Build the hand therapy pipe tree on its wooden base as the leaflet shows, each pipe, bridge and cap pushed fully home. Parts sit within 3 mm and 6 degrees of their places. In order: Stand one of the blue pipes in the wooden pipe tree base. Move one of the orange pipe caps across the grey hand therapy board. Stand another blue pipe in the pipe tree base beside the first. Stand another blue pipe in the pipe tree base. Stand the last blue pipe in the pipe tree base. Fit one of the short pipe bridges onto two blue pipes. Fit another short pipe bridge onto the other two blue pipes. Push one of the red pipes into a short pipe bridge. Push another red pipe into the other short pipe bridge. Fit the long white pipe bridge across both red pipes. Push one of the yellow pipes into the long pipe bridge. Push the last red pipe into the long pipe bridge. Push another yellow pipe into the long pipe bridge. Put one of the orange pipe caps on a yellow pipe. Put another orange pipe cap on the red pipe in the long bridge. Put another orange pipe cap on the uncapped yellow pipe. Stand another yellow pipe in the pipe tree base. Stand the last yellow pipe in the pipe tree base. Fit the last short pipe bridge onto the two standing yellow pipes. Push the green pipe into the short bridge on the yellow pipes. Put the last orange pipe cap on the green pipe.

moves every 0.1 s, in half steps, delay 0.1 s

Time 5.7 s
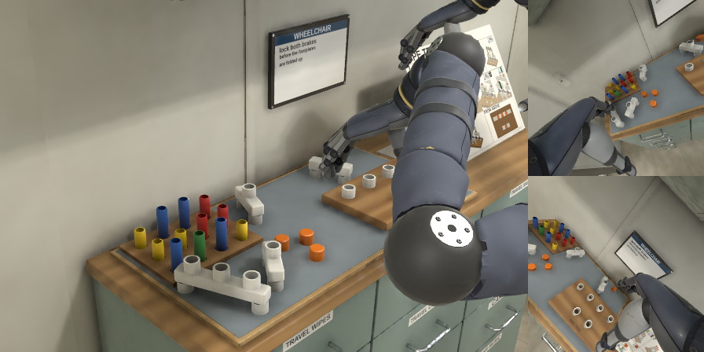C526 R580594560500600500414500551096t515488623i521606624m504606625r487607622l472604602e663583585 L539609472500600500586500449096t515512623i521394624m504394625r487393622l472396602e540587385

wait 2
Ri501500500r500489501l500498501
Ri502500500m501500500r500458494l502476507
Rm502500500r502436467l506446496
Rm502500500r503447447l507438468
Ri501500500r502475452l504460454
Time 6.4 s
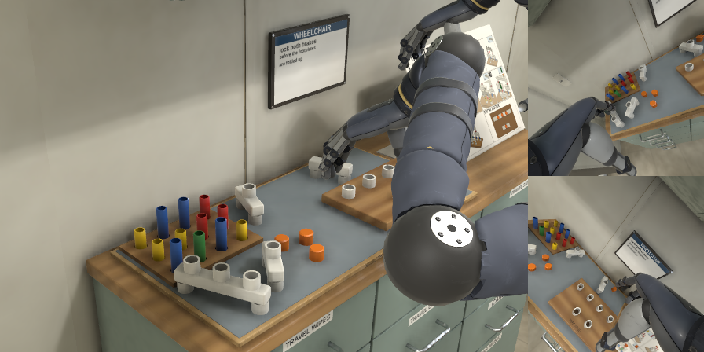C526 R580594560500600500414500551096t515488623i523605624m505606625r488565615l474579609e663583585 L539609472500600500586500449096t515512623i521394624m504394625r487393622l472396602e540587385

hold
Rl501500485
Rt500501500i500499500m500499500r500500498l501500494
R494508505t500509501i500488501m500491500l501500496
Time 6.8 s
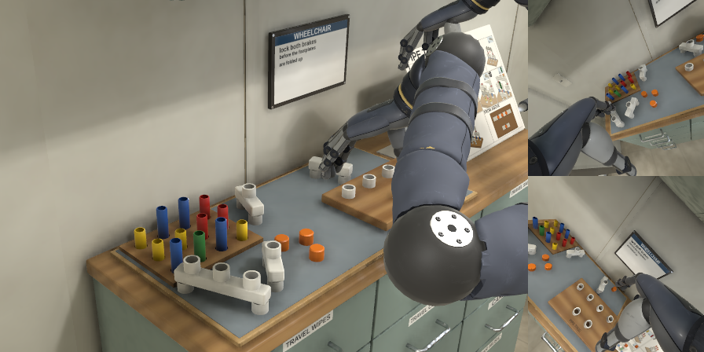C526 R580594560500600500414500552096t515488623i524605624m506606625r490540567l478539564e663583585 L539609472500600500586500449096t515512623i521394624m504394625r487393622l472396602e540587385

R482520513t500511501i500485501m500488500
R468536525t500515501i500486500m500488500
R455552539t500512500i500489500m500488500
R448560544t500513500i500488500m500488500
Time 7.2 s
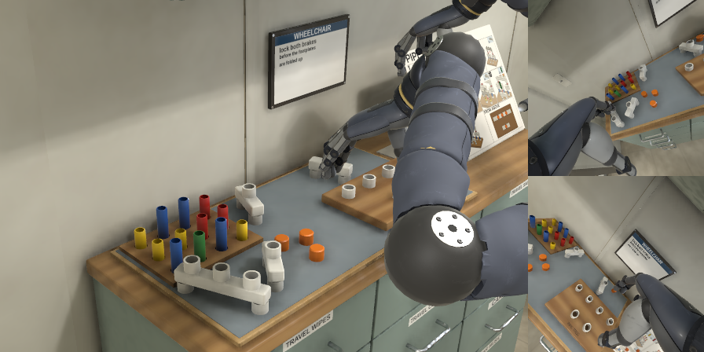C526 R576599563500600500414500551079t515499624i524591625m506595625r490540567l479539560e662585585 L539609472500600500586500449096t515512623i521394624m504394625r487393622l472396602e540587385

R447562542t500514500i500487500m500488500
R455552536t500512500i500494500m500488500
R468536525t500504500i500495500m500495500
R482520513t500502500m500495500
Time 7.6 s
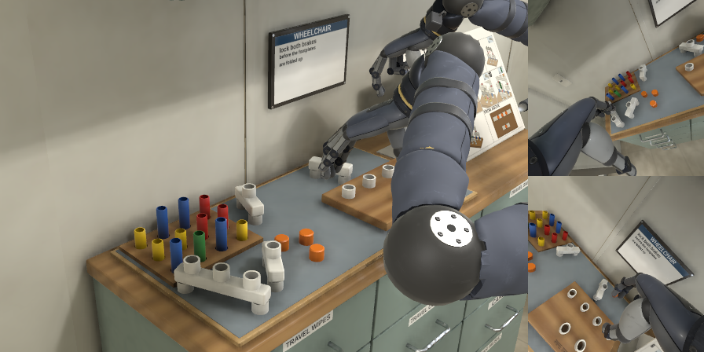C526 R565611572501600500414501551049t515515624i524577625m506581625r490540567l479539560e658590584 L539609472500600500586500449096t515512623i521394624m504394625r487393622l472396602e540587385

Rt500499500i500499500m500499500
Rt501512498i500495499m500493498r500500498l500500499
Rt500503500i500499500m500498500r500500499l501500500
R500500500t500511499i500494500m500494499r500500499l500500499
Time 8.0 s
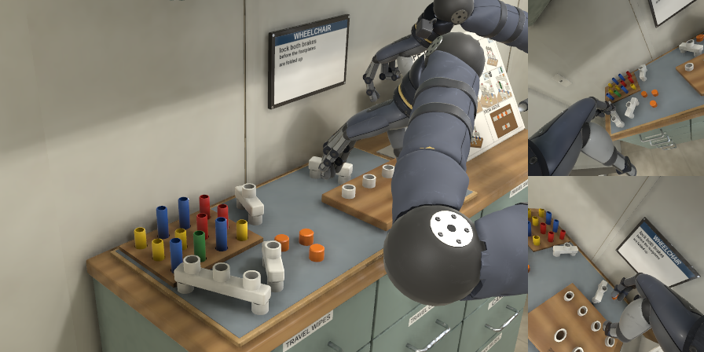C526 R563614574500600500414500551043t515518624i524575625m506576625r490540566l479539560e657592584 L539609472500600500586500449096t515512623i521394624m504394625r487393622l472396602e540587385

Rt499496501i500502501m500501501r500500501l500500501 B500500503
Ri500502500 B500500509
B500500518
B500500528
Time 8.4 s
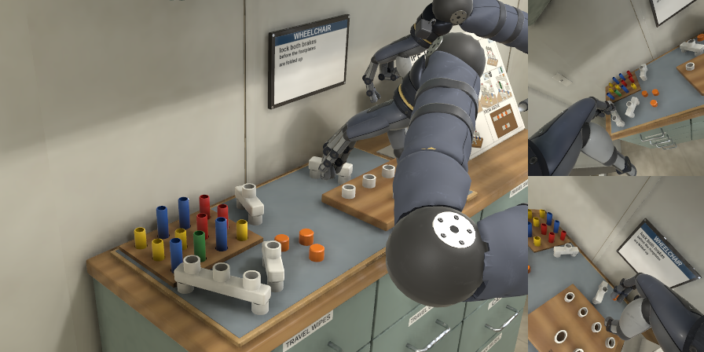C526 R561614573500600500414500551037t515521624i524574626m506573625r490540566l478539560e656592584 L539609471500600500586500450096t515512623i521394624m504394625r487393622l472396602e541587384

R498498496 L500500496 B500500537
B500500544
B500500551
R499500498 L499500498 B500500558
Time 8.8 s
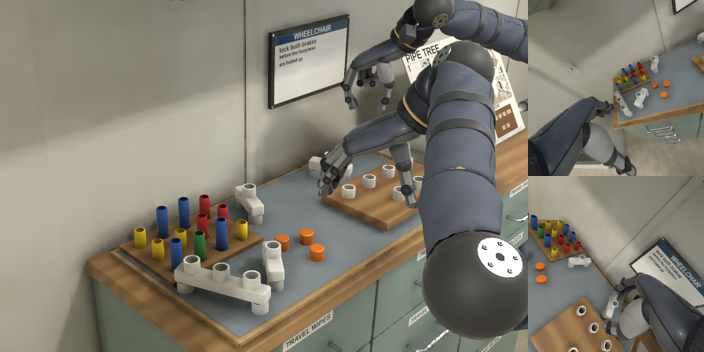C526 R548614561500600500409500541040t515519624i524575625m506574625r490540566l478539560e641592582 L537609457500600500591500459096t515512623i521394624m504394625r487393622l472396602e548587371

B500500565
B500500569
B500500573
R500498498 L502498498 B500500577
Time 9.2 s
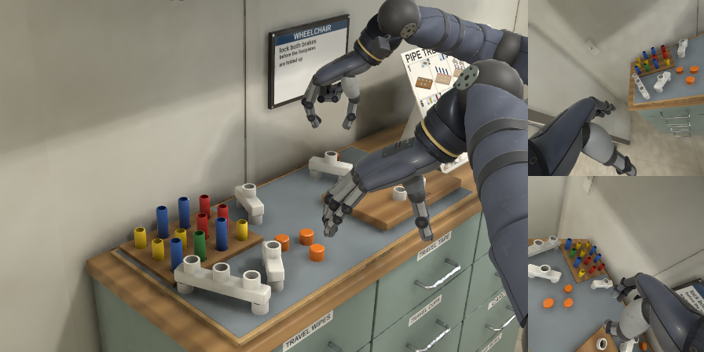C526 R528614537500600500403500523040t515519624i524575625m506574625r490540566l478539560e615592575 L537609432500600500597500478096t515512623i521394624m504394625r487393622l472396602e566587350

B500500579
B500500580
B500500580
B500500579
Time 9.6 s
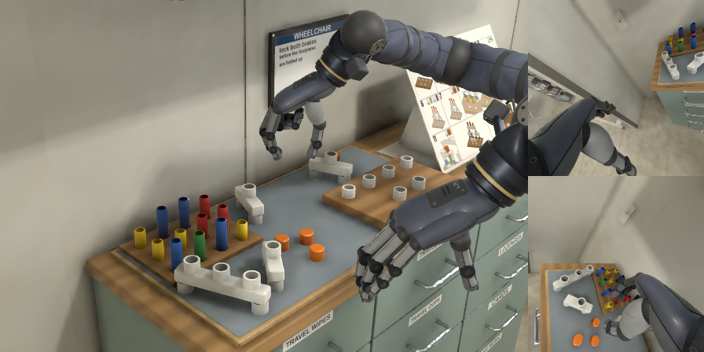C526 R510614501500600500400500498040t515519624i524575625m506574625r490540566l478539560e585592559 L545609402500600500600500502096t515512623i521394624m504394625r487393622l472396602e592587329

B500500577
B500500574
B500500570
B500500565
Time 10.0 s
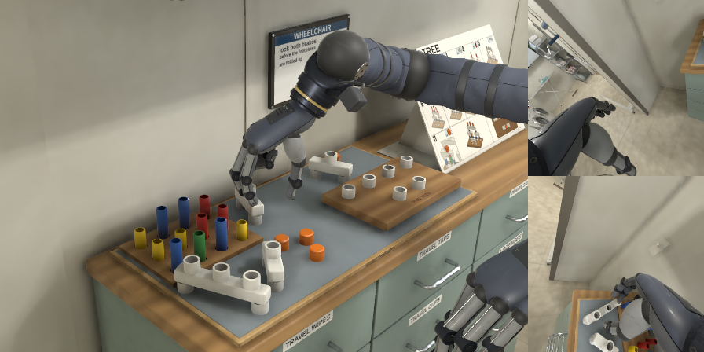C526 R502614463500600500403500475040t515519624i524575625m506574625r490540566l478539560e561592538 L559609375500600500597500525096t515512623i521394624m504394625r487393622l472396602e622587315

B500500559
R501500503 L499500502 B500500552
B500500545
B500500537
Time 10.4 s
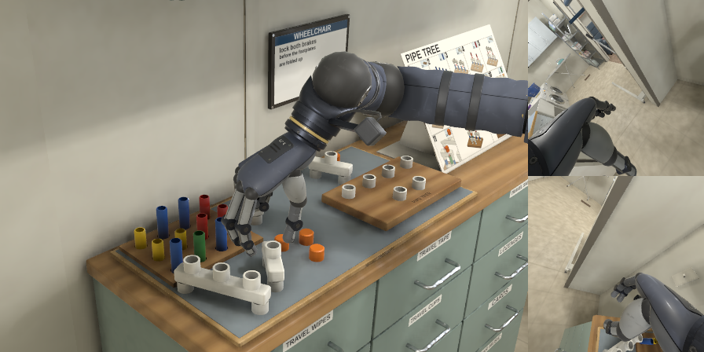C526 R502614433500600500410500457040t515519624i524575625m506574625r490540566l478539560e546592517 L574609357500600500590500543096t515512623i521394624m504394625r487393622l472396602e647587310

B500500529
L499500502 B500500520
R499500504 B500500511
L498500503 B502500503
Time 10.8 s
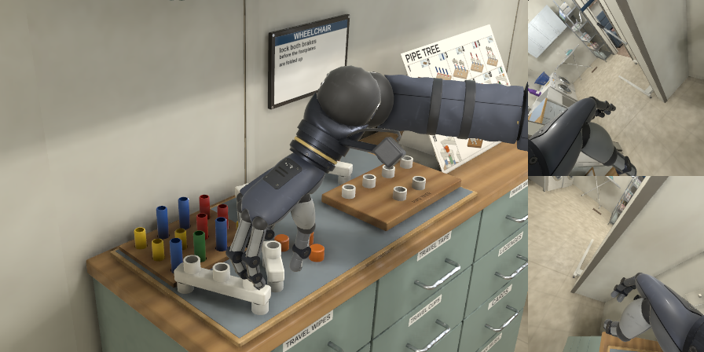C526 R504614418500600500414500449040t515519624i524575625m506574625r490540566l478539560e540592506 L582609349500600500586500551096t515512623i521394624m504394625r487393622l472396602e660587309

B510500499
B523500499
B535500499
B545500500
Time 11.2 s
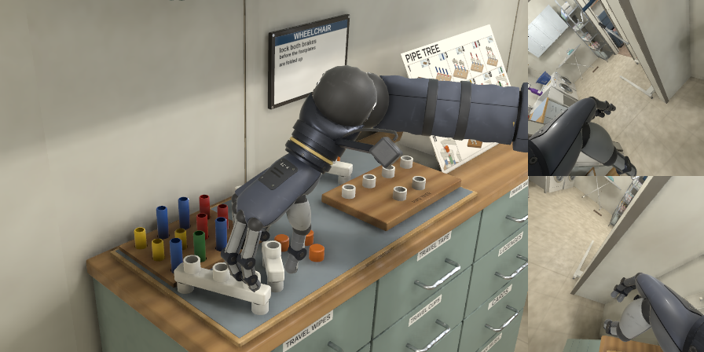C526 R501613416499600500414499449040t515519624i524575625m506574625r490540566l478539560e535592503 L580608347500600500586500552096t515512623i521394624m504394625r487393622l472396602e656587306

R492506494 B553500500
B558500500
B561500500
B562500500
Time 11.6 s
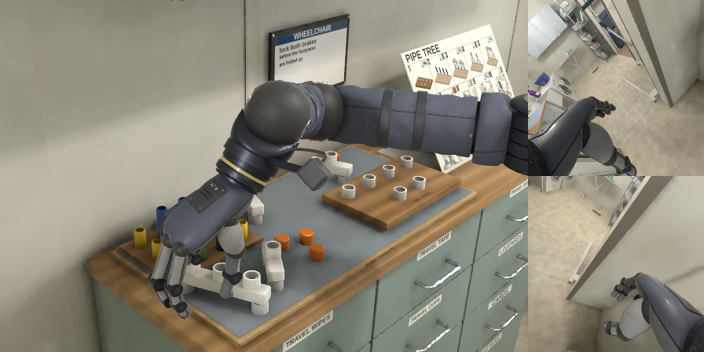C526 R480614403500600500414500449040t515519624i524575625m506574625r490540566l478539560e516592492 L559609334500600500586500552096t515512623i521394624m504394625r487393622l472396602e636587295

B559500500
B554500500
L503498502 B546500500
B536500500
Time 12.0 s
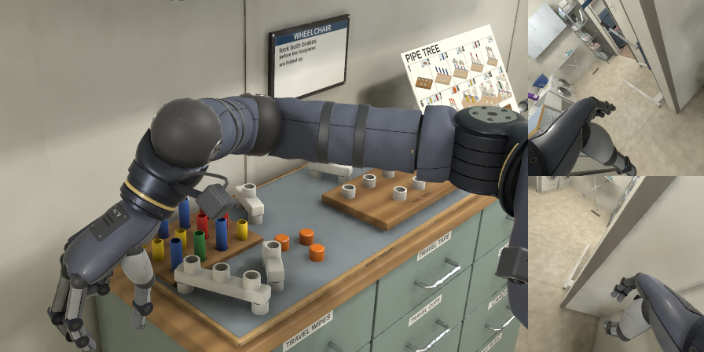C526 R457614390500600500414500449040t515519624i524575625m506574625r490540566l478539560e494592478 L536610321500600500586499552096t515512623i521394624m504394625r487393622l472396602e614587281

B525500500
B513500500
B504500497
B500500489
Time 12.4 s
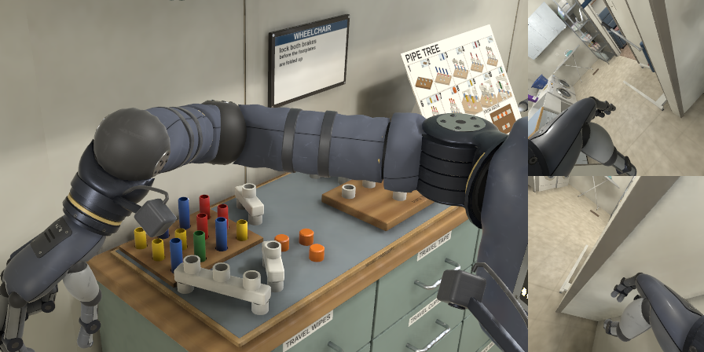C526 R447615383500600500414500449040t515519624i524575625m506574625r490540566l478539560e483592472 L526610315501600500586499552096t515512623i521394624m504394625r487393622l472396602e604587275

B499500477
R498500503 B499500466
R495502504 B500500457
R497502505 L496500502 B500500448
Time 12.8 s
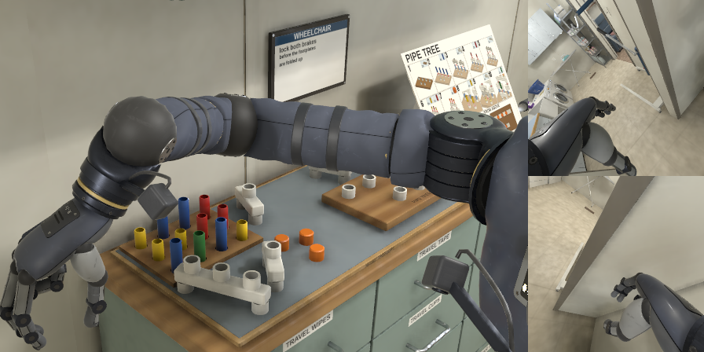C526 R446614397500600500410500456040t515519624i524575625m506574625r490540566l478539560e490592484 L519609322500600500590500545096t515512623i521394624m504394625r487393622l472396602e590587276

L498500503 B500500440
B500500434
B500500429
R501500503 B500500425
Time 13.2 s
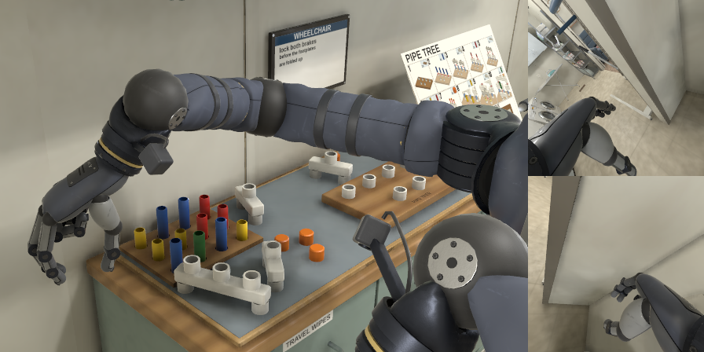C526 R445614424500600500404500471040t515519624i524575625m506574625r490540566l478539560e502592501 L505609338500600500596500529096t515512623i521394624m504394625r487393622l472396602e571587280

B500500423
B500500423
B500500424
L502498500 B500500427
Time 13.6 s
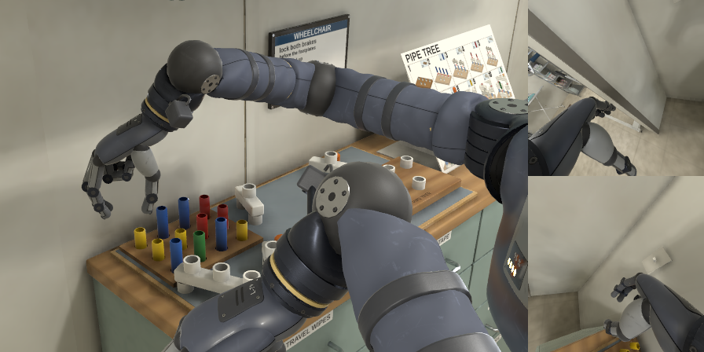C526 R452614462500600500400500494040t515519624i524575625m506574625r490540566l478539560e525592523 L490609364500600500600500506096t515512623i521394624m504394625r487393622l472396602e541587293

B500500431
B500500437
R500498498 B500500444
B500500452
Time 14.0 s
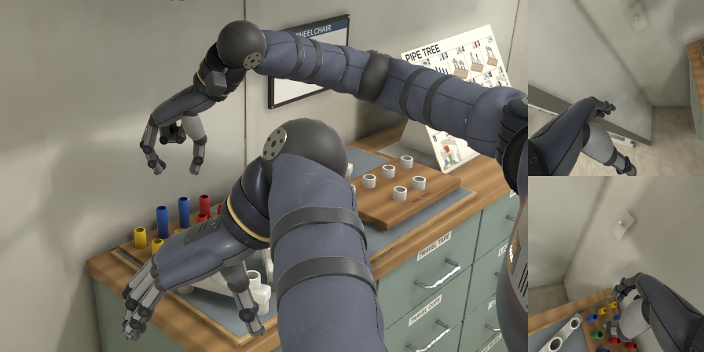C526 R466614494500600500401500515040t515519624i524575625m506574625r490540566l478539560e551592538 L483609390500600500599500485096t515512623i521394624m504394625r487393622l472396602e516587310

R500498496 B500500461
L499500496 B500500472
B500500483
R497500496 L501500494 B500500493
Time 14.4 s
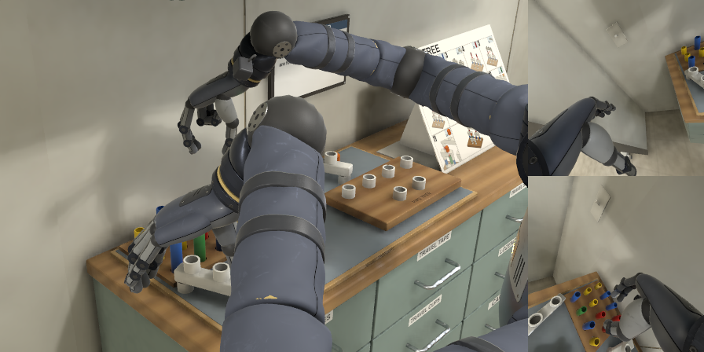C526 R477614511500600500404500527040t515519624i524575625m506574625r490540566l478539560e566592544 L481609406500600500596500473096t515512623i521394624m504394625r487393622l472396602e504587322

L501500496
hold
hold
hold
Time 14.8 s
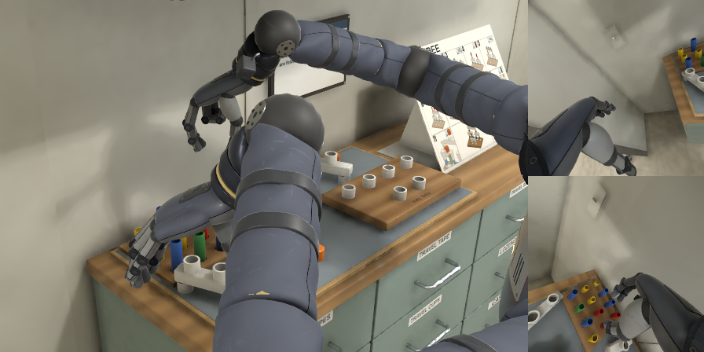C526 R478614512500600500404500529040t515519624i524575625m506574625r490540566l478539560e568592545 L481609407500600500596500471096t515512623i521394624m504394625r487393622l472396602e503587323

E498500
E481500
E455500
E430500
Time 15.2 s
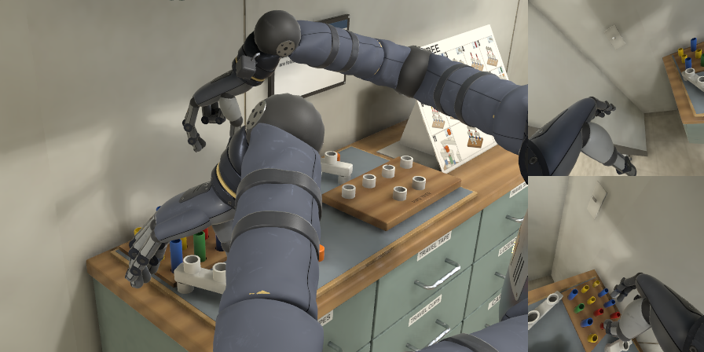C526 R478614512500600500404500529040t515519624i524575625m506574625r490540566l478539560e568592545 L481609407500600500596500471096t515512623i521394624m504394625r487393622l472396602e503587323

E422500
E437500
hold
hold
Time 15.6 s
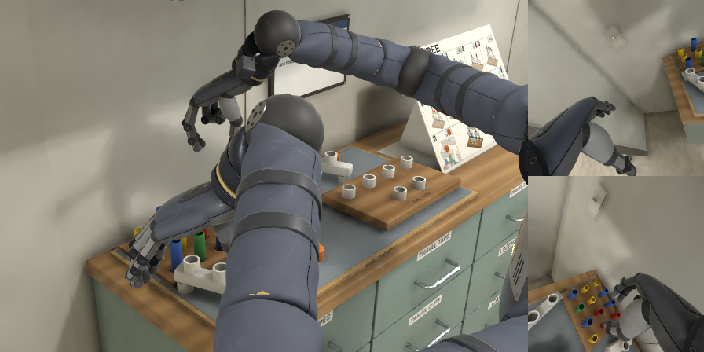C526 R478614512500600500404500529040t515519624i524575625m506574625r490540566l478539560e567592545 L481609407500600500596500472096t515512623i521394624m504394625r487393622l472396602e503587323

hold
hold
hold
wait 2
R494516492
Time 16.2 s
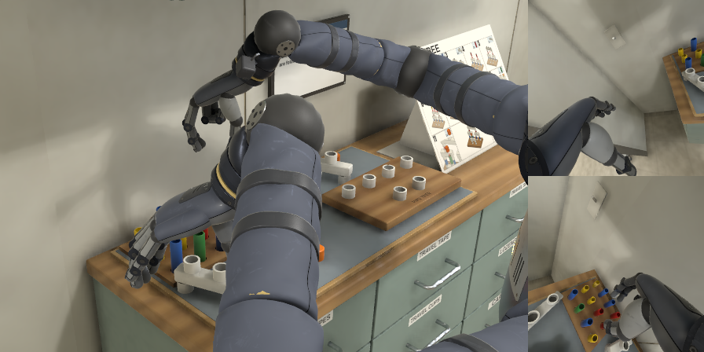C526 R478614512500600500404500529040t515519624i524575625m506574625r490540566l478539560e567592545 L481609407500600500596500472096t515512623i521394624m504394625r487393622l472396602e503587323

R486534483
R476556475
R467572469500496500500
R461580466500484500500
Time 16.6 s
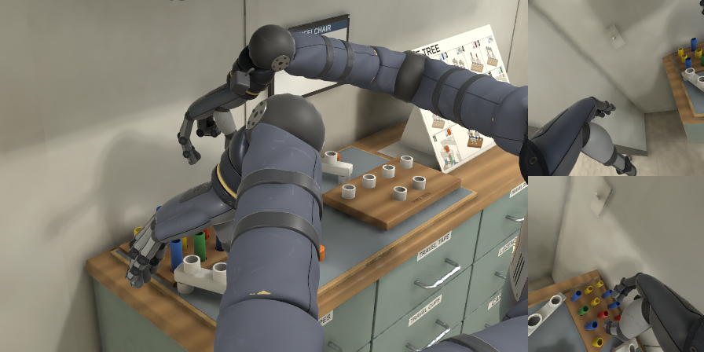C526 R475621508500600500404500529041t515519624i524575625m506574625r490540566l478539560e565594543 L481609407500600500596500472096t515512623i521394624m504394625r487393622l472396602e503587323

R458580463500472500500
R458578463500470500500
R461570466499472503500
R469554472499478503500
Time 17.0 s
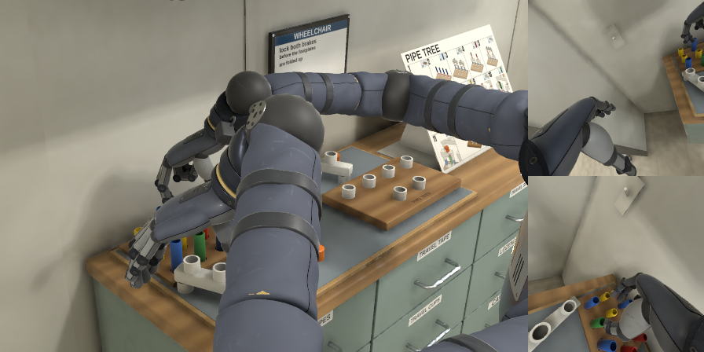C526 R466639501501600500401501512041t515519624i524575625m506574625r490540566l478539560e559602539 L481609407500600500596500472096t515512623i521394624m504394625r487393622l472396602e503587323

R481534479500486500500
R491516489
hold
R503500501499500503500
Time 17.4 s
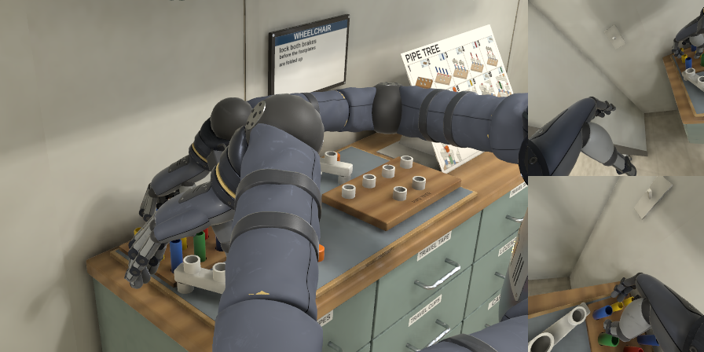C526 R461647496501600500400501500041t515519624i524575625m506574625r490540566l478539560e556606535 L481609407500600500596500472096t515512623i521394624m504394625r487393622l472396602e503587323

hold
hold
R500514500t500505500i500496500m500496500
R501530502t500506500m500495500
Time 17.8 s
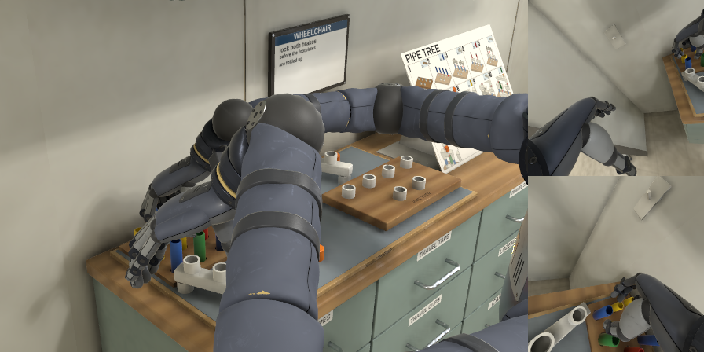C526 R461647496500600500400500500041t515519624i524575625m506574625r490540566l478539560e556606536 L481609407500600500596500471096t515512623i521394624m504394625r487393622l472396602e503587323

R501542502i500495500
R499546503t500505500i500496500m500495500
R500542500t500504500i500496500m500495500
R500530500500500500500t500504500i500496500m500495500
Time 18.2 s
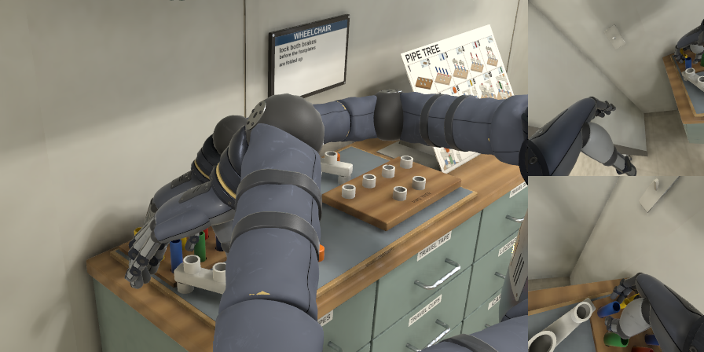C526 R461656496500600500400500500029t515525624i524570625m506569625r490540566l478539560e557610535 L481609407500600500596500472096t515512623i521394624m504394625r487393622l472396602e503587323

R502520499t500505500i500496500m500495500
R500510500t500505500i500496500m500495500
R500504500t500505500i500495500m500495500
Rt500505500i500495500m500495500
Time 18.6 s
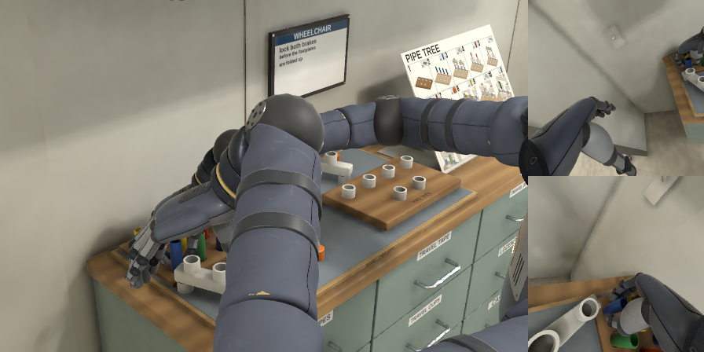C526 R461661496500600500400500500018t515530625i524565625m506563625r490540566l478539560e557612535 L481609407500600500596500472096t515512623i521394624m504394625r487393622l472396602e503587323

Rt500500499i500495500m501500500
Rt500504499i500499500m500499499l501500499
Rt501509497i499498499m500497498r500501498l501500498
Rt501511497m500496498r500500497l501500497
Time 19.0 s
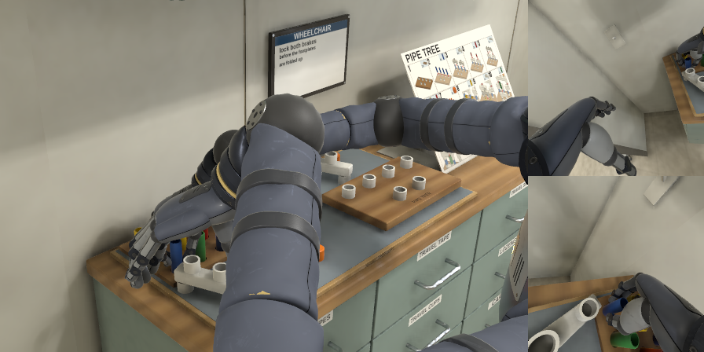C526 R461661496500600500400500500016t515530625i524562626m506561626r490540566l478539560e557612535 L481609407500600500596500472096t515512623i521394624m504394625r487393622l472396602e503587323

R501500502t501508498
Ri500496499r500500497l501500497
Rr500500497
Rl500500498
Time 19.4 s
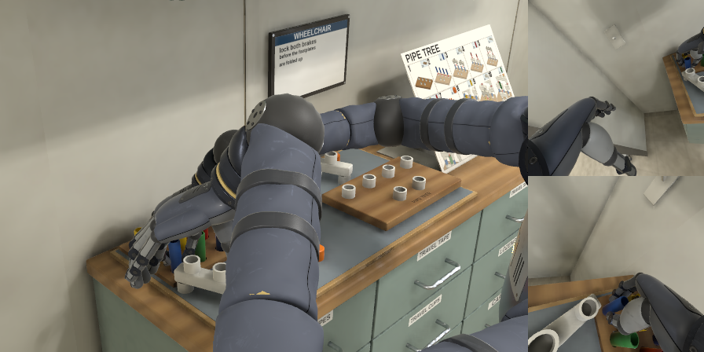C526 R461661497500600500400500500014t515533624i524563626m506560625r490540563l479539557e557612535 L481609407500600500596500472096t515512623i521394624m504394625r487393622l472396602e503587323

Rt500508498r500500497l500500498
Rl500500498
R501488502r500501497l500501498
R503468501l500501498
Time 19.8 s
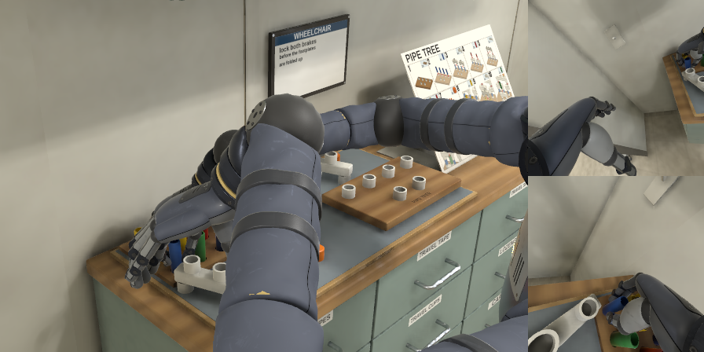C526 R462661497500600500400500500014t515533624i524562626m507560625r490540560l479539554e557612535 L481609407500600500596500472096t515512623i521394624m504394625r487393622l472396602e503587323

R505444504m499496499r500501498
R515420512t501509498i499495499r500501498l500501498
R532414527
R553426544500502500500i499495498m500495498r500501499l500501499
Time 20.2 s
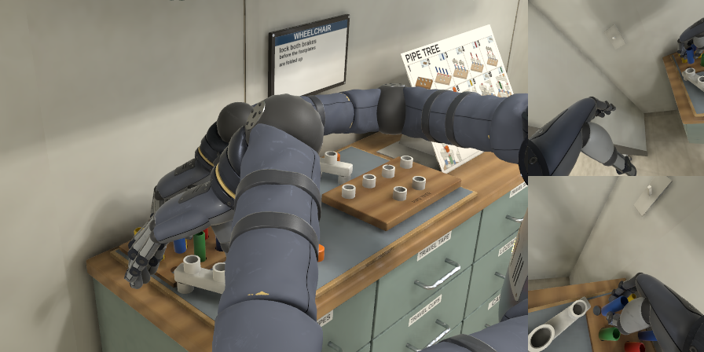C526 R464647499499600500400499500013t515533624i524562626m506560625r490541557l478541552e558607537 L481609407500600500596500472096t515512623i521394624m504394625r487393622l472396602e503587323

R568444555499512498500t501510497r499501499
R578462563499526498500
R582476565499534498500r499502499
R582484565502536499500
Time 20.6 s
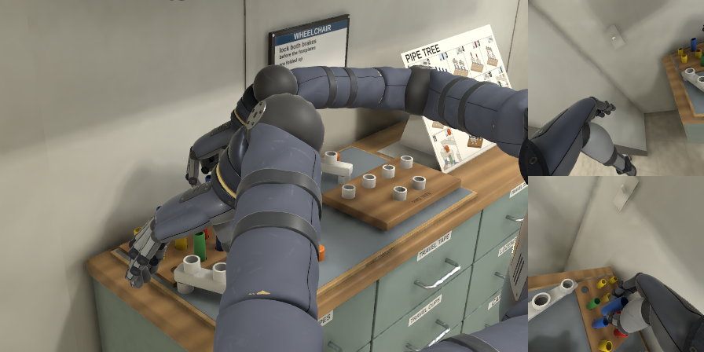C526 R480636511500600500401500514013t515533624i524562625m506560625r490542556l478541551e572601546 L481609407500600500596500471096t515512623i521394624m504394625r487393622l472396602e503587323

R585488566502536499500
R585488566499536498500
R585490569499536498500
R585490569501536497500
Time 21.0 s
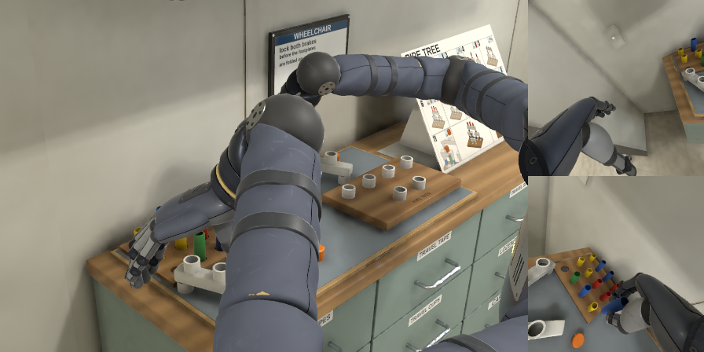C526 R498633526499600500408499540013t515533624i524562625m506560625r489543556l478542551e590598553 L481609407500600500596500471096t515512623i521394624m504394625r487393622l472396602e503587323

R585490566501536497500
R584490564500536500500
R583490567500536500500
R583490570499536498500
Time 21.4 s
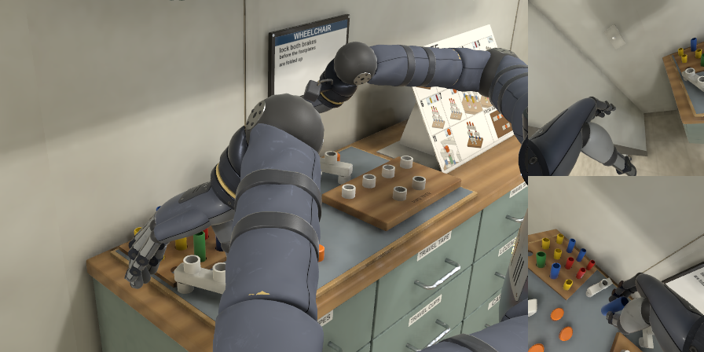C526 R517630541499600500423499564013t515533624i524562625m506560625r489543556l478542551e609595555 L481609407500600500596500471096t515512623i521394624m504394625r487393622l472396602e503587323

R582494568499534498500
R582496568502530499500
R582498568502522499500
R582502568
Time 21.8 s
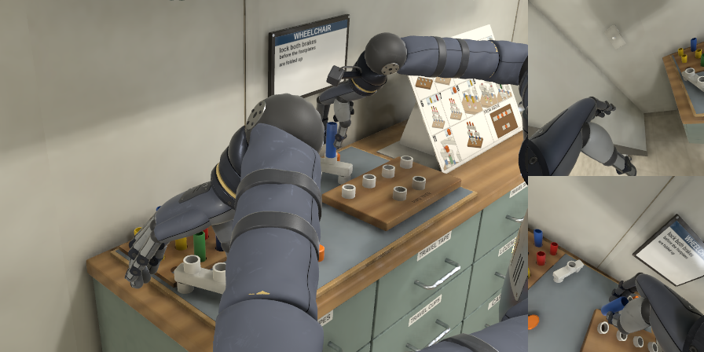C526 R535629556500600500441500580013t515533624i524562625m506560625r489543556l478542551e627591552 L481609407500600500596500471096t515512623i521394624m504394625r487393622l472396602e503587323

R583508570e589486464
R581512571e580488461
R578516570
R577522571
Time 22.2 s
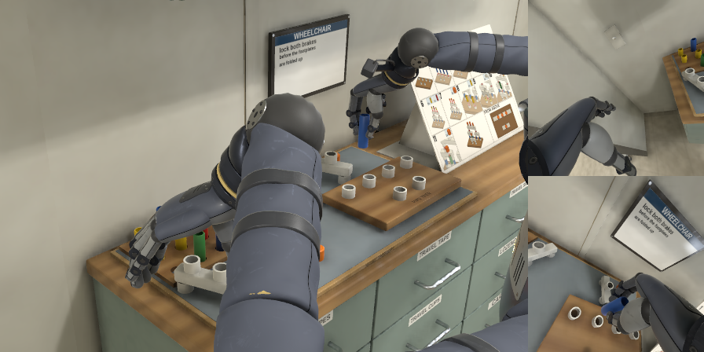C526 R553631572500600500442500582013t515533624i524562625m506560625r489543556l478542551e647588544 L481609407500600500596500471096t515512623i521394624m504394625r487393622l472396602e503587323

R577528571500502500500
R576534570
R572538567e528496477
R565544565e524506482
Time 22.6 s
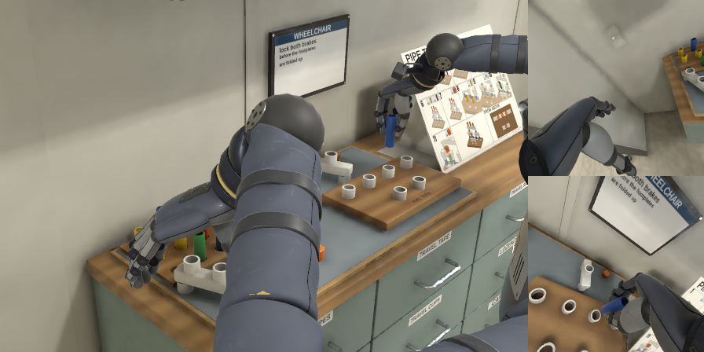C526 R570638587500600500443500582013t515533624i524562625m506560625r489543556l478542551e658584537 L481609407500600500596500472096t515512623i521394624m504394625r487393622l472396602e503587323

R553542554
R536534536
R522524519
R509512506
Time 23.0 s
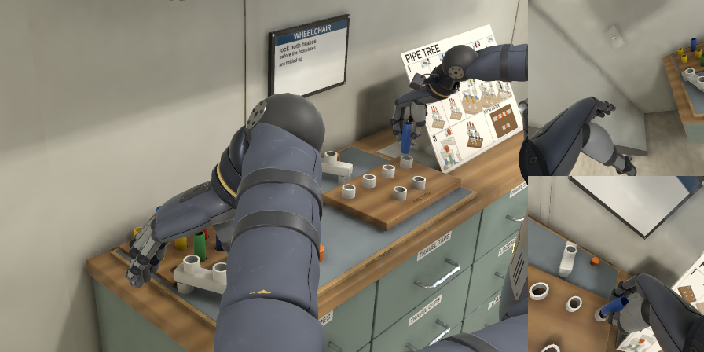C526 R581647597500600500443500582013t515533624i524562625m506560625r489543556l478542551e661585534 L481609407500600500596500471096t515512623i521394624m504394625r487393622l472396602e503587323

hold
hold
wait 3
R499500498
Rt500509497i499494498
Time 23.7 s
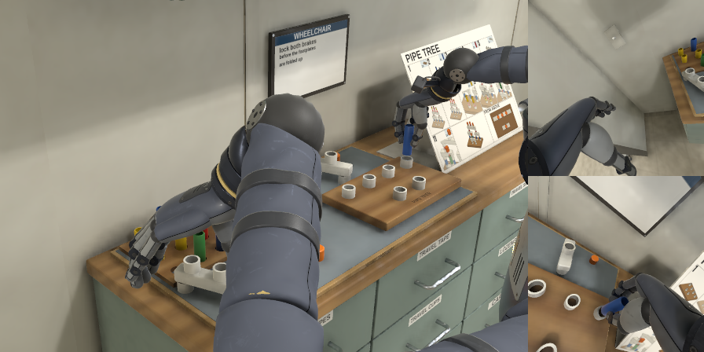C526 R581648598500600500443500582013t515533624i524562625m506560625r489543556l478542551e661585534 L481609407500600500596500472096t515512623i521394624m504394625r487393622l472396602e503587323

hold
hold
R500504500
R502510499
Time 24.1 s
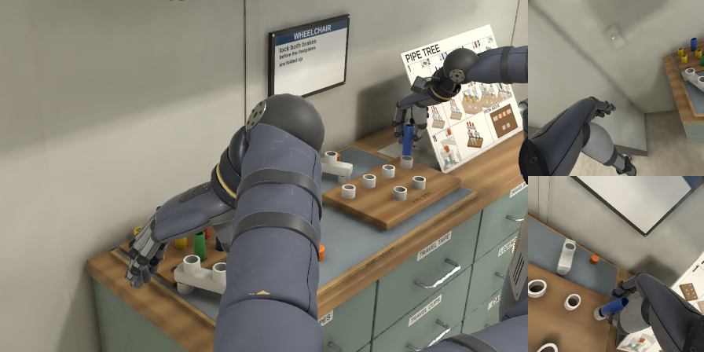C526 R581648598500600500443500582013t515533624i524562625m506560625r489543556l478542551e661585534 L481609407500600500596500472096t515512623i521394624m504394625r487393622l472396602e503587323

R502510499
R500508500
R500510500
R500512500
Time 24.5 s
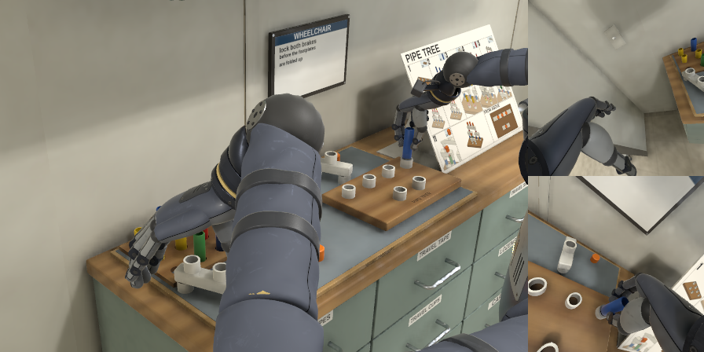C526 R581650598500600500443500582013t515533624i524562625m506560625r489543556l478542551e661585534 L481609407500600500596500472096t515512623i521394624m504394625r487393622l472396602e503587323

hold
hold
hold
R502510499504500502500
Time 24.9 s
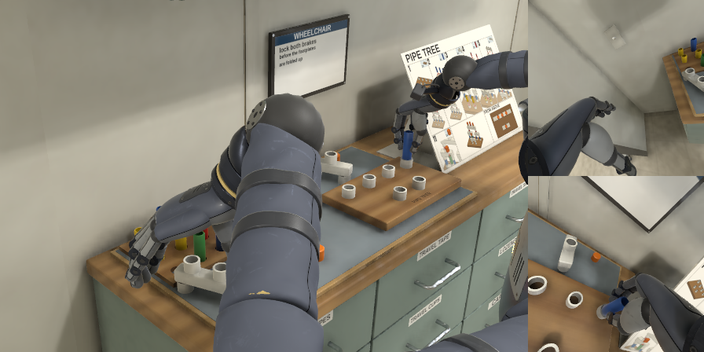C526 R581651598500600500443500582013t515533624i524562625m506560625r489543556l478542551e661585534 L481609407500600500596500471096t515512623i521394624m504394625r487393622l472396602e503587323

R502518496507500503500
R502518496
R501514497503500501500
R499508498
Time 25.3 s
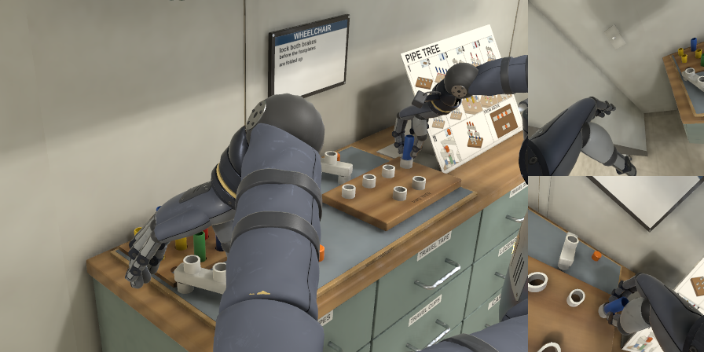C526 R582654597499600503443497582013t515533624i524562625m506560625r489543556l478542551e661585534 L481609407500600500596500472096t515512623i521394624m504394625r487393622l472396602e503587323

hold
hold
R500500500t500505499i499498499m500498499
R500498500t500499500i500499500m500499500
R500496500t500498500i500501500m500502500
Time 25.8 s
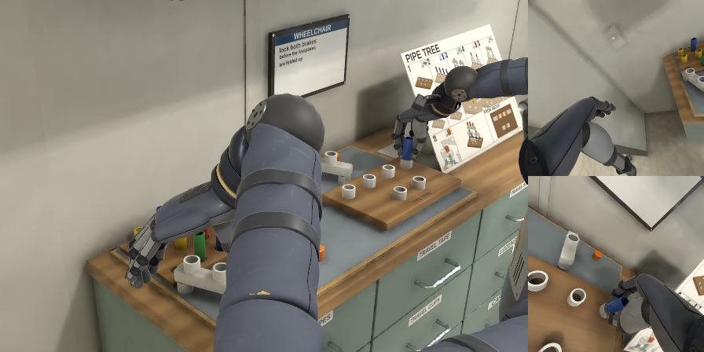C526 R581655597499600504443496582013t515533624i524562625m506560625r489543556l478542551e661585534 L481609407500600500596500472096t515512623i521394624m504394625r487393622l472396602e503587323

R500494500t500497500i500503500m500503500
R500478500t500497500i500504500m500504500
R500460500t500493500i500508500m500509500r500499502l500499501e507500493
R497444499t500488500i500512500m500513500r501496504l501497503e507498493
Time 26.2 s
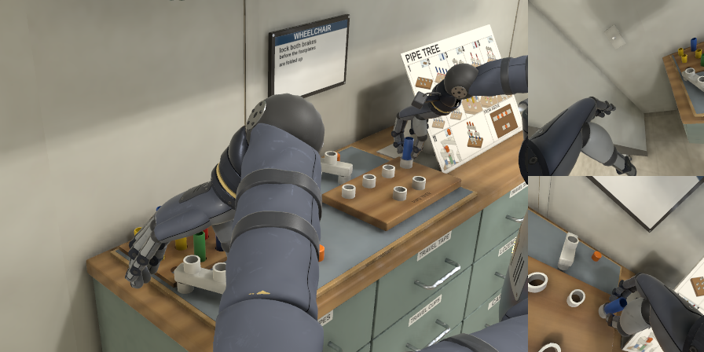C526 R581653597499600504443496582019t515529624i524565625m506563625r489543556l478542551e661584534 L481609407500600500596500472096t515512623i521394624m504394625r487393622l472396602e503587323

R491436501i500509500r500499505l501498505e502500499
R468452510m500507500r500499503l501499503
R441478520500496500500r500501505l500500502
R422508531503488505500l500500502
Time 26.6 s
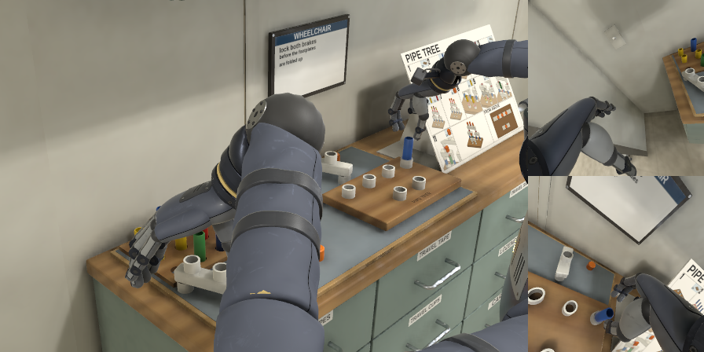C526 R578641598498600504443496582042t515518624i524575625m506575625r490541561l479539555e661584534 L481609407500600500596500471096t515512623i521394624m504394625r487393622l472396602e503587323

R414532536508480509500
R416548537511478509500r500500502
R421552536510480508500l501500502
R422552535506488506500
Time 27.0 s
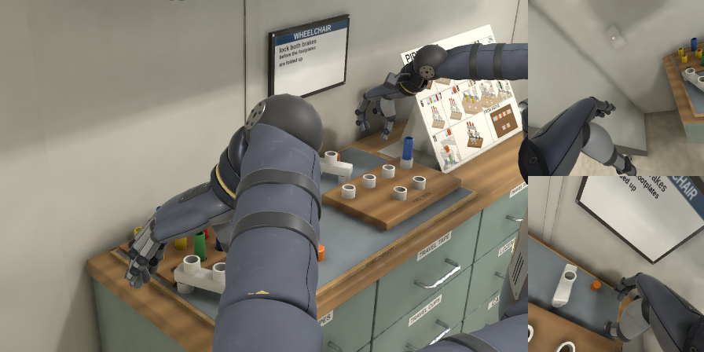C526 R560647606493599508433490574043t515517624i524576625m506576625r490541564l478539557e648587544 L481609407500600500596500472096t515512623i521394624m504394625r487393622l472396602e503587323

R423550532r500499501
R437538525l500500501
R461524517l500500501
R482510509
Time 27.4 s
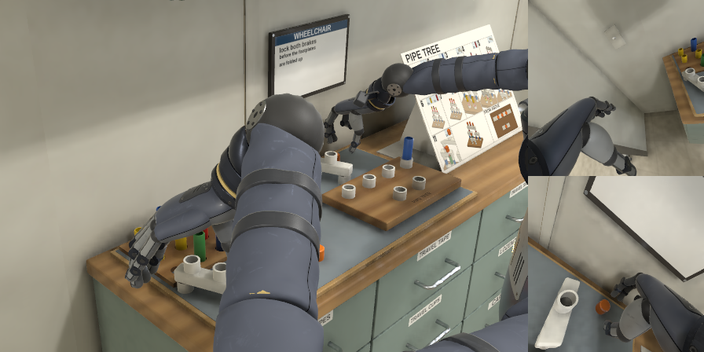C526 R544657613491599509430487570044t515517624i524576625m506576625r490540566l479539559e632592551 L481609407500600500596500472096t515512623i521394624m504394625r487393622l472396602e503587323

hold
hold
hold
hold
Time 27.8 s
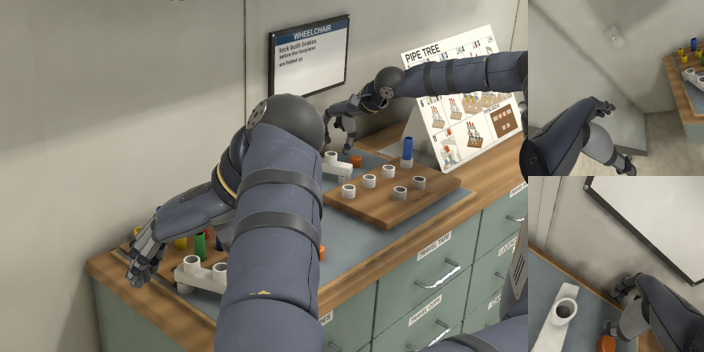C526 R542658614490599510430486570044t515517624i524576625m506576625r490540566l479539559e629593552 L481609407500600500596500472096t515512623i521394624m504394625r487393622l472396602e503587323

R509496496499502498500
R522492493495504496500
R534494489490508492500
R538502489488512489500
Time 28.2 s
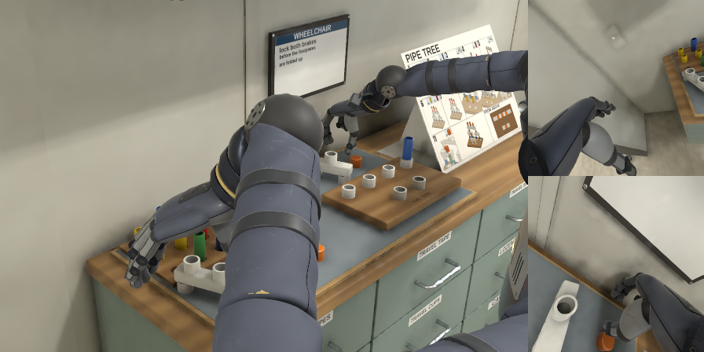C526 R544657613492599508431488571044t515517624i524576625m506576625r490540566l479539559e631592551 L481609407500600500596500472096t515512623i521394624m504394625r487393622l472396602e503587323

R530508492488510489500
R518512495492506491500
R508508497
R503504498499502498500
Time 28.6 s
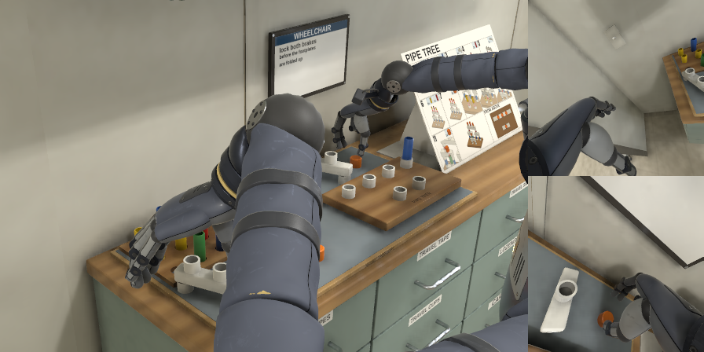C526 R551659611500600501435499576044t515517624i524576625m506576625r490540566l479539559e633591551 L481609407500600500596500472096t515512623i521394624m504394625r487393622l472396602e503587323

R502500499
hold
R502498499
R509500496
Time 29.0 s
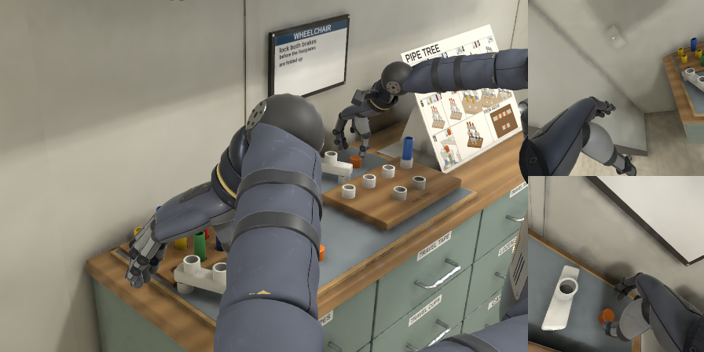C526 R551659611500600500436500577044t515517624i524576625m506576625r490540566l479539559e633591551 L481609407500600500596500472096t515512623i521394624m504394625r487393622l472396602e503587323

R519500492
R516500494
hold
hold
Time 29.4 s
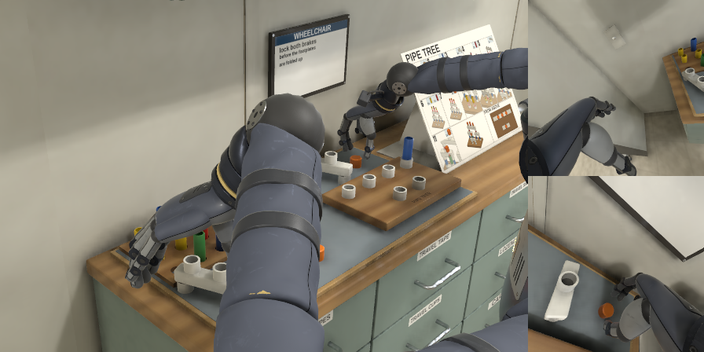C526 R554659610500600500436500577044t515517624i524576625m506576625r490540566l479539559e635590550 L481609407500600500596500471096t515512623i521394624m504394625r487393622l472396602e503587323

hold
hold
R500508500t500504500i500497500m500496500
R498518501500498500500t500505500i500496500m500495500
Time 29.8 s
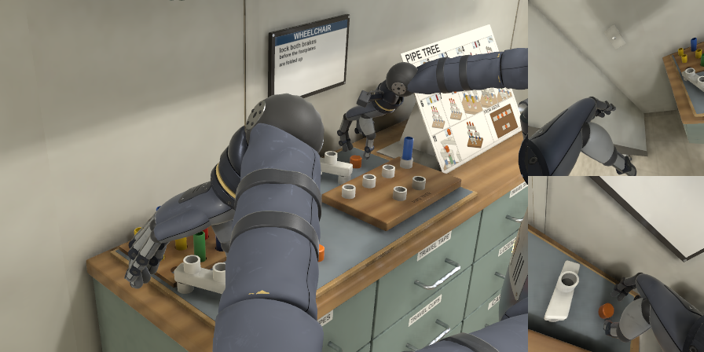C526 R554659610500600500436500577043t515517624i524576625m506576625r490540566l479539559e635590550 L481609407500600500596500472096t515512623i521394624m504394625r487393622l472396602e503587323

R497524499t500505500m500495500
R499524498t500504500i500496500m500495500
R500518500t500504500i500496500m500495500
R501510502t500504500m500495500
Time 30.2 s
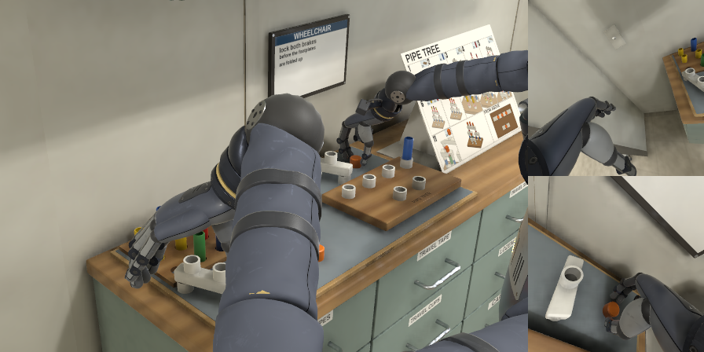C526 R553665610500600500435500576032t515523624i524571625m506570625r490540566l479539559e634591550 L481609407500600500596500472096t515512623i521394624m504394625r487393622l472396602e503587323

Rt500504500i500496500m500495500
Rt500504500i500496500m500495500
R499500498t500504500m500495500
Rt500502500i500496501m500498500
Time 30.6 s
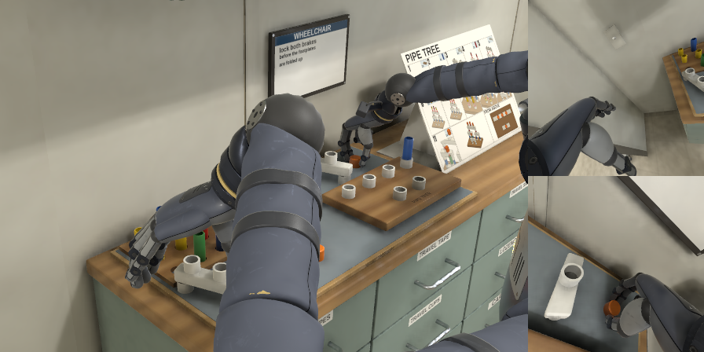C526 R553665610500600500436500576023t515527625i524566625m506564626r490540566l479539559e633591550 L481609407500600500596500472096t515512623i521394624m504394625r487393622l472396602e503587323

R501496497t500499500m500500499
R502484492
R502466484t501506499i499499499m500497499e523498494
R500450461500496500500t501511498i499498499m500495499r500500497l500500498e533496488
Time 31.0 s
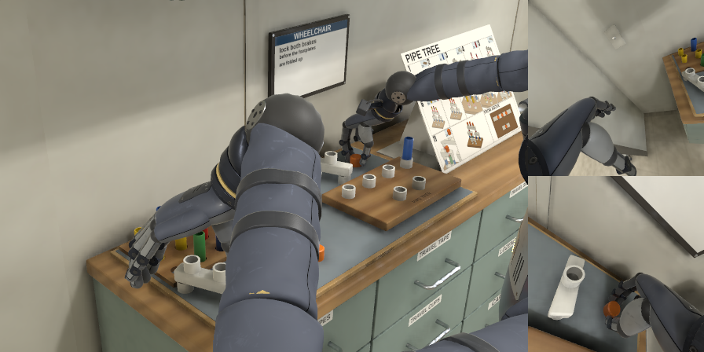C526 R553663609500600500435500576023t515525625i524564626m506564625r490540566l479539559e634591550 L481609407500600500596500472096t515512623i521394624m504394625r487393622l472396602e503587323

R496440440500492500500t501508499i499500499m500497500l501500497e538492484
R488442424500484500500t500507498i500498499m500496499r500500497e532490486
R478452416498474501500r500500497l501501497e524496489
R465468412497470499500t500508498i500496499m500495498r500500497
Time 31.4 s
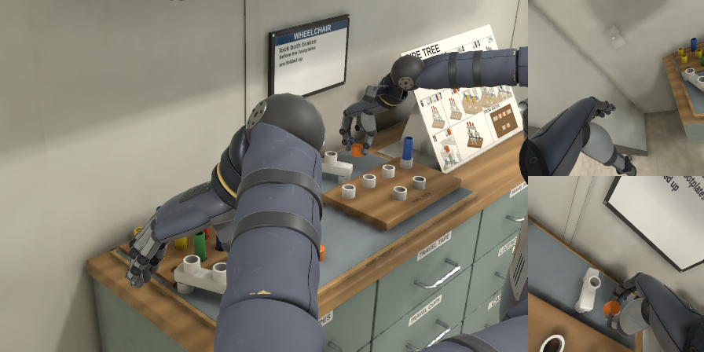C526 R551651595500600501429499570021t515528625i524565625m506564626r490540563l479539557e642589547 L481609407500600500596500472096t515512623i521394624m504394625r487393622l472396602e503587323

R455484412499470498500i499496499m500494498l500500498
R449500414500472500500t500509498r500500497l500500498
R446510416498472501500l500500498
R445520419498472501500r500501497l500501498
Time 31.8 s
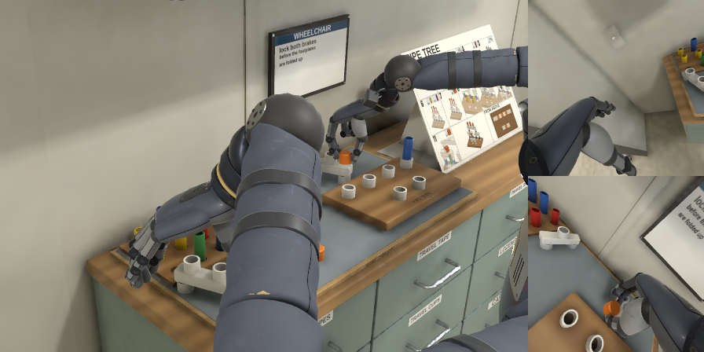C526 R542648575500600501415500552021t515528624i524564625m506563625r490540560l479540554e642589547 L481609407500600500596500472096t515512623i521394624m504394625r487393622l472396602e503587323

R445528421500472500500
R444536424499472498500
R444542427498472501500r500501499l500501499
R449546431498472501500
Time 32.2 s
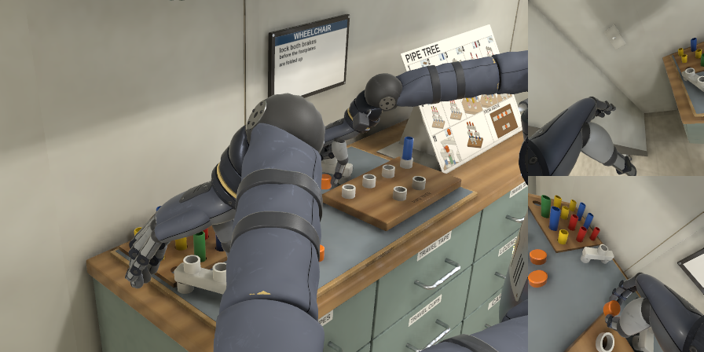C526 R529655558500600500406500533021t515528624i524564625m506563625r490541557l479540552e633591551 L481609407500600500596500472096t515512623i521394624m504394625r487393622l472396602e503587323

R453544437500474500500
R467538455500484500500r499501499l500501499
R481528472500494500500
R491516487
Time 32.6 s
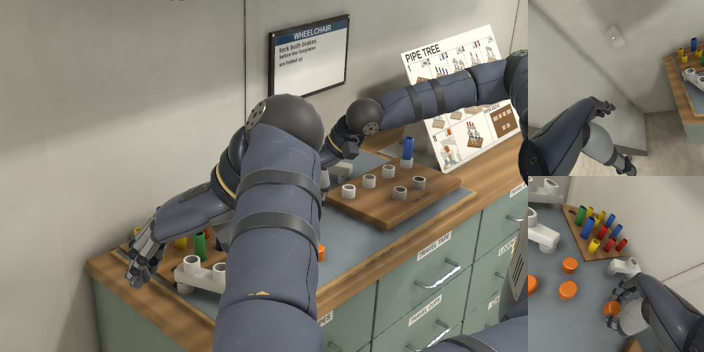C526 R520664546501600500402501518021t515528624i524564625m506563625r490542556l478542551e622595553 L481609407500600500596500472096t515512623i521394624m504394625r487393622l472396602e503587323

R497506495
hold
hold
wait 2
R501500502t500507498i500498499m500496498r500501500
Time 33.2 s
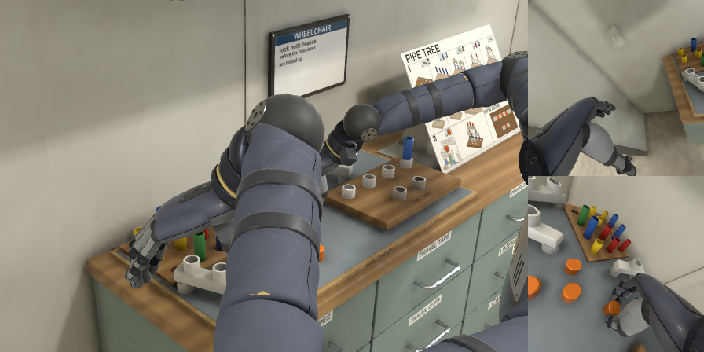C526 R520665545500600500402500518020t515528624i524564625m506563625r490542556l478542551e620596554 L481609407500600500596500471096t515512623i521394624m504394625r487393622l472396602e503587323

R501498502t500502500i500499500m500499500r500501500
R500496500t500499500i500501500m500501500r500499500
R500494500t500498500i500502500m500502500r500499500
R500480500t500497500i500504500m500503500
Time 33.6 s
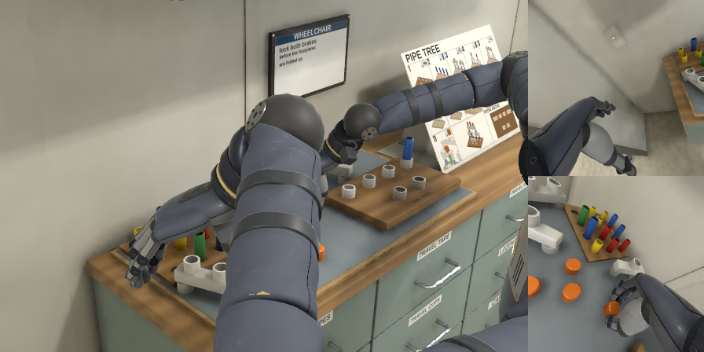C526 R520665545500600500402500518023t515526625i524565625m506564626r490542556l478542551e620596553 L481609407500600500596500472096t515512623i521394624m504394625r487393622l472396602e503587323

R496464498t500496500i500505500m500504500
R482452488t500492500i500508500m500510500r500500503l500498503
R463446474t500494500r500499504l500499503
R444450460500496500500r500499507l501498506e445500508
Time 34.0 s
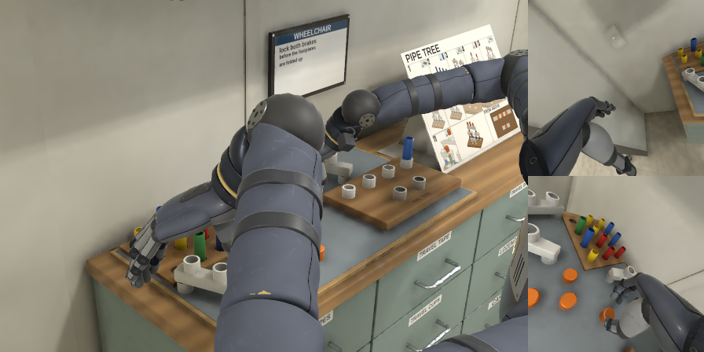C526 R517657544500600500402500518035t515521625i524572625m506571626r490542558l478541552e620596554 L481609407500600500596500472096t515512623i521394624m504394625r487393622l472396602e503587323

R432458452500494500500l501499503e427498506
R425466449500494500500r500499504
R424474445500492500500r500500502l500500502
R425480442500492500500r500500502
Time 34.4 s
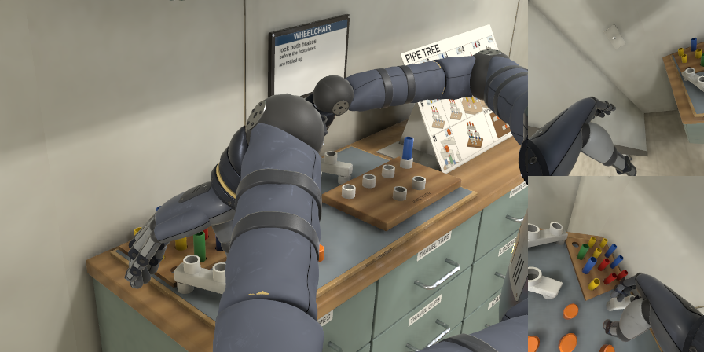C526 R500647531500600500401500512041t515518625i524574625m506575626r490540564l478540556e600596554 L481609407500600500596500472096t515512623i521394624m504394625r487393622l472396602e503587323

R425486439500492500500r500500502
R428494440l500500502
R436500444
R454508456
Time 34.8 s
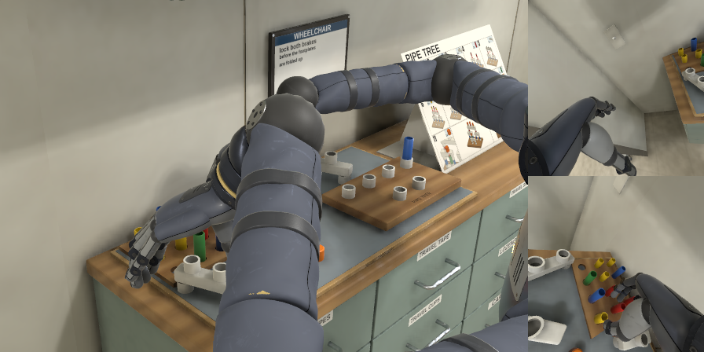C526 R486646520501600500400501509041t515518625i524574625m506575626r490540566l478540559e586597552 L481609407500600500596500472096t515512623i521394624m504394625r487393622l472396602e503587323

R473510470l501499501
R488508486
hold
hold
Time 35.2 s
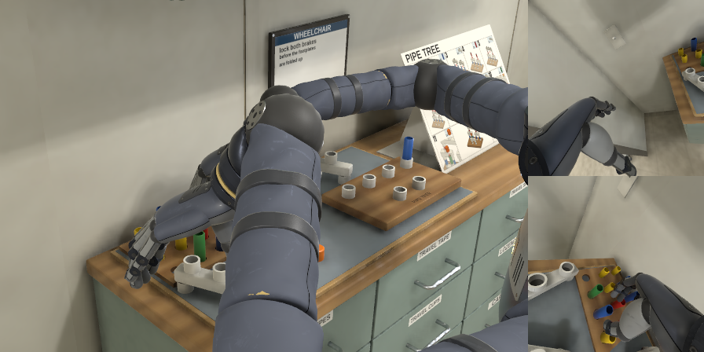C526 R480647514501600500400501509041t515518625i524574625m506575626r490540566l479539560e577599549 L481609407500600500596500471096t515512623i521394624m504394625r487393622l472396602e503587323

hold
hold
hold
R500514500t500506500i500496500m500495500
R498530501
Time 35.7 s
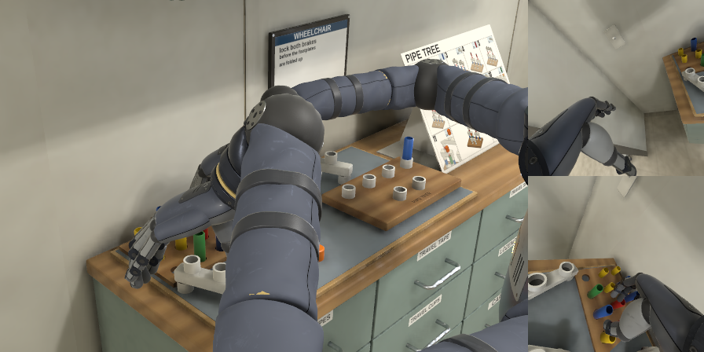C526 R480647514500600500400500509041t515518625i524574625m506575626r490540566l479539560e577599549 L481609407500600500596500472096t515512623i521394624m504394625r487393622l472396602e503587323

R498542501i500495500m500495500
R500548500t500505500i500496500m500495500
R500542500t500504500i500496500m500495500
R500532500t500505500i500496500m500495500
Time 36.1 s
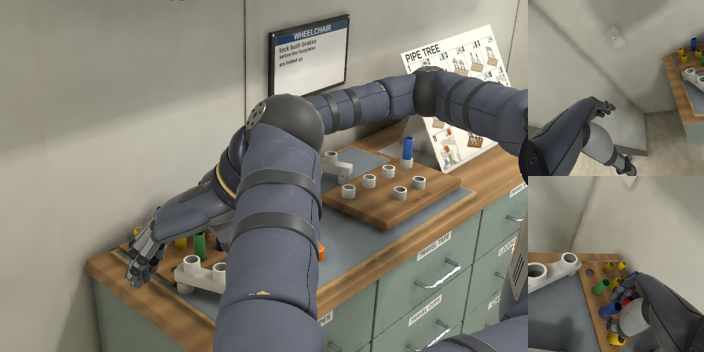C526 R480657515501600500400501509028t515525625i524569625m506568626r490540566l479539560e577602548 L481609407500600500596500472096t515512623i521394624m504394625r487393622l472396602e503587323

R502520499499500503500t500505500i500496500m500494500
R502510499t500505500i500496500m500495500
R500504500t500505500i500496500m500494500
Rt500505500i500495500m500494500
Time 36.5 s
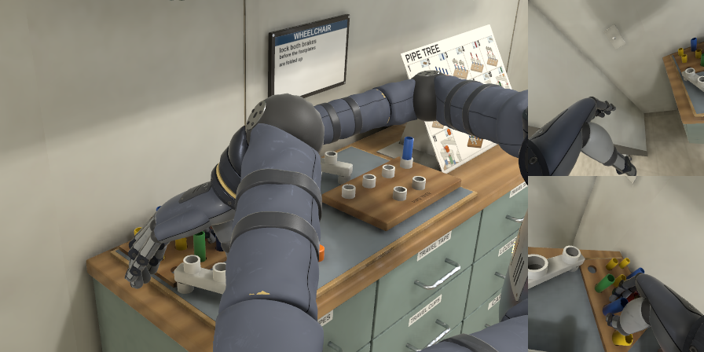C526 R480661515499600500400499509017t515530625i524564625m506562626r490540566l479539560e577604548 L481609407500600500596500472096t515512623i521394624m504394625r487393622l472396602e503587323

R500500500t500500499i500495500m500499499
Rt500500499i500495500
R500498500t500507498i499499499m500496498l500500499
R500480500t501513497i499499499m500494498r500500497l500500498
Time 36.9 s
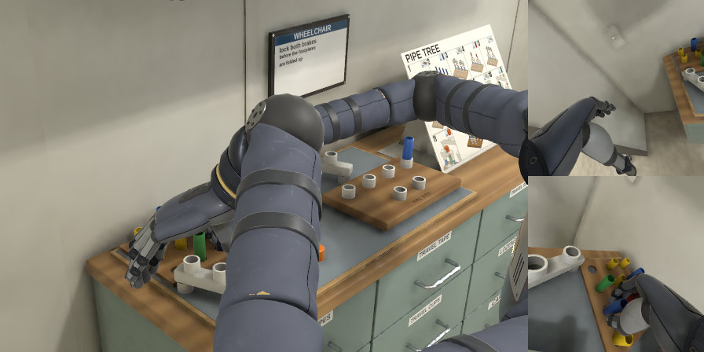C526 R480661515499600500400499509016t515529625i524560626m506561625r490540566l479539560e577604548 L481609407500600500596500472096t515512623i521394624m504394625r487393622l472396602e503587323

R504458502t501512498m500495499l501500497e503474505
R521440513t501509498i499497499r500500497e519468511
R540430524t500508498m500494498r500500497l501501497
R561438536500508500500i499496499r500500497
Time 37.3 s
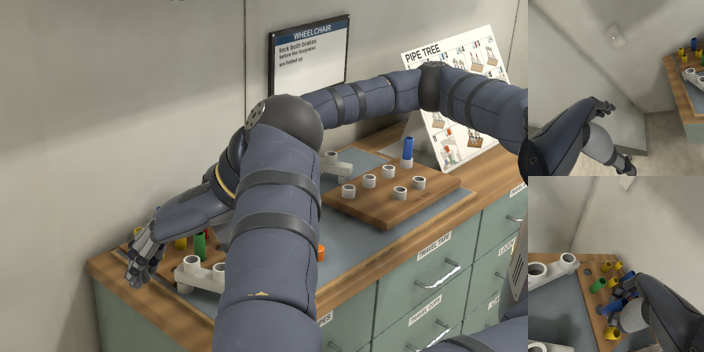C526 R483651516499600500400499509014t516532625i524562625m506561626r490540563l479539557e579600549 L481609407500600500596500471096t515512623i521394624m504394625r487393622l472396602e503587323

R577454550499516498500
R582470558499520498500t500510497r500500497l500500498
R582480561500520500500t500511497i499495498m499493497l500500498
R581488564500520500500r500501497l500500498
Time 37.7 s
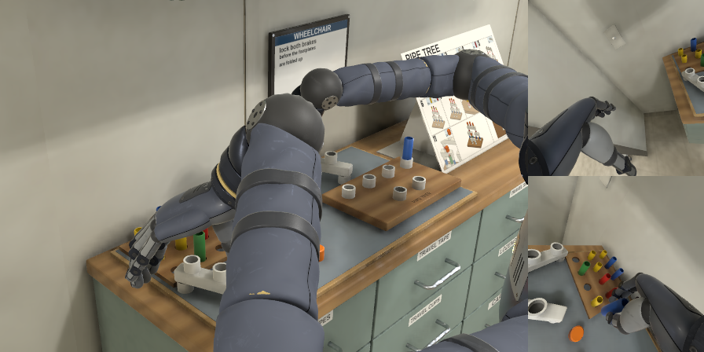C526 R499642528499600500402499521014t516532625i524562625m506560626r490540560l479540554e596596554 L481609407500600500596500471096t515512623i521394624m504394625r487393622l472396602e503587323

R582494565501522497500l500501498
R581500566501522497500t500510497i500496499m500494498
R579502567499520498500t500508498i500497499m500495498r500501499
R580504569499520498500r499502499l500501500
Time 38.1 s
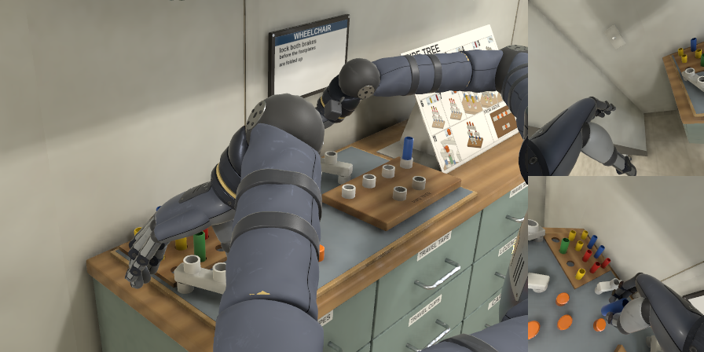C526 R517641542500600500407500537013t516532625i524561625m506560626r490541557l479541552e617594554 L481609407500600500596500471096t515512623i521394624m504394625r487393622l472396602e503587323

R580506569500522500500t499508498
R579510567500522500500
R579510567500520500500
R580510569502520499500e568494471
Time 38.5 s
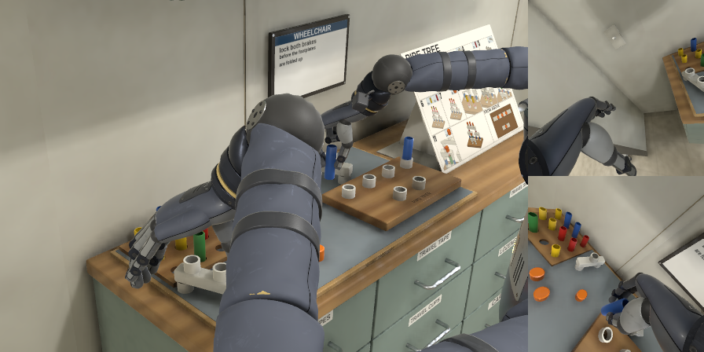C526 R535642558499600500414500551014t515532625i524561625m506560626r490542557l478541552e635591550 L481609407500600500596500472096t515512623i521394624m504394625r487393622l472396602e503587323

R579512567501522497500e562496470
R579510567500522500500e558492468
R579512567500520500500e549492469
R578512566500518500500e543494471
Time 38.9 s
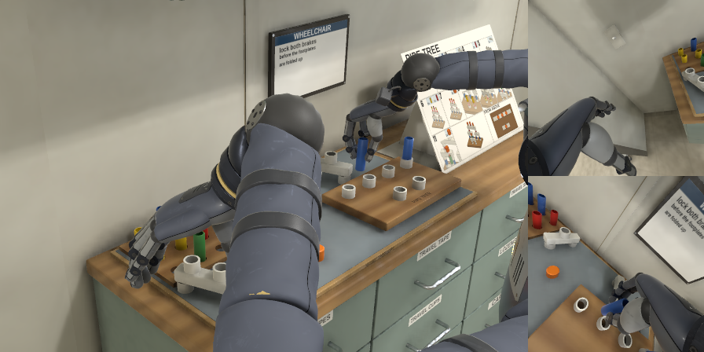C526 R553645573499600500424500565014t515532625i524561625m506560626r490542557l478542552e650589543 L481609407500600500596500471096t515512623i521394624m504394625r487393622l472396602e503587323

R573512559500514500500e535494474
R556510544e527496479
R538508528502502499500
R517506515
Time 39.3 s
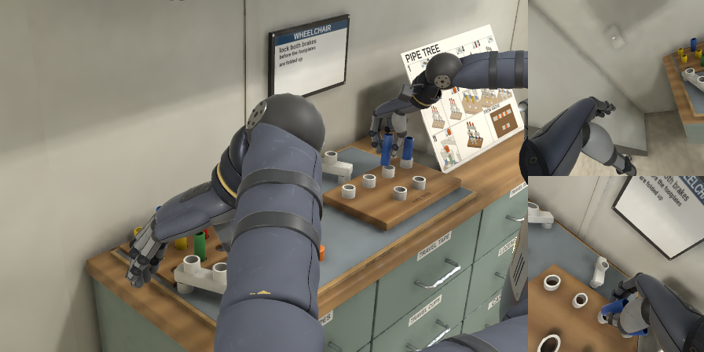C526 R567647584499600500429500570014t515532625i524561625m506560626r490542557l478542552e658588537 L481609407500600500596500471096t515512623i521394624m504394625r487393622l472396602e503587323

hold
R500502500
hold
hold
hold
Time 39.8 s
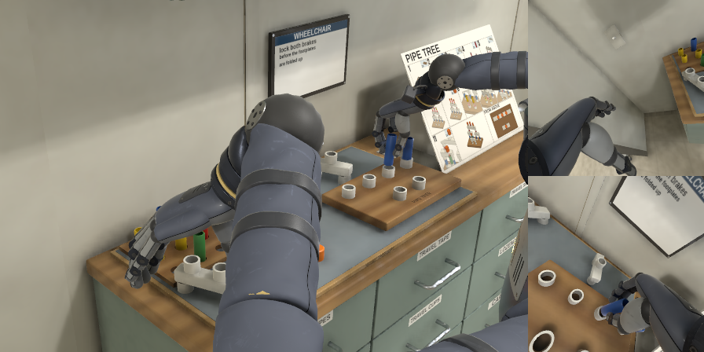C526 R569648586500600500429500571014t515532625i524561625m506560626r490542557l478542552e659588536 L481609407500600500596500472096t515512623i521394624m504394625r487393622l472396602e503587323

R502504499
R502508499
R502508499
R500508500
R500510500
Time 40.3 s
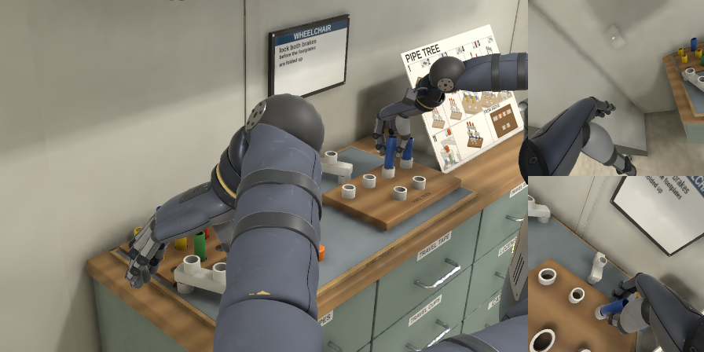C526 R569649585500600500429500571014t515532625i524561625m506560626r490542557l478542552e659587536 L481609407500600500596500472096t515512623i521394624m504394625r487393622l472396602e503587323

R500512500
hold
hold
hold
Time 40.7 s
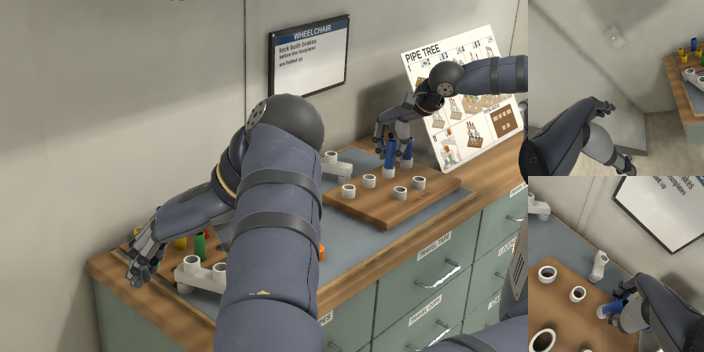C526 R569652585500600500429500571014t515532625i524561625m506560626r490542557l478542552e659587536 L481609407500600500596500472096t515512623i521394624m504394625r487393622l472396602e503587323

R498510497504500495500
R497518495509500492500
R498518497
R499514498
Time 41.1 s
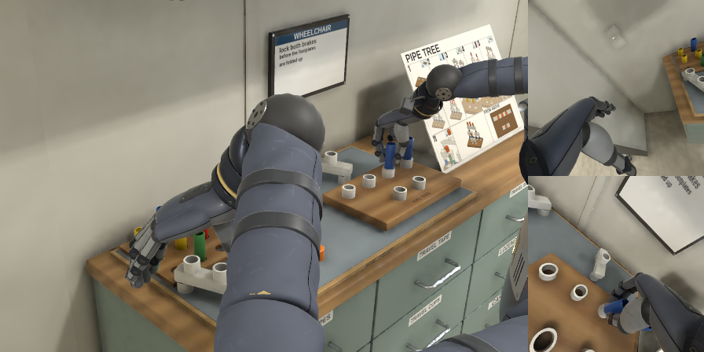C526 R569654585503600504429500571014t515532625i524561625m506560626r490542557l478542552e658587537 L481609407500600500596500472096t515512623i521394624m504394625r487393622l472396602e503587323

R500508500
hold
Rt501510497m500494498
Rt501511497l500500499
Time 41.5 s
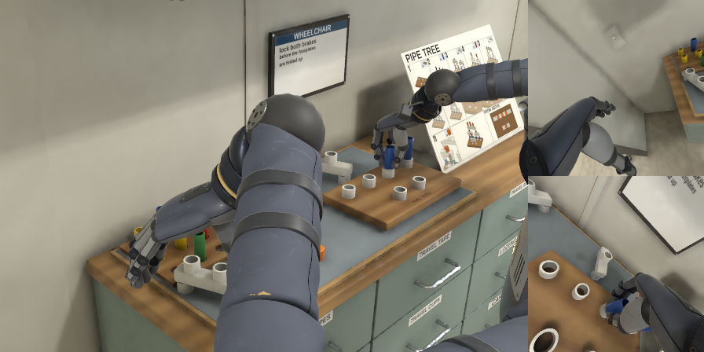C526 R568655585503600505429499571014t515532625i524561625m506560626r490542557l478542552e657587538 L481609407500600500596500471096t515512623i521394624m504394625r487393622l472396602e503587323

Rt501509497m500495498
R500502500t500503500i500499500m500498500l501500500
R500500500t500499500i500501500m500501500l500500501
Rt500498500i500502500m500502500
R502496499t500497500i500504500m500504500
R502478499t500496500i500505500m500505500
R500460500t500489499i500512500m500513499r500500503l501498503
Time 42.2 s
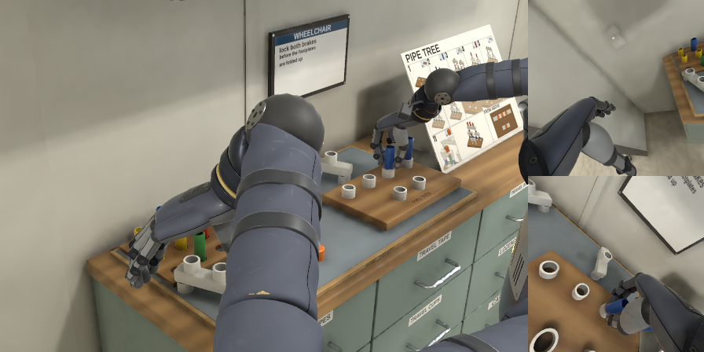C526 R569654585504600504429500571019t515529625i524564625m506563626r489543557l478542552e657587537 L481609407500600500596500472096t515512623i521394624m504394625r487393622l472396602e503587323

R496448498r500498506l501499503e507506496
R488448493t500493500r500499504l501497504
R466468485500504500500t500497500l501498503
R439492471500508500500r501499503l501499503
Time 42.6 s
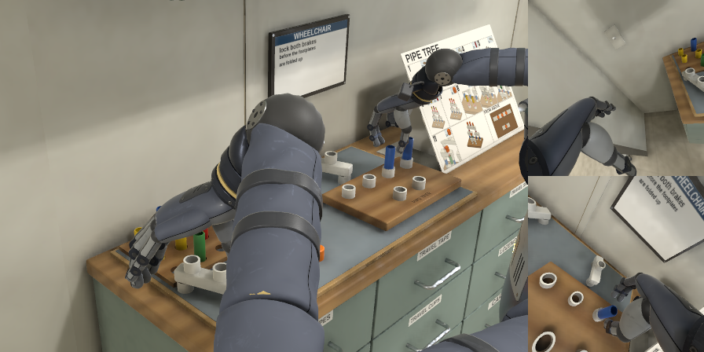C526 R567644584503600504430499571040t515519624i524575625m506575625r490541562l478539556e658588537 L481609407500600500596500472096t515512623i521394624m504394625r487393622l472396602e503587323

R418504461498510501500
R408508456498514501500r500499503
R404508454498516501500r500500502l500500501
R404506454498516501500l500500501
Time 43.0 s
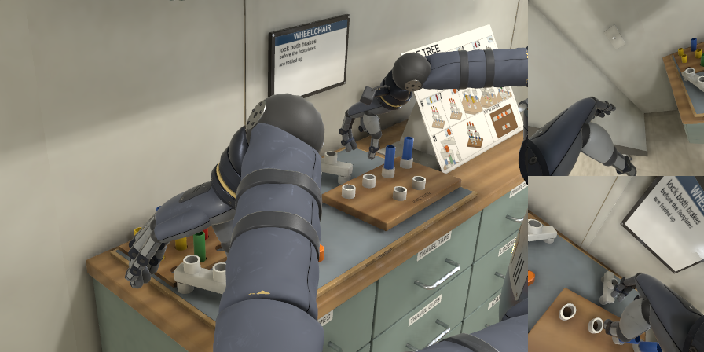C526 R548645575503600503436500577041t515519624i524575625m506575625r490540565l479539558e646589545 L481609407500600500596500472096t515512623i521394624m504394625r487393622l472396602e503587323

R405504455498514501500
R407504454499514503500
R405504455499516503500
R404502454500516500500
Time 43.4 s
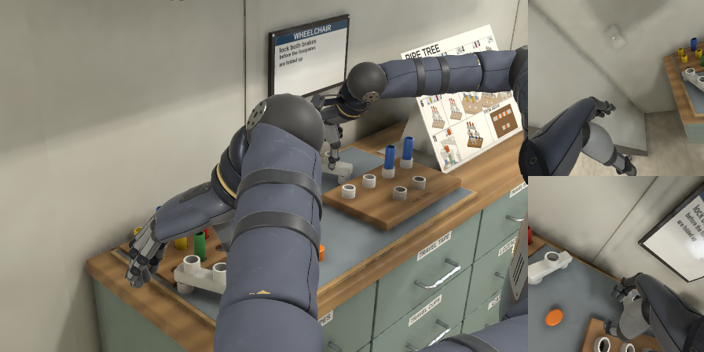C526 R527646565502600502446500584041t515519624i524575625m506575625r490540566l479539559e624593553 L481609407500600500596500472096t515512623i521394624m504394625r487393622l472396602e503587323

R404502454500514500500e385514505
R405500455499514503500e386504495
R405500455499514503500e390506487
R405500455499514503500
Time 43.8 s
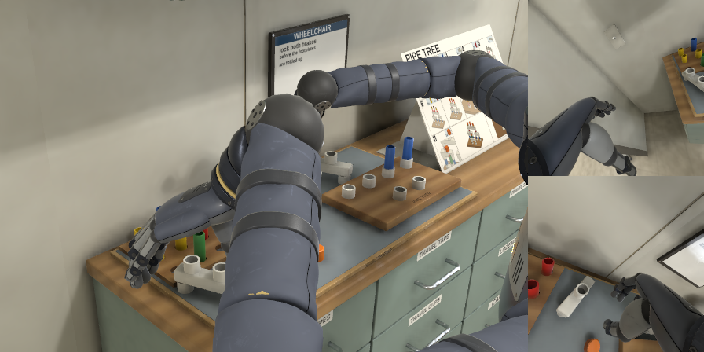C526 R506646555501600501456500590041t515519624i524575625m506575625r490540566l479539559e598596554 L481609407500600500596500472096t515512623i521394624m504394625r487393622l472396602e503587323

R405500455498514501500
R404500454498514501500
R404500454
R405500455501502502500
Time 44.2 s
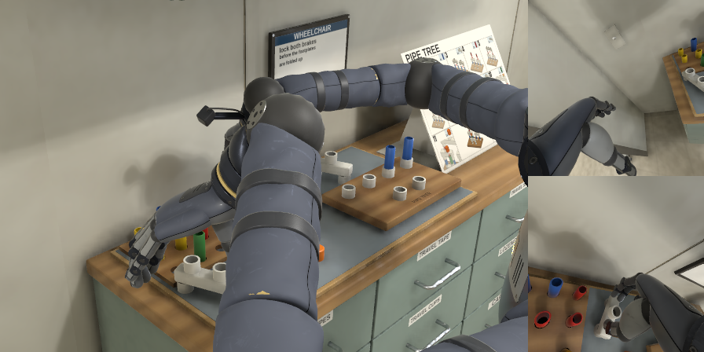C526 R484646545500600499466501594041t515519624i524575625m506575625r490540566l479539559e573598547 L481609407500600500596500472096t515512623i521394624m504394625r487393622l472396602e503587323

R409502458
R414504461
R434504470
R456504481
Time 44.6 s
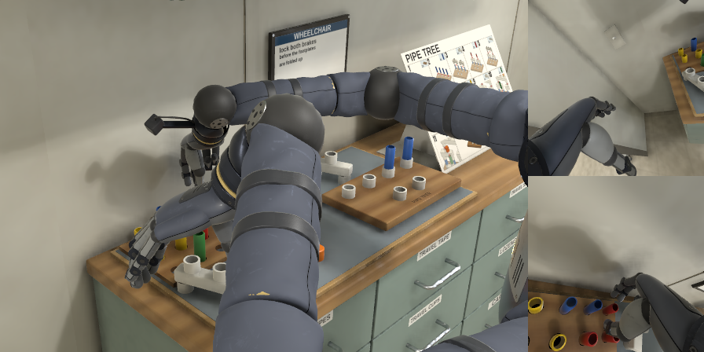C526 R464647536500600499466501594041t515519624i524575625m506575625r490540566l479539559e553598535 L481609407500600500596500472096t515512623i521394624m504394625r487393622l472396602e503587323

R480502492
hold
hold
R501500502
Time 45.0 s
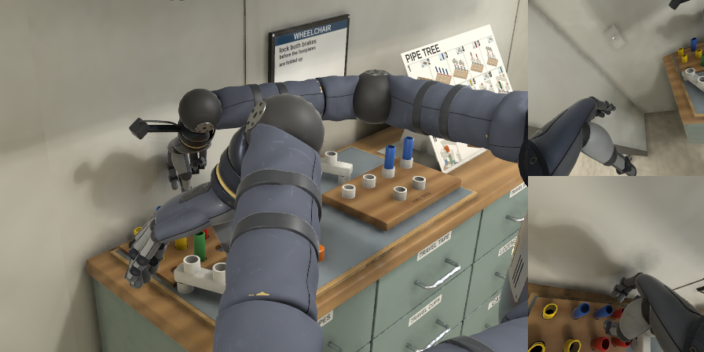C526 R460647534500600500466500594041t515519624i524575625m506575625r490540566l479539559e548598530 L481609407500600500596500471096t515512623i521394624m504394625r487393622l472396602e503587323

hold
hold
hold
R499500503
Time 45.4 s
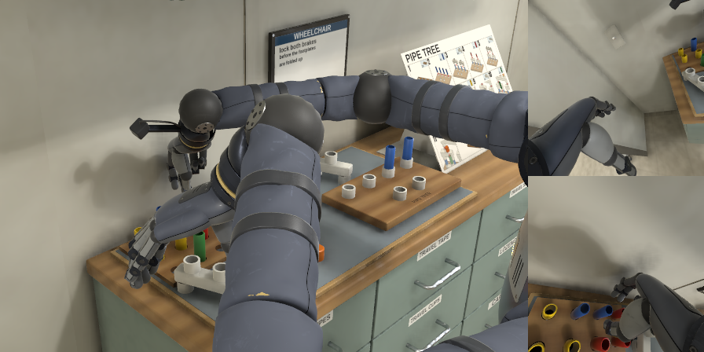C526 R460647534500600500466500594041t515519624i524575625m506575625r490540566l479539559e548598530 L481609407500600500596500472096t515512623i521394624m504394625r487393622l472396602e503587323

hold
hold
hold
R502514499t500505500i500496500m500496500
R502530499
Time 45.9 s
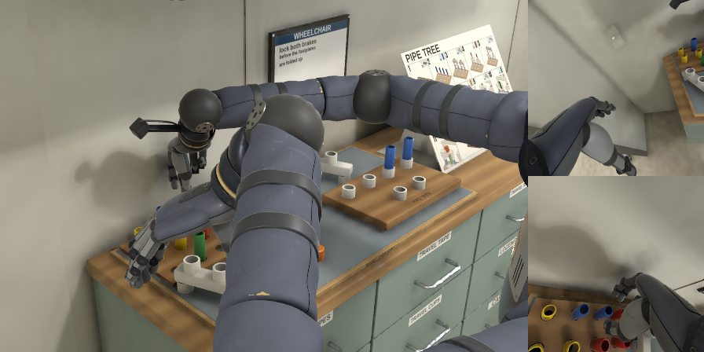C526 R460647534500600500466500594041t515519624i524575625m506575625r490540566l479539559e548599530 L481609407500600500596500472096t515512623i521394624m504394625r487393622l472396602e503587323

R501542502m500496500
R501546502t500504500i500497500m501496500
R500542500t500503500i500497500m501496500
R500532500t500504500i500497500m500496500
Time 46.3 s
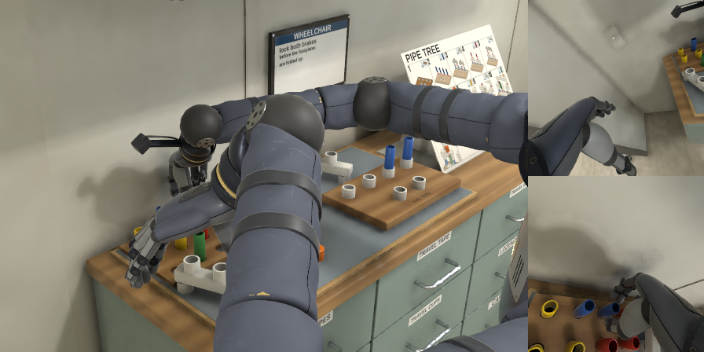C526 R460656534500600500466500594032t515524624i524571625m506571625r490540566l479539559e548602530 L481609407500600500596500472096t515512623i521394624m504394625r487393622l472396602e503587323

R500520500t500504500i500497500m500496500
R502510499t500504500i500497500m500496500
R502504499t500504500i500497500m500496500
Rt500504500i500497500m500496500
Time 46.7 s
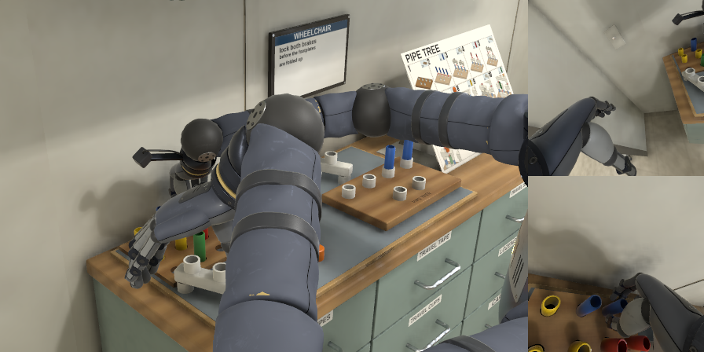C526 R460661534500600500466500594023t515528624i524567625m506566625r490540566l479539559e548604529 L481609407500600500596500472096t515512623i521394624m504394625r487393622l472396602e503587323

R500500500t500504500i500497500m500496500
Rt500504500i500497500m500495500
Rt500499500i500497501m499500500
Ri500496501m500501500
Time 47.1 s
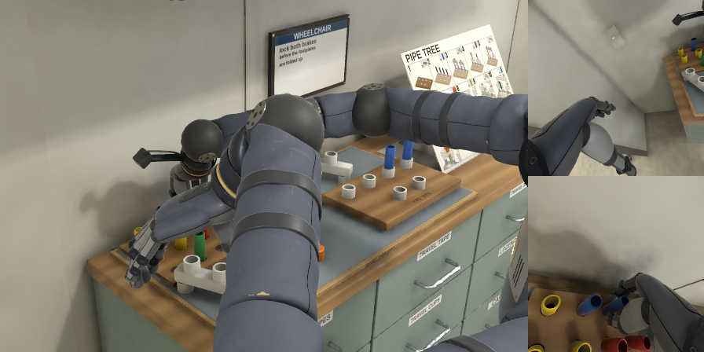C526 R460661534500600500466500594016t515531625i524564625m506562625r490540566l479539559e548605529 L481609407500600500596500472096t515512623i521394624m504394625r487393622l472396602e503587323

R500496500i500495500
R500478500t500503499i499499499m500499499
R504458499t501508498i499498499m500497499r500500499l500501499
R526438502500496500500i499499499r500500497l500501498
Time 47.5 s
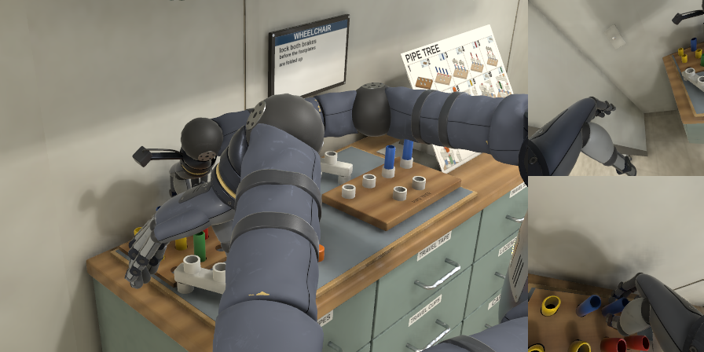C526 R460659534500600500466500594017t515529625i524560626m506562625r490540566l479539559e548604529 L481609407500600500596500472096t515512623i521394624m504394625r487393622l472396602e503587323

R548426506500492500500l501500497
R572434514500488500500t500506499i500496499m500497499r500500497l501500497
R591452521499482498500t500507499m500496499r500500497
R598468528499478498500t500508498l500500498
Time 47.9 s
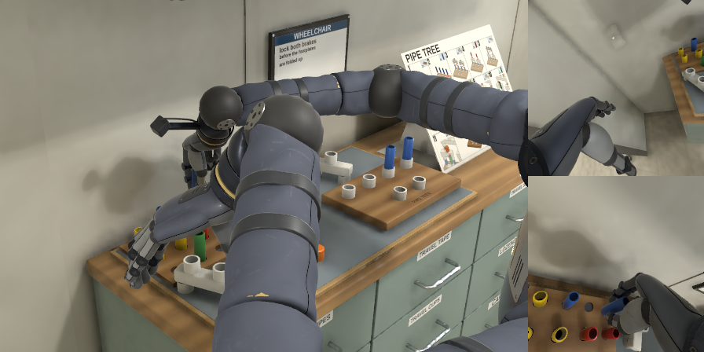C526 R470645536499600500461500592015t515532624i524562625m506562625r490540563l479539556e558597538 L481609407500600500596500471096t515512623i521394624m504394625r487393622l472396602e503587323

R601482531499478498500t501509498i499495499r500500497l500500498
R603492535499478498500t501510497i499495498m500495498l500501498
R602500540500478500500r500501497l501501498
R601506543500478500500l500501498
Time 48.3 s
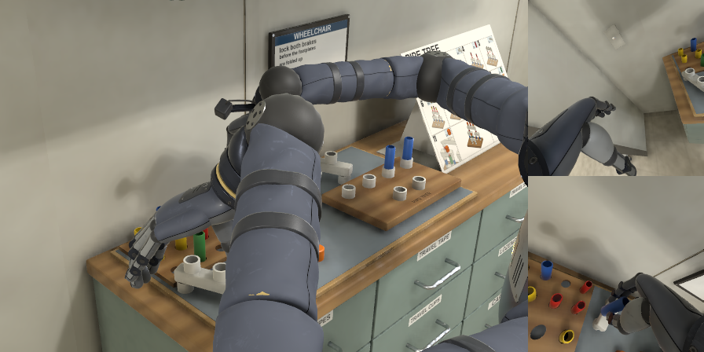C526 R492640542500600500446500584014t515532624i524561626m506561625r491540559l479540554e582595551 L481609407500600500596500471096t515512623i521394624m504394625r487393622l472396602e503587323

R599508544499480498500t501508498i499496499m499496498
R598510545499480498500t501506498m499497498r499501499l500501499
R596512546499478498500
R594512547500478500500m500497499r499501500
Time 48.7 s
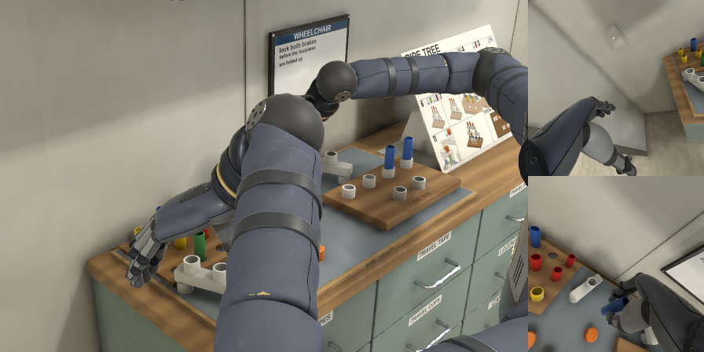C526 R514642552500600500433500574014t515532624i524562625m506561625r490541557l479541552e610595555 L481609407500600500596500471096t515512623i521394624m504394625r487393622l472396602e503587323

R594512547500478500500
R596512549500480500500
R596512549500482500500
R593510546499488498500t500508498r500501499
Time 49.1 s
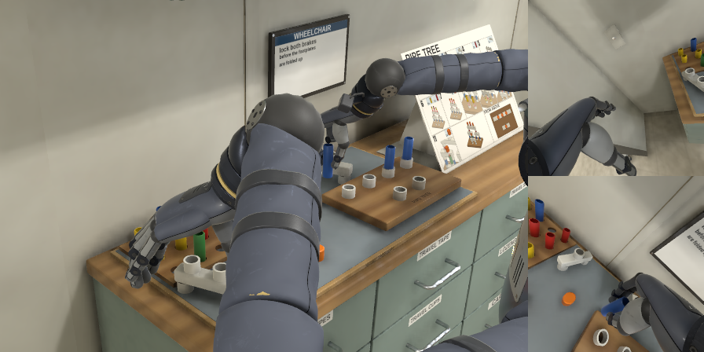C526 R535645563500600500422500562014t515532624i524561625m506561625r490542557l479541552e636592550 L481609407500600500596500471096t515512623i521394624m504394625r487393622l472396602e503587323

R587508543t500509498i499495499m500496499
R566508530498498501500t500508498i499496499m500497499l500500499
R544508519t500506499
R521508510l500500501
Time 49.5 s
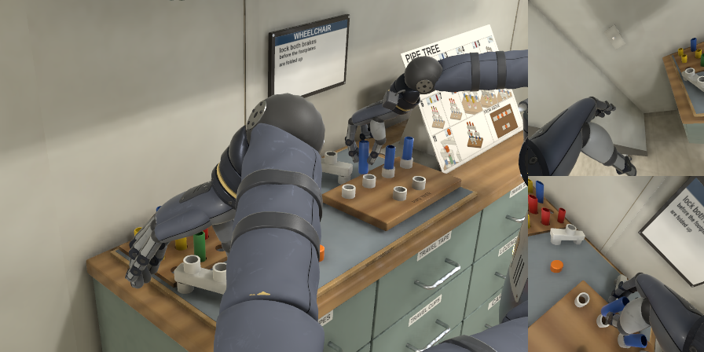C526 R554647572500600500418500557014t515532624i524561626m506561625r490543557l479541551e652588541 L481609407500600500596500472096t515512623i521394624m504394625r487393622l472396602e503587323

R505506504l500500501
Rt501507498r500500501
hold
hold
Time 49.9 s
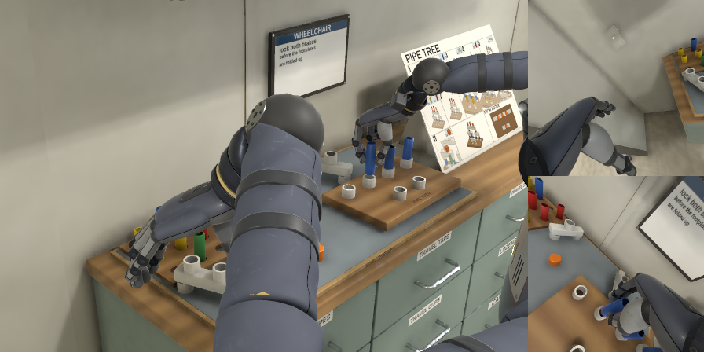C526 R556648573500600500418500557014t515531625i524561625m506560625r490543557l478541552e654587540 L481609407500600500596500472096t515512623i521394624m504394625r487393622l472396602e503587323

hold
hold
R500506500502500499500
R500510500
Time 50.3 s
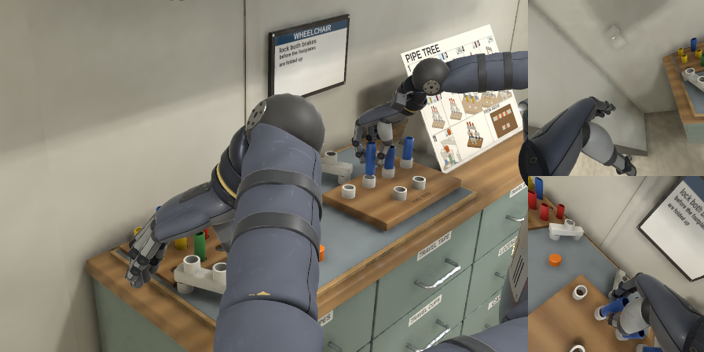C526 R556648573500600500418500557014t515532624i524561625m506560625r490543557l478541552e654587540 L481609407500600500596500471096t515512623i521394624m504394625r487393622l472396602e503587323

R500510500
R500508500
R500510500
R500510500
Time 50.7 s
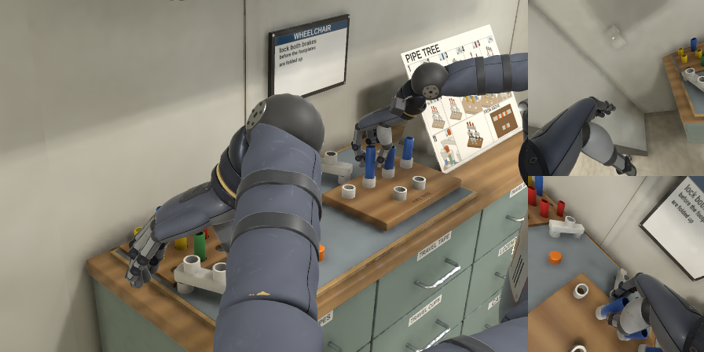C526 R556650573500600500418500557014t515532624i524561625m506560625r490543557l478541552e653587540 L481609407500600500596500471096t515512623i521394624m504394625r487393622l472396602e503587323

R500506500
hold
R502500499
hold
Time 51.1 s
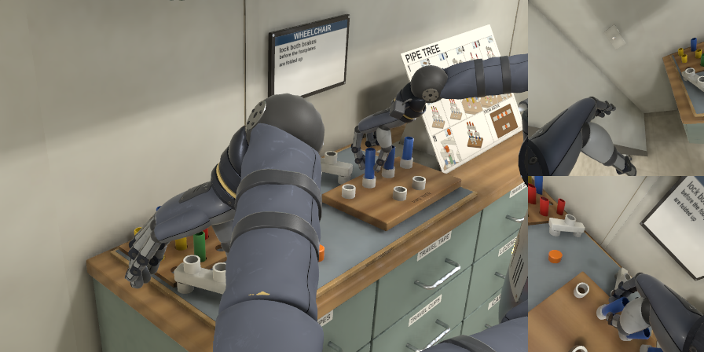C526 R556652573500600500418500557014t515532624i524561625m506560625r490543557l478541552e653587541 L481609407500600500596500471096t515512623i521394624m504394625r487393622l472396602e503587323

hold
hold
R502510499507502503500
R502518496511500505500
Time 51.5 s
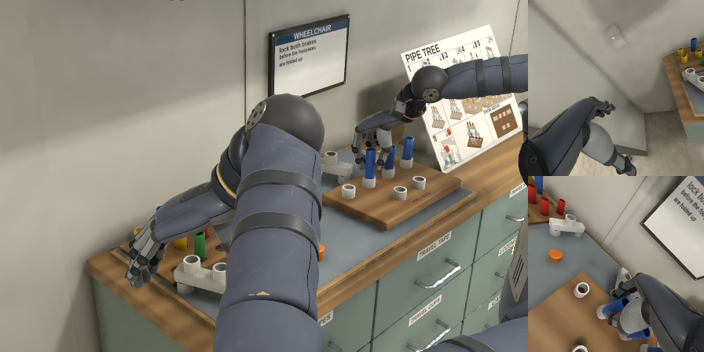C526 R556652573500600501418499558014t515532624i524561625m506560625r490543557l478541552e653587540 L481609407500600500596500472096t515512623i521394624m504394625r487393622l472396602e503587323

R501518494
R501514497e498508501
R500508500
hold
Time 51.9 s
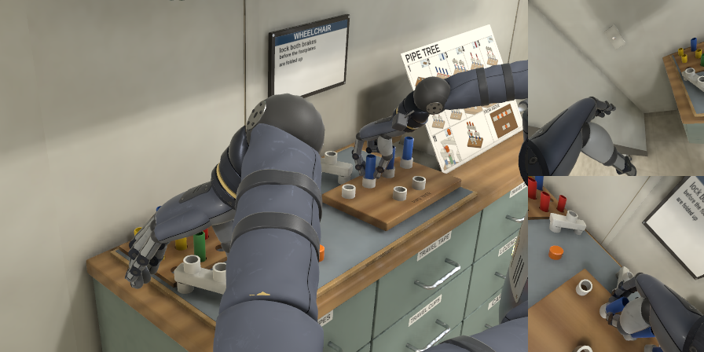C526 R556655573498600505418495557014t515532624i524561625m506560625r490543557l478541552e654587540 L481609407500600500596500472096t515512623i521394624m504394625r487393622l472396602e503587323

Rt500508498
Rt500509498m500496499r500500499
Rt500507498m500497499
R500500500t500502500i500499500m500499500
R500498500t500499500i500501500m500501500r500500501
Rt500498500i500502500m500502500
R500496500t500497500i500504500m500504500
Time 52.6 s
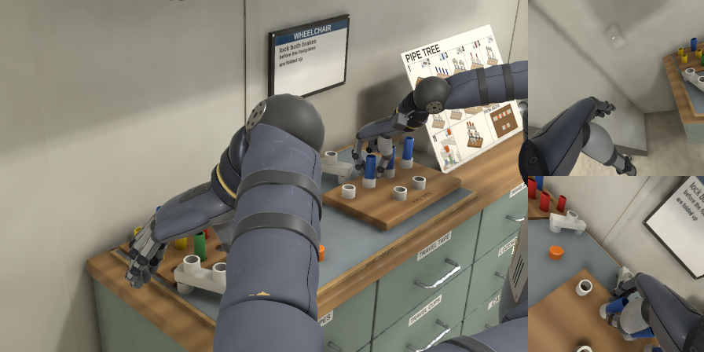C526 R556655573498600505418496557016t515530625i524562626m506561625r490543557l478541552e654588540 L481609407500600500596500472096t515512623i521394624m504394625r487393622l472396602e503587323

R500480500t500496500i500505500m500505500
R500460500t500489500i500512500m500512500r500498503l500499501
R499446498i500510500r500498504l501497503
R491442494r500499502l501497504
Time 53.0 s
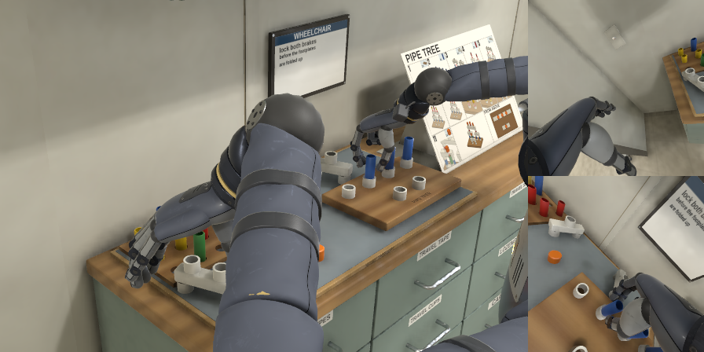C526 R556649573498600505418495557031t515524625i524571626m506570625r490541559l478541553e655587539 L481609407500600500596500472096t515512623i521394624m504394625r487393622l472396602e503587323

R469458482r500500502l501499505
R444480470501496502500m500501500r500500502
R422496463501492502500l500501503
R412504458501492502500r500500502l500500502
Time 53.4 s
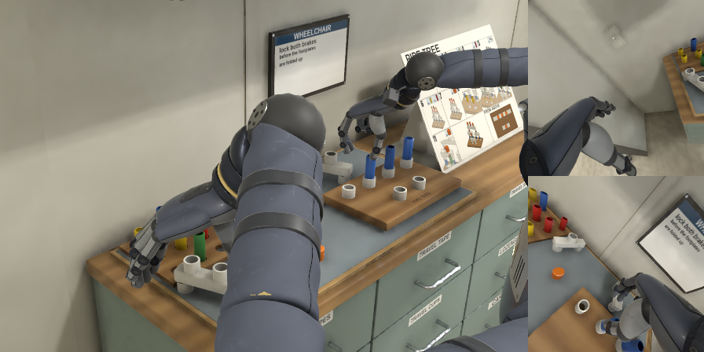C526 R548642568497600505417494556041t515519624i524575626m506575625r490541562l479539558e651588542 L481609407500600500596500472096t515512623i521394624m504394625r487393622l472396602e503587323

R408508456499492503500r500500502
R408508456499490503500r500500502
R408508456501490504500r500500502
R408508456502490503500
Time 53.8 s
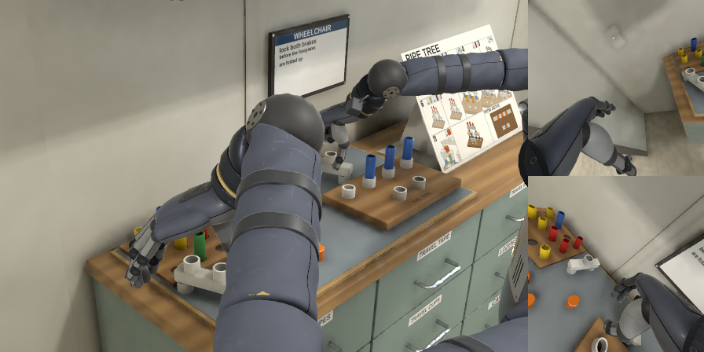C526 R527643558495600505413493549041t515518624i524575626m506575625r490541565l478539559e634591550 L481609407500600500596500472096t515512623i521394624m504394625r487393622l472396602e503587323

R407508459502490503500e410514520
R407508459499490503500r500499501e411508514
R407506459501490504500
R407504459501490504500
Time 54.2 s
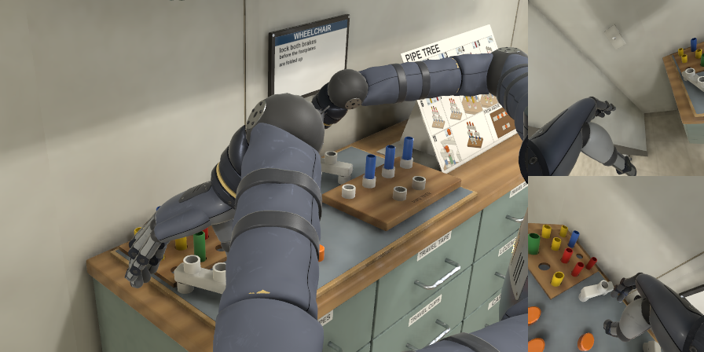C526 R506645549493600505410491543041t515518624i524575626m506575625r490540566l478539559e613595554 L481609407500600500596500471096t515512623i521394624m504394625r487393622l472396602e503587323

R407504459501490504500
R406504460502490503500
R406504460501490502500
R407502459501490504500
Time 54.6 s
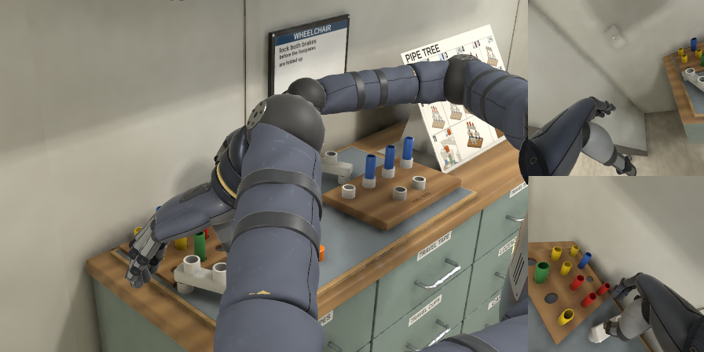C526 R485646540490599505407489535041t515518624i524575626m506575625r490540566l478539559e593598553 L481609407500600500596500472096t515512623i521394624m504394625r487393622l472396602e503587323

R407500459501490504500
R408500460501490504500
R411500461501492504500
R418500464499494503500
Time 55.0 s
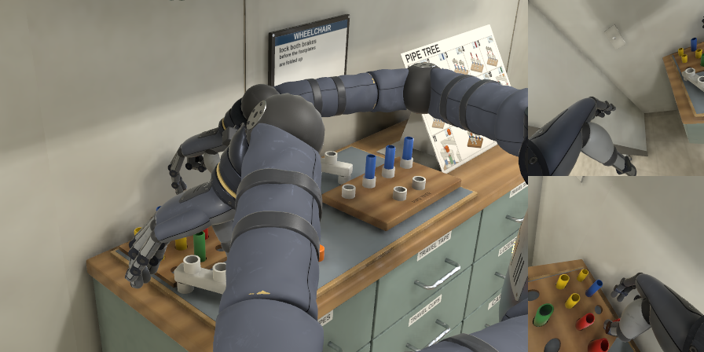C526 R464647531488599504405487528041t515518624i524575626m506575625r490540566l478539559e573600547 L481609407500600500596500472096t515512623i521394624m504394625r487393622l472396602e503587323

R435498471501496502500
R458500480
R482500491
hold
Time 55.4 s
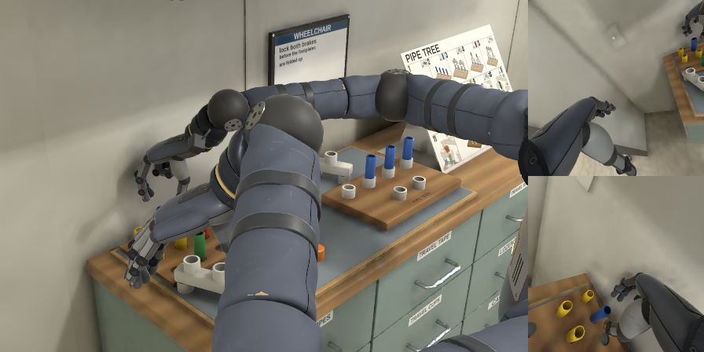C526 R451647525488599504404487526041t515518624i524575626m506575625r490540566l478539559e560601539 L481609407500600500596500472096t515512623i521394624m504394625r487393622l472396602e503587323

hold
hold
R498516501t500505500i500495500m500496500
R498532501i500494500
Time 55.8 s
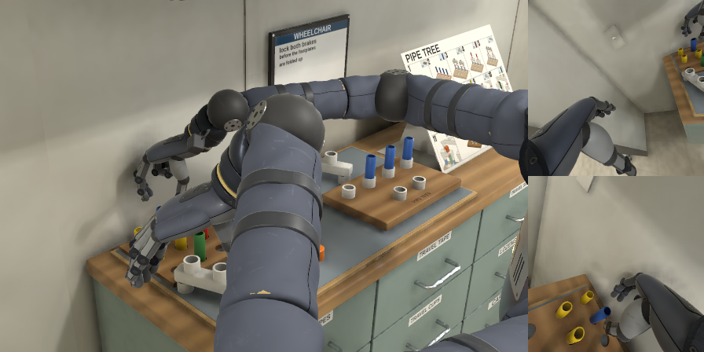C526 R451647525487599504404486526041t515519624i524575626m506575625r490540566l478539559e559601539 L481609407500600500596500471096t515512623i521394624m504394625r487393622l472396602e503587323

R501546502t500505500i500494500m500496500
R501550502t500505500i500494500m500495500
R500544500t500504500i500494500
R500534500t500504500i500494500m500496500
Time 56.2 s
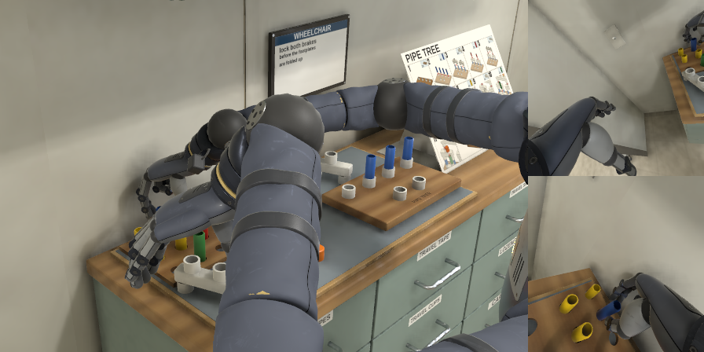C526 R451657525487599504404487526028t515525625i524567626m506569625r490540566l478539559e559605538 L481609407500600500596500472096t515512623i521394624m504394625r487393622l472396602e503587323

R500520500t500505500i500494500m500495500
R502512499t500505500i500494500
Rt500505500i500494500m500495500
Rt500499500i500498499m500495500
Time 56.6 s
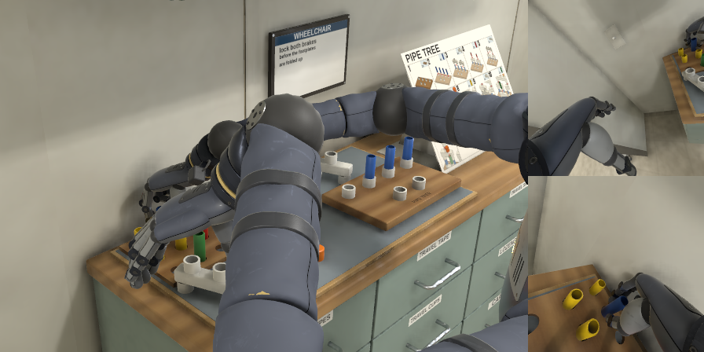C526 R451661525487599504404486526018t515529625i524561626m506564625r490540566l478539559e559607537 L481609407500600500596500472096t515512623i521394624m504394625r487393622l472396602e503587323

Rt500499500
Ri499499499m500495500
R500498500m500495500
R500482500m500495500
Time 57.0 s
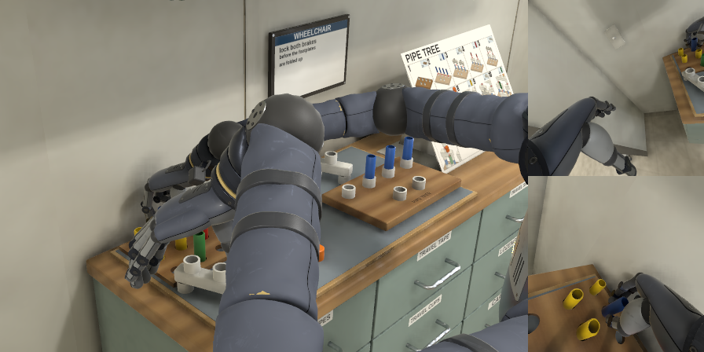C526 R451661525487599504404486526016t514528625i524560625m506558625r490540566l478539559e559607537 L481609407500600500596500472096t515512623i521394624m504394625r487393622l472396602e503587323

R504462502t501505499m500500499
R524446510t501510498i500497499m500499499r500501498l500501499
R549440520498502501500t501513497i499496499m500498498r500500497l501500497
R569444528498504501500i499495498m500496498l501501497
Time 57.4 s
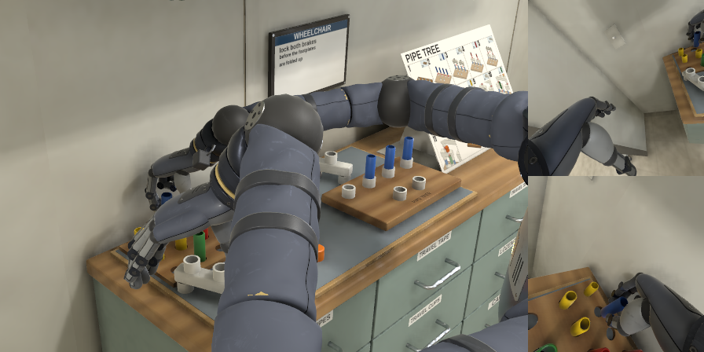C526 R455652527487599504404486526014t515530625i524560626m506558625r490540566l478539559e561604540 L480609407500600500596500472096t515512623i521394624m504394625r487393622l472396602e503587323

R583454534500504500500i499494498m500495498r500500497
R589466536500504500500r500500497l501501498
R591476535499506498500r500500497l500500498
R594486536499506498500r500500497l500500498
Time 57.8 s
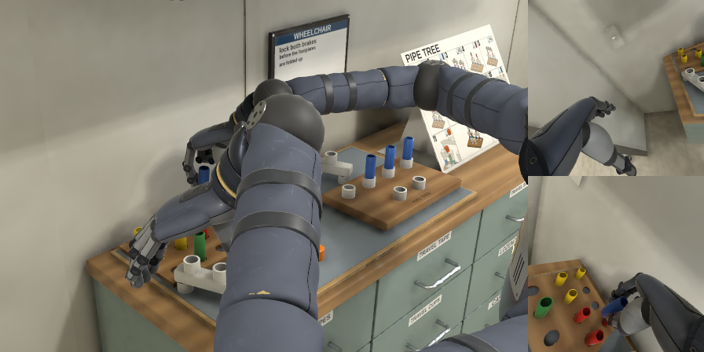C526 R473643534486599504406485530013t515530625i524560625m506557625r490540562l479540556e578599549 L481609407500600500596500471096t515512623i521394624m504394625r487393622l472396602e503587323

R595492537499504498500
R597498536499504498500r500501497l500501498
R597502536499506498500
R595506537500506500500
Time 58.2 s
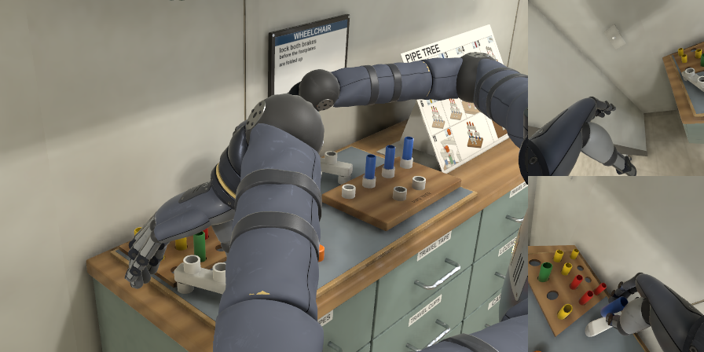C526 R494641542486599505407485533013t515530625i524560625m506557625r490540559l479540553e599597554 L481609407500600500596500471096t515512623i521394624m504394625r487393622l472396602e503587323

R594510536500504500500r500501498l500501498
R596512535499504498500t500509498i499495499m500497499
R596512535499506498500t500507498i499496499
R596512535r499501500
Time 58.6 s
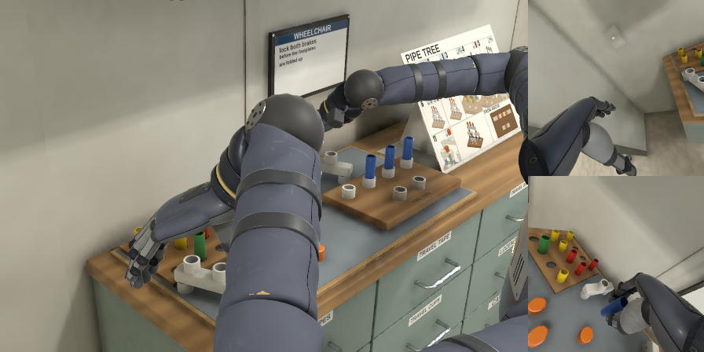C526 R515644550487599505408486537013t515530625i524560626m506558625r490542557l478542551e621594553 L481609407500600500596500471096t515512623i521394624m504394625r487393622l472396602e503587323

R594514533499504498500l500500501e592482472
R592512532500506500500e588488465
R585510530500506500500e576486463
R563510523e555482470
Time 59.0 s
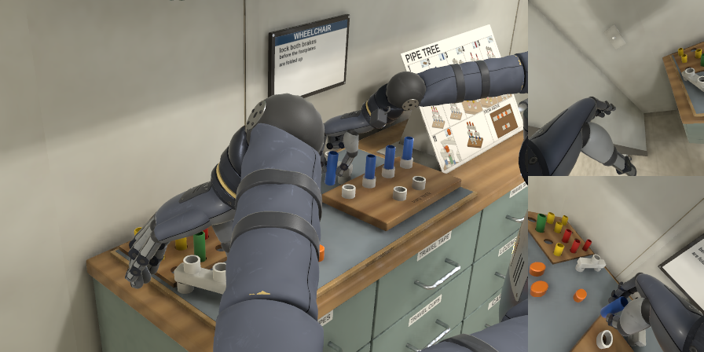C526 R536646558487599506410485541014t514530624i524560626m506558625r490542557l478542552e642590547 L481609407500600500596500471096t515512623i521394624m504394625r487393622l472396602e503587323

R541510514e533488480
R519506507
R504504502
hold
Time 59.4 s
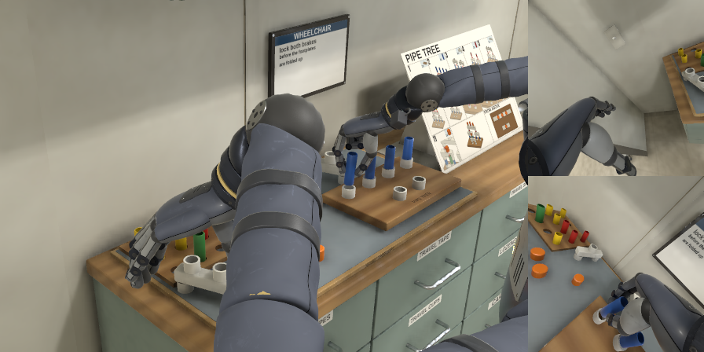C526 R544648560487599506410486542014t514530624i524560626m506558625r490542557l478542552e651587542 L481609407500600500596500472096t515512623i521394624m504394625r487393622l472396602e503587323

hold
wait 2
R503504501499502498500
R503508501
R501508502
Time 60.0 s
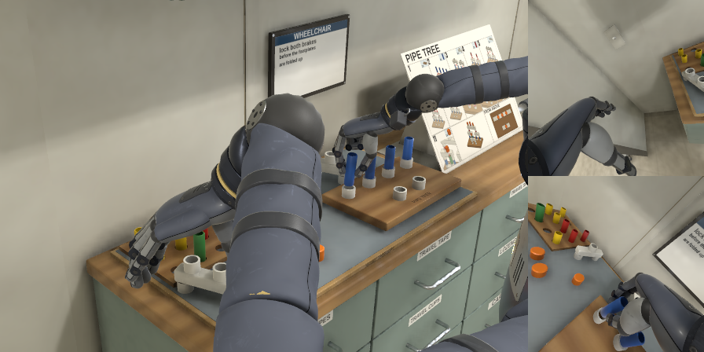C526 R544649561488599506410486542014t514530624i524560626m506558625r490542557l478542552e651587542 L481609407500600500596500472096t515512623i521394624m504394625r487393622l472396602e503587323

R500508500
R500510500
R500512500
hold
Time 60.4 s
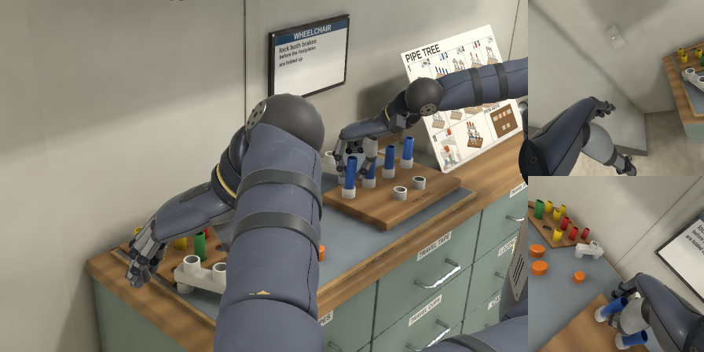C526 R544651561488599505410487542014t514530624i524560626m506558625r490542557l478542552e650587542 L481609407500600500596500471096t515512623i521394624m504394625r487393622l472396602e503587323

Rt502507498
hold
hold
hold
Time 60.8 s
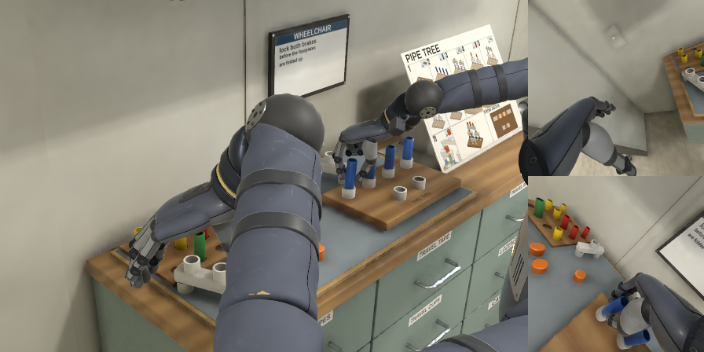C526 R544652561488599505410487543014t515530624i524560626m506557625r490542557l478542552e650587543 L481609407500600500596500471096t515512623i521394624m504394625r487393622l472396602e503587323

R498510501497500495500
R497518502493500490500
R497518502
R500514500
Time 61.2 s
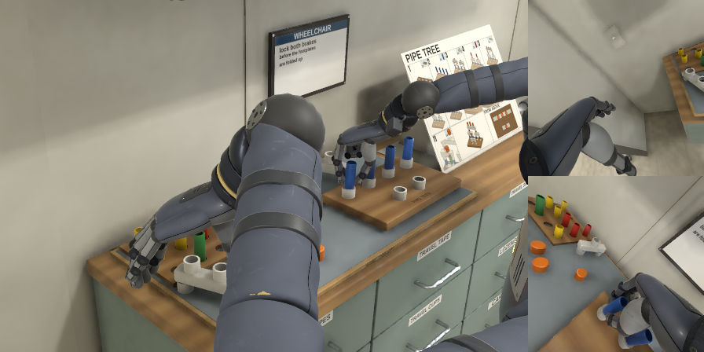C526 R544654561491600503410491543014t515530624i524560626m506557625r490542557l478542552e648588544 L481609407500600500596500472096t515512623i521394624m504394625r487393622l472396602e503587323

R502508499
hold
Rt500508498i499495498m500497498
Rt500509498i499494498m499496498
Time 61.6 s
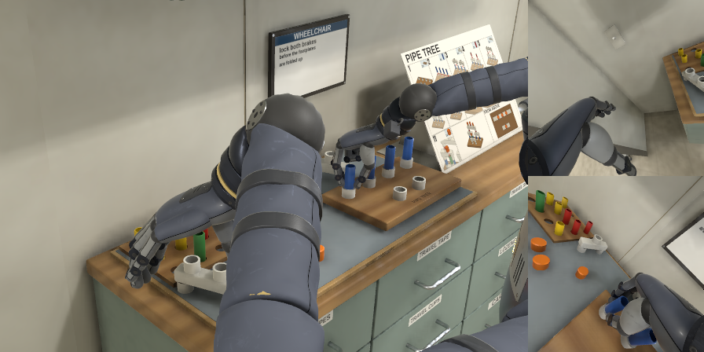C526 R544655561492600503410492543013t516530624i524560626m506557625r490542557l478542552e647588544 L481609407500600500596500472096t515512623i521394624m504394625r487393622l472396602e503587323

Rt500507499i499496499
R500500500t500502500i500499500m500499500
R500498500t500499500i500501500m501501501
R500498500t500498500i500502500m501503501
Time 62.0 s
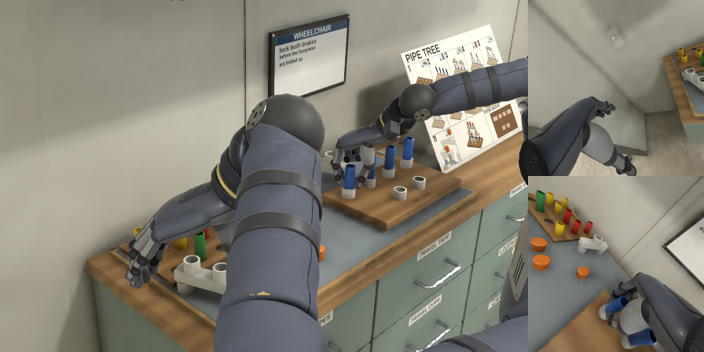C526 R544655561492600503410492543014t515530625i524560626m506557625r490542557l478542552e647588544 L481609407500600500596500472096t515512623i521394624m504394625r487393622l472396602e503587323

R500494500t501497500i500504500m500504500
R500480500t501496500i500505500m500505500
R500464500t500489500i500513500m500515500r500499504l500499502
R500446500t500487500i500515500m500518500l501497503
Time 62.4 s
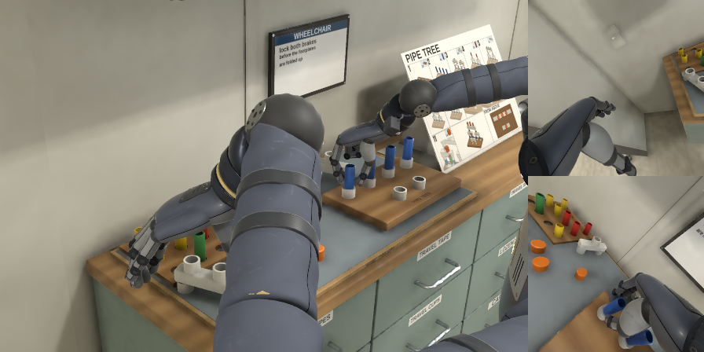C526 R544652561492600502410492543023t516526625i524565626m506562626r490542557l478542552e647587544 L481609407500600500596500472096t515512623i521394624m504394625r487393622l472396602e503587323

R494436499t499490500l500499503
R471444496r500500502
R443460490499498498500t500499500r500500502l500500502
R419482487498494497500
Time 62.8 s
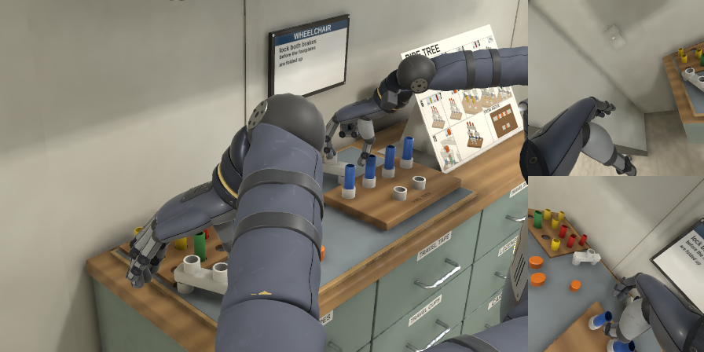C526 R540640560492600503410492543049t515515625i524579626m506579626r490541561l478540555e647587544 L481609407500600500596500472096t515512623i521394624m504394625r487393622l472396602e503587323

R405500487499490496500r500500502l501500502
R402514484498486494500r500500502l501500502
R404520483498484494500r500500502
R406524481501486494500r500500502l500500502
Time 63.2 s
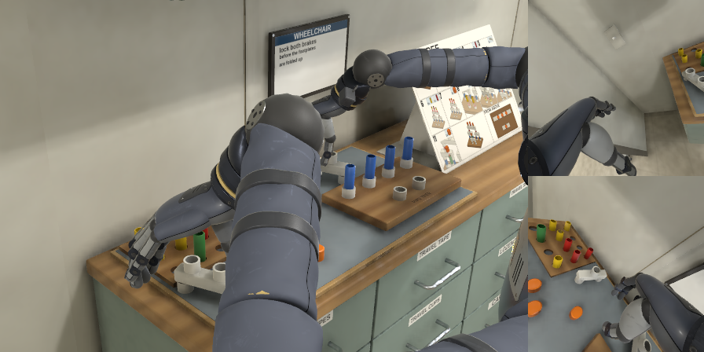C526 R519641557496600500406497535049t515515625i524579626m506579626r490541564l478540558e627592552 L481609407500600500596500472096t515512623i521394624m504394625r487393622l472396602e503587323

R407526480501486494500e401516511
R410524481501490497500r500499501l500500501
R417520484
R441520487
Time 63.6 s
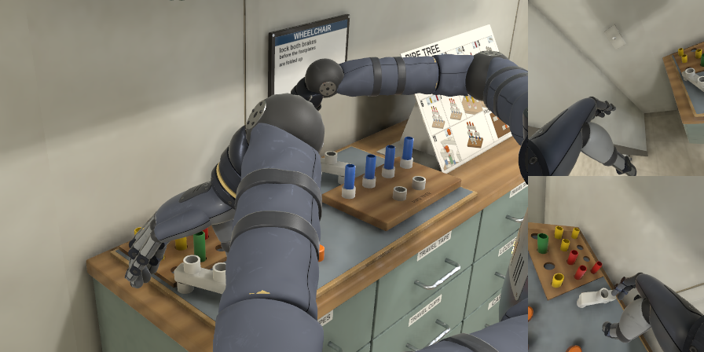C526 R497647552500600500404500526049t515515625i524579626m506579626r490540566l478540559e600597554 L481609407500600500596500472096t515512623i521394624m504394625r487393622l472396602e503587323

R466516492
R485508496
hold
R500500500500500500500
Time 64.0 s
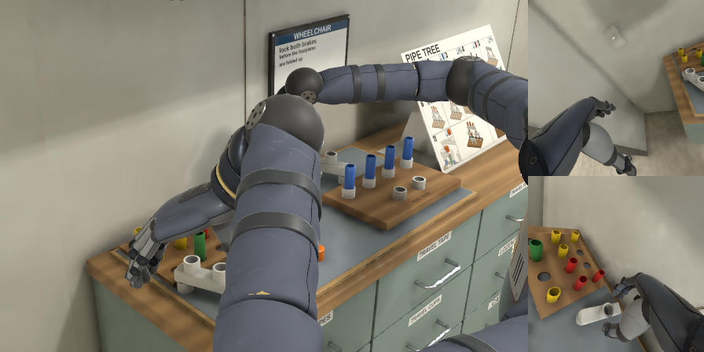C526 R492649551500600500404500527049t515515625i524579626m506579626r490540566l478540559e596599554 L481609407500600500596500471096t515512623i521394624m504394625r487393622l472396602e503587323

hold
Rt500504500i500495500m500495500
R500508500t500505500
R500518500t500505500i500494500m500495500
R502524499t500505500i500494500m500494500
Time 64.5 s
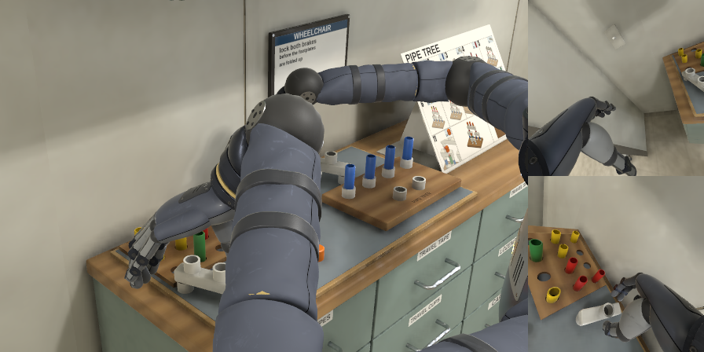C526 R492650551500600500404500526043t515517625i524576626m506576626r490540566l478540559e595599554 L481609407500600500596500472096t515512623i521394624m504394625r487393622l472396602e503587323

R502526499t500505500i500494500m500494500
R500518500t500505500i500494500m500494500
R500510500t500505500i500494500m500494500
Rt500505500i500494500m500494500
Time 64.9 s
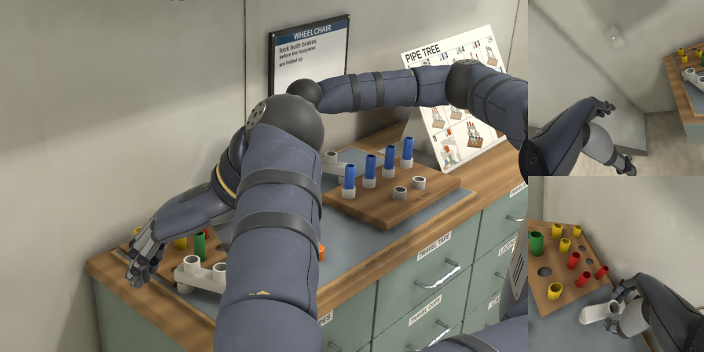C526 R492655551500600500404500527031t515523625i524569626m506569626r490540566l478540559e595600553 L481609407500600500596500472096t515512623i521394624m504394625r487393622l472396602e503587323

Rt500505500i500494500m500494500
Rt500506500i499498500m500494500
Rt500503499i499497499m500499499
R501498502t500508498i499496498m500498498r500500499l501500499
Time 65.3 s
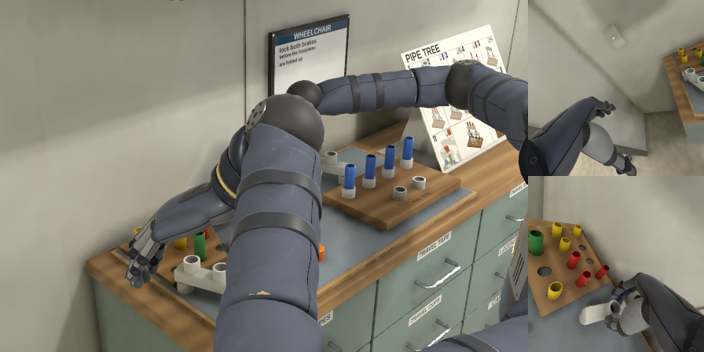C526 R492655551500600500404500526022t515526625i524564626m506563626r490540566l478540559e595600553 L481609407500600500596500472096t515512623i521394624m504394625r487393622l472396602e503587323

R510486508500504500500t501512496i499493498m500496497r500500497l501500497
R521470517500508500500t501513496m500495498
R540458531500518500500i499493498r500500497
R560450546500530500500r500500497l501500498
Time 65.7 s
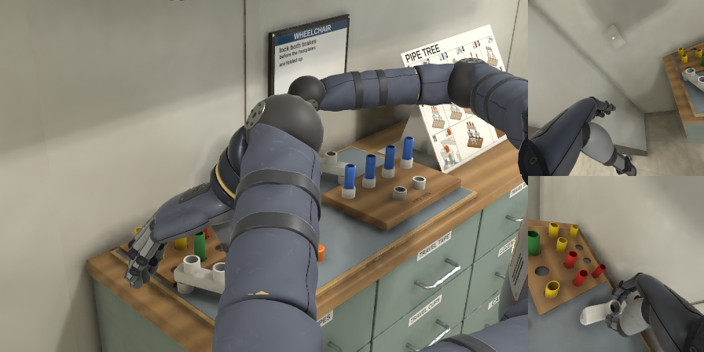C526 R494652553500600500404500529021t515528624i524564626m507563625r490540563l479540557e598599554 L481609407500600500596500472096t515512623i521394624m504394625r487393622l472396602e503587323

R572446553500536500500m499494498l501501498
R576450552500536500500
R578452549500536500500r500501497l500500498
R580454547499536498500
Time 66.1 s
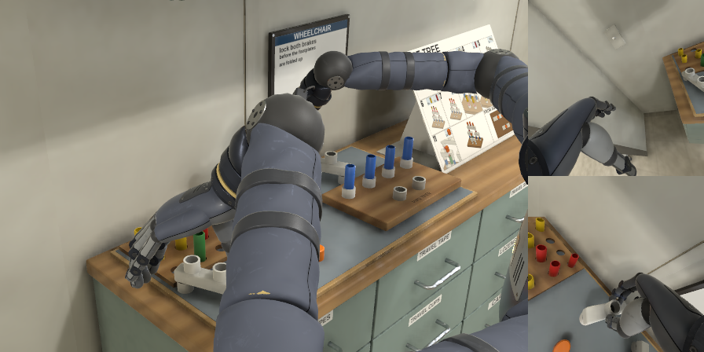C526 R509641564499600500415499552020t515528624i524564625m506563625r490540561l479540555e611595555 L481609407500600500596500471096t515512623i521394624m504394625r487393622l472396602e503587323

R583456545499536498500m500496498l500500498
R586460546499536498500r500501498l500501498
R589466544502536499500
R593470541502536499500
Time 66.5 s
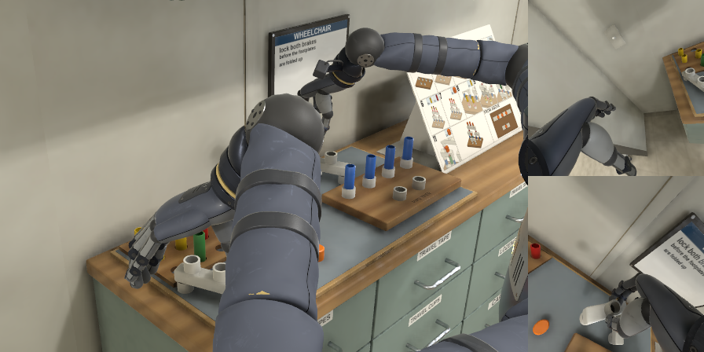C526 R527631574500600500433500574020t515528624i524564625m506563625r490541558l479540553e625592553 L481609407500600500596500471096t515512623i521394624m504394625r487393622l472396602e503587323

R593474539499536498500r500501499l500501499
R595480537499536498500
R597488536500536500500e559502477
R597492534500536500500e559504473
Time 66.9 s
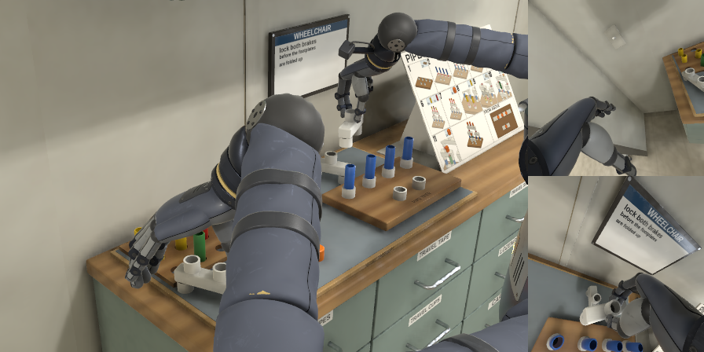C526 R548626583500600500456500590020t515528624i524564625m506563625r490542557l478542551e639589548 L481609407500600500596500472096t515512623i521394624m504394625r487393622l472396602e503587323

R597502529499534498500
R590512526501532497500
R566518519502524499500
R540520509500516500500
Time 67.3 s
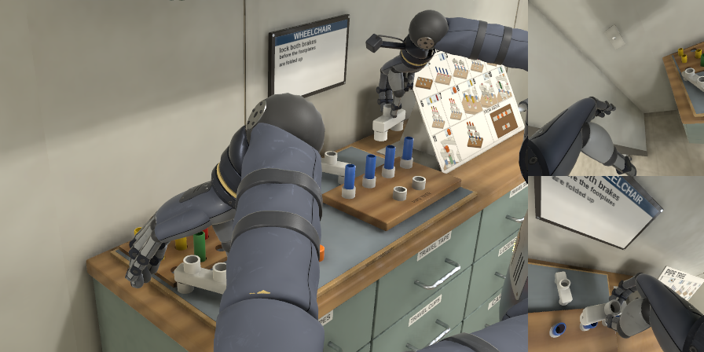C526 R570626590500600500481500598020t515528624i524564625m506563625r490542557l478542551e651589542 L481609407500600500596500471096t515512623i521394624m504394625r487393622l472396602e503587323

R517516503499510498500
R503508501
hold
hold
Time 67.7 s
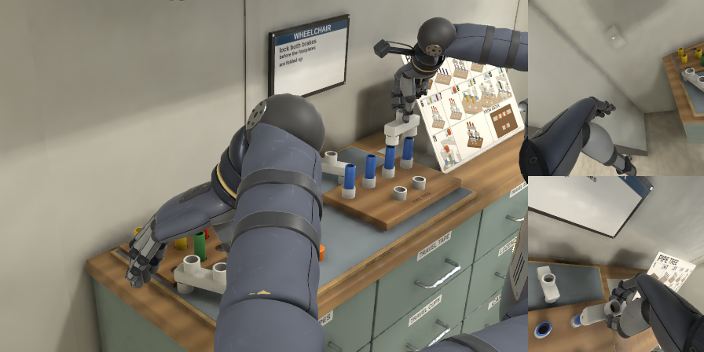C526 R575630592500600500490500599020t515528624i524564625m506563625r490542557l478542551e654588540 L481609407500600500596500472096t515512623i521394624m504394625r487393622l472396602e503587323

hold
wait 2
R498506501499500503500
R498510501
R501510502
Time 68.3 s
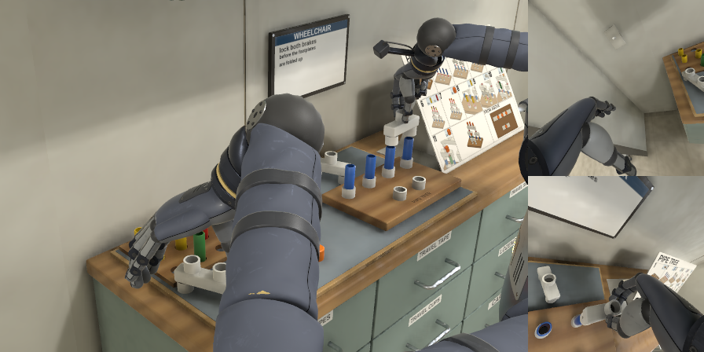C526 R575630592499600500489500599020t515528624i524564625m506563625r490542557l478542551e654588540 L481609407500600500596500472096t515512623i521394624m504394625r487393622l472396602e503587323

R501508502501500502500
R500510500
R501510497
R502508499
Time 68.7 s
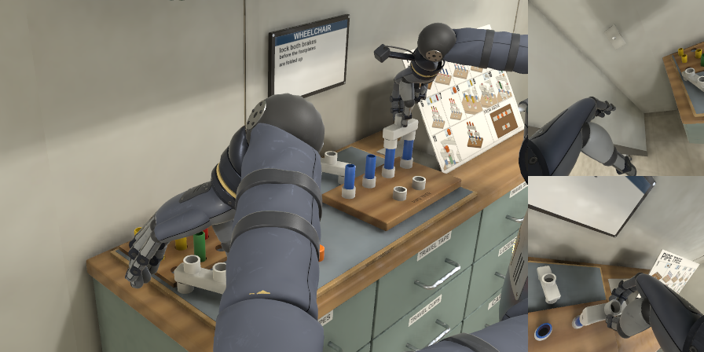C526 R575632592498600500489500599020t515528624i524564625m506563625r490542557l478542551e655588539 L481609407500600500596500472096t515512623i521394624m504394625r487393622l472396602e503587323

Rt501511498i498492498m500495499r499501499
hold
hold
R503498498501500502500
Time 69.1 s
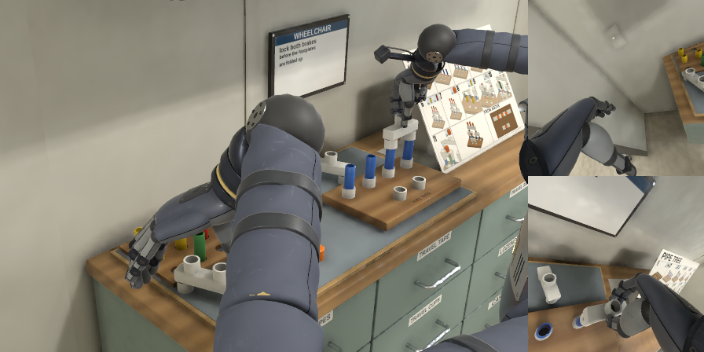C526 R575632592498600500489499599020t515528624i524564626m506563625r490543556l478542551e655588539 L481609407500600500596500472096t515512623i521394624m504394625r487393622l472396602e503587323

R504490495503500505500
R503488498
hold
R499496498
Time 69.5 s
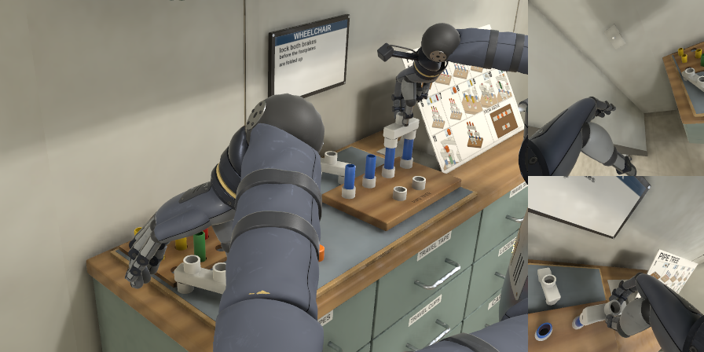C526 R575631591496600502489498599020t515527624i524564626m506563625r489543556l478542551e656588538 L481609407500600500596500472096t515512623i521394624m504394625r487393622l472396602e503587323

hold
hold
hold
hold
hold
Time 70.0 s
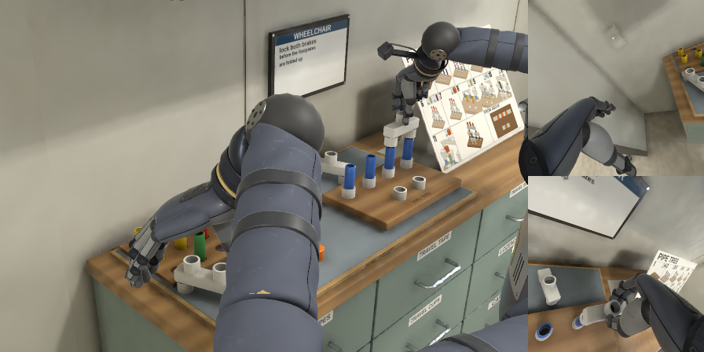C526 R575631591496600502489498599020t515527624i524564626m506563625r489543556l478542551e656588538 L481609407500600500596500471096t515512623i521394624m504394625r487393622l472396602e503587323

hold
R502498499
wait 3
R500502500
R500504500502500499500
R500506500
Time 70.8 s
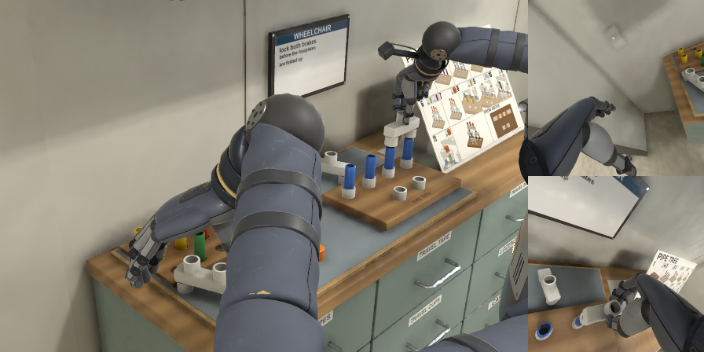C526 R575631591496600502489498599020t515527624i524564626m506563625r489543556l478542551e656588538 L481609407500600500596500472096t515512623i521394624m504394625r487393622l472396602e503587323

R500508500
R500510500
R502512499
hold
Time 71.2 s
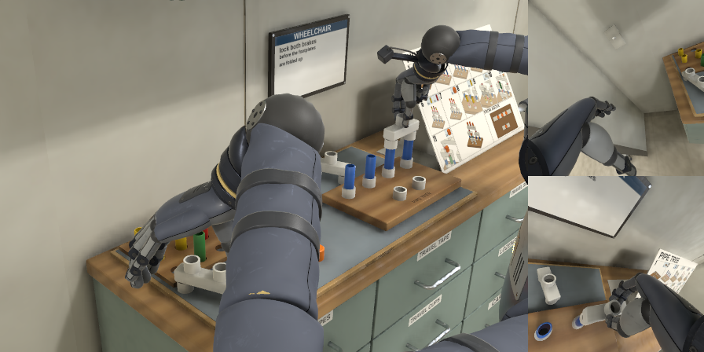C526 R575632591496600503489497599020t515527624i524564626m506563625r489543556l478542551e656588538 L481609407500600500596500472096t515512623i521394624m504394625r487393622l472396602e503587323

R500502500
hold
hold
R500508500499500498500e497506502
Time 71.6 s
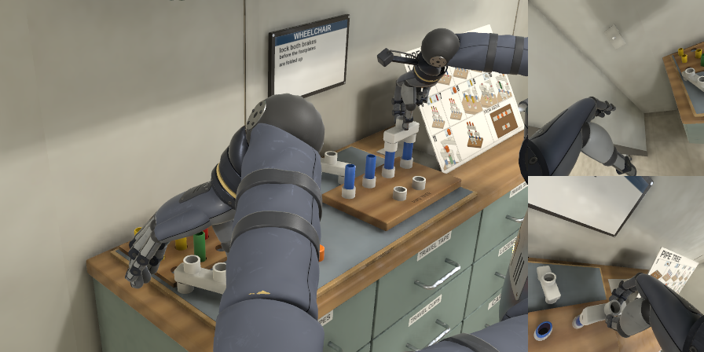C526 R575633591496600503489497599020t515527624i524564626m506563625r489543556l478542551e656588538 L481609407500600500596500472096t515512623i521394624m504394625r487393622l472396602e503587323

R498518501e493506504
R498518501499500498500e495502503
R500514500e497502502
Re500502500
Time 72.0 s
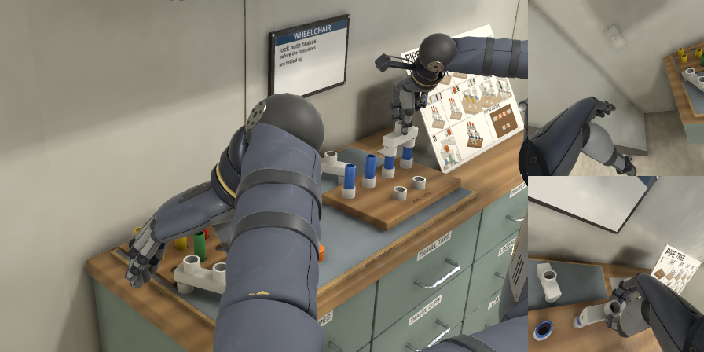C526 R575637592498600502489498599020t515527624i524564626m506563625r489543556l478542551e656588539 L481609407500600500596500472096t515512623i521394624m504394625r487393622l472396602e503587323

hold
R500502500
hold
Rt500509498i499494498m500497499
R500500500t500503500i500498500m500499500
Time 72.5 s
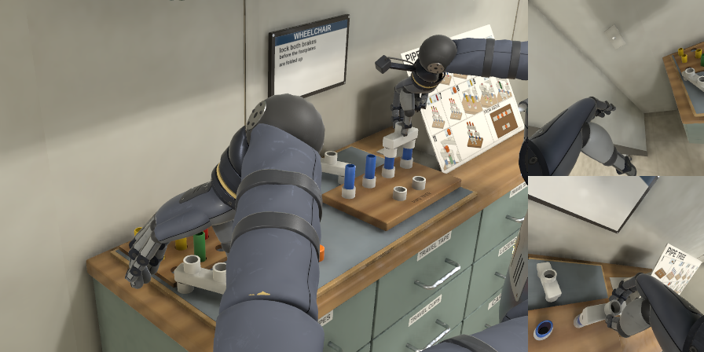C526 R575637592498600502489498599020t515527624i524564626m506563625r489543556l478542551e656589539 L481609407500600500596500471096t515512623i521394624m504394625r487393622l472396602e503587323

R500498500t500499500i500501500m500501500
R500498500t500498500i500502500m500502500
R500496500t500497500i500503500m500503500
R499482498t500496500i500504500m500504500
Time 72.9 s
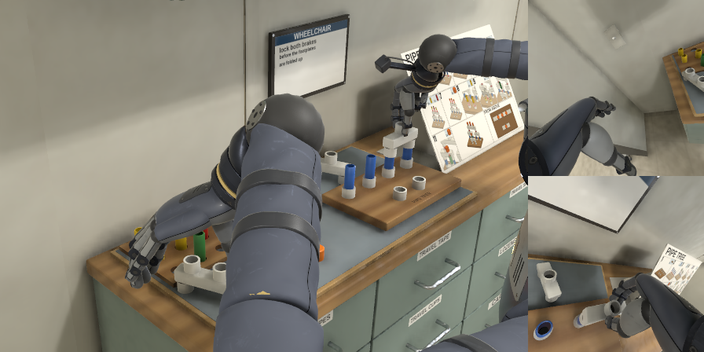C526 R575637592498600502489498599024t515525625i524565626m506564625r489543556l478542551e656589539 L481609407500600500596500472096t515512623i521394624m504394625r487393622l472396602e503587323

R494468499t500489500i500512500m500513500r500498504l501498502
R471474500500508500500i500512500m500513500r500499503l500499503
R448490501499518498500t500493500r500498507l501498506
R426514501499528498500r500500504l500499504
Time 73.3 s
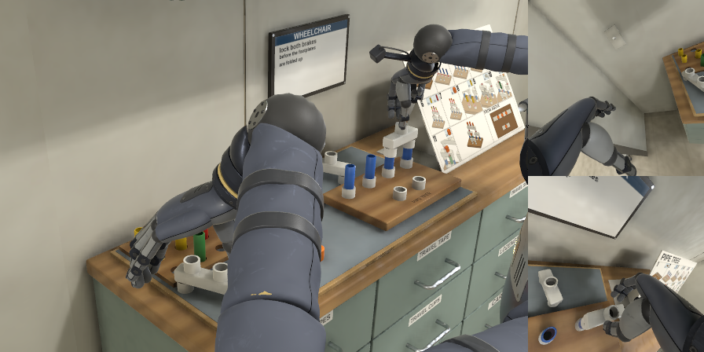C526 R571632591498600502494498600046t514516625i524577626m506577626r490542559l478541553e653589541 L481609407500600500596500472096t515512623i521394624m504394625r487393622l472396602e503587323

R416532501499534498500
R415546499499536498500r500500502l500500502
R420552496499536498500r500500502
R423554496499536498500
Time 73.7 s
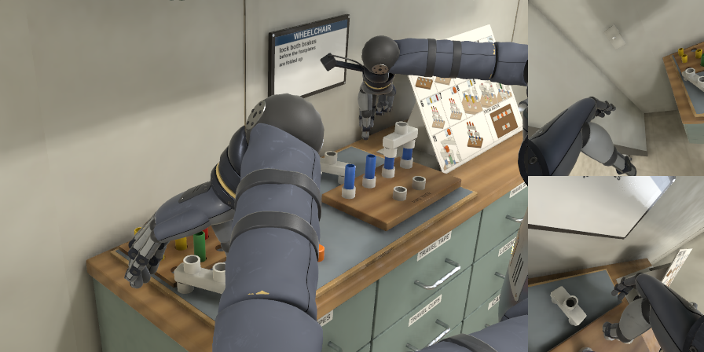C526 R553640591499600501519500598049t514514625i524579626m506579626r490541563l478540557e632591551 L481609407500600500596500472096t515512623i521394624m504394625r487393622l472396602e503587323

R428550500500534500500r500500502l501500501
R440534504500528500500l501500501e413516507
R458516506500518500500e439504502
R479504505502508499500r500499501l500500501
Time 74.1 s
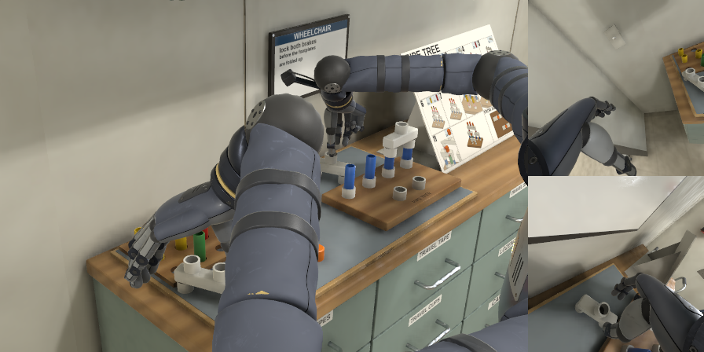C526 R538649592500600500542500591049t514514625i524579626m506579626r490541565l479539559e610596555 L481609407500600500596500471096t515512623i521394624m504394625r487393622l472396602e503587323

hold
R502498499500500500500
hold
R500502500t501505500i500495500m501495500
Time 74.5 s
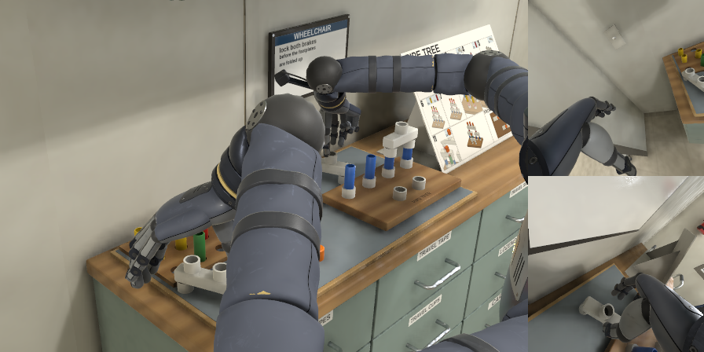C526 R537649592500600500544500590049t514514625i524579626m506579626r490540566l478539560e605596555 L481609407500600500596500471096t515512623i521394624m504394625r487393622l472396602e503587323

R502512499i500494500
R503526498t500506500i500494500m500495500
R502536499498498501500t500505500i500493500m500494500
R500540500t500505500i500493500m500494500
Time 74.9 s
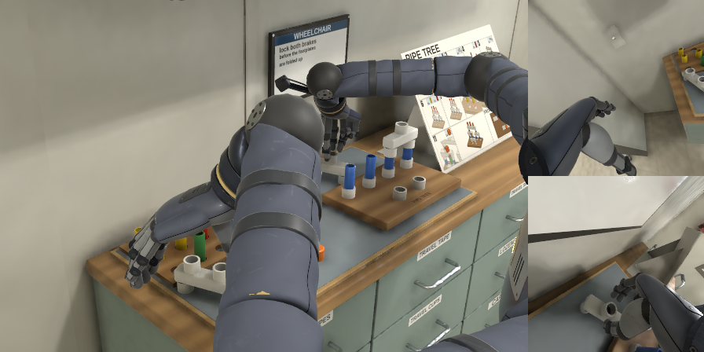C526 R537653592500600500544500590039t515520625i524573626m506574626r490540566l478539560e605597555 L481609407500600500596500472096t515512623i521394624m504394625r487393622l472396602e503587323

R500536500t500505500i500493500m500494500
R500526500t500506500i500493500m500494500
R502516499t500506500i500493500m500494500
R500508500t500503499i500498499m500494499
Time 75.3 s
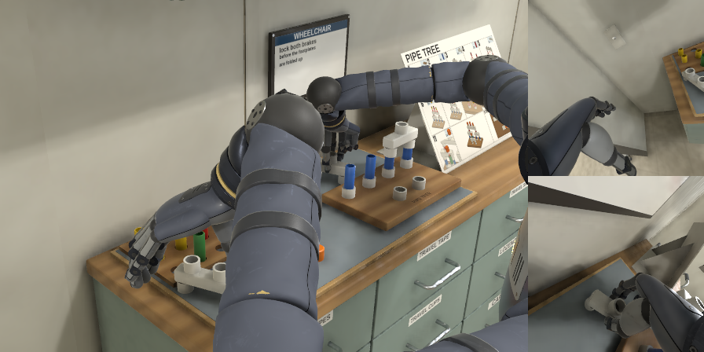C526 R537660592500600500543500590026t515525625i524566626m506566626r490540566l478539560e605599554 L481609407500600500596500472096t515512623i521394624m504394625r487393622l472396602e503587323

R500504500t500504499i499496499m500498499
R499504498500500500500t500509498i499494498m500498499r500500498l501500499
Rt501513497i499492498m500496498r500500497l501500497
Rt501514497m500495498
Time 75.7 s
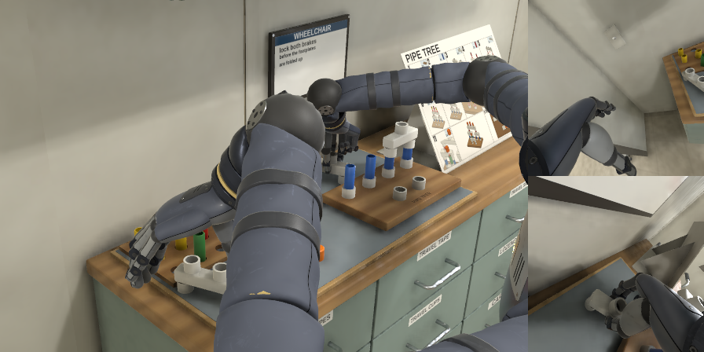C526 R537661592500600500543500590024t515526625i524565626m507565625r490540565l479539559e605599554 L481609407500600500596500471096t515512623i521394624m504394625r487393622l472396602e503587323

R499500498i499491498r500500497
R499486496500496500500r500500497l501500498
R498470494500490500500m499495498l501500498
R498456489500480500500t502513497r500500497l500500498
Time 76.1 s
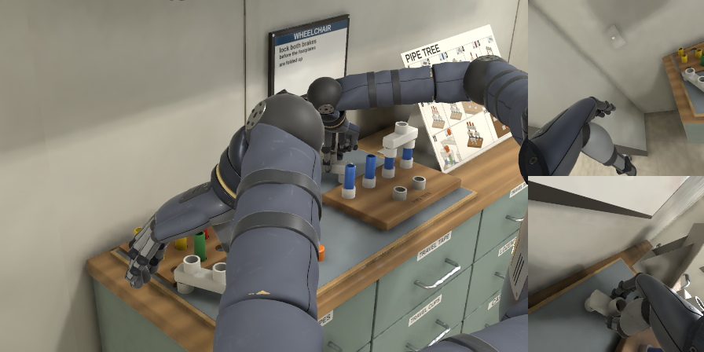C526 R537659591500600500541500591023t515526625i525564626m507565625r490540562l479540556e605599554 L481609407500600500596500472096t515512623i521394624m504394625r487393622l472396602e503587323

R498452482500468500500l500500498
R498452479500464500500r500501497l500500498
R498452479500464500500
R500454478500466500500r500501498l500501498
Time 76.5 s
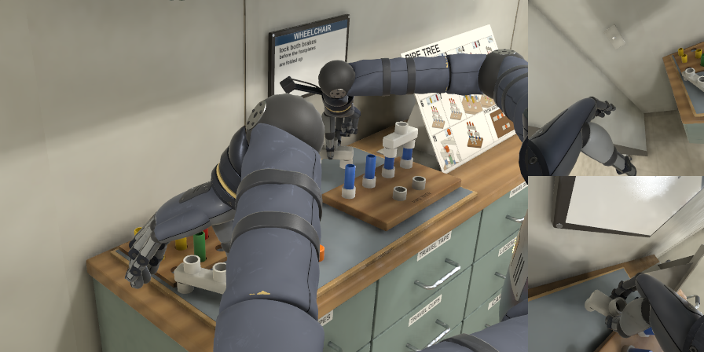C526 R536647587500600500515500599023t515526625i525564626m506565625r490540558l479540553e613595554 L481609407500600500596500472096t515512623i521394624m504394625r487393622l472396602e503587323

R502456477500466500500
R505458475500464500500
R508456473500464500500r500501499l500501499
R512458471498464501500
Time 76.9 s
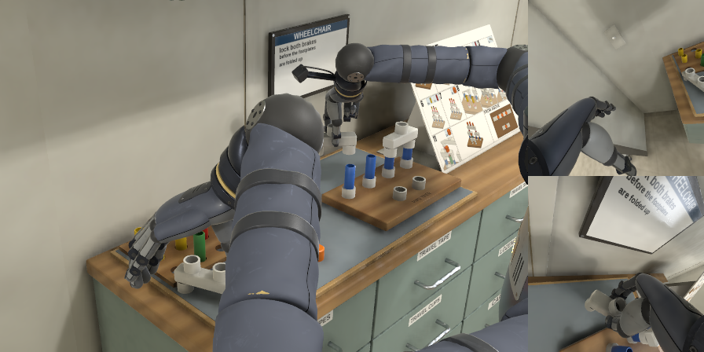C526 R537639582500600500492500600023t515526625i525564626m506565625r490541557l478541552e619593554 L481609407500600500596500471096t515512623i521394624m504394625r487393622l472396602e503587323

R516462470498466501500
R522468468500466500500r500501499
R527472468500464500500
R531478467500464500500
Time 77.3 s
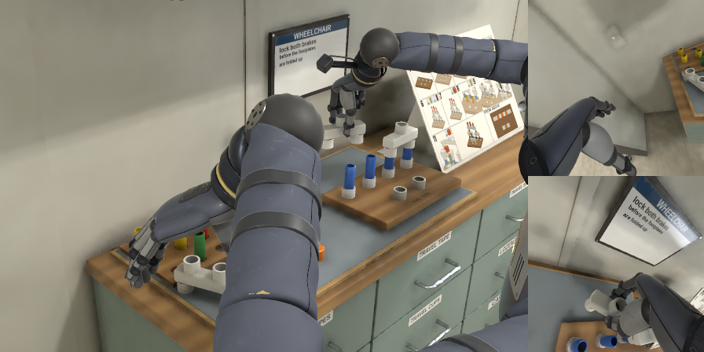C526 R541631576500600501465499594023t515526625i525564626m506565625r490542556l478541551e629591552 L481609407500600500596500471096t515512623i521394624m504394625r487393622l472396602e503587323

R534488468498466501500
R533504470498466501500e557500477
R530518473500466500500
R518530481500468500500
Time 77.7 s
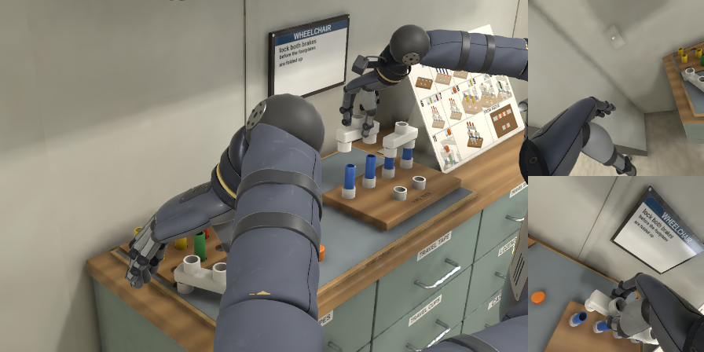C526 R548630569500600500441499581023t515526625i524564626m506565625r490542556l478541551e642590547 L481609407500600500596500471096t515512623i521394624m504394625r487393622l472396602e503587323

R509532492498474501500
R503522498497486499500
R500510500
R500504500500500500500
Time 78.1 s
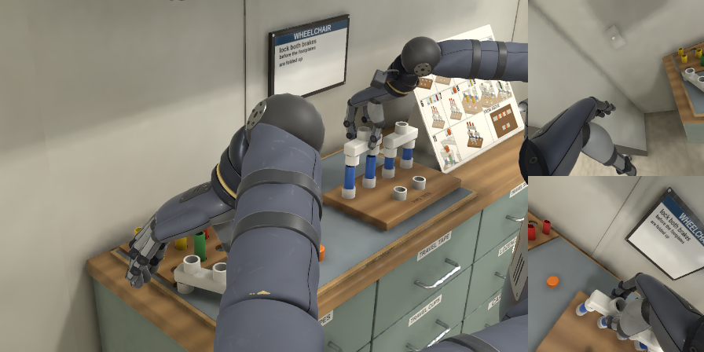C526 R550635567500600500429500571023t515526625i524564626m506565625r490542556l478541551e649590543 L481609407500600500596500472096t515512623i521394624m504394625r487393622l472396602e503587323

R500500500
hold
hold
R499502503498504501500
R498506504497506502500
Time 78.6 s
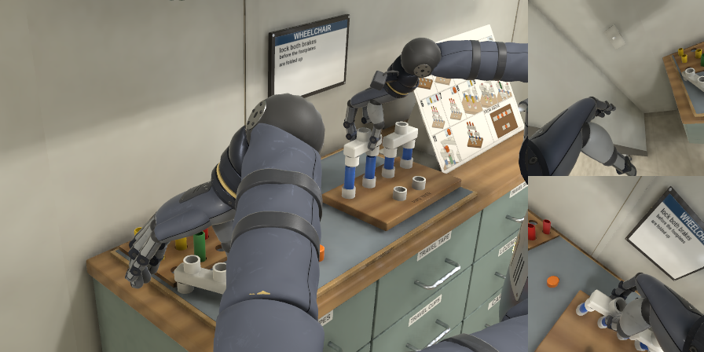C526 R550635567500600500430500571023t515526625i524564626m506565625r490542556l478541551e649590543 L481609407500600500596500472096t515512623i521394624m504394625r487393622l472396602e503587323

R499508503t503513497i498491497r499501500
R500508500
R500510500
R500510500
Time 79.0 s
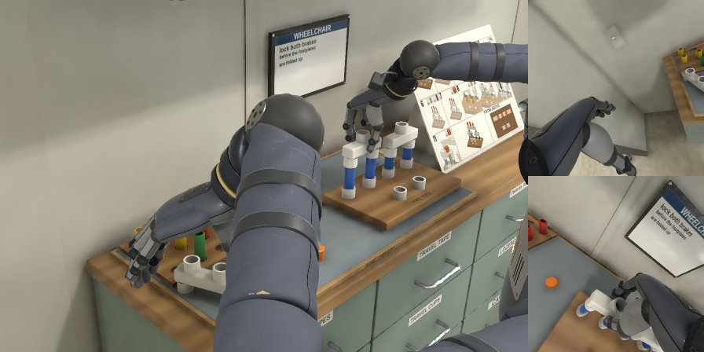C526 R550637567499600498431500573023t515526625i524564626m506565625r490543556l478541551e648590544 L481609407500600500596500472096t515512623i521394624m504394625r487393622l472396602e503587323

R500506500
hold
hold
hold
R502510499501500502500
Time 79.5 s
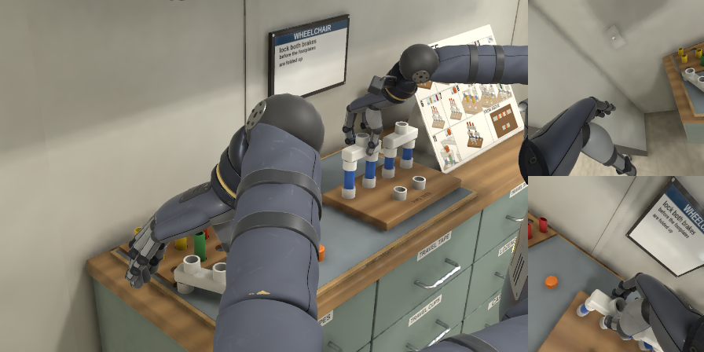C526 R550639567499600498431500573023t515526625i524564626m506565625r490543556l478541551e648589544 L481609407500600500596500472096t515512623i521394624m504394625r487393622l472396602e503587323

R502518499
R500518500
R498514501
R500508500
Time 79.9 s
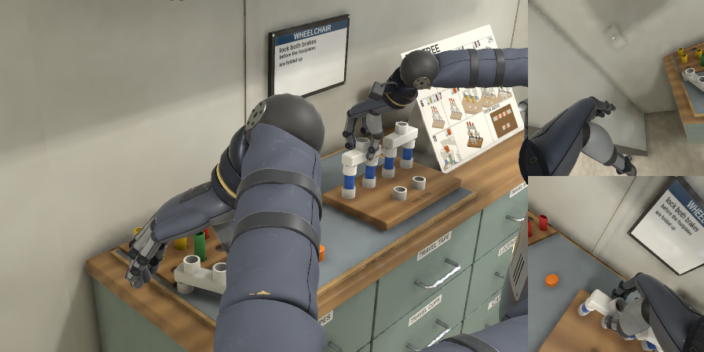C526 R550642567498600499431499573023t515526625i524564626m506565625r490543556l478541551e649589543 L481609407500600500596500472096t515512623i521394624m504394625r487393622l472396602e503587323

Rm500496499
hold
hold
R500502500t501507499i499496499m500498500
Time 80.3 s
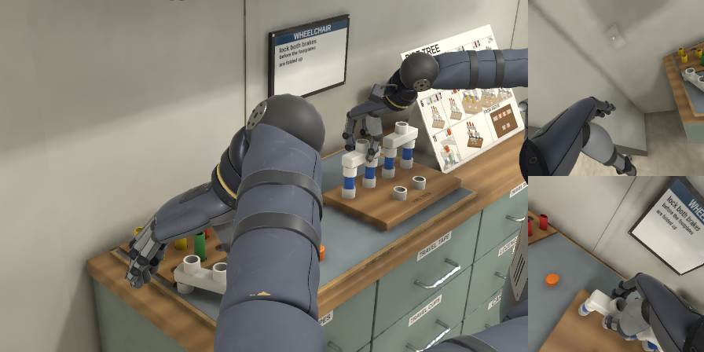C526 R550642567498600499431499573023t515526625i524564626m506565625r490543556l478541551e649589543 L481609407500600500596500471096t515512623i521394624m504394625r487393622l472396602e503587323

R500500500t500499500i500499500m500500499
Rt500498500i500501500m500501500
R501496502t500497500i500503500m500503500
R500480500t500497500i500504500m500504500
R500464500t500494500i500510500m500508500r500499502l500499501
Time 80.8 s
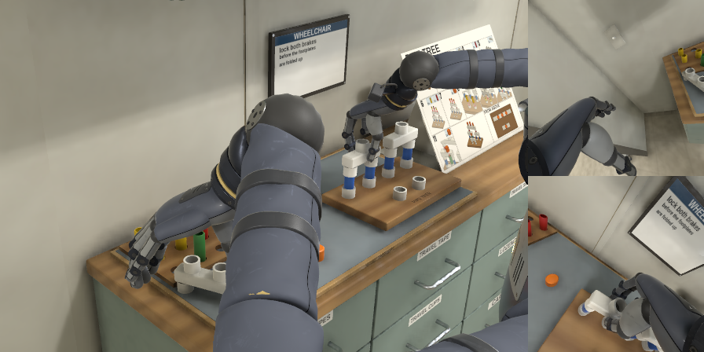C526 R550641567498600499431500573028t515523625i524566626m506567625r490543556l478541551e649589543 L481609407500600500596500472096t515512623i521394624m504394625r487393622l472396602e503587323

R496454498m500507500r500500504l500499504
R488456493t500497499i500506499r500499504l500499503
R465476480l501499506
R440498468m500501500r501497504l501499504
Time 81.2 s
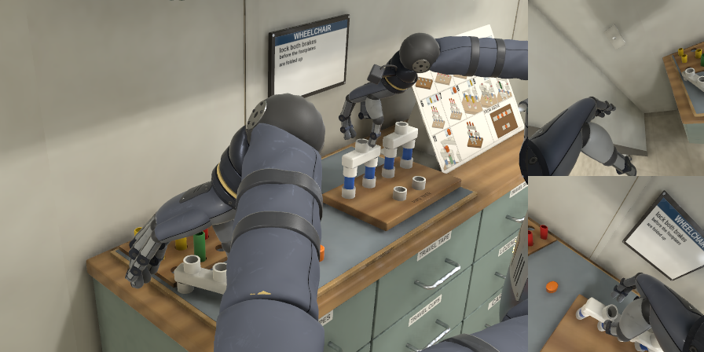C526 R548632566498600499432499573041t515518624i524575626m506574625r490542560l478540554e648589544 L481609407500600500596500472096t515512623i521394624m504394625r487393622l472396602e503587323

R423512460l501499504
R413518457r500499504
R411520454500502500500r500500502
R413520453500506500500r500500502l500500501
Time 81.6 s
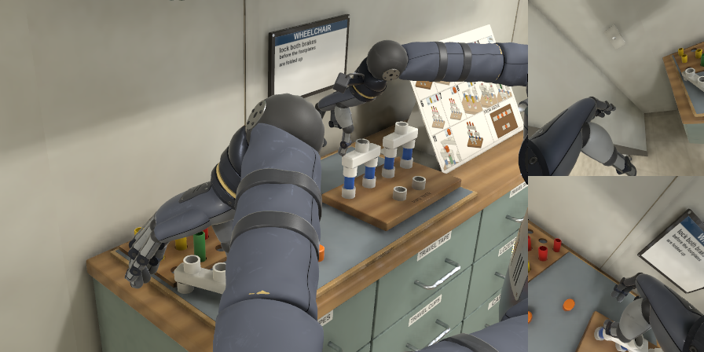C526 R530635557498600499432500573041t515518624i524575625m506575625r490540564l479539559e632591551 L481609407500600500596500472096t515512623i521394624m504394625r487393622l472396602e503587323

R411522454502506499500
R411524454502506499500r500500501e390512509
R411524454500506500500e395506501
R412522455501506502500e392512490
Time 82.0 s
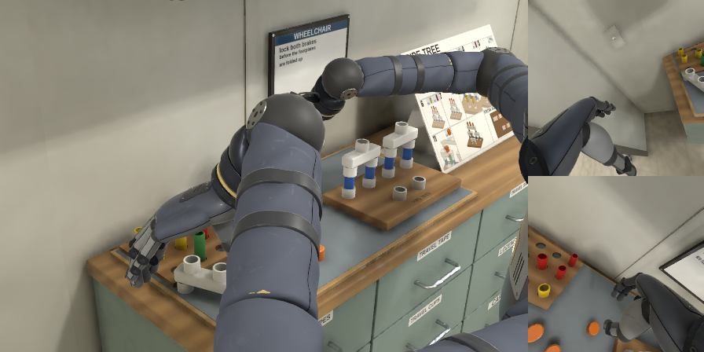C526 R511640547499600499435500576041t515518624i524575625m506575625r490540566l478539560e608595555 L481609407500600500596500471096t515512623i521394624m504394625r487393622l472396602e503587323

R414524454502506499500e395520484
R413524453502506499500e398516477
R413524453501508502500
R414522451501508502500
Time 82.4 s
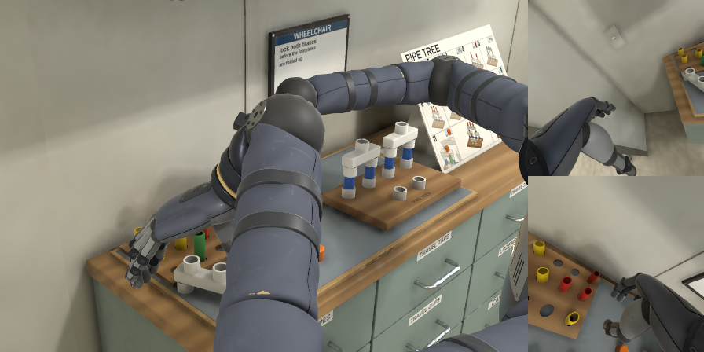C526 R491645537500600500439500579041t515518624i524575625m506575625r490540566l478539560e584598551 L481609407500600500596500472096t515512623i521394624m504394625r487393622l472396602e503587323

R417520452502506499500
R424518455502504499500
R442514464
R463510477
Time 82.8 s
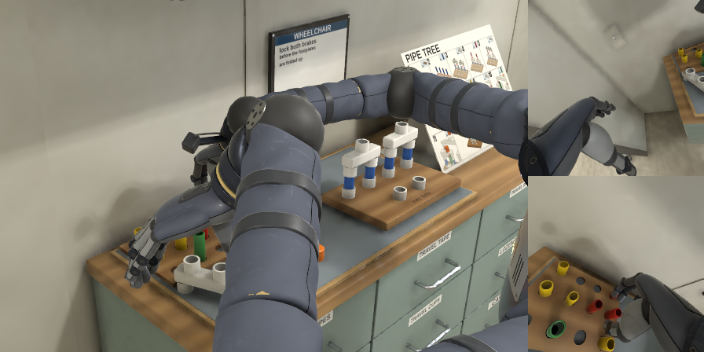C526 R473650527501600500442500582041t515518624i524575625m506575625r490540566l478539560e563601542 L481609407500600500596500472096t515512623i521394624m504394625r487393622l472396602e503587323

R483504490
hold
hold
R501500502500502500500
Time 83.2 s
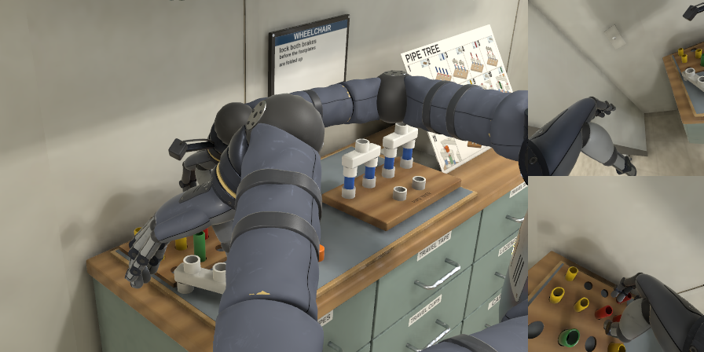C526 R470651525500600500442500582041t515518624i524575625m506575625r490540566l478539560e558601538 L481609407500600500596500471096t515512623i521394624m504394625r487393622l472396602e503587323

hold
R500502500t500503500i500497500m500496500
R500510500t500504500i500496500m500495500
R502522499i500496500m500495500
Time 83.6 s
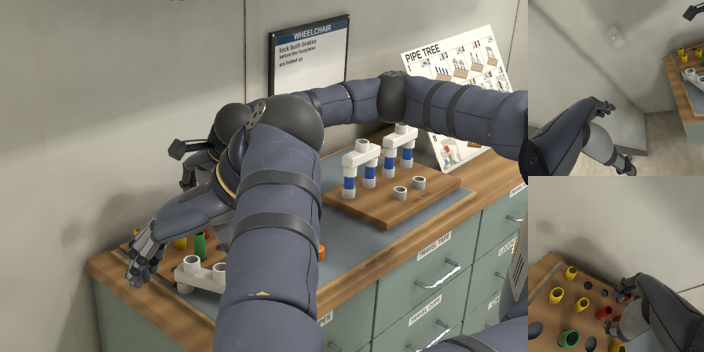C526 R470651525500600500443500582039t515519624i524574625m506573625r490540566l478539560e558601538 L481609407500600500596500472096t515512623i521394624m504394625r487393622l472396602e503587323

R502532499t500504500i500496500m500495500
R500536500i500496500m500495500
R500530500t500503500i500496500m500495500
R500522500t500503500i500496500m500495500
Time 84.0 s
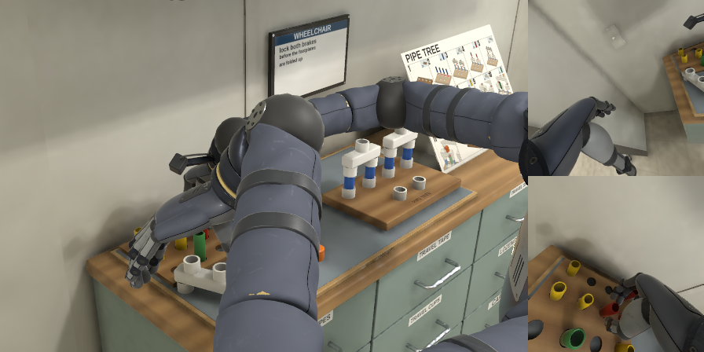C526 R470658525500600500443500582029t515524624i524569625m506567625r490540566l478539560e558604538 L481609407500600500596500472096t515512623i521394624m504394625r487393622l472396602e503587323

R500514500t500503500i500496500m500495500
R500506500t500503500i500496500m500495500
R500502500t500503500i500496500m500495500
Rt500504500i500496500m500495500
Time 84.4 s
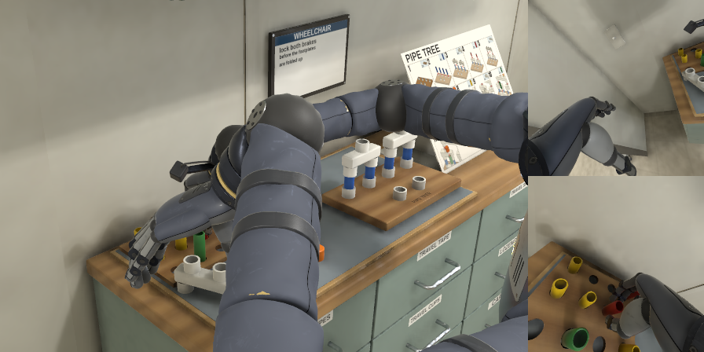C526 R470661525500600500443500582020t515527624i524564625m506561625r490540566l478539560e558606537 L481609407500600500596500472096t515512623i521394624m504394625r487393622l472396602e503587323

Ri500496500m500495500
Rt500499500i500496500m500499500
R502496499i500496500m500500499
R502480499t500501500i500499500m500498499
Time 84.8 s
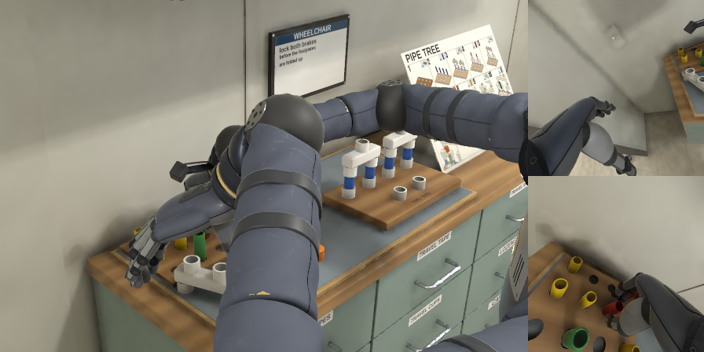C526 R470661525500600500443500582016t515527624i524560625m506558626r490540566l478539560e558606537 L481609407500600500596500472096t515512623i521394624m504394625r487393622l472396602e503587323

R506458501t500507499m500496499
R524434503t501511498i499499499m500495499r500500497l501500497
R546420510t501508498
R564422520i499497499r500500497
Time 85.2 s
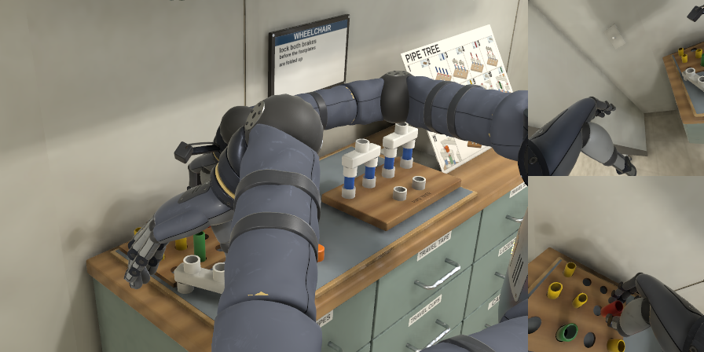C526 R474650525500600501443499582014t515529624i524560625m507557626r490540564l479539558e560602539 L481609407500600500596500472096t515512623i521394624m504394625r487393622l472396602e503587323

R578432530t500507499i499496499m499495498r500500497l501500497
R584442540t500508498m499494497r500500497
R586452546t500510498i499495499
R587458550r500500497l500500498
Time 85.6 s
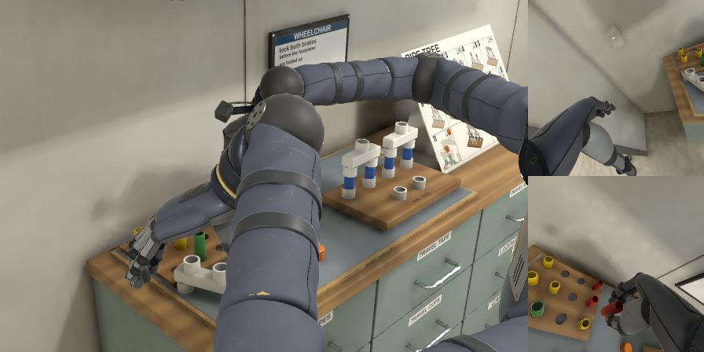C526 R491636532500600501443499582014t515529624i523559625m506556625r491540561l479539555e575596548 L481609407500600500596500471096t515512623i521394624m504394625r487393622l472396602e503587323

R588464552l500500498
R588468556
R588474559r499501498l500501498
R586478560
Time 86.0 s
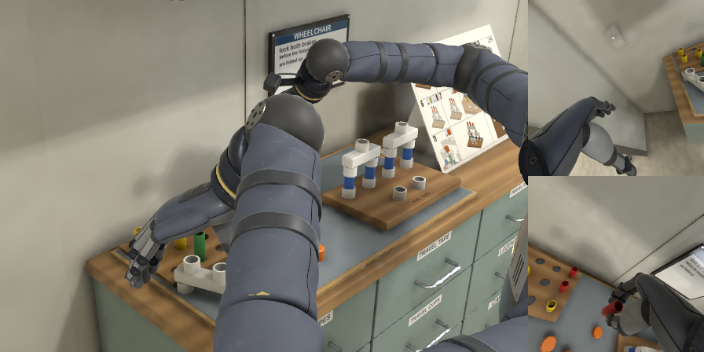C526 R510628544500600501443499582013t515529624i523559626m506556625r491539558l479539553e596593554 L481609407500600500596500471096t515512623i521394624m504394625r487393622l472396602e503587323

R585480561
R586484563r500502499l500501499
R586486563
R586490563
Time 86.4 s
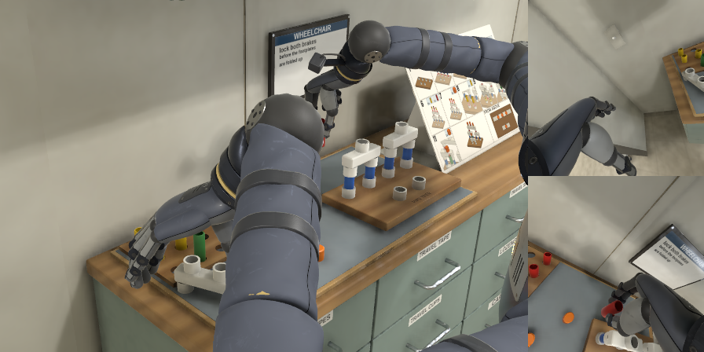C526 R529624558500600501443500582013t515529624i523559626m506556625r490541557l479541551e619592554 L481609407500600500596500471096t515512623i521394624m504394625r487393622l472396602e503587323

R585492566
R585494566r500501499l500501500
R585494566e578504469
R587496565
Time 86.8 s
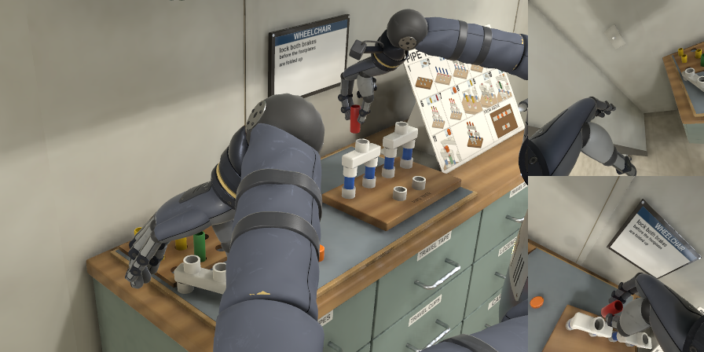C526 R548622573500600500443500582013t515529624i523559626m506556625r490542556l478541551e640591548 L481609407500600500596500471096t515512623i521394624m504394625r487393622l472396602e503587323

R586498563
R586502560
R580504555
R561508541e535506477
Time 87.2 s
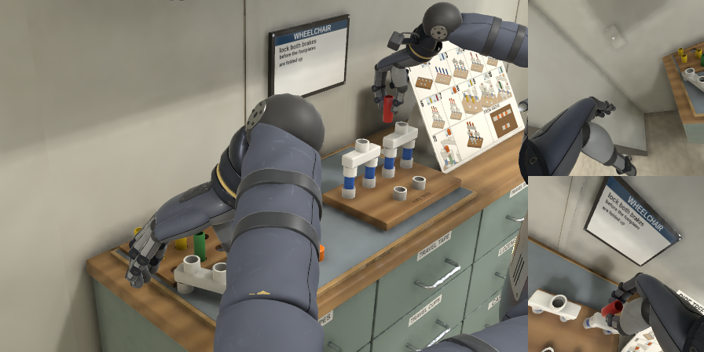C526 R567622587500600500443500582013t515529624i523559626m506556625r490543556l478542551e654591540 L481609407500600500596500471096t515512623i521394624m504394625r487393622l472396602e503587323

R539510526500500500500e520510484
R518510512
R504506502
hold
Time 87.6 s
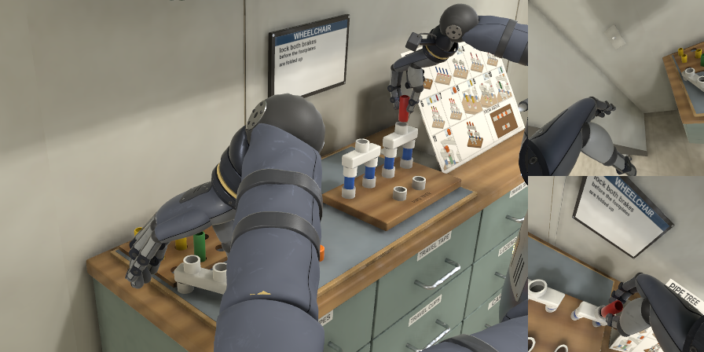C526 R575625591500600500443500582013t515529624i523559626m506556625r490543556l478542551e659593536 L481609407500600500596500472096t515512623i521394624m504394625r487393622l472396602e503587323

Rt499509497
hold
hold
R498504501
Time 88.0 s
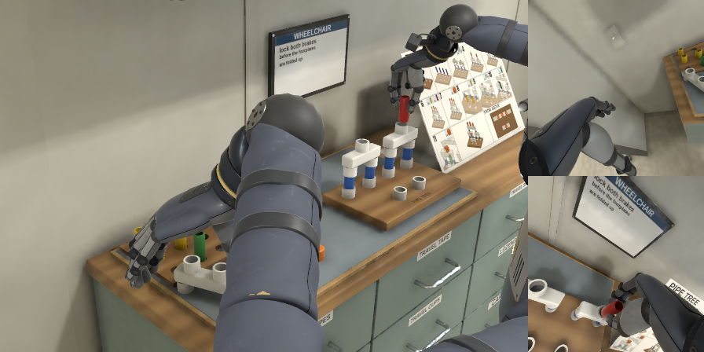C526 R575625591500600500443500582013t514529624i523559626m506556625r490543556l478542551e660593536 L481609407500600500596500472096t515512623i521394624m504394625r487393622l472396602e503587323

R498510501
R498510501
R500508500
R500510500
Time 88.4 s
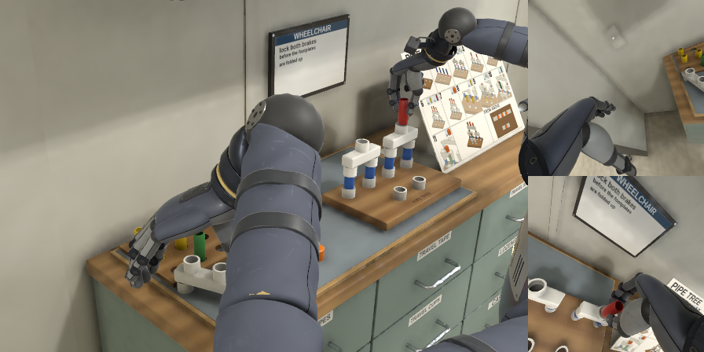C526 R575626592500600500443500582013t514529624i523559626m506556625r490543556l478542551e659593536 L481609407500600500596500471096t515512623i521394624m504394625r487393622l472396602e503587323

R500510500
R502508499
hold
hold
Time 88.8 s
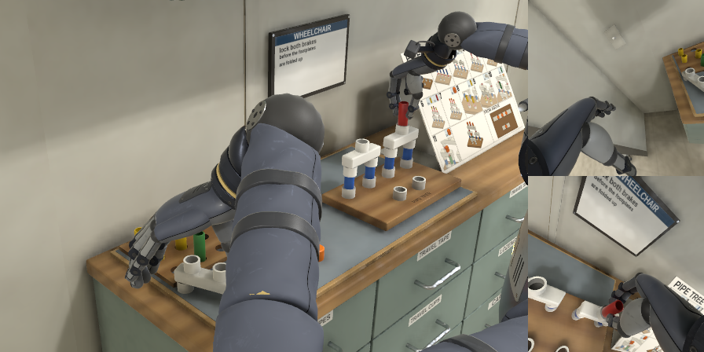C526 R575628592500600500443500582013t514529624i523559626m506556625r490543556l478542551e660592536 L481609407500600500596500471096t515512623i521394624m504394625r487393622l472396602e503587323

hold
R501508502496500505500
R502518503492500510500t502509498
R502520503
R501514502
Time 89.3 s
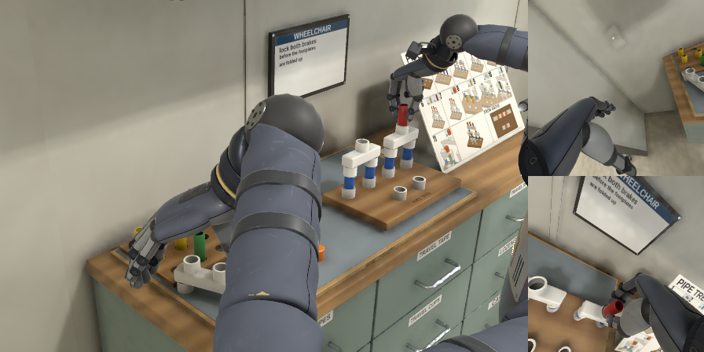C526 R575630592497600497443500582013t514529624i523559626m506556625r490543556l478542551e661593535 L481609407500600500596500472096t515512623i521394624m504394625r487393622l472396602e503587323

R502508499
hold
hold
R500502500
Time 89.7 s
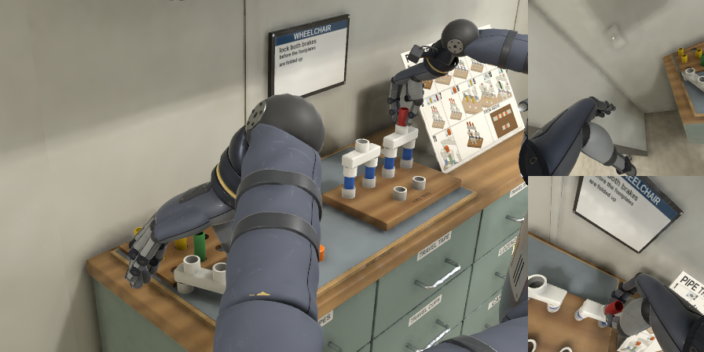C526 R575632592496600497443500582013t515529624i523559626m506556625r490543556l478542551e661593534 L481609407500600500596500472096t515512623i521394624m504394625r487393622l472396602e503587323

Rt500507499i500497499m500497499
R500500500t500502500i500499500m500499500
R500498500t500499500i500501500m500501500
Rt500498500i500502500m500502500
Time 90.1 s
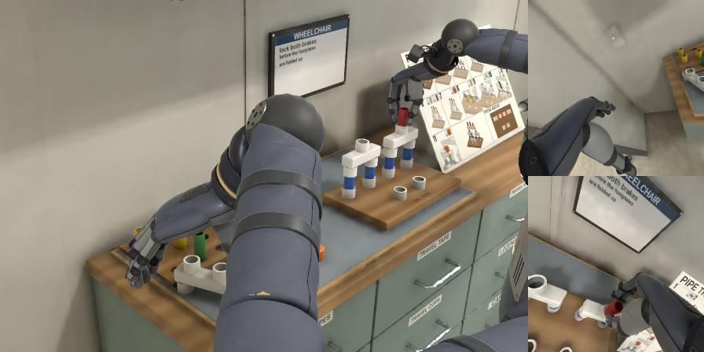C526 R575632592496600497443500582014t515528624i524559626m506556625r490543556l478542551e661593535 L481609407500600500596500472096t515512623i521394624m504394625r487393622l472396602e503587323

R500496500t500497500i500504500m500503500
R500480500t500496500i500505500m500504500
R499464498t500489500i500514500m500516500r500500503l501498502
R489462495t500492500m500515500r500499503l500499503e487504509
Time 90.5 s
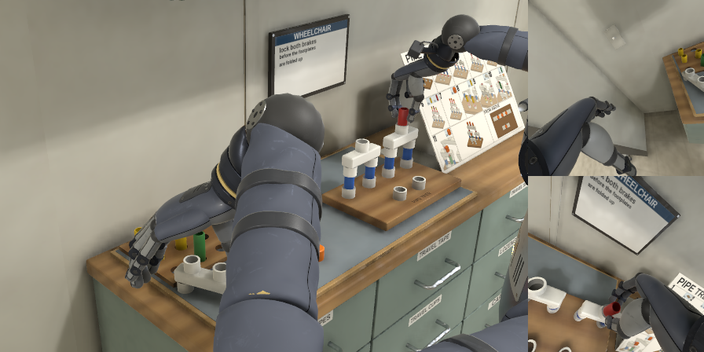C526 R575629592496600497443500582022t515525624i524564626m506560625r490543556l478542551e661593535 L481609407500600500596500472096t515512623i521394624m504394625r487393622l472396602e503587323

R475468488t500496500r500498507l501498506
R449484479r500499504l500500504
R427502470l500499502
R414514461r500500502l500500502
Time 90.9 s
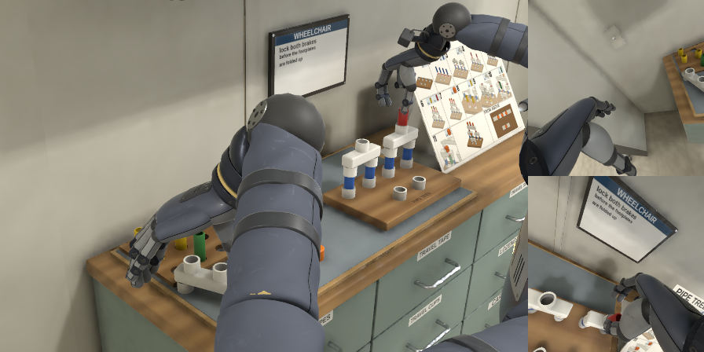C526 R567624588496600497443500582041t515519624i524575626m506574625r490541562l478540556e657593538 L481609407500600500596500472096t515512623i521394624m504394625r487393622l472396602e503587323

R410520459
R408524460
R408524460r500500502l500500502
R410526459500504500500
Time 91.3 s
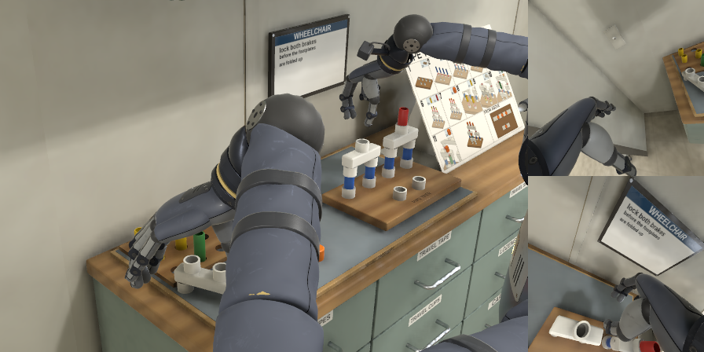C526 R547628580496600497443500582040t515519624i524575626m506574625r490541564l478540558e644591546 L481609407500600500596500472096t515512623i521394624m504394625r487393622l472396602e503587323

R410528459500508500500r500500502
R410530459501510497500r500499501l501499501
R410530459502514496500
R410530459503514498500e396506517
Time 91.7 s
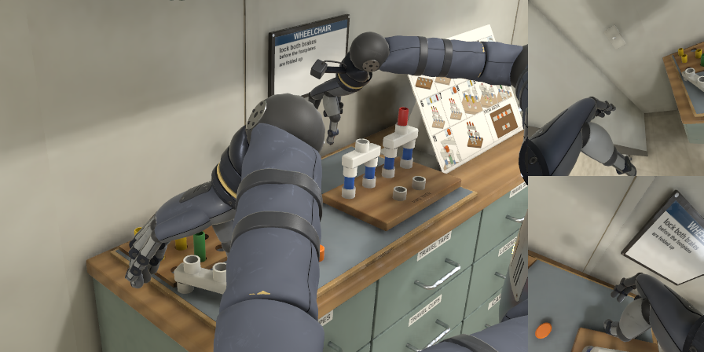C526 R527635571497600497448501586040t515519624i524575626m506574625r490540566l479539560e625592553 L481609407500600500596500472096t515512623i521394624m504394625r487393622l472396602e503587323

R412528458502514499500e395504508
R412526458502514499500e393506499
R411528456503514498500
R411528456503514498500
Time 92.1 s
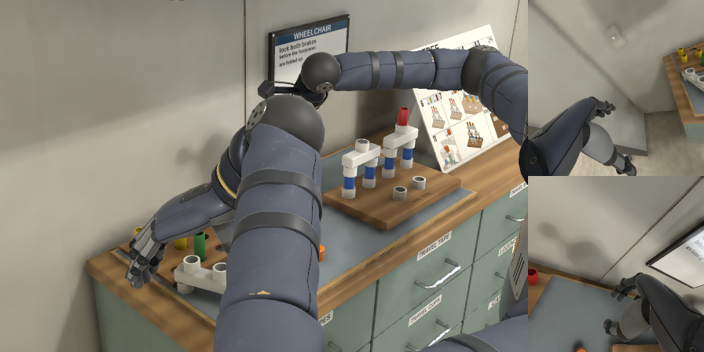C526 R507641562499600499458501591040t515519624i524575626m506574625r490540566l479539560e601594554 L481609407500600500596500472096t515512623i521394624m504394625r487393622l472396602e503587323

R411528456502512499500
R412526458502508499500
R412524458
R413520457500502500500
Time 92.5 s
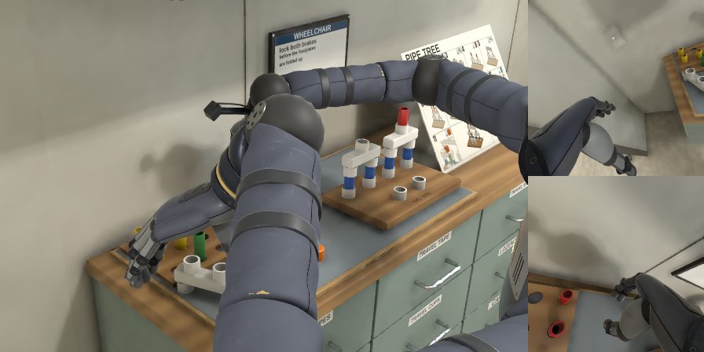C526 R487647552500600500466500594040t515519624i524575626m506574625r490540566l479539560e577597549 L481609407500600500596500472096t515512623i521394624m504394625r487393622l472396602e503587323

R420516460
R440512468
R459508479
R482504491
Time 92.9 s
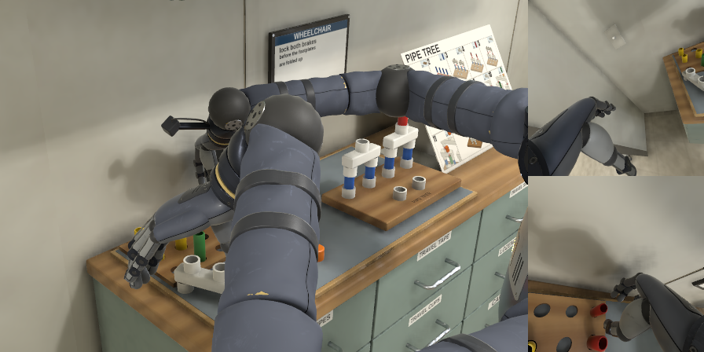C526 R471651544501600500466501594040t515519624i524575626m506574625r490540566l479539560e560599540 L481609407500600500596500472096t515512623i521394624m504394625r487393622l472396602e503587323

hold
hold
hold
R500510500t500504500i500495500m500496500
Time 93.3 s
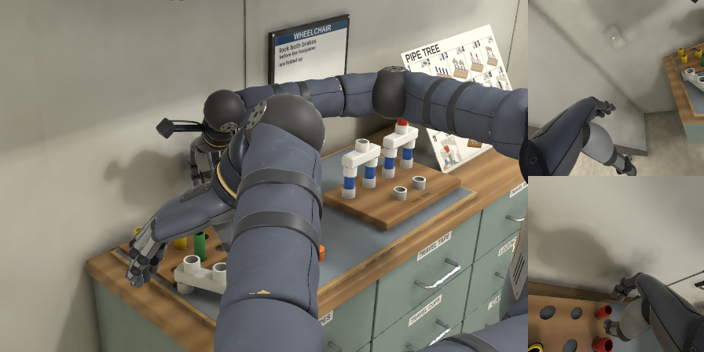C526 R470651544500600500466500594040t515519624i524575626m506574625r490540566l479539560e558599538 L481609407500600500596500471096t515512623i521394624m504394625r487393622l472396602e503587323

R500522500t500505500i500494500m500495500
R500532500t500505500i500494500m500495500
R500536500t500504500i500494500m500495500
R500530500t500504500i500494500m500495500
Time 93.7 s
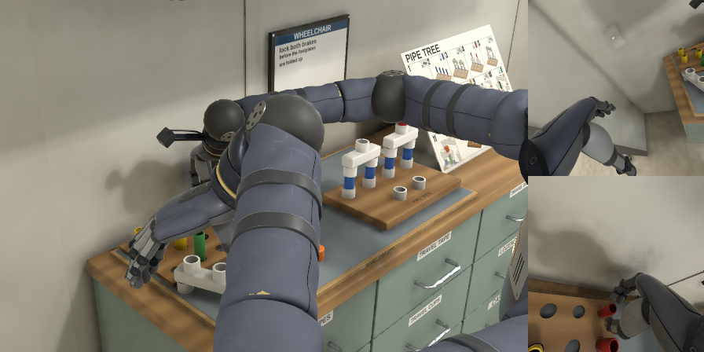C526 R470656544500600500466500594030t515524624i524569626m506569625r490540566l479539560e558601538 L481609407500600500596500472096t515512623i521394624m504394625r487393622l472396602e503587323

R500522500t500504500i500494500m500495500
R500514500t500504500i500494500m500495500
R500506500t500505500i500494500m500495500
R500502500t500505500i500494500m500495500
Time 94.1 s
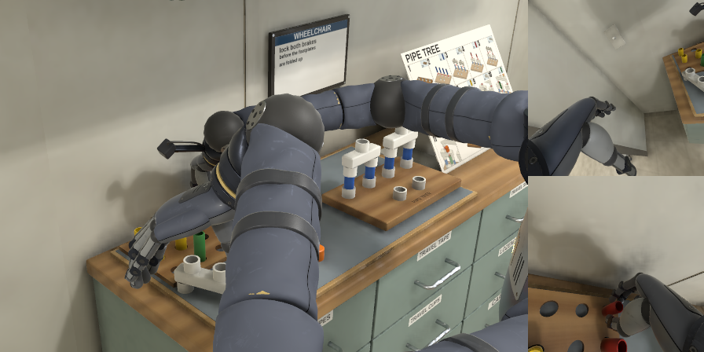C526 R470661544500600500466500594019t515528624i524562626m506563625r490540566l479539560e557603537 L481609407500600500596500472096t515512623i521394624m504394625r487393622l472396602e503587323

Rt500500499m500495500
Rt500499500i500499499m500495500
Rm500497500
Rt501508499i499496499m500499499l500500499
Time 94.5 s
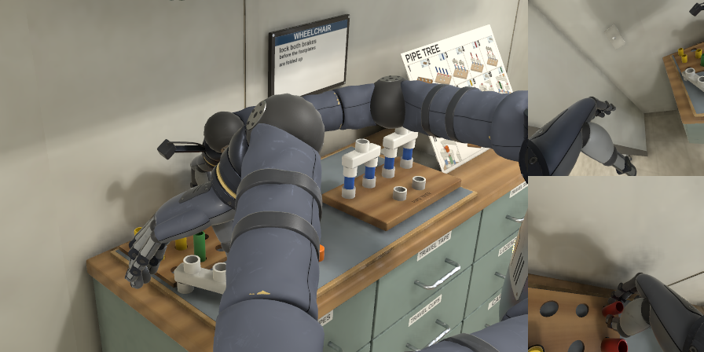C526 R470661544500600500466500594016t514527625i524559626m506558626r490540566l479539560e557604537 L481609407500600500596500472096t515512623i521394624m504394625r487393622l472396602e503587323

Rt501512498i499494499r500500497l500500498
R502490499t501508498i499495499l500500497
R503474501t501507499m500498499r500500497
R513458506500496500500t501507498i499494498m500497498r500500497l501500497
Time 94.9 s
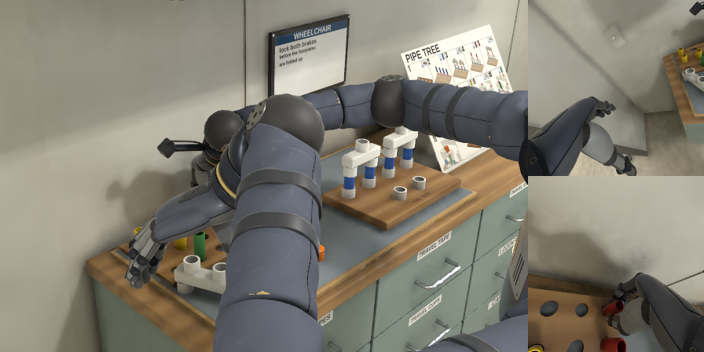C526 R470659544500600500466500594014t514530625i524559626m506559626r490540563l479539558e558603537 L481609407500600500596500472096t515512623i521394624m504394625r487393622l472396602e503587323

R537448512500492500500t501508498r500500497
R561444519500488500500t501509498l501501498
R576446524500482500500i498494498m500497499r500501498l500501498
R583450526500480500500t502510497i498493498r499501498l500501498
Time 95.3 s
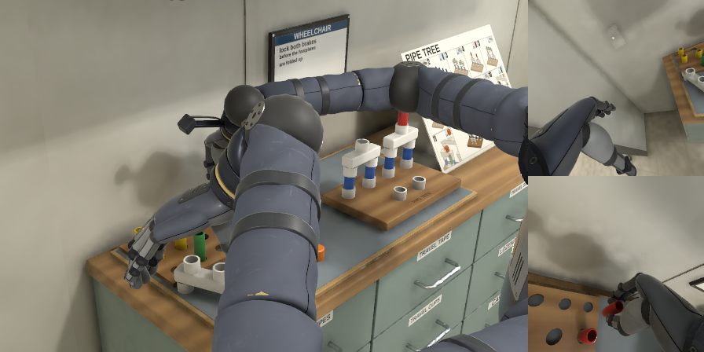C526 R482647547500600500457500590014t514530625i524558626m506559625r491540560l479539555e571597546 L481609407500600500596500471096t515512623i521394624m504394625r487393622l472396602e503587323

R586452527500478500500t502511497m500496499r499501498l500500498
R587458526499476498500r499501498l500501498
R590460526499476498500i499492497r500501498
R593462527499478498500
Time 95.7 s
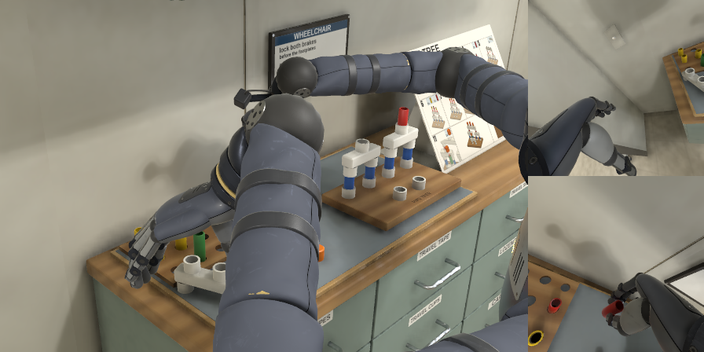C526 R498638553500600500444499583013t515530624i524558626m506559625r490541558l479540553e588594552 L481609407500600500596500471096t515512623i521394624m504394625r487393622l472396602e503587323

R593466527500478500500r500501499l500501499
R591468528500478500500
R593468527499476498500
R593470527499476498500r500501499
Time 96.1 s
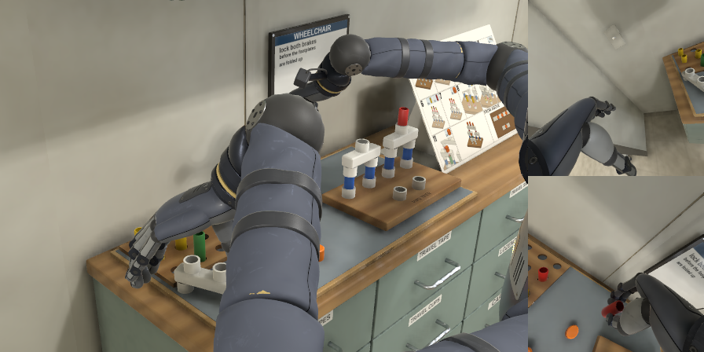C526 R519631559500600501431499572013t515530624i525557626m506559625r490542557l478541552e613592554 L481609407500600500596500471096t515512623i521394624m504394625r487393622l472396602e503587323

R593472527498478501500
R593476524498480501500e599502472
R590478524499484498500e588506465
R574486520499490498500e569506470
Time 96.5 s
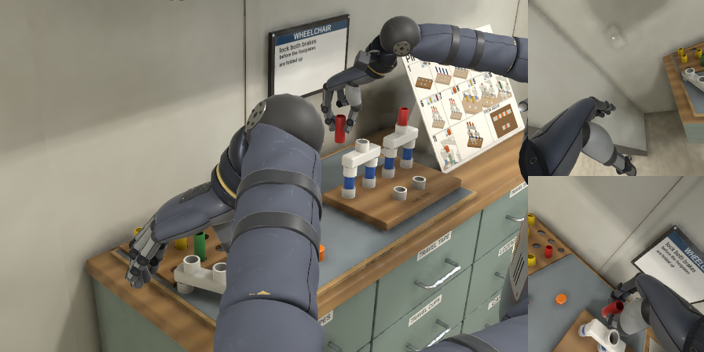C526 R540625564499600500420499560013t515530624i525557626m506559625r490543556l478542551e637591549 L481609407500600500596500471096t515512623i521394624m504394625r487393622l472396602e503587323

R552498513e548504478
R529504507e526504485
R511506505
hold
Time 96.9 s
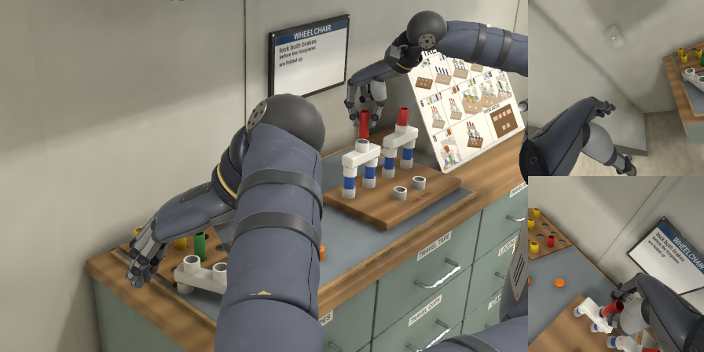C526 R550624567500600500418500557013t515530624i525557626m506559625r490543556l478542551e648593544 L481609407500600500596500472096t515512623i521394624m504394625r487393622l472396602e503587323

hold
hold
R499504498
R497510499
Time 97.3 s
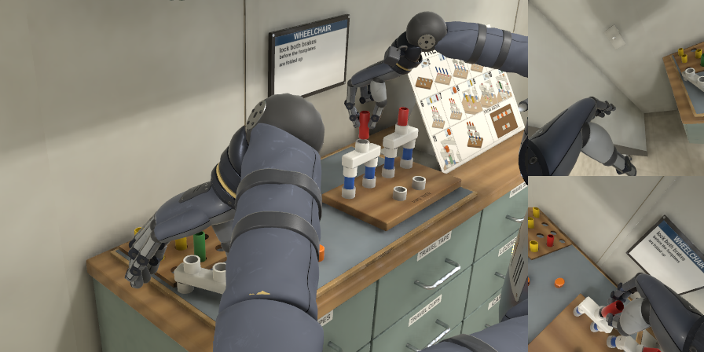C526 R550625567500600500418500557013t515530624i525557626m506559625r490543556l478542551e649593543 L481609407500600500596500472096t515512623i521394624m504394625r487393622l472396602e503587323

R497510499
R497508499
R500510500
R500512500
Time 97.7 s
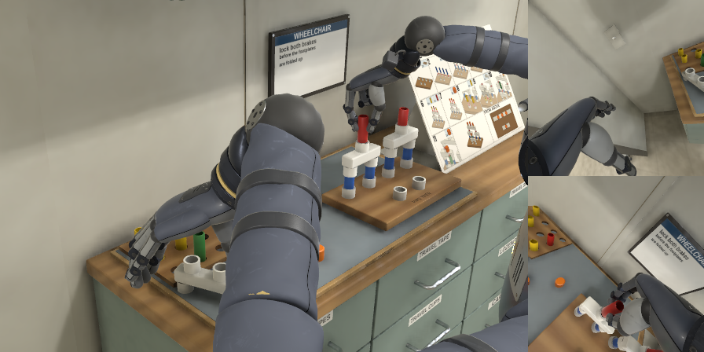C526 R549627567500600500418500557013t515530624i525557626m506559625r490543556l478542551e648592544 L481609407500600500596500471096t515512623i521394624m504394625r487393622l472396602e503587323

hold
R500502500
hold
hold
R502508499499500503500
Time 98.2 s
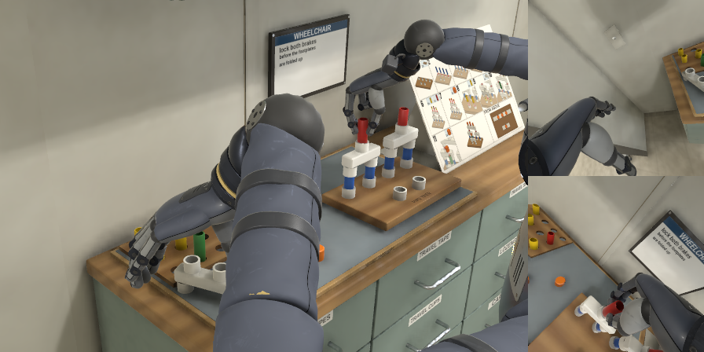C526 R549628567500600500418500557013t515530624i525557626m506559625r490543556l478542551e649592543 L481609407500600500596500471096t515512623i521394624m504394625r487393622l472396602e503587323

R503518501499500506500
R503520501
R502514499t503511497i497492497
hold
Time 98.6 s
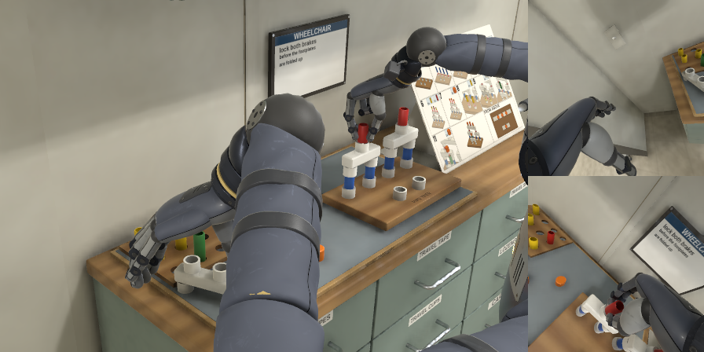C526 R550632567497600499418498557013t515530624i525557626m506559625r490543556l478542551e650592542 L481609407500600500596500471096t515512623i521394624m504394625r487393622l472396602e503587323

R500504500
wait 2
R500502500t502508498i499494498m500498499
R500500500t501503500i500498500m500499500
R500498500t500499500i500501500m500501500
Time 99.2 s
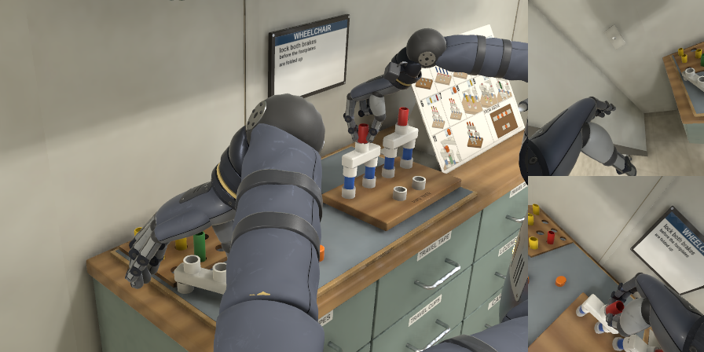C526 R550632567497600499418498557013t515529624i524557626m506559625r490543556l478542551e650592542 L481609407500600500596500472096t515512623i521394624m504394625r487393622l472396602e503587323

R500496500t500498500i500502500m500502500
R500480500t500497500i499503500m500504500
R499462498t500496500i500504500m500505500
R492460488t500489500i500515500m500513500r500500503l500499501
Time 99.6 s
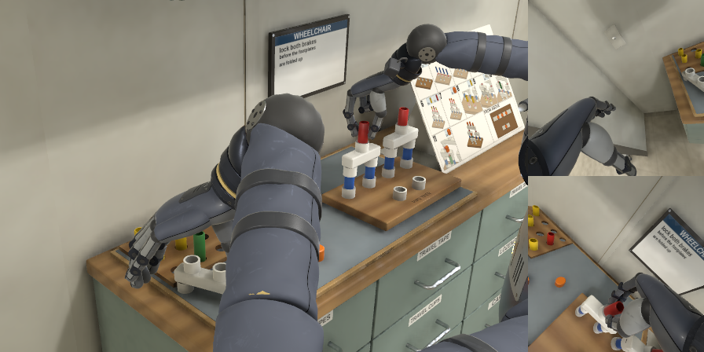C526 R550629567497600499418498557019t515527625i523560626m506562625r490543556l478542551e650592542 L481609407500600500596500472096t515512623i521394624m504394625r487393622l472396602e503587323

R482468476t500487500i500518500m500516500r500499504l501498505
R462486454500490500500t500491500r500498507l500499504
R445502433501480502500r500499504l500499503
R438514421501474504500r500501503l500500502
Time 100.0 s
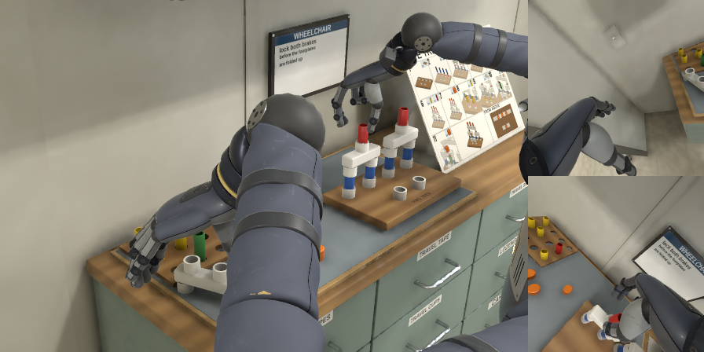C526 R544623559497600499415498553048t514515625i523578626m506577625r490541561l478540555e646592545 L481609407500600500596500472096t515512623i521394624m504394625r487393622l472396602e503587323

R437518417501472504500m500501500r500500502
R439520416499470503500l500500502
R439522416501470504500r500500502
R437524417501472504500r500500502l500500502
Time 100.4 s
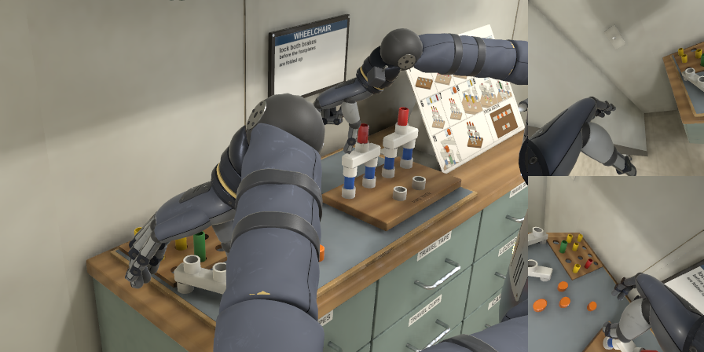C526 R529627541495600499406495533049t514514625i523579626m506579625r490541564l478540557e635591550 L481609407500600500596500472096t515512623i521394624m504394625r487393622l472396602e503587323

R437526417501470504500
R437526417501470504500r500499501l501500501
R439526416501470504500e421502512 Le502500499
R440526418501470504500l501499501e418500507
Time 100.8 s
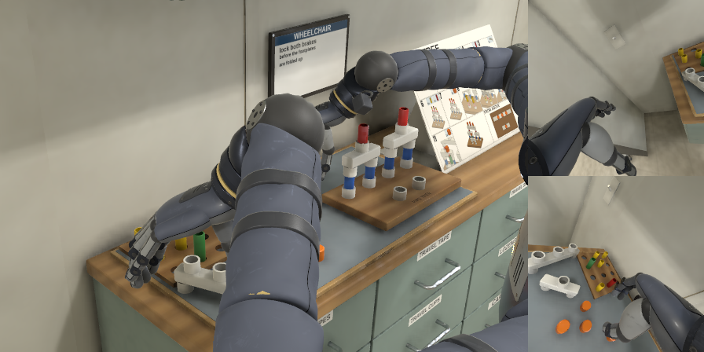C526 R515633522492600498401493511049t514514625i523579626m506579625r490541566l478540559e619593554 L481609407500600500596500472096t515512623i521394624m504394625r487393622l472396602e503587323

R438526419501472504500e415504502
R440530418501472504500
R440528418501470504500
R440528418501470504500
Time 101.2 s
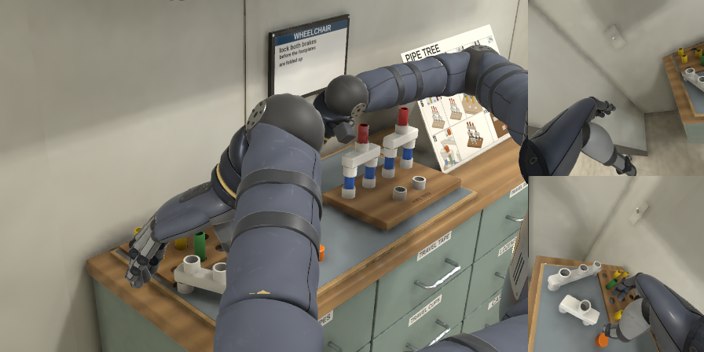C526 R502639504490599497401490488049t514514625i523579626m506579625r490540566l479539560e600594554 L481609407500600500596500472096t515512623i521394624m504394625r487393622l472396602e503587323

R438526419501472504500
R439526420501472504500
R444524424501472504500e424512474
R458520441499480503500e444508477
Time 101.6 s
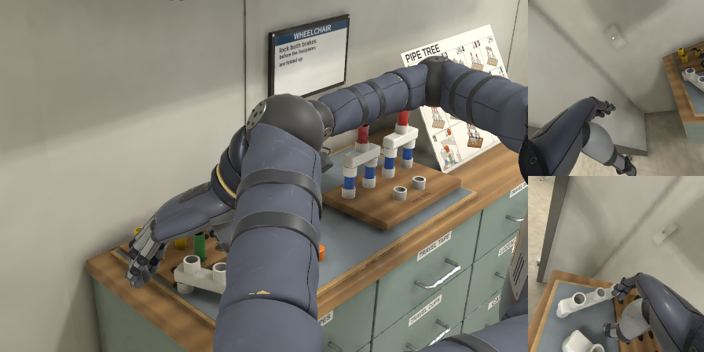C526 R488646486489599495407488466049t514514625i523579626m506579625r490540566l479539560e579598550 L481609407500600500596500472096t515512623i521394624m504394625r487393622l472396602e503587323

R473512463499488503500e461506481
R486506483499494503500
hold
hold
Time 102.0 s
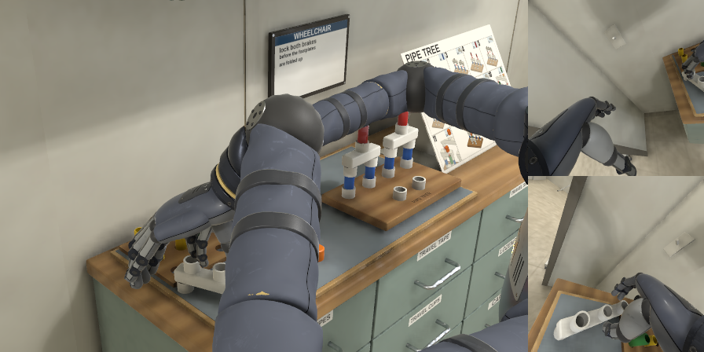C526 R482648478488599494410486459049t514514625i523579626m506579625r490540566l479539560e570599545 L481609407500600500596500471096t515512623i521394624m504394625r487393622l472396602e503587323

hold
hold
hold
R500510500t501505500i500494500m500495500
R500522500500498500500
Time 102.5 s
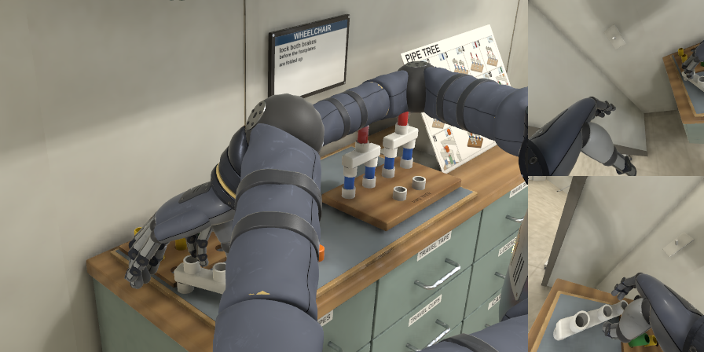C526 R482648479487599494410486459049t514515625i523579626m506579625r490540566l479539560e570599546 L481609407500600500596500472096t515512623i521394624m504394625r487393622l472396602e503587323

R499528498t500506500i500494500m500495500
R500528500t500505500i500493500m500495500
R500522500t500505500i500493500m500495500
R500512500t500505500i500493500m500495500
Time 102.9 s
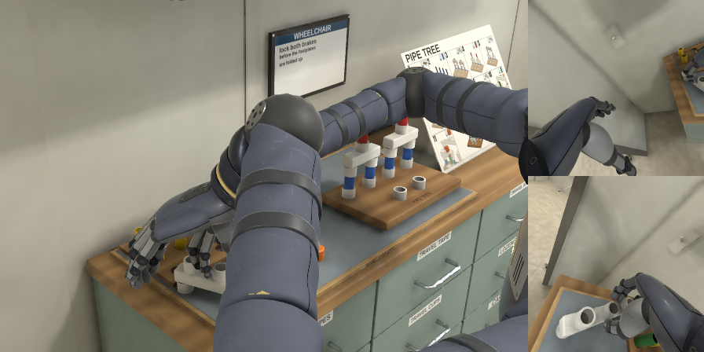C526 R482654478487599494410486458035t515521625i523570626m506572625r490540566l479539560e570602545 L481609407500600500596500472096t515512623i521394624m504394625r487393622l472396602e503587323

R500504500t500505500i500492500m500495500
Rt500506500i500493500m500495500
Rt500506500i500492499m500495500
Rt500501500i500498499m500495500
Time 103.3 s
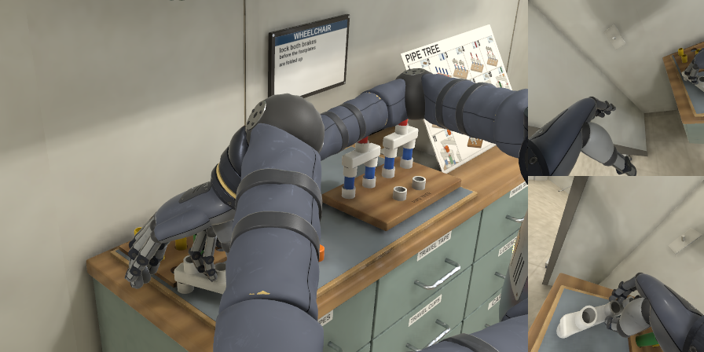C526 R482655478487599494410486458024t515526625i524564627m506566625r490540566l479539560e570602545 L481609407500600500596500472096t515512623i521394624m504394625r487393622l472396602e503587323

Rm500495500
Rt500506498i499495498m500499499
R501502502t501513497i499492498m500498498r500500499l500500499
Rt501516496i499491498m500497498r500500497l500500497
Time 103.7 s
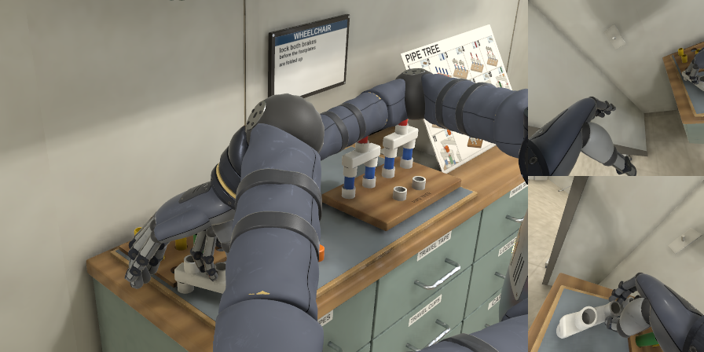C526 R482655479487599494410486458022t515525625i524563626m506563625r490540566l479539560e570602545 L481609407500600500596500472096t515512623i521394624m504394625r487393622l472396602e503587323

Rl501500497
Rt501513497m500496499r500500497
Ri498490497m500495498r500500497l501501497
hold
R502490503500502500500r500500497
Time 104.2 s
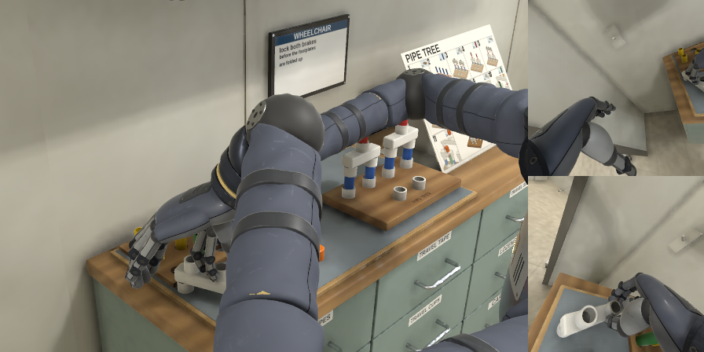C526 R482655479487599494410486458021t515527625i525562626m506564625r490540562l480539556e570603545 L481609407500600500596500472096t515512623i521394624m504394625r487393622l472396602e503587323

R504472507500506500500t502513497r500500497l500500498
R514450514500514500500
R529432529500526500500m500496499r499501497l500500498
R542428541500534500500
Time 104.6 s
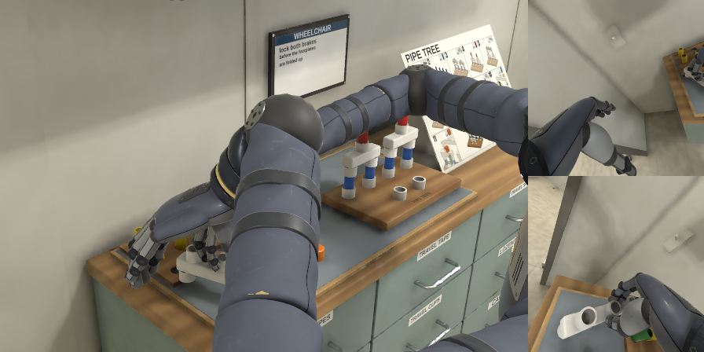C526 R484650480487599495408486463021t514527625i525562626m506563625r491540559l479540553e572600546 L481609407500600500596500472096t515512623i521394624m504394625r487393622l472396602e503587323

R548430550500538500500t502516496i498490497m500495498l500501499
R550436553500538500500t503517496i498489497m500494498r500501499l500501499
R551440555500536500500t503518496
R552444556502536499500r500501499l500501499
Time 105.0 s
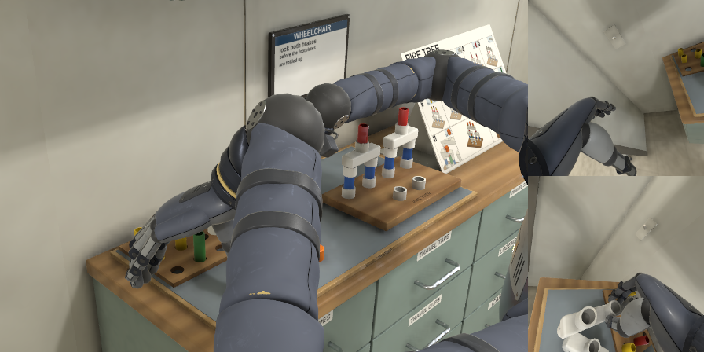C526 R494634491486599498402485490020t515527625i525562626m506563625r490541557l479541552e583594551 L481609407500600500596500471096t515512623i521394624m504394625r487393622l472396602e503587323

R555446560501538497500t502518495r500501499
R556450561499538498500
R557452563500536500500
R556454566502536499500
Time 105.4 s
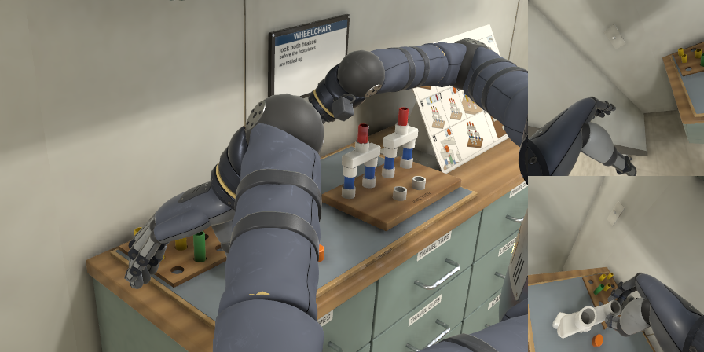C526 R506622504486599502403486518020t515527625i525562626m506563625r490542556l478541551e596590554 L481609407500600500596500471096t515512623i521394624m504394625r487393622l472396602e503587323

R556458566501538497500
R556460566501538497500
R557462567501536497500
R558466569500536500500
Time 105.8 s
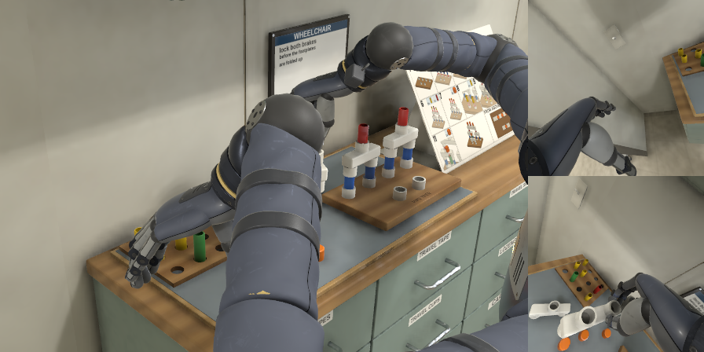C526 R518613519487599506412486545020t515528625i525562627m506563625r490542556l478542551e608588555 L481609407500600500596500472096t515512623i521394624m504394625r487393622l472396602e503587323

R560468571500538500500
R558472572501538497500
R556474573501538497500t503517495i497488496r499501500
R556478573502536499500
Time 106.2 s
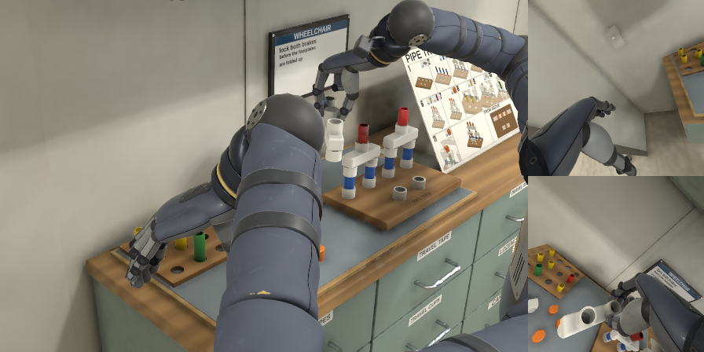C526 R531606535489599509428486568020t515528625i525562627m506563625r490542556l478542551e620589554 L481609407500600500596500471096t515512623i521394624m504394625r487393622l472396602e503587323

R557482575500536500500
R557486577500538500500t503515496i498489497m499495498
R557490577502538499500t503514496i498490497m500496498
R554496577501536497500t503515496i498489497m500495498e532510493
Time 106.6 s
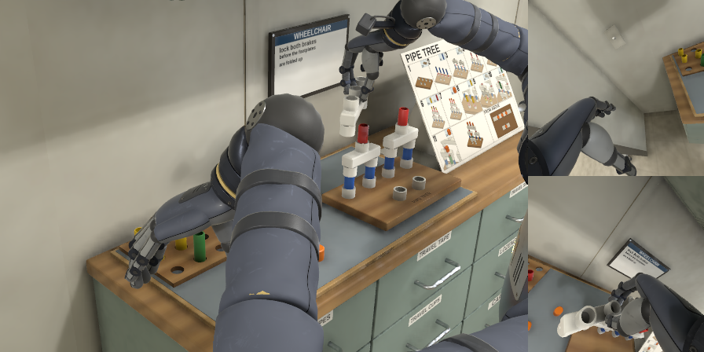C526 R544602552492599512450486586020t515527625i524562626m506563625r489543556l478542551e630590551 L481609407500600500596500471096t515512623i521394624m504394625r487393622l472396602e503587323

R552502578500536500500t503516496i498489496e529512493
R551512579500538500500t502518495i498488496e529510493
R549522576502536499500e528506488
R538530561502530499500e522504490
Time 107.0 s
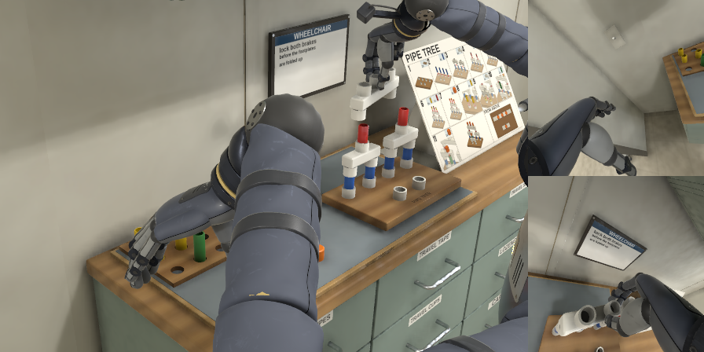C526 R556602570496599513476487596020t516527625i525562626m506563625r489543556l478542551e637593549 L481609407500600500596500471096t515512623i521394624m504394625r487393622l472396602e503587323

R523534538500524500500e513504494
R509528518502516499500e503504498 Le498502501
R502514506502506499500
R500504500
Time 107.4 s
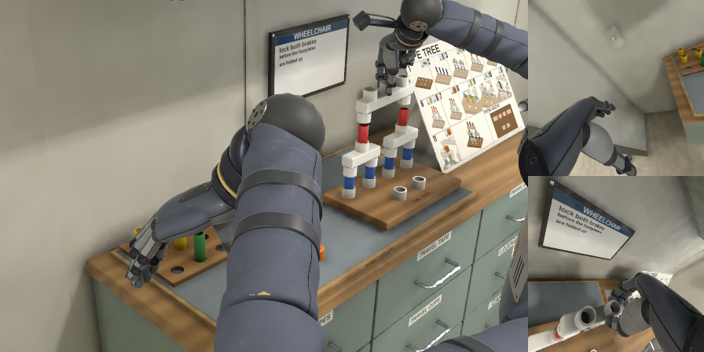C526 R562609579499599514494486599020t515527625i525562626m506563625r489543556l478542551e640593548 L481609407500600500596500472096t515512623i521394624m504394625r487393622l472396602e503588323

hold
hold
hold
hold
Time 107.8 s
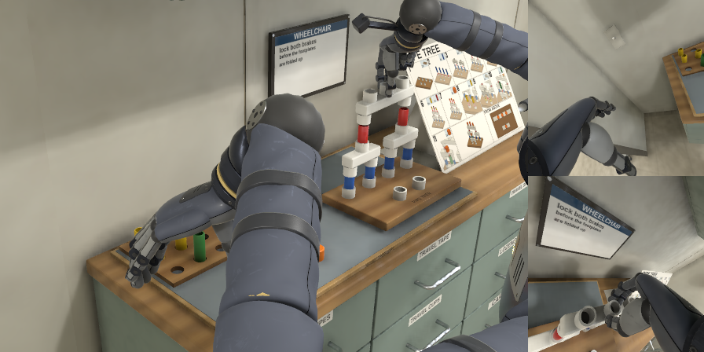C526 R562610579499599514495486599020t515527625i525562626m506563625r489543556l478542551e640594548 L481609407500600500596500471096t515512623i521394624m504394625r487393622l472396602e503588323

hold
hold
R501498497
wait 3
R502504499498500504500
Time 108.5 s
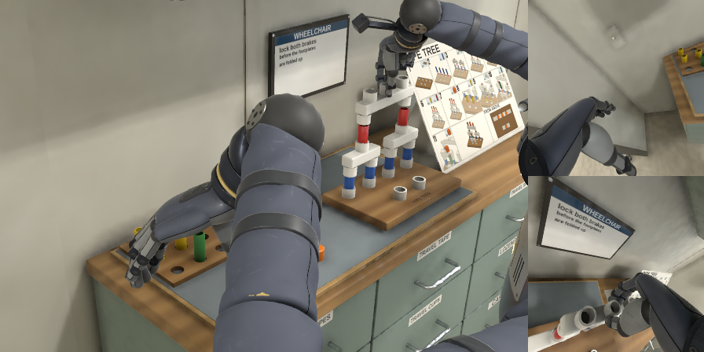C526 R562610579499599514494486599020t515527625i525562626m506563625r489543556l478542551e640593548 L481609407500600500596500472096t515512623i521394624m504394625r487393622l472396602e503588323

R503508498496500505500
R502508499
R502508499498500501500
R500510500
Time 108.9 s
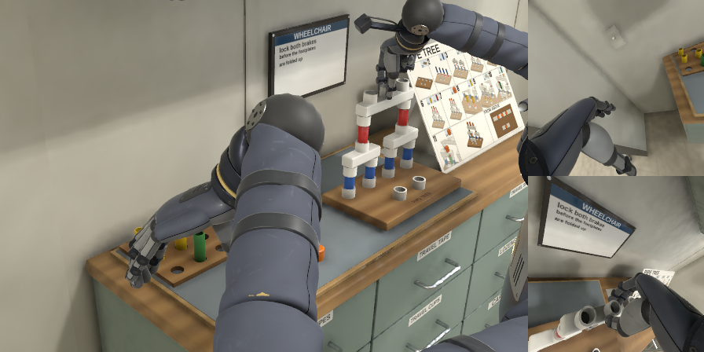C526 R563611579497599512495488599020t515527625i525562626m506563625r489543556l478542551e642594547 L481609407500600500596500472096t515512623i521394624m504394625r487393622l472396602e503588323

R500510500
R500506500
hold
hold
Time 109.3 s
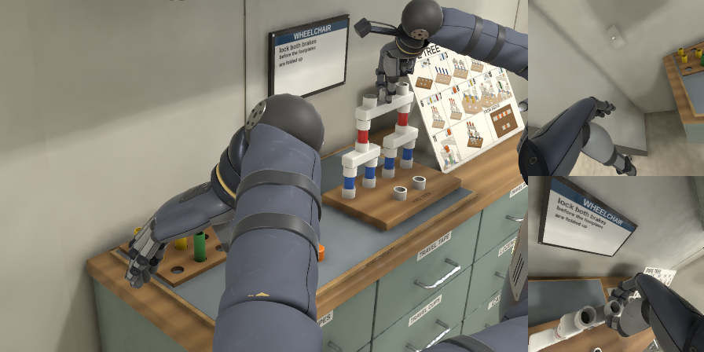C526 R563613579497599512495488599020t515527625i525562626m506563625r489543556l478542551e642594547 L481609407500600500596500472096t515512623i521394624m504394625r487393622l472396602e503588323

R500510500499500498500t503513497i497490497m500497499
R498518501
R498518501499500498500
R500514500
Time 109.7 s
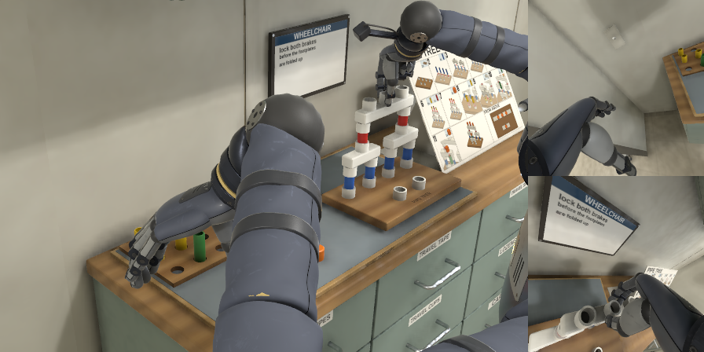C526 R562615579498599511495489599021t516527625i524562626m506563625r489543556l478542551e643594547 L481609407500600500596500472096t515512623i521394624m504394625r487393622l472396602e503588323

hold
Rt502515497
Rt503516495i498489496m500496498
hold
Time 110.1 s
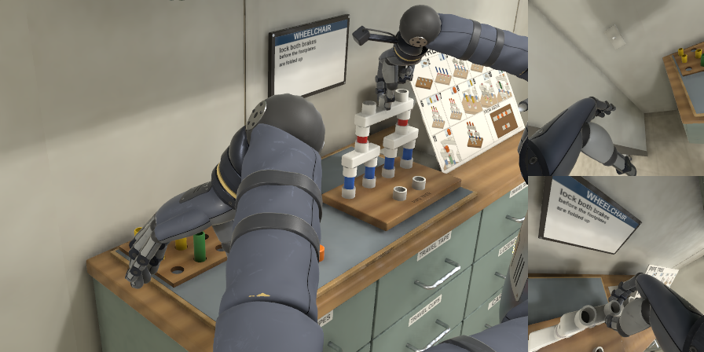C526 R563617579498599511495489599021t515527625i524562626m506563625r489543556l478542551e643594546 L481609407500600500596500472096t515512623i521394624m504394625r487393622l472396602e503588323

Rt503515496i498490497
Rt501506499i499496499m500498500
R500498500t500499500i500501500m500501500
Rt500498500i500502500m500502500
R500496500t500497500i500503500m500503500
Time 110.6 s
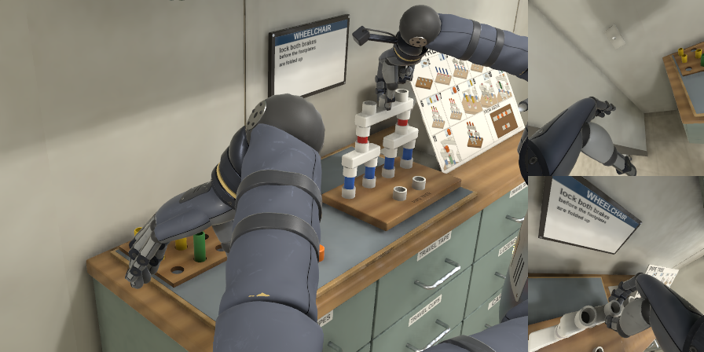C526 R563617579498599511495489599022t515526625i524563626m507564625r489543556l478542551e643594546 L481609407500600500596500472096t515512623i521394624m504394625r487393622l472396602e503588323

R499482498t500496500i500504500m500504500
R496466498t500492500i499512499m500510500r500498503l500500502
R476462485500492500500t500494500r501497504l500499503
R451464470500480500500i500507499r500498506l501498506
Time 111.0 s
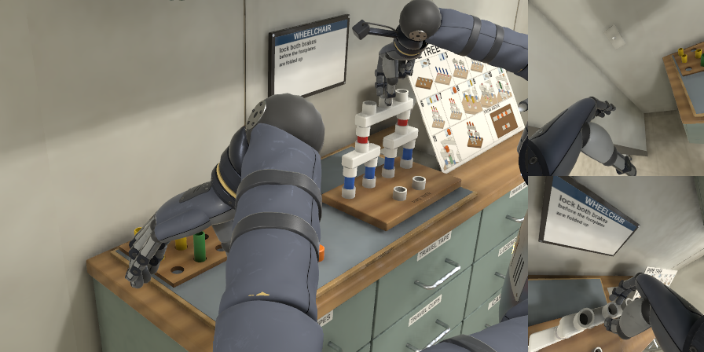C526 R562613579498599511495489599032t515521625i524568626m507569625r489542557l478542551e641593547 L481609407500600500596500472096t515512623i521394624m504394625r487393622l472396602e503588323

R431478458500472500500t500500499i500502500
R418496446500468500500r500500503l500500503
R414512444501468502500t500501500r500500502l500500502
R414524444501466502500i500499500r500500502l500500502
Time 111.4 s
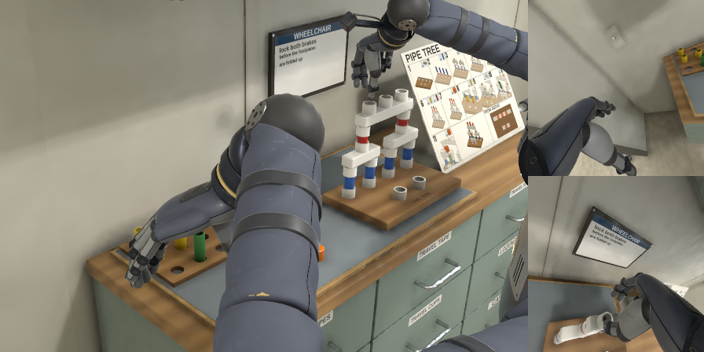C526 R548608570496599510476489596042t515518624i524576626m507575625r490540563l479540557e631591551 L481609407500600500596500472096t515512623i521394624m504394625r487393622l472396602e503588323

R417532445500466500500r500500502
R420536445500466500500r500500502
R421540447501466502500l501500501
R421542447501466502500e453496502
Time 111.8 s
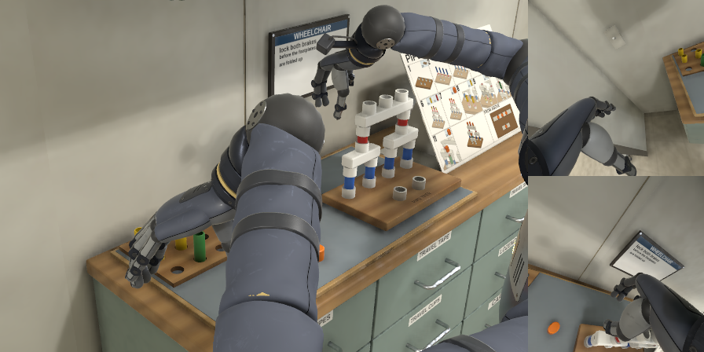C526 R527616556493599510449488585041t515519625i524575626m507575625r490540565l478540559e617591554 L481609407500600500596500472096t515512623i521394624m504394625r487393622l472396602e503588323

R419546448501466502500
R421546450501466502500
R423550450501466502500
R423548450499466503500
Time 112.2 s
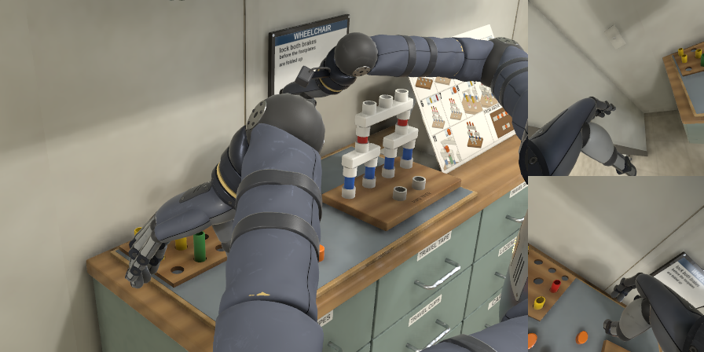C526 R511625546491599509431488571041t515519625i524575626m507575625r490540566l479540559e608590555 L481609407500600500596500471096t515512623i521394624m504394625r487393622l472396602e503587323

R424548452499466503500
R423548453501466502500
R422550451501468502500
R422550451501468502500
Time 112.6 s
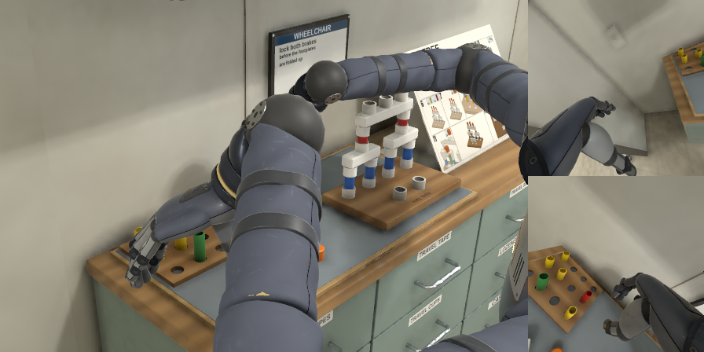C526 R494636535489599506415487550041t515519625i524575626m507575625r490540566l479540559e594593554 L481609407500600500596500472096t515512623i521394624m504394625r487393622l472396602e503587323

R420546453501466502500
R418544454501466502500e429512477
R419540455499472503500
R421534457499480503500
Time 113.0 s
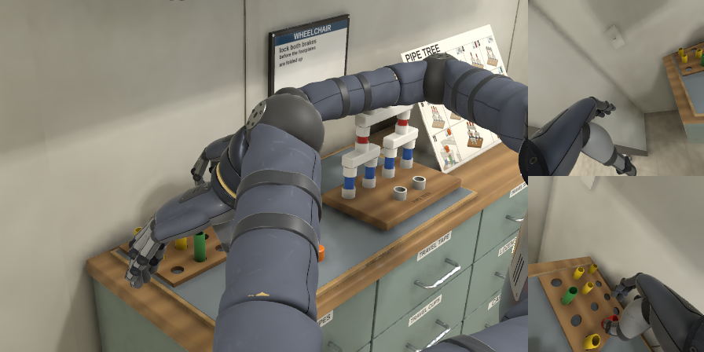C526 R476646523488599504405487527041t515519625i524575626m507575625r490540566l479540559e579597550 L481609407500600500596500472096t515512623i521394624m504394625r487393622l472396602e503588323

R436526466501490502500
R457516479
R476506490
hold
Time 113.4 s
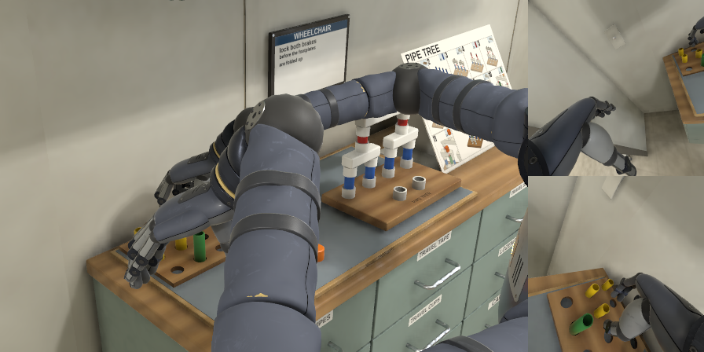C526 R462652516487599503402486518041t515519625i524575626m507575625r490540566l479540559e566600543 L481609407500600500596500472096t515512623i521394624m504394625r487393622l472396602e503588323

hold
hold
hold
hold
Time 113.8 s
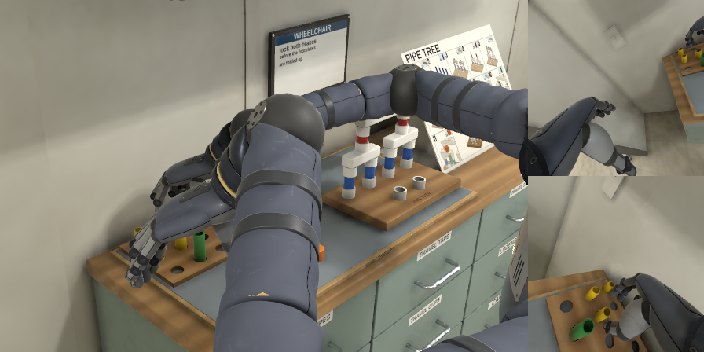C526 R461653515486599503403486518041t515519625i524575626m507575625r490540566l479540559e565600543 L481609407500600500596500471096t515512623i521394624m504394625r487393622l472396602e503588323

hold
R501500502
hold
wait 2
R500514500500498500500t500506500i500494500m500496501
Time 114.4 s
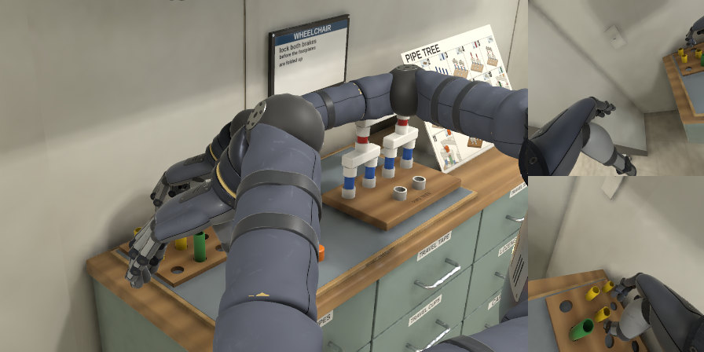C526 R461653515486599503403486518041t515519625i524575626m507575625r490540566l479540559e565600543 L481609407500600500596500472096t515512623i521394624m504394625r487393622l472396602e503588323

R500526500
R500532500i500494500m500495500
R500532500t500505500i500494500m500494500
R500524500t500505500i500494500m500494500
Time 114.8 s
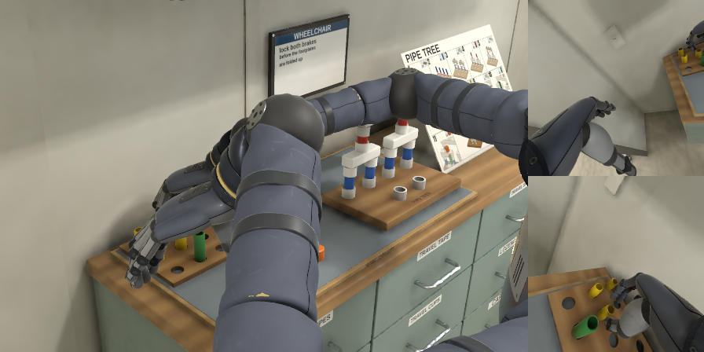C526 R461657515486599502402486517031t515524625i524569626m507571626r490540566l479540559e565602543 L481609407500600500596500472096t515512623i521394624m504394625r487393622l472396602e503588323

R500512500t500505500i500494500m500495500
R500504500t500505500i500494500m500494500
Rt500505500i500494500m500494500
Rt500502500i500494500m500494500
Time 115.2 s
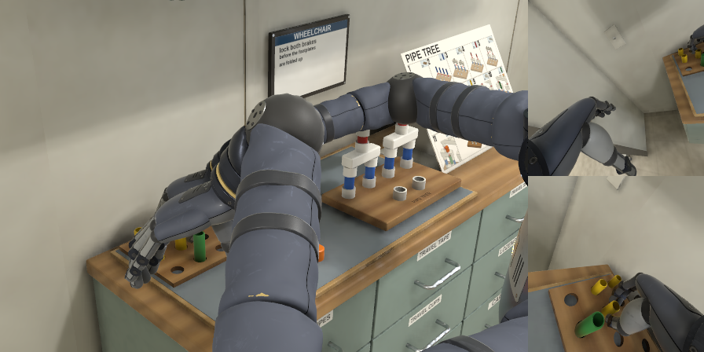C526 R461661516486599503402486517019t515529625i524562626m507565626r490540566l479540559e565604542 L481609407500600500596500472096t515512623i521394624m504394625r487393622l472396602e503588323

Rt500500499i500499499m500494499
R502498499m500494499
R503482501t500505499i499496499m500499499
R506462506t501511498i499494499m500499499r500500499l500500499
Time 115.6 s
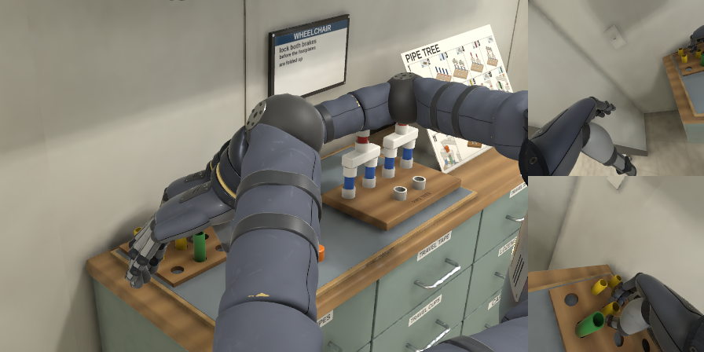C526 R461661515486599502402486517016t515528625i524560625m507558625r490540566l479540559e565604542 L481609407500600500596500472096t515512623i521394624m504394625r487393622l472396602e503588323

R529448522500504500500r500500497l500500497
R553446536499506498500m499497499
R567444549500510500500t502510498i499493498r500500497
R574448556500514500500t502511497m499496498r500500497l501500498
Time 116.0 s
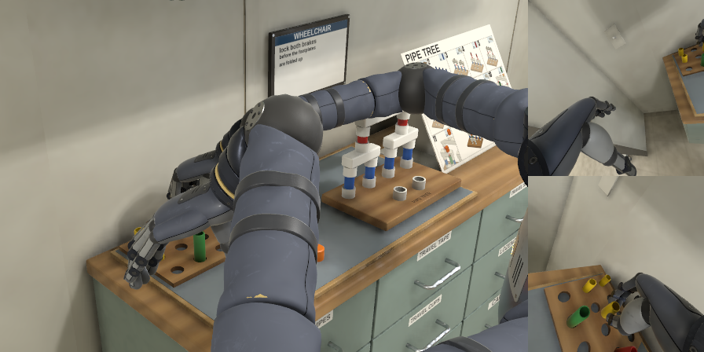C526 R467651520486599503403486520014t514530625i524560626m507559625r490540563l479540557e572599546 L481609407500600500596500471096t515512623i521394624m504394625r487393622l472396602e503588323

R573450559499516498500t502512497i498492497m500496498l501501498
R573450559499516498500i498491497r500500497l501501498
R575452561499516498500r500501497l500500498
R576454562500516500500l500500498
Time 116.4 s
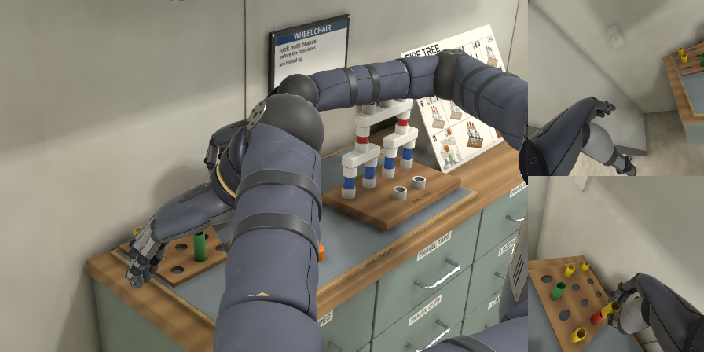C526 R483639533486599504406486531013t514531625i524559626m506558625r490540561l479540555e589595553 L481609407500600500596500471096t515512623i521394624m504394625r487393622l472396602e503588323

R576452562500516500500
R577454561501516497500m500497499r500501498l500501498
R576454560501516497500
R575456561499514498500
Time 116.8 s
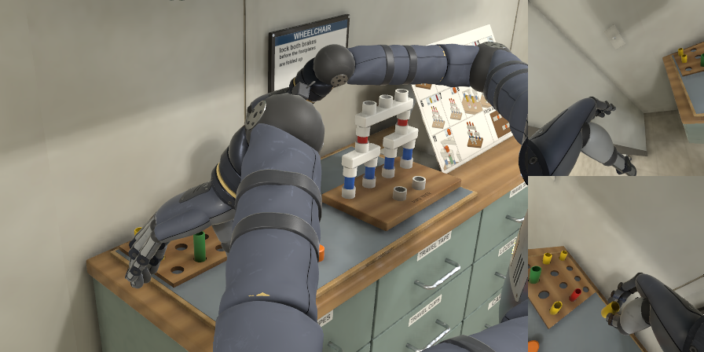C526 R500629547487599506410486542013t514531625i525559626m506558625r490541558l479541553e607592555 L481609407500600500596500471096t515512623i521394624m504394625r487393622l472396602e503588323

R576456562500514500500r500501499l500501499
R579458560500516500500
R579458560500516500500
R579458560499516498500
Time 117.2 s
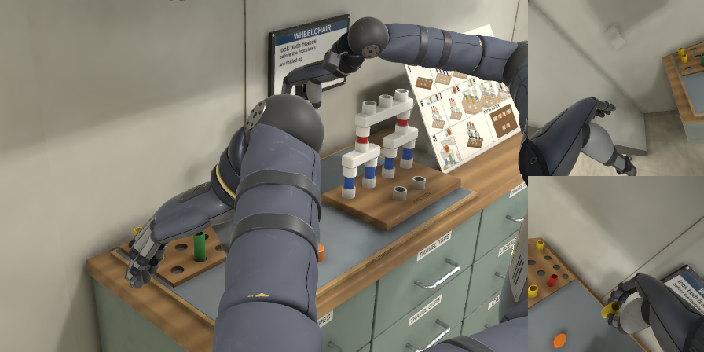C526 R518619560488599507416486552013t514531625i525559626m506558625r490542556l478542551e623591553 L481609407500600500596500472096t515512623i521394624m504394625r487393622l472396602e503588323

R582462558501516497500
R583462555502516499500
R584464554500516500500e550512481 Le499500498
R586466553500516500500
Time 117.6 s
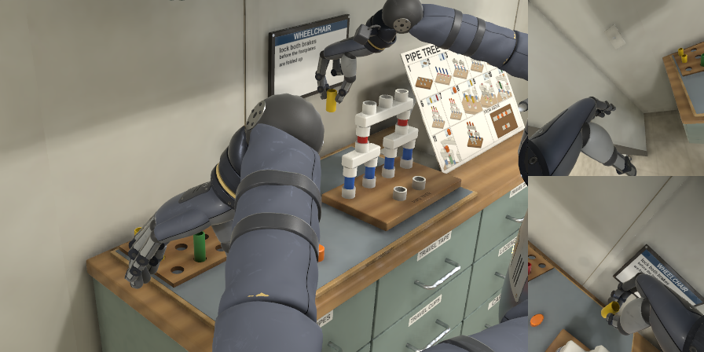C526 R536611573489599509423486562013t514531625i525559626m506558625r490542556l478542551e637592549 L481609407500600500596500472096t515512623i521394624m504394625r487393622l472396602e503588323

R588470549500516500500
R592474544499516498500
R595478537499514498500
R591488531502514499500t503512497i498490497m500497499r499501499e548518470
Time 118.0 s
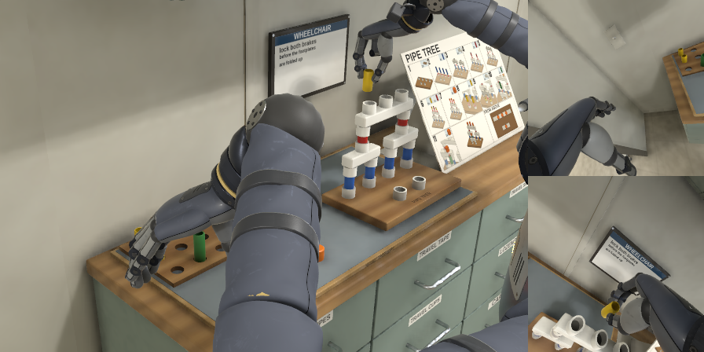C526 R556604584490599509431486571013t514531625i525559626m506558625r490542556l478542551e648595544 L481609407500600500596500471096t515512623i521394624m504394625r487393622l472396602e503588323

R570502518502510499500e538518474 Le501496497
R544512509
R519512504
hold
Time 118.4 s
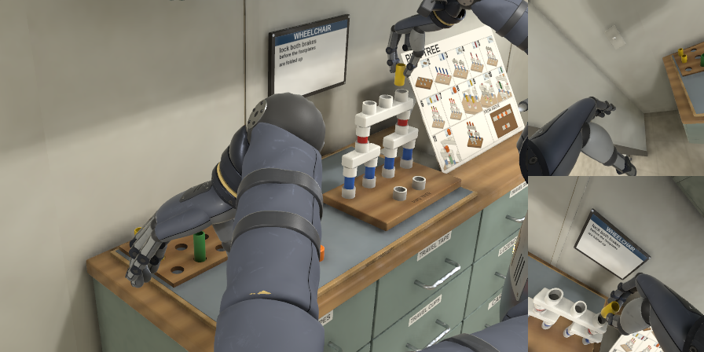C526 R572604589491599511436486576013t514531625i525559626m506558625r490543556l478542551e656598538 L481609407500600500596500471096t515512623i521394624m504394625r487393622l472396602e503587323

R499502498
hold
hold
hold
hold
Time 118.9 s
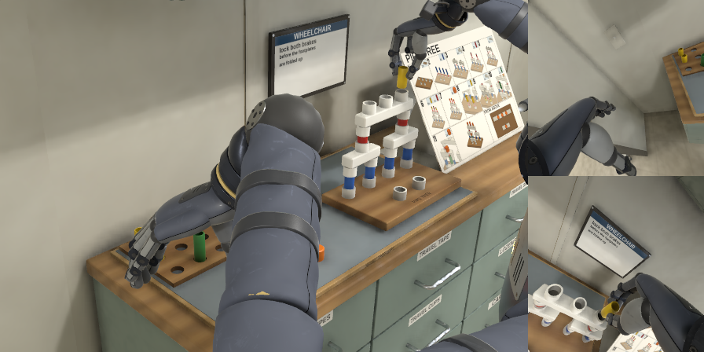C526 R572604589491599511436486576013t514531625i525559626m506558625r490543556l478542551e657598538 L481609407500600500596500472096t515512623i521394624m504394625r487393622l472396602e503587323

R500504500496500501500t504512497m500498500
R501508497494500502500
R502510499
R502508499498500501500
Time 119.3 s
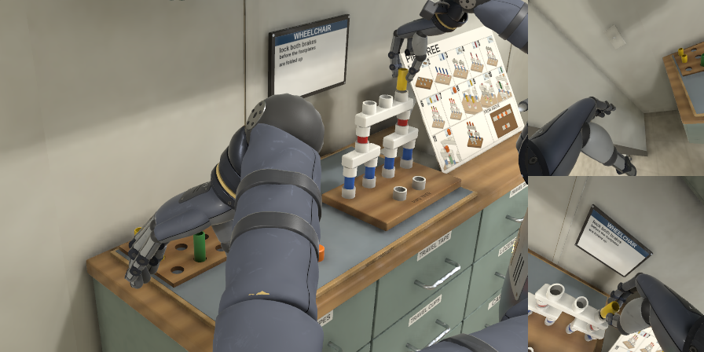C526 R572606589491599508436488576013t515530625i525559626m506558626r490543556l478542551e657598537 L481609407500600500596500472096t515512623i521394624m504394625r487393622l472396602e503587323

R500510500
R500510500
R500506500
hold
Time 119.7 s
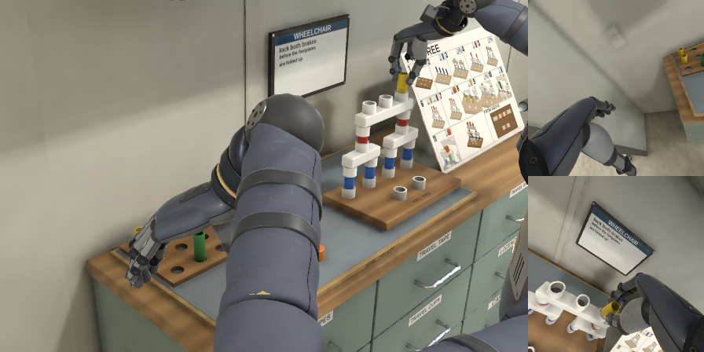C526 R572608589490599508436488576013t515530625i525559626m506558626r490543556l478542551e658599537 L481609407500600500596500472096t515512623i521394624m504394625r487393622l472396602e503587323

hold
R501510502494500502500
R502520503489500502500
R501518504
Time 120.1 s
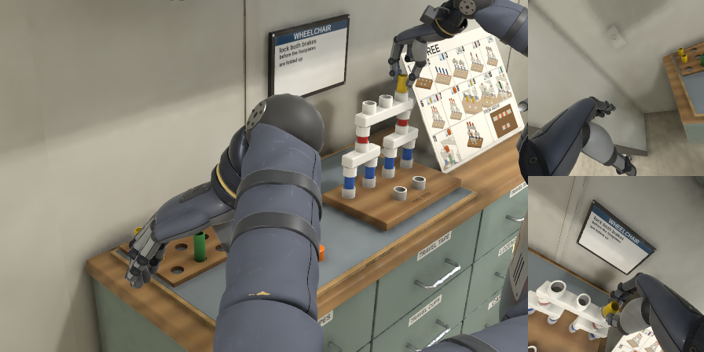C526 R573610589490599504436490577013t515530625i525559626m506558626r490543556l478542551e658599537 L481609407500600500596500472096t515512623i521394624m504394625r487393622l472396602e503587323

R498512501498500501500
R499508498
hold
hold
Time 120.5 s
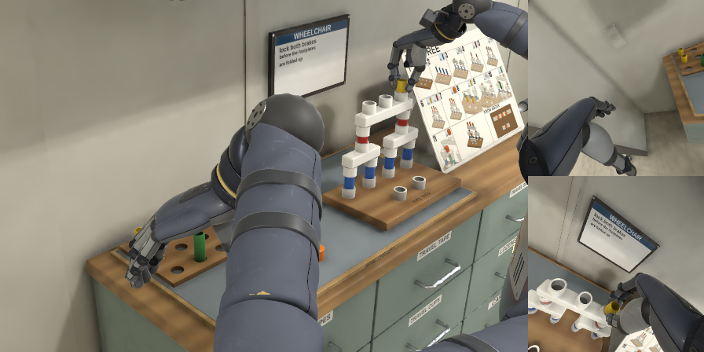C526 R572612589489599503437491577013t515531625i525559626m506558626r490543556l478542551e659599536 L481609407500600500596500472096t515512623i521394624m504394625r487393622l472396602e503587323

hold
R500500500t502509498i498493498
R500498500t501503499i499498499m500500499
Rt500499500i500501500m500501500
R500496500t500498500i500502500m500502500
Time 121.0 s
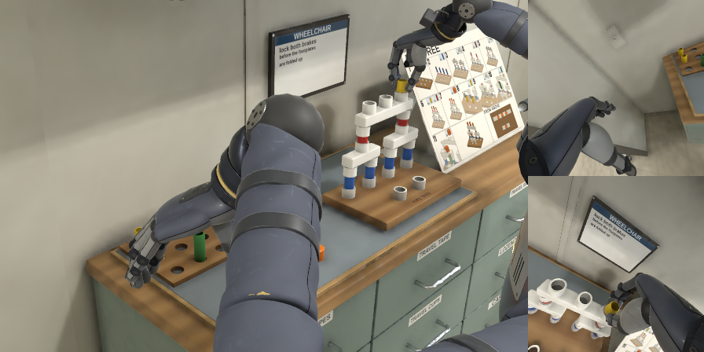C526 R572612589489599503437491577014t515530625i525560626m506558626r490543556l478542551e659599536 L481609407500600500596500472096t515512623i521394624m504394625r487393622l472396602e503587323

R500480500t500497500i500503500m500504500
R498466497t500496500i500504500m500505500e486500512
R476468482t500490500i499513500m500513500r500498504l501498503e478498517
R451478466t500490500i499513500m500513500r500499504l500499503e470492523
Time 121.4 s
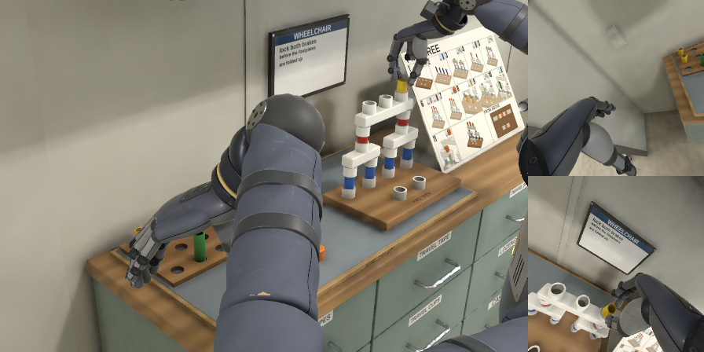C526 R572607588489599503437491577022t515526625i525563626m506563626r490543556l478542551e657599537 L481609407500600500596500472096t515512623i521394624m504394625r487393622l472396602e503587323

R429490451t500494499i499510499r500498507l501498505e460484527
R416504443r500500504l500499503e457484529
R411512442l500500502e452482530
R412522444r500500502l501499503e445484530
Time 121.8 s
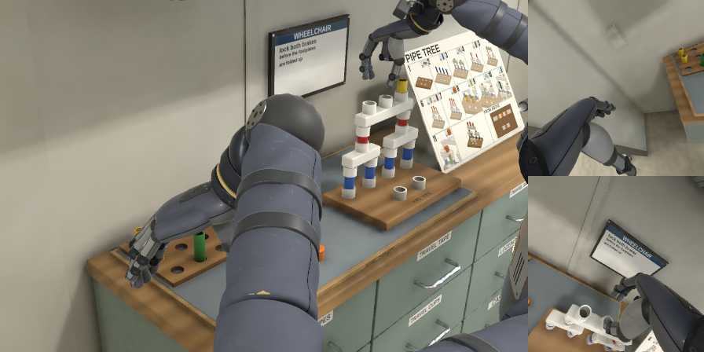C526 R555606577489599503437491577041t515519624i524575625m507575626r490541562l478540556e649596543 L481609407500600500596500472096t515512623i521394624m504394625r487393622l472396602e503587323

R411530446500494500500r500500502l501499503e444486528
R412536451501484502500
R413542453503476501500r500500502
R417546455504470499500l500500501
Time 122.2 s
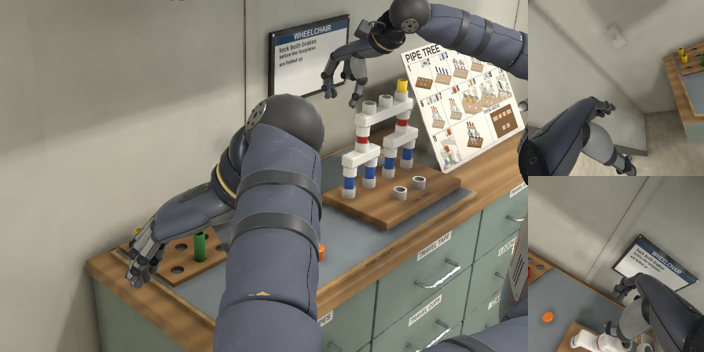C526 R536613566489599503431490571041t515519624i524575625m507575626r490541564l479539559e637593549 L481609407500600500596500472096t515512623i521394624m504394625r487393622l472396602e503587323

R418550456506468501500
R419554458504468502500r500499501
R421556457504466502500
R421558457506466501500
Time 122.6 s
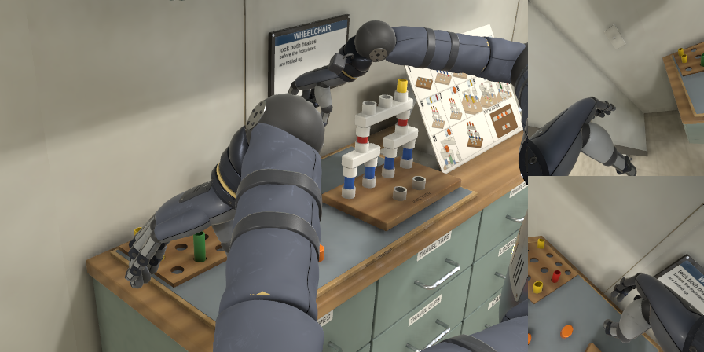C526 R517624556488599503415489552041t515519624i524575625m507575626r490540566l478539560e625592553 L481609407500600500596500472096t515512623i521394624m504394625r487393622l472396602e503587323

R422558459506468501500
R422556459504468502500e432504507
R421554457504476502500e425506502
R421554454501486502500e417508498
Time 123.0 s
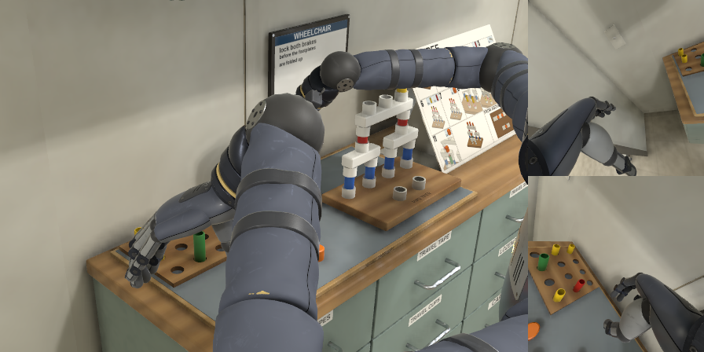C526 R499637546487599503405487530041t515519624i524575625m507575626r490540566l479539560e610593555 L481609407500600500596500471096t515512623i521394624m504394625r487393622l472396602e503587323

R422550451
R426542454
R444534463
R466524475
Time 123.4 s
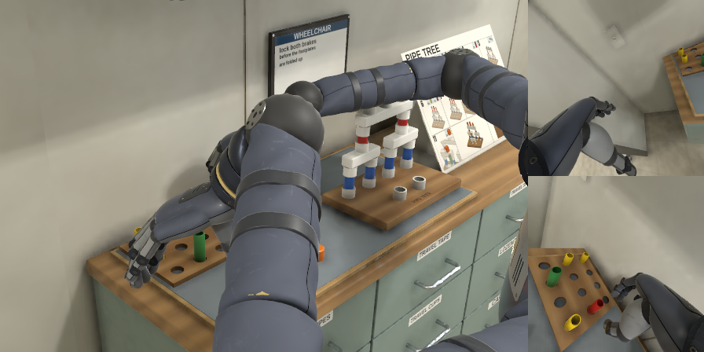C526 R483648536487599503404487526041t515519624i524575625m507575626r490540566l479539560e591595553 L481609407500600500596500472096t515512623i521394624m504394625r487393622l472396602e503587323

R485510488501500502500
hold
hold
hold
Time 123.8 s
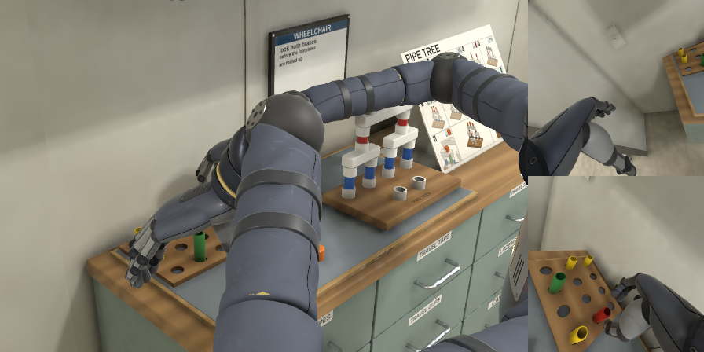C526 R480650534487599503404486526041t515519624i524575625m507575626r490540566l479539560e586597552 L481609407500600500596500471096t515512623i521394624m504394625r487393622l472396602e503587323

R500512500t500503501i500496500m500495500
R500526500t500504501i500495500
R500534500t500504500i500495500m500494500
R500536500t500505500i500495500m500494500
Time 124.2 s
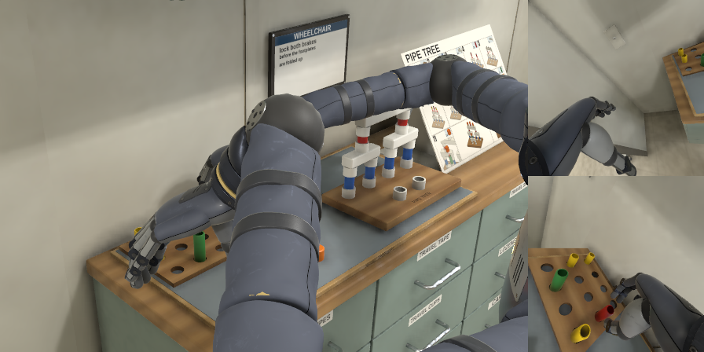C526 R479654534487599503404486526035t515521625i524572625m506571626r490540566l479539560e586598552 L481609407500600500596500471096t515512623i521394624m504394625r487393622l472396602e503587323

R500534500t500505500i500495500m500494500
R500526500i500495500m500494500
R500516500t500505500i500495500m500494500
R500508500t500505500i500495500m500494500
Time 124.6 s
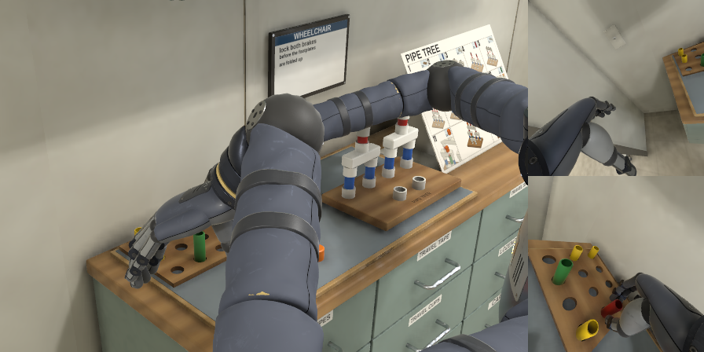C526 R480661534487599503404486526023t515526625i524566625m506564626r490540566l479539560e585600551 L481609407500600500596500472096t515512623i521394624m504394625r487393622l472396602e503587323

Rt500506500i500495500m500494500
Rt500505500i500495500m500494500
Rt500500499i500495500m500499499
Rt500505498i499499499m500497498
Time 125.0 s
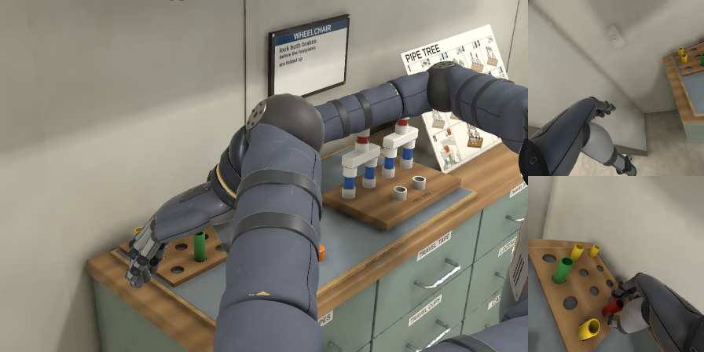C526 R479661534487599503404486526015t515530625i524561626m507559627r490540566l479539560e585601551 L481609407500600500596500472096t515512623i521394624m504394625r487393622l472396602e503587323

R500498500t501510497i499498498m499496497r500500498l500501498
R501480502t501513497i499498499m499495498r500500497l501500497
R505458504500502500500t501510498m500496499
R524440518500506500500t500508498i499496499r500500497l501501497
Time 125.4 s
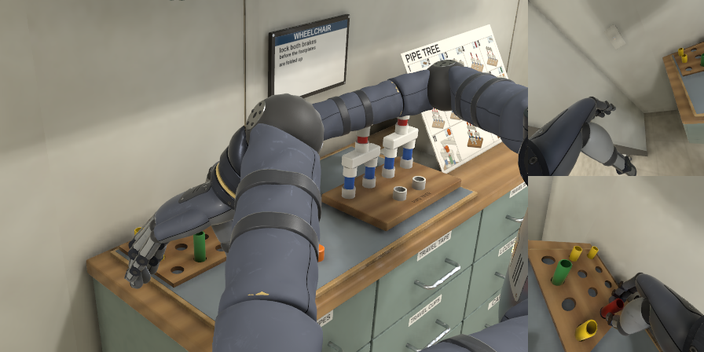C526 R480658534487599503404486526013t515531624i524562625m506559625r490540564l479539558e585600551 L481609407500600500596500472096t515512623i521394624m504394625r487393622l472396602e503587323

R544434533500510500500r500500497l501500498
R558434548500512500500i499495498l500500498
R567438556500516500500t500509498m499494498r500500497l500500498
R571442559500518500500t500511497m499494497l500500498
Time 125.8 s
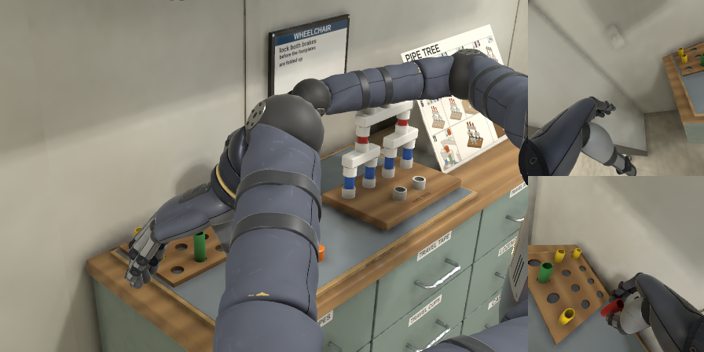C526 R490644542487599505407486534014t515531624i524561625m507559626r490540561l479539555e595595554 L481609407500600500596500471096t515512623i521394624m504394625r487393622l472396602e503587323

R572442557500518500500i499495499r500501497l500501498
R574444556501518497500l500501498
R574444556501518497500t501511497m500495498r500501498
R576446555500518500500r500501498
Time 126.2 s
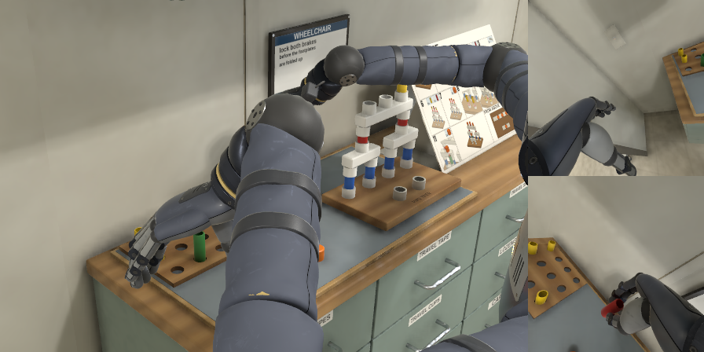C526 R506631555488599507413486546013t515531624i524561625m506558625r490541558l478540552e612592555 L481609407500600500596500471096t515512623i521394624m504394625r487393622l472396602e503587323

R577446554500516500500l500501499
R578446551499516498500
R580448547499518498500r500501499
R583450545500518500500
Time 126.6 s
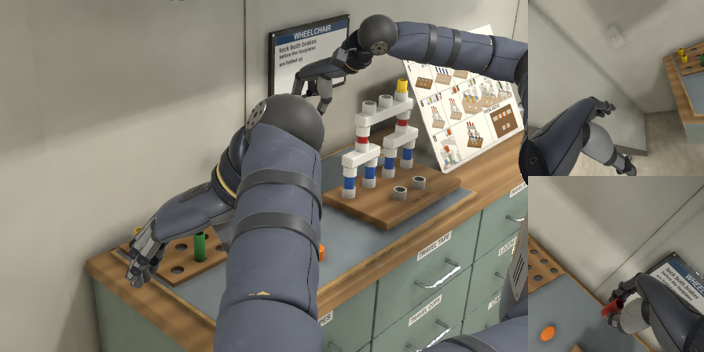C526 R526618568488599508421486559013t515531624i524561625m506558626r490542556l478541551e630592551 L481609407500600500596500472096t515512623i521394624m504394625r487393622l472396602e503587323

R587450543502518499500
R589452539501518497500e553510479
R593456534499516498500e550516478 Le499502498
R594464526500510500500e554520473
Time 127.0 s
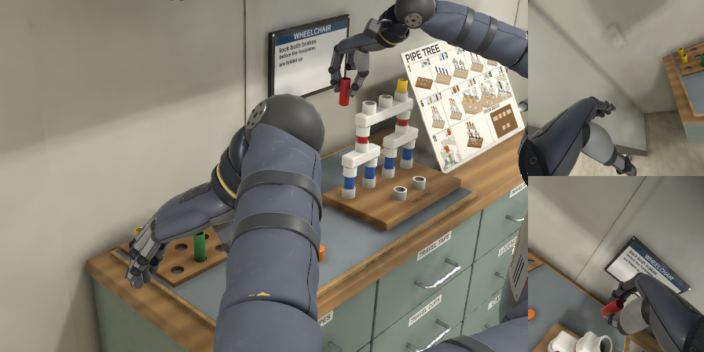C526 R543609576490599510428486568013t515531624i524561625m506558626r490542556l478542551e640593548 L481609407500600500596500472096t515512623i521394624m504394625r487393622l472396602e503587323

R590472516
R572486507
R549498498
R522504497
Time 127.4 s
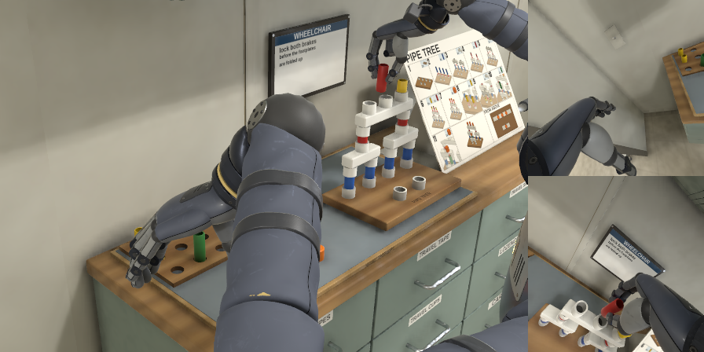C526 R561604579490599510430485570013t515531624i524561625m506558626r490542556l478542551e652597542 L481609407500600500596500472096t515512623i521394624m504394625r487393622l472396602e503588323

R504504499
hold
R500502500
hold
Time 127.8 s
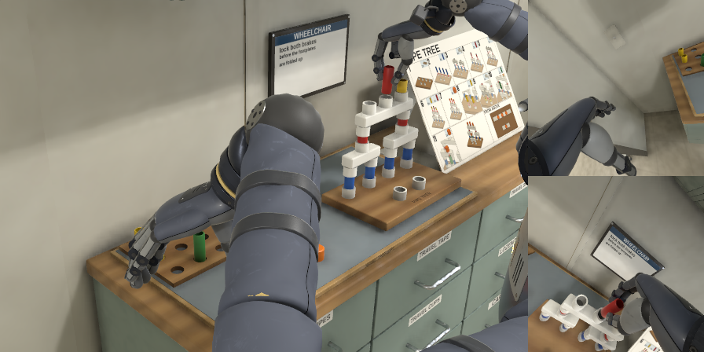C526 R563604579490599510430486570013t515531624i524561625m506558626r490542556l478542551e654597540 L481609407500600500596500472096t515512623i521394624m504394625r487393622l472396602e503588323

hold
hold
hold
R499504498
R501510497
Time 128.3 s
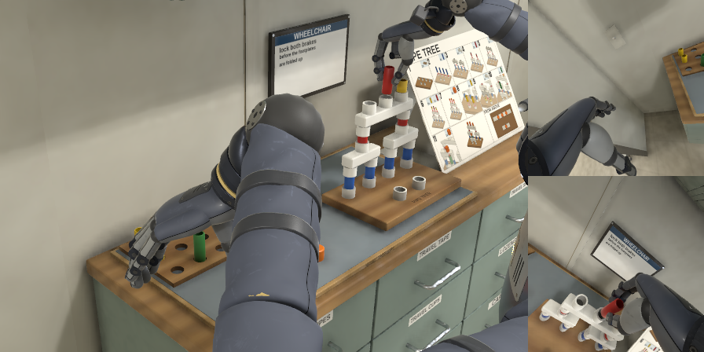C526 R563605579490599510430486570013t515531624i524561625m506558626r490542556l478542551e654597540 L481609407500600500596500471096t515512623i521394624m504394625r487393622l472396602e503588323

R502510499
R500508500
R500510500t500511497m500495498r499501500
R500512500
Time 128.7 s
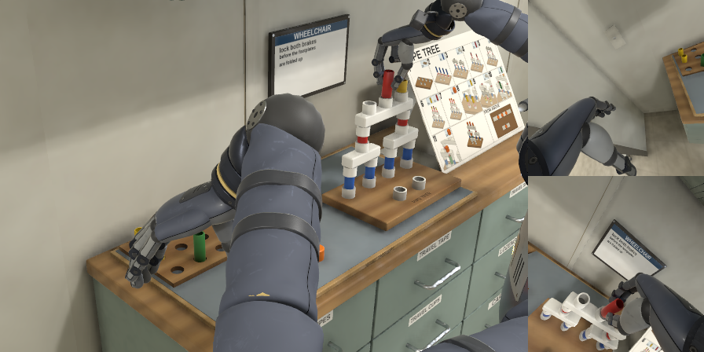C526 R563607579490599510430486570013t515531624i524561625m506558626r490542556l478542551e655597539 L481609407500600500596500472096t515512623i521394624m504394625r487393622l472396602e503588323

R500508500
hold
hold
R499508503493500497500
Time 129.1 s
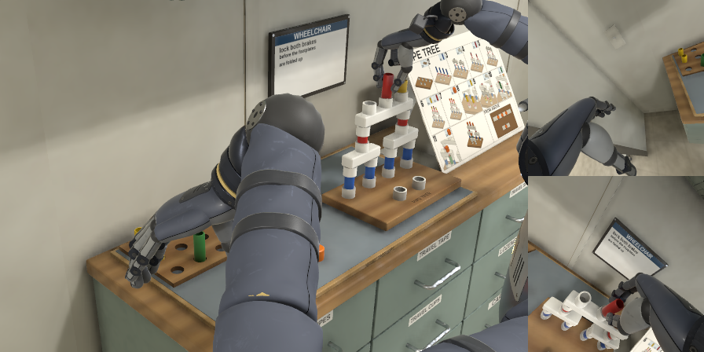C526 R563608579490599510430486570013t515531624i524561625m506558626r489543556l478542551e656597539 L481609407500600500596500472096t515512623i521394624m504394625r487393622l472396602e503588323

R498518504489500495500
R499520503
R500514500
R500506500
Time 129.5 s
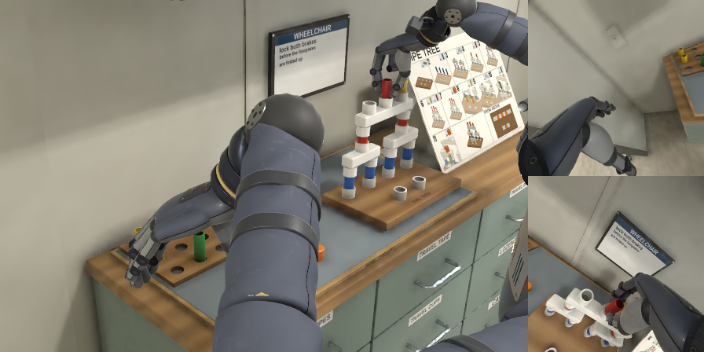C526 R563612579492600505430491571013t515531624i524561625m506558626r489543556l478542551e655597539 L481609407500600500596500472096t515512623i521394624m504394625r487393622l472396602e503588323

hold
hold
hold
R500500500t500505499i500497499m500498499
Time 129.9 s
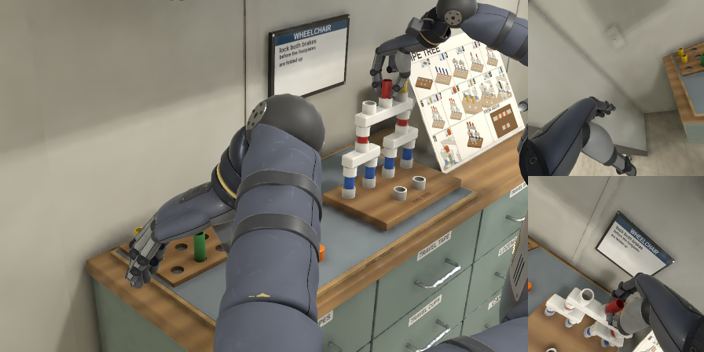C526 R563612579492600506430490571013t515531624i524561625m506558626r489543556l478542551e655597539 L481609407500600500596500472096t515512623i521394624m504394625r487393622l472396602e503588323

R502498499t500500501i500500501m500500501
Rt500498500i500502500m500502500
R500496500t500498500i500503500m500503500
R500478500t500497499i500504499m500504499e490504507
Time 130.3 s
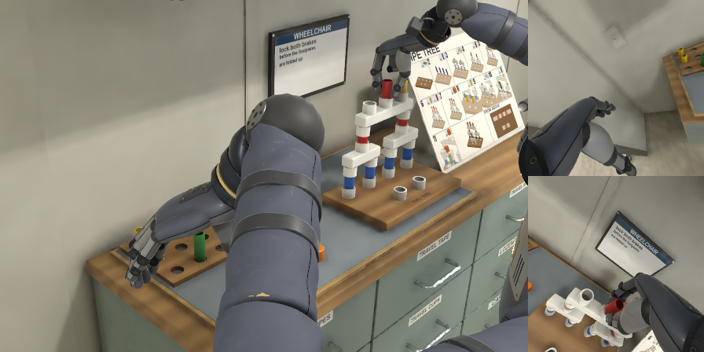C526 R563612579492600506430491571016t515529625i524562626m506560626r489543556l478542551e655597539 L481609407500600500596500472096t515512623i521394624m504394625r487393622l472396602e503588323

R497460499t500493500i500508500m500510500r500499502l500499501e480502513
R489462491t500490500i500511500m500514500r500498504l500499504
R475476481r500499503l500499503
R453500462r500499506l501499505
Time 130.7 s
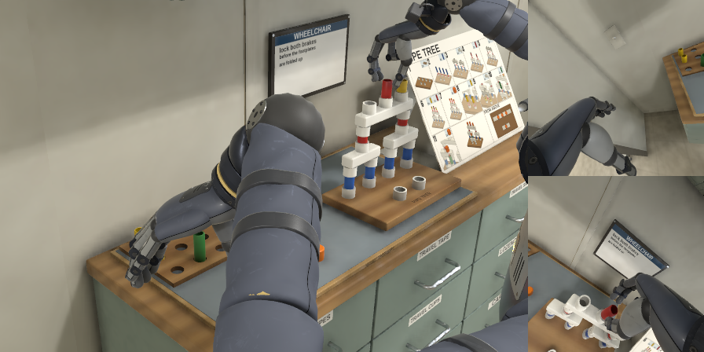C526 R561605578492600505430490571035t514522625i524571626m506571626r490541559l478540553e652597541 L481609407500600500596500471096t515512623i521394624m504394625r487393622l472396602e503587323

R433522446i500502500l501500503
R422536441r500499505
R419546441500496500500t501500500l500500502
R422552441501484502500
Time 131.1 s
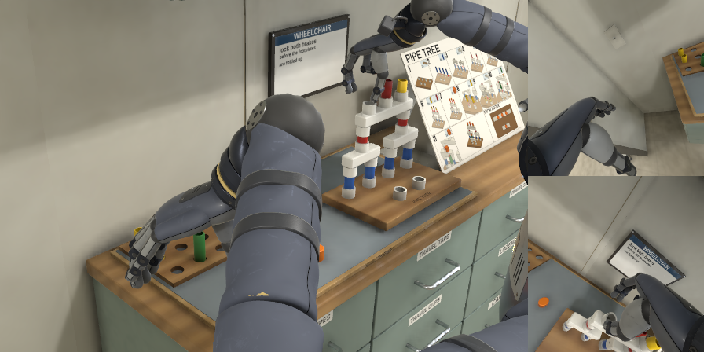C526 R546610566492600506430491570041t514518625i524575626m506575626r490540564l478540557e644594546 L481609407500600500596500472096t515512623i521394624m504394625r487393622l472396602e503587323

R426556444501476502500r500500501
R427558445501472502500l501500501
R427560445501470502500
R425562446502470503500
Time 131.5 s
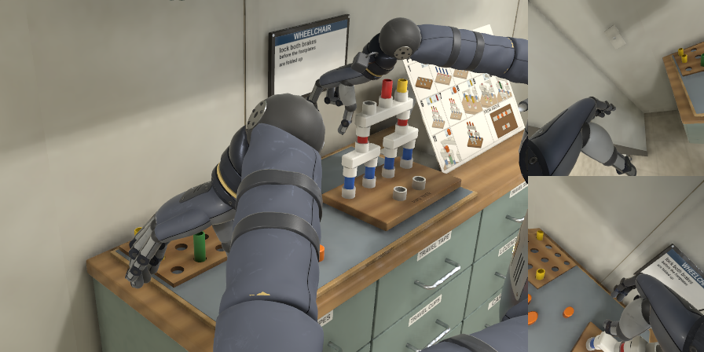C526 R529623554491599505418490556041t515519625i524575626m506575626r490540566l478540559e634592550 L481609407500600500596500472096t515512623i521394624m504394625r487393622l472396602e503587323

R427562448502472503500l500499501
R428560447501472502500
R427558445501472502500
R424558445502472503500
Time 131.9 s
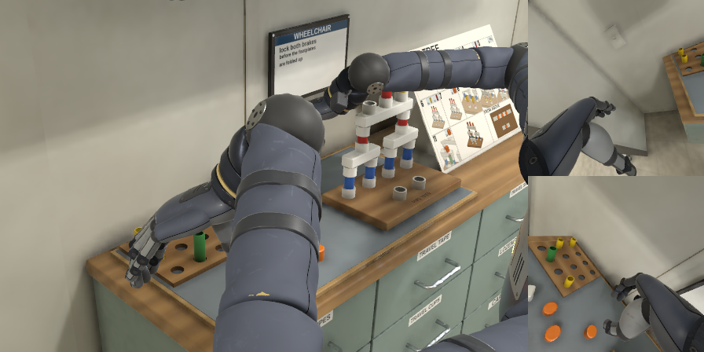C526 R513636542489599504408488537041t515519625i524575626m506575626r490540566l478539560e621592554 L481609407500600500596500472096t515512623i521394624m504394625r487393622l472396602e503587323

R424556445501472504500e422506506
R426552444501478502500
R431544448501486502500
R445536457
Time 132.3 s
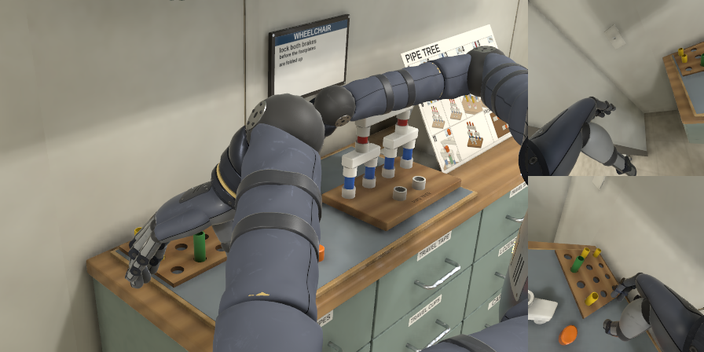C526 R496648529487599502403487519041t515519625i524575626m506575626r490540566l478539560e603594555 L481609407500600500596500472096t515512623i521394624m504394625r487393622l472396602e503588323

R464522471
R484510487
R496502498501500502500
hold
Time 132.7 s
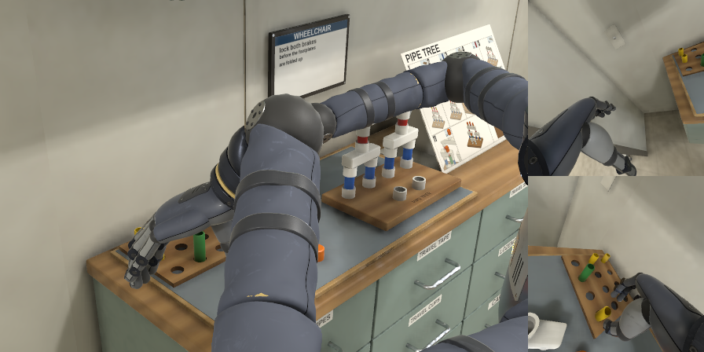C526 R489653524487599502402487518041t515519625i524575626m506575626r490540566l478539560e592597553 L481609407500600500596500472096t515512623i521394624m504394625r487393622l472396602e503588323

hold
R500512500t500505500i500495500m500495500
R500524500t500506500i500494500m500494500
R500532500m500494500
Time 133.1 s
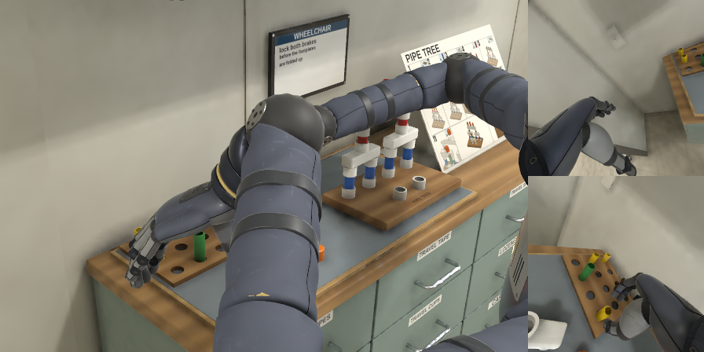C526 R489655524487599503403486518037t515521625i524572626m506573626r490540566l478539560e592597553 L481609407500600500596500471096t515512623i521394624m504394625r487393622l472396602e503588323

R500532500t500505500i500494500m500494500
R500522500t500505500i500494500m500494500
R500512500t500505500i500494500m500494500
Rt500505500i500494500m500494500
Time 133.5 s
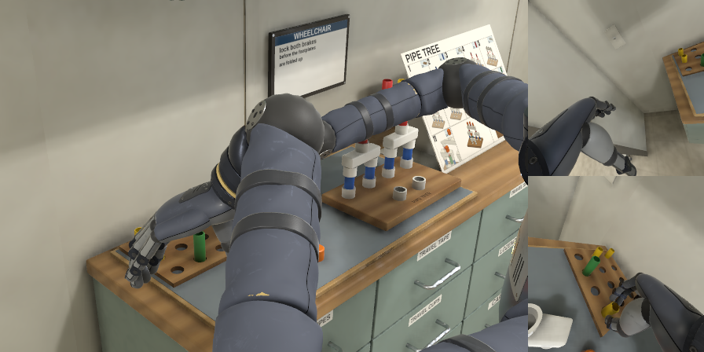C526 R489661524487599503403486518023t515527625i524565626m506566626r490540566l478539560e591599553 L481609407500600500596500472096t515512623i521394624m504394625r487393622l472396602e503588323

Rt500505500i500494500m500494500
R500500500t500505500i500494500m500494500
Rt500501499i500499499m500493499
R500498500t500506498i499497499m500497498
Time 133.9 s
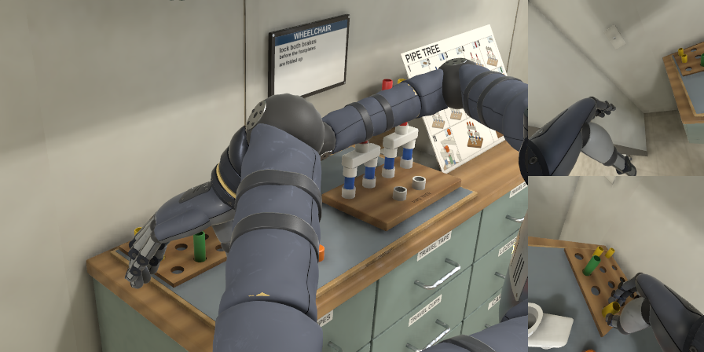C526 R489661524486599503403486518015t515530625i524560626m506560626r490540566l478539560e591600553 L481609407500600500596500472096t515512623i521394624m504394625r487393622l472396602e503588323

R503482501t501511496i499496498m500497497r500500498l501501498
R505460504t501513497r500500497
R522442514500504500500t501509498m500497499l501501497
R542432527500508500500r500500497
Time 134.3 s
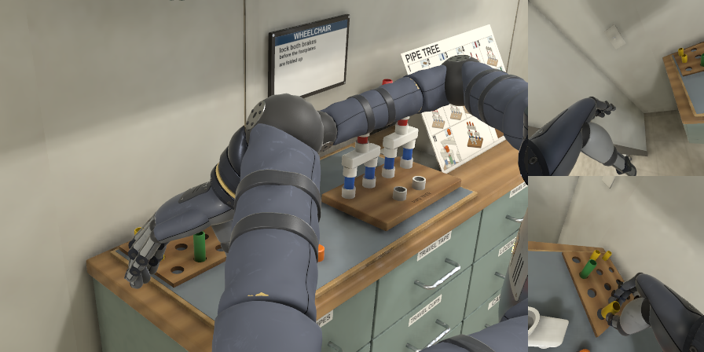C526 R490655525486599503403486518014t515531624i524560626m507560625r490540564l479540558e592598553 L481609407500600500596500472096t515512623i521394624m504394625r487393622l472396602e503588323

R556428537500510500500i499495499r500500497l500500498
R562428543500514500500t501509498m499496498l500500498
R564432546500516500500t501510498i499494499m499495498r500500497l500500498
R566434547499514498500t501511497i499494498l501501498
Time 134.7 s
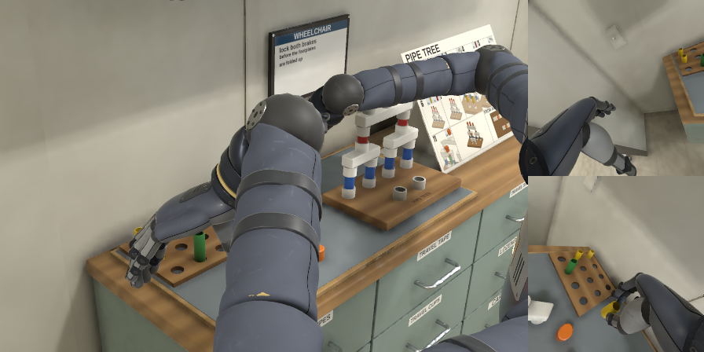C526 R503639533486599504405485527014t515531624i524560626m506560625r490540561l479540555e606594555 L481609407500600500596500471096t515512623i521394624m504394625r487393622l472396602e503588323

R566434547499514498500r500501497l501501498
R568436548500516500500l500501498
R569438550500516500500r500501498l500500498
R569438550499516498500
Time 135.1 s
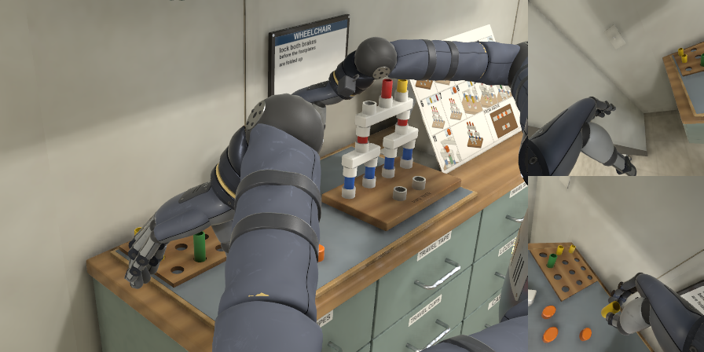C526 R518625544486599506409485538013t515531625i524560626m506559625r490541558l478541553e622592553 L481609407500600500596500471096t515512623i521394624m504394625r487393622l472396602e503588323

R571440551499514498500i498494498r500501498l500501498
R569444552500514500500
R572448553500516500500
R575450554499516498500r500502499e543514481
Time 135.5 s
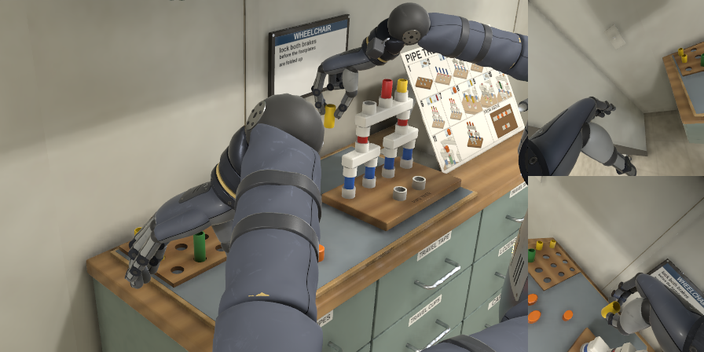C526 R533612556487599507414485549013t515531625i524560626m506559625r490542556l478542551e636592549 L481609407500600500596500472096t515512623i521394624m504394625r487393622l472396602e503588323

R576456555501514497500e540520480
R571466551502512499500
R556484540
R537502523
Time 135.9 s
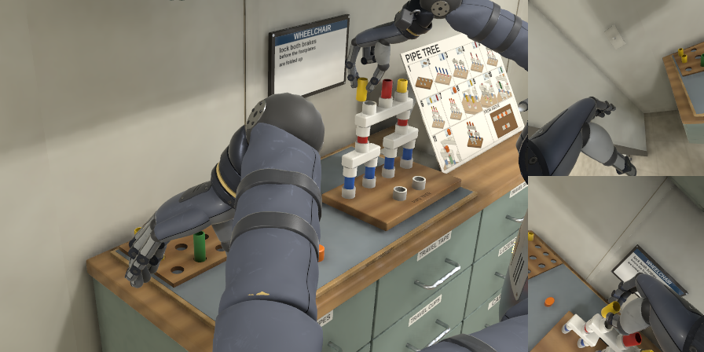C526 R549603567488599508419486557013t515531624i524560626m506559625r490543555l478542550e646595545 L481609407500600500596500471096t515512623i521394624m504394625r487393622l472396602e503587323

R518506512
hold
R497502499
hold
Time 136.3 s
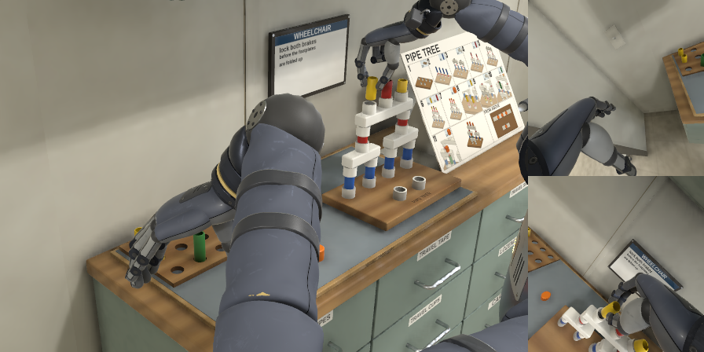C526 R553604570488599508419486557013t515531625i524560626m506559625r490543555l478542550e650596543 L481609407500600500596500472096t515512623i521394624m504394625r487393622l472396602e503588323

hold
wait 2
R502506499
R501510497497500499500
R499510498
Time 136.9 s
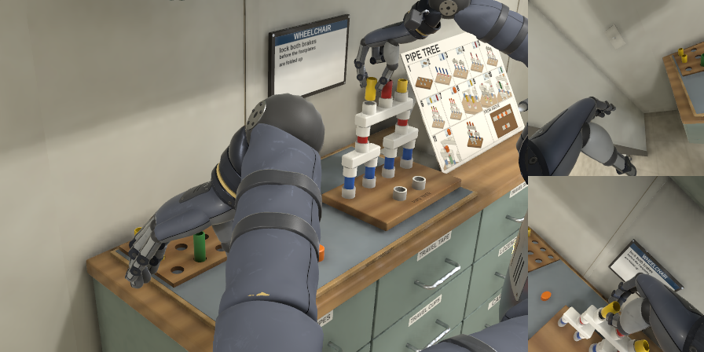C526 R553605569489599508419486557013t515531624i524560626m506559625r490543555l478542550e650596543 L481609407500600500596500472096t515512623i521394624m504394625r487393622l472396602e503588323

R500508500
R500510500
R500510500
R502506499
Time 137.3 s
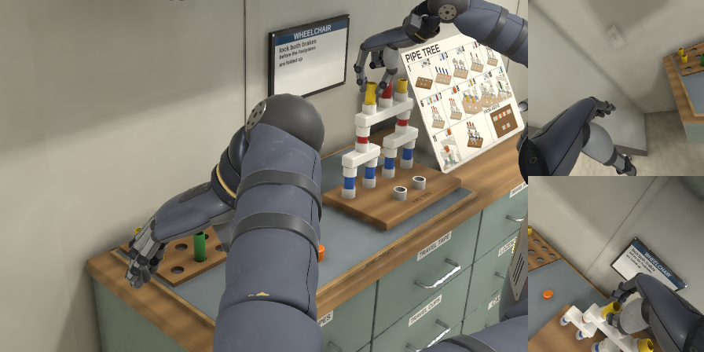C526 R553607569489599507419487557013t515531625i524560626m506559625r490543555l478542550e650596542 L481609407500600500596500472096t515512623i521394624m504394625r487393622l472396602e503588323

R502502499
hold
hold
R499510503496500498500
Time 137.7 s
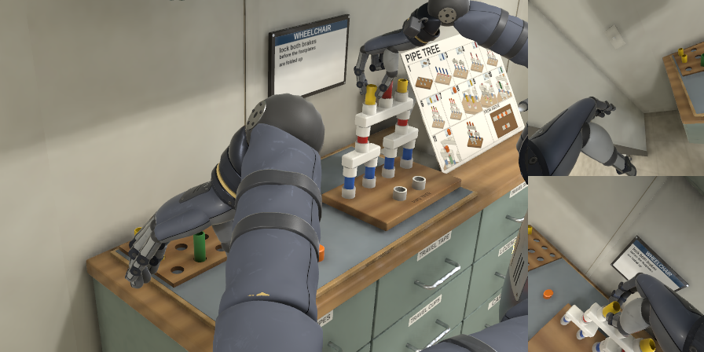C526 R553608569489599507419487557013t515531624i524560626m506559625r490543555l478542550e651597542 L481609407500600500596500472096t515512623i521394624m504394625r487393622l472396602e503588323

R498518504491500497500
R498518504
R498514501497500499500
R500508500
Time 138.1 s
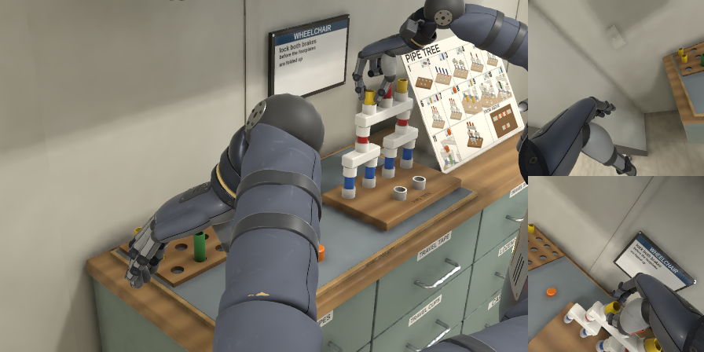C526 R553612570490599503419491557013t515531624i524560626m506559625r490543555l478542550e651596542 L481609407500600500596500471096t515512623i521394624m504394625r487393622l472396602e503588323

hold
hold
hold
R500500500t500508498i499495499m500497499
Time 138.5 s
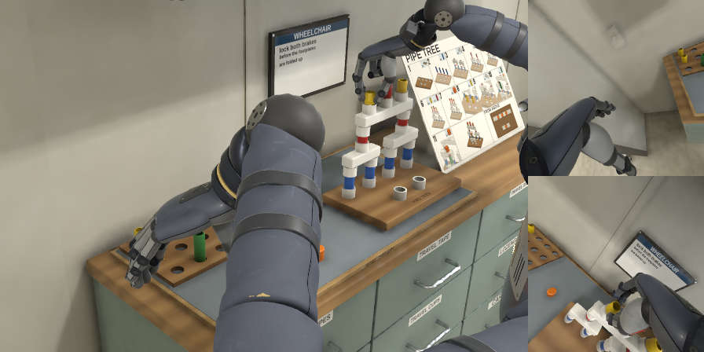C526 R553612569490599503419490558013t515531624i524560626m506559625r490543555l478542550e651596542 L481609407500600500596500471096t515512623i521394624m504394625r487393622l472396602e503588323

Rt500503500i500498500m500499500
R500498500t500499500i500501500m500501500
R500496500t500498500i500502500m500502500
R500482500t500497500i500504500m500504500
R499470498t500496500i500505500m500504500
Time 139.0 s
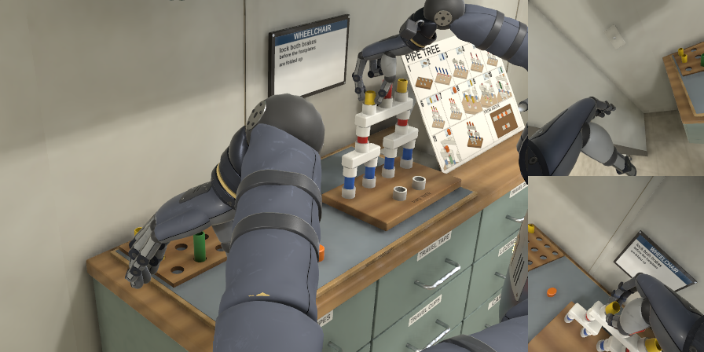C526 R553611569490600502419491558017t515529625i524561626m506561626r490543555l478542550e651596542 L481609407500600500596500472096t515512623i521394624m504394625r487393622l472396602e503588323

R486482483t500489500i500512500m500513500r500498504l500498504
R469504468t500489500i500513500m500513500r500499503l500499503
R454532454502492499500i500510499r500498507l501498506e476500511
R445554443503484501500r500499503l500499502
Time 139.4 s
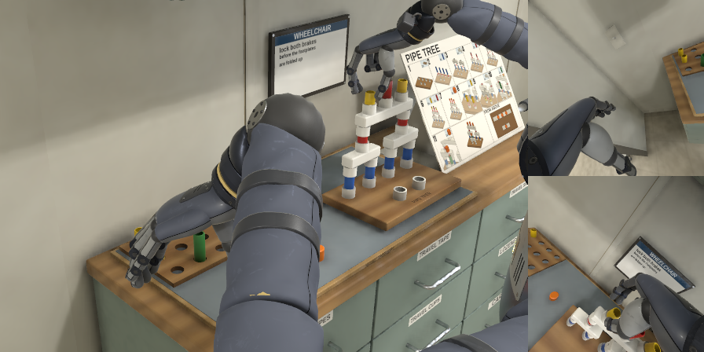C526 R549608566490599502419491558036t515520625i524572626m506572626r490542558l478541553e647595544 L481609407500600500596500472096t515512623i521394624m504394625r487393622l472396602e503588323

R445568447502482503500r500497504l501498504
R452580457501482502500r500498503l501499503
R454586468501482502500r500499503l501500504
R453590476502482503500l500500502
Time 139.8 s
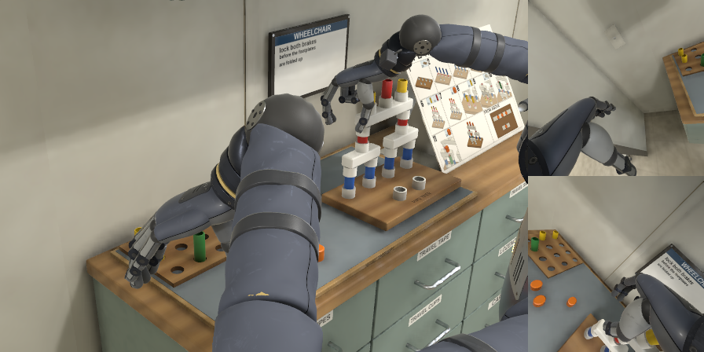C526 R538623555490599503412489546045t514517625i524577625m506576626r490539563l479539557e643594546 L481609407500600500596500471096t515512623i521394624m504394625r487393622l472396602e503587323

R449590479504482502500r500501501
R446586476504482502500r500501501
R450586476502482503500
R461582478502484503500
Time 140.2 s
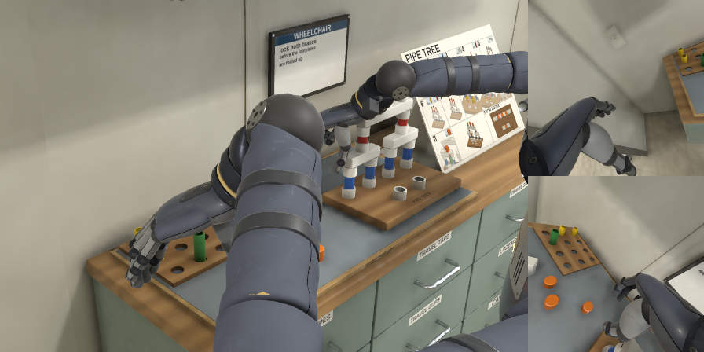C526 R526642549488599503407488533045t514517625i524577625m506576626r490540565l478539559e635593550 L481609407500600500596500472096t515512623i521394624m504394625r487393622l472396602e503587323

R477566487
R489546495501498502500
R498524497
hold
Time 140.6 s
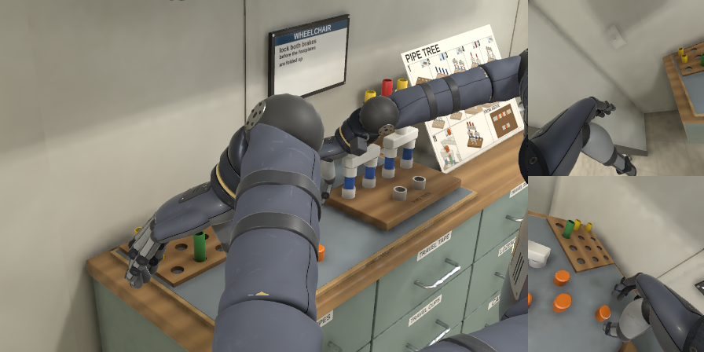C526 R520657546487599503404486526045t515517625i524577625m506576626r490540566l478539559e627593552 L481609407500600500596500472096t515512623i521394624m504394625r487393622l472396602e503587323

hold
hold
R498510501t500506499i500497500m500495499
R497522502500498500500i500496500m500494499
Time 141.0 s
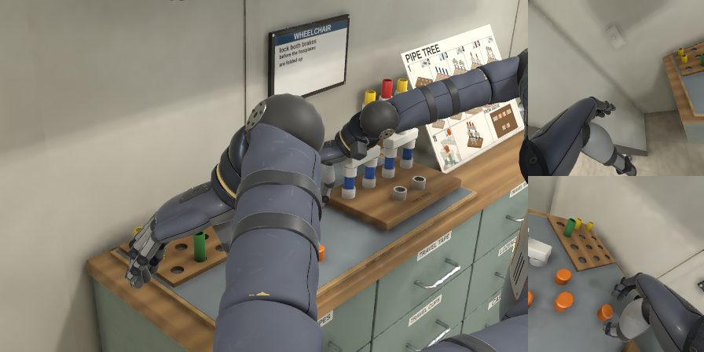C526 R520658546486599503405486526045t515517625i524577625m506576626r490540566l478539559e627593552 L481609407500600500596500472096t515512623i521394624m504394625r487393622l472396602e503587323

R497528502t500506500
R498528501t500504500i500496500m500496500
R500522500t500503500i500496500m500496500
R502512499t500504500m500496500
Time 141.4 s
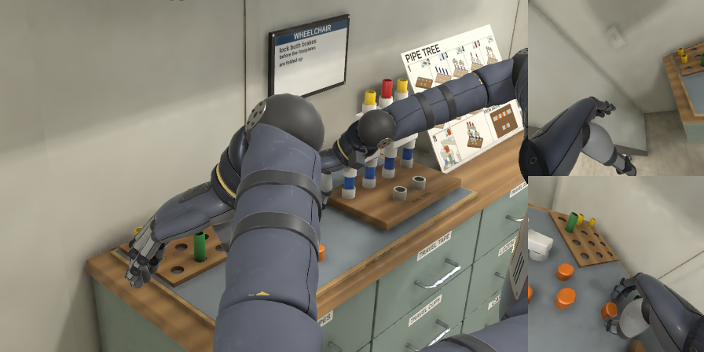C526 R520664546486599503404486525033t515523624i524573625m506570625r490540566l478539559e625594553 L481609407500600500596500472096t515512623i521394624m504394625r487393622l472396602e503587323

Rt500504500i500496500m500496500
Rt500504500i500496500m500496500
Rt500504500i500496500m500496500
Rt500499500i500496500m501500500
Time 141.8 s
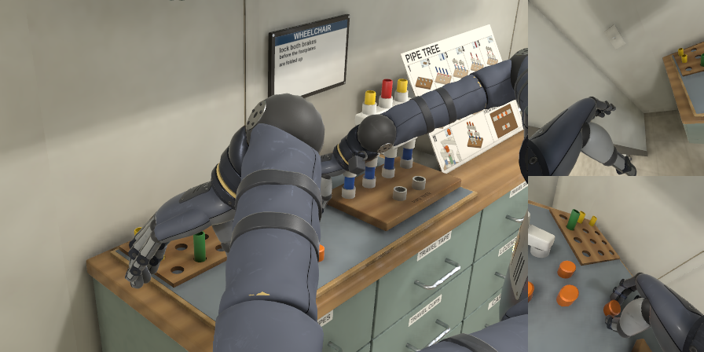C526 R520665546486599503404486525025t515527624i524568625m506566625r490540566l478539559e625594553 L481609407500600500596500472096t515512623i521394624m504394625r487393622l472396602e503587323

R500496500t500499500i500496500
R503482501500502500500t500502499i500501500m500499499
R507462500500504500500t501508498i499500500m500497499r500500499l501500499
R519436499500508500500t501509498m500496499r500500497l501500497
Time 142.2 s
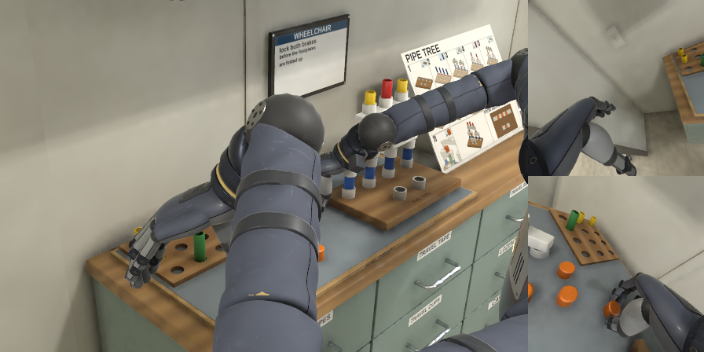C526 R520664546486599503404486526024t515526625i524565625m507565625r490540566l478539559e625594553 L481609407500600500596500472096t515512623i521394624m504394625r487393622l472396602e503587323

R527414501500514500500t500506499m500497499
R535406505500518500500i500497499r500500497e546500486
R539406508499518498500t500506499m500496499r500500497l500500498e543504485
R543406510499518498500t500507499i500496499l500500498e538504484
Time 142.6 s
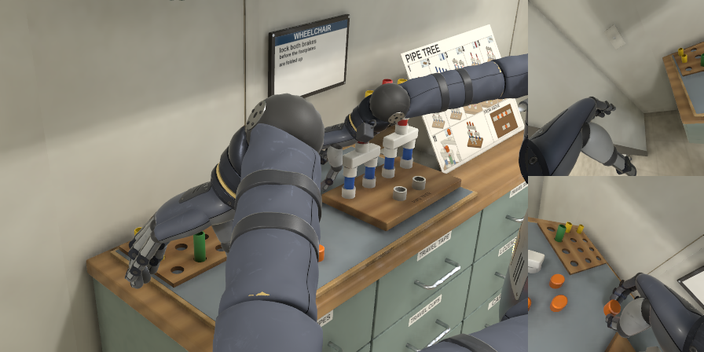C526 R526647547486599505408485535022t515528624i523566625m506565625r490540563l479539557e634593550 L481609407500600500596500472096t515512623i521394624m504394625r487393622l472396602e503588323

R544408512500518500500t500508498m500496499r500500497l501501498e535506484
R547410516500518500500r500500497l501501498
R551412521501518497500l501501498
R553416525499520498500r499501498l500500498
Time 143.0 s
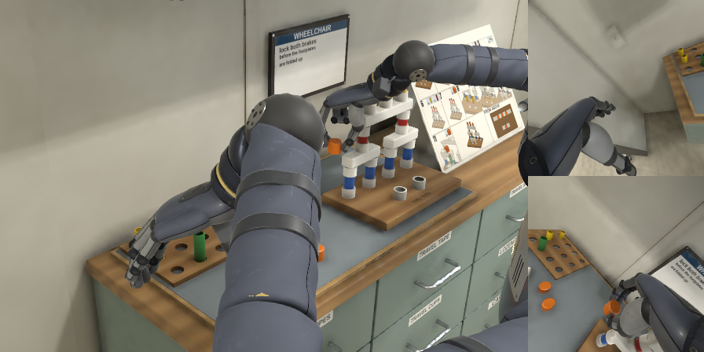C526 R536626550487599507413485548021t515528624i524565625m507565625r491540559l479540554e642594547 L481609407500600500596500472096t515512623i521394624m504394625r487393622l472396602e503588323

R556420530500520500500
R560426539500518500500m499495498r499501499l500501499e517514489
R563432544499518498500
R565442553499518498500r500501499l500501499
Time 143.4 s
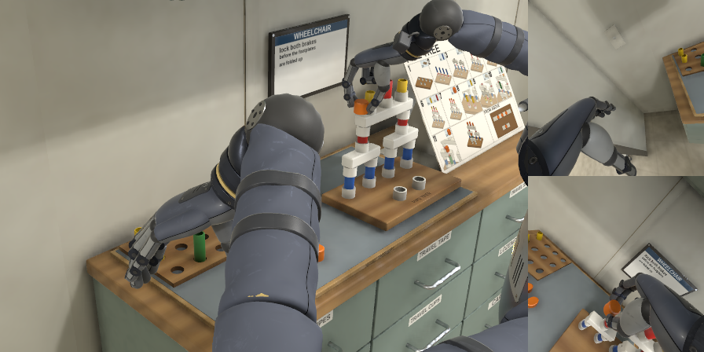C526 R548609556488599508421486560021t515529624i524565625m506565625r490541558l479540552e648596544 L481609407500600500596500471096t515512623i521394624m504394625r487393622l472396602e503588323

R564452563502518499500
R562468571502520499500
R560486578499518498500m500496499r500501499l500501499e518510488
R551504584500514500500e514510488
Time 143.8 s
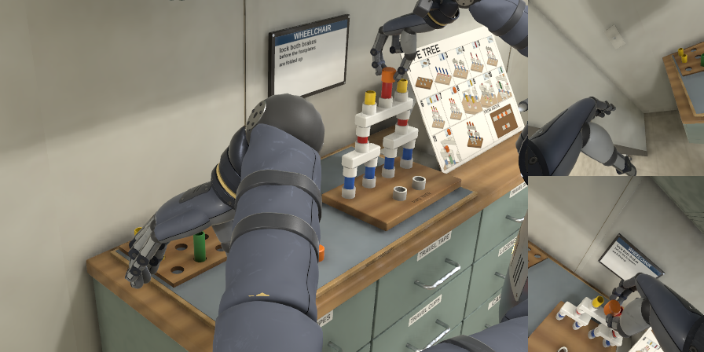C526 R563598570490599510431486571021t515529624i524565625m506564625r490542557l478541551e652598541 L481609407500600500596500471096t515512623i521394624m504394625r487393622l472396602e503588323

R540518581502510499500e518510488
R526522560502506499500
R513520537
R504514517
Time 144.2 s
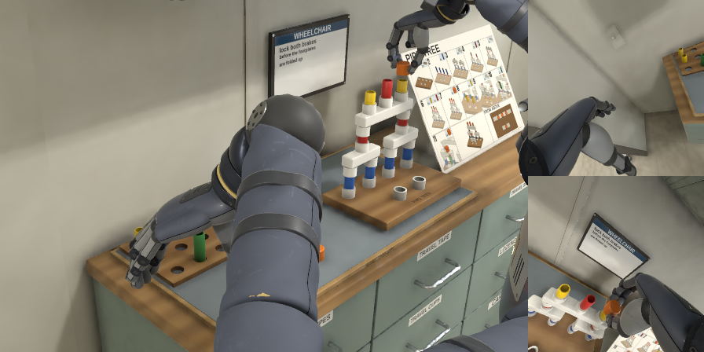C526 R572601586491599510436487576021t515529624i524565625m506564625r490542556l478542551e655599539 L481609407500600500596500472096t515512623i521394624m504394625r487393622l472396602e503588323

R501508504
hold
hold
hold
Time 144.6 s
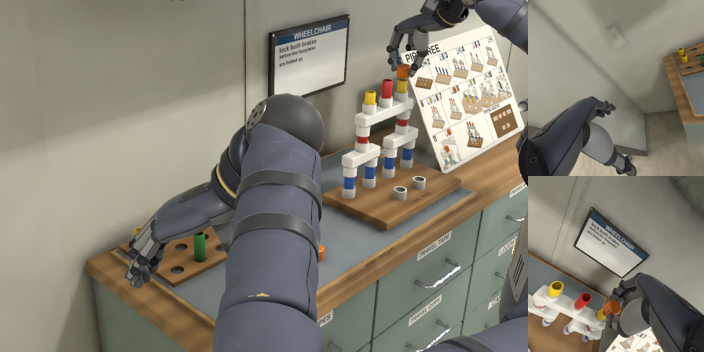C526 R572603589491599511436486576021t515529624i524565625m506564625r490542556l478542551e656599538 L481609407500600500596500472096t515512623i521394624m504394625r487393622l472396602e503588323

hold
hold
R501498497
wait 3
R499506498
R498510497
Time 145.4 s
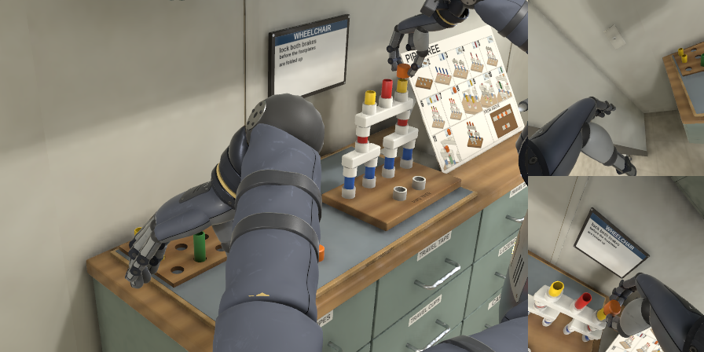C526 R572603588491599511436486576021t515529624i524565625m506564625r490542556l478542551e656599538 L481609407500600500596500472096t515512623i521394624m504394625r487393622l472396602e503588323

R501510497
R502508499
R500510500
R500512500
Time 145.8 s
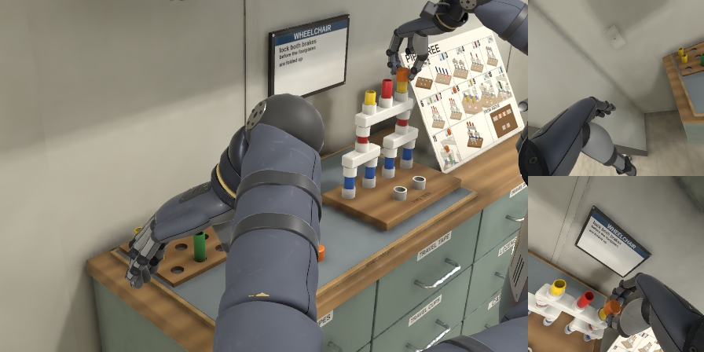C526 R572605588491599511436486576021t515529624i524565625m506564625r490542556l478542551e657600538 L481609407500600500596500472096t515512623i521394624m504394625r487393622l472396602e503588323

R500514500497500502500
R501516502494500502500
R501514502496500501500
R500510500
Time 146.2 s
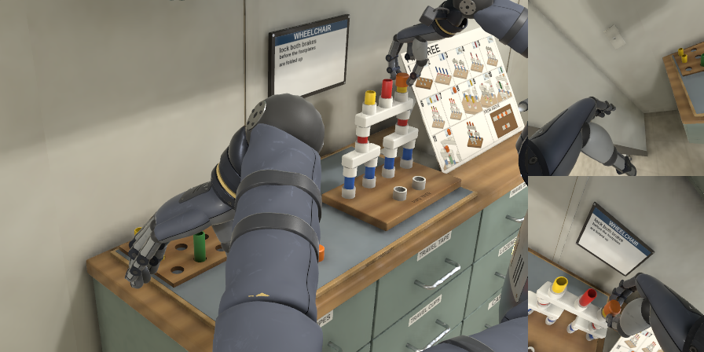C526 R572608588491599508437488576021t515529624i524565625m506564625r490542556l478542551e658600537 L481609407500600500596500472096t515512623i521394624m504394625r487393622l472396602e503588323

hold
hold
R500502500
hold
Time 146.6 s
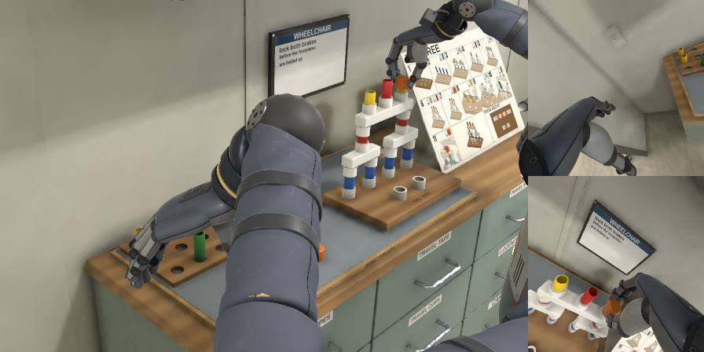C526 R572609588490599508437488576021t515529624i524565625m506564625r490542556l478542551e658600536 L481609407500600500596500472096t515512623i521394624m504394625r487393622l472396602e503588323

Rt499505499m501497499r500501500
R500500500t500502500i500499500m500499500r500501500
R500498500t500499500i500501500m500501500r500499500
Rt500498500i500503500m499502500r500499500
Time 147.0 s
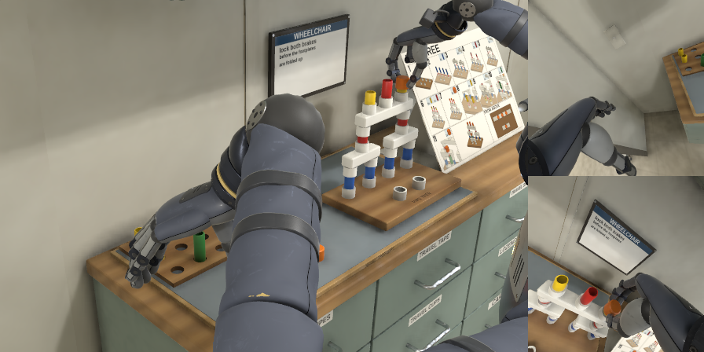C526 R572609588491599508437488576021t514528624i524565625m506565625r490543556l478542551e658600536 L481609407500600500596500472096t515512623i521394624m504394625r487393622l472396602e503588323

R500494500t500497500i500504500m500503500
R498478501t500496500i500505500m500504500
R493462500500498500500t500491500i500508500m500510500r500499504l500498504e480496516
R467462505500492500500l500499503e461492528
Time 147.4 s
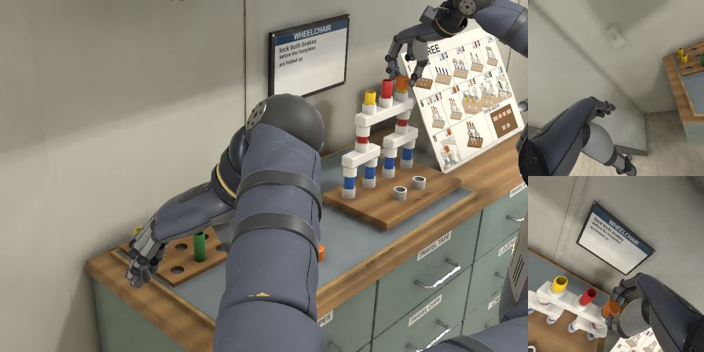C526 R572607588490599508437488576028t514525624i524569625m506568625r490542556l478542551e657599537 L481609407500600500596500472096t515512623i521394624m504394625r487393622l472396602e503588323

R437468511500484500500t501494500m500506500r500499507l501498506
R413484510500478500500m501502500
R398500506500474500500r500499504l500500503
R395516494503474501500r500500502l500500502
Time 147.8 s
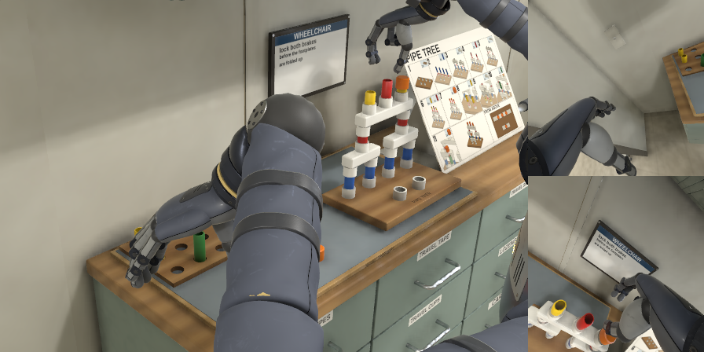C526 R560600590490599506428488569043t515518624i524576625m506576625r490541562l479540556e647596545 L481609407500600500596500472096t515512623i521394624m504394625r487393622l472396602e503588323

R398526481503474501500r500500502l500500502
R409536465501472502500r500500502l501499502
R419546451501472502500
R433552439501474502500
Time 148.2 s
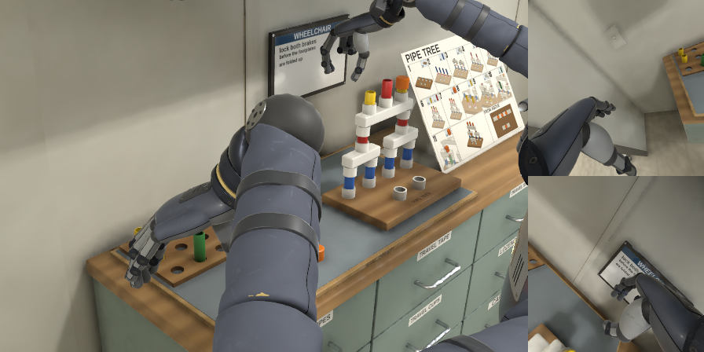C526 R537606586489599505416488552043t515517624i524576625m507576625r490540565l479539559e634592550 L481609407500600500596500472096t515512623i521394624m504394625r487393622l472396602e503588323

R444556427501472502500
R458558420501472502500
R470560416501474502500
R481560414499474503500
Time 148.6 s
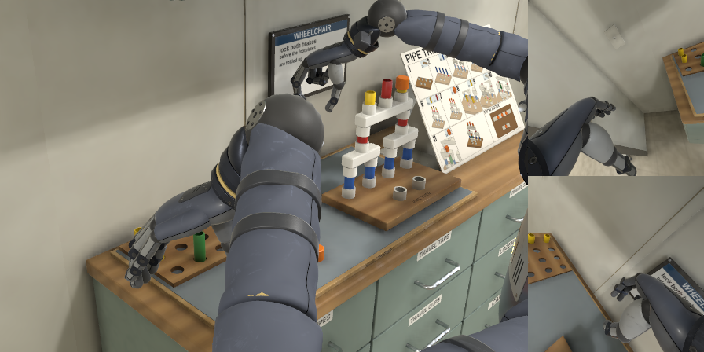C526 R524618571488599503406487533044t515517624i524576625m507576625r490540566l479539559e630592551 L481609407500600500596500472096t515512623i521394624m504394625r487393622l472396602e503588323

R488560410498472501500
R495560410500472500500
R497558410501472502500
R500558411501472502500
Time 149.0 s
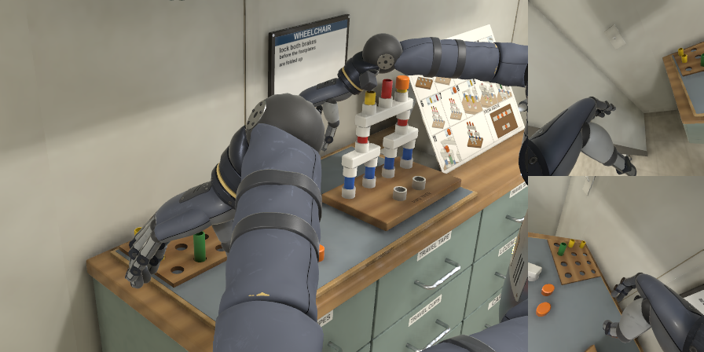C526 R521632551487599501402487513044t515517624i524576625m507576625r490540566l479539559e631592551 L481609407500600500596500472096t515512623i521394624m504394625r487393622l472396602e503588323

R504558408500472500500
R506560409500472500500
R507558411500474500500
R510558411500482500500
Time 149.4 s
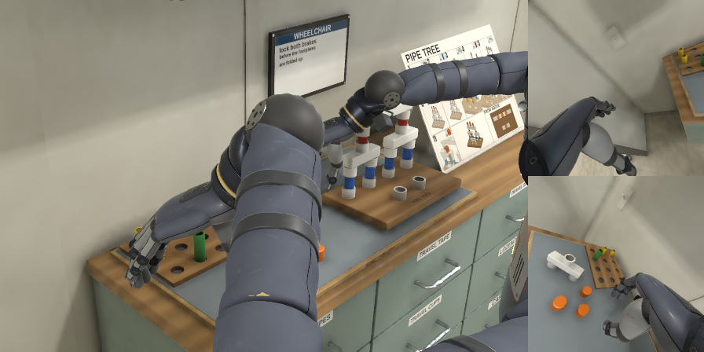C526 R522645530486599499401486491044t515517624i524576625m507576625r490540566l479539559e630593552 L481609407500600500596500472096t515512623i521394624m504394625r487393622l472396602e503588323

R512554417
R510542436498498501500
R507528457
R503514479
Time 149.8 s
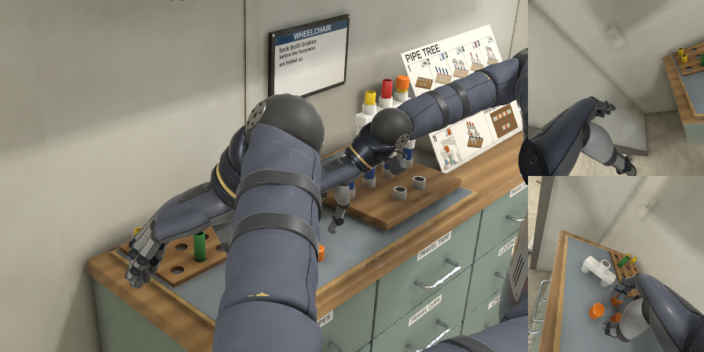C526 R524656513486599498402486483044t515517624i524576625m507576625r490540566l479539559e625594553 L481609407500600500596500472096t515512623i521394624m504394625r487393622l472396602e503588323

R501504494
hold
hold
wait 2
R499500503
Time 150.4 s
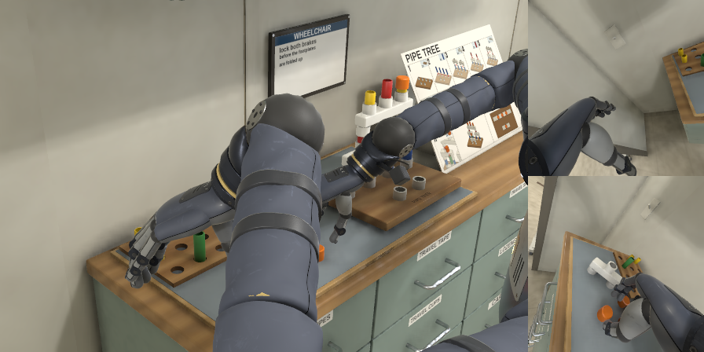C526 R524658510486599497402486483044t515517624i524576625m507576625r490540566l479539559e624595553 L481609407500600500596500471096t515512623i521394624m504394625r487393622l472396602e503588323

hold
hold
hold
R500512500t500505500i500495500m500495500
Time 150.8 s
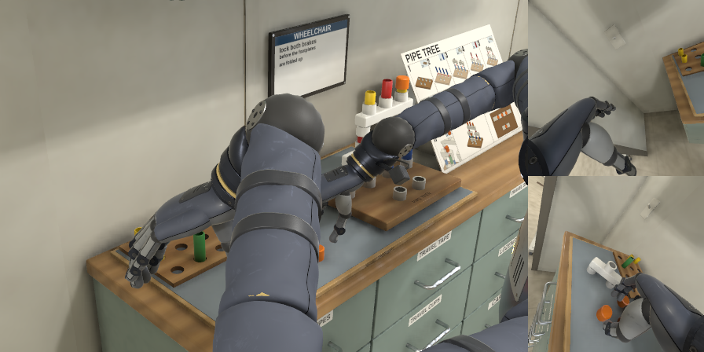C526 R524658510486599497402486483044t515517624i524576625m507576625r490540566l479539559e624595553 L481609407500600500596500472096t515512623i521394624m504394625r487393622l472396602e503588323

R498524501
R497530499m500495500
R498528501t500504500i500495500m500495500
R500520500502500499500t500504500m500495500
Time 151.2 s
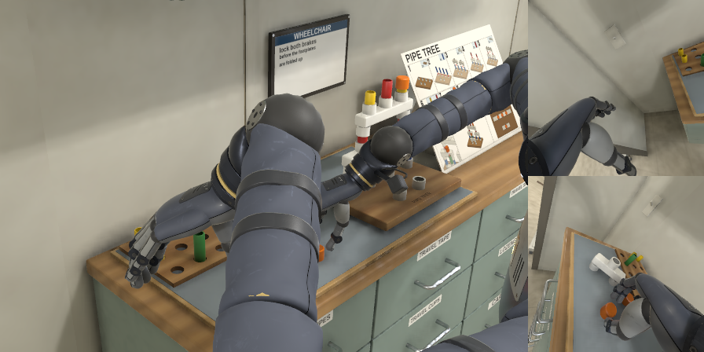C526 R524663510486599497402486483034t515522624i524571625m507571625r490540566l479539559e622596553 L481609407500600500596500472096t515512623i521394624m504394625r487393622l472396602e503588323

R502512499i500495500m500495500
Rt500504500i500495500m500495500
Rt500504500i500495500m500495500
Rt500504500i500495500m500495500
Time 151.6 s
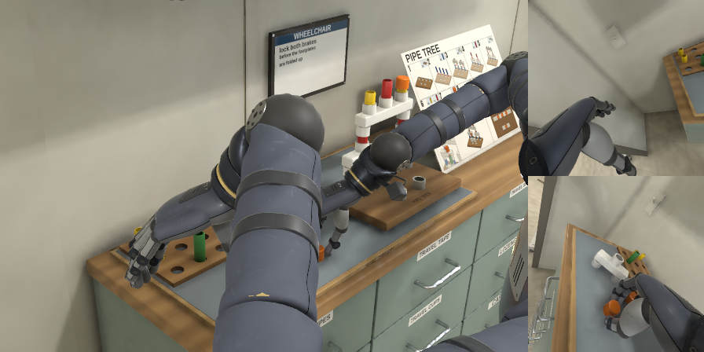C526 R524666511487599498402486483024t515526624i524565625m507565625r490540566l479539559e621597553 L481609407500600500596500472096t515512623i521394624m504394625r487393622l472396602e503588323

Rt500501500i500499500m500499500
R501498502t500505499i499498499m500498499r500500499
R504484509t500510498i499496499m500497498r500500497l500500497
R508464519l501500497
R512444540500508500500t501510498i499495499m499495499r500500497
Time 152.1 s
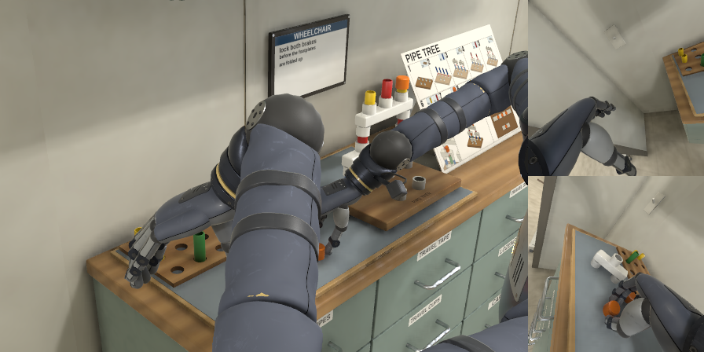C526 R524664511487599498402486483022t515526625i524564625m507563625r490540565l479539559e622596553 L481609407500600500596500472096t515512623i521394624m504394625r487393622l472396602e503588323

R515430558500518500500r500500497l501501497
R514424568500526500500t501508498m500496499
R510424573500532500500t501507499i500496499m500497499r500500497
R504424574500534500500l500500498
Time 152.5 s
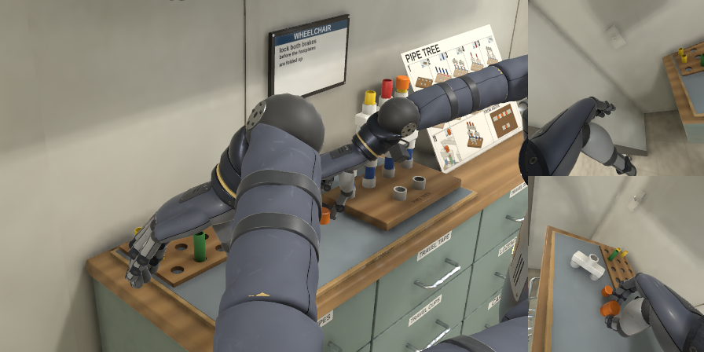C526 R527648525486599500401486498021t515527625i524564626m506563626r491540561l479540555e635591550 L481609407500600500596500471096t515512623i521394624m504394625r487393622l472396602e503588323

R502426575500534500500t500507498r499501498l500501499
R501426577500532500500i499496499
R501426577500532500500l500501499
R502428578500534500500r500501499
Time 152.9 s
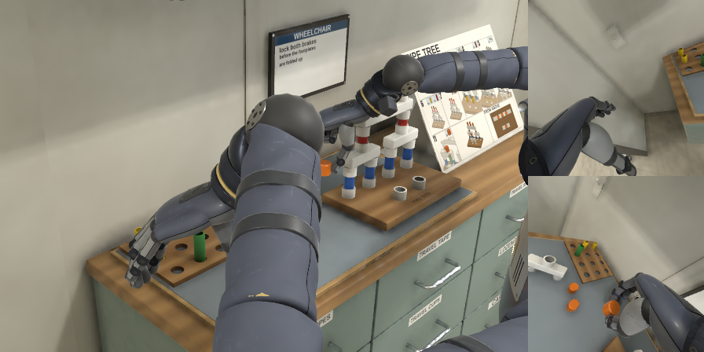C526 R528633540486599503403486521021t515527624i524564626m506563626r490541559l479541553e637591549 L481609407500600500596500472096t515512623i521394624m504394625r487393622l472396602e503588323

R505430579500534500500
R512430579502534499500t501509498i499495498r500501499
R522432576502534499500m500496498r500501499l500500499
R536436572500534500500r500501498
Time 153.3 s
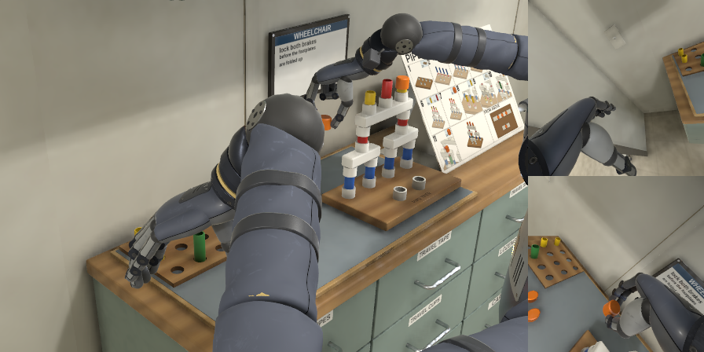C526 R529617558488599506412486545021t515527624i524564626m506563626r490541558l479541553e636591549 L481609407500600500596500472096t515512623i521394624m504394625r487393622l472396602e503588323

R552440566502532499500t501510498i499495499l500501499e511504498
R570448557502530499500t501508498i499496499m500497499e524508493
R583458545500526500500t501509498i499495499e539508483
R593470534500516500500e555508475
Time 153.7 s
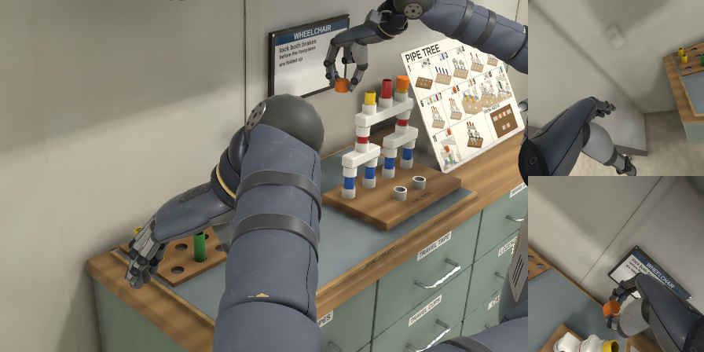C526 R541604573489599509425486565021t515527624i524564625m506562625r490542556l478542551e638591548 L481609407500600500596500472096t515512623i521394624m504394625r487393622l472396602e503588323

R590478524t500508498i500495499
R572490514t500507499i500496499m500498499l500499501
R548500506r500500501
R521504503
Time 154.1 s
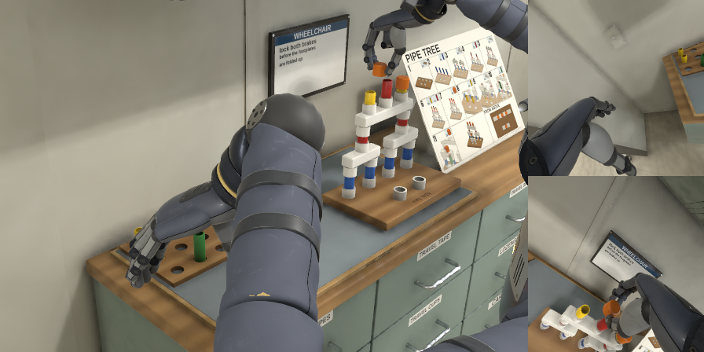C526 R560599579490599510430486570021t515527624i524564625m506563625r490542556l478542551e651593542 L481609407500600500596500471096t515512623i521394624m504394625r487393622l472396602e503588323

R504504502l501500501
R500504500
hold
hold
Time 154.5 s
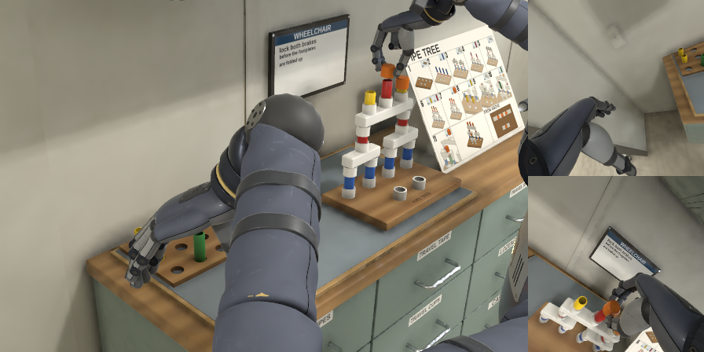C526 R562600579490599510430486570021t515527625i524564625m506563625r490542557l479541553e653593540 L481609407500600500596500472096t515512623i521394624m504394625r487393622l472396602e503588323

hold
hold
R497500499
R498502501
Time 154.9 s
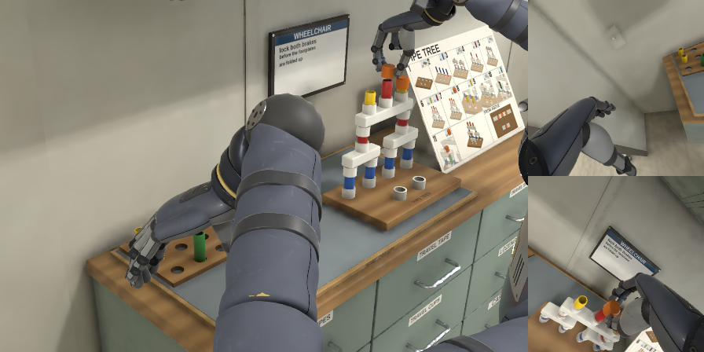C526 R562600579490599510430486570021t515527625i524564625m506563625r490542558l479541553e653593540 L481609407500600500596500472096t515512623i521394624m504394625r487393622l472396602e503588323

R501506502499500498500
R503508501
R502508499
R500510500
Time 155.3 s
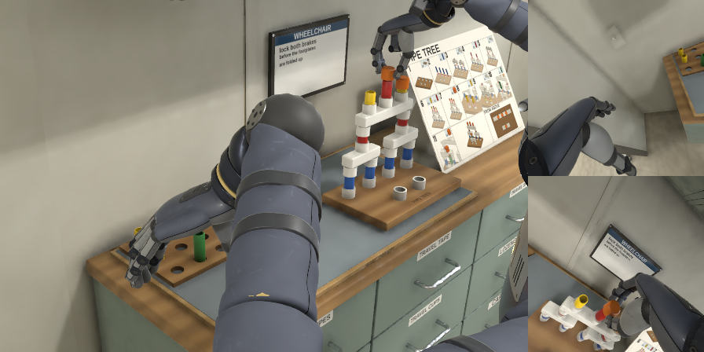C526 R563601579491599509430487570021t515527625i524564625m506563625r490542558l479541553e654593540 L481609407500600500596500471096t515512623i521394624m504394625r487393622l472396602e503588323

R500512500
R500514500499500498500
R498516501495500496500
R498514501495500496500
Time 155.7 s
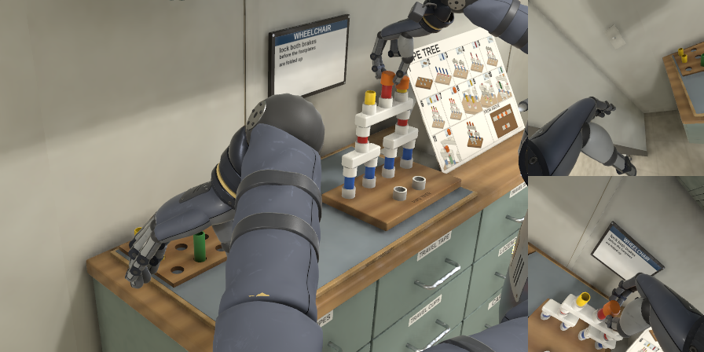C526 R563604579492599508430488570021t515527625i524564625m506563625r490542558l479541553e655593540 L481609407500600500596500472096t515512623i521394624m504394625r487393622l472396602e503588323

R497512499
R500508500
R502502499
Rt502508498i499496499r500500501
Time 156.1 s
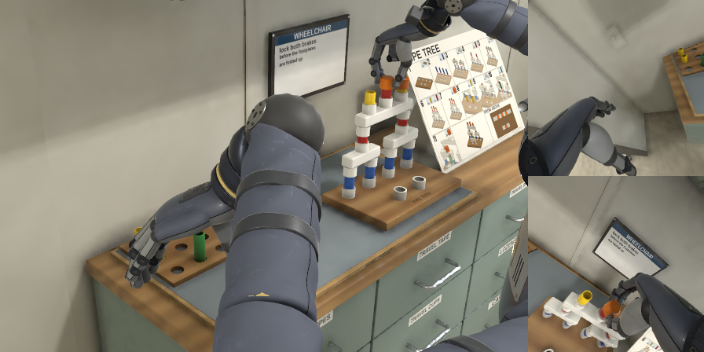C526 R562606579493600507430490571021t515527625i524564625m506563625r490542558l479541553e654593540 L481609407500600500596500472096t515512623i521394624m504394625r487393622l472396602e503588323

Rt502507498
hold
Rt500503500i500498500m500499500
R500498500t499500500i501500500m500500501r500500499
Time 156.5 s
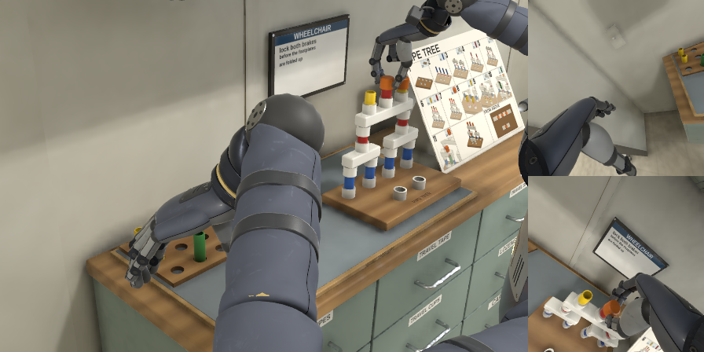C526 R562606579493600507430490571021t515527624i524564625m506563625r490542558l479541553e654593540 L481609407500600500596500472096t515512623i521394624m504394625r487393622l472396602e503588323

Rt499498500i500501500m500502500
R500498500t500497500i500503500m500503500
R500488500t500496500i499504500m500504499
R499474498t500493500i500508500m500509500r500500502l500499501
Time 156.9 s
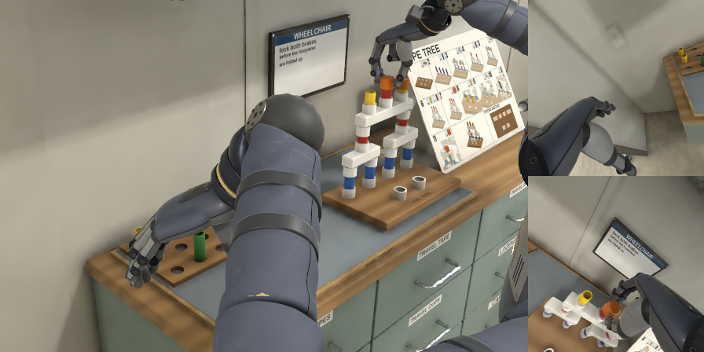C526 R563606579493600507430491571026t515524625i524566626m506565625r490542558l479541553e654593540 L481609407500600500596500472096t515512623i521394624m504394625r487393622l472396602e503588323

R488472489t500493500i500509500m500510500r500500503l500499504
R472484473r500499504l500499503e475500519
R454504456m500504500r499500504l500500503e468500521
R439524442r499500502l500500502e466496521
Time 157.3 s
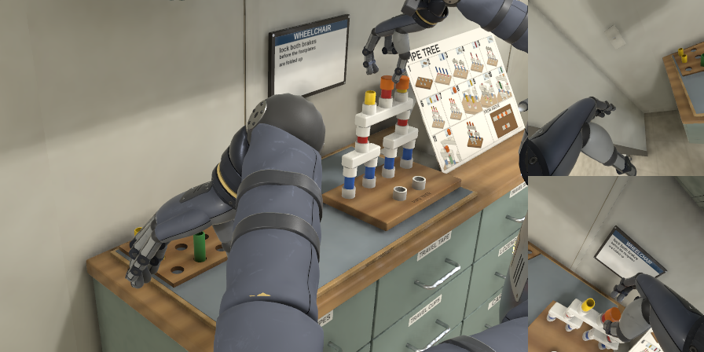C526 R558601575493600507430490571043t515517625i524575626m506575625r490542561l478540556e650593542 L481609407500600500596500472096t515512623i521394624m504394625r487393622l472396602e503588323

R436540437500504500500m500501500r500500502e463494520
R439550438500508500500r500500502l500500502
R441558441501508502500
R442562442501508502500t500501500r500499501
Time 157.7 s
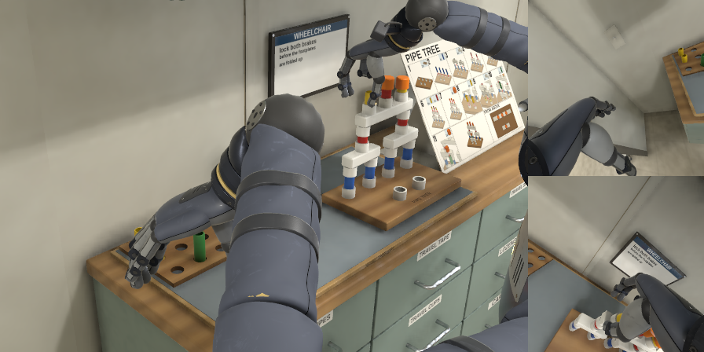C526 R544611561493600507433490573044t515517625i524576626m506576625r490542564l478540558e642592547 L481609407500600500596500472096t515512623i521394624m504394625r487393622l472396602e503588323

R445566443501510502500r500499501l501499501
R448568444503510501500
R448568444503510501500r500499501
R449568442501510502500
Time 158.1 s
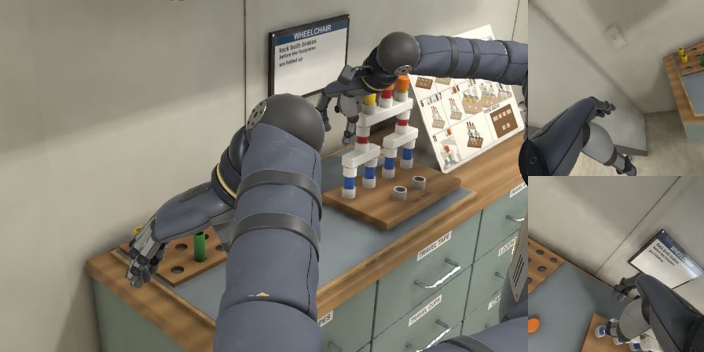C526 R532626549493599510438488578044t515517625i524576626m506576625r490541565l479539559e629591552 L481609407500600500596500472096t515512623i521394624m504394625r487393622l472396602e503588323

R452570443500510500500
R452568443500510500500e406522508
R451566441501510502500e402522501
R450564437503510501500
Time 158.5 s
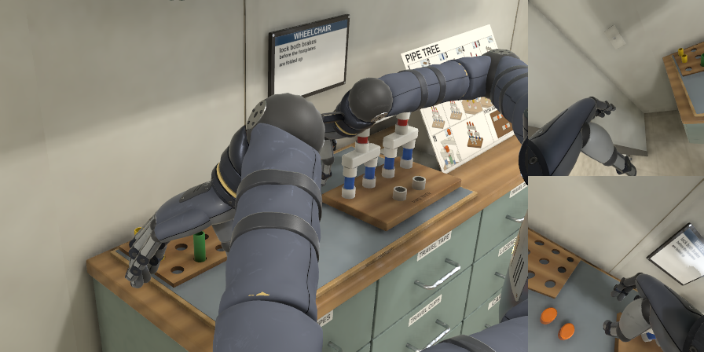C526 R521641536493599510445488582044t515517625i524576626m506576625r490540566l479539560e610596555 L481609407500600500596500471096t515512623i521394624m504394625r487393622l472396602e503588323

R452562436503510501500
R455558436501508502500
R463548445
R476534461
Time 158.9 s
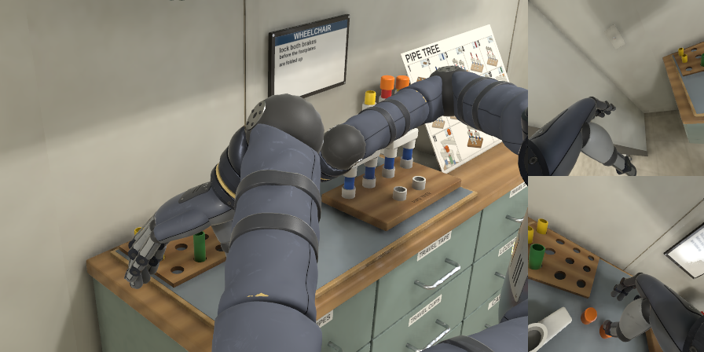C526 R511654522493599512450486586043t515517625i524576626m506576625r490540566l479539560e587603552 L481609407500600500596500472096t515512623i521394624m504394625r487393622l472396602e503588323

R488520479
R497508492
R500502500
hold
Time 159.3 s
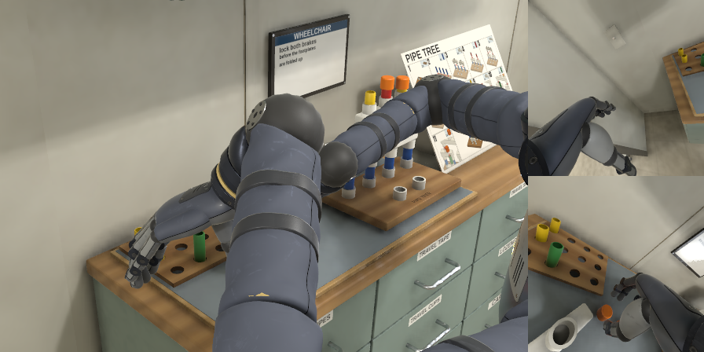C526 R508658518493599512450486586043t515517625i524576626m506576625r490540566l479539560e580607549 L481609407500600500596500471096t515512623i521394624m504394625r487393622l472396602e503588323

hold
R498510501500502500500t500506500i499494500m500495500
R498522501
R500528500i500494500m500495500
R500528500t500505500i500494500m500495500
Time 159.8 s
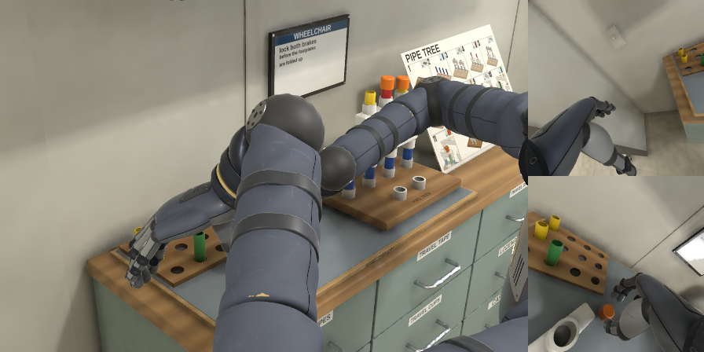C526 R508661519493599512451486586036t515521625i524572626m506573625r490540566l479539560e580608549 L481609407500600500596500472096t515512623i521394624m504394625r487393622l472396602e503588323

R500522500t500505500i500494500m500495500
R500510500i500494500m500495500
Rt500505500i500494500m500495500
R502502499t500501500i500499500m500495500
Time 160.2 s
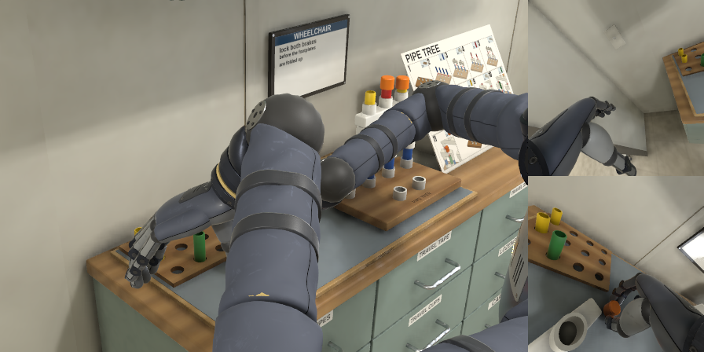C526 R508665519493599512451486586025t515526625i524565626m506567625r490540566l479539560e580609548 L481609407500600500596500472096t515512623i521394624m504394625r487393622l472396602e503588323

Rm500495500
Rt500504499i499496499m500499499
R500498500t501509498i499493499m500498499r500500498l500500498
R504480507t501507498i500495499m500500499r500500497
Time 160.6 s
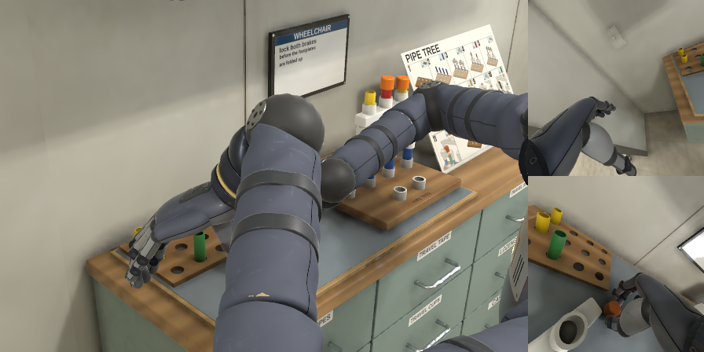C526 R508665519493599512451486586023t515526625i524564626m506564626r490540566l479539560e580609548 L481609407500600500596500472096t515512623i521394624m504394625r487393622l472396602e503588323

R512460514m500499499l500500497
R526438531500496500500t501507498i499495498m500498499r500500497
R538424546500492500500r500500497l501501498
R546416554500488500500t501508499l501501498
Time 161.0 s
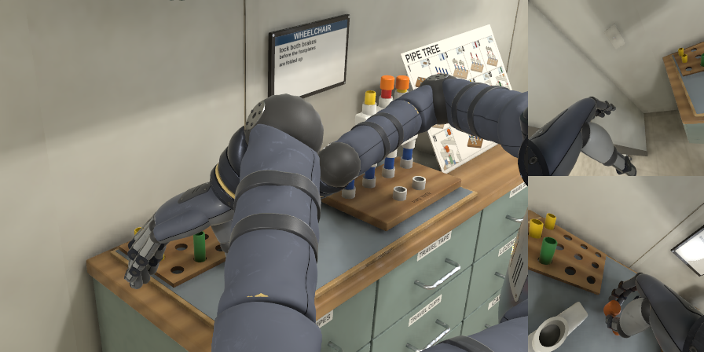C526 R511657522493599512450486585021t515527624i524563626m506565625r490540563l479539557e585605551 L481609407500600500596500472096t515512623i521394624m504394625r487393622l472396602e503588323

R548416557500484500500r500501498l501501498
R547416555500484500500r500501498l500501498
R548416554500484500500
R548416554500482500500t501509498i499494499m500497499r500501498l500501498
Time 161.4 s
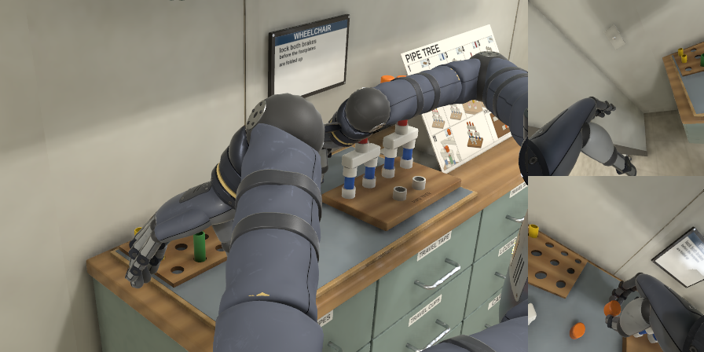C526 R521639534492599511441486580021t515527625i524563626m506564625r490541560l479540554e607596555 L481609407500600500596500471096t515512623i521394624m504394625r487393622l472396602e503588323

R548416554500482500500
R550418556500484500500r500501498
R553422558500484500500t502510497i499494498l500500499
R555426560500484500500r499501498l500500499
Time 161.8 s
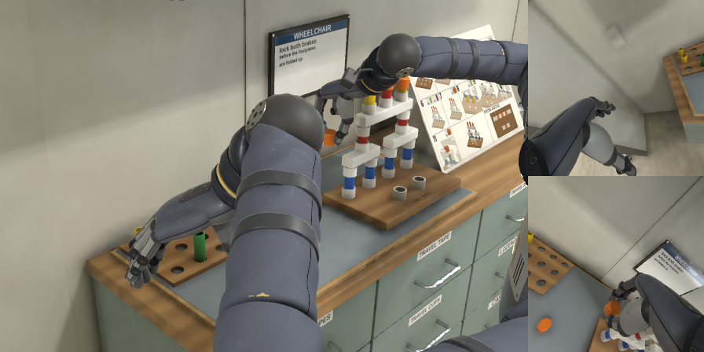C526 R532620546490599510431486571021t514527625i524563626m506564625r490542558l479541552e629591552 L481609407500600500596500471096t515512623i521394624m504394625r487393622l472396602e503588323

R557430563500484500500
R562442567500482500500e557510477
R562456567500484500500e549514477
R548478554500490500500
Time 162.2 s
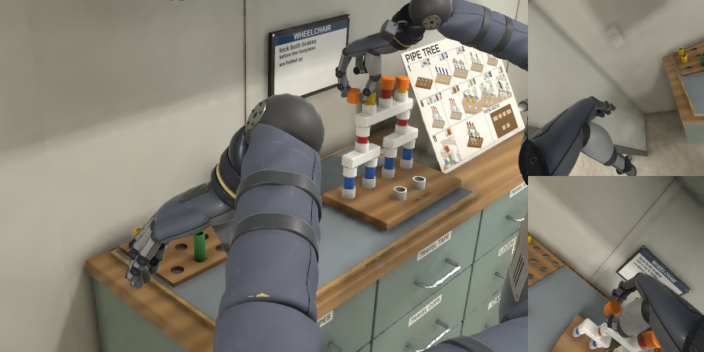C526 R545605560489599509422486561021t515528624i524563626m506564625r490542556l478541552e644592546 L481609407500600500596500472096t515512623i521394624m504394625r487393622l472396602e503588323

R533496538500494500500
R515504519
R503504505
hold
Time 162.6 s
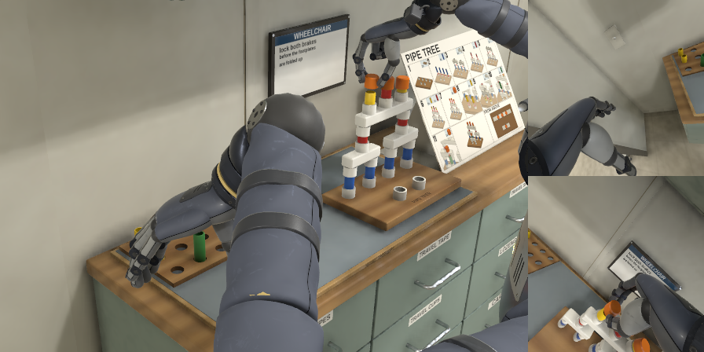C526 R553603569488599508419486557021t515528624i524563626m506564625r490542556l478541552e650593543 L481609407500600500596500471096t515512623i521394624m504394625r487393622l472396602e503588323

hold
hold
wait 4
R502500499
hold
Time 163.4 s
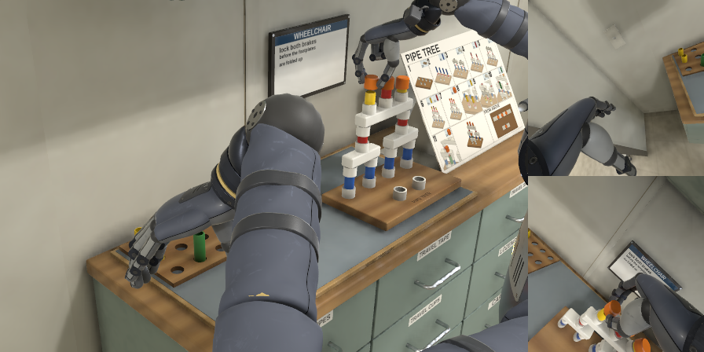C526 R553603569488599508419486557021t515528624i524563626m506564625r490542556l478541552e650593543 L481609407500600500596500472096t515512623i521394624m504394625r487393622l472396602e503588323

hold
hold
R499504498
R499510498
R501512497
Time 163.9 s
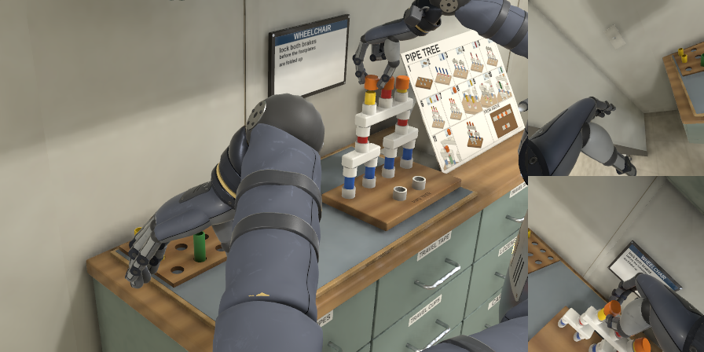C526 R553603569488599508419486557021t515528624i524563626m506564625r490542556l478541552e650593542 L481609407500600500596500472096t515512623i521394624m504394625r487393622l472396602e503588323

R502510499
R500510500
R500512500
R501514502496500498500
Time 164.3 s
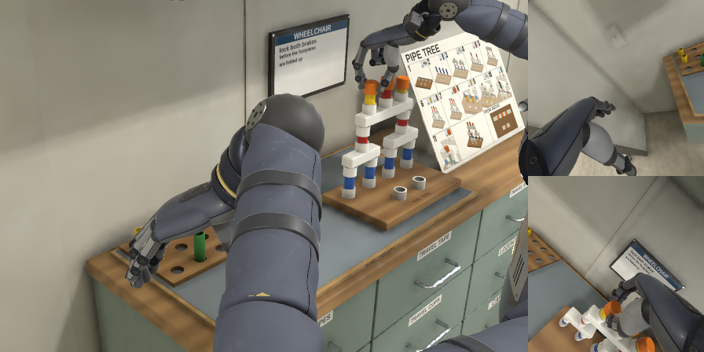C526 R553606569488599508419486557021t515528624i524563626m506564625r490542556l478541552e651593542 L481609407500600500596500472096t515512623i521394624m504394625r487393622l472396602e503588323

R501516502494500499500
R498514501
R500510500
hold
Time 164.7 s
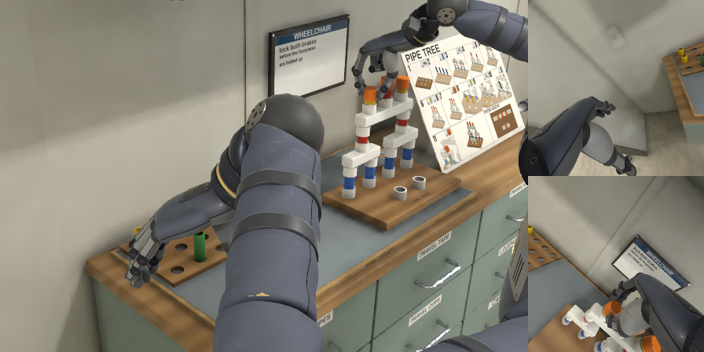C526 R553609569489599506419488558021t515528624i524563626m506564625r490542556l478541552e652593541 L481609407500600500596500472096t515512623i521394624m504394625r487393622l472396602e503588323

R500502500499500498500
hold
hold
R500502500
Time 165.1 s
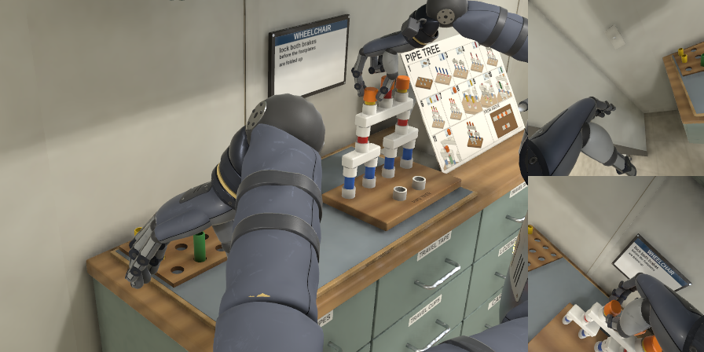C526 R553609569489599505419488558021t515528624i524563626m506564625r490542556l478541552e652593541 L481609407500600500596500472096t515512623i521394624m504394625r487393622l472396602e503588323

hold
Rt501506499i500496499m500498500
R500500500t500501500i500499500m500499500
R500498500t500499500i500501500m500501500
Rt500498500i499503500m500503500
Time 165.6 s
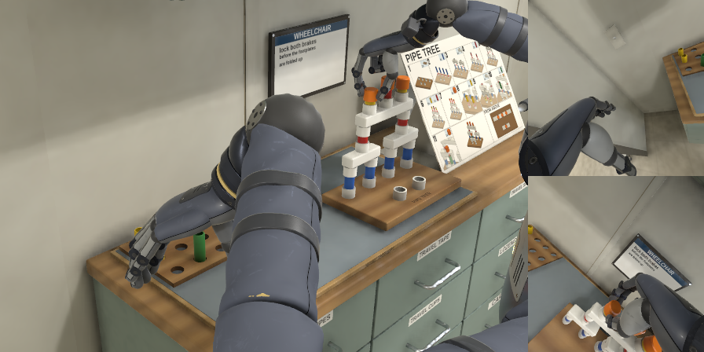C526 R553609569490599505419489558022t515527624i524564626m506564625r490542556l478541552e652593541 L481609407500600500596500472096t515512623i521394624m504394625r487393622l472396602e503588323

R500494500t500497500i500504500m500504500
R499478498t500495500i500507500m500506500r500500501l500500501
R490470492t500493500i500509500m500508500r500500503
R469482475500498500500r500499503l501498505
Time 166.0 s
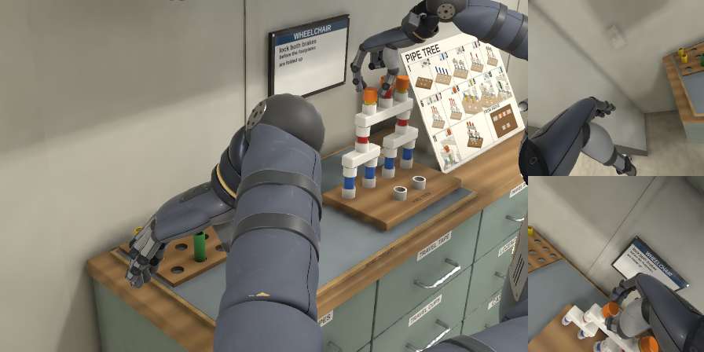C526 R552606569489599505419488558031t514523624i524569626m506570625r490542557l478541552e651593542 L481609407500600500596500472096t515512623i521394624m504394625r487393622l472396602e503588323

R446502459500494500500r500498507l500499504
R428520450502492499500
R418534446503490501500r500500504l500500502
R414540447501488502500t501500500r500500502
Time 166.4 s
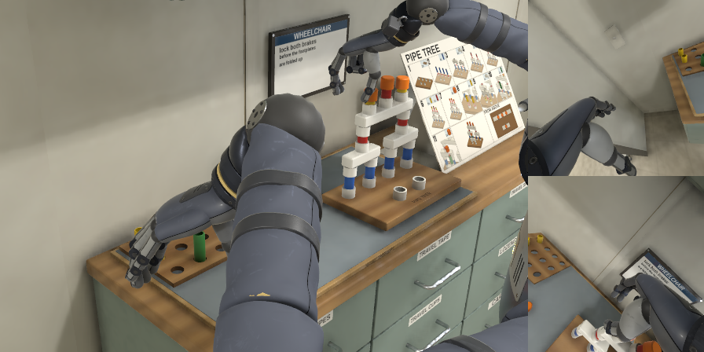C526 R539608559490599505416488554041t514519624i524575626m506575625r490540563l478540556e642591547 L481609407500600500596500472096t515512623i521394624m504394625r487393622l472396602e503588323

R414544451500490500500r500500502l501500502
R415546456500490500500
R413546457501488502500
R413548460501490502500l500499501
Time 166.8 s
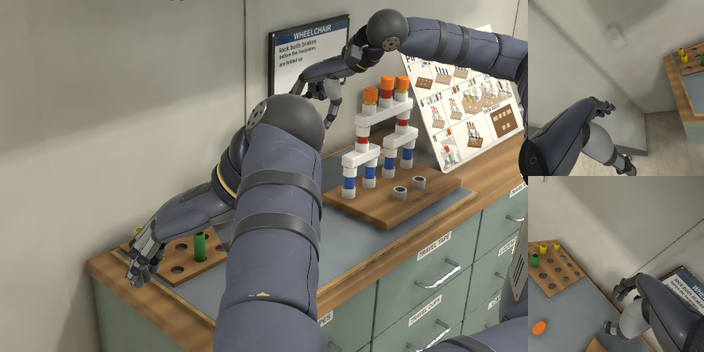C526 R520618549489599505412488546041t515519624i524575626m506575625r490540566l478540558e626591552 L481609407500600500596500472096t515512623i521394624m504394625r487393622l472396602e503588323

R413548460501490502500e417506510 Le501500502
R411548461501490502500
R412546463501490502500l501500501
R412548463501488502500
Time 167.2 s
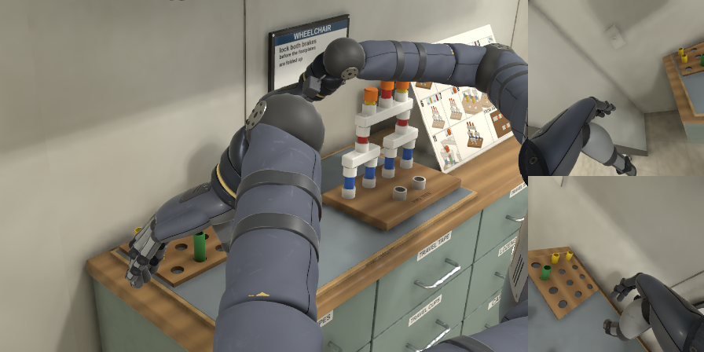C526 R500628540488599504409488539041t515519624i524575626m506575625r490540566l478539559e607593555 L481609407500600500596500472096t515512623i521394624m504394625r487393622l472396602e503588323

R411546464501488502500
R409542465501490502500
R408540463501490502500
R408540463501490502500
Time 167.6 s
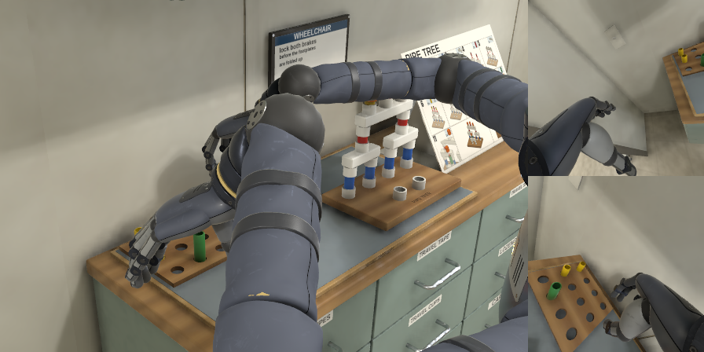C526 R480639532488599504406487531041t515519624i524575626m506575625r490540566l479539560e587597552 L481609407500600500596500472096t515512623i521394624m504394625r487393622l472396602e503588323

R406538464501492502500
R405534463501496502500
R407532461501498502500
R409528462
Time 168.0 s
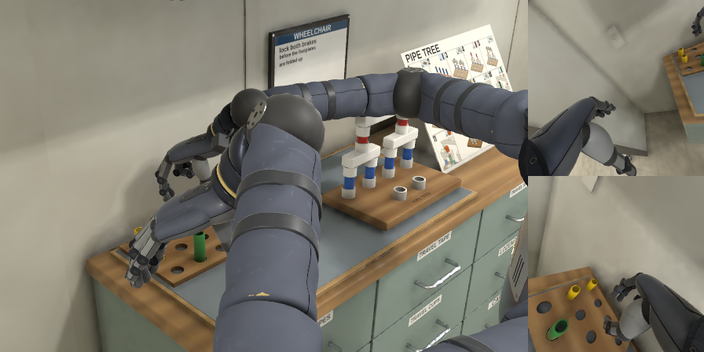C526 R459647523488599503404487526041t515519624i524575626m506575625r490540566l479539560e567602544 L481609407500600500596500472096t515512623i521394624m504394625r487393622l472396602e503588323

R417524466
R439520474
R463516484
R485508496
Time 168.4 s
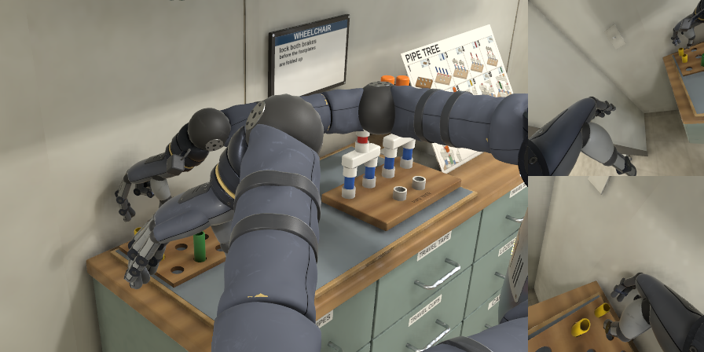C526 R443653516488599503404487526041t515519624i524575626m506575625r490540566l479539560e551604532 L481609407500600500596500472096t515512623i521394624m504394625r487393622l472396602e503588323

hold
R501498502
hold
hold
R500512500t500502500i500496499m500498500
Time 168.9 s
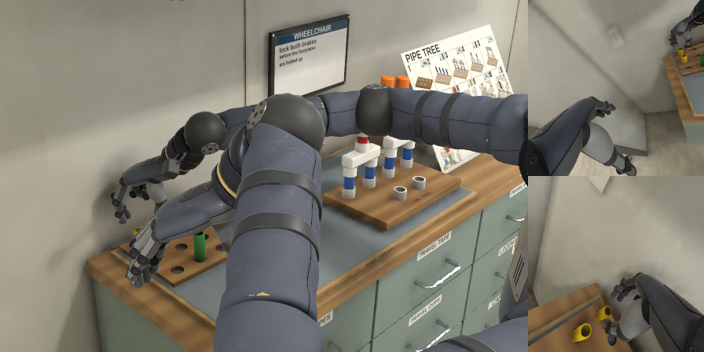C526 R442653516487599504404487526041t515519624i524575626m506575625r490540566l479539560e550605530 L481609407500600500596500471096t515512623i521394624m504394625r487393622l472396602e503588323

R499524503t500505500i500493499m500495500
R501532502
R500530500t500504500i500496500m500495500
R500522500t500504500i500496500m500495500
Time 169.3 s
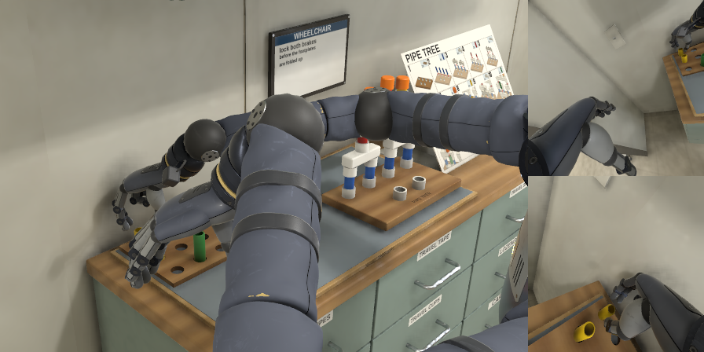C526 R442658516487599504404487526032t515522624i524569625m506571625r490540566l479539560e550607530 L481609407500600500596500472096t515512623i521394624m504394625r487393622l472396602e503588323

R500512500t500504500i500496500m500495500
Rt500504500i500496500m500495500
Rt500504500i500496500m500495500
Rt500504500i500496500m500495500
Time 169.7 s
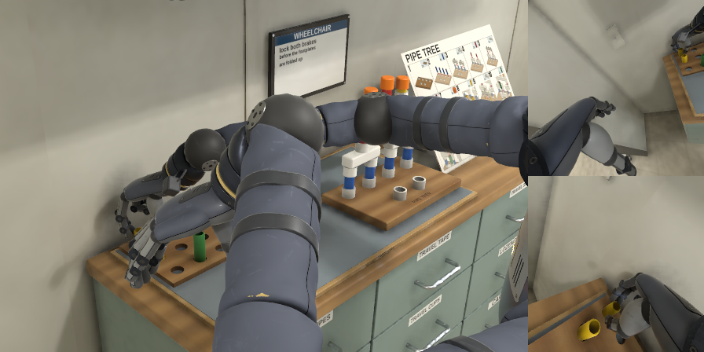C526 R442661516487599504404487526023t515527624i524565625m506565625r490540566l479539560e549609529 L481609407500600500596500472096t515512623i521394624m504394625r487393622l472396602e503588323

Rt500504500i500496500m500495500
Rt500504500i500496500m500495500
Rt499500500i500496500m500495500
Rt500504499i500499500m500499499
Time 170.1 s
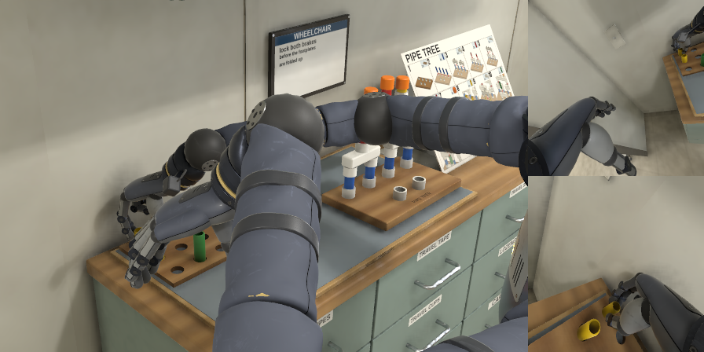C526 R442661516487599504404486526016t515530625i524561625m506560626r490540566l479539560e549608529 L481609407500600500596500472096t515512623i521394624m504394625r487393622l472396602e503588323

R503488501t500509497i499498499m500498498r500500498l500500498
R506470501t501513497i499498499m500497498r500500497
R526456507t501511497i499496498m500496498l501500497
R561452515i499494498m500494498r500500497
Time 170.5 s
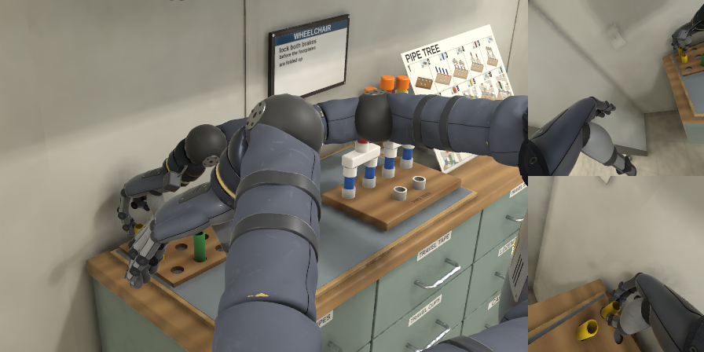C526 R442658516487599504404486526014t515531624i524561625m506560625r490540564l479539558e550607530 L481609407500600500596500472096t515512623i521394624m504394625r487393622l472396602e503588323

R584450521500502500500r500500497l501501498
R594452521500506500500l500500498
R597454522500508500500r500500497l500500498
R597454522499508498500t501510497i499495499l500500498
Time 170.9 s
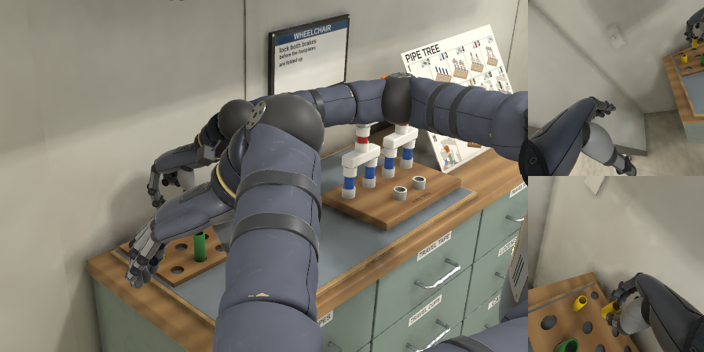C526 R459647520486599504405486528013t515531624i524560625m506559625r490540561l479540556e564602542 L481609407500600500596500471096t515512623i521394624m504394625r487393622l472396602e503588323

R595452520499508498500
R597452522499506498500r500501497l500501498
R596454525499506498500
R596454525499508498500
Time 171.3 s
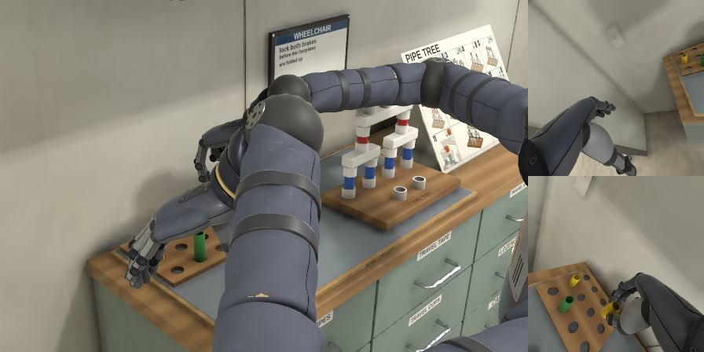C526 R480637524486599505407485533013t515531624i524560626m506559625r490540559l478540553e582598551 L481609407500600500596500471096t515512623i521394624m504394625r487393622l472396602e503588323

R598454524501508497500r500501499l500501498
R596454525501508497500
R596456525499508498500
R597456526499508498500r500501499
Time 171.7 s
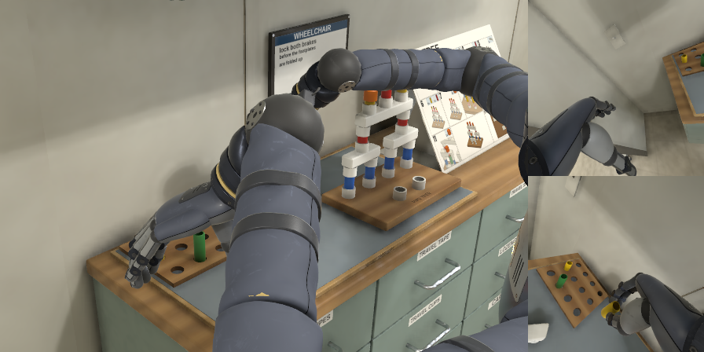C526 R501627530487599506409485539013t515531624i524560626m506559625r490541557l478541551e602594554 L481609407500600500596500471096t515512623i521394624m504394625r487393622l472396602e503588323

R597458529499508498500
R598460531499508498500
R597464534499508498500
R598468535499508498500
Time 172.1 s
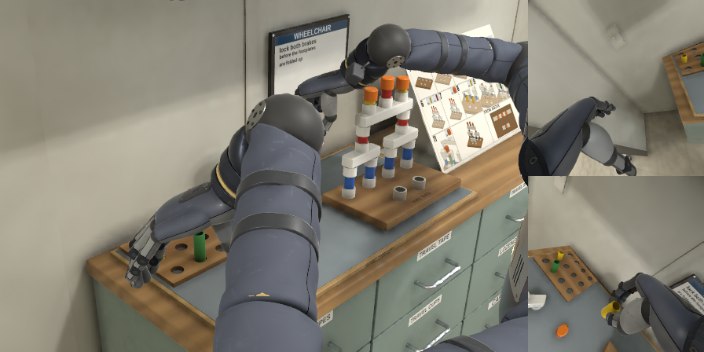C526 R523617536487599507412485545013t515531624i524560626m506559625r490542556l478542551e624591553 L481609407500600500596500471096t515512623i521394624m504394625r487393622l472396602e503588323

R599472537499508498500e602506462
R599476540500508500500e601512456
R598486545500508500500e597518444
R597496548499508498500e591518439
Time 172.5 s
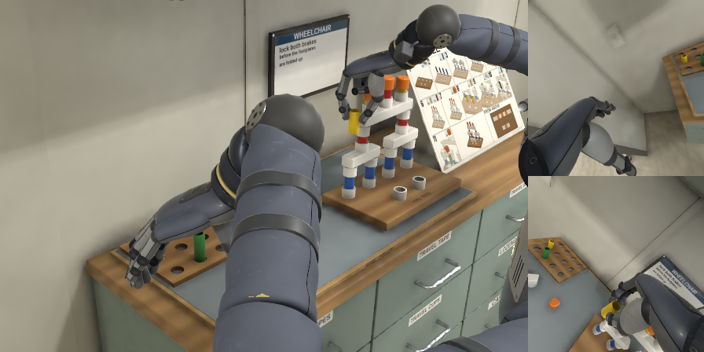C526 R545611545487599507415485550013t515531624i524560626m506559625r490542556l478542551e647593544 L481609407500600500596500471096t515512623i521394624m504394625r487393622l472396602e503588323

R592510551499508498500e584518434
R589524554500508500500e576524430
R580542555500508500500e567526431
R573556555501508497500e554520437
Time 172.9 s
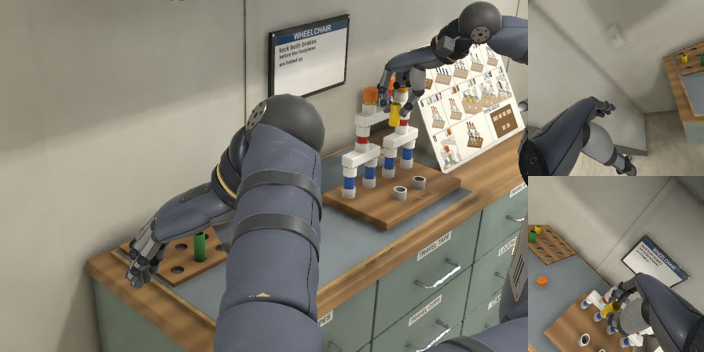C526 R565613556488599508418486555013t515531624i524560626m506559625r490542556l478542551e666597530 L481609407500600500596500472096t515512623i521394624m504394625r487393622l472396602e503588323

R561570551501508497500e539516447
R547584545500508500500e530516456
R533592535500508500500e521518467
R524594525502508499500e513516477
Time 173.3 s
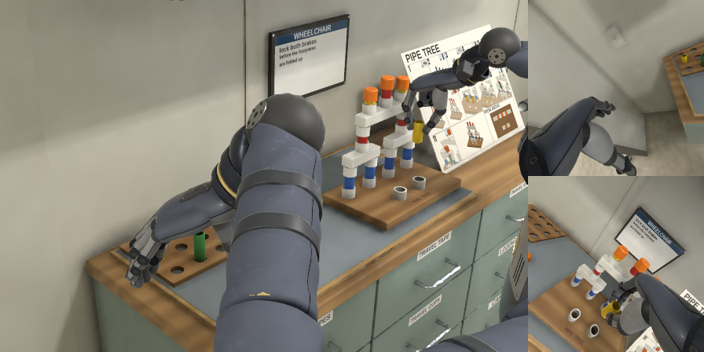C526 R579629567489599508421486560013t515531624i524560626m506559625r490542556l478542551e676601517 L481609407500600500596500472096t515512623i521394624m504394625r487393622l472396602e503588323

R513578515502506499500e508502487
R507558507500504500500e504488495
R501532502e503476501
R502514499e503478501
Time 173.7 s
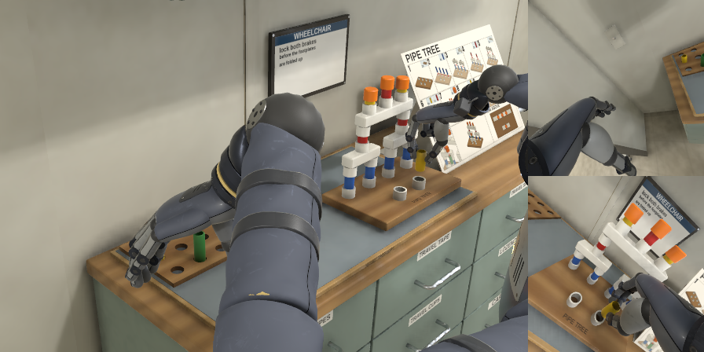C526 R583646571489599509424486563013t515531624i524560626m506559625r490542556l478542551e677602514 L481609407500600500596500471096t515512623i521394624m504394625r487393622l472396602e503587323

R500504500e501486502
hold
hold
hold
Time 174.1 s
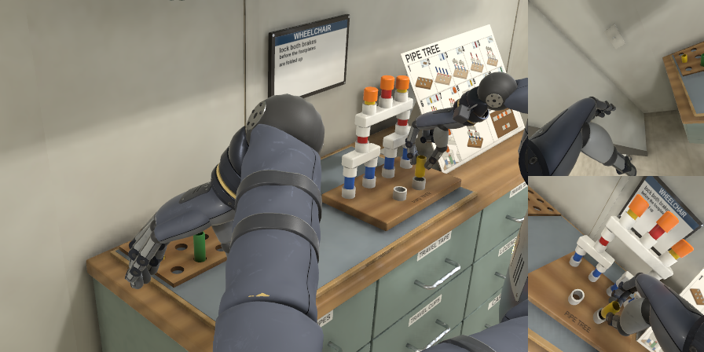C526 R583648571489599509424486564013t515531624i524560626m506559625r490542556l478542551e678599515 L481609407500600500596500472096t515512623i521394624m504394625r487393622l472396602e503588323

R501502497e500494500
R501506497e500488500
R499510498e501484502
R500510500e499480506
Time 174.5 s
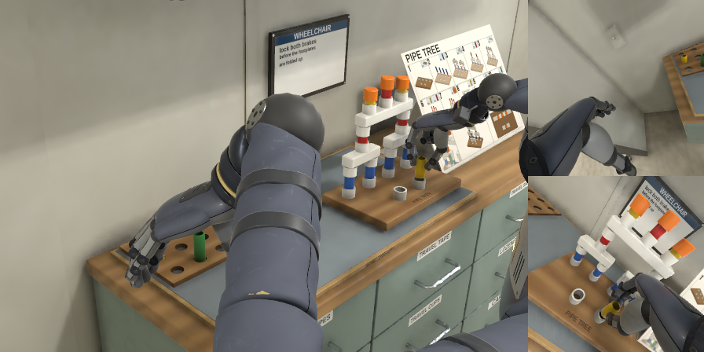C526 R583649571489599509424486564013t515531624i524560626m506559625r490542556l478542551e678597515 L481609407500600500596500471096t515512623i521394624m504394625r487393622l472396602e503587323

R500510500e498484504
R499510498e498486504
hold
hold
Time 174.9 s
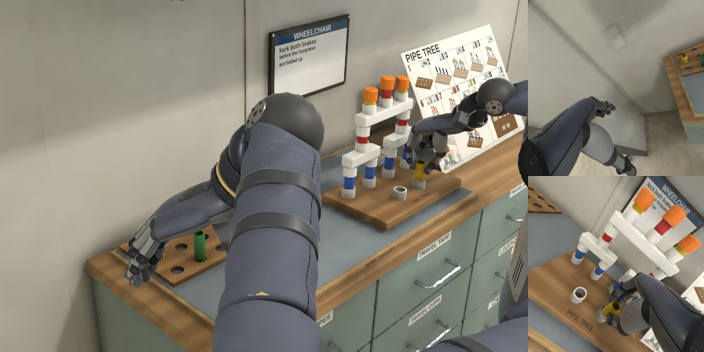C526 R583651571490599509424486564013t515531624i524560626m506559625r490542556l478542551e677594516 L481609407500600500596500472096t515512623i521394624m504394625r487393622l472396602e503588323

hold
R499510503497502502500e499494506
R501518504494502502500e494486509
R502518503496500501500e494482509
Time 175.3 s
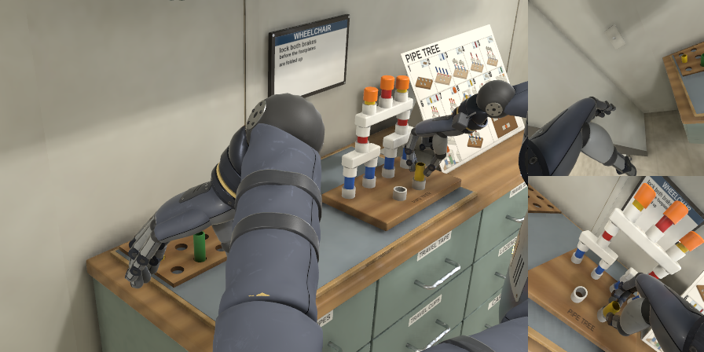C526 R583653571489599507425487564013t515531624i524560626m506559625r490542556l478542551e677593516 L481609407500600500596500472096t515512623i521394624m504394625r487393622l472396602e503588323

R500514500e496488505
R499508498e498490504
Re500500500
R500502500
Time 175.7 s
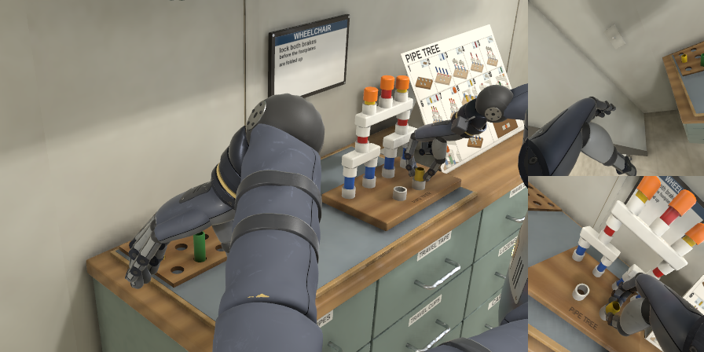C526 R583655571489599506424488564013t515531624i524560626m506559625r490542556l478542551e676590518 L481609407500600500596500472096t515512623i521394624m504394625r487393622l472396602e503588323

hold
Rt501507499m500497499r500501500
R500498500t500502500i500498500m500499500
Rt500499500i500501500m500501500r500499500
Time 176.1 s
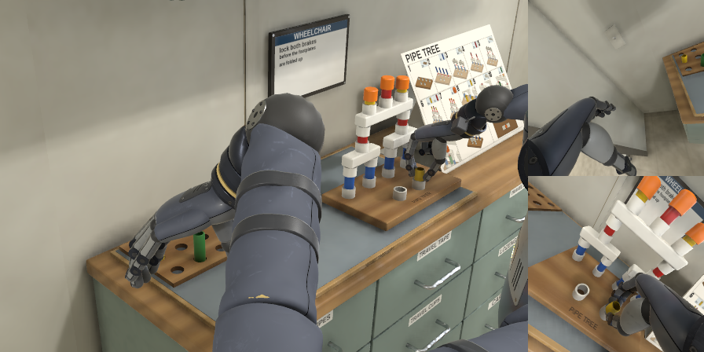C526 R583655571489599506425487564014t515531624i524560626m506559625r490543556l478542551e676590518 L481609407500600500596500471096t515512623i521394624m504394625r487393622l472396602e503588323

R500498500t500498500i500503500m500502500r500499500
R500494500t500497500i500504500m500503500
R500478500t500496500i500505500m500504500
R499458498t500489500i500512500m500514500r500500503l500499504
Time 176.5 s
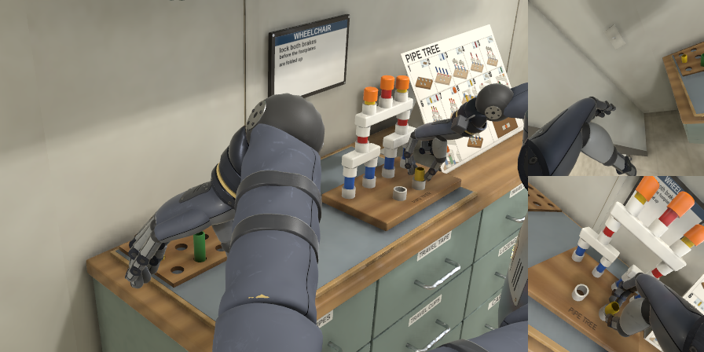C526 R583654571489599506425488564020t515528625i524564626m507562626r490542556l478542551e676590517 L481609407500600500596500472096t515512623i521394624m504394625r487393622l472396602e503588323

R495432489t500492500r500499503l500499503e505484489
R487414477t500494500r500499507l501498506e507486488
R476408468l501499503e498482497
R466412460e494484506
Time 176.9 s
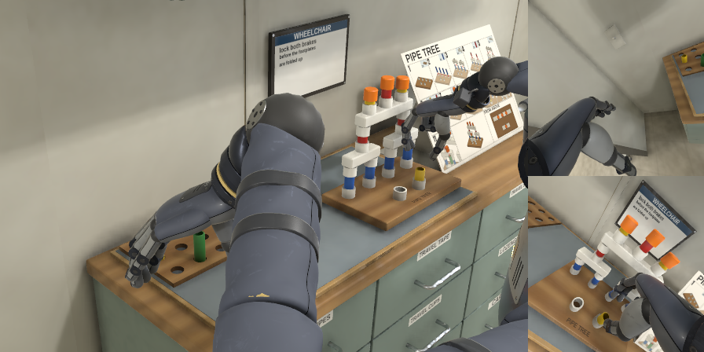C526 R581638568489599506425487564040t515519625i524574626m507575626r490541561l478540555e677586515 L481609407500600500596500472096t515512623i521394624m504394625r487393622l472396602e503588323

R457416454500496500500r500499503l500500502e488492518
R449422452500492500500r500500502
R440432451500492500500r500500502
R432440452500492500500l500500502
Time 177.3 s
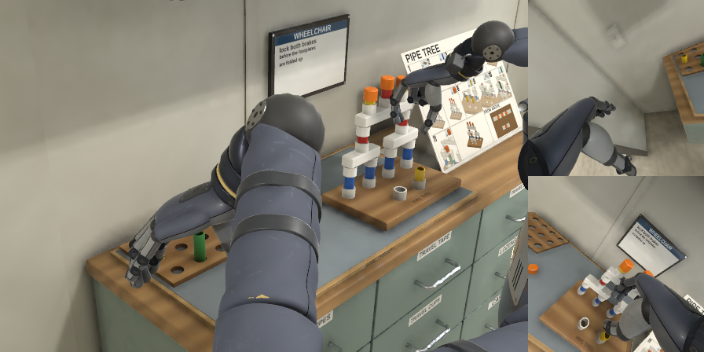C526 R571620558489599506422487562041t515519625i524575626m507575626r490540565l478540558e674583519 L481609407500600500596500472096t515512623i521394624m504394625r487393622l472396602e503588323

R422452451500490500500
R414462454500490500500
R407476459500492500500
R405490463500492500500
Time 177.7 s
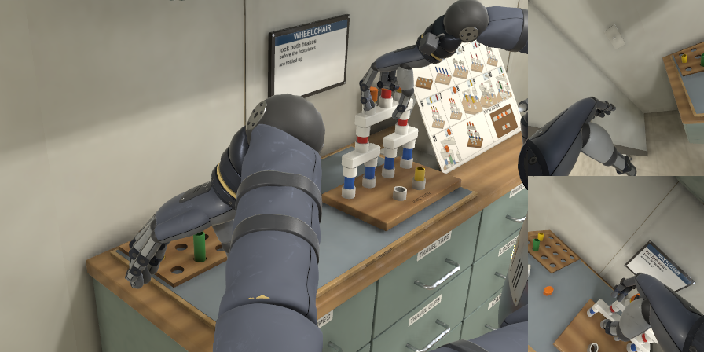C526 R550609546488599506418487556041t515519625i524575626m507575626r490540566l478539559e655582538 L481609407500600500596500472096t515512623i521394624m504394625r487393622l472396602e503588323

R402502465501492502500
R401512468501492502500
R402522469500490500500
R402528472500490500500
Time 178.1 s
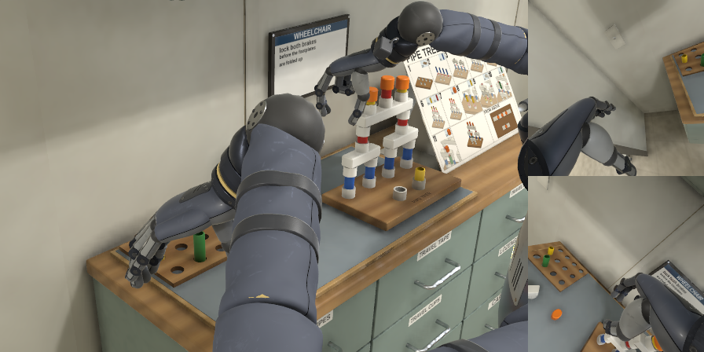C526 R531611539488599505415487551041t515519625i524575626m507575626r490540566l478539559e635589550 L481609407500600500596500472096t515512623i521394624m504394625r487393622l472396602e503588323

R405534473503492501500e388548520
R407538473503492501500
R409540472501492502500
R411546471501492502500
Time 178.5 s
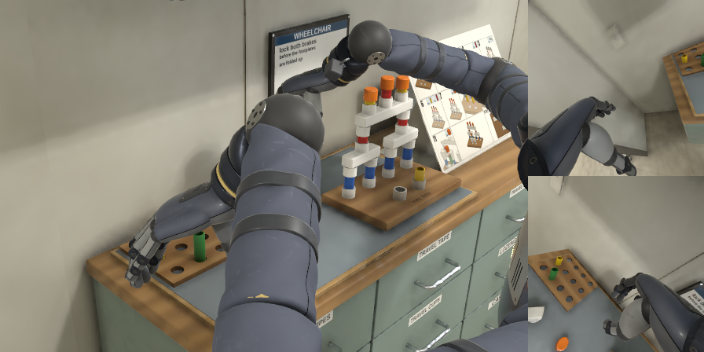C526 R510619534488599505412487545041t515519625i524575626m507575626r490540566l478539559e609600554 L481609407500600500596500472096t515512623i521394624m504394625r487393622l472396602e503588323

R411548471503490501500
R411548471503490501500
R414550469501492502500
R414550466501492502500
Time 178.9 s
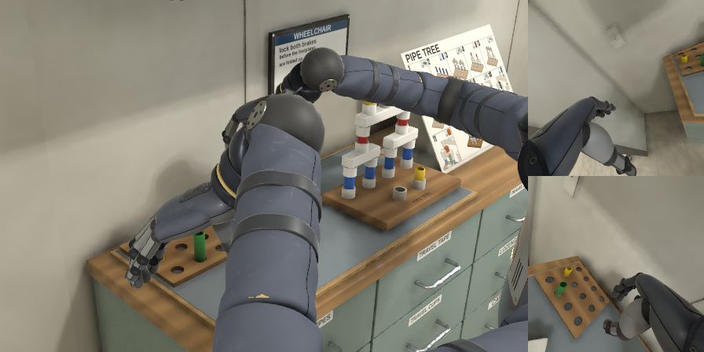C526 R490629527488599505409487539041t515519625i524575626m507575626r490540566l478539559e589608551 L481609407500600500596500472096t515512623i521394624m504394625r487393622l472396602e503588323

R416550465501492502500
R418550464501494502500
R420550460
R419550455
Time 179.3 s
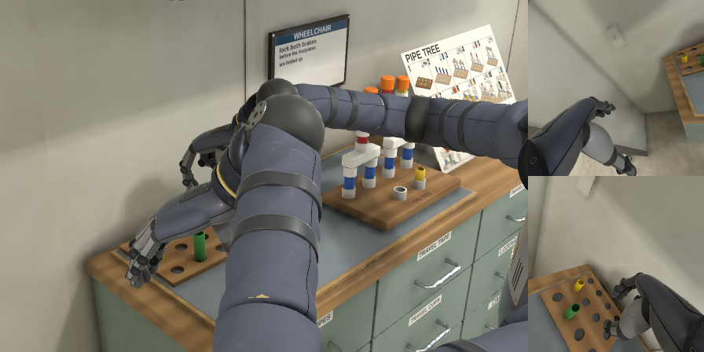C526 R471640519488599505407487534041t515519625i524575626m507575626r490540566l478539559e573615544 L481609407500600500596500472096t515512623i521394624m504394625r487393622l472396602e503588323

R421548454
R429542456
R448532465
R467522476
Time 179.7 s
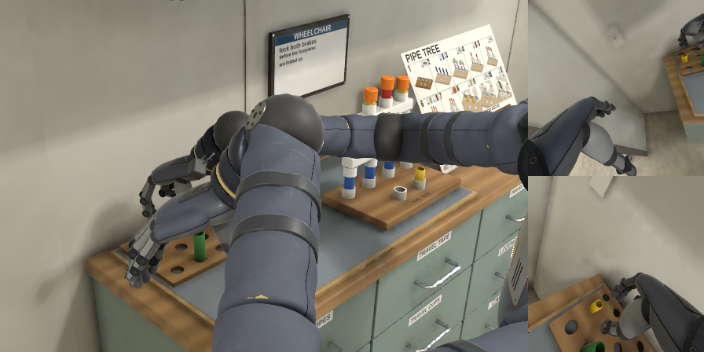C526 R455650508488599505407487534041t515519625i524575626m507575626r490540566l478539559e557619533 L481609407500600500596500472096t515512623i521394624m504394625r487393622l472396602e503588323

R486512490
R496504498
hold
hold
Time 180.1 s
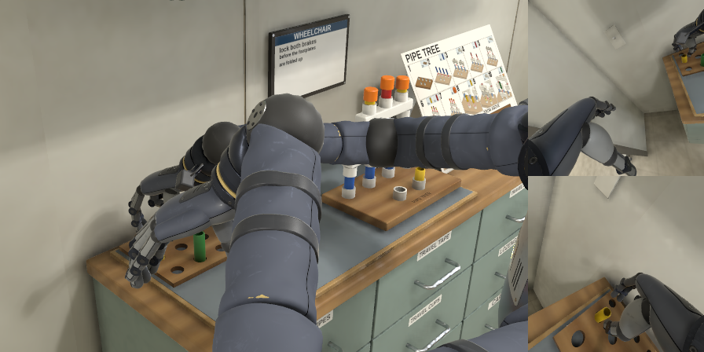C526 R452653506487599505407486534041t515519625i524575626m507575626r490540566l478539559e554620529 L481609407500600500596500471096t515512623i521394624m504394625r487393622l472396602e503588323

hold
hold
R501500502
R502500503
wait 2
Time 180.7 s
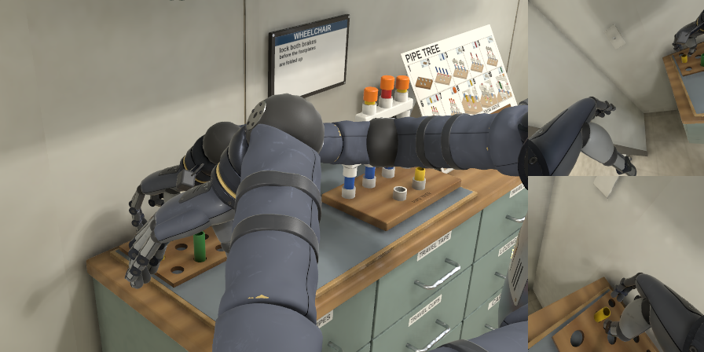C526 R452653507487599505407486534041t515519625i524575626m507575626r490540566l478539559e554620530 L481609407500600500596500472096t515512623i521394624m504394625r487393622l472396602e503588323

hold
R499512498t500506500i500494500m500494500e503496498
R499524498e504502495
R501532497i500494500m500494500
R502534499t500505500i500494500m500494500
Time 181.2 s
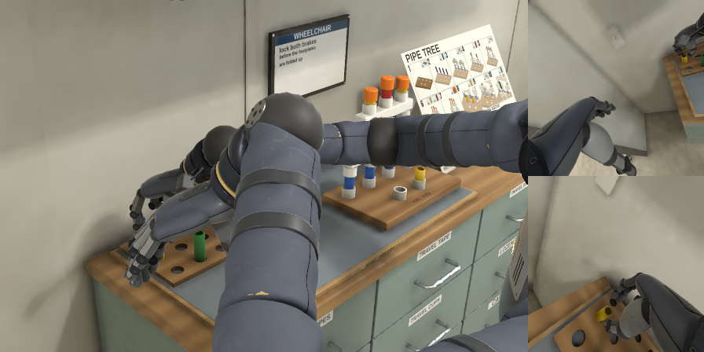C526 R452655506487599505407486534033t515523625i524571626m507571626r490540566l478539559e554620529 L481609407500600500596500472096t515512623i521394624m504394625r487393622l472396602e503587323

R500524500t500505500i500494500m500494500
R500512500t500505500i500494500m500494500
Rt500505500i500493500m500494500
Rt500505500i500494500m500494500
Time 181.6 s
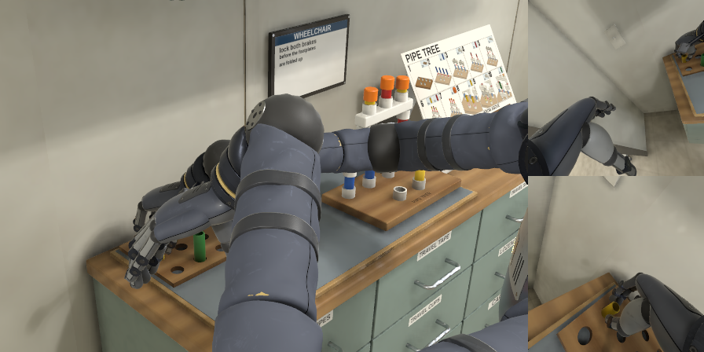C526 R452661506487599505407486534021t515528625i524564626m507564626r490540566l478539559e555623529 L481609407500600500596500472096t515512623i521394624m504394625r487393622l472396602e503587323

Rt500505500i500493500m500494500
Rt500500499i500499499m500496499
R500496500t500507498i499496498m500498498
R501480502t501512497i499495498m499497498r500500498l501500498
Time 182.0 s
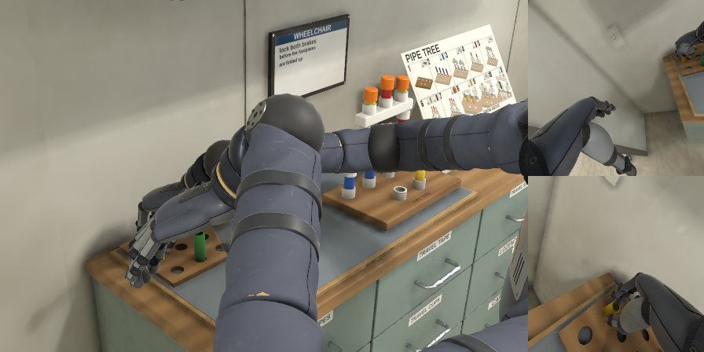C526 R452661506487599505407486534015t515529625i524559626m507559626r490540566l478539559e555623529 L481609407500600500596500472096t515512623i521394624m504394625r487393622l472396602e503587323

R505460504t501513497r500500497
R525442512t501509498l501500497
R546434522r500500497
R567440532t501508498i498494498r500500497l500500498
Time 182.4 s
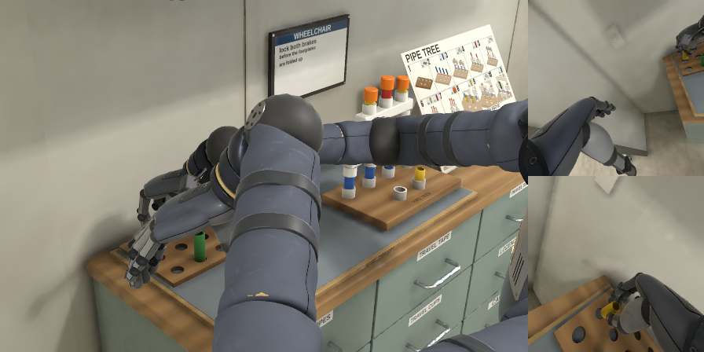C526 R455651508487599505407486534013t515531625i525560626m506559626r491540563l479540557e558618534 L481609407500600500596500471096t515512623i521394624m504394625r487393622l472396602e503587323

R583448538t501510497i498493498m500496498l500500498
R592454540500502500500t501511497r499500497l500500498
R593456539499504498500l500501498
R595458537499504498500r500501497l500501498
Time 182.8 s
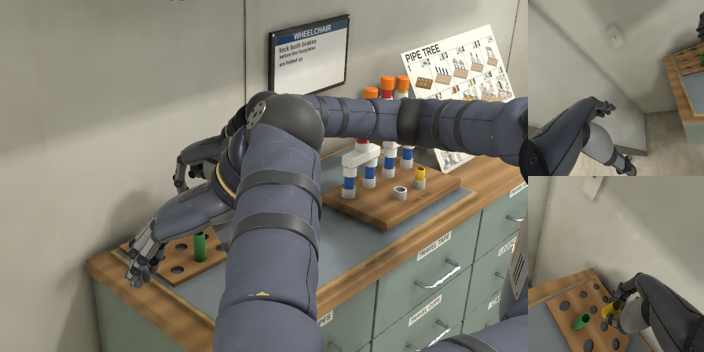C526 R471641515486599505408485535013t515531625i524560626m506559625r490540560l479540555e570614543 L481609407500600500596500471096t515512623i521394624m504394625r487393622l472396602e503587323

R594458536499504498500l500501498
R594460536499504498500
R595460537499504498500r500501498l500501498
R595460537501504497500
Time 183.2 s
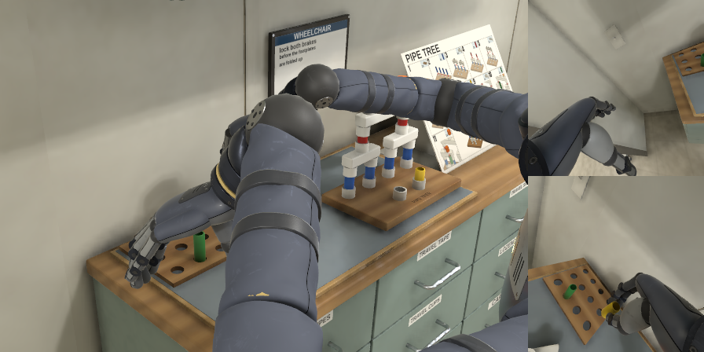C526 R492632523486599505409485538013t515531625i524560626m506559625r490541557l478541552e589608551 L481609407500600500596500471096t515512623i521394624m504394625r487393622l472396602e503587323

R595462537501504497500
R595464537499504498500r499502499
R597466536
R598468538500504500500
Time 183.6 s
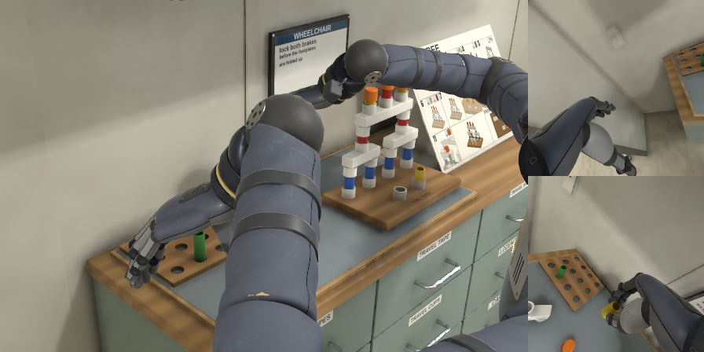C526 R513623532487599506410486541013t515531625i524560626m506559625r490542556l478542551e612598554 L481609407500600500596500471096t515512623i521394624m504394625r487393622l472396602e503587323

R598470538500504500500
R598476538499504498500
R599484540
R600494541500504500500
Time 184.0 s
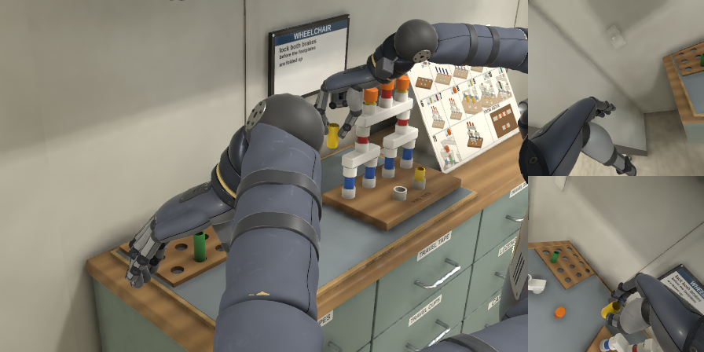C526 R535617540487599507411486544013t515531625i524560626m506559625r490543555l478542551e640583547 L481609407500600500596500471096t515512623i521394624m504394625r487393622l472396602e503587323

R598504542500504500500e606466417
R594524543499504498500e591484420
R585542544499504498500
R570564540500504500500
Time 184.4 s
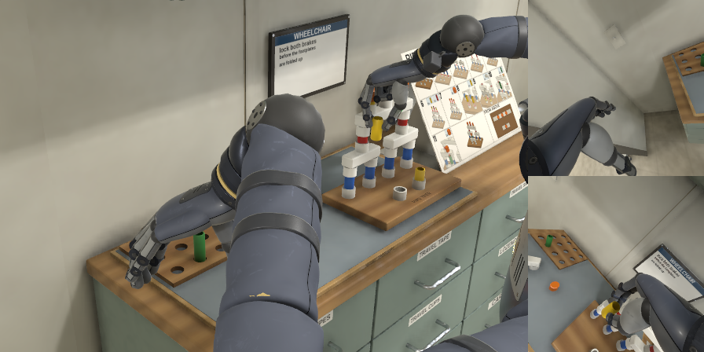C526 R556618549487599507412486546013t515531625i524560626m506559625r490543555l478542551e664575529 L481609407500600500596500472096t515512623i521394624m504394625r487393622l472396602e503587323

R555580535500504500500
R538592528500504500500
R522592522500504500500e497518507
R511574512e494522513
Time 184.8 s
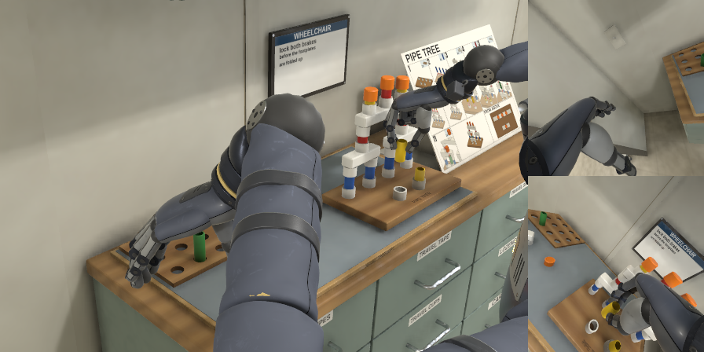C526 R569635557487599507414485549013t515531625i524560626m506559625r490543555l478542551e671574521 L481609407500600500596500472096t515512623i521394624m504394625r487393622l472396602e503587323

R503550505e492518513
R501526502
R500510500
Ri499492497
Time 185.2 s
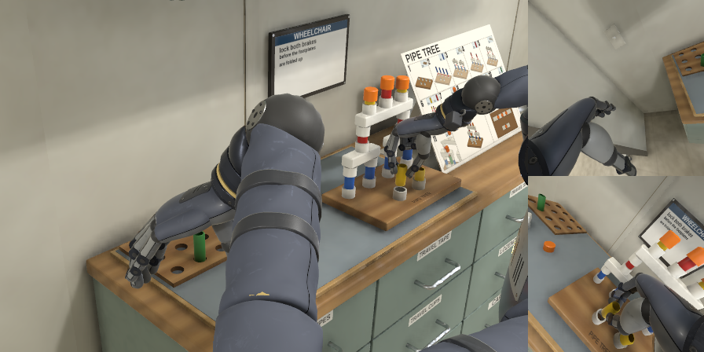C526 R570648559487599507414486549013t515531625i524560626m506559625r490543555l478542551e671578523 L481609407500600500596500472096t515512623i521394624m504394625r487393622l472396602e503588323

hold
hold
R501504497
R501508494502502499500
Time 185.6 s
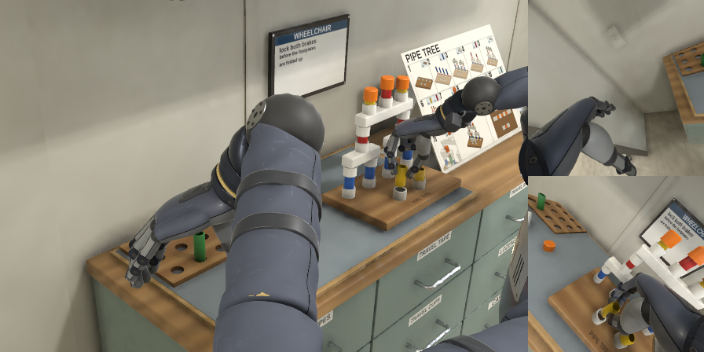C526 R570648559487599507414486549013t515531625i525559626m506559625r490543555l478542551e670578523 L481609407500600500596500472096t515512623i521394624m504394625r487393622l472396602e503588323

R501510494
R501508497500500500500
R500510500
R500512500
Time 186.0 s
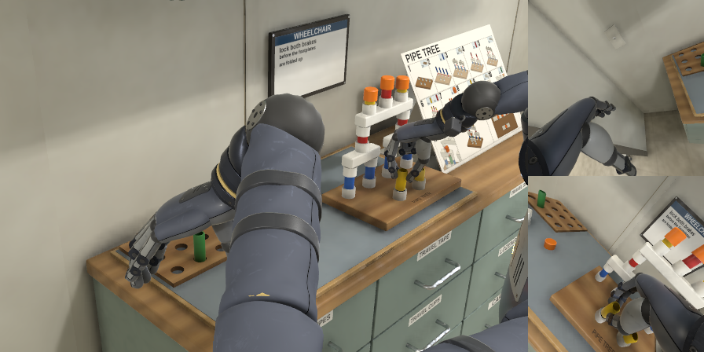C526 R570650558488599508415486550013t515531625i525559626m506559625r490543555l478542551e671580523 L481609407500600500596500472096t515512623i521394624m504394625r487393622l472396602e503588323

hold
Rm501497500
hold
hold
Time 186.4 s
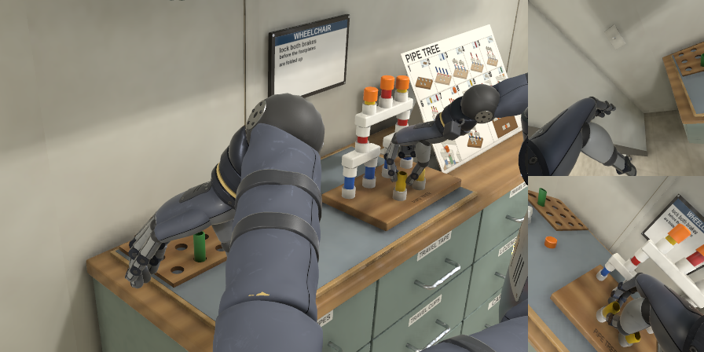C526 R570651558488599507414486550013t515531625i525559626m506559625r490543555l478542551e670580524 L481609407500600500596500471096t515512623i521394624m504394625r487393622l472396602e503588323

hold
hold
R501500497
hold
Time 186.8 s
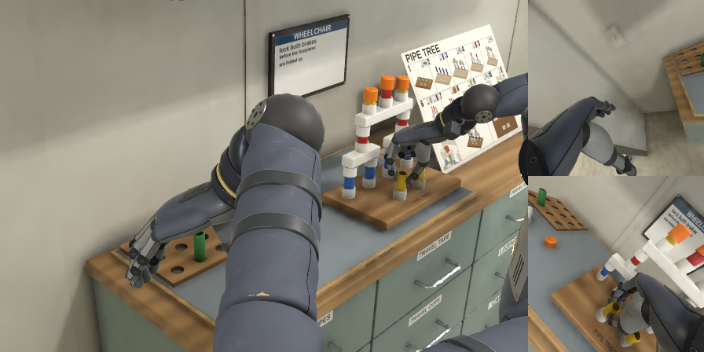C526 R570651558488599507414486550013t515531625i525559626m507559626r490543555l478542551e670580524 L481609407500600500596500471096t515512623i521394624m504394625r487393622l472396602e503588323

hold
hold
R501510502496500501500
R501518504491500501500
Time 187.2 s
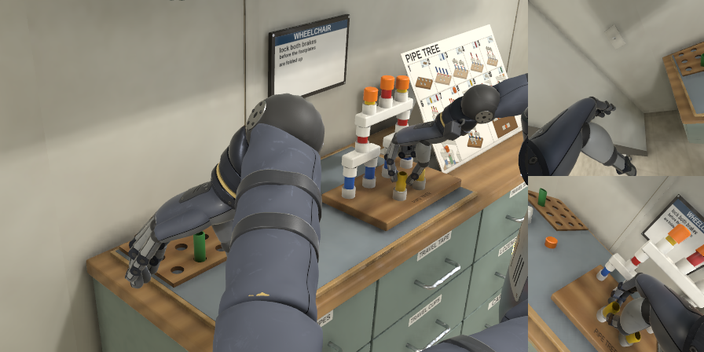C526 R570651558488599507414486550013t514531625i525559626m507559626r490543555l478542551e671580524 L481609407500600500596500472096t515512623i521394624m504394625r487393622l472396602e503588323

R499520503493500500500t503511497i498493498m499496498
R500516500
hold
hold
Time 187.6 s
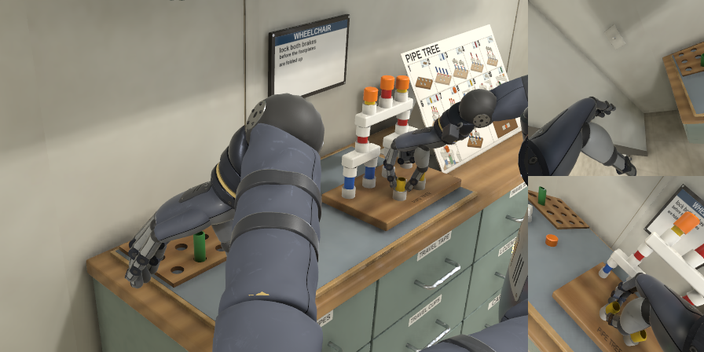C526 R570655559488599503415488550013t515531625i524559626m506559626r490543555l478542551e669580525 L481609407500600500596500472096t515512623i521394624m504394625r487393622l472396602e503588323

hold
hold
Rt501506499i499496499m500498499
R499498498t500501500i500501500m500500501
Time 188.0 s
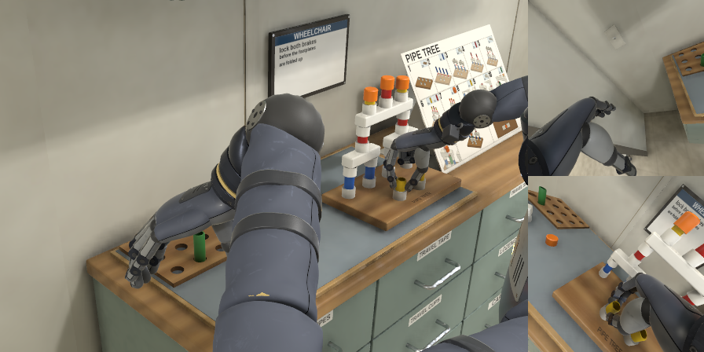C526 R570655559488599503415488550013t515531624i524560626m506559626r490543556l478542551e669580525 L481609407500600500596500472096t515512623i521394624m504394625r487393622l472396602e503588323

Rt500498500i500502500m500502500
R500494500t500497500i500503500m500503500
R500480500t500496500i500504500m500504500
R497464495500498500500t500493500i500509500m500509500r500499502l500499501e506486491
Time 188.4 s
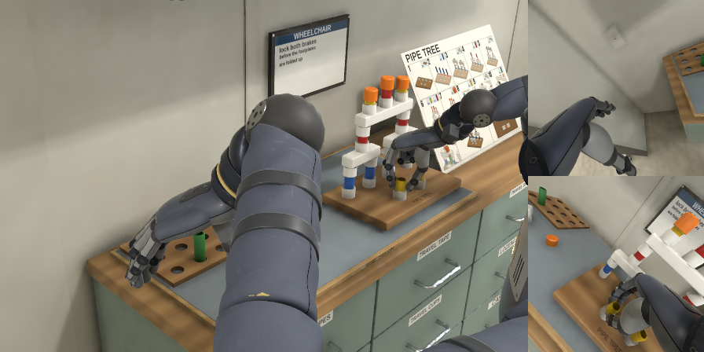C526 R570655558488599503415488550017t514529625i524562626m506561626r490543555l478542551e669580525 L481609407500600500596500472096t515512623i521394624m504394625r487393622l472396602e503588323

R487464477499492498500t500486499i500515499m500515499r501496504l501497503
R470472460501484497500i499514499m500514499r500499505l500499504
R444482446501476494500r500499503l501499503
R423488439500468493500t501497500r500500506l500501504
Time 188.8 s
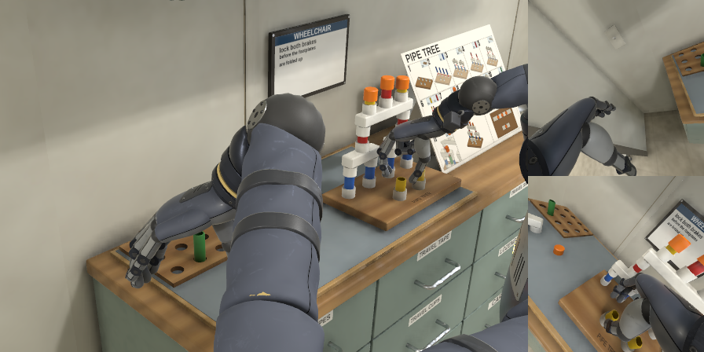C526 R567648554489599502411489545043t514517624i524575625m506575625r490540559l478539554e668577525 L481609407500600500596500472096t515512623i521394624m504394625r487393622l472396602e503587323

R414492437500464493500l501499504e435524565
R411492439500464493500r500499505l501499504e425534567
R412490441500464493500r500500502
R412492441500464493500
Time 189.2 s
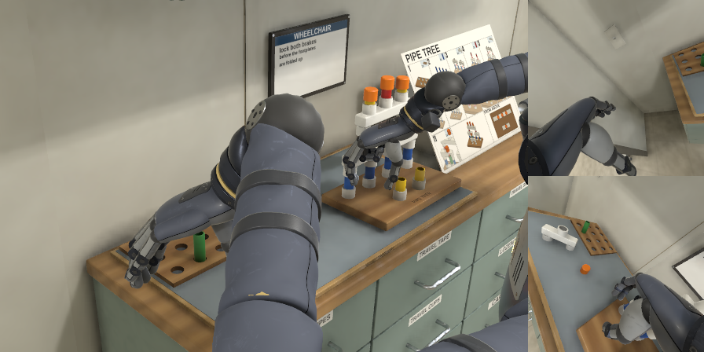C526 R549645540494600500402494520049t515514624i523579625m506579625r490540565l479539558e654581539 L481609407500600500596500472096t515512623i521394624m504394625r487393622l472396602e503588323

R411494439501464494500
R413496438501466494500
R418498435501476497500
R420500431502488499500
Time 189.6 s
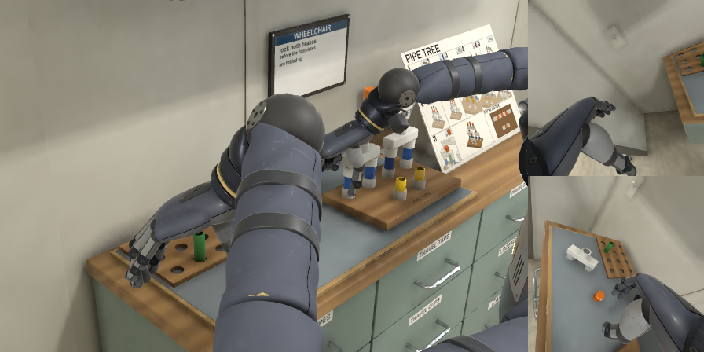C526 R530644526500600500400500493049t515514624i523579625m506579625r490540566l479539559e631591551 L481609407500600500596500472096t515512623i521394624m504394625r487393622l472396602e503588323

R423504424e387534515
R426508422
R434512419
R445518421
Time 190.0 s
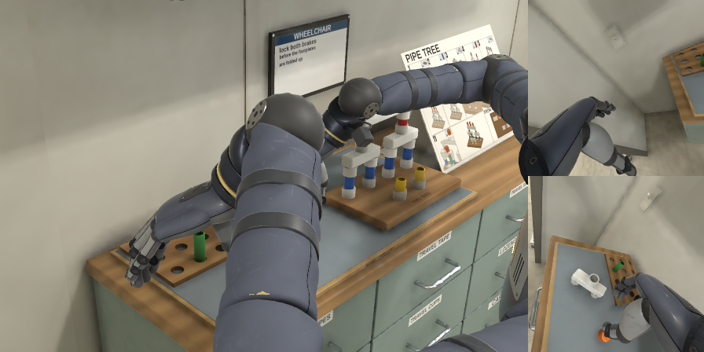C526 R513645510500600501401500488049t515514624i523579625m506579625r490540566l479539559e606599554 L481609407500600500596500471096t515512623i521394624m504394625r487393622l472396602e503587323

R463518438
R479516458
R494510480
hold
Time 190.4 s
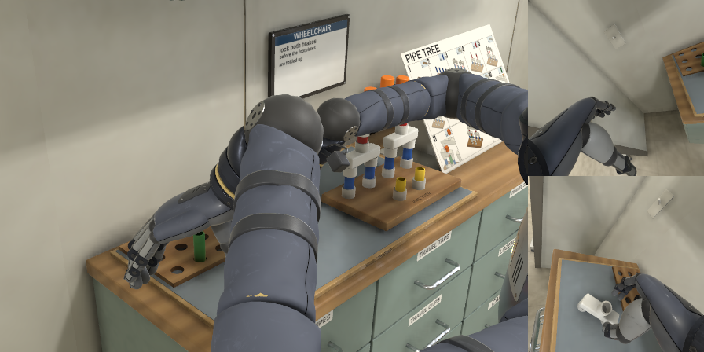C526 R503649496500600501401500488049t515514624i523579625m506579625r490540566l479539559e589605552 L481609407500600500596500472096t515512623i521394624m504394625r487393622l472396602e503587323

R502500499
R500500500
R500502500t500504500i500496500m500496500
R500512500t500505500i500495500m500495500
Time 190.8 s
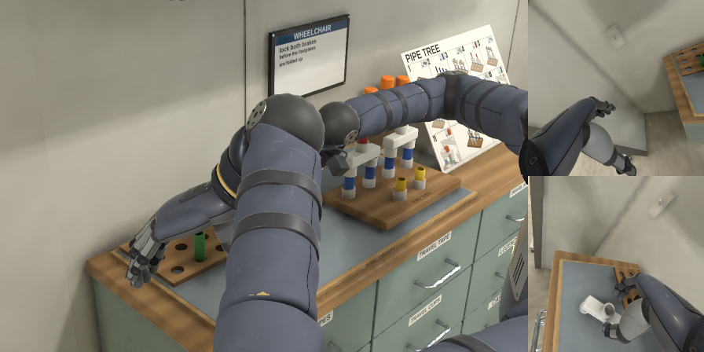C526 R503649496500600501401500488049t515514624i523579625m506579625r490540566l479539559e589605552 L481609407500600500596500471096t515512623i521394624m504394625r487393622l472396602e503587323

R500524500m500495500
R500536500t500504500i500495500m500495500
R500540500498500501500t500504500i500496500m500495500
R500536500i500496500m500495500
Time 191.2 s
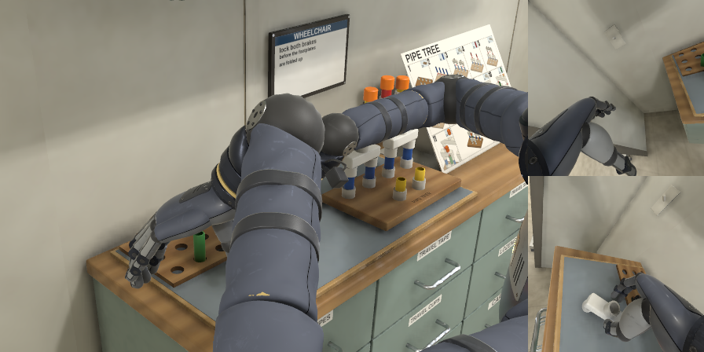C526 R503655496500600500401500488038t515520624i523573625m506572625r490540566l479539559e589607551 L481609407500600500596500472096t515512623i521394624m504394625r487393622l472396602e503587323

R500528500500500500500t500504500i500496500m500495500
R500518500t499504500i500496500m500495500
R500508500t499504500i500496500m500495500
Rt500504500i500496500m500495500
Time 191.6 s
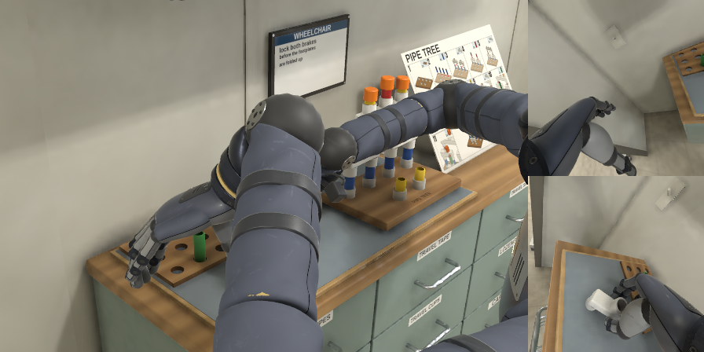C526 R503661496500600500401500488028t515524624i523568625m506566625r490540566l479539559e589609551 L481609407500600500596500472096t515512623i521394624m504394625r487393622l472396602e503587323

Rt500504500i500496500m501500500
Rt500499500i500495500
Rt500502500i500499500m500497499
R501498502t501507498i500498499m499494498r500500499l500501499
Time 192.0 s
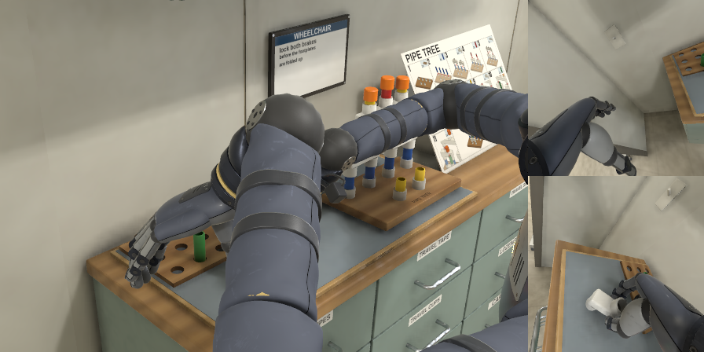C526 R503661496500600500401500488026t515524625i524565626m507566626r490540566l479539559e589609551 L481609407500600500596500472096t515512623i521394624m504394625r487393622l472396602e503587323

R504484509t501513497i499497498m499493498r500500497l500500497
R507466522t501513497i499496499l501500497
R518454548i499495499r500500497l501500497
R530448574r500500497l501501498
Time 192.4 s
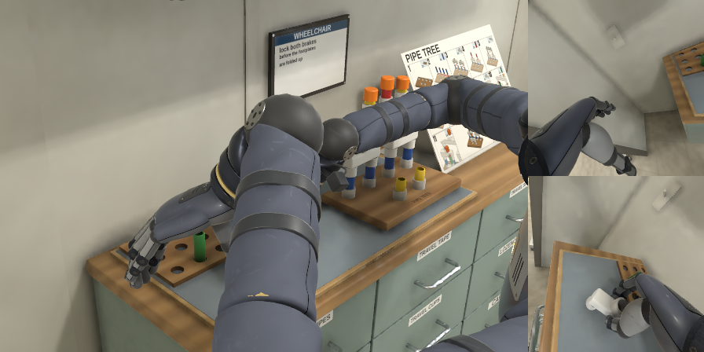C526 R505656499500600500401500488024t515526624i523566625m506565625r490540563l479539557e592608552 L481609407500600500596500472096t515512623i521394624m504394625r487393622l472396602e503587323

R541448583l500500498
R550452585r500500497l500500498
R556454580500510500500
R563454576500522500500r500501497l500501498
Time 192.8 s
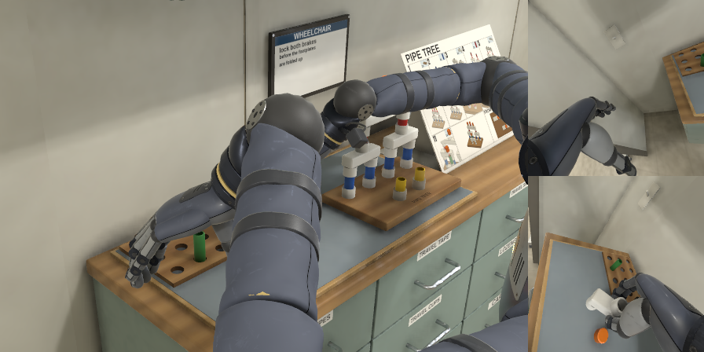C526 R514645518500600500401500489023t515526624i523565625m506565626r491540560l479539554e609599554 L481609407500600500596500471096t515512623i521394624m504394625r487393622l472396602e503587323

R570454569499530498500
R577454564499534498500
R581458559500534500500r499501498l500501499
R586462553502532499500e596474464
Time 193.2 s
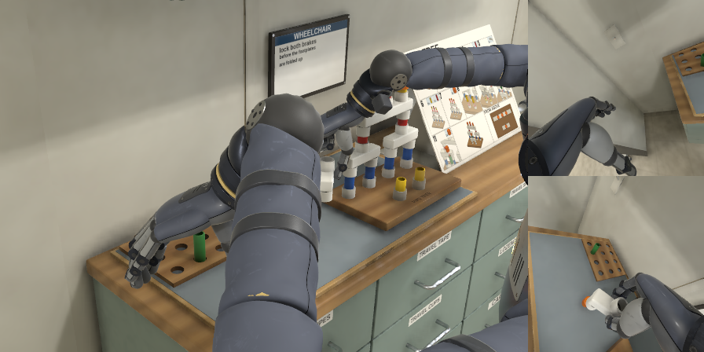C526 R530635533500600500401500512023t515526624i523565625m506565626r491541558l479540552e630591551 L481609407500600500596500471096t515512623i521394624m504394625r487393622l472396602e503587323

R590466548501532497500
R593470546499534498500
R598480545500534500500t499511498r500502499l500501499
R598492545500532500500
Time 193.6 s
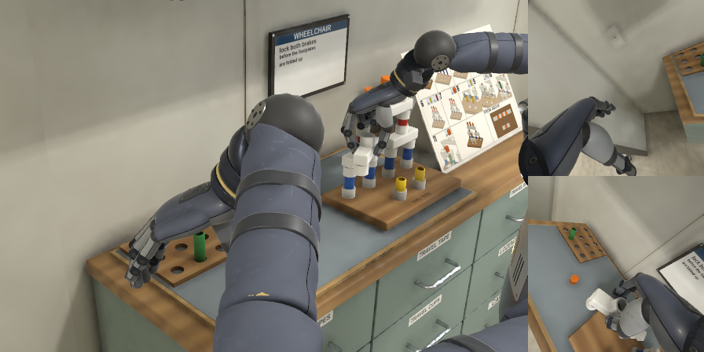C526 R551628544500600500407500537023t515526624i523565625m506565626r490542556l478541552e651585541 L481609407500600500596500472096t515512623i521394624m504394625r487393622l472396602e503588323

R592508551499532498500e574490434
R584524557499532498500
R567542564502532499500
R550556563502530499500
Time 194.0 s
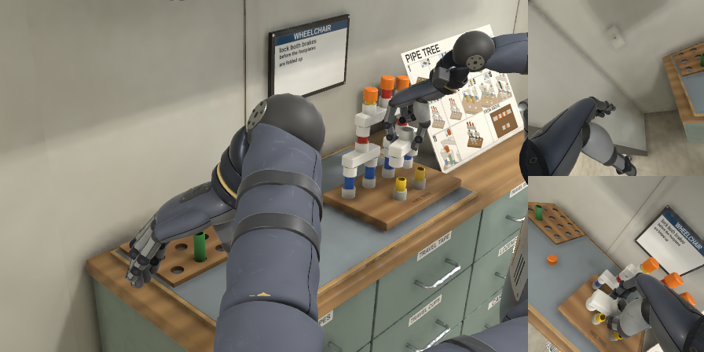C526 R571631556499600500419500559023t514526625i523565625m506565626r490543556l478542551e668582526 L481609407500600500596500471096t515512623i521394624m504394625r487393622l472396602e503587323

R530552548499524498500
R513538530502516499500e494506506
R504522514502506499500e494506506
R499508503e499504503
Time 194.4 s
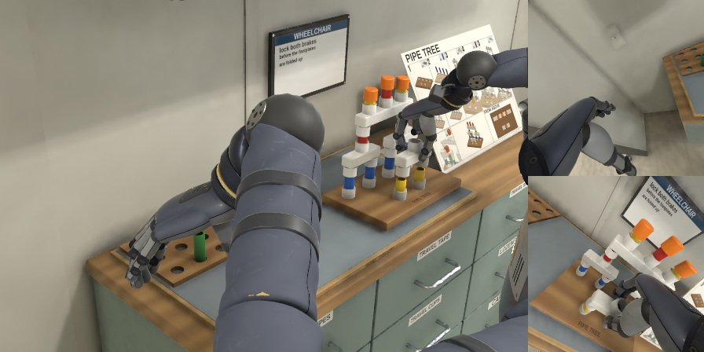C526 R576641565500600500430500571023t514526625i523565625m506565626r490543556l478542551e670581524 L481609407500600500596500472096t515512623i521394624m504394625r487393622l472396602e503588323

hold
hold
R500500500
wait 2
R499502498502502499500
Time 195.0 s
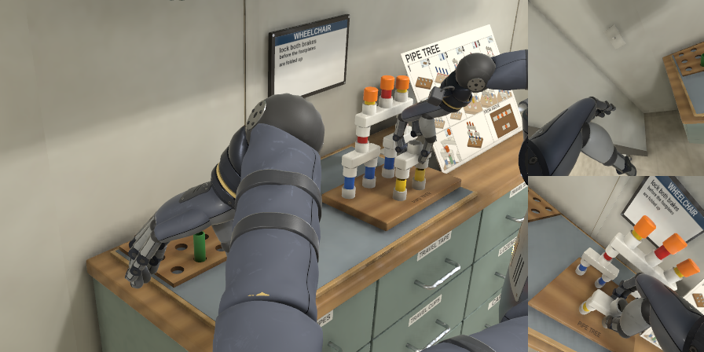C526 R576642565500600500429500571023t514526625i523565625m506565626r490543556l478542551e670581524 L481609407500600500596500472096t515512623i521394624m504394625r487393622l472396602e503588323

R497506499
R497508499502500499500
R500510500
R500510500t501511497m500493498
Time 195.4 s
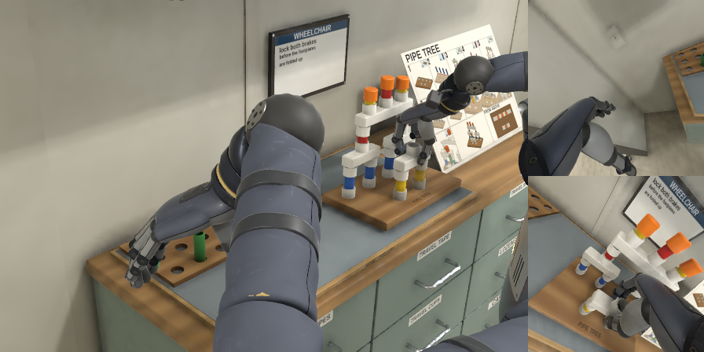C526 R576643565501600501430500571023t514526625i523565625m506565626r490543556l478542551e669582525 L481609407500600500596500471096t515512623i521394624m504394625r487393622l472396602e503588323

R500510500
hold
R500502500
hold
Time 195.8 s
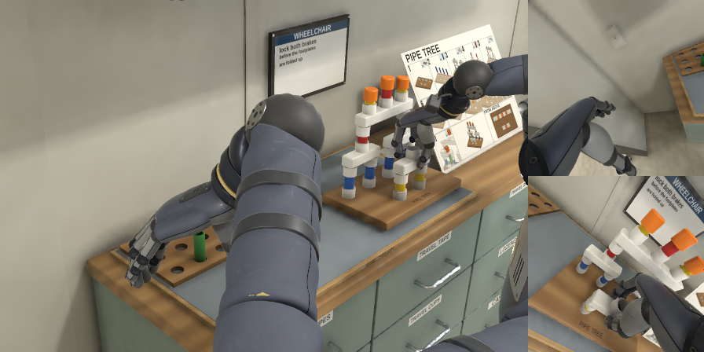C526 R576645565501600501430500571023t514526624i523565625m506565626r490543556l478542551e669582526 L481609407500600500596500471096t515512623i521394624m504394625r487393622l472396602e503588323

hold
R502510499
R502518499501500502500
R502518499
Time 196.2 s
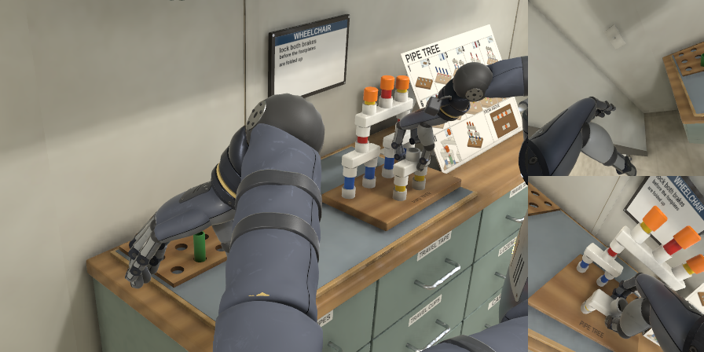C526 R576647565501600501430500571023t514526624i523565625m506565626r490543556l478542551e669582526 L481609407500600500596500471096t515512623i521394624m504394625r487393622l472396602e503588323

R502514499
hold
hold
hold
Rt501509498i500496499m500495498
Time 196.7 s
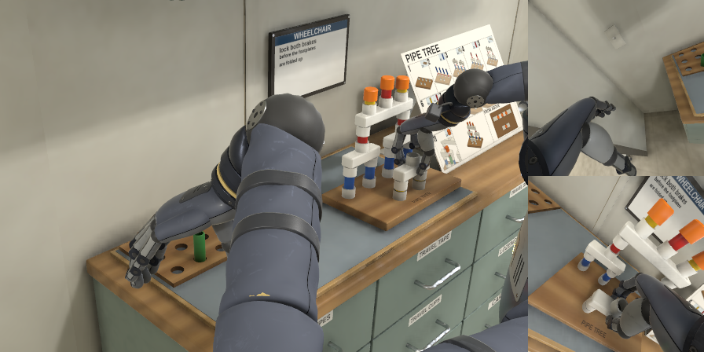C526 R576649565500600502430499571023t514526624i523565625m506564626r490543556l478542551e669582526 L481609407500600500596500472096t515512623i521394624m504394625r487393622l472396602e503588323

R500498500t500503500i500499500m500498500
Rt500499500i500501500m500501500
R500496500t500498500i500502500m500502500
R499478498t500497500i500504500m500504500
R499456498t500496500i500505500m500504500e507498493
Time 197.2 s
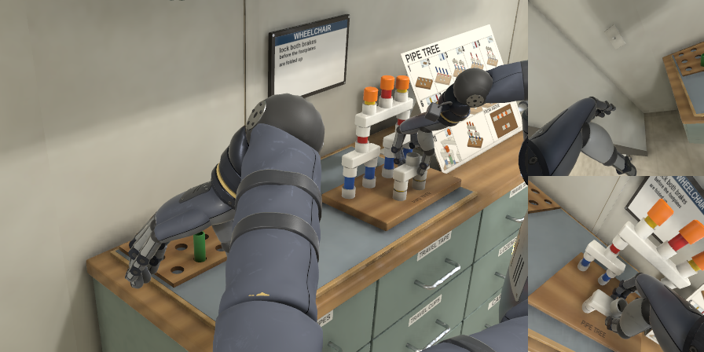C526 R576649565500600501430499571027t514524625i523566625m507566626r490543556l478542551e669582526 L481609407500600500596500472096t515512623i521394624m504394625r487393622l472396602e503588323

R499432491t500493500i500508500m500509500r500498504l500498504e509498489
R493416483t501496500m500507499r500499503l500499503e504492492
R482412466r500498507l501498506e497492502
R470414452500500500500r500499504e488498515
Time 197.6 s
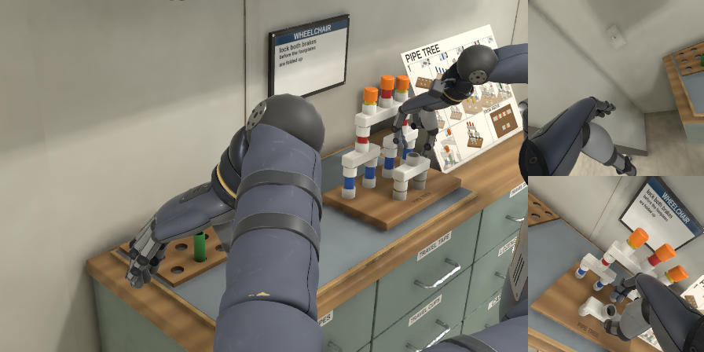C526 R575635563500600502430499571040t514519625i523574625m507574626r490542558l478541553e670581524 L481609407500600500596500472096t515512623i521394624m504394625r487393622l472396602e503588323

R455422451r500500504l500500503
R439430456r500500502l500500502
R425440464r500500502l500500502
R413450471
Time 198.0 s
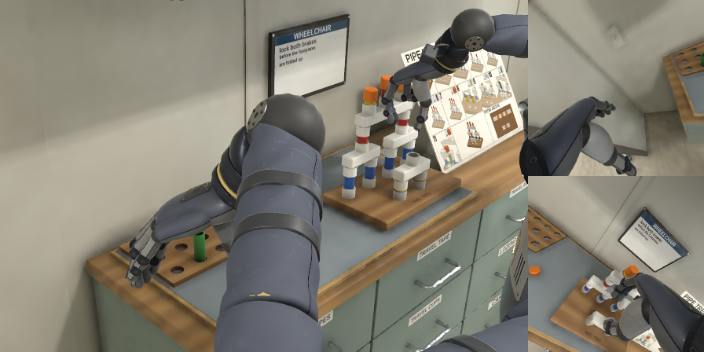C526 R566617553500600502430499571041t515518625i523575625m507575625r490541563l478540557e663580531 L481609407500600500596500472096t515512623i521394624m504394625r487393622l472396602e503587323

R404466475r500500502
R401478478r500499501
R399492479r500499501l501499501
R396502478
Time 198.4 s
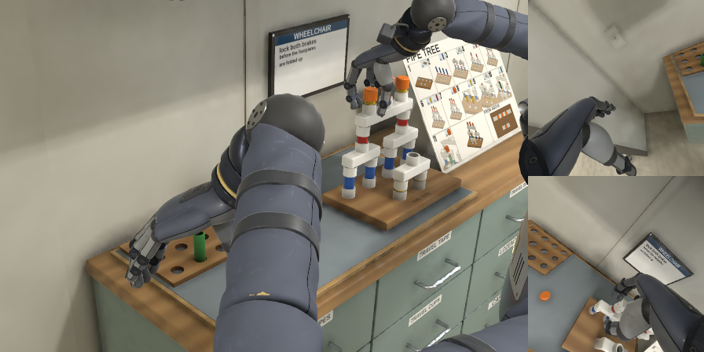C526 R546608547500600502430499571041t515518625i523575625m507575625r490541565l478540559e637586549 L481609407500600500596500472096t515512623i521394624m504394625r487393622l472396602e503587323

R398514474
R400522473e381540510
R405530470500500500500
R407534466
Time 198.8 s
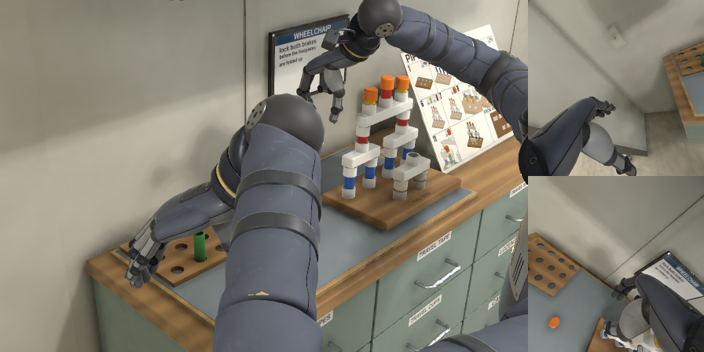C526 R523611542501600501430500571041t515518625i523575625m507575625r490540566l479539560e607597555 L481609407500600500596500472096t515512623i521394624m504394625r487393622l472396602e503588323

R412542463
R416548460
R419552455499500503500
R423552453
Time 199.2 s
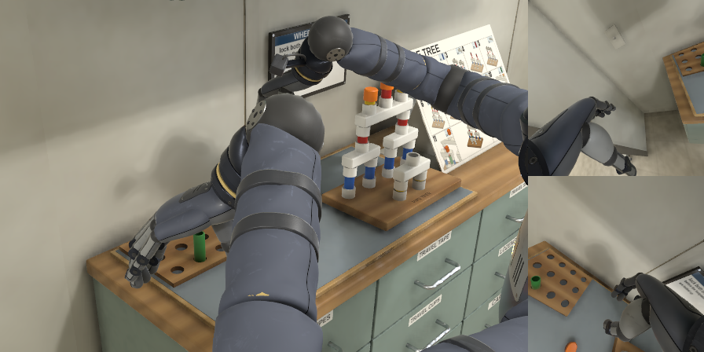C526 R503620534501600501430500571041t515518625i523575625m507575625r490540566l479539560e586603551 L481609407500600500596500472096t515512623i521394624m504394625r487393622l472396602e503588323

R426554451
R431556448
R434560445
R438560443498498501500
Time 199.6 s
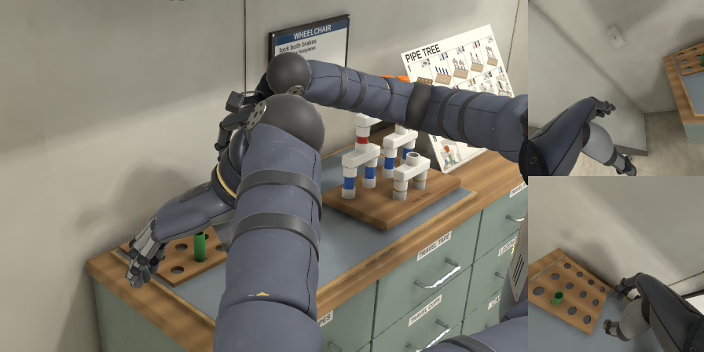C526 R486632523500600501430500571041t515518625i523575625m507575625r490540566l479539560e570609544 L481609407500600500596500472096t515512623i521394624m504394625r487393622l472396602e503588323

R444560441
R451556441
R464542454
R477528470
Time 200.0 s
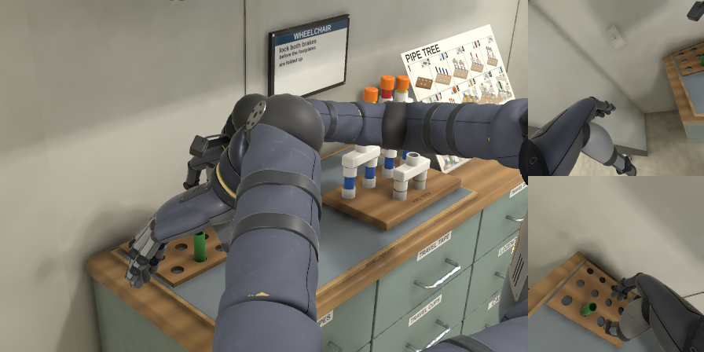C526 R474645510500600500429500571041t515518625i523575625m507575625r490540566l479539560e558615535 L481609407500600500596500472096t515512623i521394624m504394625r487393622l472396602e503588323

R490514485
hold
hold
hold
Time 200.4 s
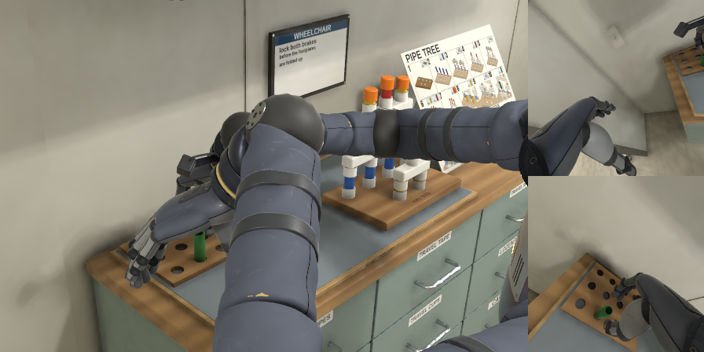C526 R470649506500600500429500571041t515518625i523575625m507575625r490540566l479539560e555617532 L481609407500600500596500471096t515512623i521394624m504394625r487393622l472396602e503588323

R500514500t500505500i500496500m500496500e502512496
R500526500i500495500m500495500e504518495
R500536500t500505500i500495500
R501540502t500505500i500495500m500495500
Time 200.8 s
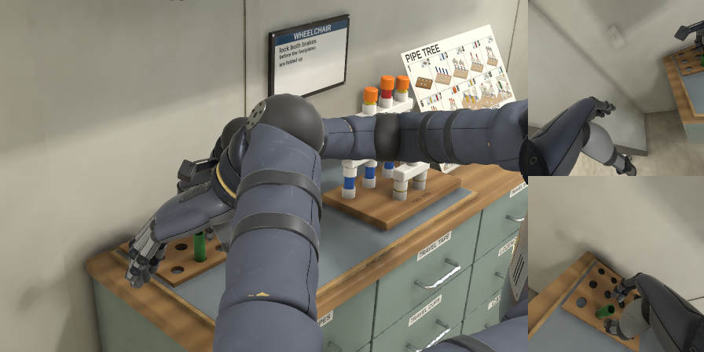C526 R470652506500600500429500571035t515522625i523572625m507572625r490540566l479539560e556619531 L481609407500600500596500472096t515512623i521394624m504394625r487393622l472396602e503587323

R501536502t500504500i500495500m500495500
R503528501t500505500i500495500m500495500
R502516499t500505500i500495500m500495500
R500508500t500505500i500495500m500495500
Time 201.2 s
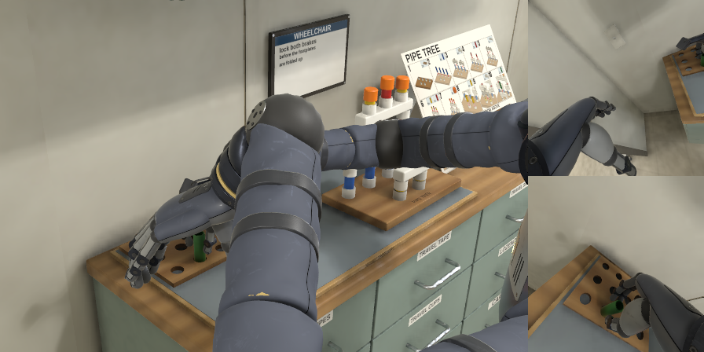C526 R471660506500600500429500571025t515527625i523566625m507567625r490540566l479539560e557622531 L481609407500600500596500472096t515512623i521394624m504394625r487393622l472396602e503587323

Rt500505500i500495500m500495500
Rt500505500i500495500m500495500
Rt500500499i500499500m500495500
Rm500495500
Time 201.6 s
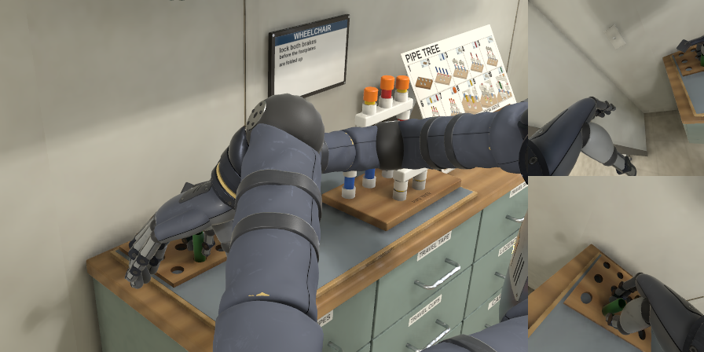C526 R471661506500600500429500571016t515530625i524562626m507561625r490540566l479539560e557622531 L481609407500600500596500472096t515512623i521394624m504394625r487393622l472396602e503587323

R500498500t500506498i500496499m500499499
R500482500t501512498i499494499m500499499r500500498l500501498
R505462504t500510499i500495499r500500497l500500497
R526452521t501509498m499497498
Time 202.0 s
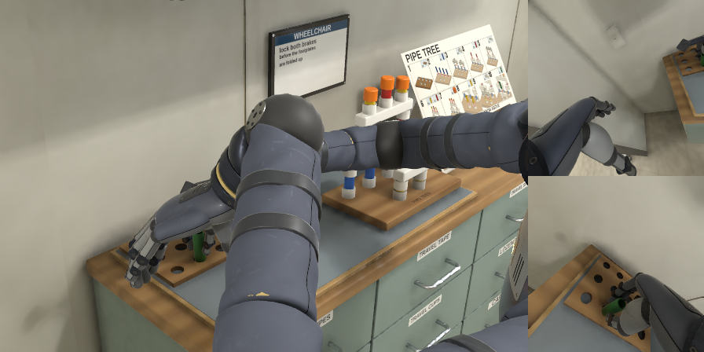C526 R471660506500600500429500571014t515531624i524561626m507560625r490540566l479539559e557622531 L481609407500600500596500472096t515512623i521394624m504394625r487393622l472396602e503587323

R547452538i499494498r500500497l501500497
R565452550t501509498r500500497
R575450554t501510498i498494498l501501498
R579450550t501511497i499493498m500496499r500500497l500501498e571482544
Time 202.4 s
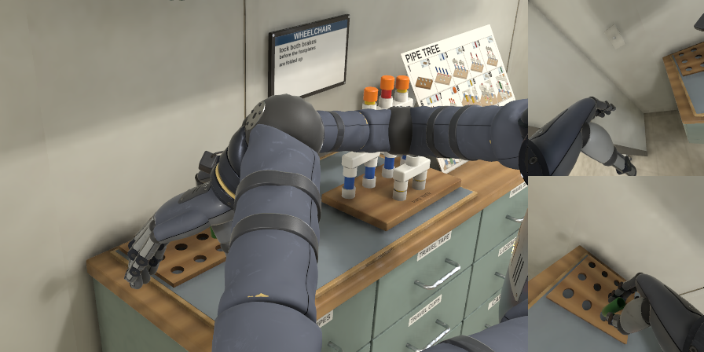C526 R480649513499600500429500571013t515532625i524561626m506559625r490540562l479539556e565617539 L481609407500600500596500471096t515512623i521394624m504394625r487393622l472396602e503587323

R581450545t502512497l500500498e573478540
R583452541r500501497l500500498
R584448540l500501498
R588448537
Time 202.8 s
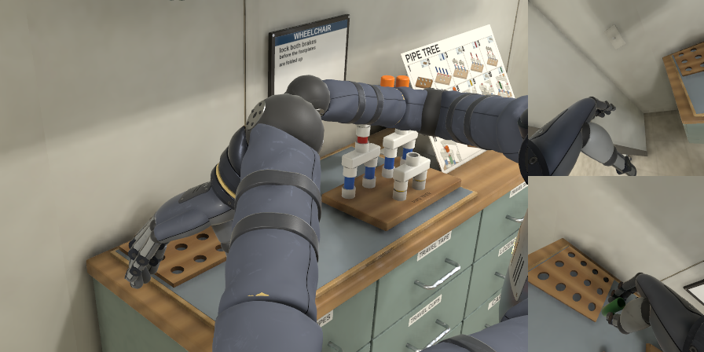C526 R498638523499600500429499571013t515532625i525561626m506559625r490540559l479540553e582611548 L481609407500600500596500471096t515512623i521394624m504394625r487393622l472396602e503587323

R587448536
R587450533i498492497r500501499l500501499
R588450530
R588450530
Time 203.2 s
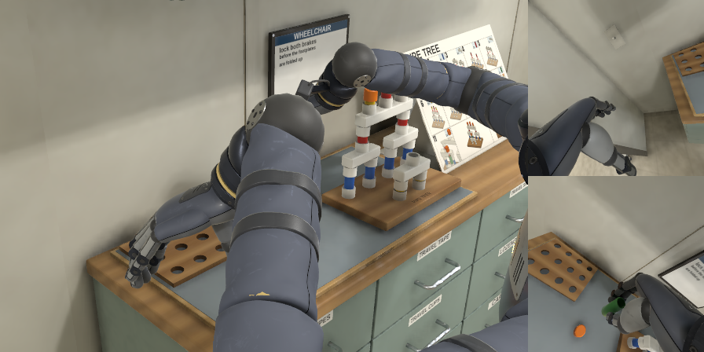C526 R517627531499600500429499571013t515532625i525561626m506559625r490541557l478541552e601602554 L481609407500600500596500471096t515512623i521394624m504394625r487393622l472396602e503587323

R589452532r499501499
R592458532
R593462531
R594466533
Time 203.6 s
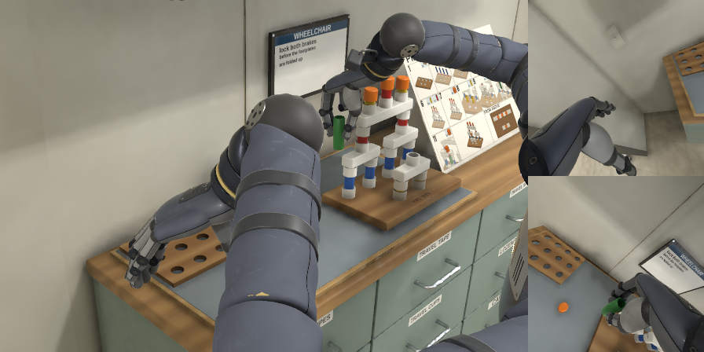C526 R537616538499600500429500571013t515532625i524561626m506559625r490542556l478542551e626591552 L481609407500600500596500471096t515512623i521394624m504394625r487393622l472396602e503587323

R594474536e625450435
R593490541e620466424
R591506550e607482419
R583526555
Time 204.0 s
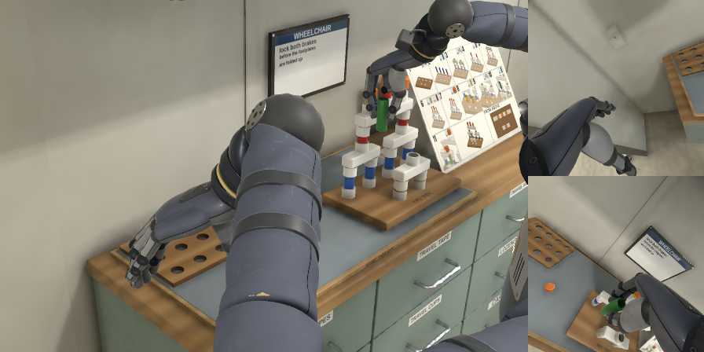C526 R558611546500600500429500571013t515532625i524561626m506559625r490542556l478542551e654580539 L481609407500600500596500471096t515512623i521394624m504394625r487393622l472396602e503587323

R571546559
R552562556
R536568553
R520558540502502499500
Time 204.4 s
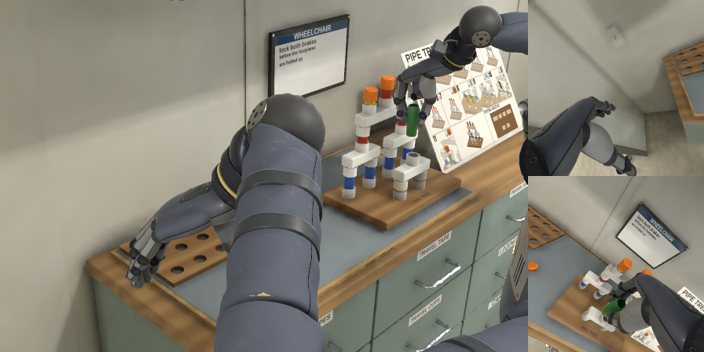C526 R574621559500600499429500571013t515532625i524561626m506559625r490542556l478542551e670579524 L481609407500600500596500471096t515512623i521394624m504394625r487393622l472396602e503588323

R510542522
R504524509
R501508502
hold
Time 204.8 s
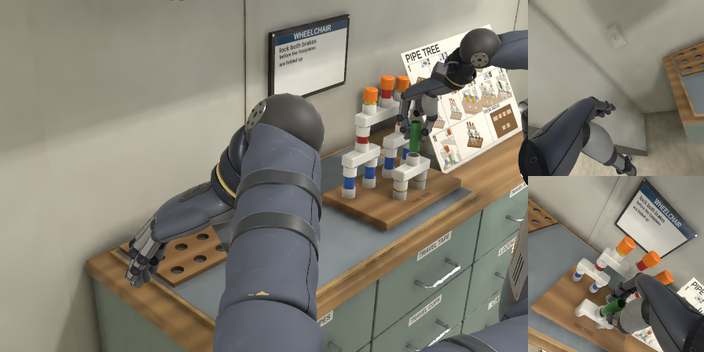C526 R577631565500600500430500571013t515532625i524561626m506559625r490542556l478542551e671579523 L481609407500600500596500472096t515512623i521394624m504394625r487393622l472396602e503588323

R500500500
hold
hold
R500504500
R500510500500498500500
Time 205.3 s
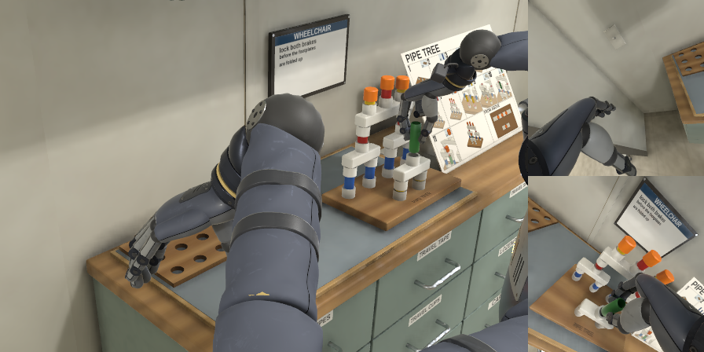C526 R577631565500600500430500571013t515532625i524561626m506559625r490542556l478542551e671579523 L481609407500600500596500471096t515512623i521394624m504394625r487393622l472396602e503587323

R500510500
R500508500
R499510498e501508502
R499512498
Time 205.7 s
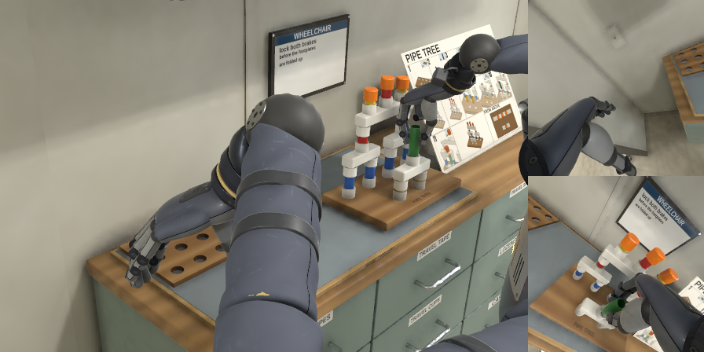C526 R577633565500600500429500571013t515532625i524561626m506559625r490542556l478542551e671579523 L481609407500600500596500471096t515512623i521394624m504394625r487393622l472396602e503587323

hold
hold
R502500499
hold
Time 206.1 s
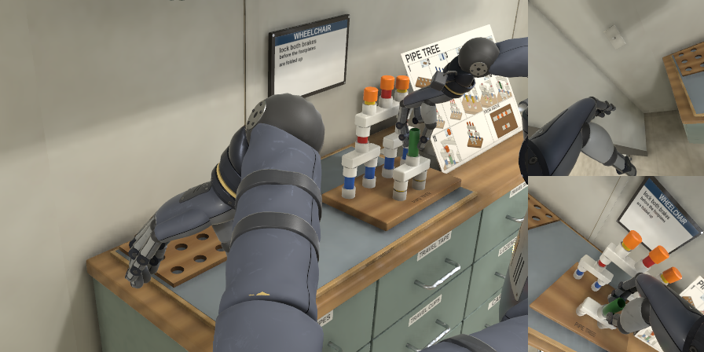C526 R576635565500600500429500571013t515532625i524561626m506559625r490542556l478542551e671580523 L481609407500600500596500471096t515512623i521394624m504394625r487393622l472396602e503587323

R500502500
R501510502498500504500
R504518502494500506500
R504516502496500505500
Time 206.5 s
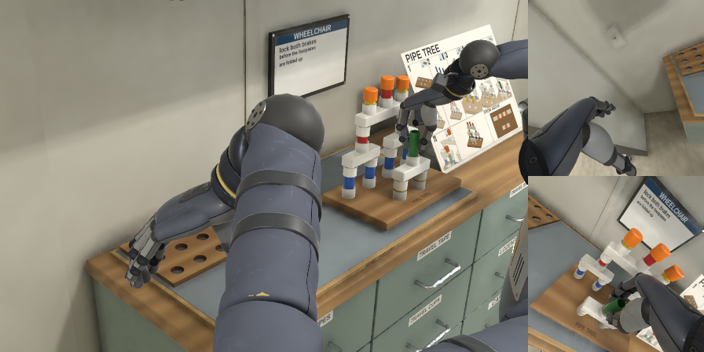C526 R577636565498600499429500571013t515532625i524561626m506559625r490542556l478542551e671580523 L481609407500600500596500472096t515512623i521394624m504394625r487393622l472396602e503587323

R500512500
R499508498
hold
R500502500
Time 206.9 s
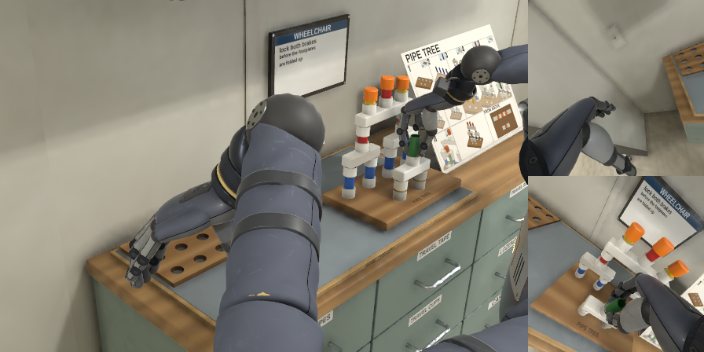C526 R577638565497600498429499571013t515532625i524560626m506559625r490542556l478542551e671580523 L481609407500600500596500472096t515512623i521394624m504394625r487393622l472396602e503587323

hold
Rt501509498i498494498m500498499
R500500500t500503499i499498499m500499499
R500498500t500499500i500501500m500501500
Rt500498500i501502500m500502500
R500494500t500497500i500503500m500504500
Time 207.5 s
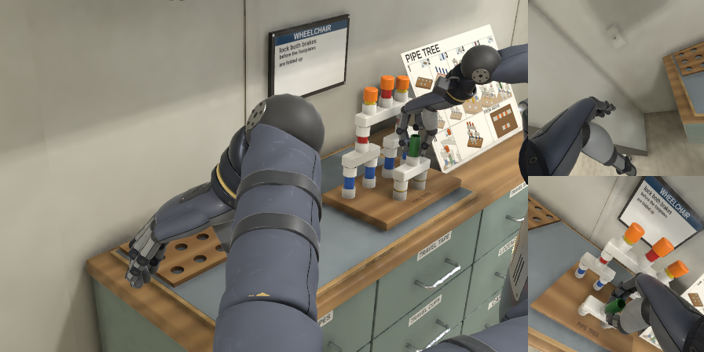C526 R577638565497600498429500571015t515530625i524562626m506560625r490542556l478542551e671580522 L481609407500600500596500472096t515512623i521394624m504394625r487393622l472396602e503587323

R500478500t500496500i500504500m500505500
R499462498t500490499i500511499m500512500r500500503l501498502
R500450493t500488499i500512499m500513500r500499504l501497503e504500495
R496444483500496500500t500491499i500510500r500500505l500499504e502500496
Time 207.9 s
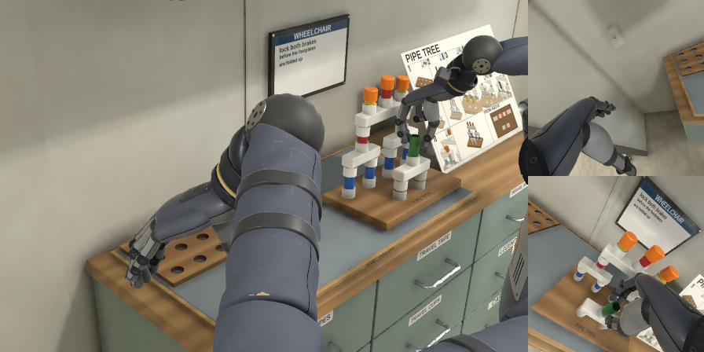C526 R577632565497600498429499571030t515524625i524569625m506569625r490542558l479541552e672579522 L481609407500600500596500472096t515512623i521394624m504394625r487393622l472396602e503587323

R482450462501486502500r500500504l500499503e502500499
R464466440502476503500r500500504l500500502e497506507
R440486436503470505500l500500502
R420506445503468505500r500500502
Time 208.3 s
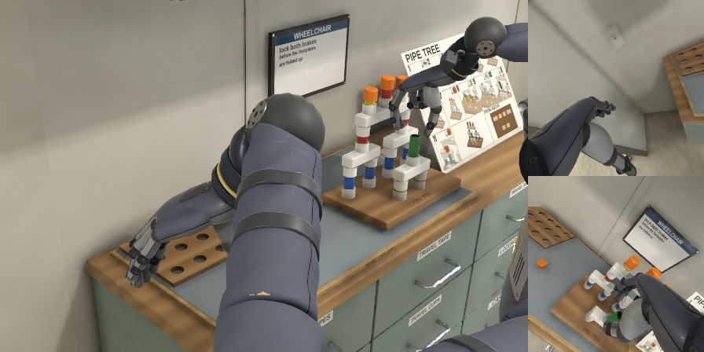C526 R571623555495600499421497561044t514517624i524577625m506576625r490542563l478539556e672580522 L481609407500600500596500471096t515512623i521394624m504394625r487393622l472396602e503587323

R411524456503466505500r500500502l501500502
R409536465503466505500l501500502
R414544469503468505500r500499501
R417550466503468505500r500499501l500500502
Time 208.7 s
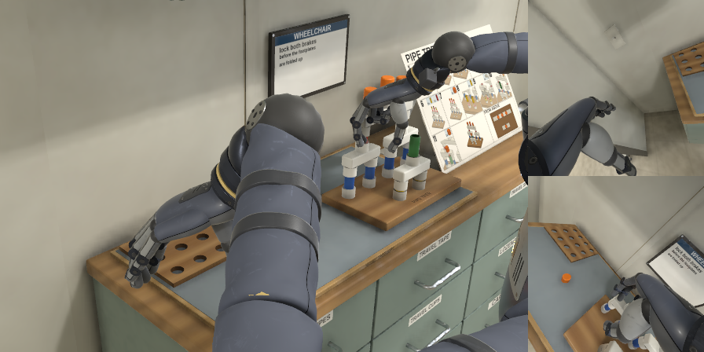C526 R551629546492600500408493538044t515517624i524577625m506576625r490542565l479539558e660582534 L481609407500600500596500472096t515512623i521394624m504394625r487393622l472396602e503587323

R421554464503468505500
R425558464503468508500
R430562460503466508500
R436564454503468505500
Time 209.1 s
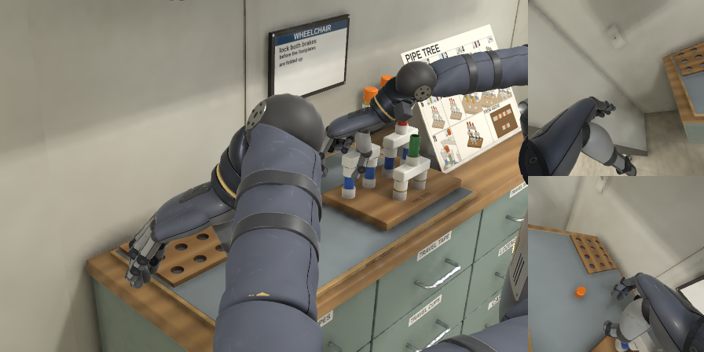C526 R534641537488599500402488514044t515517624i524577625m506576625r490541566l478539560e644586546 L481609407500600500596500472096t515512623i521394624m504394625r487393622l472396602e503587323

R443566451502480503500
R452562450502490503500
R467546457
R483530471
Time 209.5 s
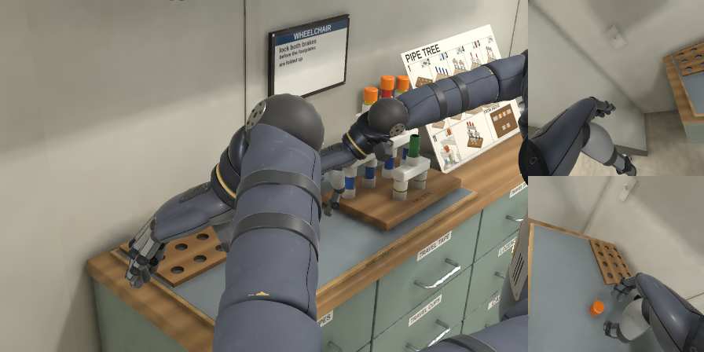C526 R522655527486599500401486500044t515517624i524577625m506576625r490541566l478539560e628593552 L481609407500600500596500472096t515512623i521394624m504394625r487393622l472396602e503587323

R493516486
hold
hold
hold
R500510500t500504500i499495500m500496500
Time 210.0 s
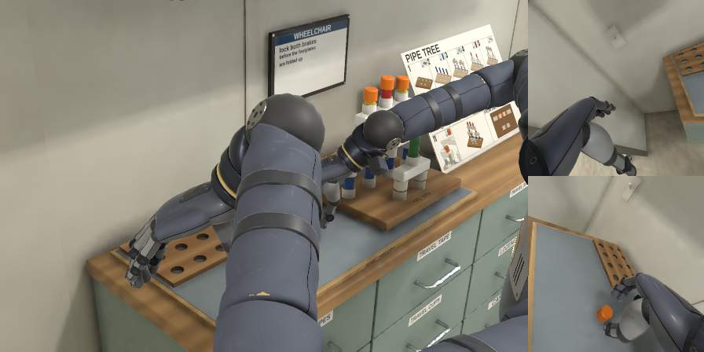C526 R520658524486599500401486500044t515517624i524577625m506576625r490541566l478539560e624595553 L481609407500600500596500472096t515512623i521394624m504394625r487393622l472396602e503587323

R500522500t500505500
R500528500i500494500m500496500
R500528500t500504500i500495500m500496500
R500522500t500503500i500495500m500496500
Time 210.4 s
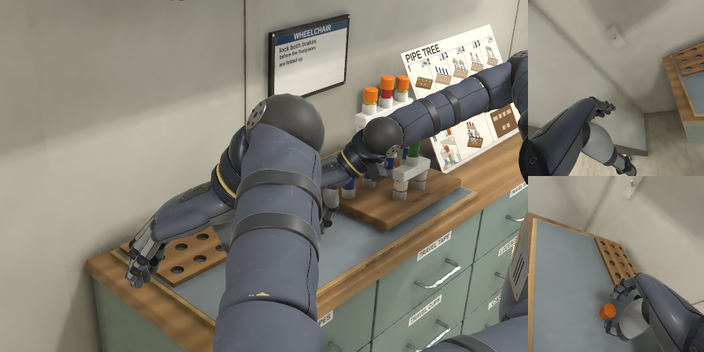C526 R520662524486599500401486500036t515521624i523572626m506572625r490541566l478539560e623596553 L481609407500600500596500472096t515512623i521394624m504394625r487393622l472396602e503587323

R500512500t500503500i500494500m500496500
Rt500503500i500494500m500496500
Rt500503500i500494500m500496500
R500500500t500503500i500494499m500496500
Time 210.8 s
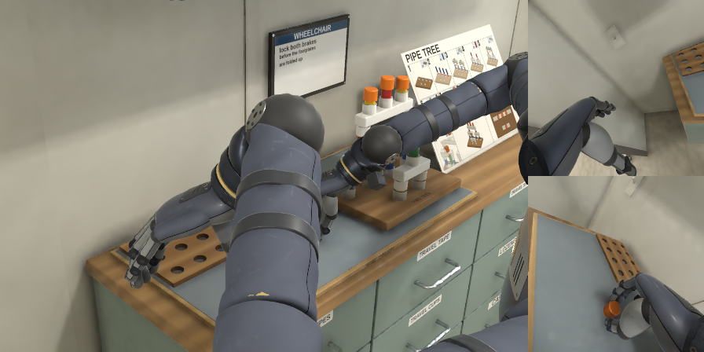C526 R520665524486599500401486500027t515524624i524565626m506568625r490541566l478539560e622597553 L481609407500600500596500472096t515512623i521394624m504394625r487393622l472396602e503587323

Rt500499500i500499499m500496500
R501498502m500496500
R501482504m500496500
R501462512i500501500m500495500
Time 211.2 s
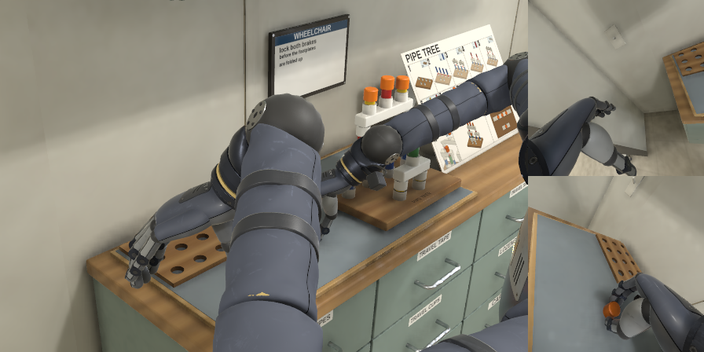C526 R520665524486599500401486500024t515523624i524563625m506563625r490541566l478539560e622597553 L481609407500600500596500472096t515512623i521394624m504394625r487393622l472396602e503587323

R503442534t501503500m501500500
R508428552500502500500t501507499i499499500m500500499r500500498l501500498
R522422555500510500500r500500497
R535418549500518500500t500505499i500498500m500498499l501500497
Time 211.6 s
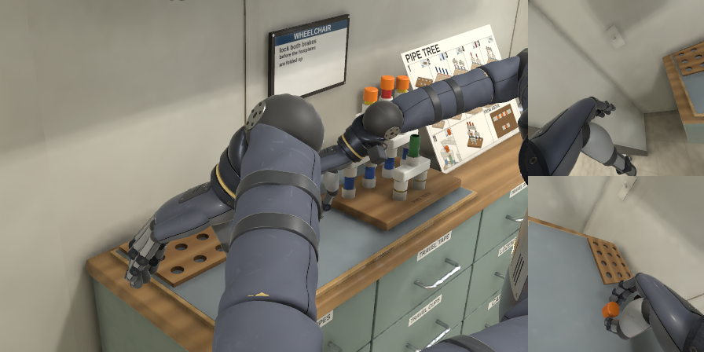C526 R521653531486599500401486501023t515524624i524564625m506562625r490541566l478539560e628593552 L481609407500600500596500472096t515512623i521394624m504394625r487393622l472396602e503587323

R547416538500524500500i500497499m500497499r500500497e559484480
R557416527499526498500t499504499i500496499m500496499r500500497l500500498
R563420523499526498500t500506499l500500498
R568426522500526500500t500507499r500501497l500500498
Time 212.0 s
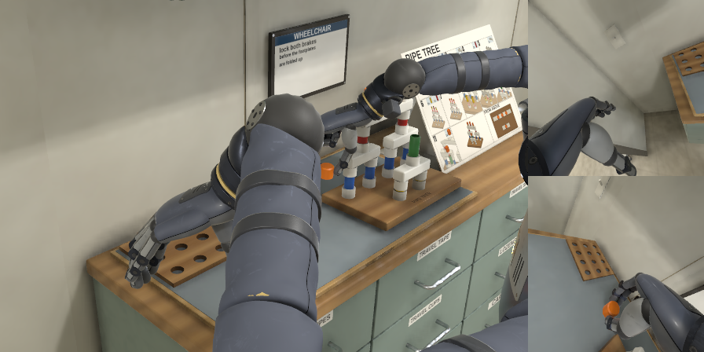C526 R531635540486599502403486517022t515525624i524563625m506562625r490540562l479539556e641588547 L481609407500600500596500472096t515512623i521394624m504394625r487393622l472396602e503588323

R573432523500526500500t500508499l501501498
R580438526501526497500i499497499r500501497l501501498
R585450530499526498500t500509498i499496499m500495498l500501498e565498449
R588464537500528500500r500501498l500501498
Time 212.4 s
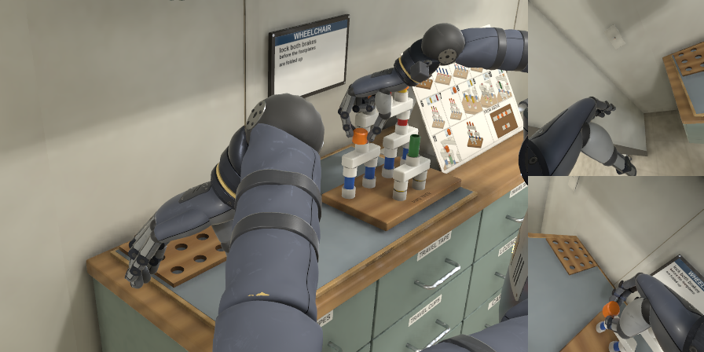C526 R547619546487599505408486536021t515526624i524563625m506561625r490541559l479540554e656585538 L481609407500600500596500471096t515512623i521394624m504394625r487393622l472396602e503588323

R587482547500528500500
R584500554499526498500
R577522557499524498500r500501498l500501499e544504447
R563538554502522499500
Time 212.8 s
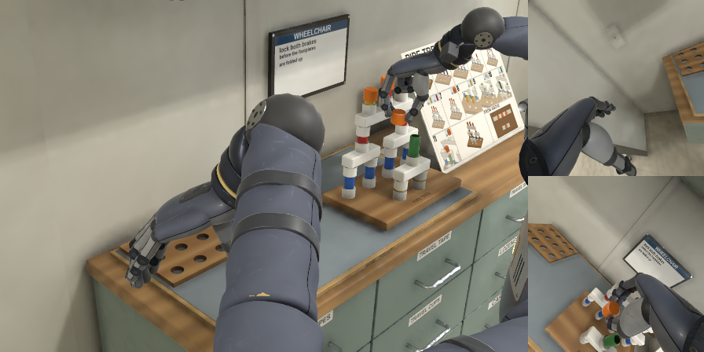C526 R567615555488599507418486555021t515526624i523563625m506561625r490542557l479541552e670585524 L481609407500600500596500471096t515512623i521394624m504394625r487393622l472396602e503588323

R540540541502514499500
R520536523500506500500
R508524509
R501510502
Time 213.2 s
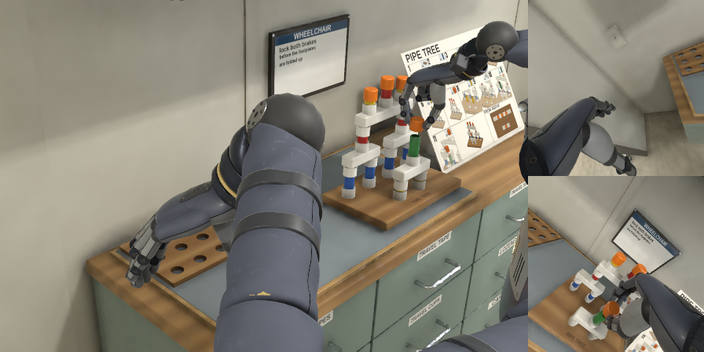C526 R576623564489599509424486564021t515526624i523563625m506561625r490543556l478542551e676586518 L481609407500600500596500471096t515512623i521394624m504394625r487393622l472396602e503587323

R499502498502500499500
hold
hold
R500498500
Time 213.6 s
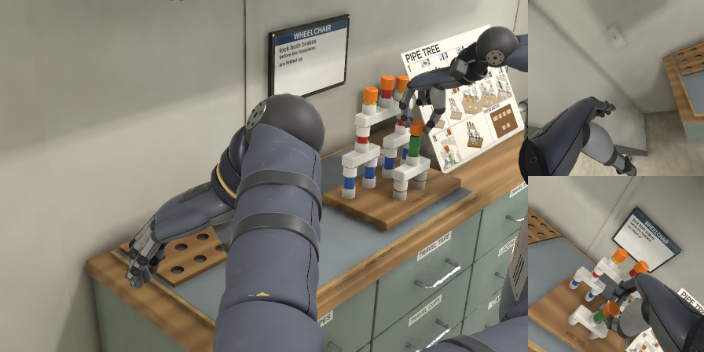C526 R577625565489599509424486564021t515526624i523563625m506561625r490543556l478542551e676586517 L481609407500600500596500472096t515512623i521394624m504394625r487393622l472396602e503587323

R500500500
R499504503
R498506504
R499508503
R500508500
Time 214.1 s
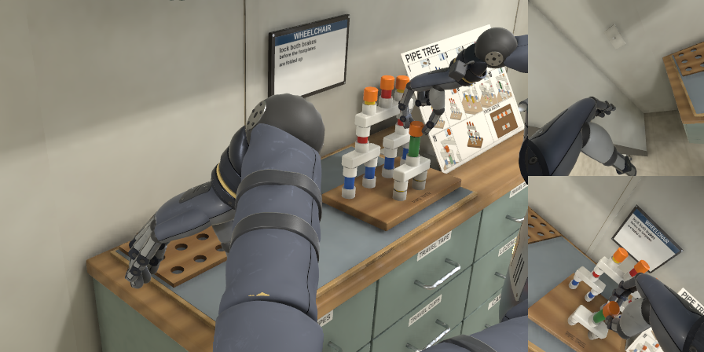C526 R576626565489599509424486564021t515526624i523563625m506561625r490543556l478542551e676586518 L481609407500600500596500472096t515512623i521394624m504394625r487393622l472396602e503587323

R500510500
R500512500
R500514500497500499500
R500516500494500499500
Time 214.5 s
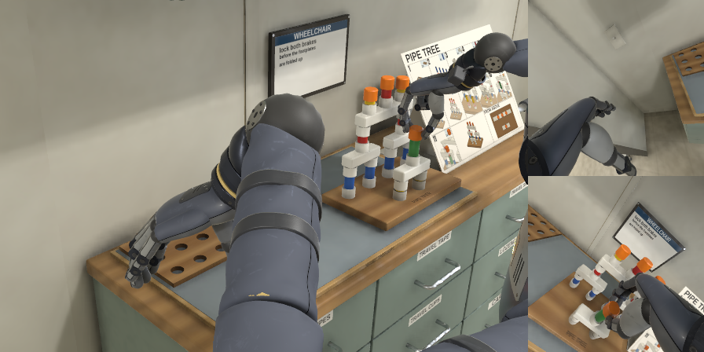C526 R576628565489599509424486564021t515526624i523563625m506561625r490543556l478542551e676586518 L481609407500600500596500472096t515512623i521394624m504394625r487393622l472396602e503587323

R499514503
R500510500
hold
R502502499
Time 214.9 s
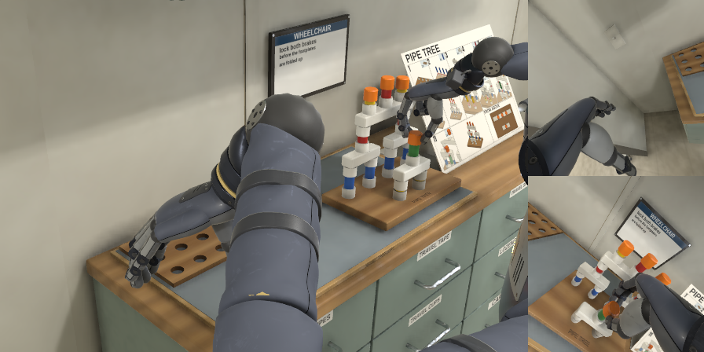C526 R576631565490599507424488564021t515526624i523563625m506561625r490543556l478542551e675586518 L481609407500600500596500472096t515512623i521394624m504394625r487393622l472396602e503587323

hold
hold
R498500501t501506499i500497499m500497499
R498498501t500502500i500499500m500499500
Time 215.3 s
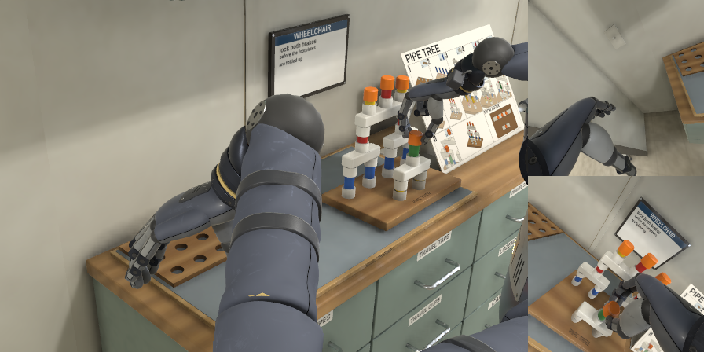C526 R576631565490599507424488564021t515526624i523563625m506561625r490543556l478542551e675586518 L481609407500600500596500472096t515512623i521394624m504394625r487393622l472396602e503587323

R500498500t500499500i500501500m500501500e500506500
R500496500t500498500i500502500m500502500e500506500
R500482500t500497500i500504500m500503500e498500501
R503464498t500496500i500505500m500504500e503500498
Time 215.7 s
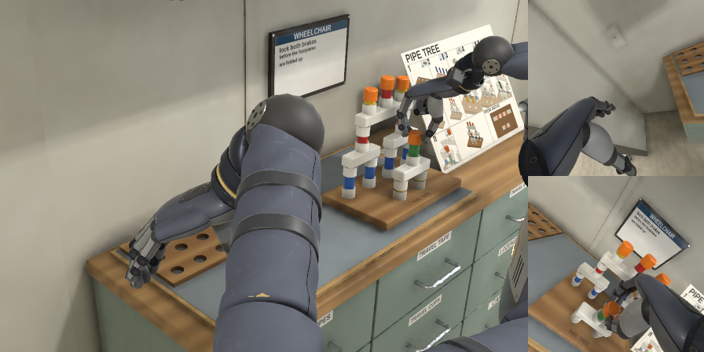C526 R576630565490599507424488564025t514524624i524564625m507563625r490543556l478542551e675587518 L481609407500600500596500472096t515512623i521394624m504394625r487393622l472396602e503588323

R516450484t500489500i500513500m500515500r500498504l501498502
R532446469t500486500i500517500m500520500r500499504l500499503
R546450454t501489500r500498507l501498506
R554458447i500508500l500499504e532526440
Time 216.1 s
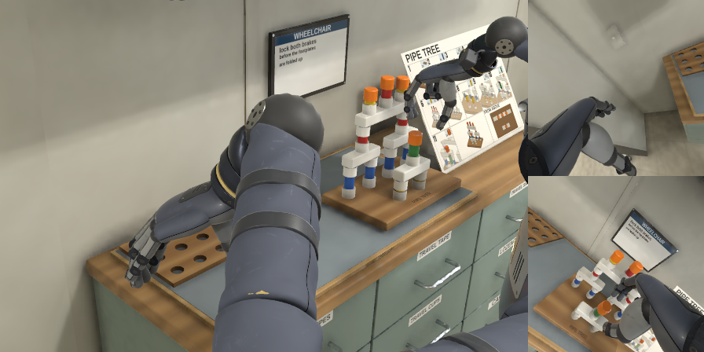C526 R581619561490599507424488564052t514512625i524579625m507579626r490541559l478541553e678586514 L481609407500600500596500471096t515512623i521394624m504394625r487393622l472396602e503587323

R545472455r500500504e521544457
R528484469497500499500r500500502l500500502e512544478
R513494487r500500502e504524492
Rl500500502e502508499
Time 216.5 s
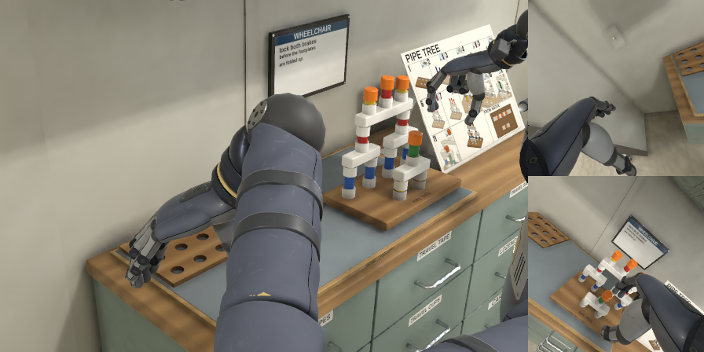C526 R590613552490599507424488564060t515509624i524584625m507584625r490541564l478540557e683593504 L481609407500600500596500471096t515512623i521394624m504394625r487393622l472396602e503587323

Rr500500502
hold
Rl501500501
hold
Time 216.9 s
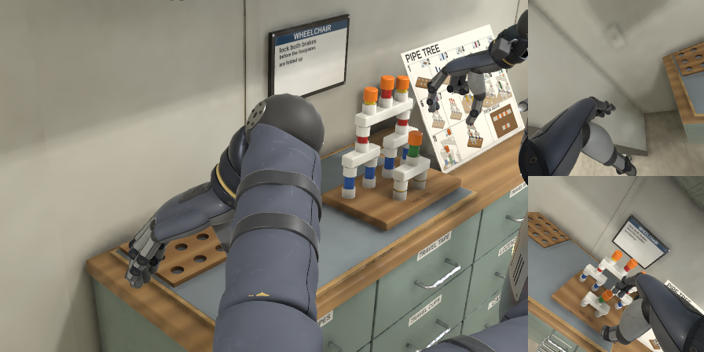C526 R590613552490599506424488564060t515509624i524584625m507584625r490541566l478540559e683594504 L481609407500600500596500472096t515512623i521394624m504394625r487393622l472396602e503587323

hold
hold
hold
hold
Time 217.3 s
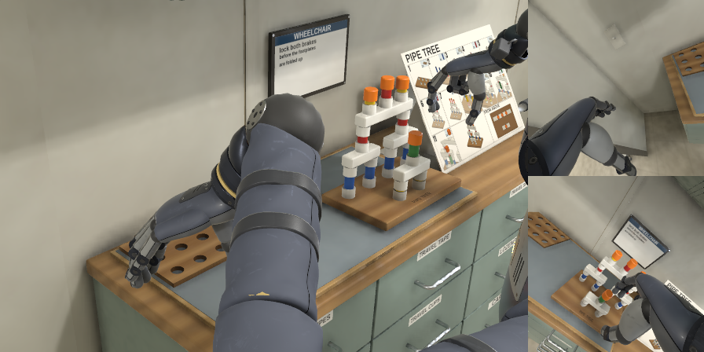C526 R590613552490599506424488564060t515509624i524584625m507584625r490541566l479540560e683594504 L481609407500600500596500472096t515512623i521394624m504394625r487393622l472396602e503587323

hold
hold
hold
hold
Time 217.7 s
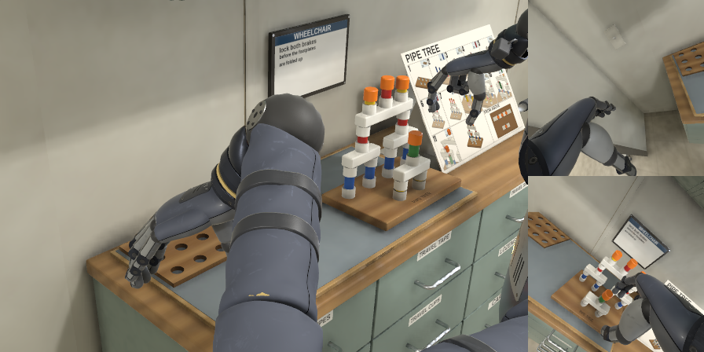C526 R590613552490599506424488564060t515509624i524584625m507584625r490541566l479540560e683594504 L481609407500600500596500471096t515512623i521394624m504394625r487393622l472396602e503587323

done
